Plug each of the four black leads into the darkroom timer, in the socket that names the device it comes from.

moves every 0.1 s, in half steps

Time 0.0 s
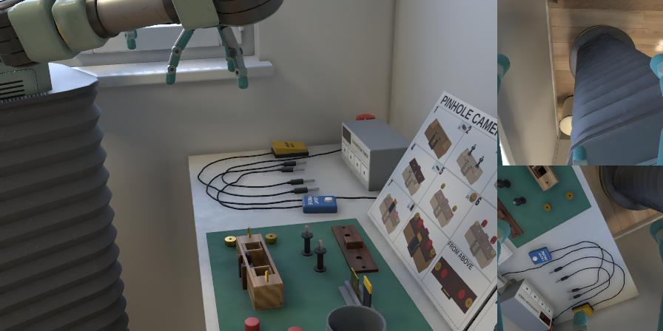C522 R485563514500600500438500579142t500418647i571541647m429541647e499518447 L428553568500600500562500422142t500582647i571459647m429459647e404514630

R496498500 L496498500
B500498497
B501494490
B502488479
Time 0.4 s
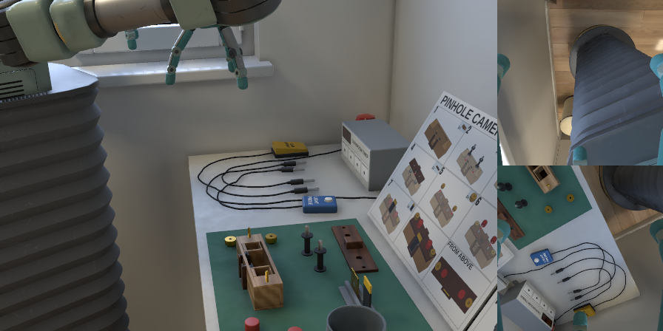C522 R486563511500600500440500580142t500418647i571541647m429541647e499518445 L430553566500600500561500421142t500582647i571459647m429459647e406514629

R502498496 B503482468
B503476458
B504470449
B505465440
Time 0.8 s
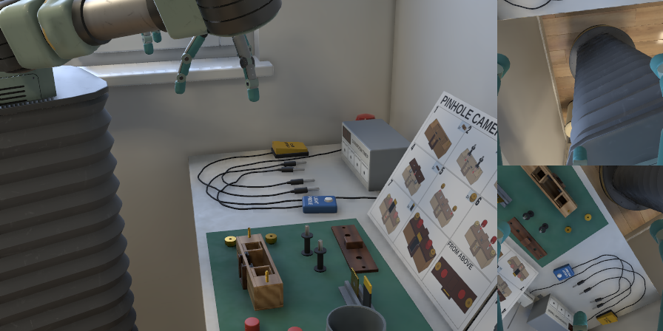C522 R493563489499600500450500587142t500418647i571541647m429541647e497518424 L444553551500600500550500413142t500582647i571459647m429459647e426514618

B505461433
B504458427
B504455422
B505454419
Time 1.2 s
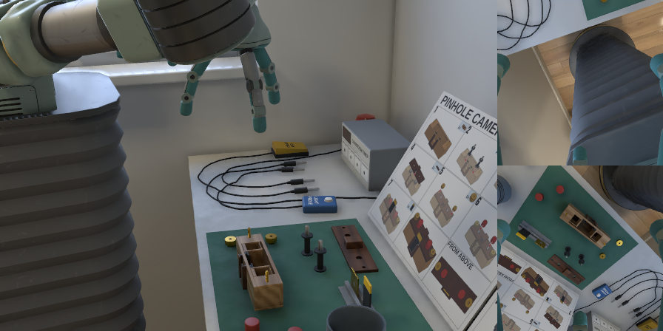C522 R497563450499600500470500595142t500418647i571541647m429541647e487518387 L463553521500600500530500405142t500582647i571459647m429459647e458514591

B505453417
B505452417
B505452418
B505454420
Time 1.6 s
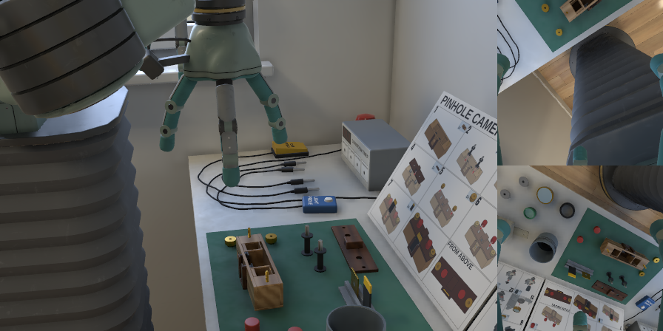C522 R493563412499600500491500600142t500418647i571541647m429541647e467518348 L474553488500600500509500400142t500582647i571459647m429459647e488514554

B504457424
B504460430
B504463437
B504468444
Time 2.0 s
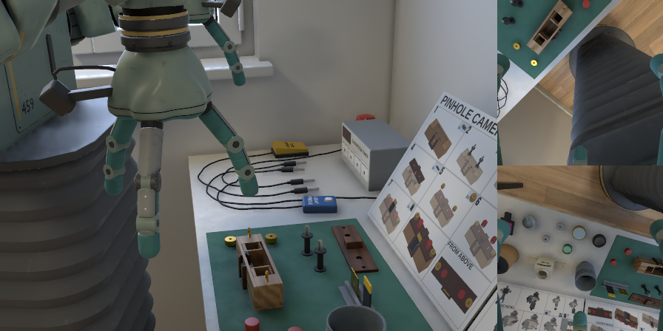C522 R479563373500600500514500599142t500418647i571541647m429541647e443518320 L478553452500600500487500401142t500582647i571459647m429459647e505514517

B504473453
B503479463
B502485473
L499498505 B501491484
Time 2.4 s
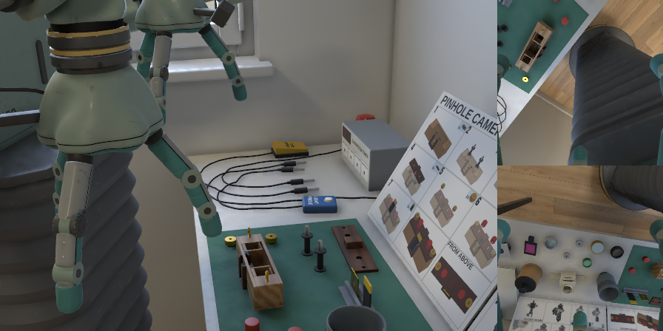C522 R471563357500600501524500597142t500418647i571541647m429541647e427518306 L478553435500600500477500403142t500582647i571459647m429459647e512514495

hold
hold
hold
hold
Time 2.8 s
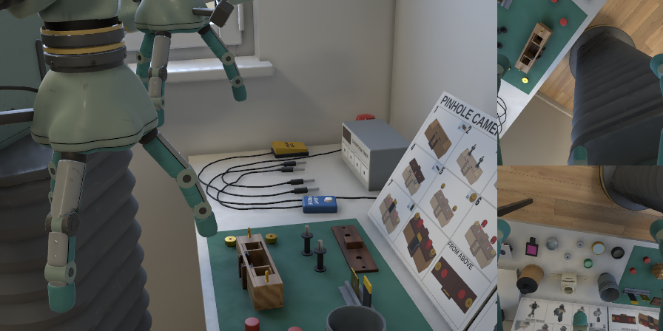C522 R470563358499600500524500597142t500418647i571541647m429541647e426518305 L478553436500600500476500403142t500582647i571459647m429459647e512514493

hold
hold
hold
hold
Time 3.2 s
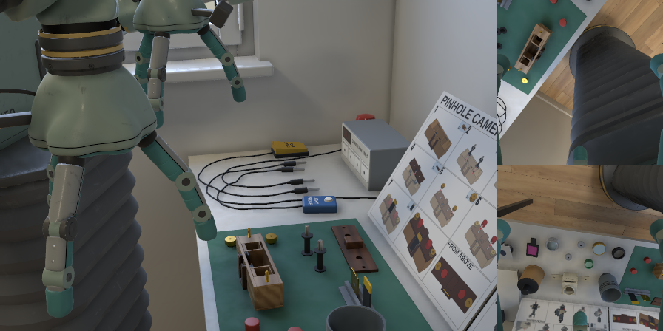C522 R470563357500600500524500597142t500418647i571541647m429541647e425518305 L478553435500600500476500403142t500582647i571459647m429459647e512514492

hold
Lt500496500i496502500m504502500
Lt500487503i485509504m515509504
Lt500464507i476514506m524514506
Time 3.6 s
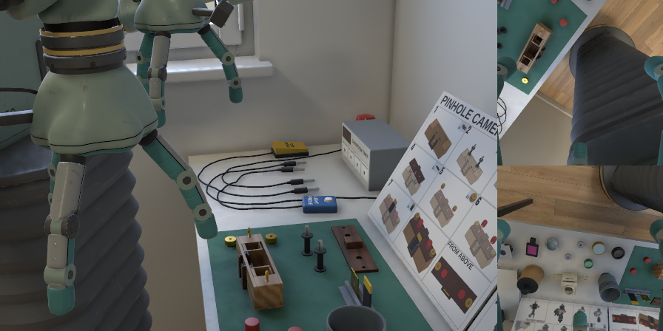C522 R470563357499600500524500597142t500418647i571541647m429541647e426518305 L478553435500600500476500403129t500573649i563464649m438464649e512514492

Lt500464506i476514504m524514504
Lt500462501i476514502m524514502
Lt500459492i476514499m524514499
Lt500459485i478513497m522513497
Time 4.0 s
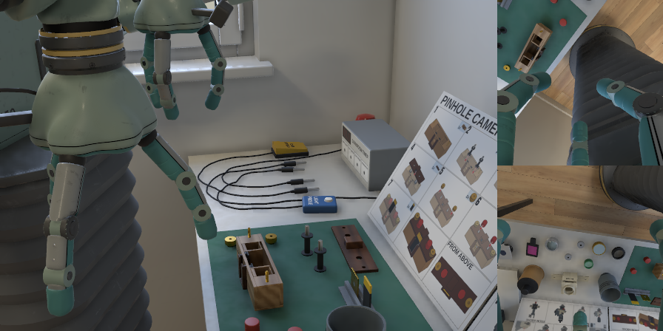C522 R470563357499600500524500597142t500418647i571541647m429541647e425518305 L478553435500600500476500403048t500521649i533481652m467481652e512514492

Lt500462478i480512497m520512497
Lt500467472i482510496m518510496
Lt500474473i486508497m514508497
Lt500480476
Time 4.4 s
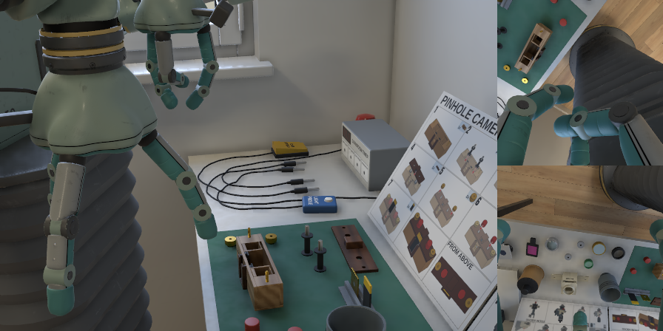C522 R470563357499600500524500597142t500418647i571541647m429541647e426518305 L478553435500600500476500403017t500479617i512493648m488493648e512514492

Lt500489485i496502499m504502499
Lt500496489
hold
Lt500500495
Lt500500497
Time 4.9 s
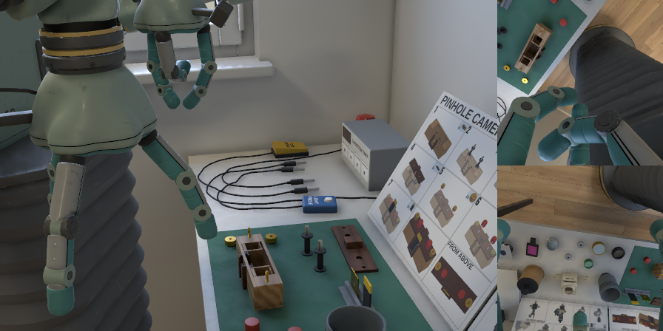C522 R470563357499600500524500597142t500418647i571541647m429541647e426518305 L478553435500600500476500403019t500472602i510494647m490494647e512514492

L496496505t500501498
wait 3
Lt500499500
Lt500499501
hold
L498498501498500501500t500500502
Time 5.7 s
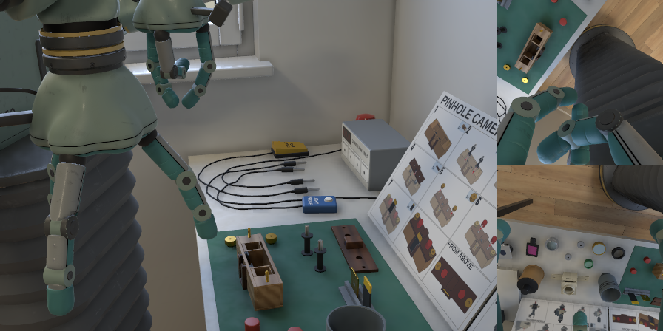C522 R470563357499600500524500597142t500418647i571541647m429541647e426518305 L477553435500600500476500403019t500472601i510494647m490494647e512514492

L496498498495502503500
L496496493491502505500t500500501
L497496490489502509500
L497496486485504511500e507540505
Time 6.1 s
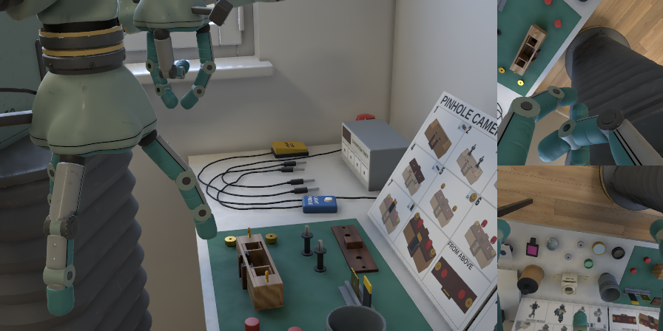C522 R470563357499600500524500597142t500418647i571541647m429541647e426518305 L477553434497600496476496403019t500472603i510494647m490494647e512516493

L497494483480504514500e507552505
L498492480477504516500e507560505
L500490479473504518500t500500499e507564512
L503488477470502520500e505572513
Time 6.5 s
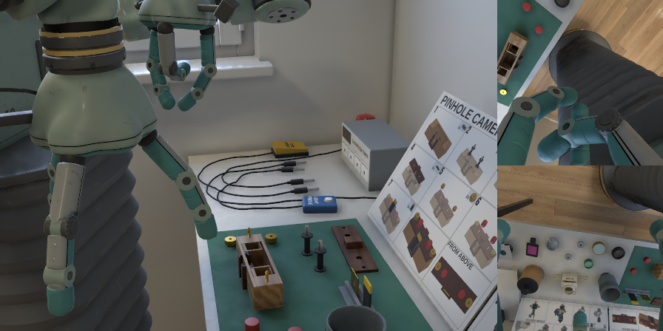C522 R470563357499600500524500597142t500418647i571541647m429541647e426518305 L477552430488598484474481405019t500472602i510494647m490494647e514525494

L508488477465502520500e501580518
L513486479462498522500e499592519
L520482482460496523500t500500501e496596525
L528484489457494525500e489602525
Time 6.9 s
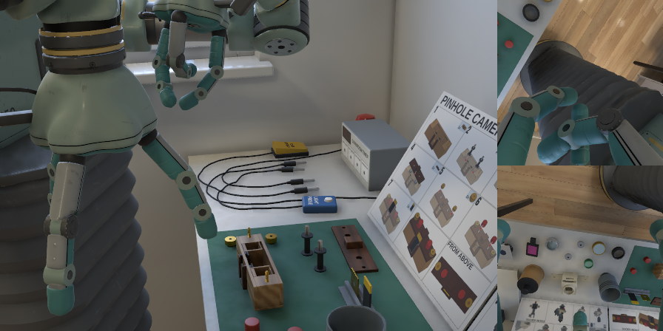C522 R470563357500600500524500597142t500418647i571541647m429541647e425518305 L479550425476590464478459412019t500472602i510494647m490494647e514540497

L537482493456490523500e484606528
L548486500454486524500e476614534
L562492508454480524500e468614537
L575502519457474525500t500500499e460618546
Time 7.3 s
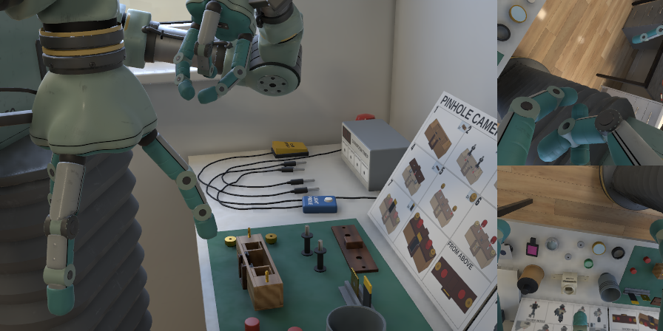C522 R470563357500600500524500597142t500418647i571541647m429541647e425518305 L486547423467573440492434425019t500472603i510494647m490494647e510558502

L587516531459468525500e449618548
L596530544463462524500e440616553
L605544560465456524500e430612558
L609558574472452523500e422606561
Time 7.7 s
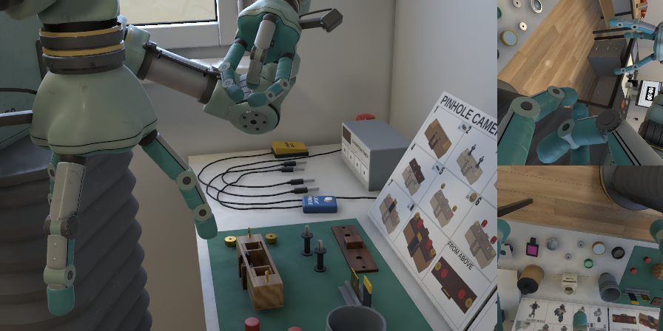C522 R470563357500600500524500597142t500418647i571541647m429541647e425518305 L503550429473552419517420443019t500472602i510494647m490494647e501578511

L608572593475448521500t500500501e412600564
L603586607480446521500e406592565
R498498501 L596600625485442518500e398584567
L586610640491442517500e393574568
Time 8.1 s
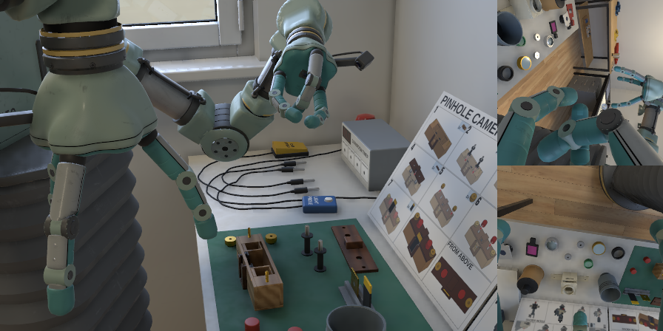C522 R470563357499600500524500597142t500418647i571541647m429541647e425518305 L522564445495537407543417464019t500472603i510494647m490494647e485595522

L573616656497440515500e387562569
L559622669502442515500t500500499e385550568
L541622681507442512500e384538566
L525622689511444512500e384528566
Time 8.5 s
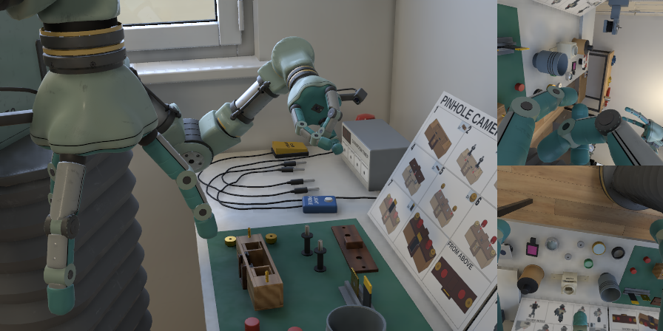C522 R470563357500600500524500597142t500418647i571541647m429541647e425518305 L534582469520537409558421481019t500472602i510494647m490494647e465605535

L508620696519444512500e386516567
L494616699523448512500e389504568
L479610701529450514500t500500501e395492567
L467600701531454514500
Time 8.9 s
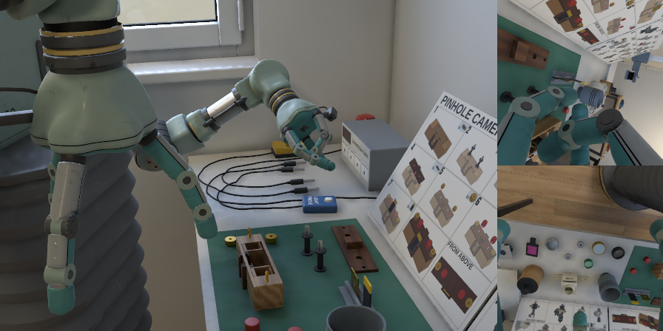C522 R470563357499600500524500597142t500418647i571541647m429541647e425518305 L537604504544548424568427493019t500472602i510494647m490494647e445607546

L455588696534458515500
L448574691536462514500
L443560682536466514500
L441546672536468514500t500500499
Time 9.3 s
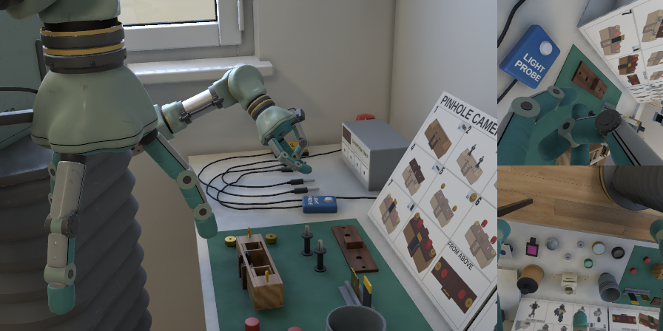C522 R470563357499600500524500597142t500418647i571541647m429541647e425518305 L530619538556565448575434497019t500472603i510494647m490494647e430602557

L441532660535472512500
L442522646534476511500
L445510633531480510500e454454540
L447504618528484509500e459454537
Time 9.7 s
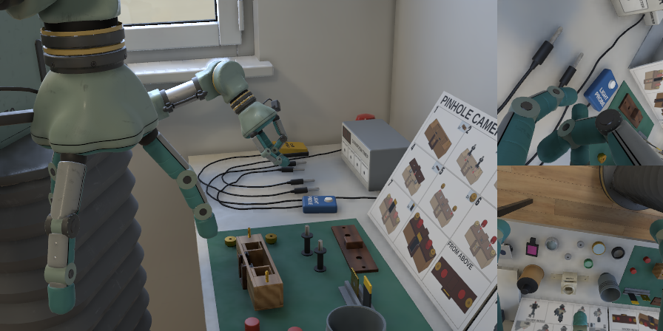C522 R470563357499600500524500597142t500418647i571541647m429541647e426518305 L521626566557577471579439497019t500472602i510494647m490494647e420595564

L454496605526486508500t500500501e465458531
L458494588522488506500e473466525
L466490574519490505500e479472519
L472490560516492504500e484476516
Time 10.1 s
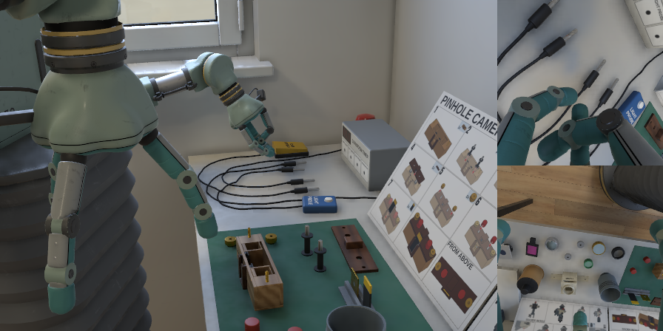C522 R470563357499600500524500597142t500418647i571541647m429541647e426518305 L513626586555582489583444495019t500472603i510494647m490494647e415588569

L477492545514494504500e488480511
L484492532t500500499
L489494518505498501500
hold
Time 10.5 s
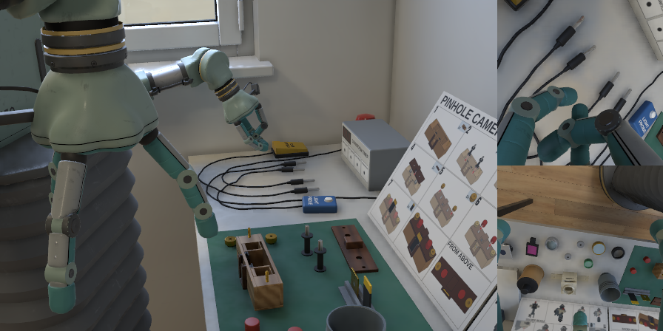C522 R470563357499600500524500597142t500418647i571541647m429541647e426518305 L510625593554584495584445494019t500472602i510494647m490494647e413585571

hold
hold
Lt500500501
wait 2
L499496494
hold
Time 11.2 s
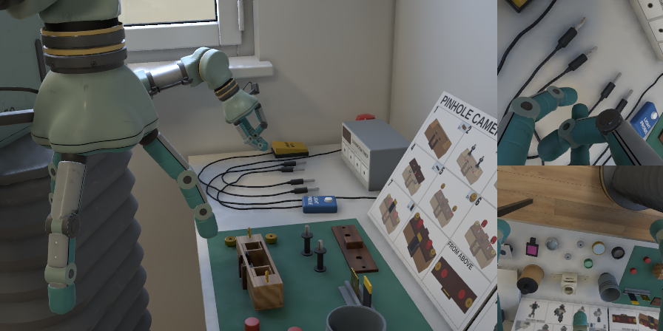C522 R470563357499600500524500597142t500418647i571541647m429541647e426518305 L510625593554584496584446494019t500472603i510494647m490494647e413585571

Lt500500499
hold
hold
L500500500
L506508503t500501500
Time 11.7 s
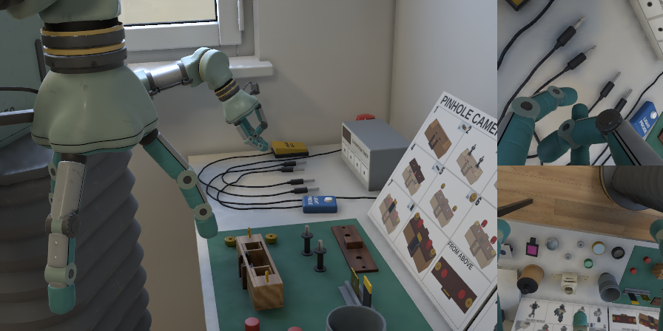C522 R470563357499600500524500597142t500418647i571541647m429541647e426518305 L510625593554584496584446494019t500472602i510494647m490494647e413585571

L516522507t500501499
L529540511
L537556513t500500499
L535560512
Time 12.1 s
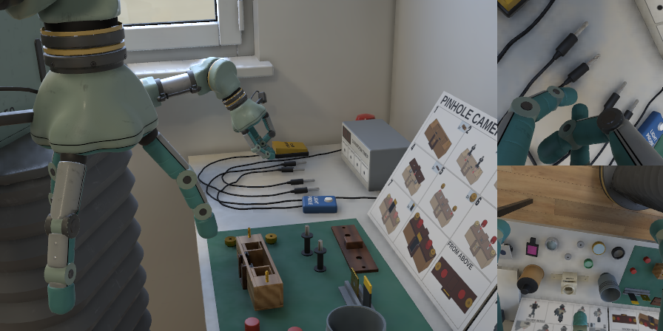C522 R470563357499600500524500597142t500418647i571541647m429541647e426518305 L515633595554584496584446494018t500472601i510494647m490494647e418587570

L527554510
L515542505t500501499
L505532501
L502522499t500501499
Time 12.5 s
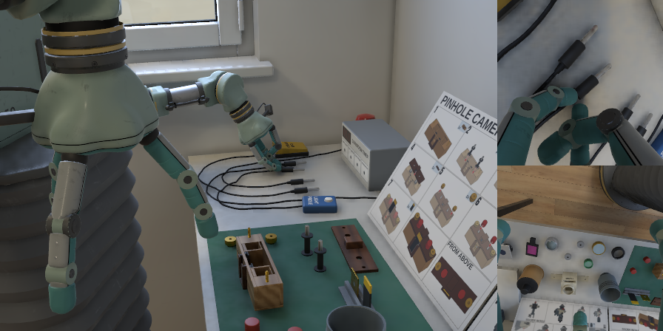C522 R470563357499600500524500597142t500418647i571541647m429541647e426518305 L518641596554584496584446494018t500473600i510494647m490494647e423590568

L499512498t500500498
hold
L497500499
Lt500500501
Li500500499m500500499
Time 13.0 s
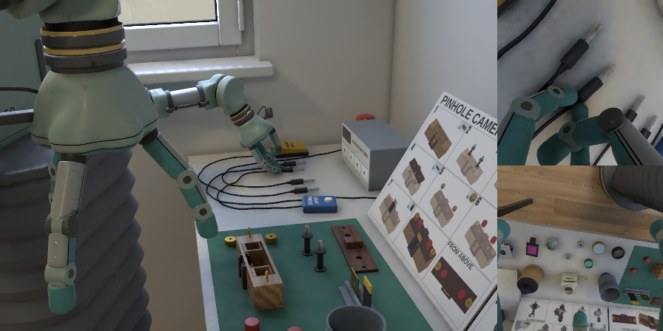C522 R470563357499600500524500597142t500418647i571541647m429541647e426518305 L518642596554584496584446494018t500473598i510494647m490494647e423591567

Lt500499502
Lt500499501i493504497m506504497
Lt500500498i495503498m505503498
Lt500501499
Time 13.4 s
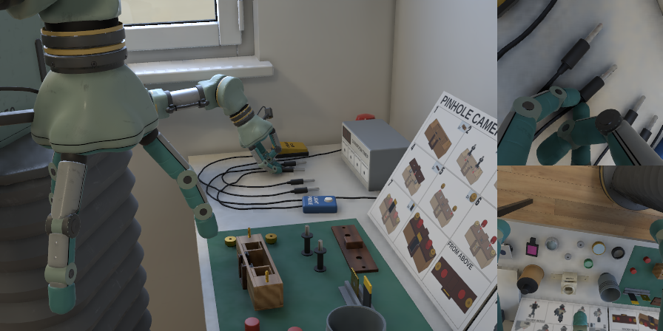C522 R470563357499600500524500597142t500418647i571541647m429541647e426518305 L518642596554584496584446494015t500473598i509496646m491496646e423591567

Li494501498m506501499
Lt500501499i493500498m507500499
Lt500500499i492499498m508499498
Li491499496m510499496
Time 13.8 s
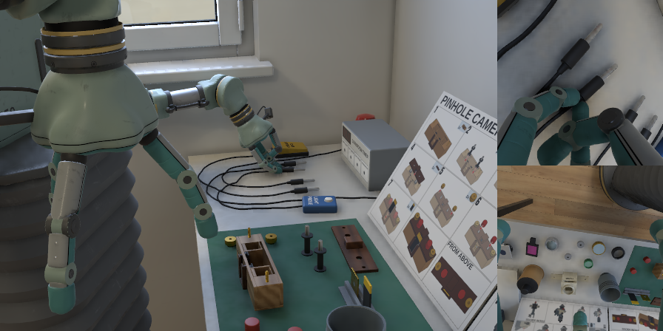C522 R470563357499600500524500597142t500418647i571541647m429541647e426518305 L518642596554584496584446494015t500473597i509496647m492496647e423591567

Lt500499501i490499496
hold
hold
L500490500
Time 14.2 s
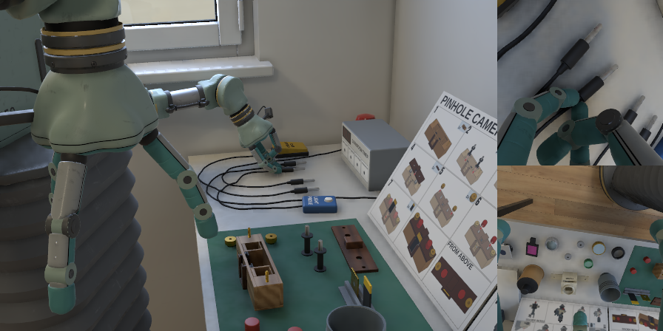C522 R470563357499600500524500597142t500418647i571541647m429541647e426518305 L518642596554584496584446494015t500473599i508495647m492495647e423591567

L502482499
L509468495499498498500
L519460489501496497500e511498503
L534462474501492497500
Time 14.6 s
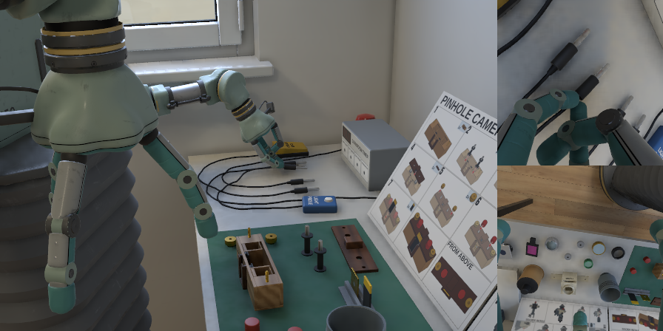C522 R470563357499600500524500597142t500418647i571541647m429541647e426518305 L520638595555584496584445495014t500472598i507494646m493494647e423589568

L548468459501488497500
L561478445501484497500
L568484438501480497500e544504493
L573490438500480496500e549492502
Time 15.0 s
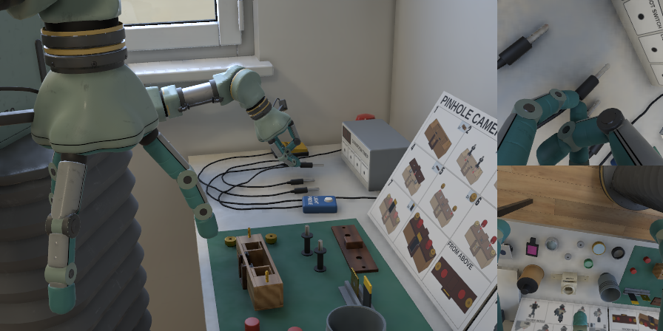C522 R470563357499600500524500597142t500418647i571541647m429541647e426518305 L531634586556583503583444503014t500472598i507494646m493494647e429591567

L571492443500482496500e551480508
L563496457500486496500e553478509
L556498473
L540500486499496498500
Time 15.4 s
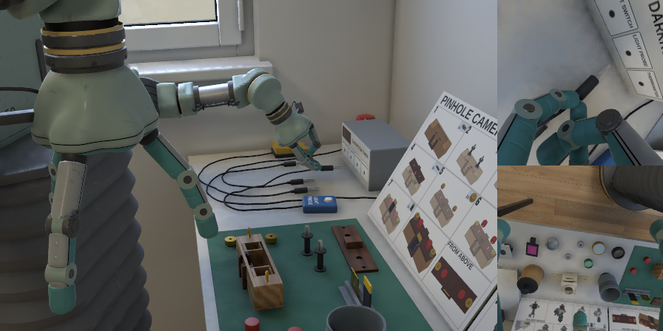C522 R470563357499600500524500597142t500418647i571541647m429541647e426518305 L542634579557582507581443509014t500472598i507494646m493494647e437588568

L528498496
L513498499
L504498500500500500500
hold
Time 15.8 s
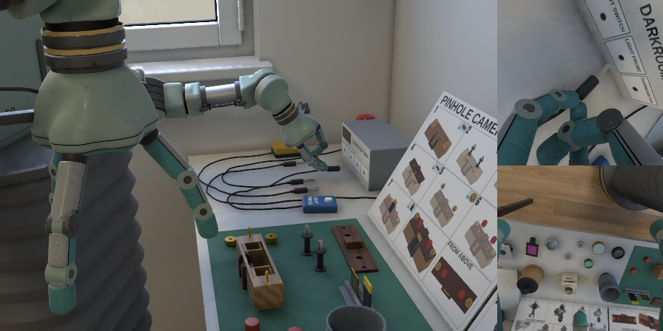C522 R470563357499600500524500597142t500418647i571541647m429541647e425518305 L545635579557582507581443510014t500472598i507494646m493494647e441588567

L497496499
hold
hold
L500496500
L503494501501500497500
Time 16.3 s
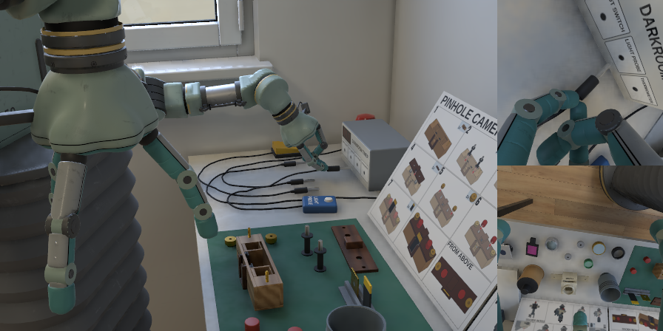C522 R470563357499600500524500597142t500418647i571541647m429541647e425518305 L545635579557582507581443510014t500473599i507494646m493494647e441588567

L505494501501502495500
L507492501501502493500
L509492500501502493500
L507492501501502495500
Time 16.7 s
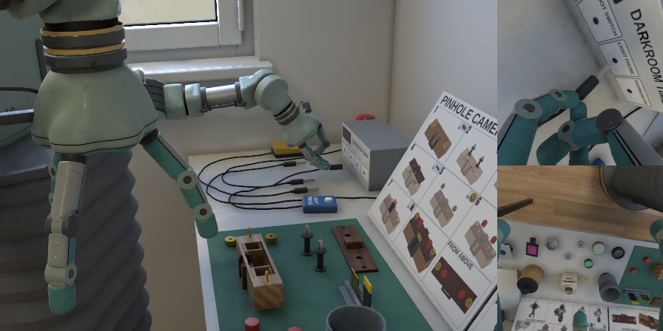C522 R470563357499600500524500597142t500418647i571541647m429541647e425518305 L547634579560580506579440509014t500472598i507494646m493494647e441589567

hold
L500496500
hold
hold
L502498499499500498500
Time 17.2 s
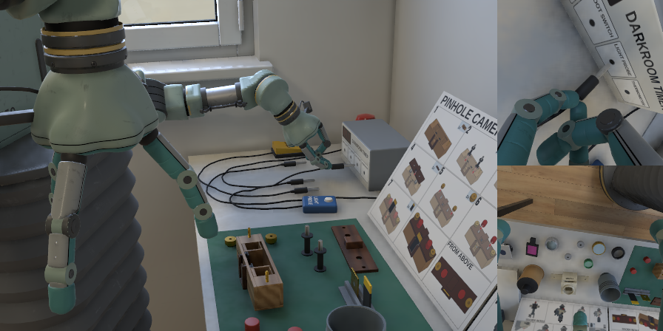C522 R470563357499600500524500597142t500418647i571541647m429541647e425518305 L547634579561579507579439508014t500473599i507494646m493494647e442589566

L504498500
L510498501
L513496502
L514496501
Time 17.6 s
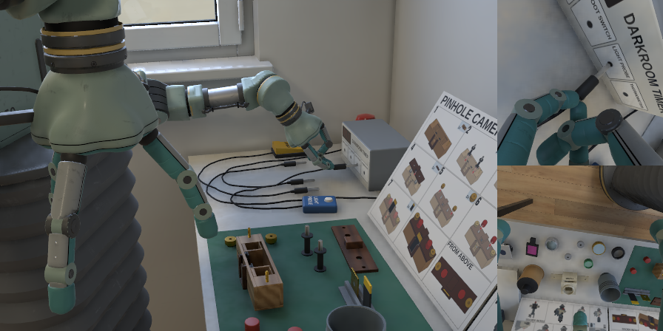C522 R470563357499600500524500597142t500418647i571541647m429541647e425518305 L549634579561579506578439508014t500472598i507494646m493494647e443589566

L514498501
L510500501
L507500501
hold
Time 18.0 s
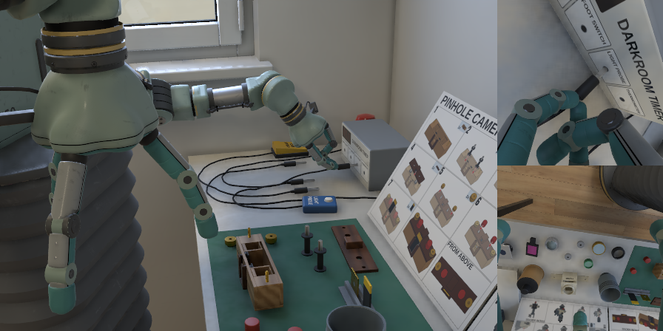C522 R470563357499600500524500597142t500418647i571541647m429541647e426518305 L551634580561579506579439508015t500472598i507493646m493494647e446589565

hold
hold
hold
Lt500501499i503498500m497498500
hold
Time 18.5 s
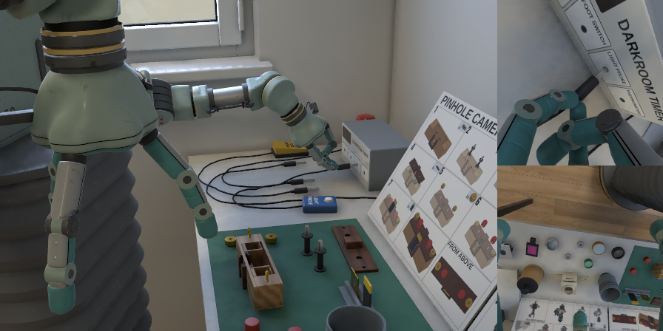C522 R470563357499600500524500597142t500418647i571541647m429541647e425518305 L552634580561579506579439508015t500472598i507493646m493493647e446589565

hold
Li504499500m496499500
Li502501500m498500500
Lt500499501i502501500m498501500
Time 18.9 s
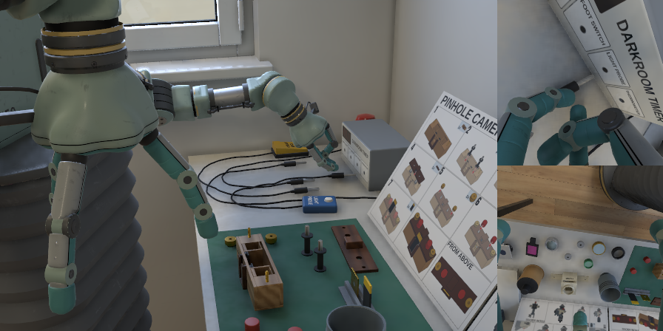C522 R470563357499600500524500597142t500418647i571541647m429541647e425518305 L552634580561579506578438508020t500473598i511492646m489492646e446589565

Li501501500
Lt500499502i501501500
Lt500499502
Lt500500501
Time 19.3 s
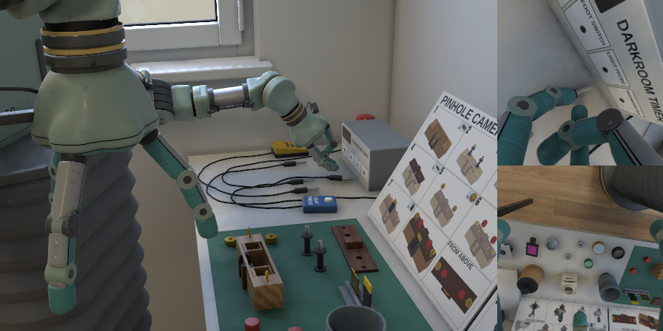C522 R470563357499600500524500597142t500418647i571541647m429541647e425518305 L552634580561579506578438508021t500472599i512493646m489493646e446589565

Lt500501499
Lt500501499
Lt500501499
Lt500500498
L492496502500504500500t500500499
L484494504501510502500
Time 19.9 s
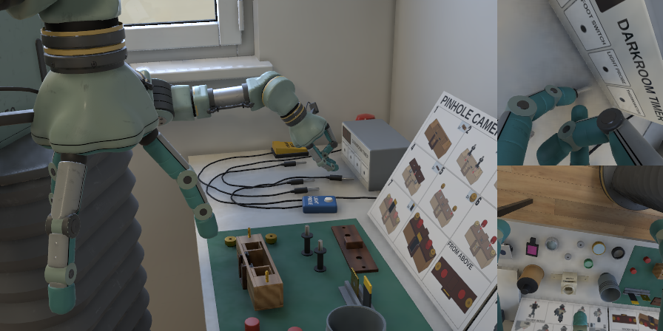C522 R470563357499600500524500597142t500418647i571541647m429541647e425518305 L551634580561579506579439507020t500473598i512493646m489493646e446589565

L468492509500520504500t500500501
L456490511500528509500
L448490514499532510500t500499502
L451490514500534509500
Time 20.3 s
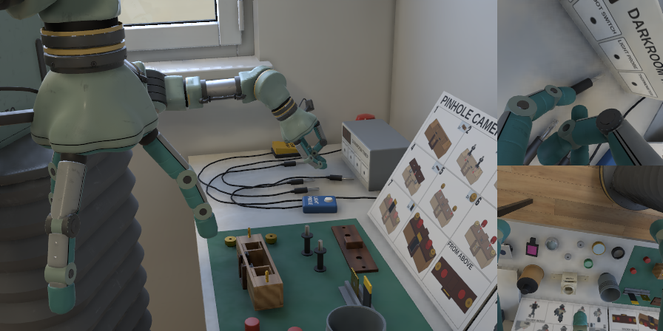C522 R470563357499600500524500597142t500418647i571541647m429541647e425518305 L545634581558581498581442496020t500473599i512493646m489493647e442584570

L459490512499528507500t500500498
L470492508501520506500t500501499
L483492503500512504500
L491496500t500501499
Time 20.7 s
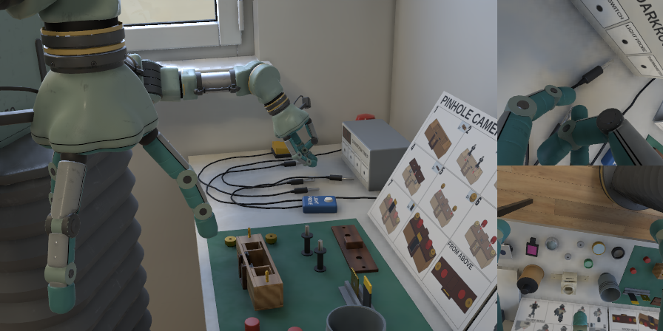C522 R470563357499600500524500597142t500418647i571541647m429541647e425518305 L540633583554584490582445485020t500473599i512493646m489493647e439579573

Lt500500499
hold
Lt500499501
Lt500499502i498501500m501501500
hold
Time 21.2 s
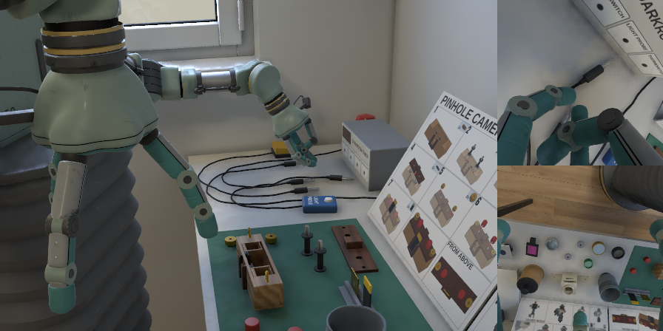C522 R470563357499600500524500597142t500418647i571541647m429541647e426518305 L539633583554584490582445484020t500472599i511493646m489493647e439579574

Lt500500501
Lt500501499m501501500
Lt500501499
hold
Lt500500499
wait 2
Lt500500501
Lt500500502
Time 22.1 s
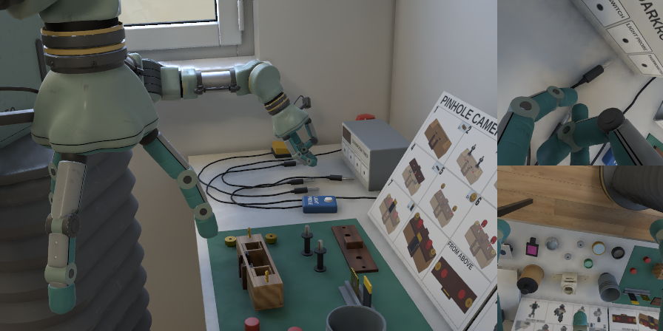C522 R470563357499600500524500597142t500418647i571541647m429541647e426518305 L539633583554584490582445484018t500473598i510494646m490494647e439579574

Lt500499502
hold
Lt500501498
L499496498t500501499
L507500496
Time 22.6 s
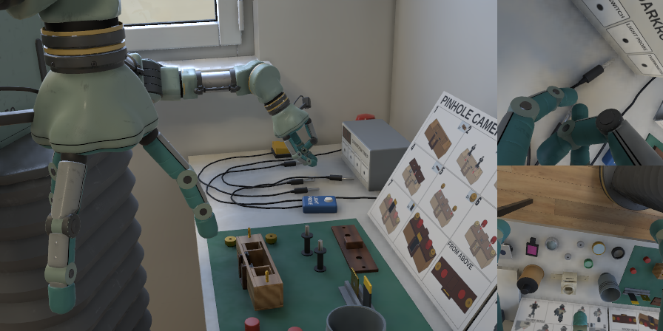C522 R470563357499600500524500597142t500418647i571541647m429541647e426518305 L540633583554584490582445484018t500473598i510494646m490494647e439579574

L518506492t500500499
L533516488t500500499
L539524487
L533528488t500500501e542524474
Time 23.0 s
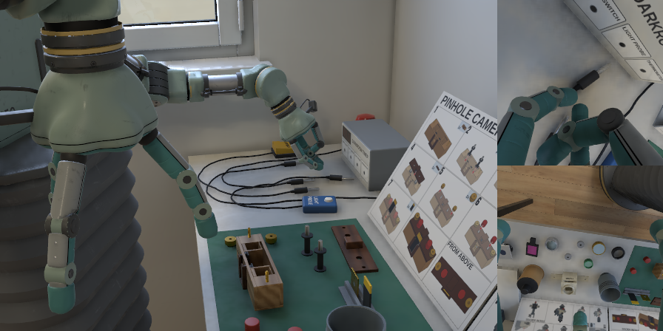C522 R470563357499600500524500597142t500418647i571541647m429541647e426518305 L544636582554584490582445484018t500473597i510494646m490494647e444580571

L520528491
L508526493t500499502
L502520499
L500514500t500500498
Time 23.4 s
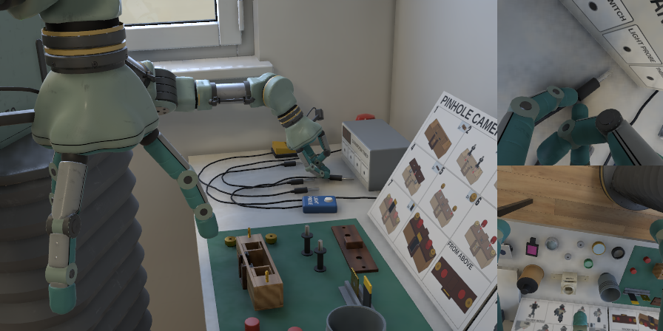C522 R470563357499600500524500597142t500418647i571541647m429541647e426518305 L547641581554584490582445484018t500472599i510494646m490494647e448584568

L499508498t500501499
hold
Lt500501499
Lt500500499
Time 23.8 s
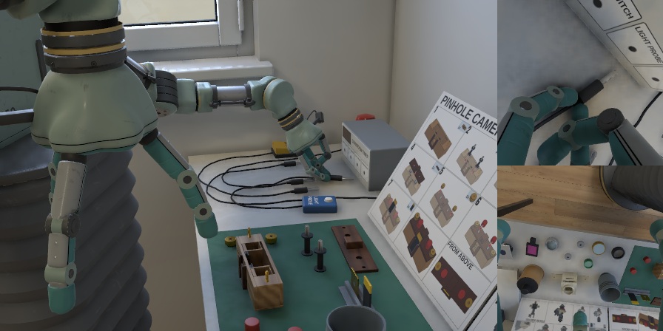C522 R470563357499600500524500597142t500418647i571541647m429541647e425518305 L547642581554584490582445484018t500473598i510494646m490494647e448584568

hold
Lt500499501i500500501
Lt500499502i496503499m502501500
Lt500499502i495503498m505503498
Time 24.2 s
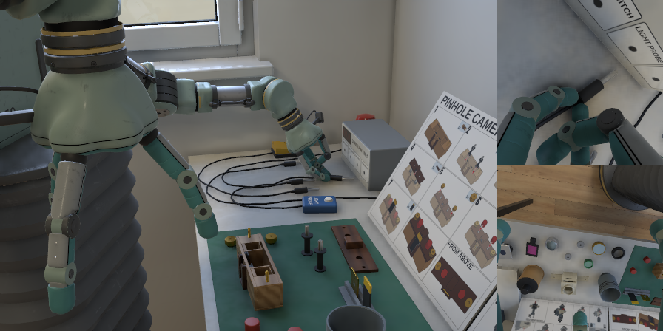C522 R470563357499600500524500597142t500418647i571541647m429541647e425518305 L547642581554584490582445484017t500472599i509495647m490495647e448584568

Lt500500501i494503497m506503498
Lt500501499i493503496m507503496
Lt500501500i492502496m508502496
Lt500501499i491501496m509501496
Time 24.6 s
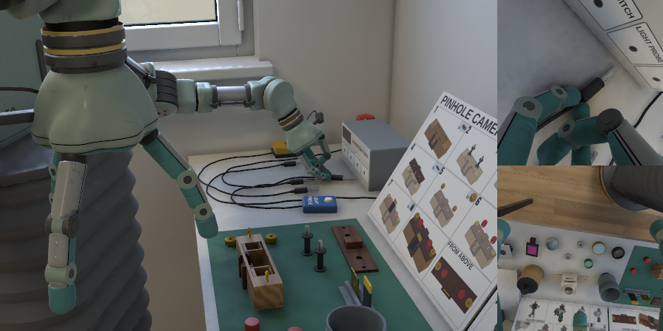C522 R470563357499600500524500597142t500418647i571541647m429541647e425518305 L547642581554584490582445484014t500473599i509497646m492497646e448584568

Lt500500499i491500496m510499496
Li490499496
hold
hold
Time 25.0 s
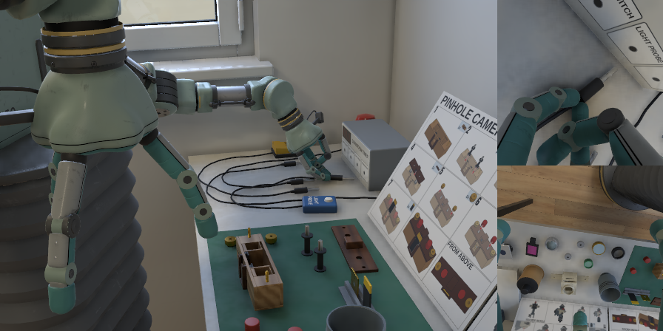C522 R470563357499600500524500597142t500418647i571541647m429541647e425518305 L547642581554584490582445484014t500473597i508496646m492496646e448584568

L497490499
L495484499500496500500
L495474499501490497500
L493472495500482496500
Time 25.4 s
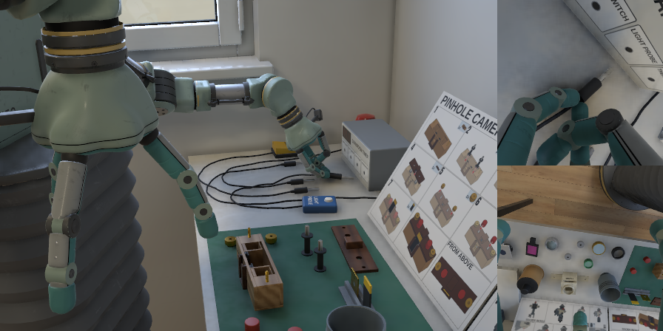C522 R470563357499600500524500597142t500418647i571541647m429541647e425518305 L547640581554583492582445487015t500473598i508495646m492495646e447584568

L494472494501472493500
L495478491500464491500
L497480490500460491500
L497482490500460491500
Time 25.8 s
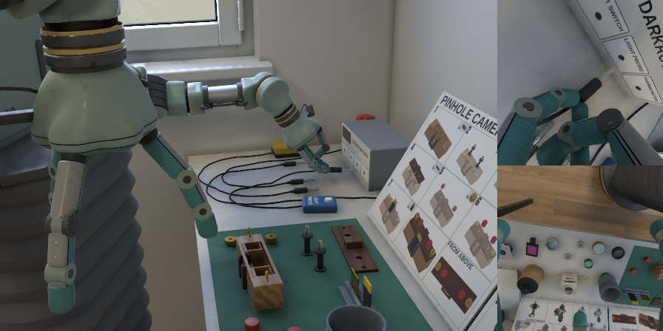C522 R470563357499600500524500597142t500418647i571541647m429541647e425518305 L547636580559581503581441504015t500473597i508495646m492495646e442586568

L498484492501468493500
L497488495499478494500
L499492498500488496500
hold
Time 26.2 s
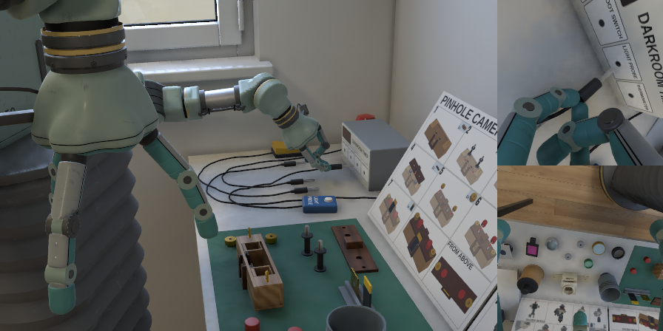C522 R470563357499600500524500597142t500418647i571541647m429541647e426518305 L547635579561579511578439514015t500473598i508495646m492495646e441590566

hold
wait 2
L501496497
L503498498500498500500
L509498500e514492504
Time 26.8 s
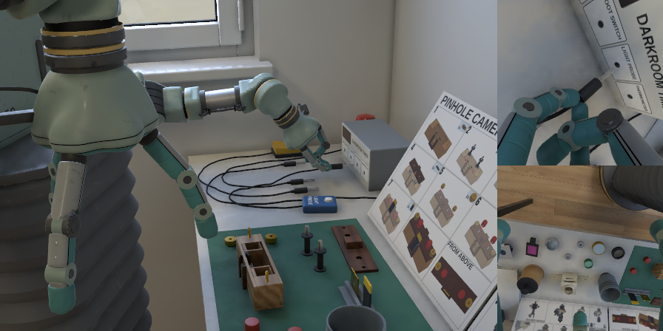C522 R470563357499600500524500597142t500418647i571541647m429541647e426518305 L547635579561579511577438515015t500473597i508495646m492495646e441590566

L513498499e516488504
L516496500e519488505
L516496500e520494498
L514498501e518500495
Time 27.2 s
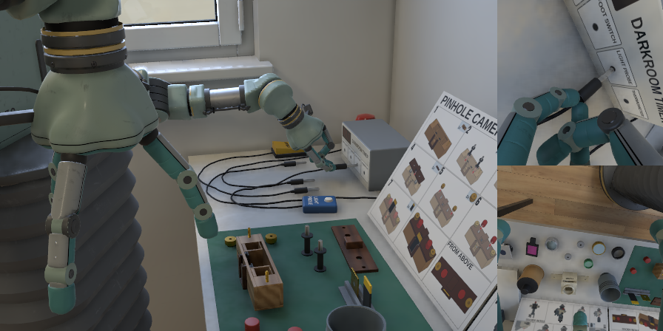C522 R470563357499600500524500597142t500418647i571541647m429541647e425518305 L550635579560579511577439515015t500473597i508495646m492495646e444588566

L512498500e517500493
L507502501e513502495
L504500500e510502494
L503500501e507502496
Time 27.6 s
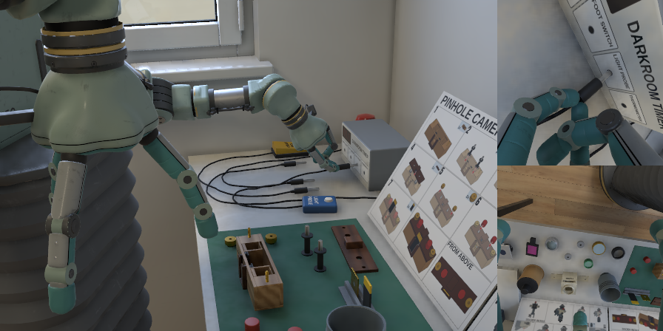C522 R470563357499600500524500597142t500418647i571541647m429541647e426518305 L552636580560579511577439515015t500473597i508495646m492495646e446588566

Le505502497
hold
hold
hold
Lt500500502i503498500m497498500
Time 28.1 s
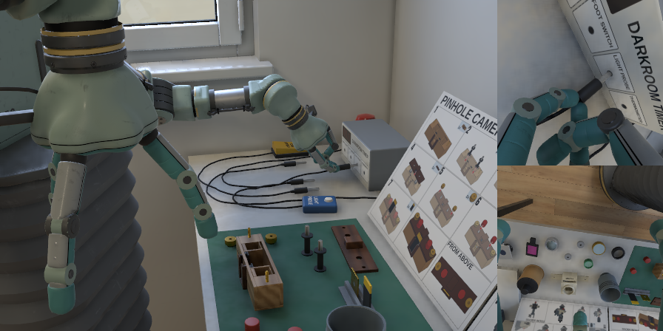C522 R470563357499600500524500597142t500418647i571541647m429541647e426518305 L552636580560579511577439515015t500473597i508494646m492494646e446588565

hold
Li503499500m497498500
Lt500500499i504499500m497499500
Li502500500m498500500
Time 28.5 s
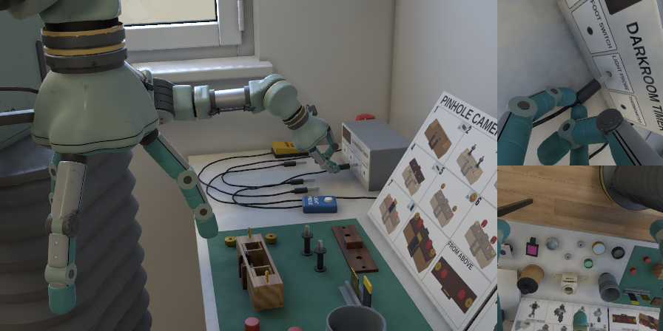C522 R470563357499600500524500597142t500418647i571541647m429541647e426518305 L552636580561579511577438515020t500473599i511493646m489492646e446588565

Li501500500m499500500
Lt500500499i499500500m500501500
hold
Li499501500
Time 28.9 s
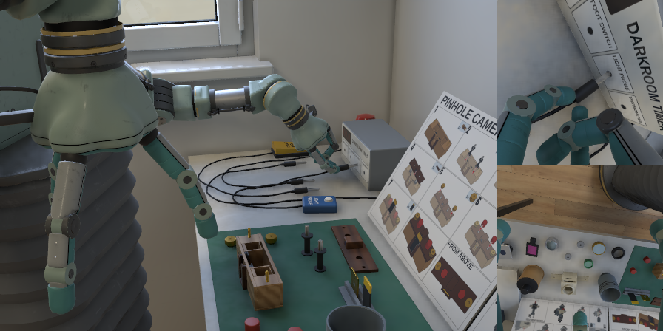C522 R470563357499600500524500597142t500418647i571541647m429541647e425518305 L552636580561579511577438515021t500473597i512493646m488493646e446588565

Lt500500501
Lt500500502
hold
Lt500499502
Lt500499503
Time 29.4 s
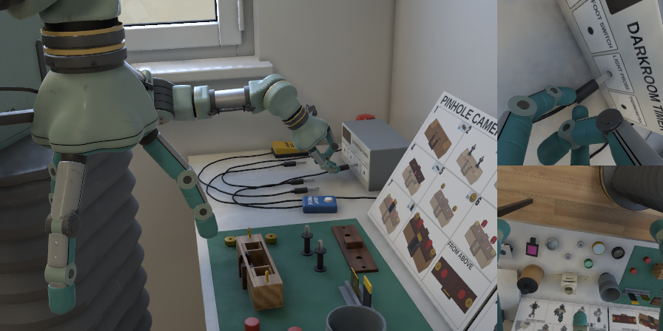C522 R470563357499600500524500597142t500418647i571541647m429541647e425518305 L552636580560579511577438515021t500473600i512493646m488493646e446588565

L497500499500502504500t500499501
L497504499499506510500
L497506502498510513500
L497506502498512513500t500500501
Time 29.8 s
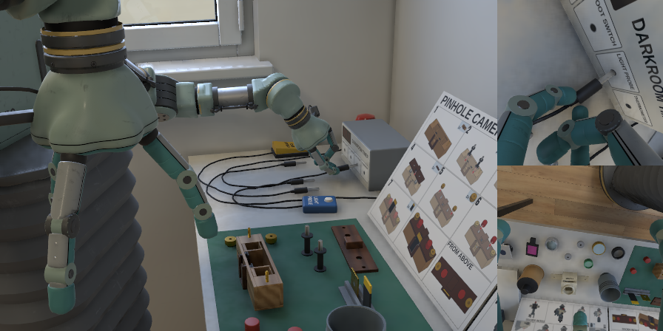C522 R470563357499600500524500597142t500418647i571541647m429541647e425518305 L552637580557581509580442513021t500472601i512494646m488493646e448587566

L497504502
L498500501500504504500
Lt500500501
L497496499
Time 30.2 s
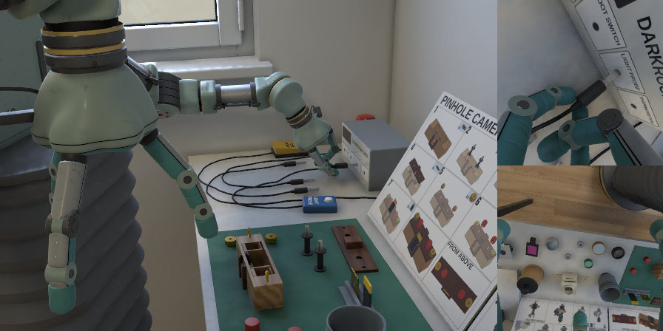C522 R470563357499600500524500597142t500418647i571541647m429541647e425518305 L552638580554584507583445510021t500472602i512494646m488493646e450585567

hold
hold
hold
Lt500500499i489506495m511506495
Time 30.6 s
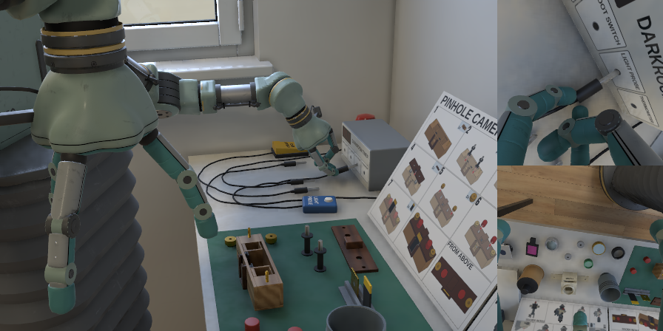C522 R470563357499600500524500597142t500418647i571541647m429541647e425518305 L552638580554584507583445510021t500472602i512494646m488493646e450585567

hold
Li489506495
Lt500500501i485508491m513507493
Li482509489m517508491
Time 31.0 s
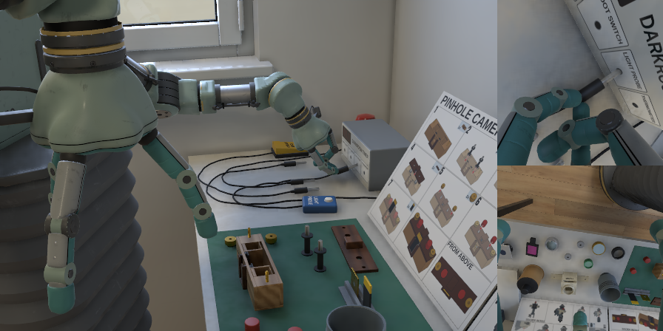C522 R470563357500600500524500597142t500418647i571541647m429541647e426518305 L551638580554584507583446511014t500472602i507497645m492497645e450585567

Li480509486m518508489
Li479507485m520507487
Li478505485m522506485
Li477504485m523504485
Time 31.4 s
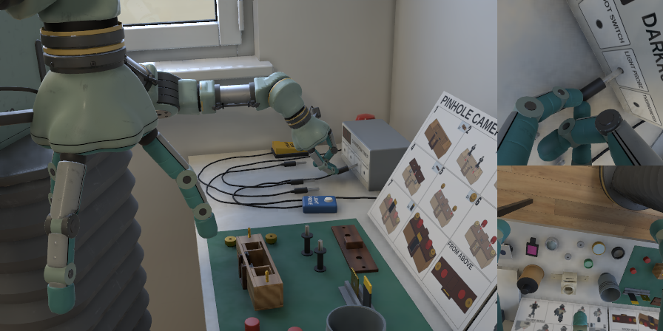C522 R470563357499600500524500597142t500418647i571541647m429541647e426518305 L551638580554584507583446511013t500472603i507498645m493498645e449585567

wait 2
L503492501
L503490501
L503486501
L504484500
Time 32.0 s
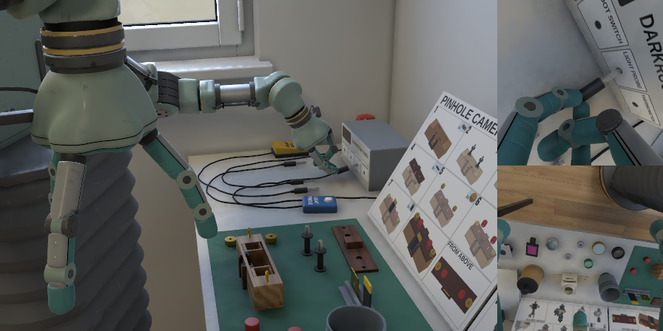C522 R470563357499600500524500597142t500418647i571541647m429541647e426518305 L551638580554584507583446511013t500472603i507498645m493497645e450585567

L504480500
L507480501
L503488501i496501498m504502498
L500490500
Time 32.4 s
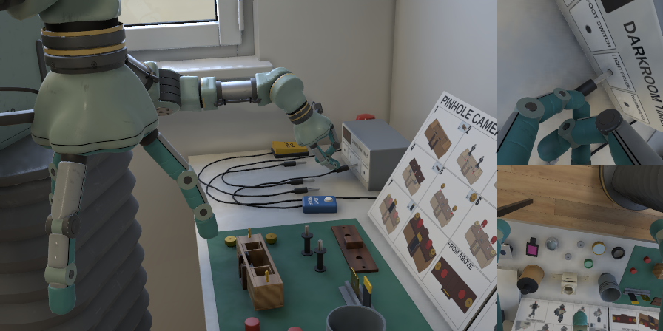C522 R470563357499600500524500597142t500418647i571541647m429541647e426518305 L552635580554584507583445510010t500472603i505499643m495499644e450583568

Lt500500499
hold
hold
hold
Li507493503m493493503
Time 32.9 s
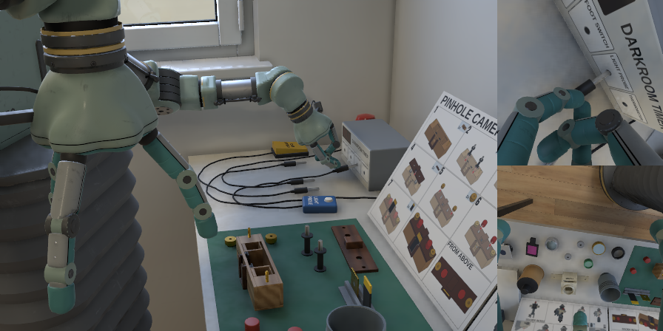C522 R470563357499600500524500597142t500418647i571541647m429541647e425518305 L552635580554584507583445510011t500472602i506499644m494499644e450583568

Lt500500501
hold
hold
hold
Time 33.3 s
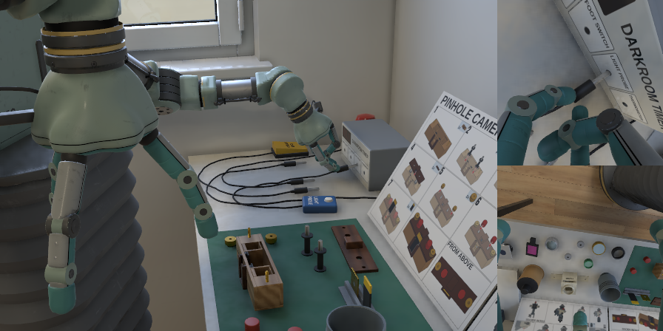C522 R470563357499600500524500597142t500418647i571541647m429541647e425518305 L552635580554584507583445510022t500472603i512493646m488493647e450583568

hold
Lt500500499
Li501500500
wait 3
Lt500500501
hold
hold
L493500499
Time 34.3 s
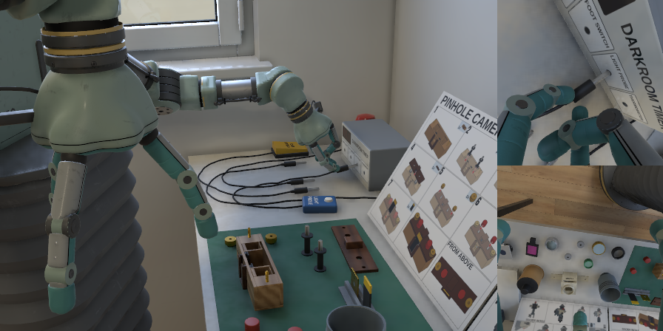C522 R470563357499600500524500597142t500418647i571541647m429541647e425518305 L552635580554584507583445510023t500471603i513493647m487492647e450583568

L490504499
L488512500498502501500
L492516498
L495516499
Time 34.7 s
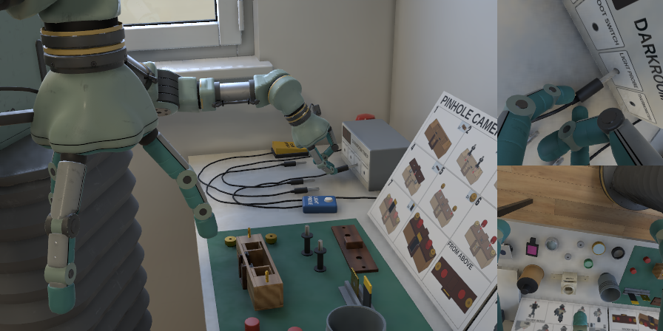C522 R470563357499600500524500597142t500418647i571541647m429541647e425518305 L551637580554584506583446510023t500472603i513493647m487492647e449584568

L499512498
hold
L499500498
L497498499
hold
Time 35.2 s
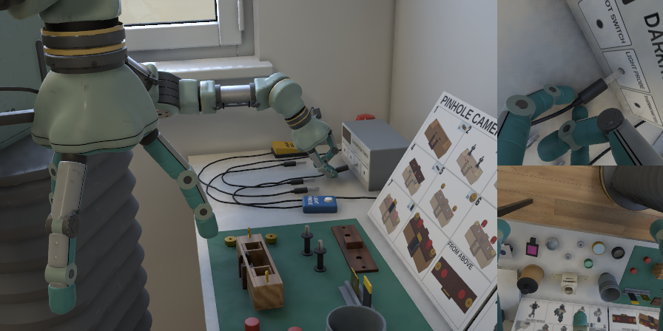C522 R470563357499600500524500597142t500418647i571541647m429541647e425518305 L551639580554584506583446510023t500471603i513493647m487492647e449585567

hold
hold
hold
Li487507495m512507495
hold
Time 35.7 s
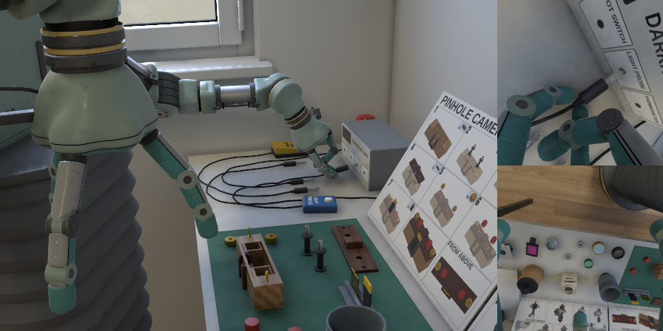C522 R470563357499600500524500597142t500418647i571541647m429541647e425518305 L551639580554584506583446510020t500472603i511494646m489493646e449585567

Lm510506495
Li485507492m516508491
Li484507491m517507490
Lt500500499
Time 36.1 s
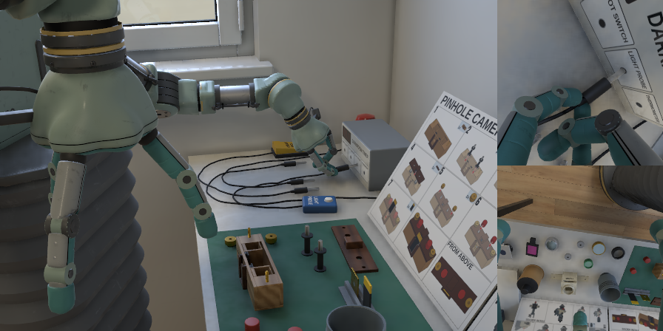C522 R470563357499600500524500597142t500418647i571541647m429541647e426518305 L551639580554584506584446510015t500472603i508498645m491498645e449585567

Li484504491
Lm517504491
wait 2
L502490499
L502486499
L502480499
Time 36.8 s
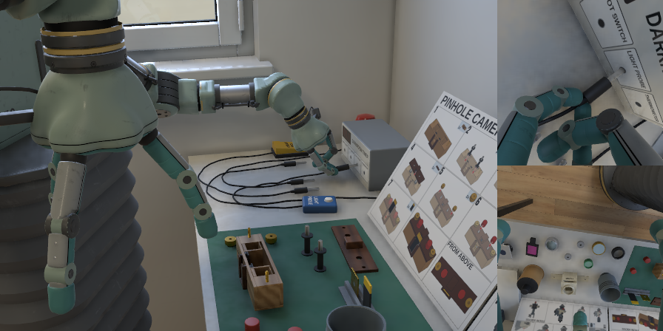C522 R470563357499600500524500597142t500418647i571541647m429541647e426518305 L551639580554584506584446510014t500472602i508499645m491499645e449585567

L502478496
L505480497
L513484499
L519488501
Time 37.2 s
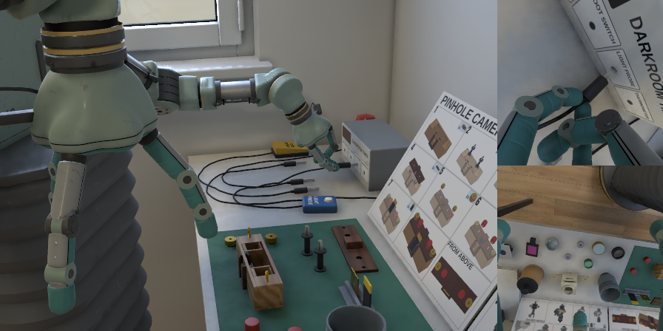C522 R470563357499600500524500597142t500418647i571541647m429541647e426518305 L552636580554584506584446510014t500472602i508499645m492498645e450583568

L524490502
L530490504
L530490504
L532486503
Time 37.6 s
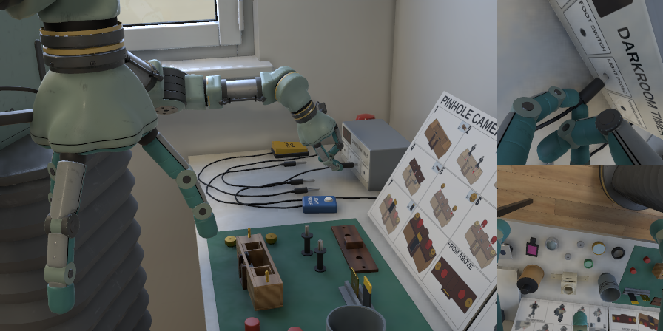C522 R470563357500600500524500597142t500418647i571541647m429541647e426518305 L555636580553585506584447510017t500472602i508495646m492494646e454583567

L534486504
L537488504
L540488505
L540488505
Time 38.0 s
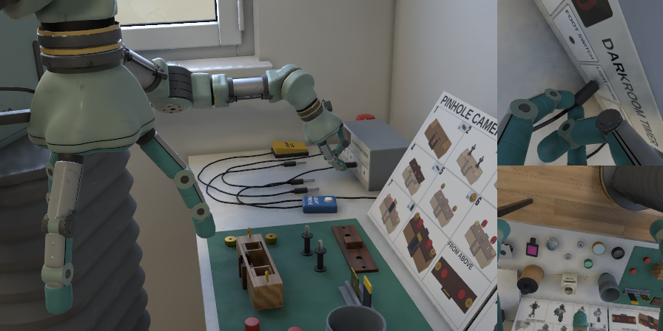C522 R470563357500600500524500597142t500418647i571541647m429541647e426518305 L558635581552585506584447511021t500472602i509490647m491490647e458582565

L534488504
L530488504t500500499e523490492
L524492502e514490497
L514496501e501494502
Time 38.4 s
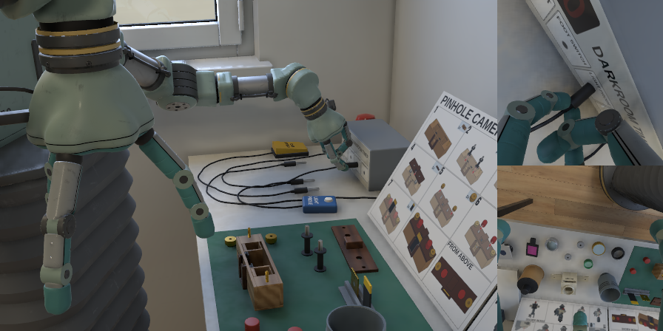C522 R470563357500600500524500597142t500418647i571541647m429541647e426518305 L560634581552585506585448511026t500472601i509485647m492485647e461580565

L504500500
L495502499
L487506498
L486504496
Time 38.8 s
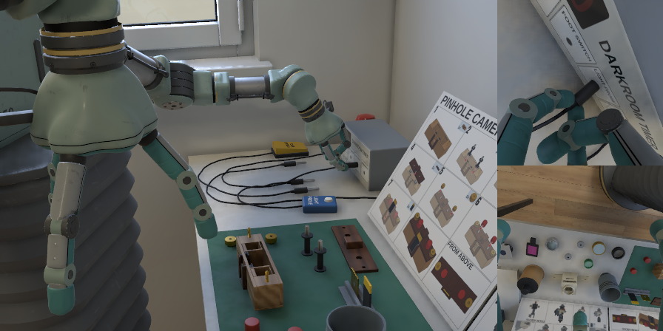C522 R470563357499600500524500597142t500418647i571541647m429541647e426518305 L558635581553585506584447510019t500472601i509492646m492492647e458580566

L489502497
L492500498t500500501i483507490m516507490
Lm516505491
Li483503491
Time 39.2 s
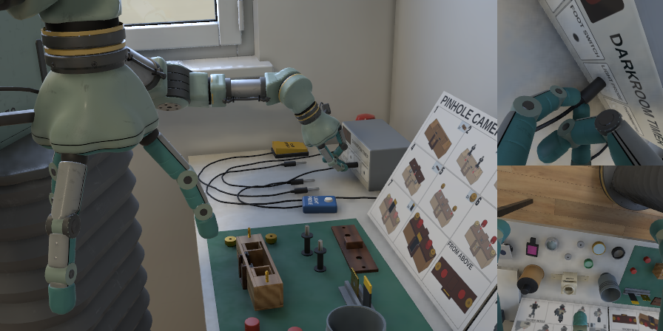C522 R470563357499600500524500597142t500418647i571541647m429541647e425518305 L557636580554584506584446510015t500472602i509497645m492497646e455581567

Lm516503491
hold
hold
hold
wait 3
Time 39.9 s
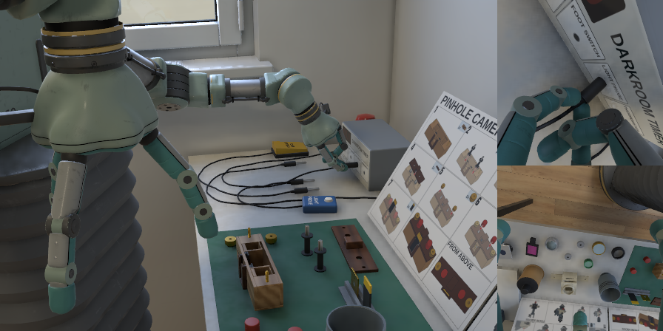C522 R470563357499600500524500597142t500418647i571541647m429541647e425518305 L557636580554584506583446510015t500472602i509497645m492497646e455581567

Li503498500m496498500
Li507496500m493496500
Lt500500499i509494499m491494499
Lm494496499
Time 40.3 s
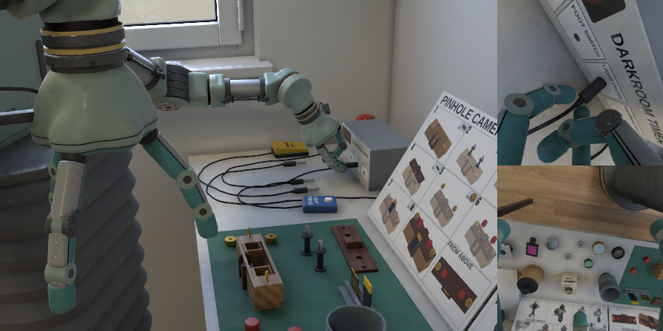C522 R470563357499600500524500597142t500418647i571541647m429541647e425518305 L557636580554584506583446510025t500472601i515493645m485493645e455581567

Li499499501m501499501
L497496499t500500501i495501502m504501502
Li494502502m505502502
hold
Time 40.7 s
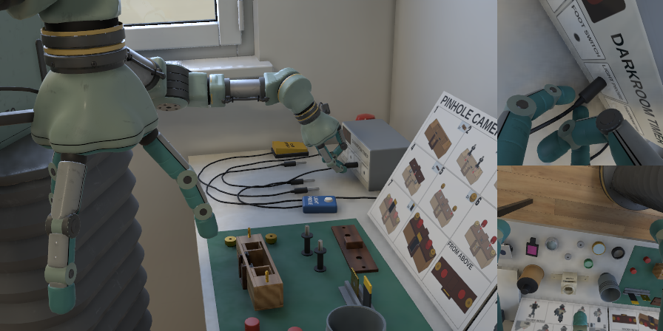C522 R470563357499600500524500597142t500418647i571541647m429541647e425518305 L557636580554584506583446510023t500472602i513493647m487493647e455581567

Li497501500m503501500
hold
hold
L495498499
L490498499
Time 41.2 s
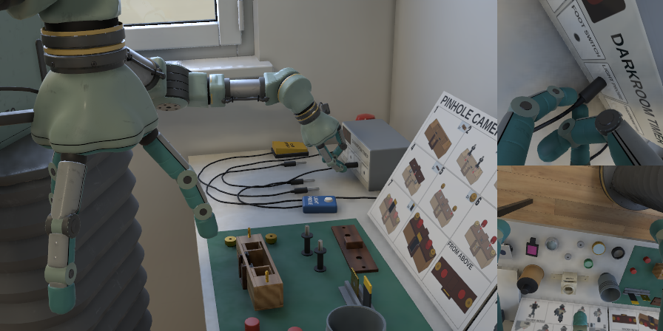C522 R470563357499600500524500597142t500418647i571541647m429541647e425518305 L557636580554584506583446510019t500472602i510494647m490494647e455581567

L486502496t500500499
L485506497
L486508499t500500501
L490506499502500499500t500500501
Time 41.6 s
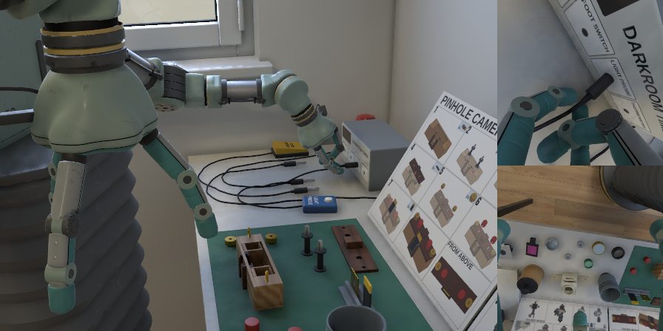C522 R470563357499600500524500597142t500418647i571541647m429541647e425518305 L555638580554584506583446510019t500472602i510494647m490494647e453581568

hold
L496500498
hold
hold
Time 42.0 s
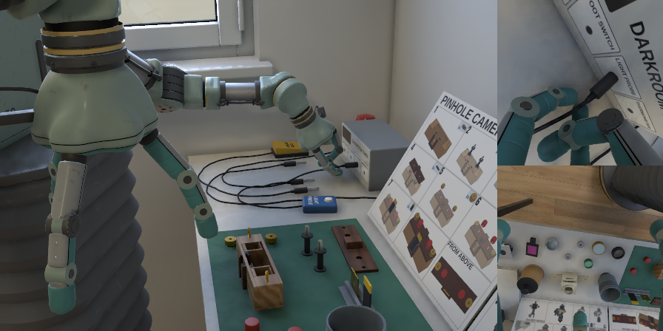C522 R470563357499600500524500597142t500418647i571541647m429541647e425518305 L554638580554584507583446510019t500472602i510494647m490494647e452582568

hold
Li497502500m503502500
Lt500500499
hold
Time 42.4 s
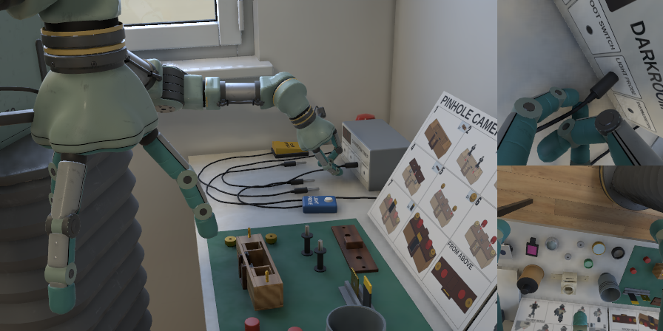C522 R470563357499600500524500597142t500418647i571541647m429541647e425518305 L554638580554584507583446510016t500472602i508495647m492495647e452582568

hold
Lt500500501
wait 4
L489496497
L479496496t500500499
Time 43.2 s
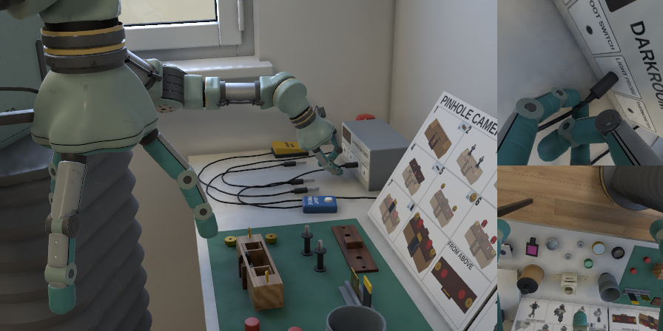C522 R470563357499600500524500597142t500418647i571541647m429541647e425518305 L554638580554584507583446510014t500472603i508496647m493496647e452582568

L463494491
L452494488
L443494484
L441496481
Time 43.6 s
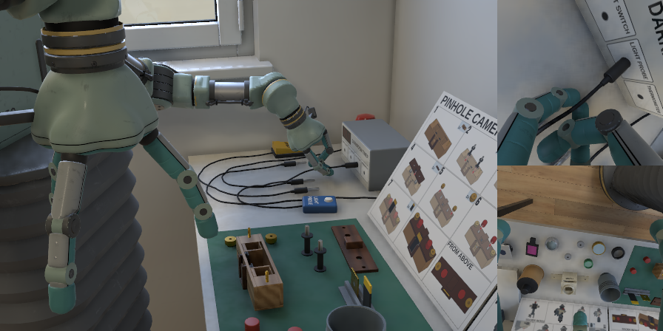C522 R470563357499600500524500597142t500418647i571541647m429541647e425518305 L548638579554584507583445510015t500472602i508496647m493496647e445581571

L441496474t500500501
L444496467
L449496462
L449496462
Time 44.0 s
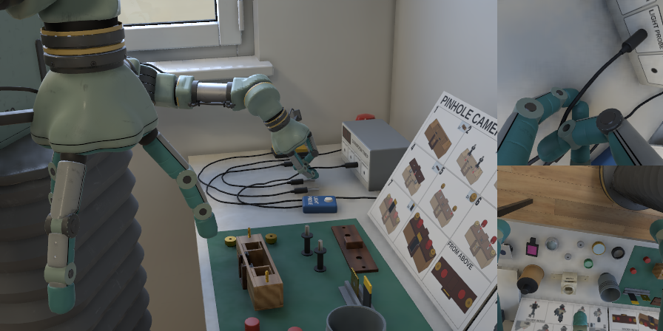C522 R470563357499600500524500597142t500418647i571541647m429541647e425518305 L538638574554584507583445510015t500472603i508496647m493496647e435581573

L448498465
L448498470t500500499
L447500475
L450502480
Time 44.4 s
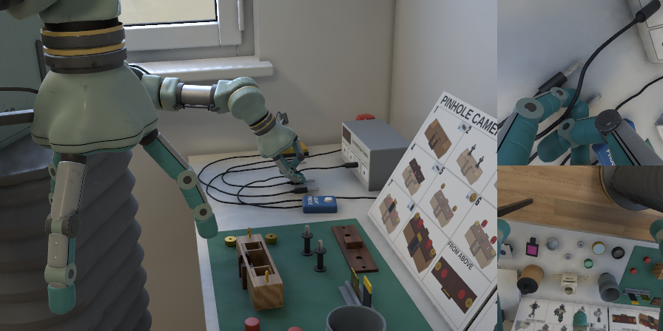C522 R470563357499600500524500597142t500418647i571541647m429541647e426518305 L529638569554584507583445510015t500472602i508496647m493496647e427582574

L455506486
L466510492
L476510495t500500501
L485510497
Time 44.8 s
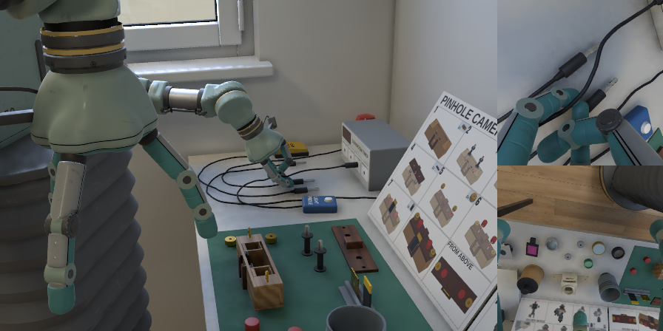C522 R470563357499600500524500597142t500418647i571541647m429541647e426518305 L522640567554584507583445510015t500472602i508496647m493496647e421583573

hold
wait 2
Lt500500499
hold
hold
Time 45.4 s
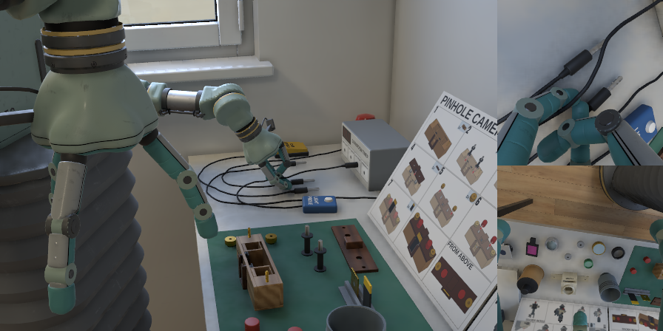C522 R470563357499600500524500597142t500418647i571541647m429541647e426518305 L522641567554584507583446510015t500472602i508496647m493496647e420583573

hold
L500498500499498498500
Lt500500501
hold
L497496499500500500500
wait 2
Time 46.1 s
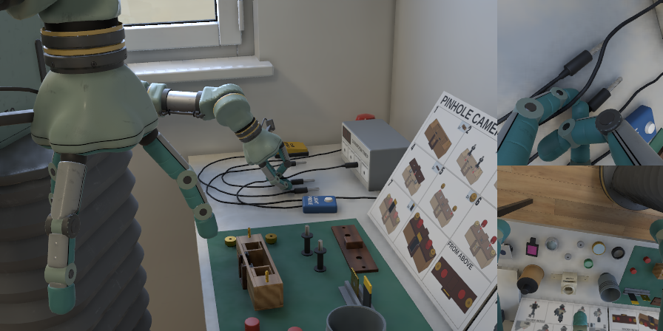C522 R470563357499600500524500597142t500418647i571541647m429541647e426518305 L522641567554584507583445511015t500472603i508496647m493496647e420584573

Lt500500499
L499494498
L500488496
L500482488
L502482478
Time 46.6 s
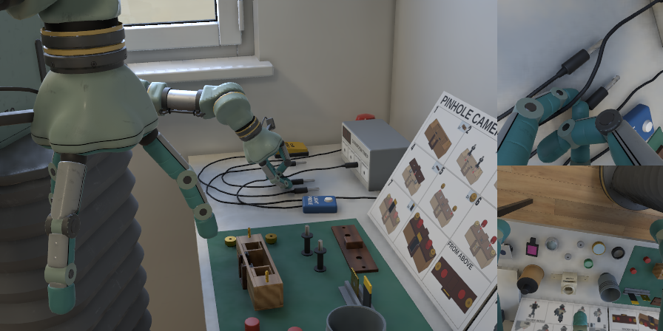C522 R470563357499600500524500597142t500418647i571541647m429541647e426518305 L522640566554584507583445511015t500472602i508496647m493496647e421583573

L504486475t500500501
L508490477
L511494491
L516496504
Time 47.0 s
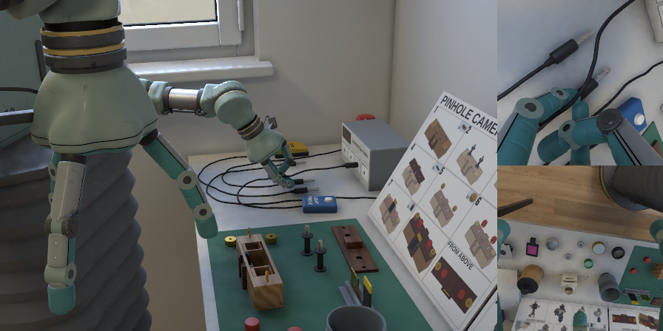C522 R470563357499600500524500597142t500418647i571541647m429541647e426518305 L523638563554584507583445511015t500471603i508496647m493496647e422583573

L519498517
L522498522t500500499
L519500521
L517500518
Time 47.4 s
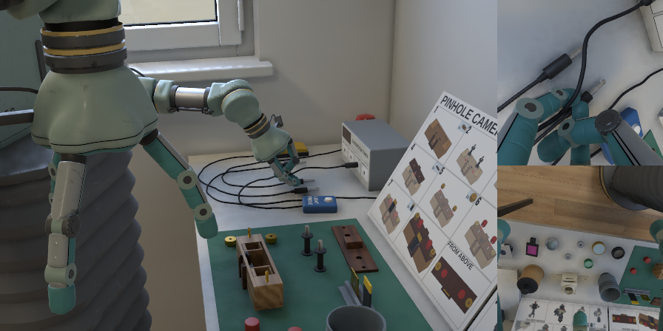C522 R470563357499600500524500597142t500418647i571541647m429541647e426518305 L527638566554584507583445511015t500472602i508496647m493496647e426583573

L512498514
hold
Lt500500501
hold
hold
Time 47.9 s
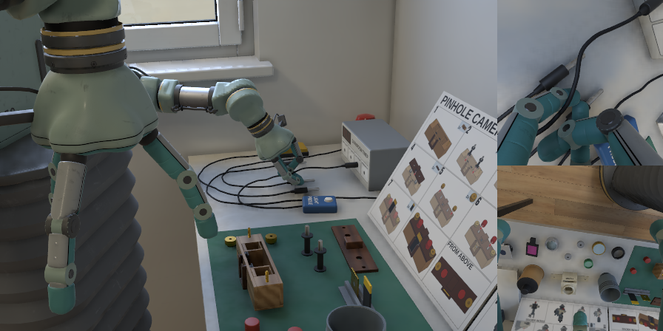C522 R470563357499600500524500597142t500418647i571541647m429541647e426518305 L529639567554584507583445511015t500471603i508496647m493496647e427582573

Li504497500m496497500
hold
Lt500500499
hold
hold
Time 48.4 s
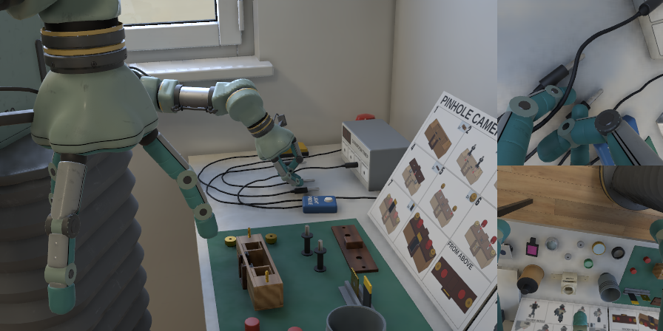C522 R470563357499600500524500597142t500418647i571541647m429541647e426518305 L529639567554584507583445511020t500472602i511493647m489494647e427582573

hold
hold
Lt500500501
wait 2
L497492506
L493490516
L490488535
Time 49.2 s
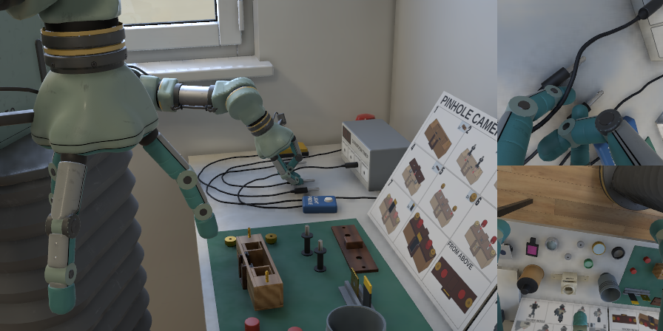C522 R470563357499600500524500597142t500418647i571541647m429541647e426518305 L529638569554584507583445511021t500472603i512493647m489493647e427582574

L486490552
L483494563t500500499
L478496563
L471502554
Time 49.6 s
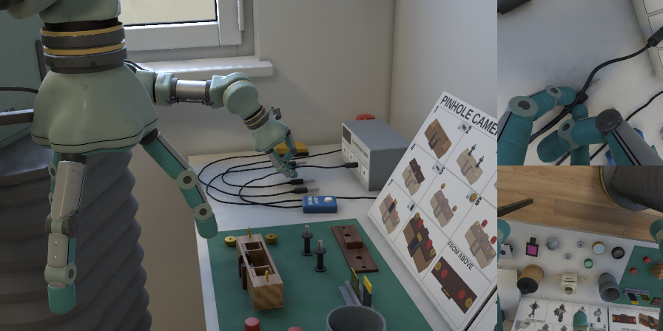C522 R470563357499600500524500597142t500418647i571541647m429541647e426518305 L526637579554584507583445511021t500472602i512493647m489493647e424579575

L464506541
L457510529t500500501
L451510519
L449510511e457508492
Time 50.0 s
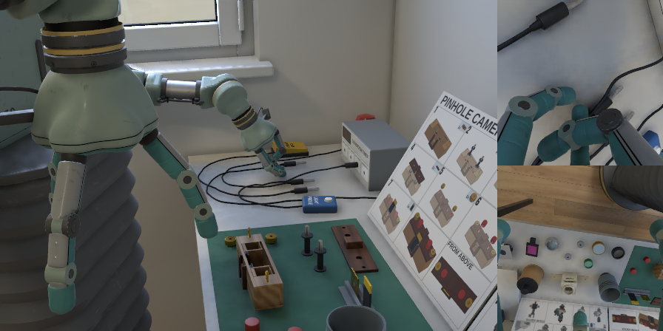C522 R470563357499600500524500597142t500418647i571541647m429541647e426518305 L519639585554584507583445511021t500471603i512493647m489493647e418579575

L450508505e458508492
L458506503e466506492
R497498499 L466504501e474504494
Lt500500499e486502496
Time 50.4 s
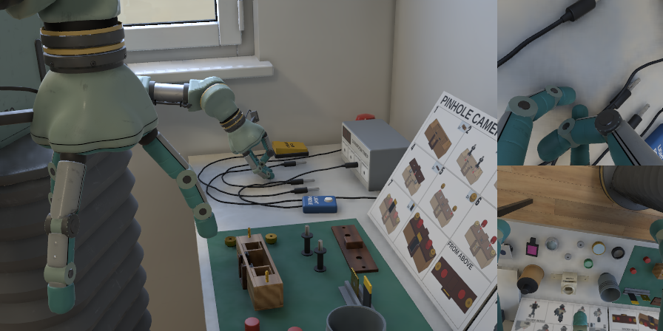C522 R470563357499600500524500597142t500418647i571541647m429541647e426518305 L512641585554584507583445510021t500471603i512493647m489493647e411580574

L490500499
hold
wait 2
L501490497
L505484497500502500500
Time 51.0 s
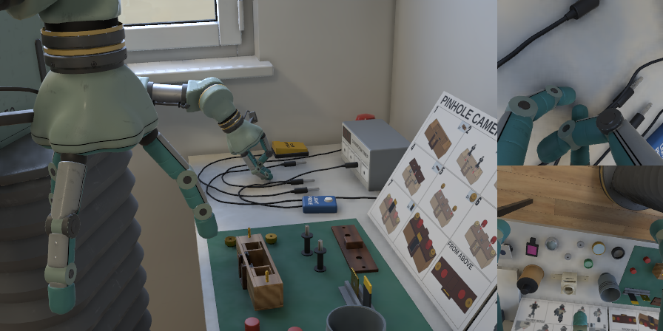C522 R470563357499600500524500597142t500418647i571541647m429541647e426518305 L512641585554584507583445511021t500471602i512493647m489493647e411580574

L517472493
L529464486
L546464476
L557470467
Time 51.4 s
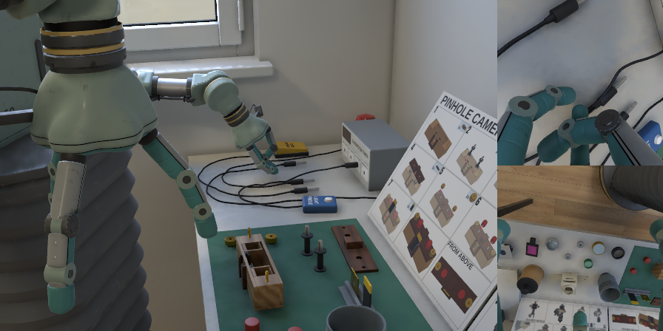C522 R470563357499600500524500597142t500418647i571541647m429541647e426518305 L516636583554584506583445510021t500472602i512493647m489493647e414578576

L563478462
L563482462
L551486469
L536490477
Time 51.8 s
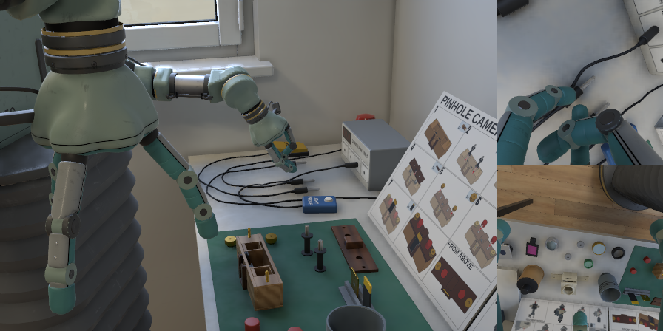C522 R470563357499600500524500597142t500418647i571541647m429541647e426518305 L527633577554584506583445510021t500472602i512493647m489493647e425577576

L518492487
L506494494500500500500
hold
hold
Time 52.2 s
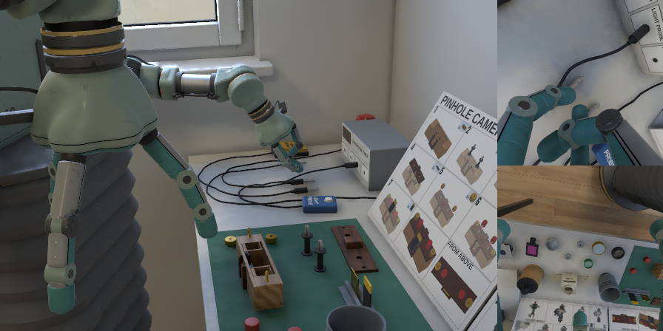C522 R470563357499600500524500597142t500418647i571541647m429541647e426518305 L530633575554584506583446510021t500472602i512493647m489493647e428577576

L497498499
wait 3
L497498499
hold
hold
L506502499t500501499
L514508501
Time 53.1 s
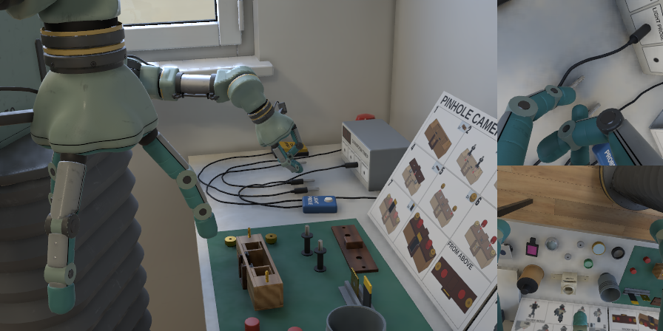C522 R470563357499600500524500597142t500418647i571541647m429541647e426518305 L530633575554584506583446510021t500472602i512493647m489493647e428577576

L527516503
L534522504t500501499
L532526503
L522526502
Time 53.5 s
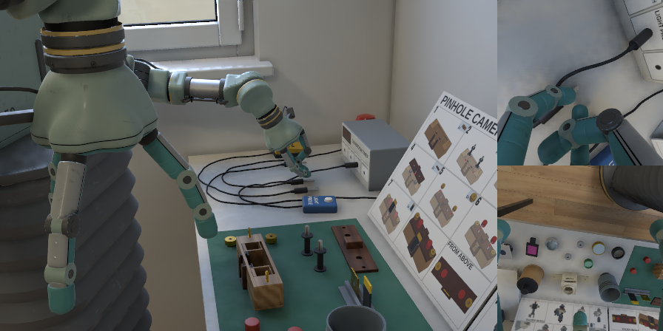C522 R470563357499600500524500597142t500418647i571541647m429541647e426518305 L534637576554584506583446510020t500473600i512493647m489493647e433579575

L510524501t500500499
L502520499500498500500t500500498
L497514499
L497508499t500499500
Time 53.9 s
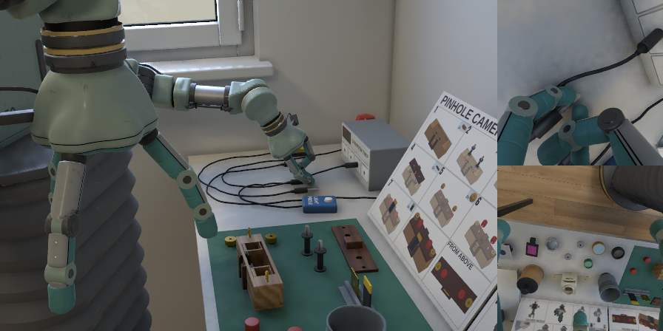C522 R470563357499600500524500597142t500418647i571541647m429541647e426518305 L537641576554584507583446510020t500473598i512493647m489493647e435582573

hold
Lt500499502
Lt500500501
Lt500501500m499500500
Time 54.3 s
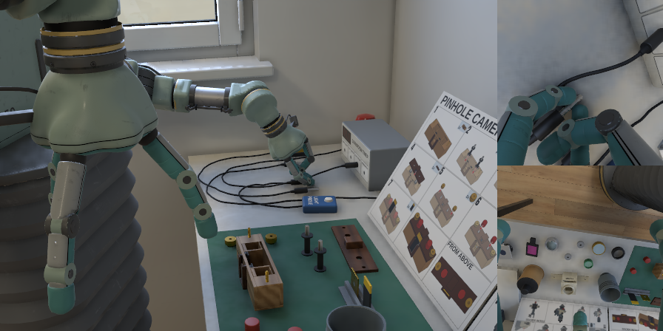C522 R470563357499600500524500597142t500418647i571541647m429541647e425518305 L537642576554584507583446511020t500472600i512493647m489493647e435582573

Lt500501500
Lt500501500i499501500m504502499
Lt500500499i497502500m504502500
Lt500500498
Li497501500m504502499
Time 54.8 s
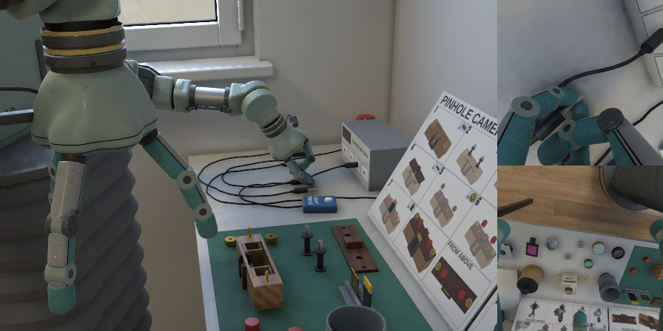C522 R470563357499600500524500597142t500418647i571541647m429541647e426518305 L537642576554584507583446511017t500473599i511494647m491495647e435582573

Li496501500m505503498
Lt500500501i495501499m506503497
Lt500499502i494501498m507502497
Li492501496m507502496
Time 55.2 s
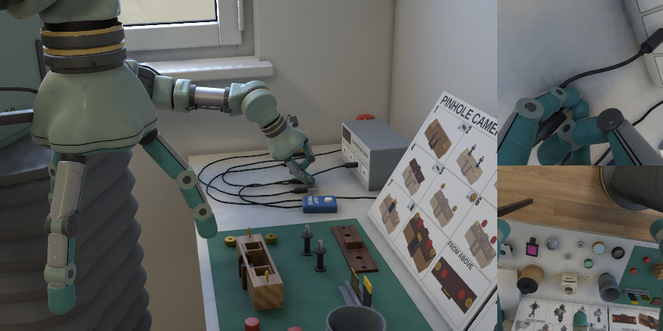C522 R470563357499600500524500597142t500418647i571541647m429541647e426518305 L537642576554584507583446511013t500473599i508496647m494497646e435582573

Lt500501499m507501497
Lt500501500i492501497m507500497
hold
hold
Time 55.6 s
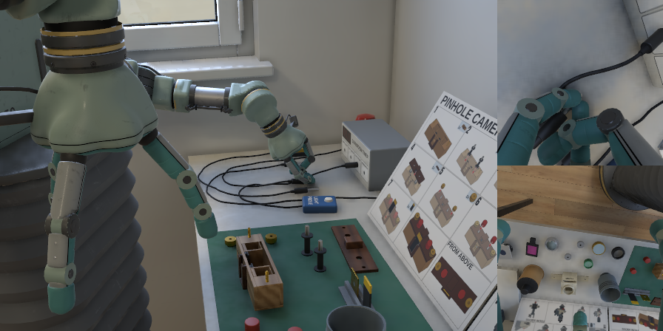C522 R470563357499600500524500597142t500418647i571541647m429541647e426518305 L537642576554584507583446511012t500473599i507496647m494497646e435582573

L498498497500498500500
L500496491500494500500
L500498484500488500500
L501496481502484499500
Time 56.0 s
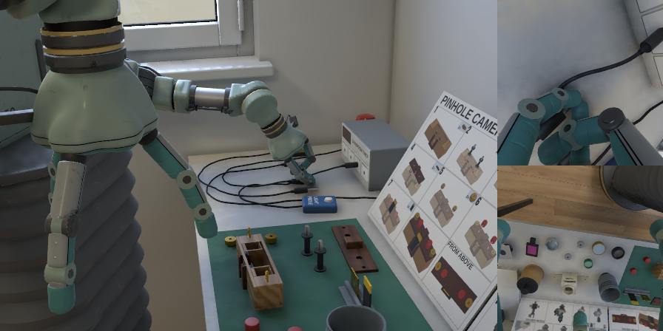C522 R470563357499600500524500597142t500418647i571541647m429541647e426518305 L537642575553584508583446513012t500473600i507497647m494496646e435583572

L501496481500484500500
L501496486500486500500t500499500i494500498
L500496491t500500498
Lt500500499
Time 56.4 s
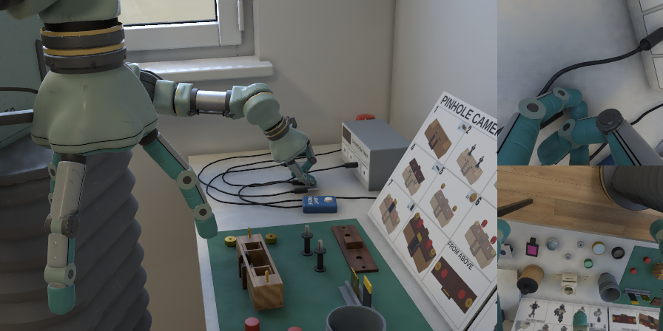C522 R470563357499600500524500597142t500418647i571541647m429541647e426518305 L537642573553584513582446520012t500473599i507497647m494496646e436584571

Li494499498m506502497
Lt500500499
Lm506503497
Li503498500m497498500
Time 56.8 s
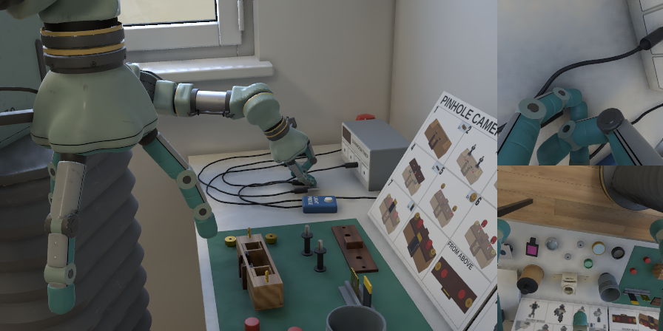C522 R470563357499600500524500597142t500418647i571541647m429541647e426518305 L537642572552584513582446520012t500473598i507498647m494495646e436584571

Lt500500501
hold
Lt500500502i503498500m497498500
Lt500500501i503498500m497498500
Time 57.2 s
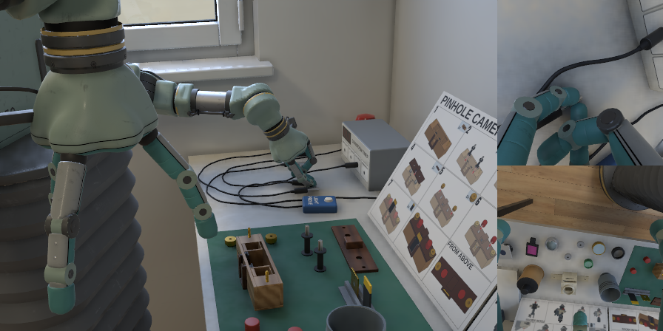C522 R470563357499600500524500597142t500418647i571541647m429541647e425518305 L537642572552584513582446520016t500473599i509496647m492494646e436584571

Lt500500499
Li503498500m497498500
Li504498500m497498500
Lt500501499
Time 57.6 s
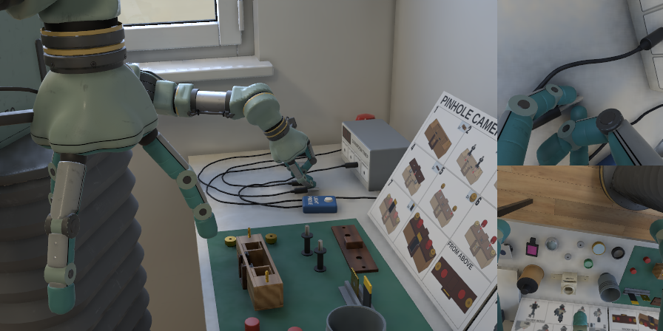C522 R470563357499600500524500597142t500418647i571541647m429541647e425518305 L537642573552584513582446520021t500473598i513494646m488492646e436585571

Lm498499501
Lt500500501m497498501
Lt500499501m496498501
Lt500499501m496498501
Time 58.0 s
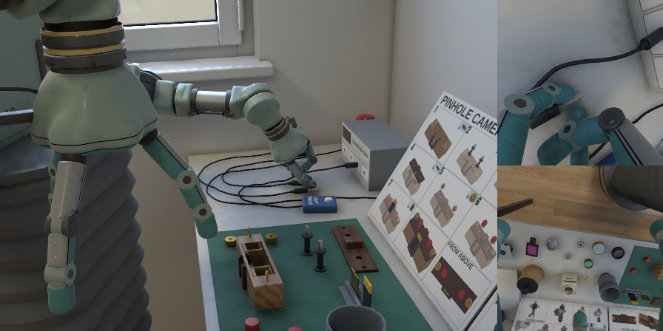C522 R470563357499600500524500597142t500418647i571541647m429541647e425518305 L537642573552584513582446520024t500473598i515493647m486491646e436584571

Lt500499502m497497501
Lm499497501
Lt500499502m501498500
L497496499t500499503m503498500
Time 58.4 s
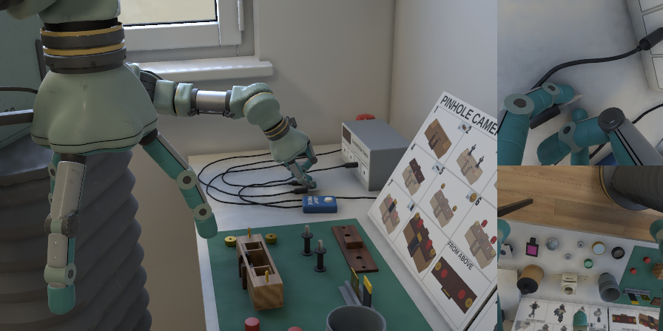C522 R470563357499600500524500597142t500418647i571541647m429541647e425518305 L537642573552584513582446520026t500472600i515493647m484491647e436584571

L496490498m505498499
L492480498t500500501m506499499
L484468500502504499500m503501499
L467464503502512499500i500499500m498502500
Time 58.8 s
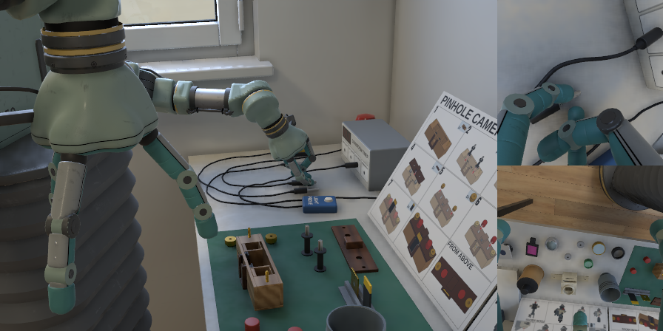C522 R470563357499600500524500597142t500418647i571541647m429541647e425518305 L536639572553584513582446520024t500472602i515493647m490489646e435583572

L445466504500522500500t500500499m496502501
L429472504500530500500m496501501
L420478504499534498500t500500501i500499500
L427484505499532498500t500500501
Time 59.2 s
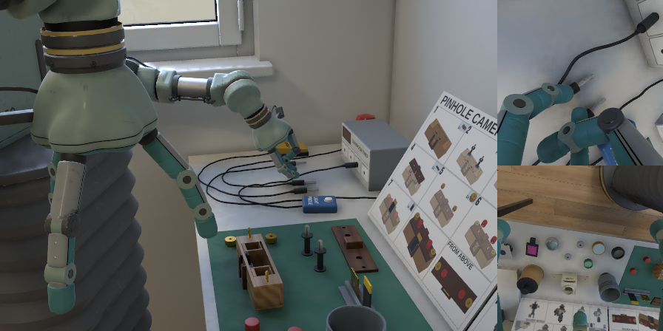C522 R470563357499600500524500597142t500418647i571541647m429541647e425518305 L527635573554584507584446509025t500471601i515492647m486491646e424577577

L440488504500524500500
L463490503500516500500
L479494500t500500499
hold
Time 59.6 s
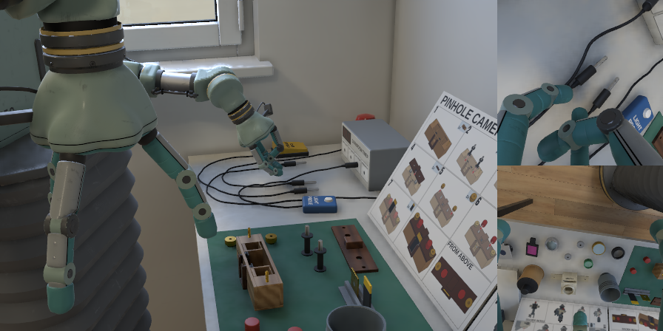C522 R470563357499600500524500597142t500418647i571541647m429541647e426518305 L518633574555584499584445497026t500471602i515492647m486491647e416574578

L497498499
Lt500500501
hold
hold
L509500500
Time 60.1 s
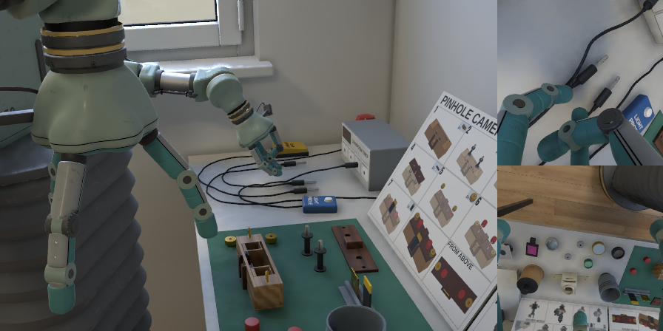C522 R470563357499600500524500597142t500418647i571541647m429541647e426518305 L518634574555584498584445497026t500471603i515492647m486491647e416574578

L525504500500498500500
L546508499
L557512500500496500500
L550520499
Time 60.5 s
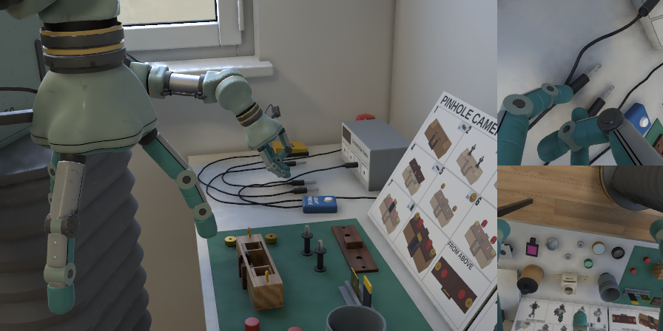C522 R470563357499600500524500597142t500418647i571541647m429541647e426518305 L524635574554584499584446498026t500471603i515492647m486491647e423575578

L534524499
L515524498500498500500
L504522500
L500516500
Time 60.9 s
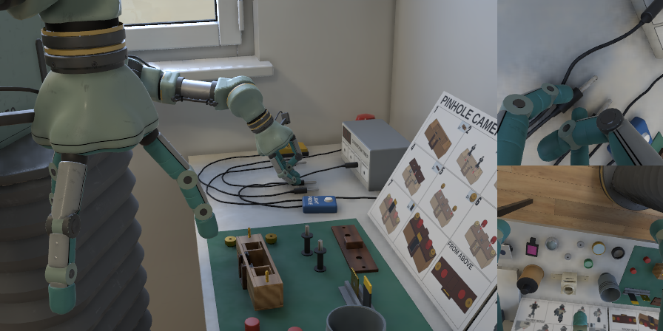C522 R470563357499600500524500597142t500418647i571541647m429541647e426518305 L529640573554584499584446500026t500472603i515492647m486491647e428577576

L497510499
L497504499
hold
hold
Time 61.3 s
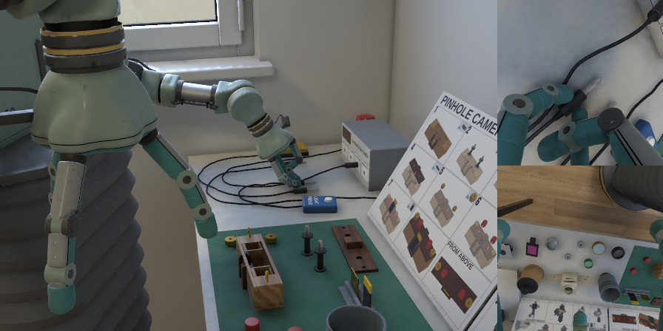C522 R470563357499600500524500597142t500418647i571541647m429541647e426518305 L529642574554584500584446499026t500471603i515492646m486491647e428578576

hold
Li496502500m504503500
hold
Li495502500
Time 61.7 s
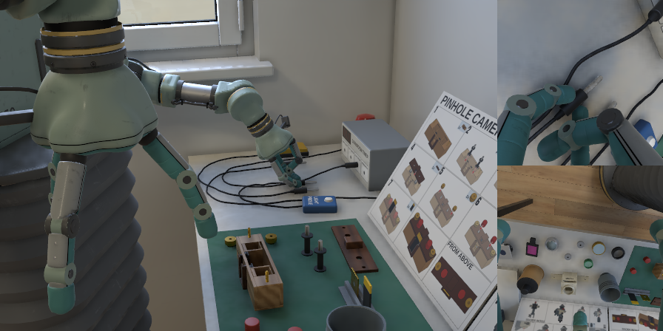C522 R470563357499600500524500597142t500418647i571541647m429541647e426518305 L529642574554584500584446499023t500471603i513494647m487493647e428578576

Li495501500m504502500
Li494500500m505501500
Li494499500
Li492498500m507501499
Lt500500498i490498498m509501497
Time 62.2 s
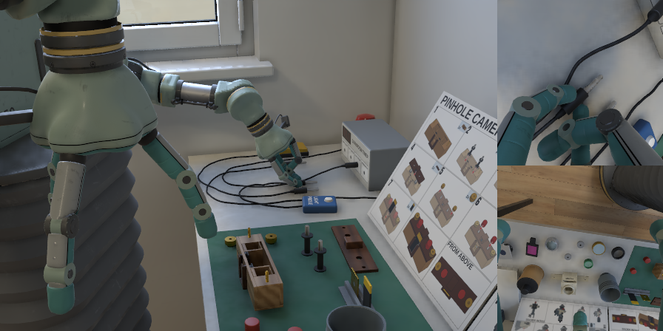C522 R470563357499600500524500597142t500418647i571541647m429541647e426518305 L529641574554584500584446499022t500472603i512494649m487494649e428578576

Li487499495m511502495
hold
hold
Lt500500501i497501498m505501497
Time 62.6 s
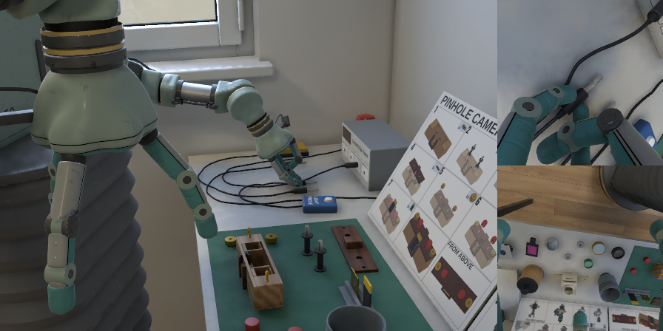C522 R470563357499600500524500597142t500418647i571541647m429541647e426518305 L529641574554584500584446499021t500471601i512494649m488494648e428578576

Lt500500502m507501497
L499498498t500500501i496501498m509501496
L502488499t500501499m511501495
L504476500t500501499i496500498m512500495
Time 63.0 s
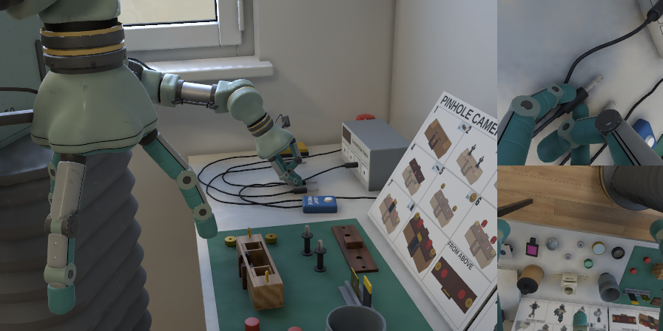C522 R470563357499600500524500597142t500418647i571541647m429541647e426518305 L529641573554584500584446500021t500472601i514494649m490494647e428578576

L509456504t500501499m512500495
L514440508e512474514
L518438524500498500500
L523448544500496500500
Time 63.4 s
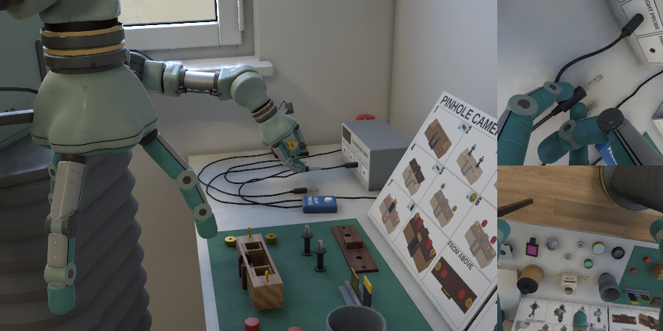C522 R470563357499600500524500597142t500418647i571541647m429541647e426518305 L532632576554584500584446500021t500473601i517493649m493494646e429574578

L529464571500494500500
L534478591500492500500
L536488604500490500500
L537490605500490500500
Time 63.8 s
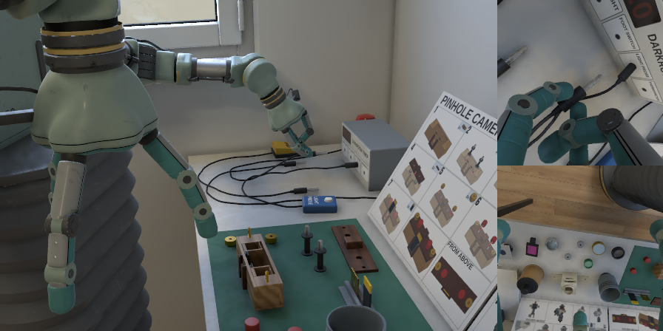C522 R470563357499600500524500597142t500418647i571541647m429541647e426518305 L538629591554584502584446504021t500473601i517493649m493494646e436569579

L537496597500490500500
L537502585503492501500
L535514561
L533522538
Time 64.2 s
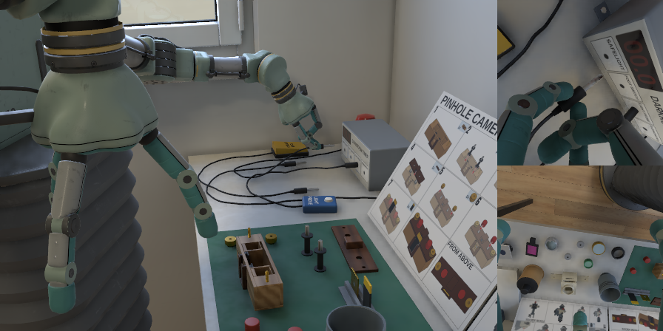C522 R470563357499600500524500597142t500418647i571541647m429541647e425518305 L544630604553584505584446507021t500473601i517493649m493494646e448568577

L526524517500498500500
L519518505
L509508500
hold
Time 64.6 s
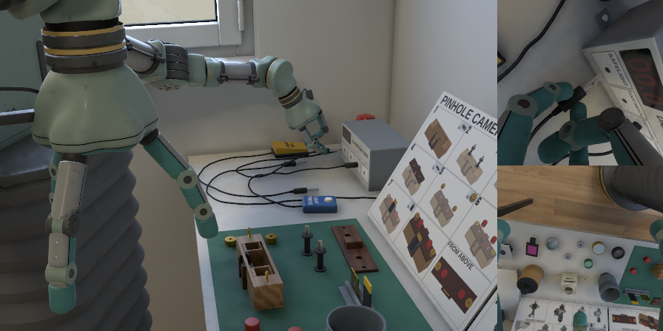C522 R470563357499600500524500597142t500418647i571541647m429541647e425518305 L549634607553585505584447508021t500473601i517493649m493494646e455571573

hold
hold
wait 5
L496494498
hold
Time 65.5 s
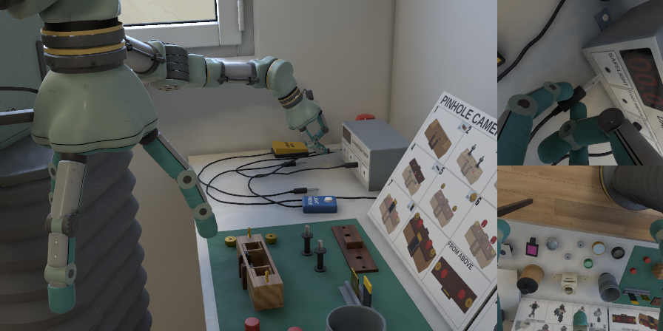C522 R470563357499600500524500597142t500418647i571541647m429541647e425518305 L549634607553585505584447508021t500473601i517493649m493494646e455571573

hold
hold
L501496497500498500500
L505496497501496502500
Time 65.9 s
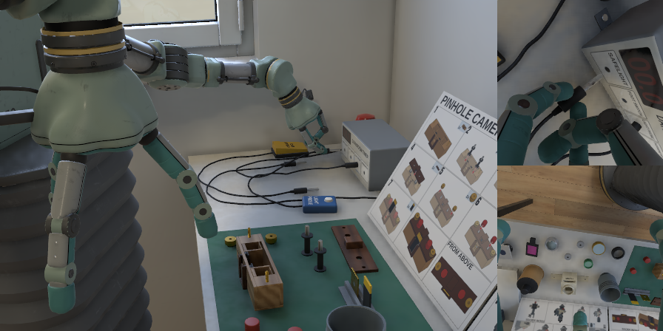C522 R470563357499600500524500597142t500418647i571541647m429541647e425518305 L549634607553585505584447508021t500473601i517493649m493494646e455571573

L510498494499492503500
L513496495500490504500
L515496494499490503500
L515494498
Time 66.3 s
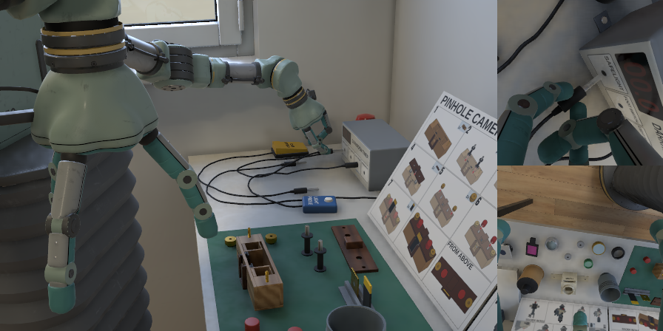C522 R470563357499600500524500597142t500418647i571541647m429541647e425518305 L551634606551586508585448513021t500473601i517493649m493494646e458571572

L513496499
L512496500
L509498500
L506500499
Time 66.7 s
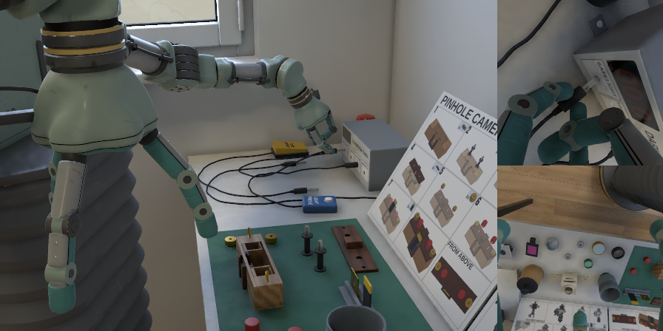C522 R470563357499600500524500597142t500418647i571541647m429541647e425518305 L554634606551586508585448514021t500473601i517493649m493494646e462571570

hold
hold
hold
Lt500500498i504497500m496498500
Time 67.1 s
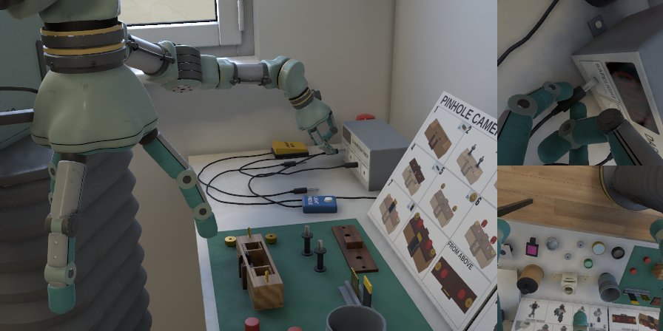C522 R470563357499600500524500597142t500418647i571541647m429541647e425518305 L554635606551586508585448514021t500473601i517493649m493494646e463571569

Li505497500
Lt500500499
Li503498500m496498500
Lt500500501i501499499m496498499
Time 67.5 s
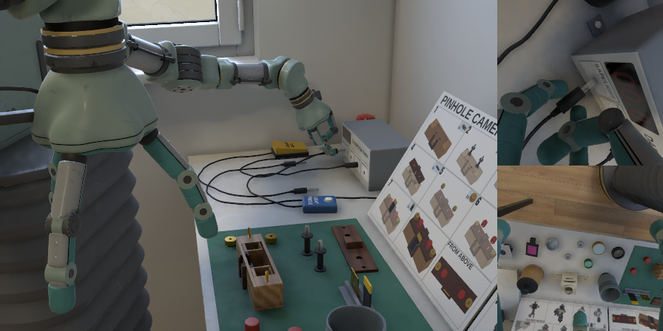C522 R470563357499600500524500597142t500418647i571541647m429541647e425518305 L554635606551586508585448514028t500472599i522490649m489491646e463571569

Lt500499502i500498499m495499500
Lt500499502m494498500
Lt500499502i500499499m493498501
Li500499499m494497501
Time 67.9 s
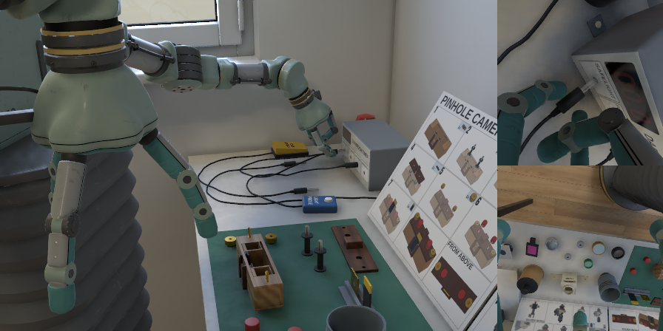C522 R470563357499600500524500597142t500418647i571541647m429541647e425518305 L554635606551586508585448514033t500471602i521488648m483490646e463571569

Lt500500501i500499499
hold
Li500500499
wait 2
L492498498
L486500499501502497500
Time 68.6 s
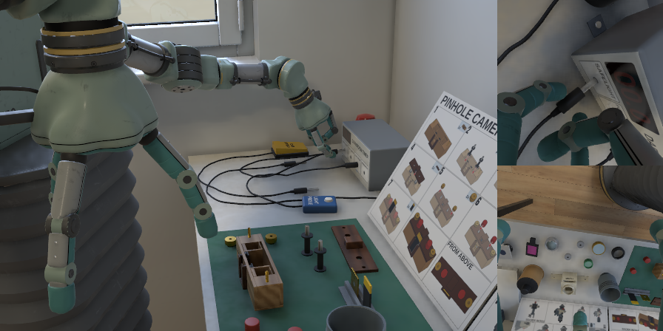C522 R470563357499600500524500597142t500418647i571541647m429541647e425518305 L554635606551586508585448514036t500471603i521488647m479488647e462571569

L476504498502504496500
L468506497501506495500
L470506496
L476504498500504496500
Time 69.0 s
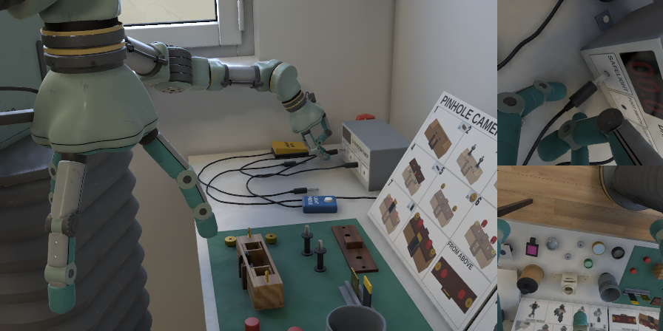C522 R470563357499600500524500597142t500418647i571541647m429541647e425518305 L550636606553584507584446511036t500471603i521488647m479488647e456572572

L485502497
hold
hold
hold
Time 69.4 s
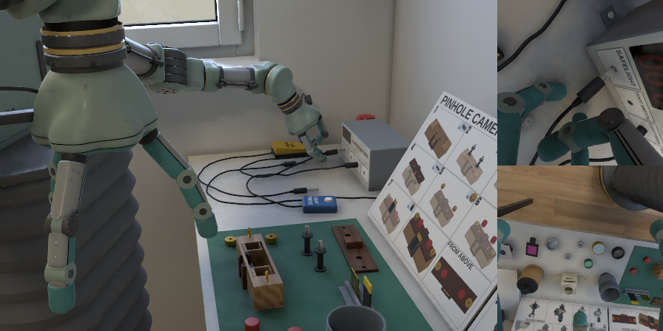C522 R470563357499600500524500597142t500418647i571541647m429541647e425518305 L549637606554584507583445510036t500471603i521488647m479488647e454573573

Li491505500m509506500
Li486508498m514508498
Li486508497m515509497
Li486508495m514508495
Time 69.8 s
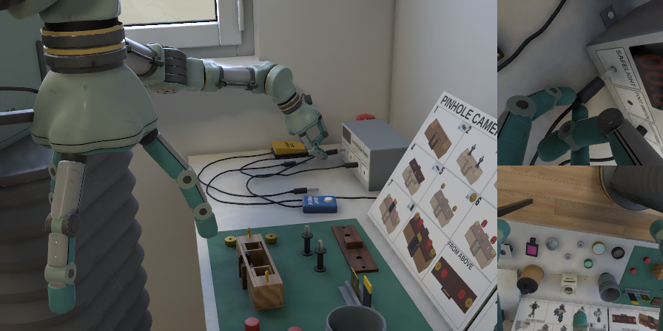C522 R470563357499600500524500597142t500418647i571541647m429541647e425518305 L549637606554584507583445510018t500471603i510494645m490494646e454573573

Li490506496m510506496
Li487507493m513507492
Li489507493
Li493503496m507503496
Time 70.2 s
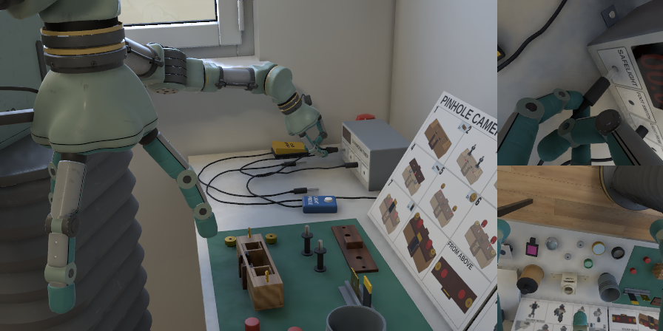C522 R470563357499600500524500597142t500418647i571541647m429541647e425518305 L548637606554584507583446510010t500472603i505499644m495499644e454573573

Lt500500499i495501497m505501497
Li496501498
Lm504500498
hold
Lt500500501
Li507496503m493495503
L499494498
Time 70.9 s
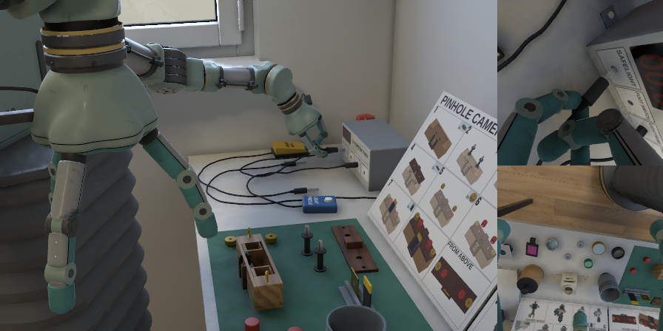C522 R470563357499600500524500597142t500418647i571541647m429541647e425518305 L549637606554584507583445510014t500471603i507496645m493496645e454573573

Li508495503m493496503
Li506497502m497498501
Lt500500499i502499500
Li499500500
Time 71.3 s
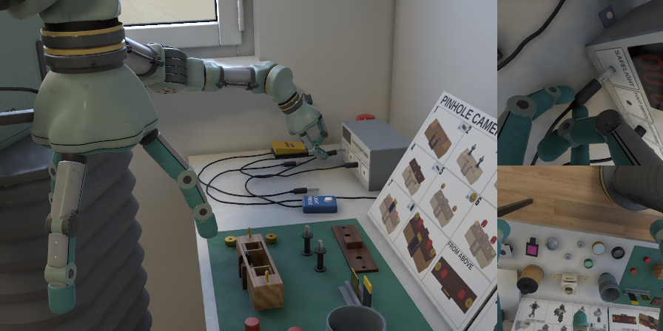C522 R470563357499600500524500597142t500418647i571541647m429541647e425518305 L549637606554584507583445510023t500471602i513493647m488493647e454573573

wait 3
Lt500500501
hold
hold
L496498498
L496500498
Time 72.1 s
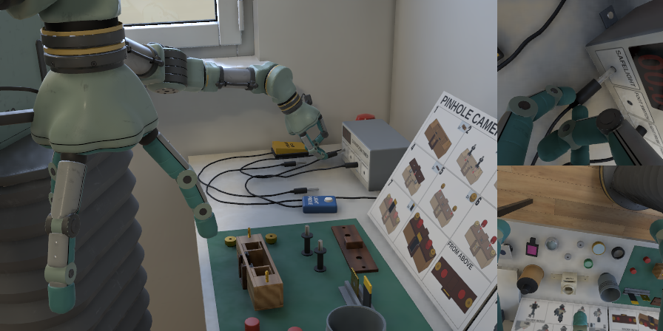C522 R470563357499600500524500597142t500418647i571541647m429541647e425518305 L549637606554584507583445510022t500471603i512493647m488493647e454573573

L497504495
L497506495
L497506495
L497504495
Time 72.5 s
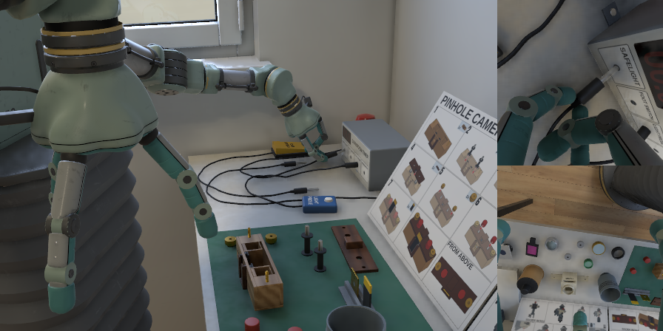C522 R470563357499600500524500597142t500418647i571541647m429541647e425518305 L548638605554584507583445510022t500471603i512493647m488493647e454573572

hold
hold
hold
L496496498
L495498499
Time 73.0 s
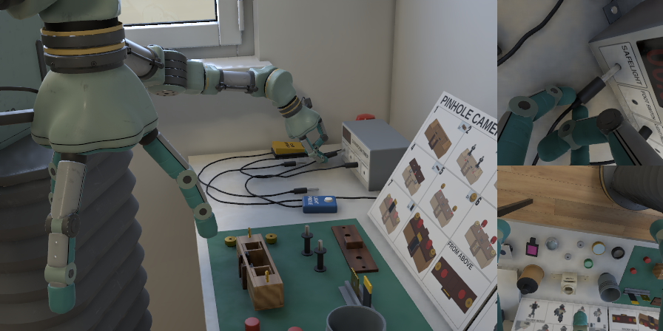C522 R470563357499600500524500597142t500418647i571541647m429541647e425518305 L548639605554584507583445510022t500471603i512493647m488493647e454574572

hold
hold
hold
Li489507495m511507495
hold
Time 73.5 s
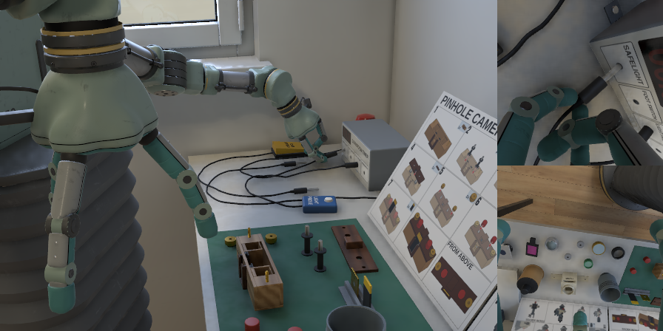C522 R470563357499600500524500597142t500418647i571541647m429541647e425518305 L548639605554584507583445510017t500471603i509495646m491495646e454574572

Li490506494m511506494
L499494498i484507490m517508490
Lm518507490
Li484506490
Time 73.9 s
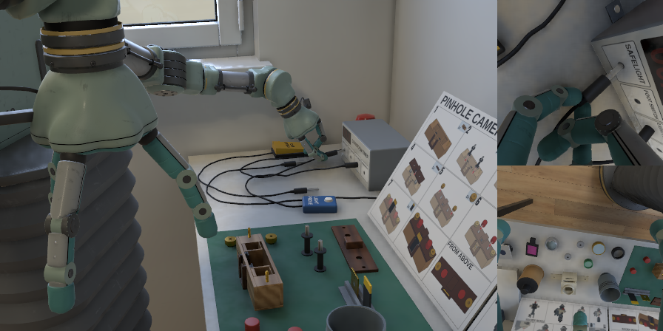C522 R470563357499600500524500597142t500418647i571541647m429541647e426518305 L548639605554584507583446510014t500472603i509499645m493499644e453574572

Lt500500499m516504491
Li483504490
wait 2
L500490500
L501488502
L501482506
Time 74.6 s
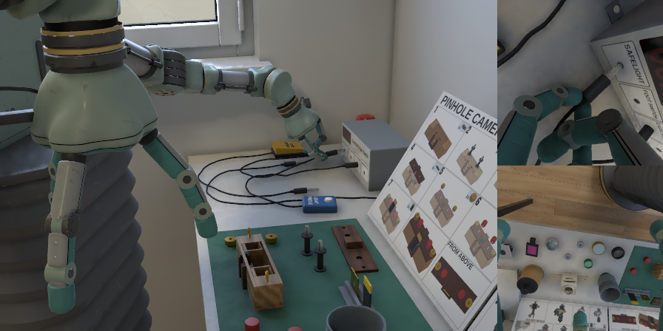C522 R470563357499600500524500597142t500418647i571541647m429541647e426518305 L548639605554584507583446510014t500471602i509499645m493499644e453574572

L502480508e508498498
L507480508
L510482506
L518486503
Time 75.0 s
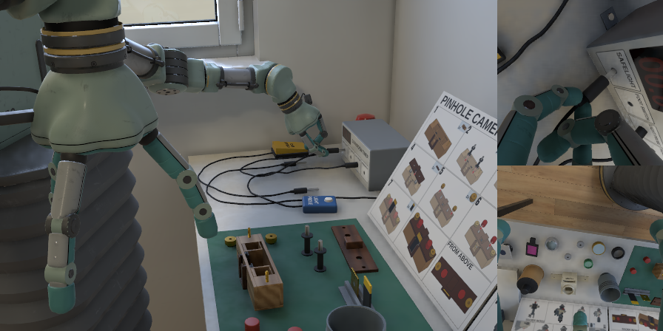C522 R470563357499600500524500597142t500418647i571541647m429541647e426518305 L549637606554584507583446510014t500472602i509499645m493499645e455573572

L523488503
L527488503
L529486502
L532486503
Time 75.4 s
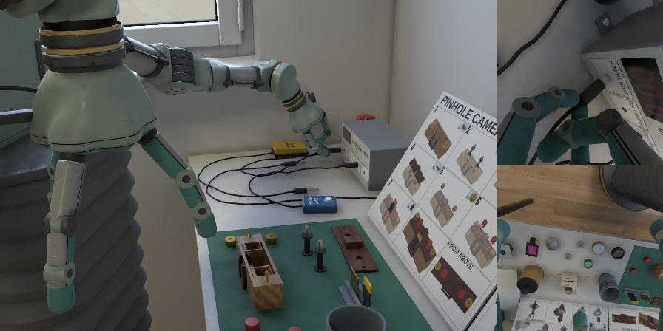C522 R470563357500600500524500597142t500418647i571541647m429541647e426518305 L551636607553584507584446511016t500471602i508494645m492494646e459573570

L533486502
L536484503t500500501
L536484503
L536482503
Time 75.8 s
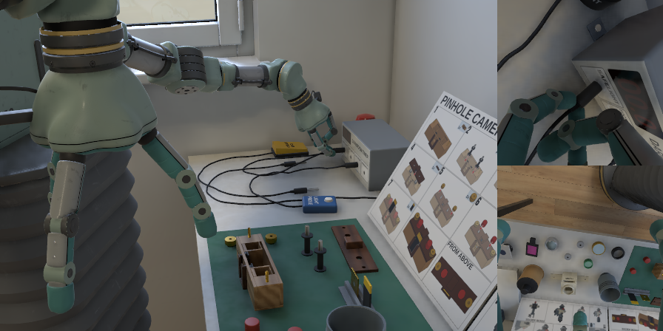C522 R470563357500600500524500597142t500418647i571541647m429541647e426518305 L555636608553585506584447511020t500471603i508491646m492490646e466572567

L533482502
Lt500500499
hold
L513492499
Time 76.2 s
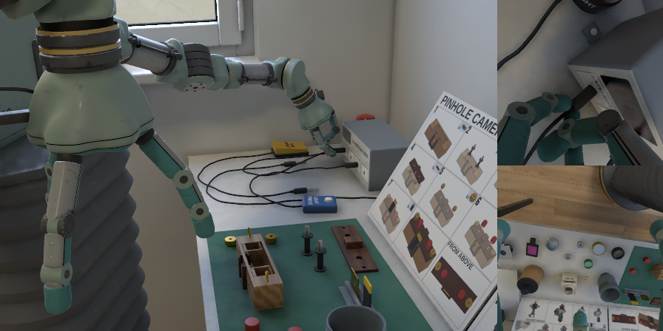C522 R470563357500600500524500597142t500418647i571541647m429541647e426518305 L556635608552585507584448511026t500471602i507485646m491484647e470570565

L502496496
L493500495
L487502494
L485500495
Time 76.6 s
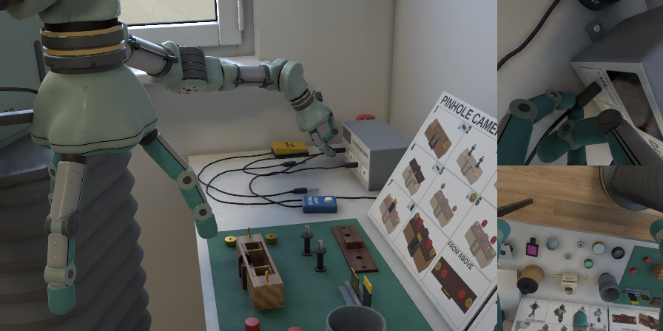C522 R470563357499600500524500597142t500418647i571541647m429541647e426518305 L555636608553585507584447510019t500471602i508492645m492491646e465572568

L487498494
Lt500500501i484508490m517508490
Li483505490
Lt500500499m516504491
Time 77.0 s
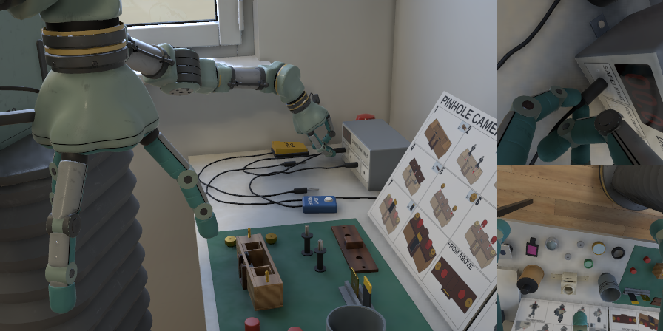C522 R470563357499600500524500597142t500418647i571541647m429541647e425518305 L554637607554584507583446510014t500472603i509497645m493497645e461573569

hold
Li482503490
Li502498499m497498499
Lt500500501i507496500m493496500
Li509495499m491495499
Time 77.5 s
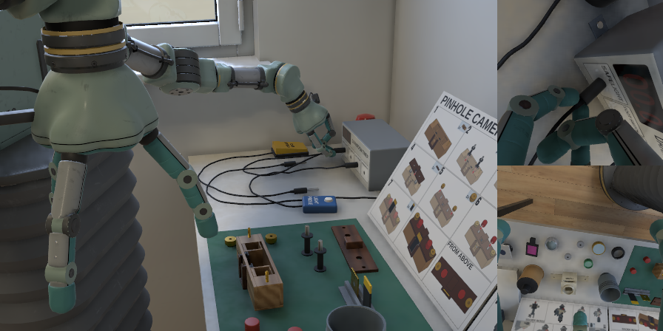C522 R470563357499600500524500597142t500418647i571541647m429541647e425518305 L554636607554584507583445510019t500471601i511495644m490495645e461573569

Li508496499
Li500500501m500500501
Li496502502m504502501
Li494502502m505502501
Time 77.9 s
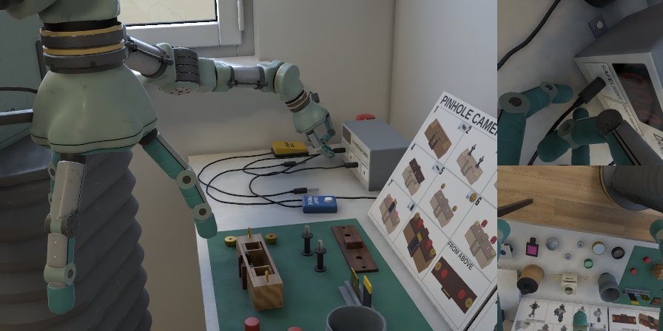C522 R470563357499600500524500597142t500418647i571541647m429541647e425518305 L553636607554584507583445510025t500472602i515493645m486493646e461573569

hold
Li497500501m502501501
hold
hold
hold
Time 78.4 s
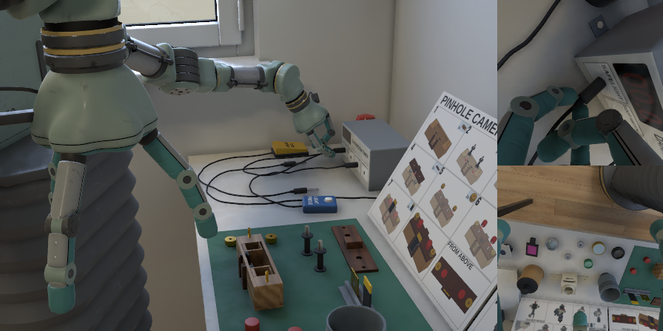C522 R470563357499600500524500597142t500418647i571541647m429541647e425518305 L553636607554584507583445510020t500471602i511494647m489494647e461573569

L493486499
L487476498
L473464497
L455460493e441482534
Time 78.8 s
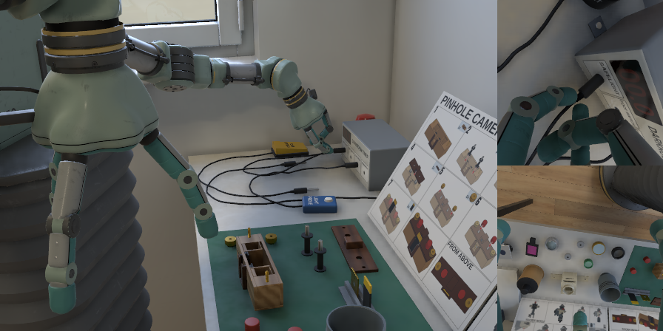C522 R470563357499600500524500597142t500418647i571541647m429541647e425518305 L551633607554584507583445510019t500471602i511494647m489494647e458571572

L433466492e419492535
L417478487e406510526
L401490487t500500499e395522518
L389498487e385522512
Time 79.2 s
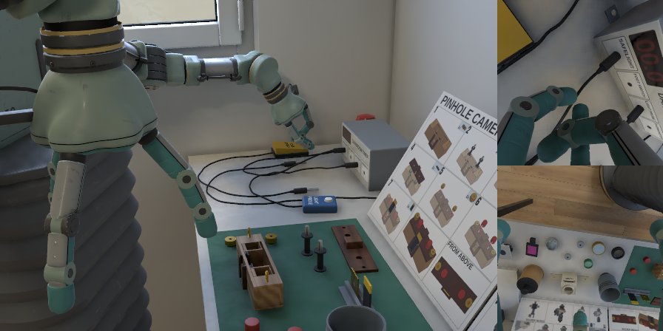C522 R470563357499600500524500597142t500418647i571541647m429541647e425518305 L537630605554584507583445510019t500471602i511494647m489494647e442571577

L379502490e378512512
L377502490t500500501
L389502492
L413500492
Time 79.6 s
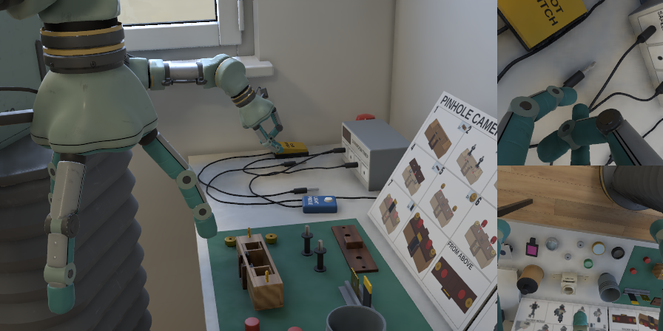C522 R470563357499600500524500597142t500418647i571541647m429541647e426518305 L518631604554584507583445510019t500471602i511494647m489494647e421574578

L444498495
L470498496
hold
hold
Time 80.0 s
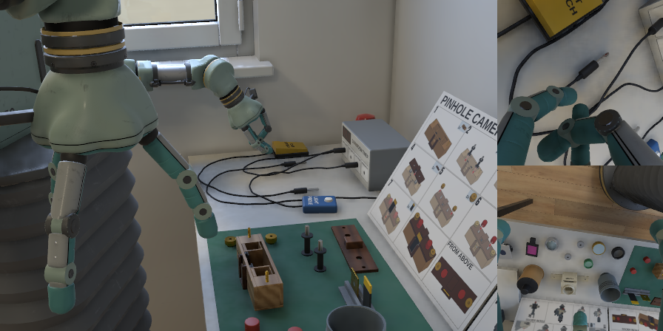C522 R470563357499600500524500597142t500418647i571541647m429541647e426518305 L513631604554584507583445510019t500472602i511494647m489494647e414574578

Lt500500499
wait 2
L507504501t500501500
L519510501t500501500
L534522504t500501499
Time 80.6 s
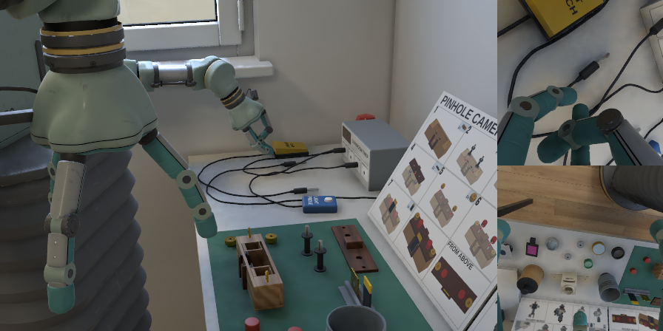C522 R470563357499600500524500597142t500418647i571541647m429541647e426518305 L514632604554584507583445510019t500472601i511494647m489494647e415574578

L542530506
L537534504
L524534502
L510528501t500500499
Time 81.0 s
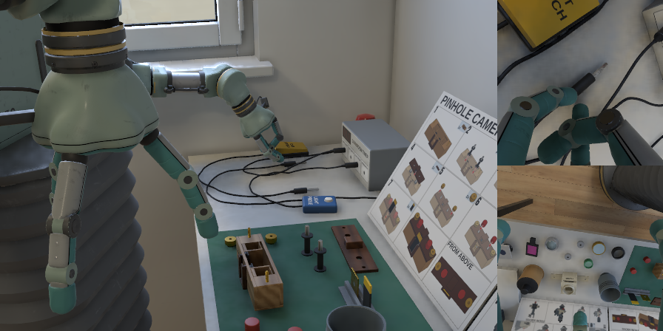C522 R471563357499600500524500597142t500418647i571541647m429541647e426518305 L520638605554584507583445510019t500473600i511494647m489494647e423577577

L502522499t500501499
L499514498
L497508499t500500499
Lt500500498
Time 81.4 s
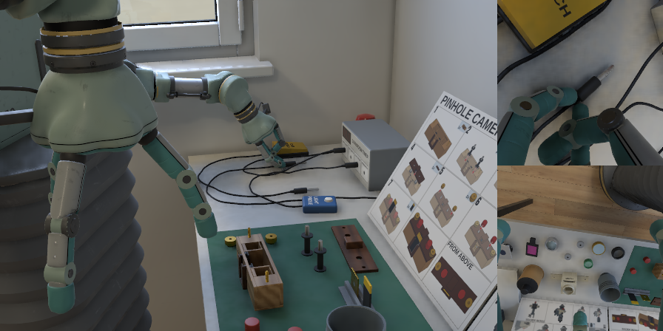C522 R470563357499600500524500597142t500418647i571541647m429541647e426518305 L521642605554584507583445510018t500473599i511494647m489494647e424578576

Lt500500499
hold
Lt500499501
Lt500499502
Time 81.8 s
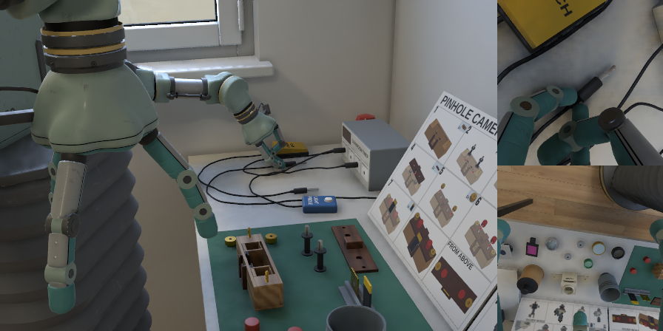C522 R470563357499600500524500597142t500418647i571541647m429541647e426518305 L521642605554584507583445510018t500473598i511494647m489494647e424579576

Lt500499501i495503498m506503497
Lt500501499
Lt500501500i495503498m506503498
Lt500501499i494503497m506502497
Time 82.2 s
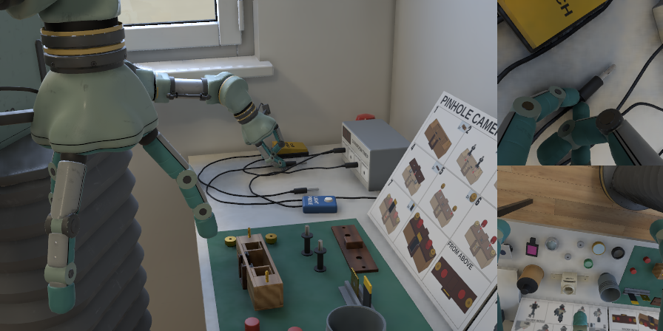C522 R470563357499600500524500597142t500418647i571541647m429541647e426518305 L521642605554584507583445510015t500473599i509496646m491496646e424579576

Lt500500499i493502497m508501497
Li492501497m509501496
Li491500496m510499496
Lt500500501i490499496
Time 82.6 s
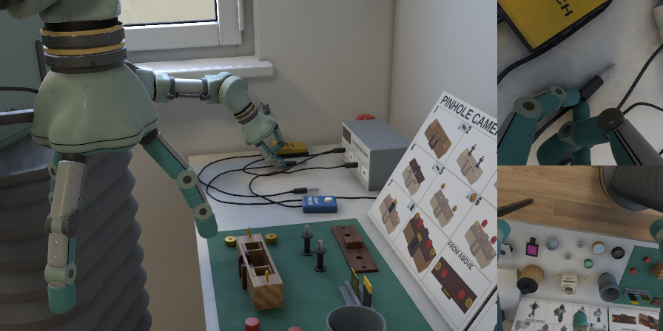C522 R470563357499600500524500597142t500418647i571541647m429541647e426518305 L521642605554584507583445510014t500473598i509496646m493497646e424579576

hold
hold
L501488497
L503476498
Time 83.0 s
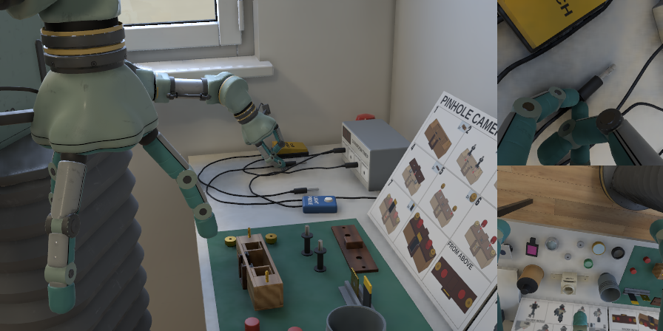C522 R470563357499600500524500597142t500418647i571541647m429541647e426518305 L521642605554584507583445510014t500473599i509495646m493496646e424579576

L508454498
L514440492
L521438476
L530450455501500497500
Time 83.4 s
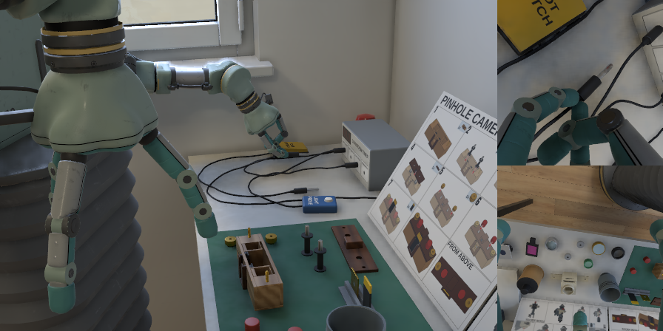C522 R470563357499600500524500597142t500418647i571541647m429541647e426518305 L523634604554584507583445510014t500473599i508495646m493496646e425574578

L538466430
L544482411501500495500
L548490399501502493500e527522487
L549492396501502493500e531528482
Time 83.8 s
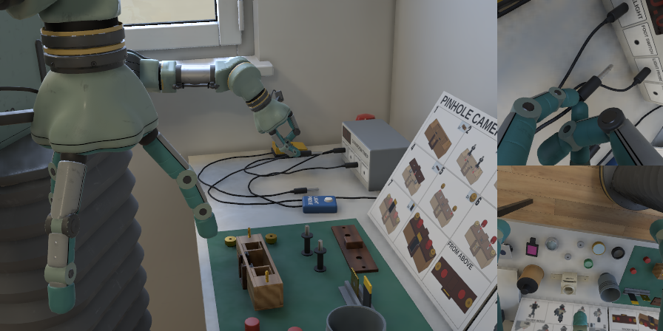C522 R470563357499600500524500597142t500418647i571541647m429541647e426518305 L529630592556583508582444510014t500473599i508495646m493496646e427575578

L549492396501500493500
L549494396501500493500
L548498406
L546504419500502496500
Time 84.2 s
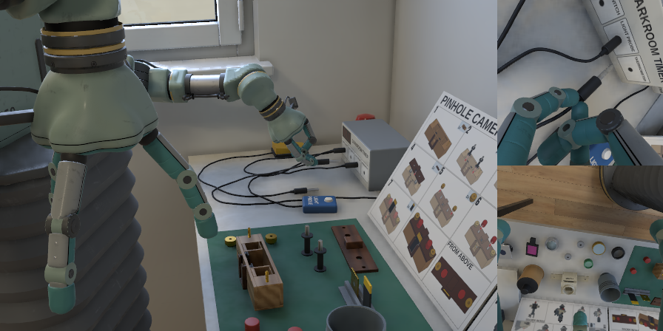C522 R470563357499600500524500597142t500418647i571541647m429541647e426518305 L539629573559580508580440509014t500473599i508495646m493496646e434580574

L543516446
L538524469
L528524489499500498500
L520518498
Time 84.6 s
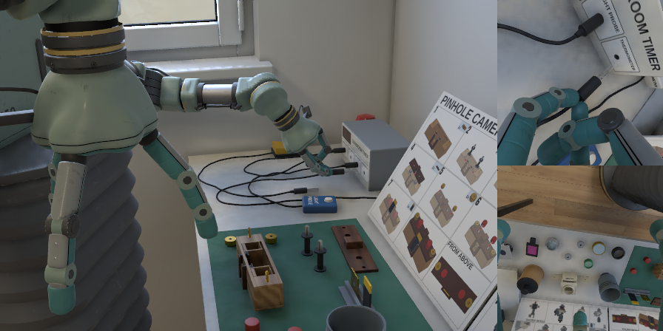C522 R470563357499600500524500597142t500418647i571541647m429541647e425518305 L546633565560580507579439509014t500473599i508495646m493496646e441584570

L509510500
hold
hold
hold
hold
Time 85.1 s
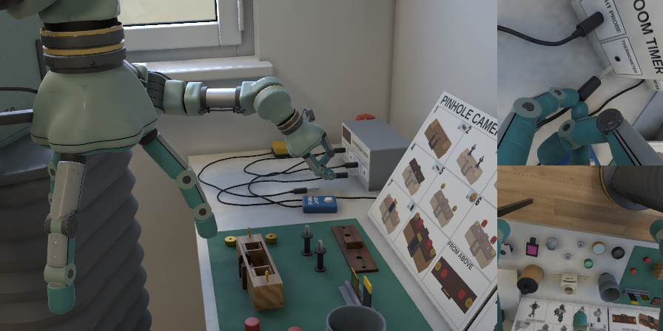C522 R470563357499600500524500597142t500418647i571541647m429541647e425518305 L548635565560579507579439509014t500473599i508495646m493496646e442585569

hold
L497498502
hold
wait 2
L501496502502498499500
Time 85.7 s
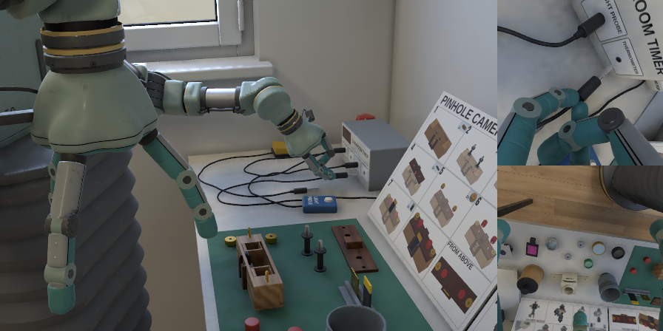C522 R470563357499600500524500597142t500418647i571541647m429541647e425518305 L548635566560579507579439509014t500473599i508495646m493496646e442585569

L505496501
L510496501501498497500
L513496499
L516494500
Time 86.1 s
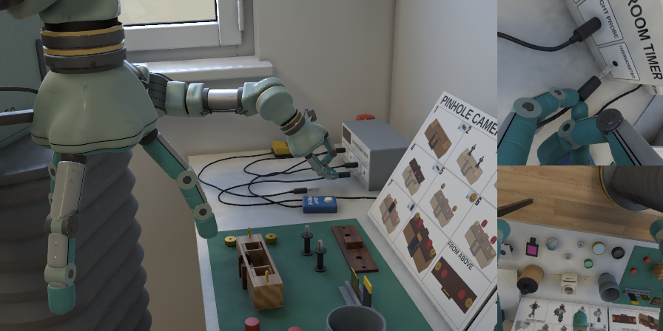C522 R470563357499600500524500597142t500418647i571541647m429541647e425518305 L550635566561579508578438510014t500473599i508495646m493496646e443586568

L514494501
L513498502
L513498502
L510500501
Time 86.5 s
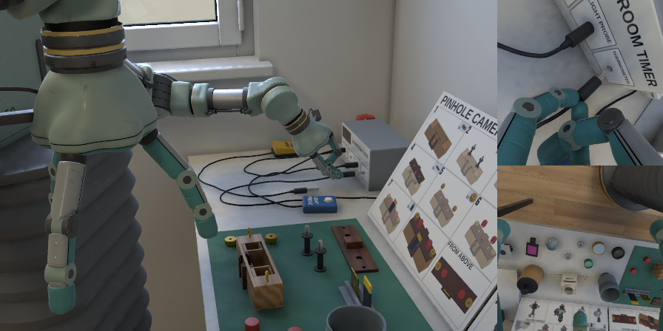C522 R470563357499600500524500597142t500418647i571541647m429541647e425518305 L552635566561579508578438510014t500473599i508495646m493496646e446586567

hold
L502500499
hold
hold
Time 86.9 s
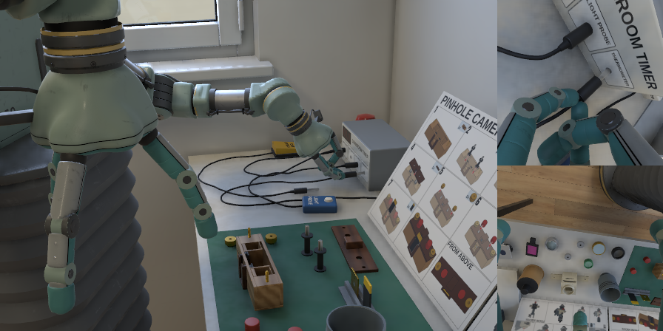C522 R470563357499600500524500597142t500418647i571541647m429541647e425518305 L553635566561579508578438510014t500473599i509494647m493495646e447586567

hold
Lt500500499i502499500m497498500
Li503498500
Lt500500499i503498500m497498500
Lm497498500
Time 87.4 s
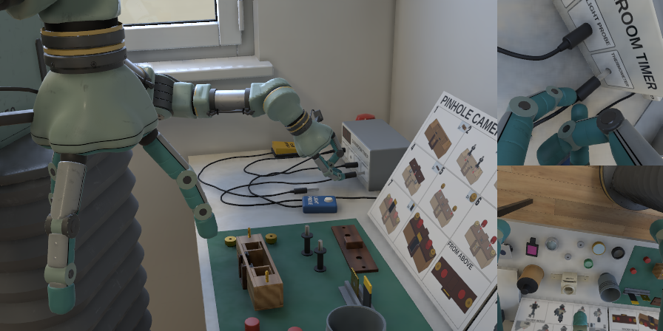C522 R470563357499600500524500597142t500418647i571541647m429541647e425518305 L553635566561579508578438510019t500473598i511493647m490493646e447586567

Li501500500m497499500
Lt500500501m498500500
hold
Lt500499502m500500501
Lt500499502
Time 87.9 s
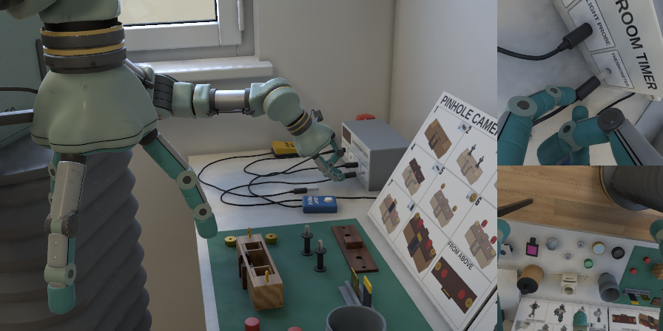C522 R470563357499600500524500597142t500418647i571541647m429541647e425518305 L553635566561579508578438510021t500472599i512493647m488493647e447586567

hold
Lt500501499
Lt500501500
Lt500501499
Lt500499502
L498498501499500503500
L499502503498500508500t500499503
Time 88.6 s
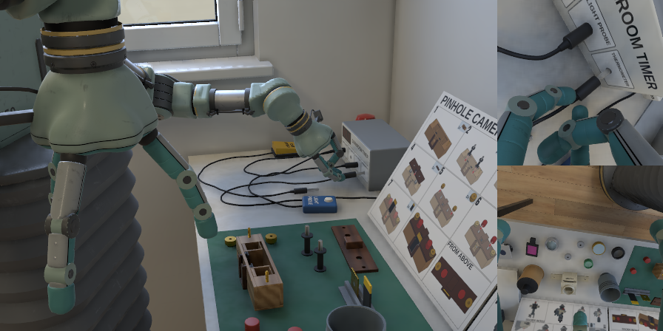C522 R470563357499600500524500597142t500418647i571541647m429541647e425518305 L553636566561579508578438510021t500472601i512493647m488493647e447586567

L502504503498500513500
L502502503499500514500
L501500502
L498498501499500505500
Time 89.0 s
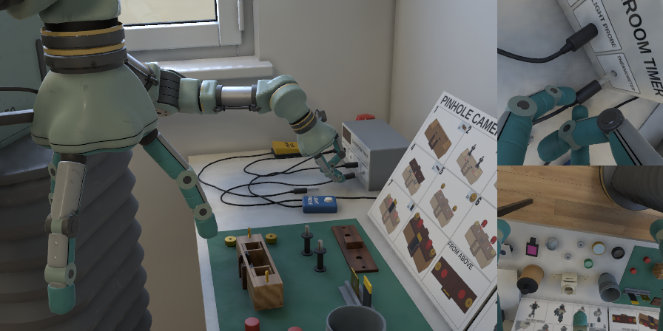C522 R470563357499600500524500597142t500418647i571541647m429541647e425518305 L554637567555583507582444510022t500472603i512493647m488493647e451584567

hold
hold
hold
hold
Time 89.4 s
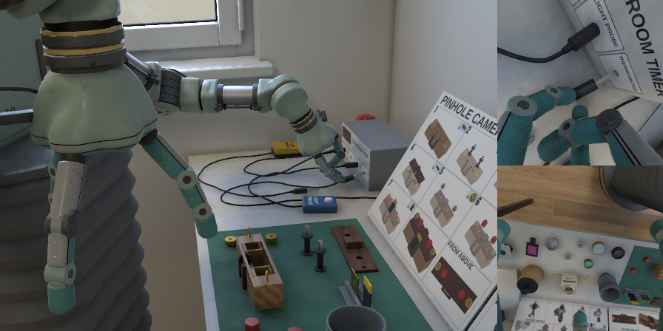C522 R470563357499600500524500597142t500418647i571541647m429541647e425518305 L553637567554584507583445511022t500472603i512493647m488493647e451583567

hold
Li501499500m499499500
hold
hold
Li501500500
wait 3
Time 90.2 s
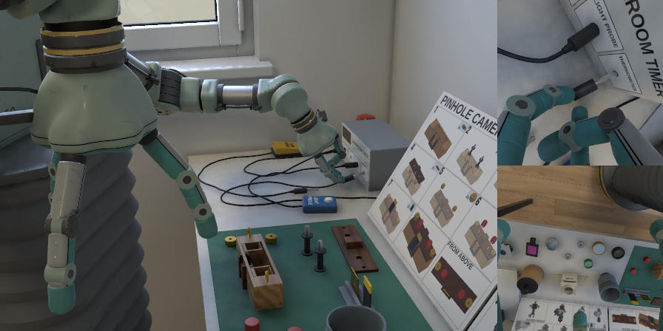C522 R470563357499600500524500597142t500418647i571541647m429541647e425518305 L553637567554584507583445511023t500472603i513492647m487492647e451583567

hold
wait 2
L497500502
L493504504
L493512504
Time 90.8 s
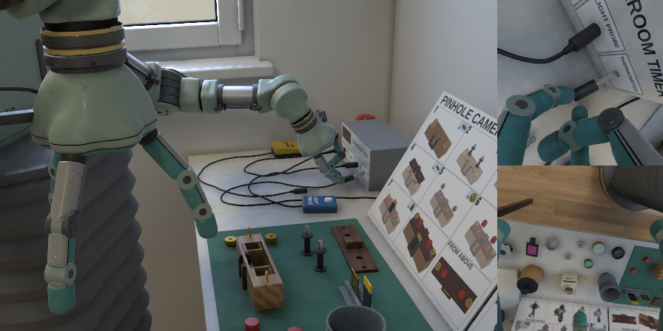C522 R470563357499600500524500597142t500418647i571541647m429541647e425518305 L553637567554584507583445511023t500472603i513492647m487492647e451584567

L493516504
L497516502
L498510501
L500504500
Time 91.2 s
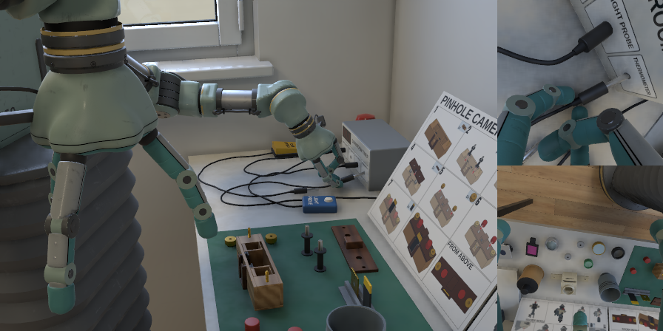C522 R470563357499600500524500597142t500418647i571541647m429541647e425518305 L553640568554584507583445511023t500472603i513492647m487492647e450585566

hold
hold
hold
Li488507495m512508495
hold
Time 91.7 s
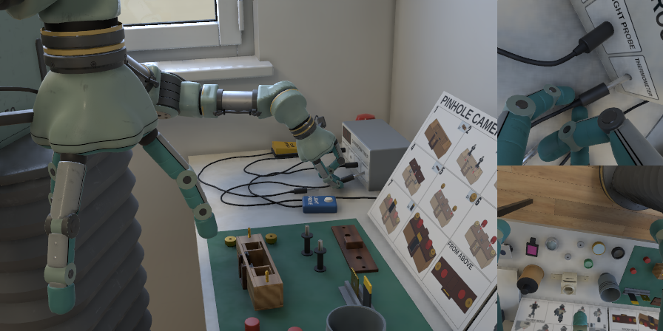C522 R470563357499600500524500597142t500418647i571541647m429541647e425518305 L553641568554584507583445511023t500472603i513493646m487492647e450585566

hold
Li484507492m516507491
Li483506491m517507490
hold
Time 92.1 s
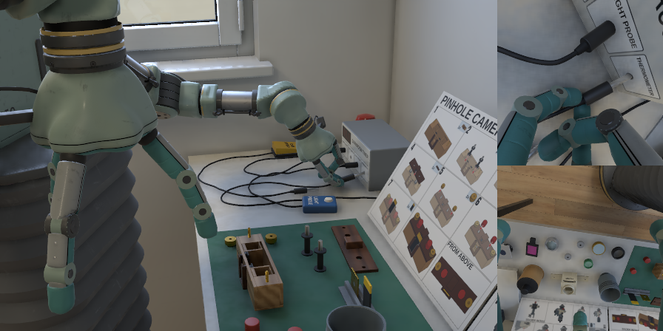C522 R470563357499600500524500597142t500418647i571541647m429541647e425518305 L553641568554584507583445511015t500472603i509498645m491498645e450585566

Lt500500499m517505490
L500494500502502499500
hold
hold
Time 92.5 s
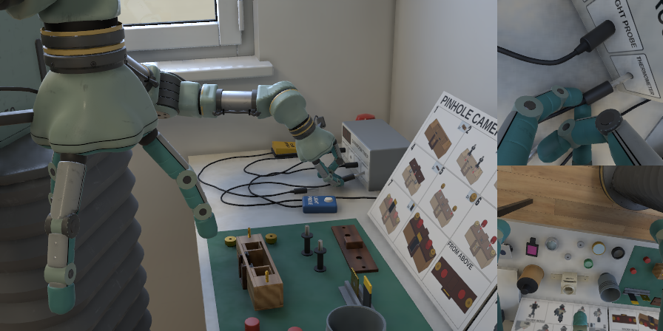C522 R470563357499600500524500597142t500418647i571541647m429541647e425518305 L552641568554584507583445510014t500472602i508499645m491498645e450585566

L500496500500500500500
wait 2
L502492499
L501486497
L501480495
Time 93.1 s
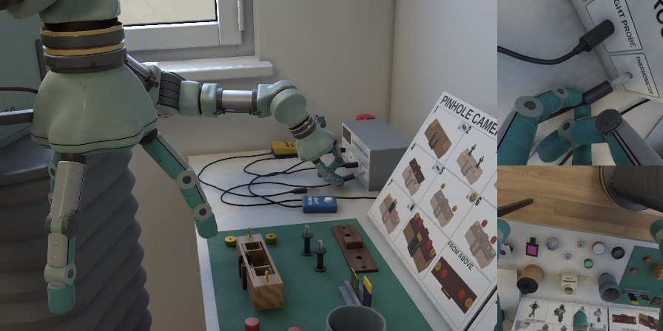C522 R470563357499600500524500597142t500418647i571541647m429541647e425518305 L552640568554584507583446510014t500472602i508499645m491498645e450585566

L501476495
L503476494
L505476493
L509480495
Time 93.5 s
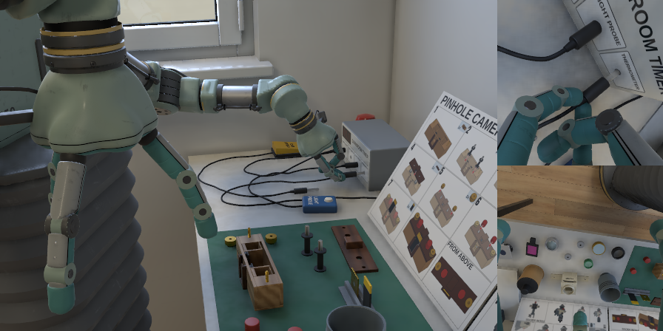C522 R470563357499600500524500597142t500418647i571541647m429541647e425518305 L553637567554584507583446510014t500472602i508499645m491499645e451583567

L512484498
L519486501
L524488502
L527490503
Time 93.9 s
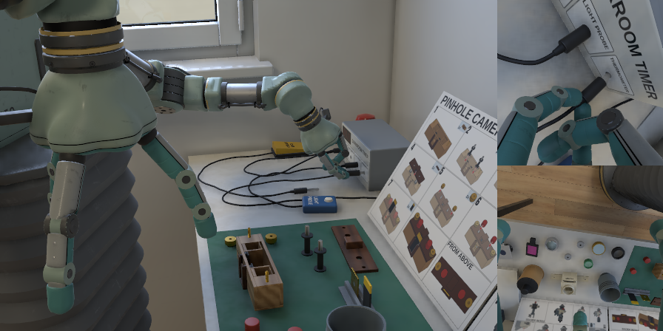C522 R470563357500600500524500597142t500418647i571541647m429541647e426518305 L556636567553584507584446510015t500472602i508497645m491498645e453582567

L527490503
L530488504
L532488505
L537488504t500500499i484510490m517510489e534492490
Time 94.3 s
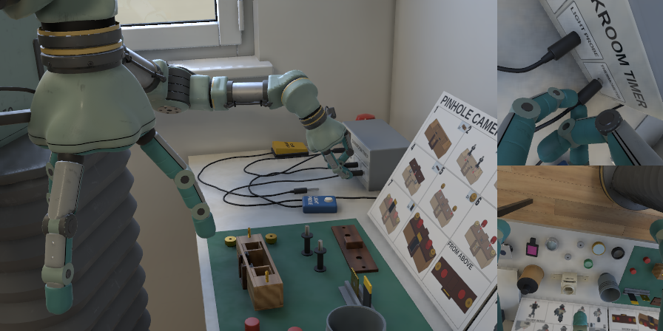C522 R470563357500600500524500597142t500418647i571541647m429541647e426518305 L559635567553585507584447510017t500472602i508493646m491493646e457582565

L535488505e533488493
L535486505
L535486505t500500501i483512490m517511489
hold
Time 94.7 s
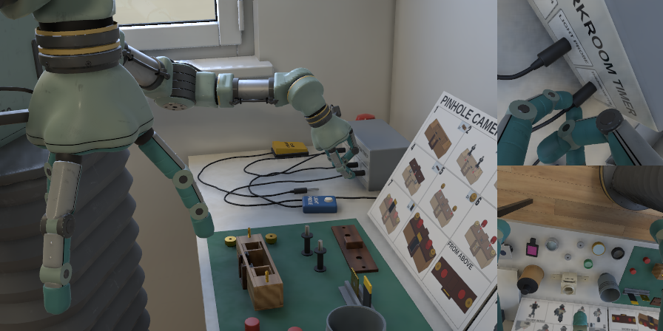C522 R470563357500600500524500597142t500418647i571541647m429541647e426518305 L561634567552585507585448511024t500472601i509487647m492487647e461580565

L526492506
L515498503
L504502502
L496506500
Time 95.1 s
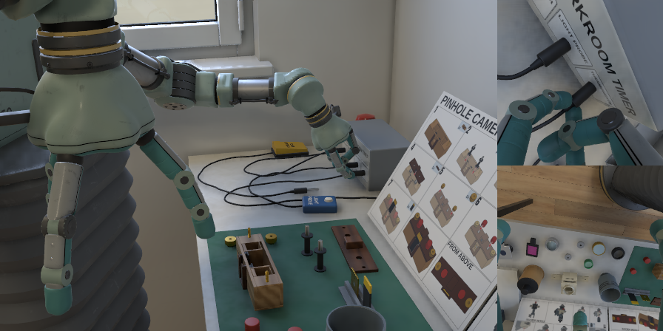C522 R470563357500600500524500597142t500418647i571541647m429541647e426518305 L561634567552585507584447510024t500472602i509487647m492487647e461580565

L488508500
L487506498
L487504498
hold
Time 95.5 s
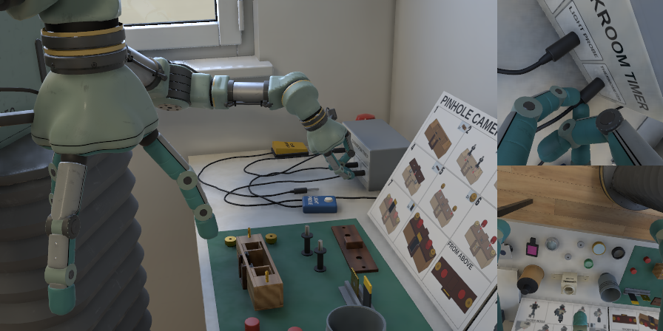C522 R470563357499600500524500597142t500418647i571541647m429541647e426518305 L559636567553584507584446510015t500472602i509497646m492496645e457581566

Li483506490m517505490
Li483503491m517503491
hold
hold
Li506497500m495497500
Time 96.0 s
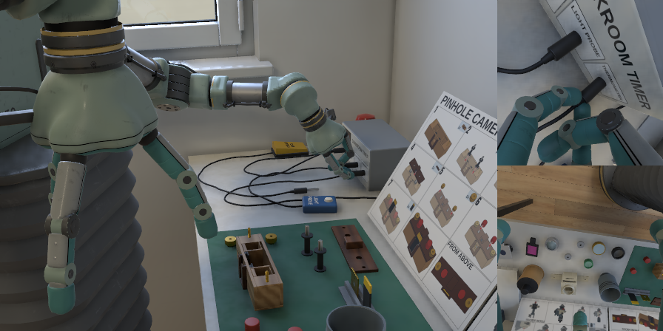C522 R470563357499600500524500597142t500418647i571541647m429541647e425518305 L558636567554584507583446510015t500472602i509498646m492498645e456581567

Li509495499m492495499
Li510495499m490494499
L497498499t500500499i506497500m494497500
Li498500501m502500501
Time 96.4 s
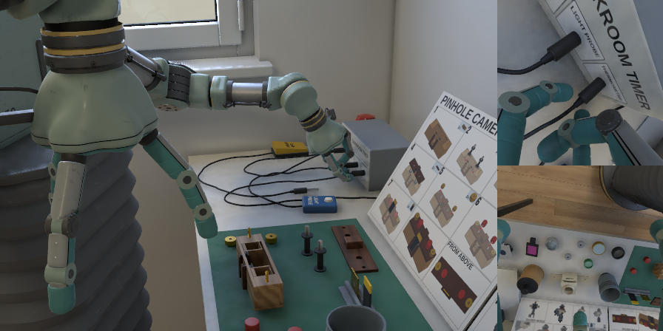C522 R470563357499600500524500597142t500418647i571541647m429541647e425518305 L559636567554584507583446510028t500472601i518493645m483493644e456581567

Li494501502m506501502
Lt500500501i493501501
Lm504501501
hold
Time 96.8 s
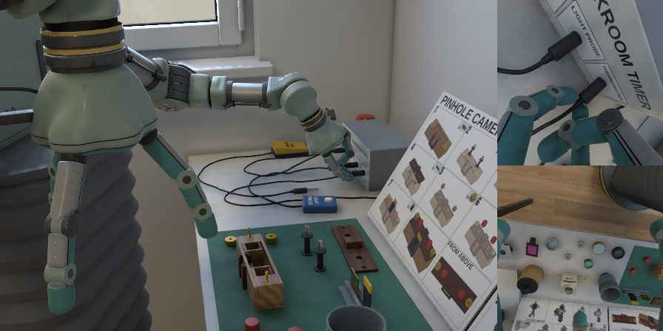C522 R470563357499600500524500597142t500418647i571541647m429541647e425518305 L558636567554584507583446510019t500472602i511494646m489494647e456581567

hold
L495490499
L490480499
L480468497
L467462494t500500499
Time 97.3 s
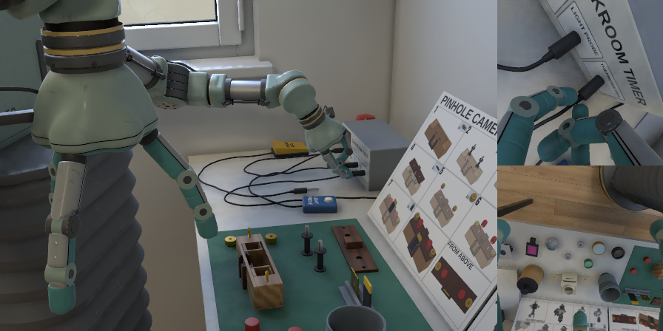C522 R470563357499600500524500597142t500418647i571541647m429541647e425518305 L557634567554584507583446510019t500472602i511494646m490494647e455580568

L446464490
L423474486
L403486484t500500501
L391496479e408486529
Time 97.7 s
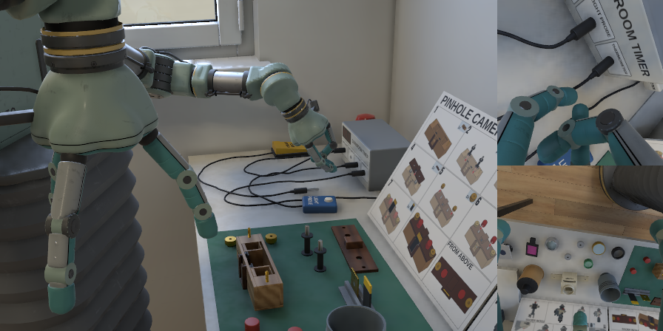C522 R470563357499600500524500597142t500418647i571541647m429541647e425518305 L546630565554584507583445510019t500472601i511494646m490494647e445575575

L386502478e403496520
L384504479
L390504480
L398502482
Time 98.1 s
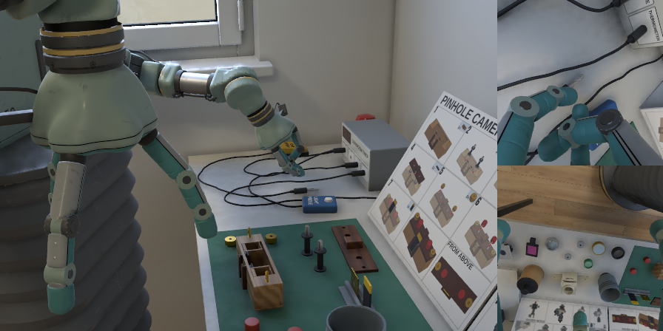C522 R470563357499600500524500597142t500418647i571541647m429541647e425518305 L529630562554584507583445510019t500472602i511494646m490494647e427575578

L420502486t500500499
L443502489
L469500495
hold
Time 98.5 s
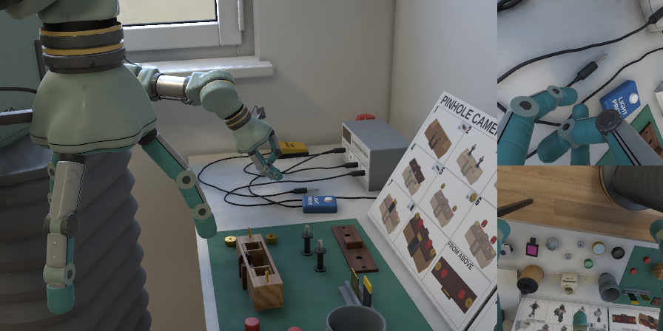C522 R470563357499600500524500597142t500418647i571541647m429541647e426518305 L516631560554584507583445510019t500472601i511494646m490494647e417575577

Lt500500501
hold
hold
L507504501t500500498
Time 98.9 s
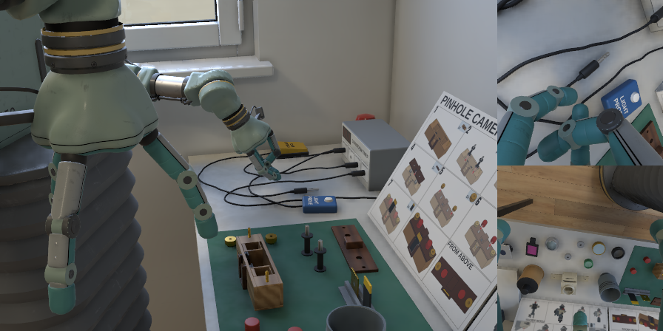C522 R470563357499600500524500597142t500418647i571541647m429541647e426518305 L515631560554584507583446510019t500472602i511494646m490494647e417575577

L517510502t500500498
L532522505
L542530506t500501499
L537534504t500501500
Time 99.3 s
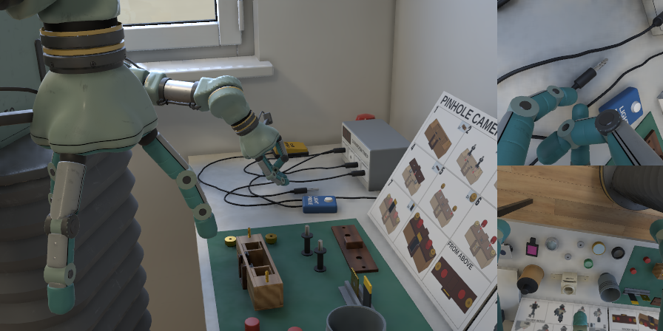C522 R470563357499600500524500597142t500418647i571541647m429541647e426518305 L521636560554584507583446510019t500472600i511494646m490494647e421577576

L524532502t500501500
L510528501t500501499
L503522501t500500498
L500516500
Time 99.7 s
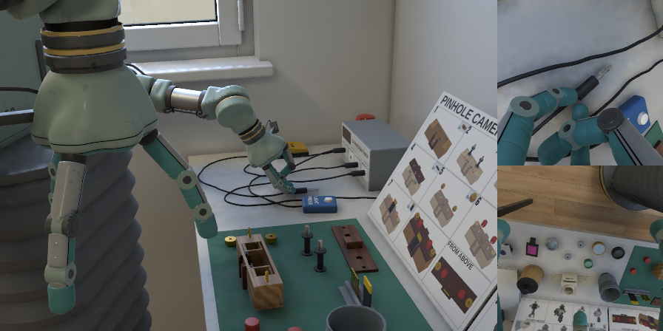C522 R470563357499600500524500597142t500418647i571541647m429541647e426518305 L524641561554584507583446510018t500473599i511494646m490494647e424580574

L497510499
Lt500500501
Lt500500502
Lt500500501
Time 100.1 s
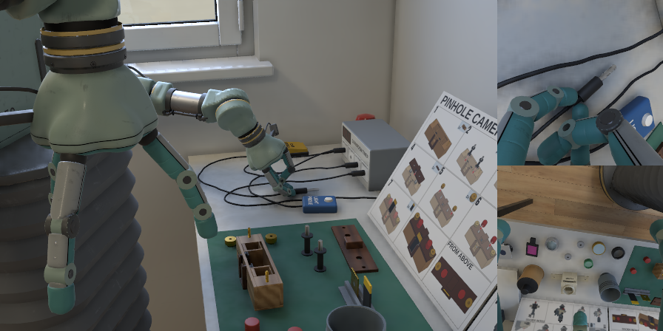C522 R470563357499600500524500597142t500418647i571541647m429541647e426518305 L524642561554584507583446510018t500473600i511494646m490494647e424582574

Lt500500498
Lt500501499
Lt500501499i495503499m506503498
Lt500500499
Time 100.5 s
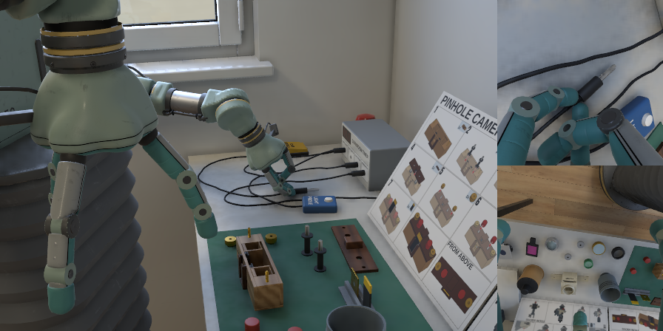C522 R470563357499600500524500597142t500418647i571541647m429541647e426518305 L524642561554584507583446510015t500474598i509495646m491495646e424582574

Li495503498m506503498
Li493503497m507503497
Lt500500501i492502496m508502496
Li491500496m509501496
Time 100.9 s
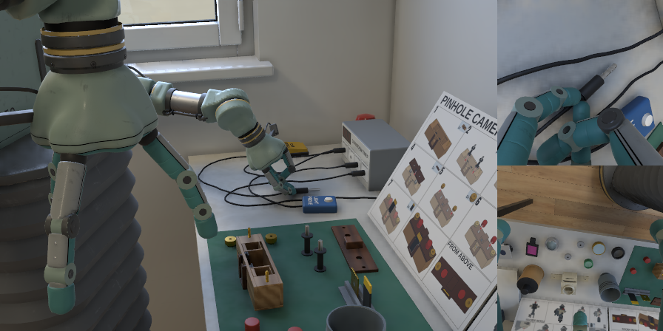C522 R470563357499600500524500597142t500418647i571541647m429541647e426518305 L524642561554584507583446510014t500473598i509497646m492497646e424581574

Lt500499502i490499496m509500496
Lm510499496
Lt500500499i490499496
hold
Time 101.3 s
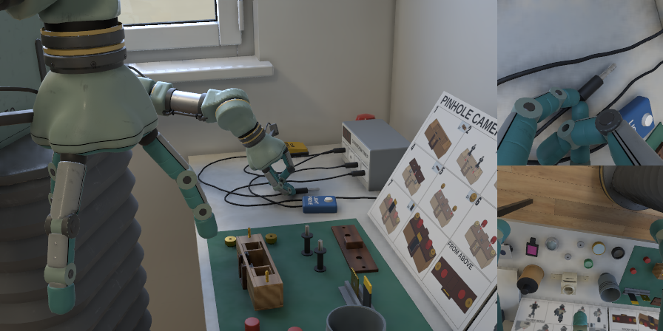C522 R470563357499600500524500597142t500418647i571541647m429541647e426518305 L524642561554584507583446510014t500473598i508495647m493496646e424581574

hold
Lt500501499i503499500m497498500
hold
Li503499500m497498500
Lt500499501i502499500m497498500
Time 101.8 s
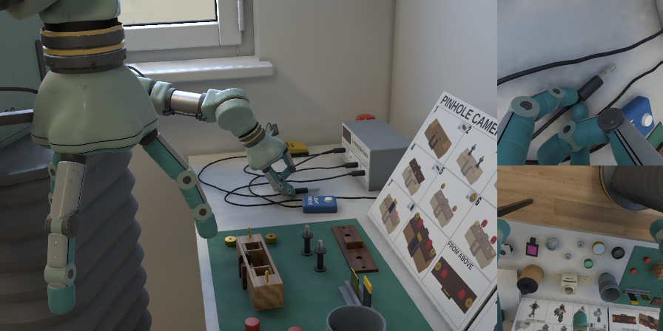C522 R470563357499600500524500597142t500418647i571541647m429541647e426518305 L524642561554584507583446510017t500474597i511494647m490494646e424581574

Lt500499502i500499500m499499500
Lt500499502i499500500
Lm501501500
Lt500501499
Lt500501499
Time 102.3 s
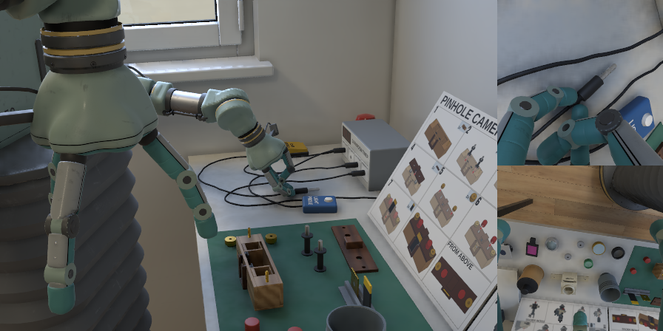C522 R470563357499600500524500597142t500418647i571541647m429541647e426518305 L524642561554584507583446510018t500473599i510494647m490494646e424581574

hold
Lt500500499
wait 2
L500498500500498500500t500500501
hold
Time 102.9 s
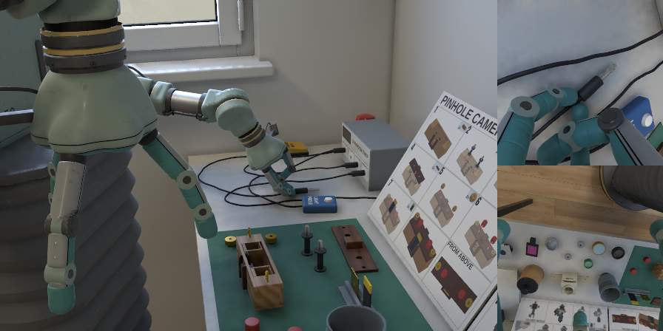C522 R470563357499600500524500597142t500418647i571541647m429541647e426518305 L524642561554584507583446510018t500473598i510494647m490494646e424582574

L502500499500496500500t500499502
hold
Lt500500498
Lt500501499
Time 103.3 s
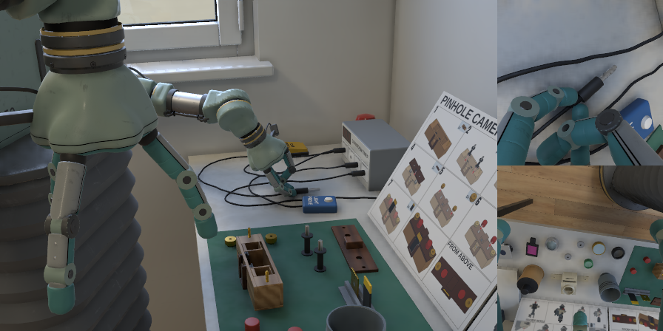C522 R470563357499600500524500597142t500418647i571541647m429541647e426518305 L524642561554584508583446512018t500472599i510494646m490494646e425582573

Li499500500
Lt500501499
Li499499501
Lt500499500
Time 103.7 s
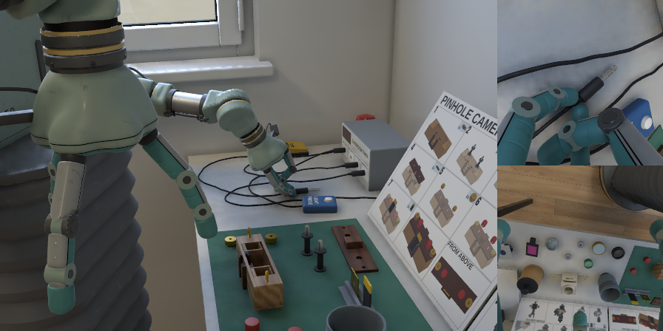C522 R470563357499600500524500597142t500418647i571541647m429541647e426518305 L524642561554584508583446512017t500474597i510495647m490494646e425582573

Lt500499501i500498501m500499501
Lt500499502i494502497m505502499
Li492503496
Lm506503498
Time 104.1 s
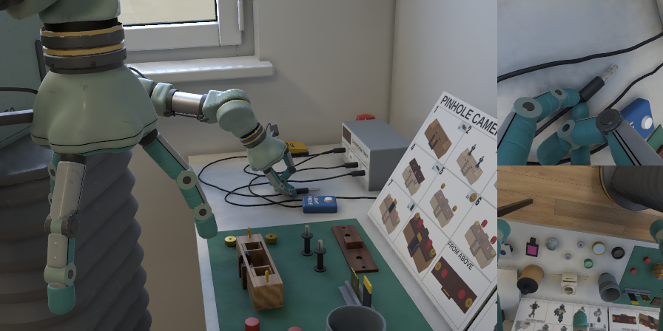C522 R470563357499600500524500597142t500418647i571541647m429541647e426518305 L524642561554584508583446512016t500473599i508496646m491496647e425582573

Lt500501499i492503496m507503497
Li492502496m508502496
Li491501496m509501496
Lt500500499i491500496m510499496
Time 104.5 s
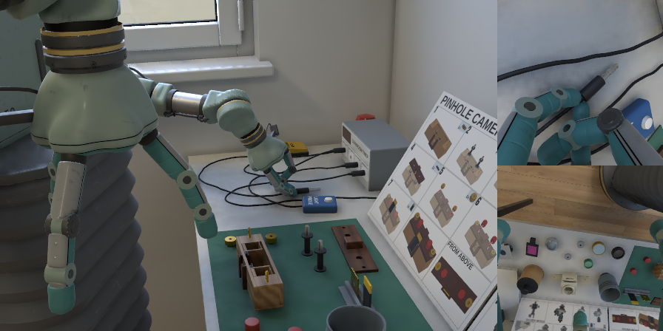C522 R470563357499600500524500597142t500418647i571541647m429541647e426518305 L524642561554584508583446512014t500473598i508497646m491496646e425582573

Li490499496
hold
hold
L499490498
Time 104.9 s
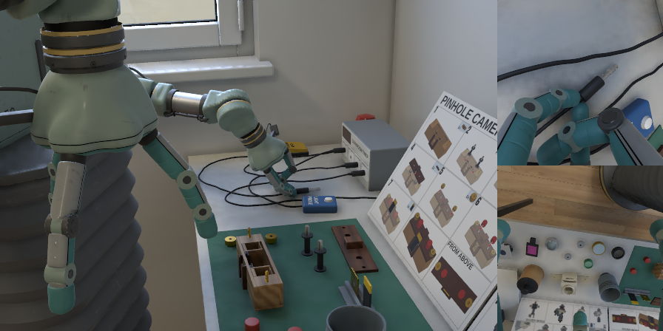C522 R470563357499600500524500597142t500418647i571541647m429541647e426518305 L524642561554584508583446512015t500473597i508496646m491495647e425582573

L500480500
L503464501
L506450503
L510444510
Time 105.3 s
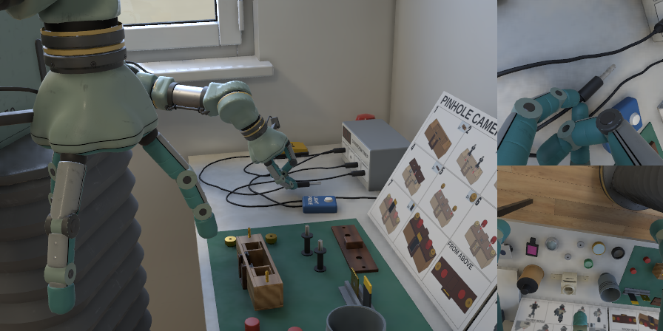C522 R470563357499600500524500597142t500418647i571541647m429541647e426518305 L525637561554584508583446512015t500473597i508495646m491495647e425580575

L516444523499500498500
L522454543501500497500
L525464560501502497500
L527472572501502497500
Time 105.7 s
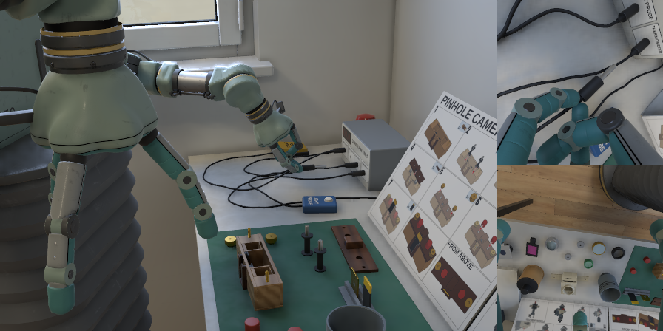C522 R470563357499600500524500597142t500418647i571541647m429541647e426518305 L529630568555583507583445511015t500473597i508495646m491495647e428574578

L529476580501502497500
L531476583500500496500
L531478583501500495500
L530476582
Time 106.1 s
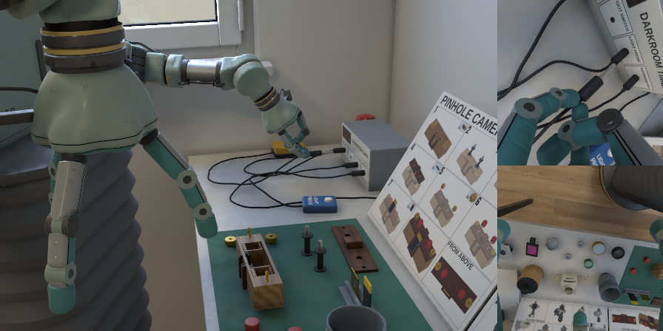C522 R470563357499600500524500597142t500418647i571541647m429541647e426518305 L534626581556582507582443511015t500473597i508495646m491495647e431570579

L529478580502502496500
L530478577
L526486570501502497500
L523496552501500497500
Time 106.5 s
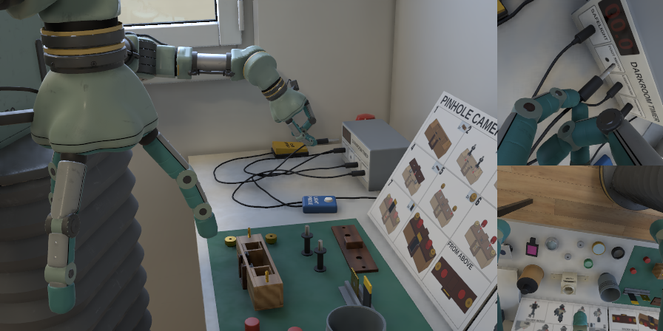C522 R470563357499600500524500597142t500418647i571541647m429541647e425518305 L540624596558581507581442510015t500473597i508495646m491495647e436567580

L518512527501500497500
L513526502
L509538483
L506542474
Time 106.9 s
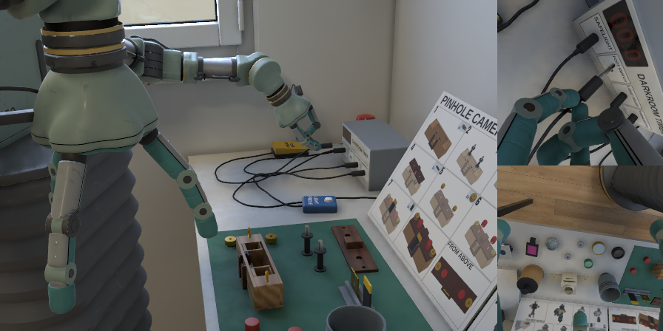C522 R470563357499600500524500597142t500418647i571541647m429541647e425518305 L543628597558581507580441510015t500473597i508495646m491495647e440569579

L505542472
L504530479
L503522485
hold
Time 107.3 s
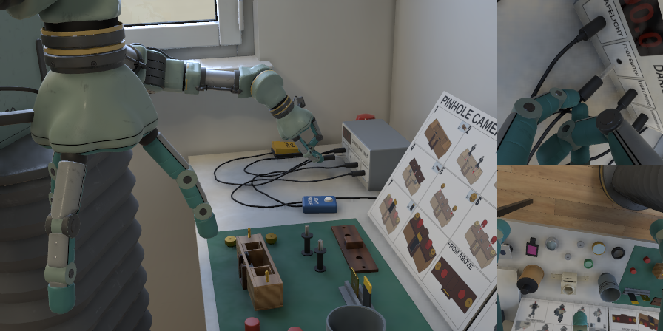C522 R470563357499600500524500597142t500418647i571541647m429541647e425518305 L544635593558581507580441510015t500473597i508495646m491495647e441573576

hold
L496498498
hold
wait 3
L502496499
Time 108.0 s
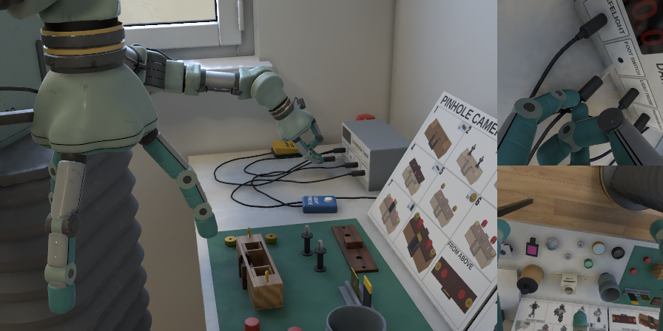C522 R470563357499600500524500597142t500418647i571541647m429541647e425518305 L544635593558581507580441510015t500473597i508495646m491495647e441574576

L504496500500502500500
L510494501
L514494501
L514494501500502500500
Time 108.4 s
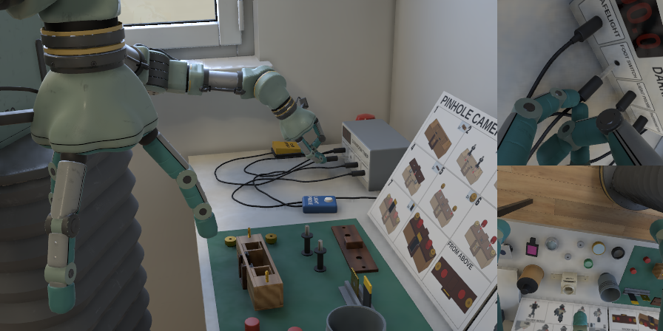C522 R470563357499600500524500597142t500418647i571541647m429541647e425518305 L546635593558581507580441509015t500473597i508495646m491495647e443574575

L516496500
L514496501
L512498500
L507498501
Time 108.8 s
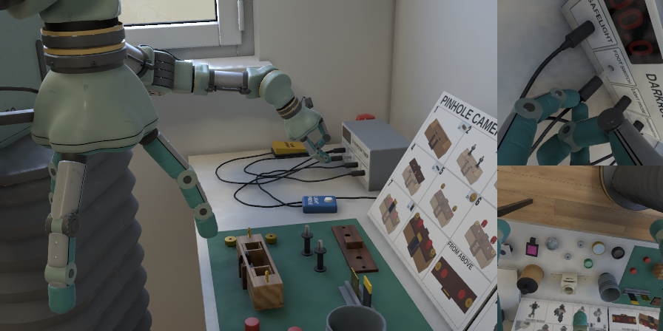C522 R470563357499600500524500597142t500418647i571541647m429541647e425518305 L549635593558581506581441508015t500473597i508495646m491495647e447574574

L504500500
hold
hold
hold
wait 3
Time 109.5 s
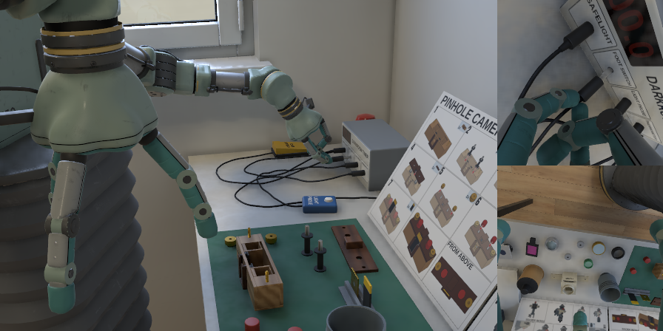C522 R470563357499600500524500597142t500418647i571541647m429541647e425518305 L550636593558581506581441508015t500473597i507495646m491495647e448574574

hold
L498496497
hold
hold
hold
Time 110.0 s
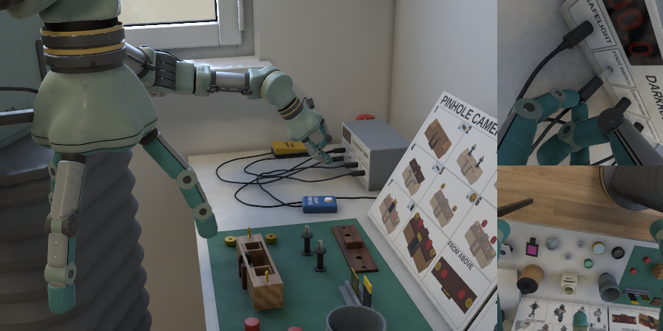C522 R470563357499600500524500597142t500418647i571541647m429541647e425518305 L550636593558581506581441508015t500473597i507495646m491495647e448574574

Lt500499502i503498500m497498500
Lt500500499
Li503498500m497498500
Lt500501499i503498500m497498500
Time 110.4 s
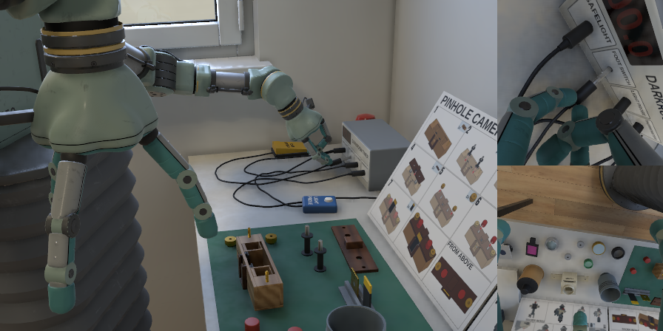C522 R470563357499600500524500597142t500418647i571541647m429541647e425518305 L550636593558581506581441508020t500473596i510493646m488493647e448575574

Li503499500m498499500
Lm499500500
Lt500500501
Lt500499501
Lt500499502
Lt500499502
Lt500499502
Lt500499502
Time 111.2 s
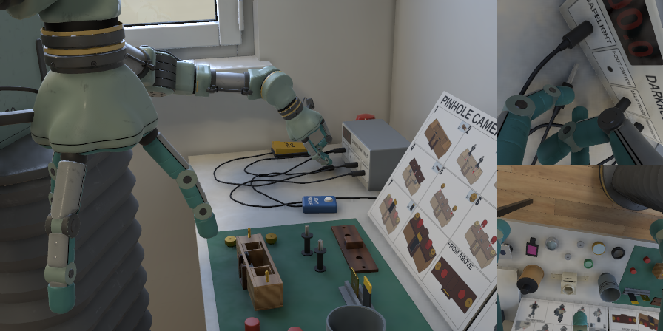C522 R470563357499600500524500597142t500418647i571541647m429541647e425518305 L550636593558581506581441508023t500472600i513492646m487492647e448575574

Lt500499503
Lt500500502
L494494497500496500500t500501499
L490494494498492501500t500501499
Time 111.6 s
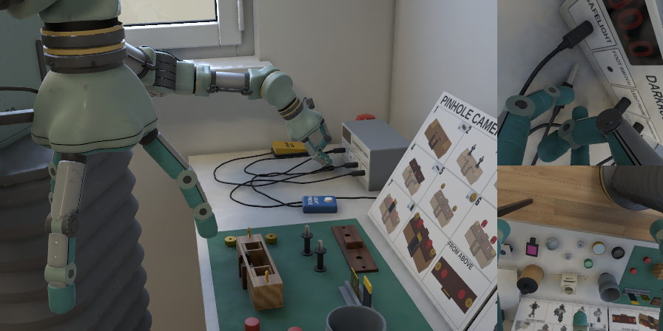C522 R470563357499600500524500597142t500418647i571541647m429541647e425518305 L550636593558581506581441509023t500472602i513492646m487492647e447575574

L482492489499484503500t500500498
L476492486499476503500
L470490480500468504500t500499500
L467490478499464505500t500500502
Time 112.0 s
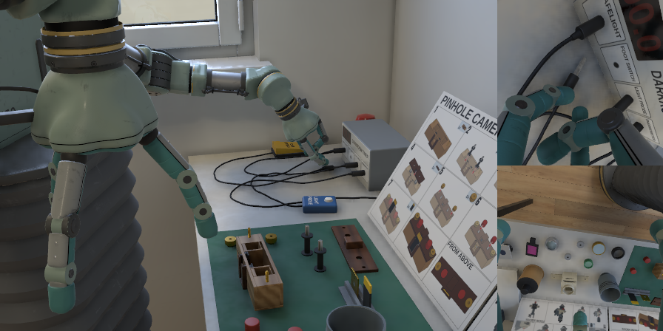C522 R470563357499600500524500597142t500418647i571541647m429541647e425518305 L546635591556582513580443519023t500472600i513492646m487492647e444574575

L468490479499464505500t500500502
L470490480499466503500
L478492485499474503500
L482494489499482503500t500500498
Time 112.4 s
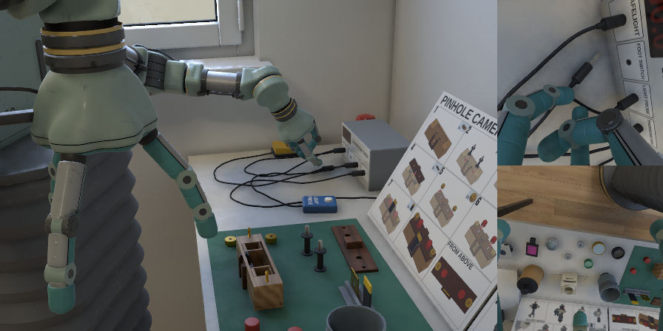C522 R470563357499600500524500597142t500418647i571541647m429541647e425518305 L541634588550583523576445535023t500472602i513492646m487492647e442574576

hold
L494496497500496500500
hold
Lt500500501
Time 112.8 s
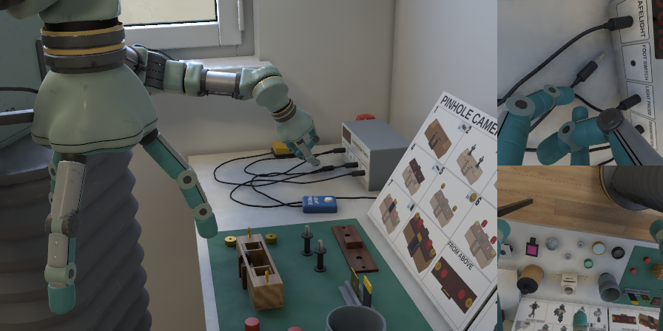C522 R470563357499600500524500597142t500418647i571541647m429541647e426518305 L540634588548584525575445538023t500472600i513492646m487492647e442574576

Lt500500502
Lt500500502i497502500m503502500
hold
Lt500500498
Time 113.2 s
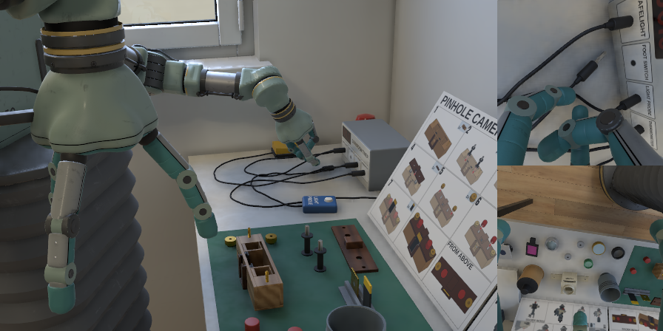C522 R470563357499600500524500597142t500418647i571541647m429541647e425518305 L540634588549584525575445538021t500472602i511493646m488493647e442574576

Lt500500498
hold
hold
hold
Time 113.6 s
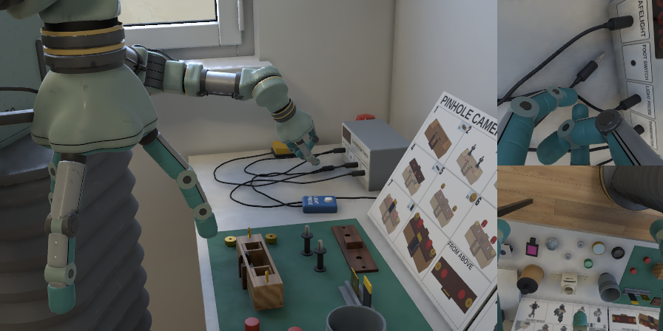C522 R470563357499600500524500597142t500418647i571541647m429541647e425518305 L540634588549584525575445538018t500473600i510494646m490494647e442574576

Lt500501500
hold
hold
Lt500501499
Lt500500498
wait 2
L507502505t500500501
L518510511t500500502
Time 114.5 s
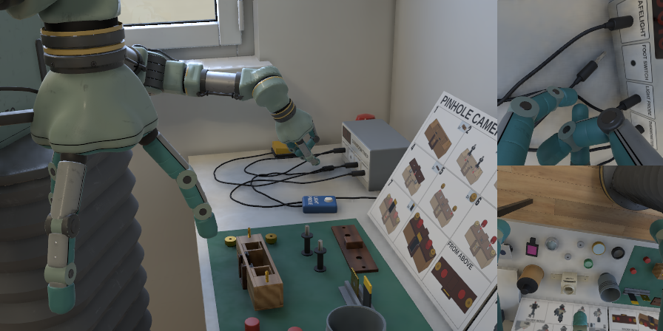C522 R470563357499600500524500597142t500418647i571541647m429541647e425518305 L540634588549584525575445538018t500473599i510494646m490494647e442574576

L527522515t500500501
L528530516t500500499
L519532512
L508528507
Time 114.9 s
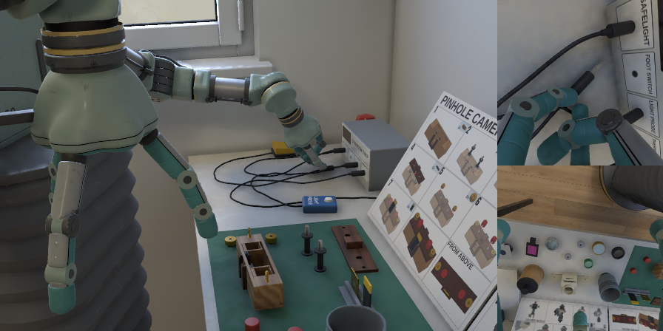C522 R470563357499600500524500597142t500418647i571541647m429541647e425518305 L545639591548584525575446538018t500473599i510494646m490494647e447578572

L501520502t500501499
L497512499t500500499
Li500500501
Lt500500501
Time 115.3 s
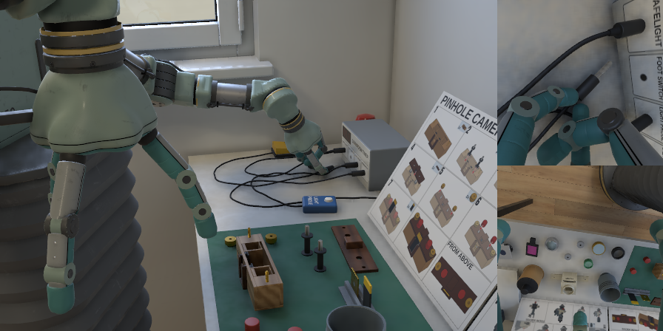C522 R470563357500600500524500597142t500418647i571541647m429541647e425518305 L545642591549584525575445538017t500473598i510495646m489495647e448580571

Li500498502
Lt500499502i501497501
Lt500499501i501496501
Lt500500499i500498500
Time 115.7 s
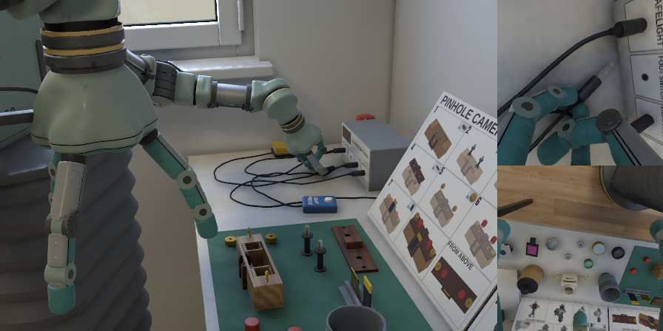C522 R470563357499600500524500597142t500418647i571541647m429541647e425518305 L546642591549584525575445538018t500472600i510494647m489495647e448580571

Lt500501499i500498499
L499498498500502500500
L500496496500504500500t500501499
Lt500500499i500500499
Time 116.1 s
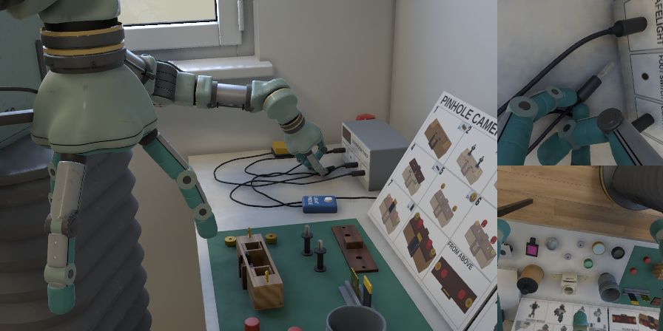C522 R470563357499600500524500597142t500418647i571541647m429541647e425518305 L546642591549584524575446538018t500473598i510493646m489495647e448580571

Li500501500
Lt500499501
hold
Lt500499502
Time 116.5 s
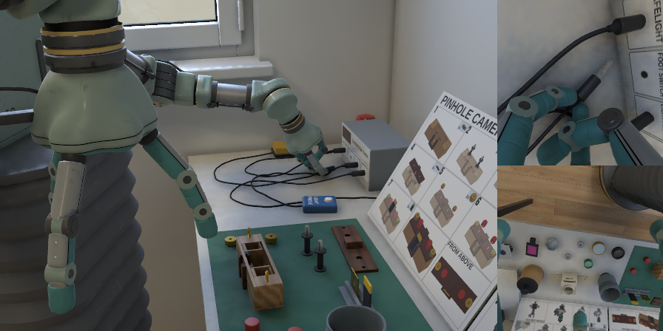C522 R470563357499600500524500597142t500418647i571541647m429541647e425518305 L546642590549584524575446537018t500473598i511494646m490495647e448580571

Lt500500501i496503499m506503498
Lt500501499
Lt500501500i495503499m506502498
Lt500501499i494502498m508502496
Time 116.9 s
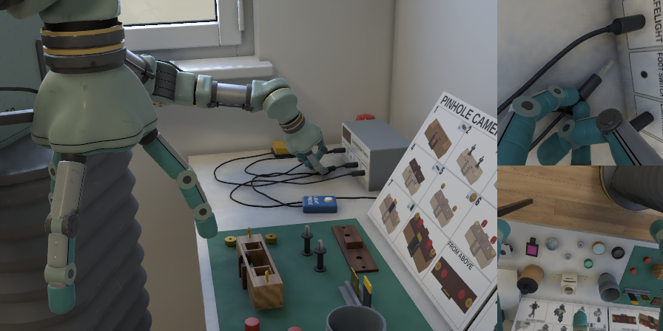C522 R470563357499600500524500597142t500418647i571541647m429541647e425518305 L546642590549584524575446537015t500473599i510496647m492497646e448579571

Lt500500499i493501498m509501496
Li491501496m510499496
Li491500496m510499496
Lt500500501i490499496
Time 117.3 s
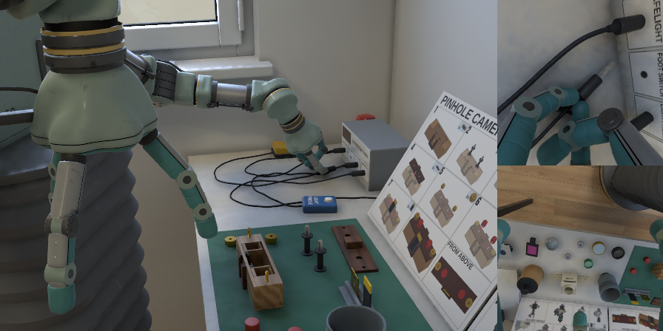C522 R470563357499600500524500597142t500418647i571541647m429541647e425518305 L546642590549584524575446537014t500473598i509495647m493497646e448579571

hold
hold
L498496504500502500500
L495494507500506500500
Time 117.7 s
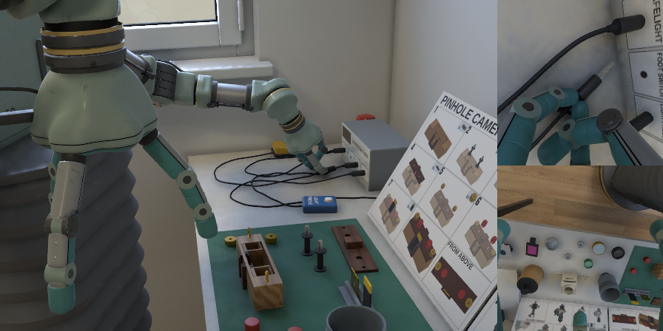C522 R470563357499600500524500597142t500418647i571541647m429541647e425518305 L546642590549584524575446537014t500473599i509494647m493496646e448579571

L495494515500514500500
L492496518500524500500
L495496519500526500500
L495496515500524500500
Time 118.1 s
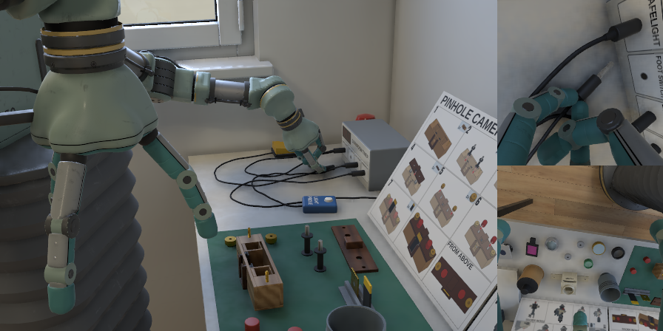C522 R470563357499600500524500597142t500418647i571541647m429541647e425518305 L545642593551584519579446530014t500473599i509494647m494496646e447577573

L496496509
hold
hold
hold
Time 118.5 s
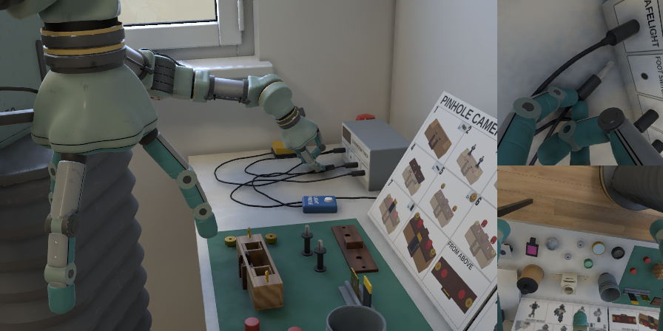C522 R470563357499600500524500597142t500418647i571541647m429541647e425518305 L545642594552584515581446523014t500473599i509494647m494496646e447576573

Li501500499m497498500
Lt500500498i503500500
Li504500500m497498500
Li503501500m497498500
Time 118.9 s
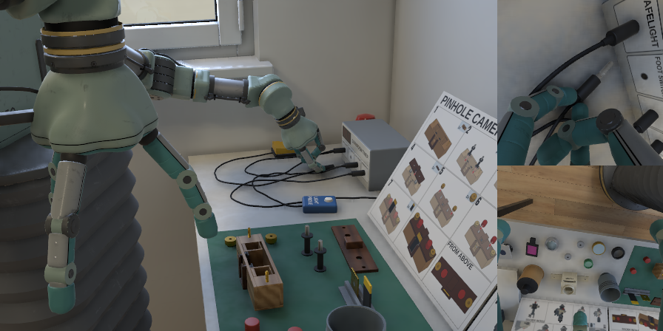C522 R470563357499600500524500597142t500418647i571541647m429541647e425518305 L545642594552584515581446523018t500473597i512494647m491495646e447576573

Li500500499m498499500
Li498500499m499500500
Lt500500501i498500500m501500500
Lm501500501
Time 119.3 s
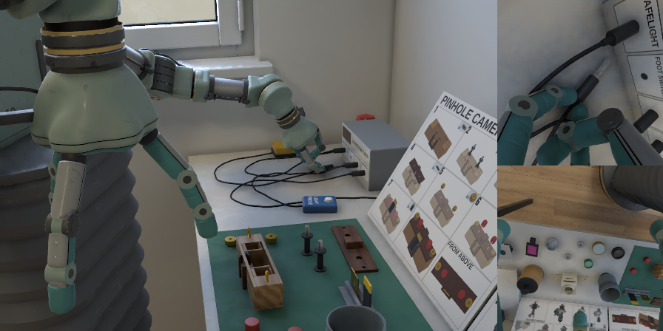C522 R470563357499600500524500597142t500418647i571541647m429541647e425518305 L545642594552584515581446523019t500473597i511494646m489494646e447576573

Lt500500502
Lt500499502i499500500
hold
Lt500500499
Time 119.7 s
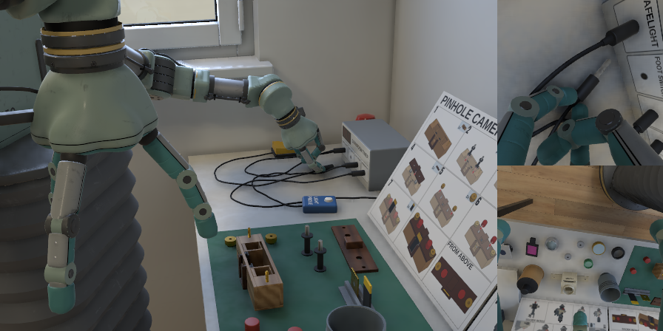C522 R470563357499600500524500597142t500418647i571541647m429541647e425518305 L545642594552584515581446524019t500473599i511494647m490494647e447576573

Lt500501500
Lt500501500
L498496497502490499500t500501499m500501499
L497498495501480497500t500500499
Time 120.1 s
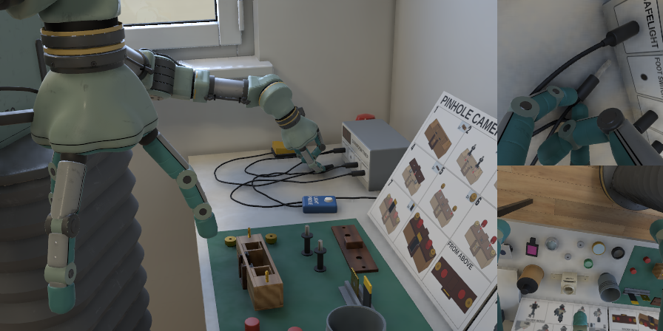C522 R470563357499600500524500597142t500418647i571541647m429541647e425518305 L545642594552584516581446524018t500473599i511494647m490494647e447576573

L497500495499478498500
L496500498500482500500
L498498497500488500500t500499501m500499501
Lt500499502
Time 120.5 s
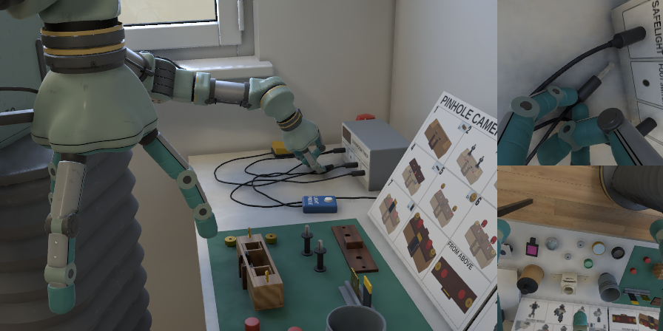C522 R470563357499600500524500597142t500418647i571541647m429541647e425518305 L545642594550584522577445534018t500473599i510494647m490495646e447578572

L496498498t500500501
L497498499t500501499
Lt500501499
Lt500501499
L497498499t500500499i499500500
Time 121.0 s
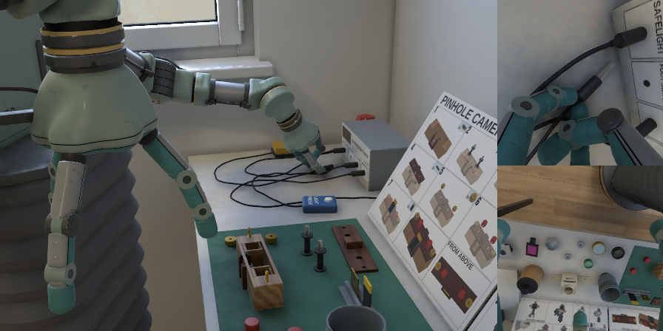C522 R470563357499600500524500597142t500418647i571541647m429541647e425518305 L545642594550584522577445534018t500473598i510494647m490494647e447578572

hold
hold
Lt500500501i499499500m500500499
L497500499
Lt500499502m500499499
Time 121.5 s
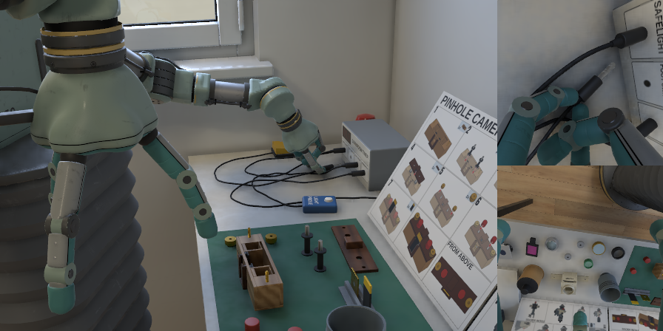C522 R470563357499600500524500597142t500418647i571541647m429541647e425518305 L545642594550584522577445534017t500473598i510495647m490495646e447578572

L497500499i499498500
Lt500500498i500497500m501498500
Lt500501499m501499501
Li501496501
Lt500501499m503500500
Lt500500499i495500499m504501500
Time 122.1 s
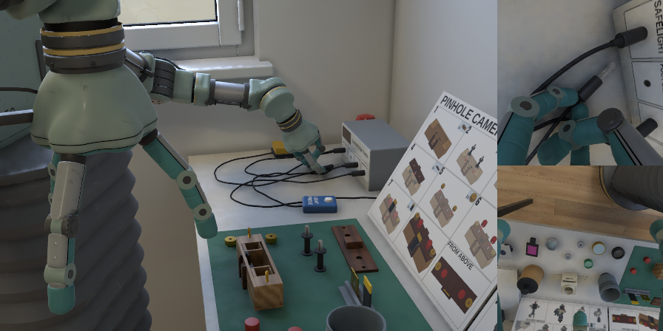C522 R470563357499600500524500597142t500418647i571541647m429541647e425518305 L545642594550584522576445534017t500473598i510494646m490495646e447578572

Lt500499500
Li495500499m505501499
Lt500499502i494500499m506502498
Li493500498m508502496
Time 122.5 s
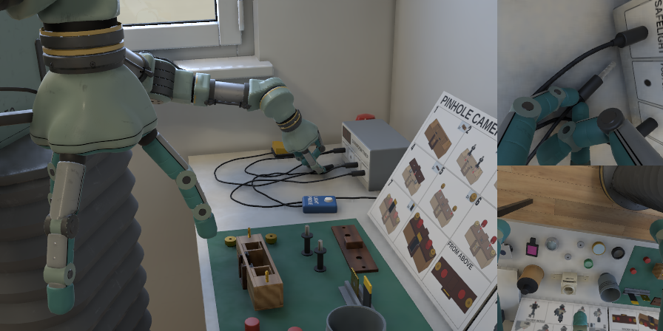C522 R470563357499600500524500597142t500418647i571541647m429541647e425518305 L545642594550584522576445534016t500473598i509495647m491496647e447578572

Li492500497
Lt500501499i491500496m509501496
Lt500501499
Lm509500496
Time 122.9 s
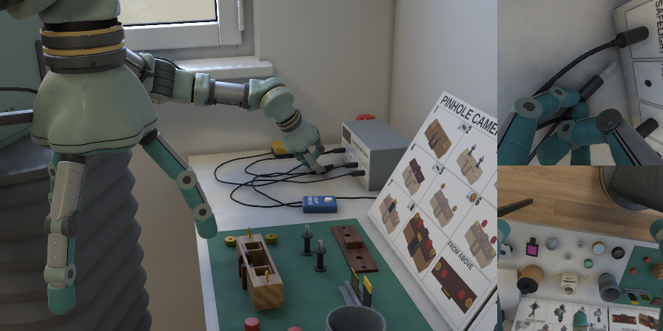C522 R470563357499600500524500597142t500418647i571541647m429541647e426518305 L545642594550584522577445534015t500473598i508496646m492496646e447578572

hold
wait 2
L497494499500502500500
L497488499
L497480499500508500500
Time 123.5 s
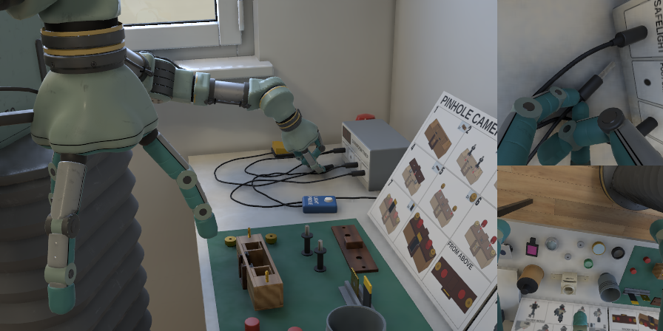C522 R470563357499600500524500597142t500418647i571541647m429541647e426518305 L545642594550584522577446533015t500473598i509495646m492496646e446578572

L497472499501516497500
L496470498501528495500e485484513
L498472497501536495500e486484512
L498476497501538495500
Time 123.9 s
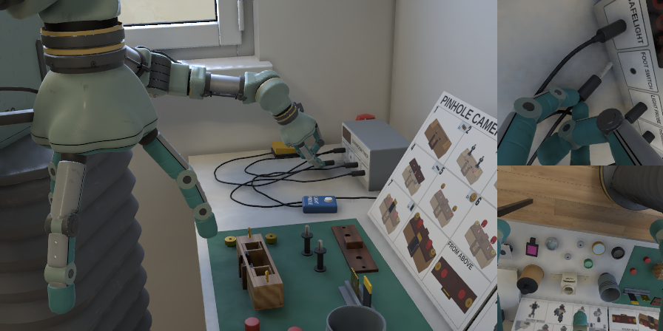C522 R470563357499600500524500597142t500418647i571541647m429541647e425518305 L545638593555583514580444520015t500473598i509495647m492496646e444575575

L499478498501538495500
L499482498501530495500
L499486498500522496500
L499490498501512497500
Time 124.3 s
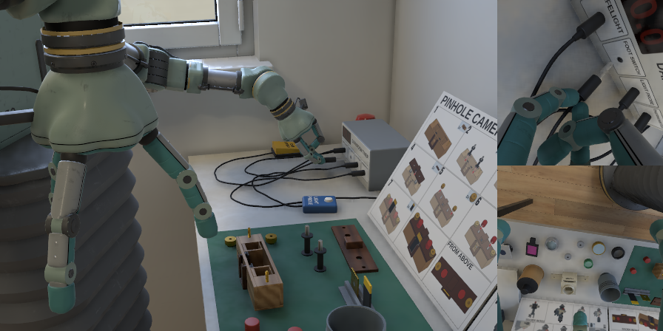C522 R470563357499600500524500597142t500418647i571541647m429541647e425518305 L545636593558581505581442507015t500473598i509495647m492495646e443572576

hold
hold
hold
hold
L500496500499500498500
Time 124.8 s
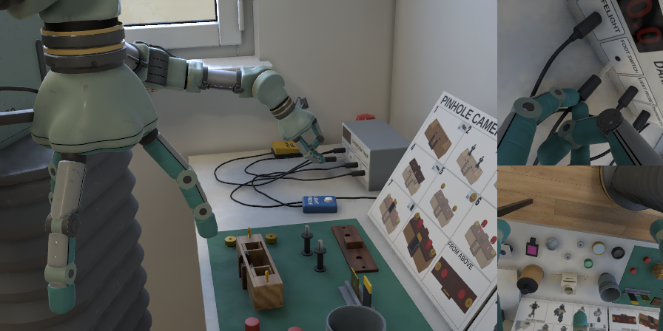C522 R470563357499600500524500597142t500418647i571541647m429541647e425518305 L545635593559581504581441505015t500473598i509495647m492495646e443572576

L503496498501500497500
L509496500500500496500
L513496499501500495500
L516496500
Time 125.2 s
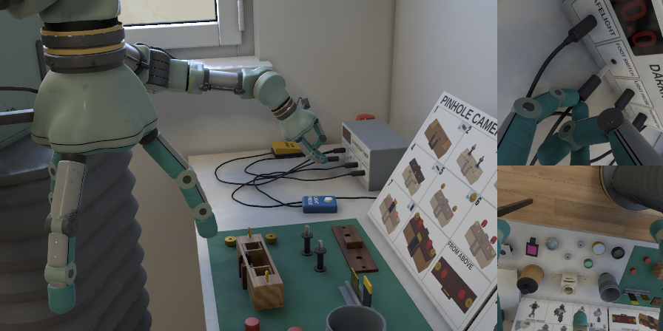C522 R470563357499600500524500597142t500418647i571541647m429541647e426518305 L547635593560580504580440505015t500473598i509495647m492495646e444573576

L516498500
L513500499
L509502500
L504502500
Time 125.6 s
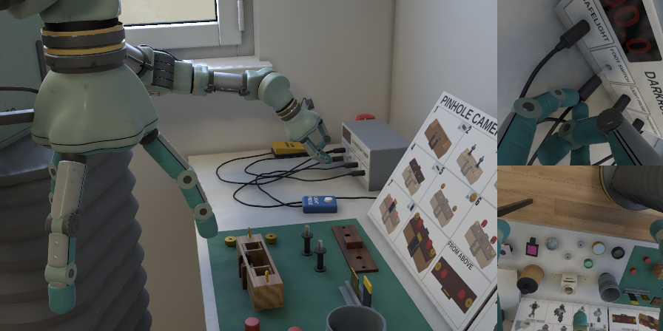C522 R470563357499600500524500597142t500418647i571541647m429541647e426518305 L550636593561579504579439505015t500473598i509495647m492495647e446574574

L500504500
hold
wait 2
L499498498
L500500500
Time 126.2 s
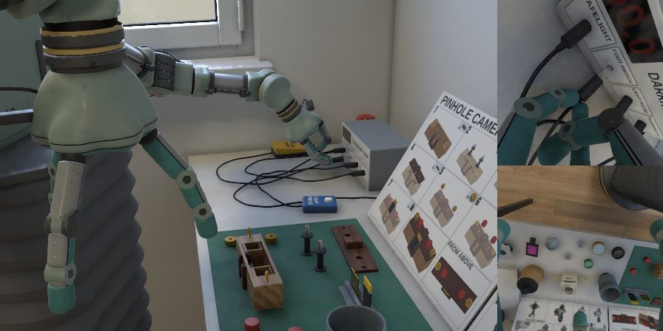C522 R470563357499600500524500597142t500418647i571541647m429541647e425518305 L550637593561579504579439505015t500473598i508495647m492495647e447575574

hold
L500500500
hold
hold
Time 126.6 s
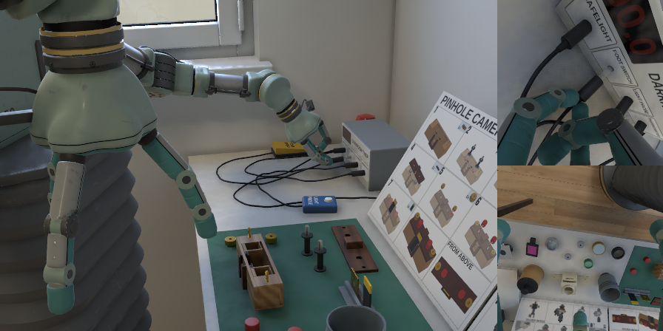C522 R470563357499600500524500597142t500418647i571541647m429541647e426518305 L550637593561579504579439505015t500473598i508495646m492495646e447575574

hold
Lt500500498i502499500m498499500
Li503498500m497498500
Lt500500499i503498500m497498500
Li503498500m497498500
Lt500500501i501499500m500499500
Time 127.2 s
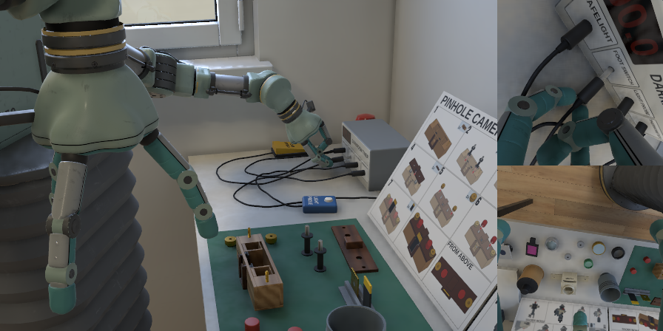C522 R470563357499600500524500597142t500418647i571541647m429541647e426518305 L550637593561579504579439505020t500473597i511493646m488493646e447575574

Lt500500501i499501500m501500500
Lt500499502m502501500
Lt500499502
Lt500499502
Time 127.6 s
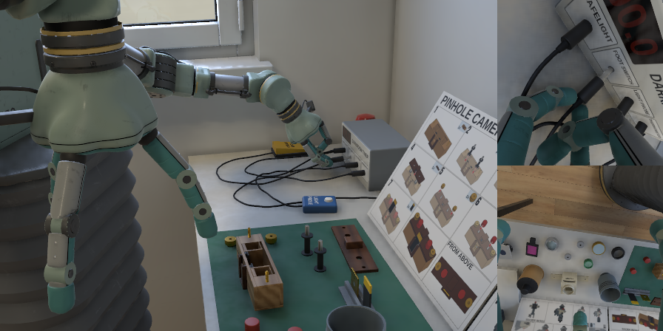C522 R470563357499600500524500597142t500418647i571541647m429541647e425518305 L550637593561579504579439505019t500472599i511494646m489494647e447575574

Lt500500501
Lt500501499
Lt500501499
Lm501501500
Lt500500499m502502500
hold
Lm503502499
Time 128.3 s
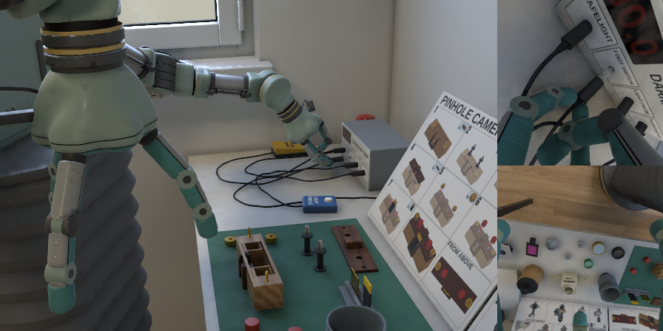C522 R470563357499600500524500597142t500418647i571541647m429541647e425518305 L550637593561579504579439505018t500473598i511494646m490495647e447575574

L498494497t500500501i499500500
Li498500500m502501498
Lt500499502m501500499
L497496499i496501500m499499499
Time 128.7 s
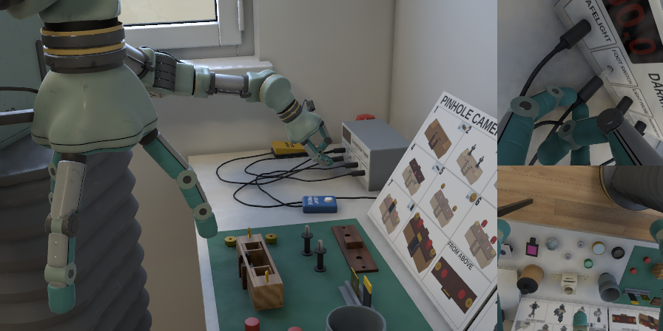C522 R470563357499600500524500597142t500418647i571541647m429541647e425518305 L550637593561579504579439505018t500473599i511494647m491495646e447575574

Lt500501499m499498500
Lt500501500i496502499m499498500
Lt500501499i498502498
Lt500500498i501501499m502499500
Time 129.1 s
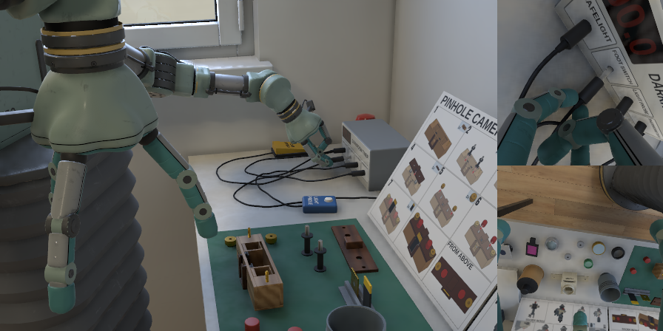C522 R470563357499600500524500597142t500418647i571541647m429541647e425518305 L550637593561579504579439505018t500473599i508494647m488493647e447575574

Lt500499502i501502497m504500500
L499494498i503501498m506501500
Lt500499504m506502499
Li502499500m505503498
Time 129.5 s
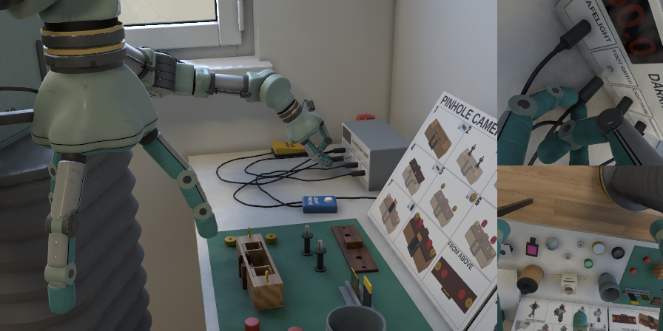C522 R470563357499600500524500597142t500418647i571541647m429541647e425518305 L550637593561579504579439505018t500472601i512495645m492493647e447575574

L499494498i500498502m503504497
Li498497503m500504497
hold
hold
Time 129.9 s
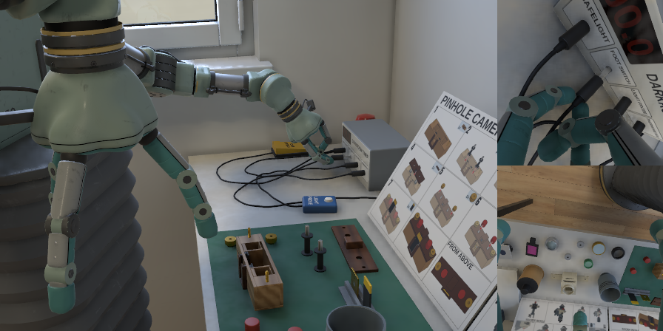C522 R470563357499600500524500597142t500418647i571541647m429541647e425518305 L550636593561579504579439505018t500472602i512492648m493497645e447575574

Lt500500499i498502499m494495504
Li501501499m491494502
Lt500500501m489493500
Lt500500501m497499498
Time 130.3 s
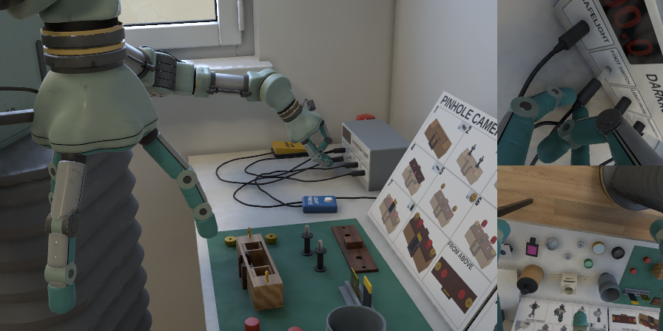C522 R470563357499600500524500597142t500418647i571541647m429541647e425518305 L550636593561579504579439505022t500472601i511493647m487493647e447575574

Lm502502499
hold
Lm504502501
hold
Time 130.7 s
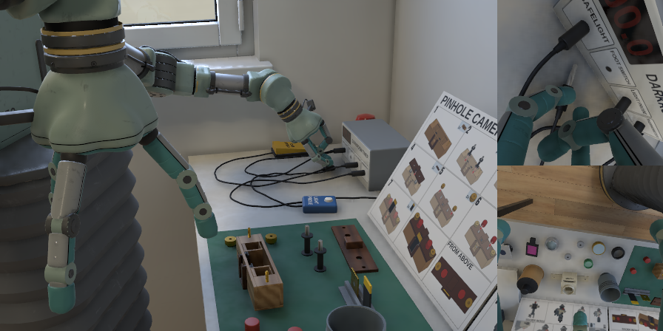C522 R470563357499600500524500597142t500418647i571541647m429541647e425518305 L550636593561579504579439505022t500472602i512493647m487493646e447575574

hold
hold
hold
hold
hold
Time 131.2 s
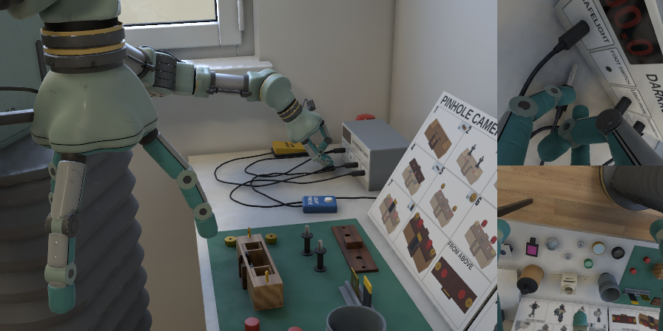C522 R470563357499600500524500597142t500418647i571541647m429541647e425518305 L550636593561579504579439505021t500472603i512493647m488494646e447575574

L496496498500496500500t500501499m500499500
L493496495499488503500
L487498489498478504500t500500498
L483500487499468505500
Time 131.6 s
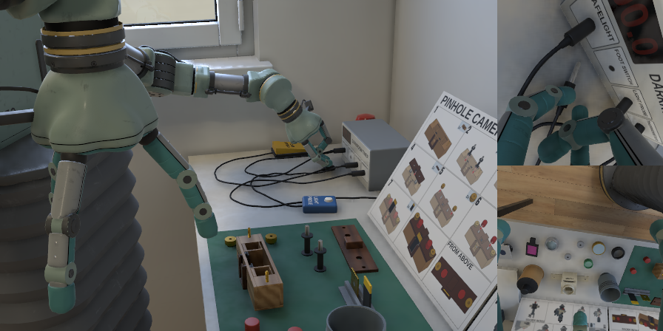C522 R470563357499600500524500597142t500418647i571541647m429541647e425518305 L550637593560580507579440510021t500472601i512493647m488493646e447575574

L479500484499460505500
L478498482498456508500
L478498482497456506500t500501499
L479498484497458506500
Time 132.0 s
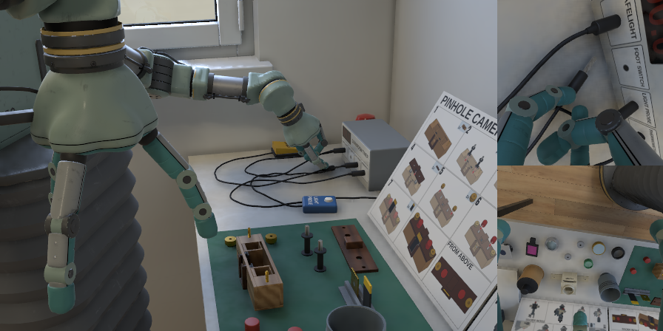C522 R470563357499600500524500597142t500418647i571541647m429541647e425518305 L546637590552583521576444532021t500472600i512493647m488493646e446576574

L484498488499466505500
L489498493499474503500t500500498
Lt500500499
hold
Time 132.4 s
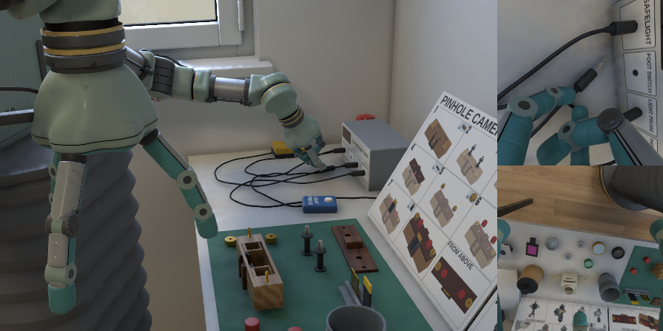C522 R470563357499600500524500597142t500418647i571541647m429541647e425518305 L544638589547584528572445543021t500473598i512493647m488493646e446577573

L496496498500498500500t500500501
Lt500500502
Lt500499502
Le505494501
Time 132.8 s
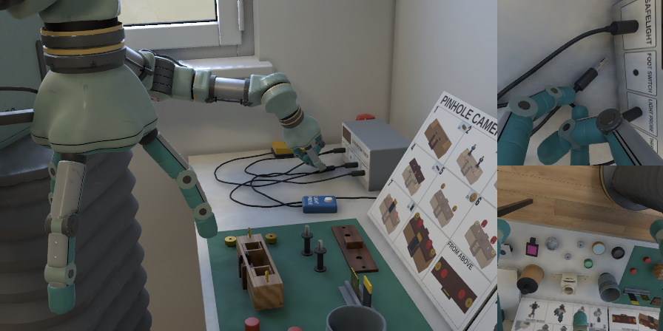C522 R470563357499600500524500597142t500418647i571541647m429541647e425518305 L544638589547584528572445543021t500472600i512493647m488493646e446577573

L501500502t500500499
L504504502t500501500e514492501
L507510505t500501500e519496496
L508514507t500501499e520498495
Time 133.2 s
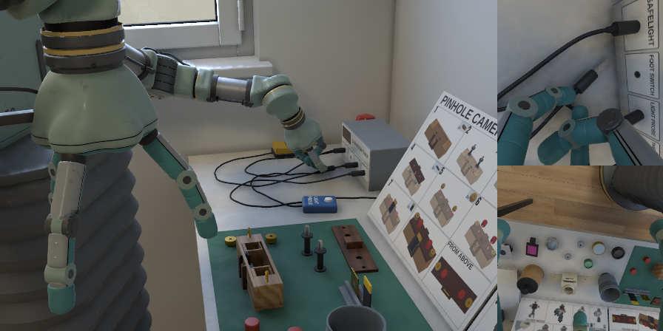C522 R470563357499600500524500597142t500418647i571541647m429541647e425518305 L545639589547584528572445543021t500473600i512493647m488493646e448576573

L507514505t500500498
L504514502t500500499
L500510500
L497508499t500500501
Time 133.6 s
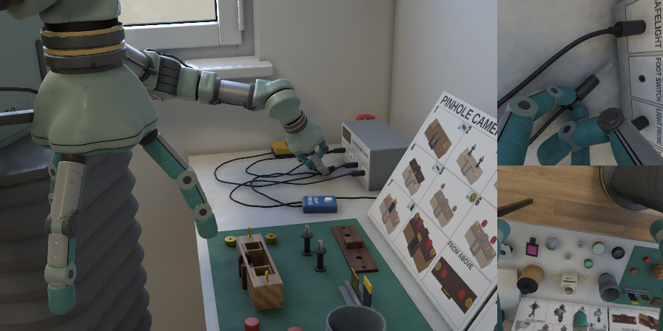C522 R470563357499600500524500597142t500418647i571541647m429541647e425518305 L546642590547584528572445543020t500473599i512493647m488494646e449576572

Lt500499502
L497502499501500502500t500499501
Lt500500499
Lt500501500
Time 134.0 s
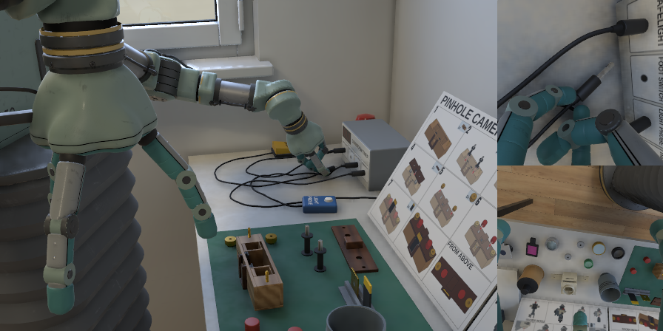C522 R470563357499600500524500597142t500418647i571541647m429541647e425518305 L546642590547584528572446543020t500472600i512493647m488495646e450577572

Lt500501499i500500499m500498501
Lt500501499
L497496502
L497494502500502500500
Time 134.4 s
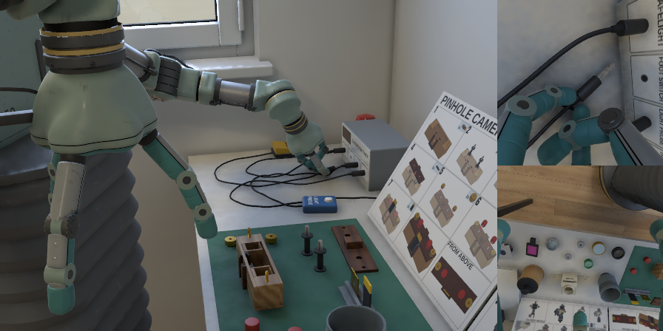C522 R470563357499600500524500597142t500418647i571541647m429541647e425518305 L546642590546584528572446543019t500473598i512493646m488495646e450577572

L496494509500506500500t500499501i500500501
L495494515500510500500
L493496520500514500500t500499501
L491496521500516500500
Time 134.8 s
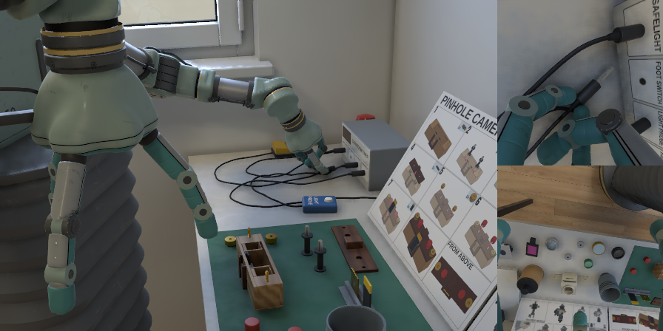C522 R470563357499600500524500597142t500418647i571541647m429541647e425518305 L546641592548584525574446540021t500473599i512493647m487494647e449575573

L492498518500514500500t500501499
L495498515502510499500m503498500
L495500507m503498500
L497502502t500500499m503498500
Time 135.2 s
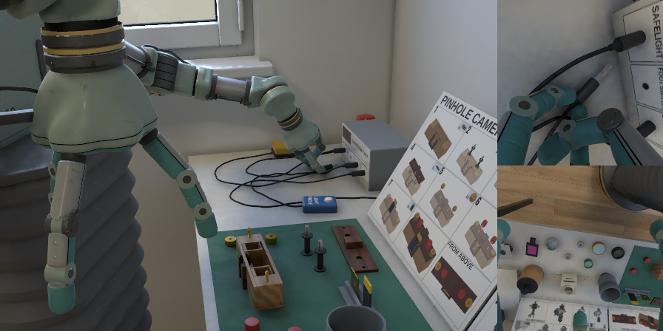C522 R470563357499600500524500597142t500418647i571541647m429541647e425518305 L545642595549584523577446534020t500473598i512493647m489493647e448574574

L496500498500502500500
Lm501499499
Lt500500501
Li499499499m498500499
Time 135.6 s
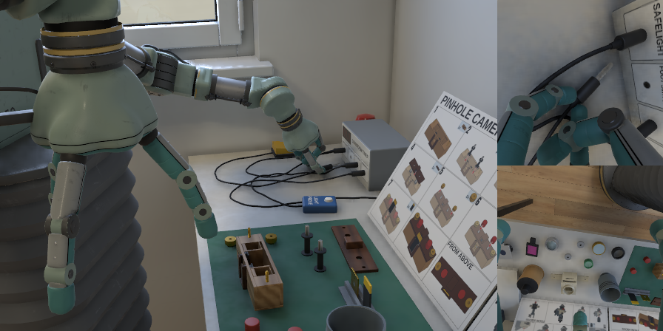C522 R470563357499600500524500597142t500418647i571541647m429541647e425518305 L545642594550584522577446534019t500473598i512494647m489493646e448574574

Lt500499502i499498499m497500500
Li499497499m497500501
L499498498499496498500t500500498i501497500m499500501
L496498498499494498500t500501499i502497501m500500501
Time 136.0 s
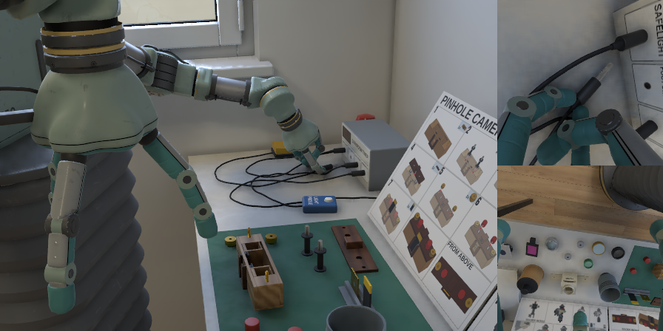C522 R470563357499600500524500597142t500418647i571541647m429541647e425518305 L545642594550584522576446535020t500473598i511492645m488494646e448574574

L495498496500490500500i503499502m502500501
L494498497500490500500t500501499i501500501m503499500
Lt500500499i500501501m503498500
Li500501501m502497501
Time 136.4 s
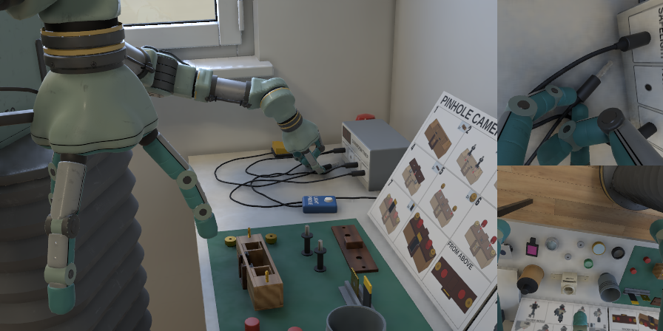C522 R470563357499600500524500597142t500418647i571541647m429541647e425518305 L544642594548584525575446538018t500473597i511494646m490494646e448575574

Lt500499501m500497501
Lt500499502m498496501
Li500499501m497495501
Li501498501m498496500
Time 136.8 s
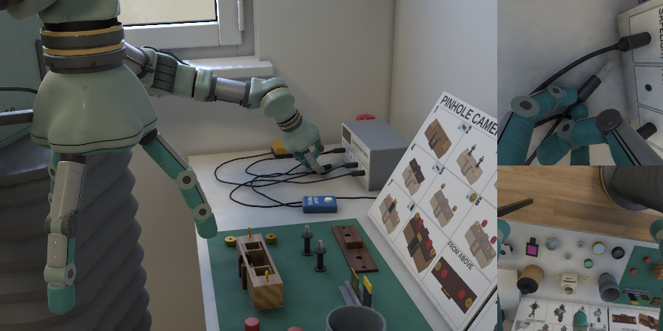C522 R470563357499600500524500597142t500418647i571541647m429541647e425518305 L544642594548584525575446538019t500472599i511494647m489494646e448575574

Lt500501499i494502498m505503498
Lm504503499
hold
L499496498t500500499i497500499m503500500
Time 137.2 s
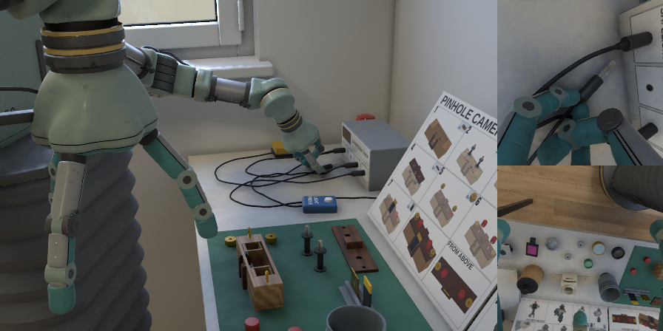C522 R470563357499600500524500597142t500418647i571541647m429541647e425518305 L544642594548584525575446539016t500473598i509496646m490496646e448575574

hold
hold
hold
hold
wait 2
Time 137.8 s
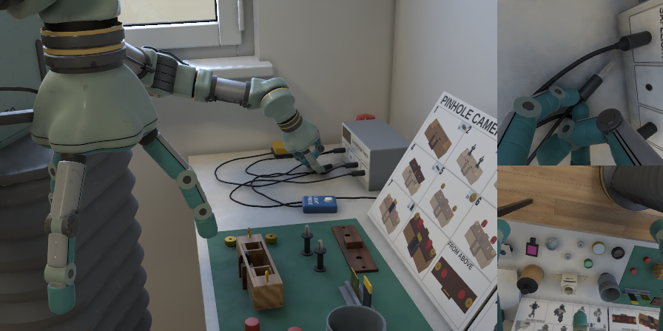C522 R470563357499600500524500597142t500418647i571541647m429541647e425518305 L544642594548584525575446538016t500473597i509496646m491495647e448575574

hold
hold
L497494499
L497488499500502500500
L495480499502508499500
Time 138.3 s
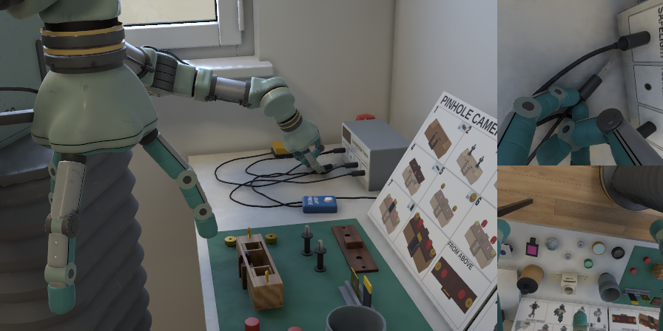C522 R470563357499600500524500597142t500418647i571541647m429541647e425518305 L544642594548584524575446538016t500473597i509495646m490495647e447574574

L495474499501514497500t500500501
L496474498502524496500
L498478497501532495500t500500502m503501499
L501482497501538495500m504502499
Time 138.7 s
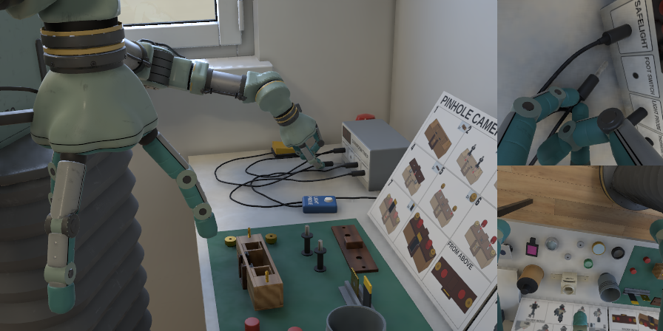C522 R470563357499600500524500597142t500418647i571541647m429541647e425518305 L544638593553583518578444526016t500473599i509495646m490495647e445571576

L500482500501542495500
L501484497501540495500t500500499
L502484499501538495500
L501486497501530495500
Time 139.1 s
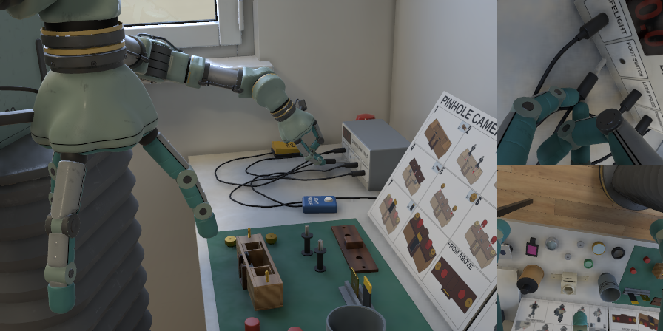C522 R470563357499600500524500597142t500418647i571541647m429541647e425518305 L545636593558581505581441507016t500473598i509495646m491495648e444567578

L499488498500520496500
L497492499501512497500
L497494499
hold
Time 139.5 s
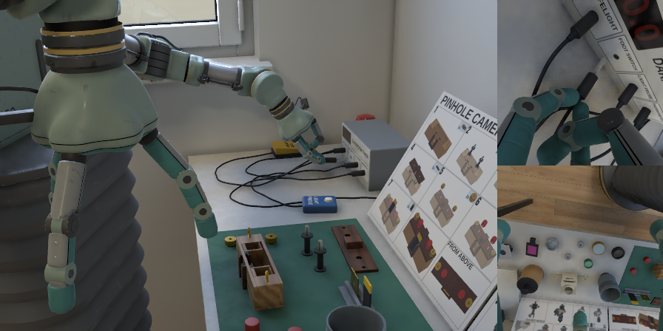C522 R470563357499600500524500597142t500418647i571541647m429541647e425518305 L545635593560580501580440501016t500473598i509495646m491495648e444567579

hold
hold
L498494497
L500494496499500498500
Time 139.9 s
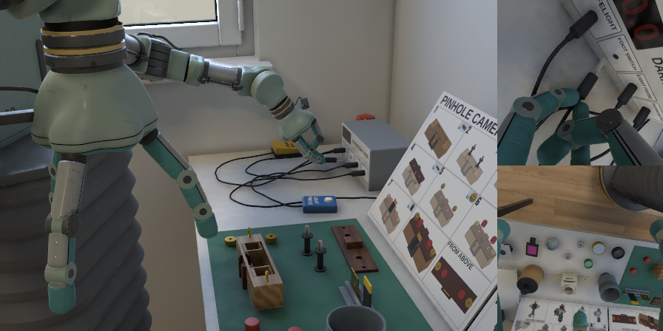C522 R470563357499600500524500597142t500418647i571541647m429541647e425518305 L545635593560580501580440501016t500473598i509495646m491495648e444567579

L501490495500500496500
L503488494499498494500
hold
L501492495500500496500
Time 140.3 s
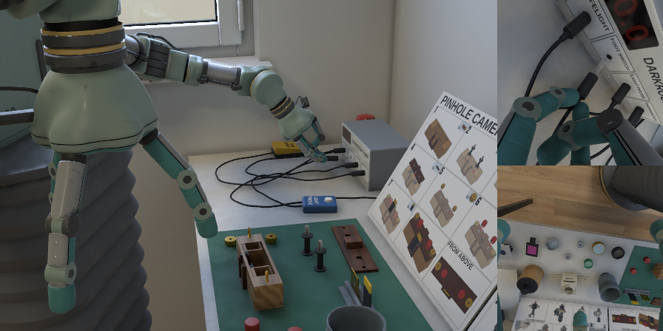C522 R470563357499600500524500597142t500418647i571541647m429541647e425518305 L546634592562579501578438502016t500473598i509495646m491495648e443567579

L500494496
hold
hold
hold
L499496498
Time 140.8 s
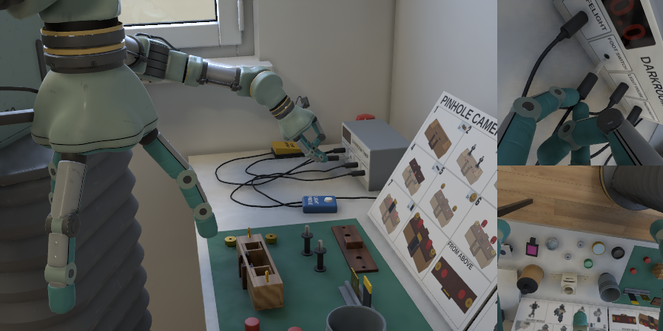C522 R470563357499600500524500597142t500418647i571541647m429541647e425518305 L546634592563578501578437502016t500473598i509495646m491495648e443567579

L502496499
L504496500
L507496501
L508498502500498500500
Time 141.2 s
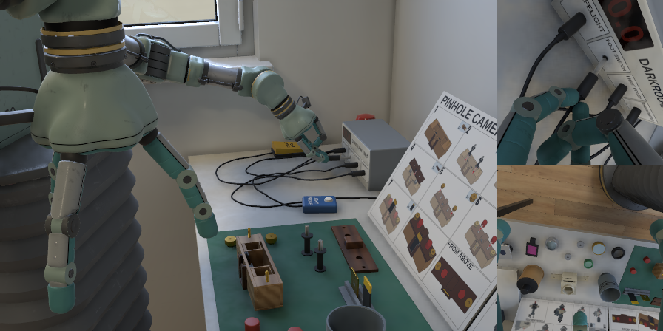C522 R470563357499600500524500597142t500418647i571541647m429541647e425518305 L547634592563578501578437502016t500473598i509495646m491495648e444568578

L509500504501496502500
L507502505501494502500
L506504506500492504500
L505506504
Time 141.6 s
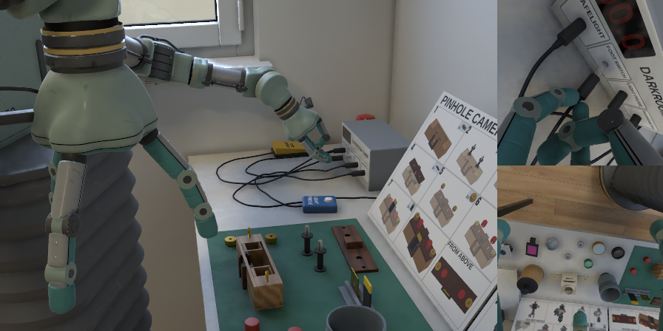C522 R470563357499600500524500597142t500418647i571541647m429541647e425518305 L549635592562578502578438503016t500473598i509495646m491495648e446569577

L504506502501494502500
L502504499
L502502499
hold
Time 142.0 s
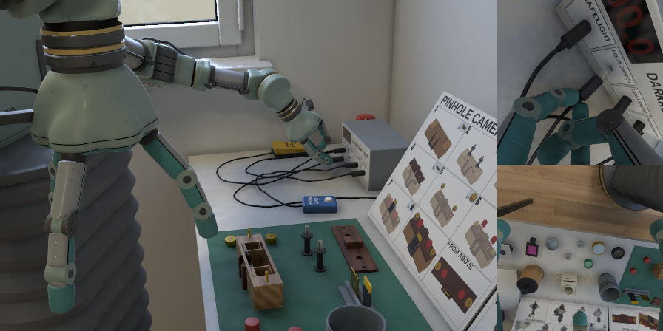C522 R470563357499600500524500597142t500418647i571541647m429541647e425518305 L550636593561579505579439506016t500473598i509495646m491495648e447570576

hold
hold
Li499500500m497498500
Li499500500
Li500501500m497497500
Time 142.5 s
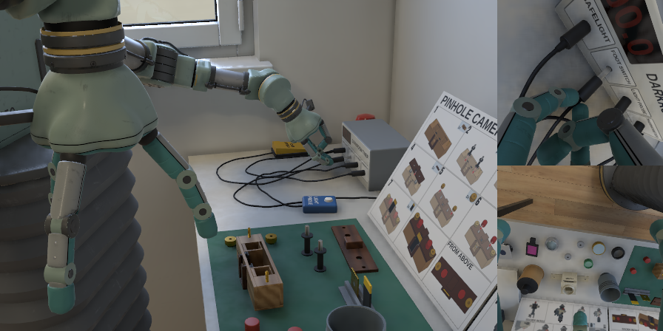C522 R470563357499600500524500597142t500418647i571541647m429541647e426518305 L550636593561579505579439506017t500473598i509495647m489494647e448570576

Lt500500501
Lt500499502m501500499
Lt500500501i500500499
Lt500501498i499500499m502502499
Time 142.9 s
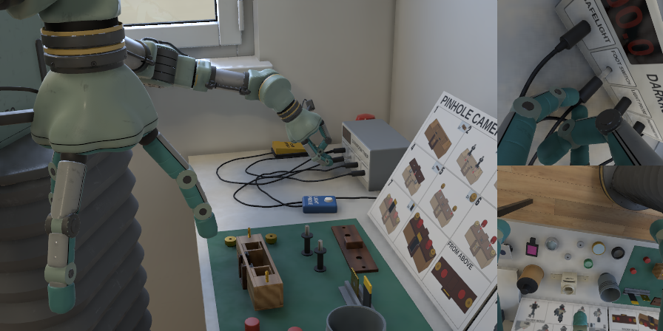C522 R470563357499600500524500597142t500418647i571541647m429541647e426518305 L550636593561579505579439506018t500473599i509495646m488493647e448570576

Lt500501499i499499499
Lt500501499i499499500
Lt500500499m503502500
Li498499501m504502499
Lt500499500i497499500m504503499
Li496500500m504502498
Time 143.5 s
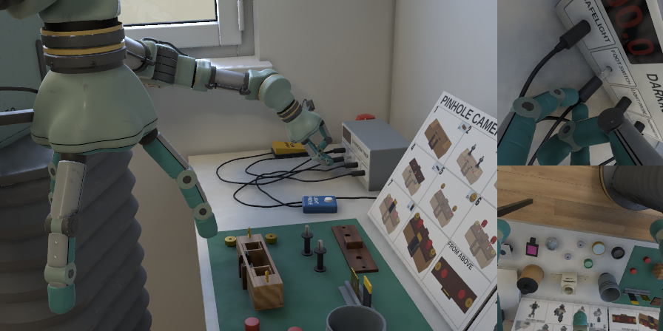C522 R470563357499600500524500597142t500418647i571541647m429541647e425518305 L550636593561579505579439506017t500473598i509495647m490494647e448570576

L497498499t500499502i498499500
Li499498500
Li502497500m503500498
Lt500501499i502496500m502500498
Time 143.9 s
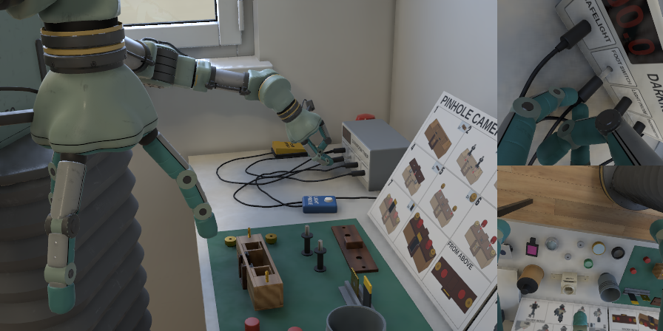C522 R470563357499600500524500597142t500418647i571541647m429541647e425518305 L550637593561579505579439506018t500472599i510494647m490495646e448570576

Lt500501500i502497500m501499499
Lt500501499i501498499
Lt500500499i500501499m499499500
Li499502499m499499501
Lm498499501
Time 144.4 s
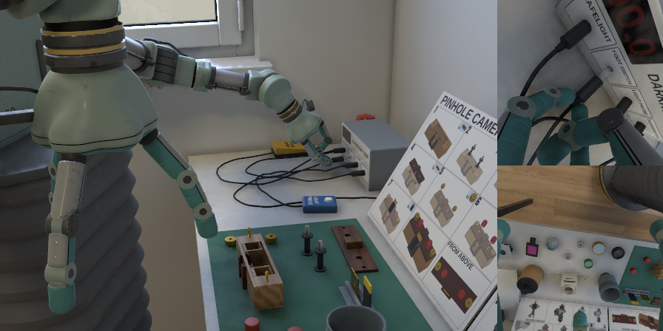C522 R470563357499600500524500597142t500418647i571541647m429541647e425518305 L550637593561579505579439506019t500473598i512492647m490494646e448570576

Lt500500501i499502500m500500501
hold
Lt500499502m501501500
hold
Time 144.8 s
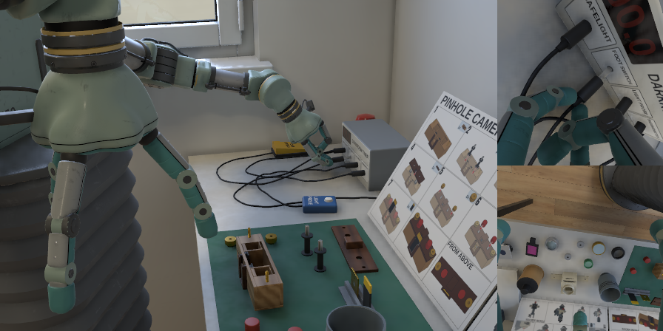C522 R470563357499600500524500597142t500418647i571541647m429541647e425518305 L550637593561579505579439506019t500473599i511494647m489494647e448570576

Lt500501498i499500500
Lt500501499i494503497m507504496
Li493504496
Lt500500499i493504496m507504496
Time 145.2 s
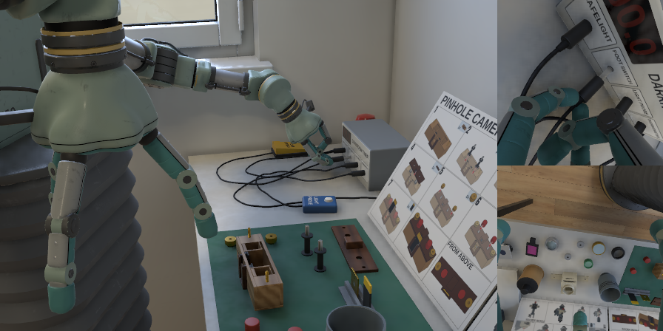C522 R470563357499600500524500597142t500418647i571541647m429541647e425518305 L550637593561579505579439506016t500473598i509496646m491496646e448570576

Lt500500499i493503496m507504496
Lm507503496
Lt500500501
Lt500500502m507502497
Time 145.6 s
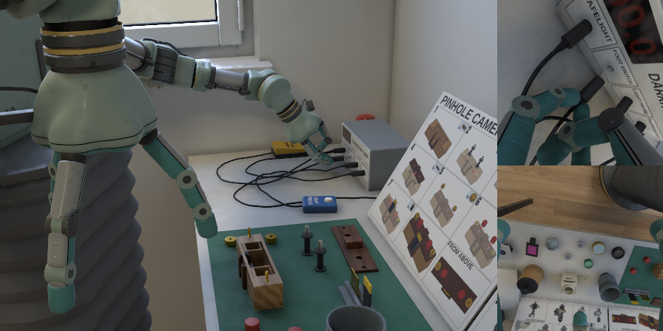C522 R470563357499600500524500597142t500418647i571541647m429541647e425518305 L550637593561579505579439506015t500473598i509497645m491497645e448570576

Lt500499502i493501497
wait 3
Lt500501499
L500494500
L502494499
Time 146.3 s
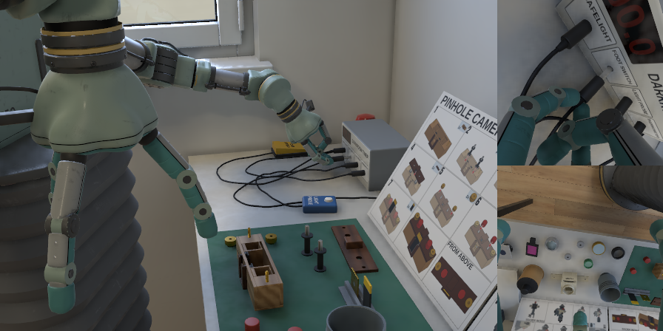C522 R470563357499600500524500597142t500418647i571541647m429541647e426518305 L550637593561579505579439506016t500473599i509496645m491496646e448570576

L504494500t500500501
L507494501
L510494501t500499502
L509492500
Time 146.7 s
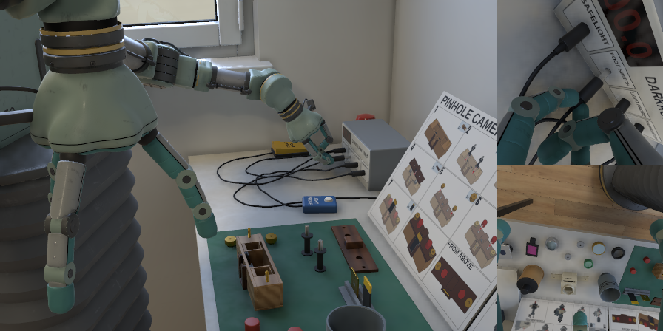C522 R470563357500600500524500597142t500418647i571541647m429541647e426518305 L551636593561579505579439506016t500473600i509495645m491495646e449570576

L506494499
hold
hold
hold
L502496499t500500501
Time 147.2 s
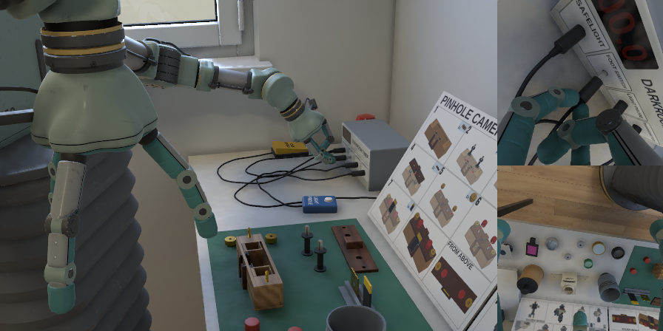C522 R470563357499600500524500597142t500418647i571541647m429541647e426518305 L552636593561579505579439506016t500472601i509495645m491495646e450570575

L504496500
L507496501t500500502
L507496501
hold
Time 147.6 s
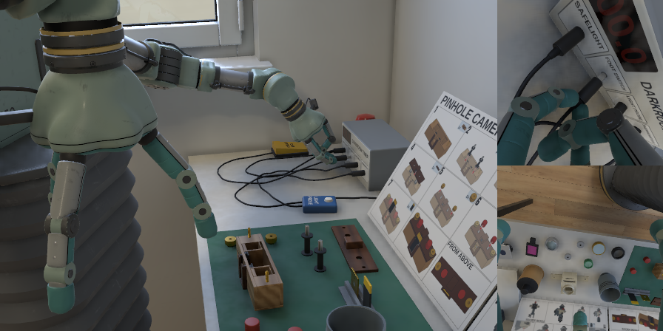C522 R470563357499600500524500597142t500418647i571541647m429541647e426518305 L552636594561579505579439506017t500472602i509495645m491495646e450571575

hold
hold
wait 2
L506494499
L512494500
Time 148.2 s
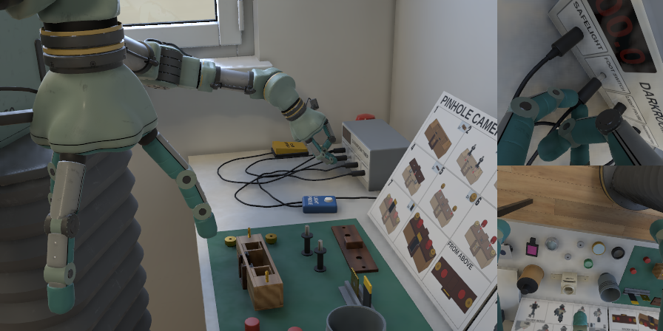C522 R470563357499600500524500597142t500418647i571541647m429541647e426518305 L553636594561579505579439506017t500472603i509494645m491494646e451571575

L517492502
L522490502
L529488502499500498500
L532488503
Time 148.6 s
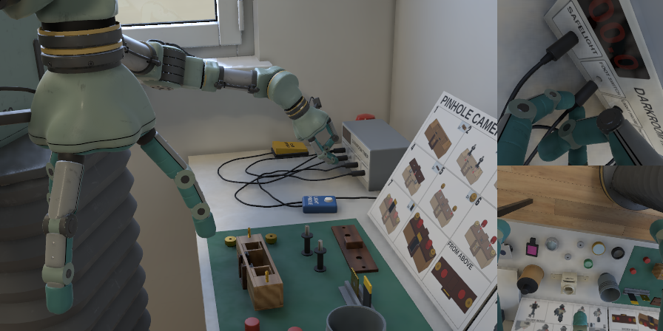C522 R470563357500600500524500597142t500418647i571541647m429541647e426518305 L554635594560580505580440506021t500472603i508490646m490490647e453571573

L536488503
L534492504
L532490503t500500499
L532488503
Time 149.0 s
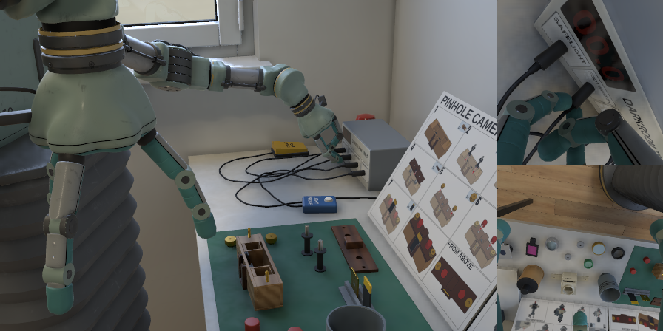C522 R470563357500600500524500597142t500418647i571541647m429541647e426518305 L558634594559580504580441506026t500472602i508485646m490486647e458571572

L527492503t500500499
L522496502
L510500501
L500504500
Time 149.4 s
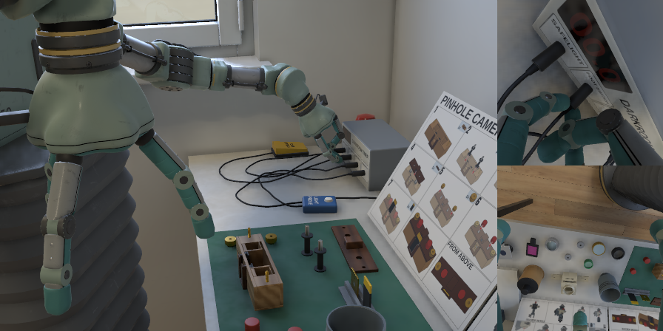C522 R470563357500600500524500597142t500418647i571541647m429541647e426518305 L558634594559581504580441506027t500472602i508485646m490485647e459571571

L492508498
L486508496
L485508495
L488504495t500500501
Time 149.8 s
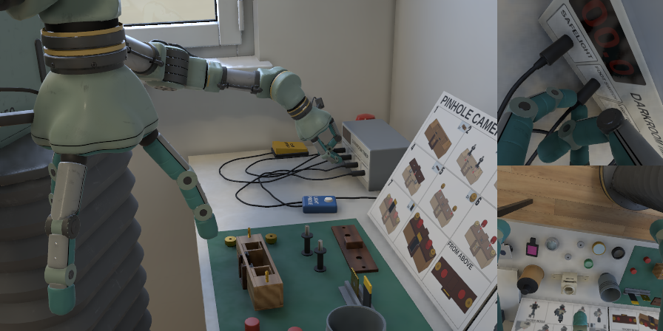C522 R470563357499600500524500597142t500418647i571541647m429541647e426518305 L556636594560580504579439506017t500472602i509494645m491495646e455571573

L491502496i492503497m507503497
Li492500497m507500497
Lt500500499
Lm507499498
Lt500499500
Lt500500501i502499500m498499500
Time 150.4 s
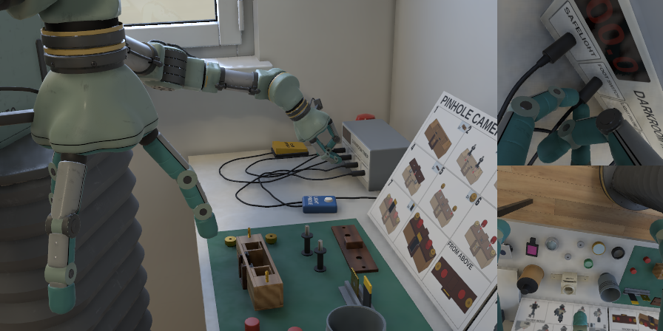C522 R470563357499600500524500597142t500418647i571541647m429541647e425518305 L555636594561579504579439506017t500472602i509495645m491496646e453571573

Li504498500m497498500
Li504497500m496497499
hold
Li499500501m500499500
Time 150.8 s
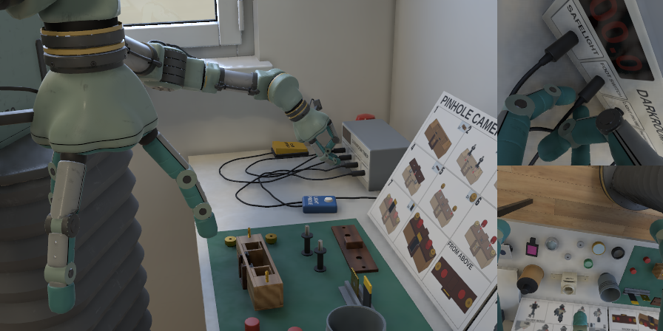C522 R470563357499600500524500597142t500418647i571541647m429541647e425518305 L555637594561579504579439506022t500472603i513493645m487494645e453571573

Lt500500499i498501501m502500501
Li497501501
hold
hold
hold
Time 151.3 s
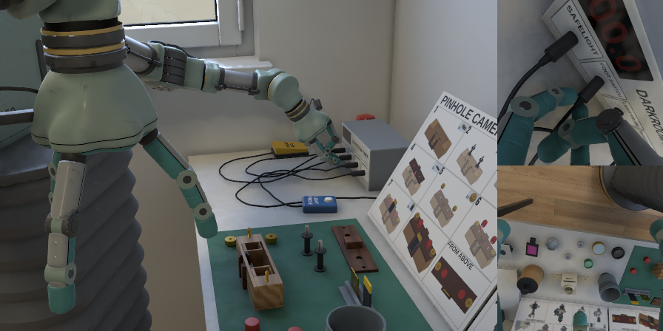C522 R470563357499600500524500597142t500418647i571541647m429541647e425518305 L555636594561579504579439506019t500472602i511494647m489494646e453571573

L494484497t500500501
L487470498
L473446497
L460430495e457442538
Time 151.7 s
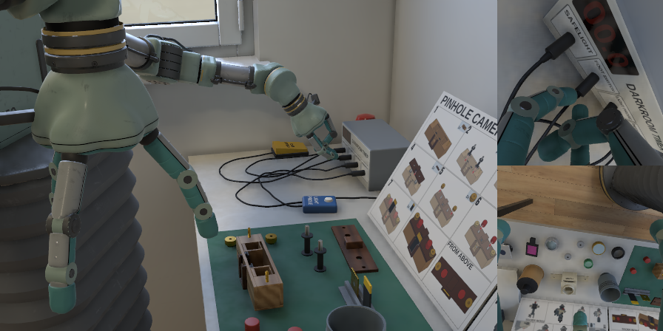C522 R470563357499600500524500597142t500418647i571541647m429541647e425518305 L553631594561579505579439506019t500472603i511494647m489494646e451568576

L457430492e455436537
L463444491t500500499e465448527
L475464493e481468515
hold
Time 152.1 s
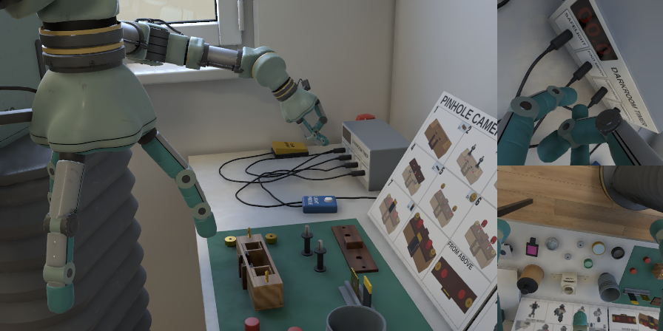C522 R470563357500600500524500597142t500418647i571541647m429541647e425518305 L547623593561579505579439506019t500472602i511494647m489494646e444559581

hold
hold
Lt500500501
L495494499t500513525i501499500m499499501
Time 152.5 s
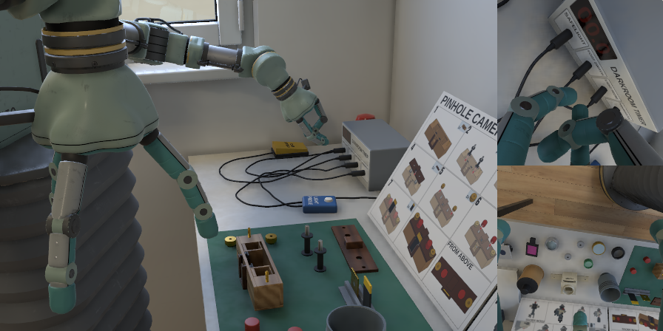C522 R470563357499600500524500597142t500418647i571541647m429541647e426518305 L547623593561579504579439506019t500472603i511494647m489494646e443558582

L487486498t500545543i508495500m492495500
L478476494t500554538i516491500m485491500
L463460491t500552520i521488500m479488500e459494509
L448446490t500537505i524486500m476486500e440504509
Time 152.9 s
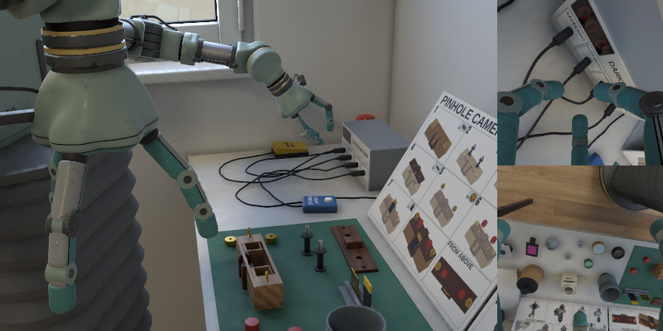C522 R470563357499600500524500597142t500418647i571541647m429541647e425518305 L544619592561579504579439506045t500530646i527484647m473484647e440556583

L435434491501500502500t500524501i518490500m481489500e428512507
L429426492m489494500e427508505
L437432494
L453446494
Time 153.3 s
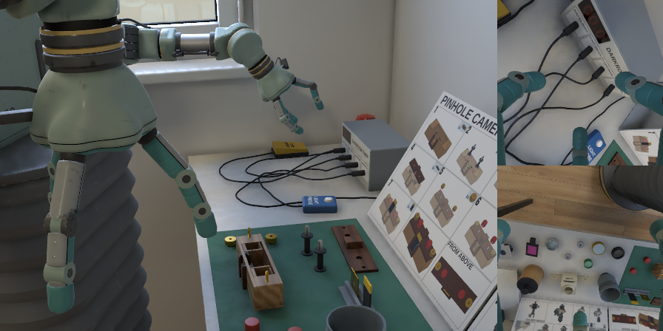C522 R470563357500600500524500597142t500418647i571541647m429541647e425518305 L532608591560580505579439506079t500548646i541477647m459476647e427559584

L472468495
L486482496
hold
hold
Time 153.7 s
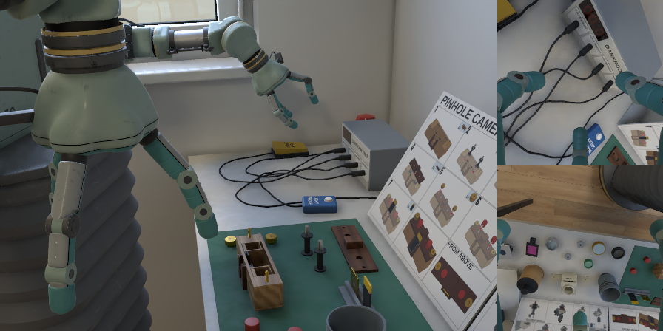C522 R470563357499600500524500597142t500418647i571541647m429541647e426518305 L530605591560580505579440506079t500548646i541476647m459476647e424559584

hold
hold
hold
hold
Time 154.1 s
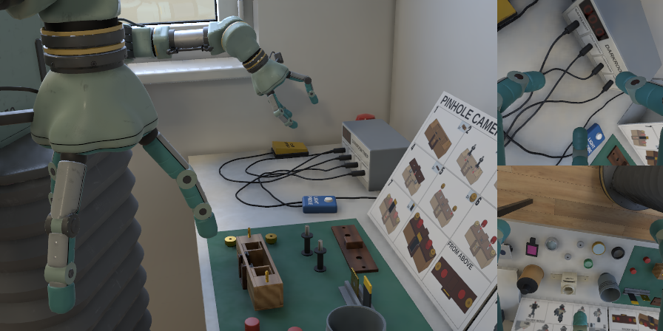C522 R470563357499600500524500597142t500418647i571541647m429541647e426518305 L530605591560580505579440506079t500548646i541476647m459476647e424559584

hold
hold
hold
hold
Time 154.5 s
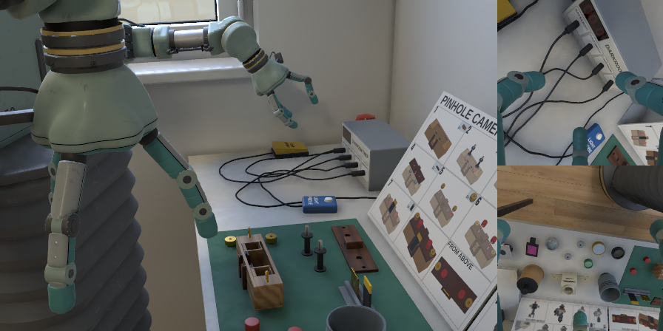C522 R470563357499600500524500597142t500418647i571541647m429541647e426518305 L530605591560580505579440506079t500548646i541476647m459476647e424559584

done
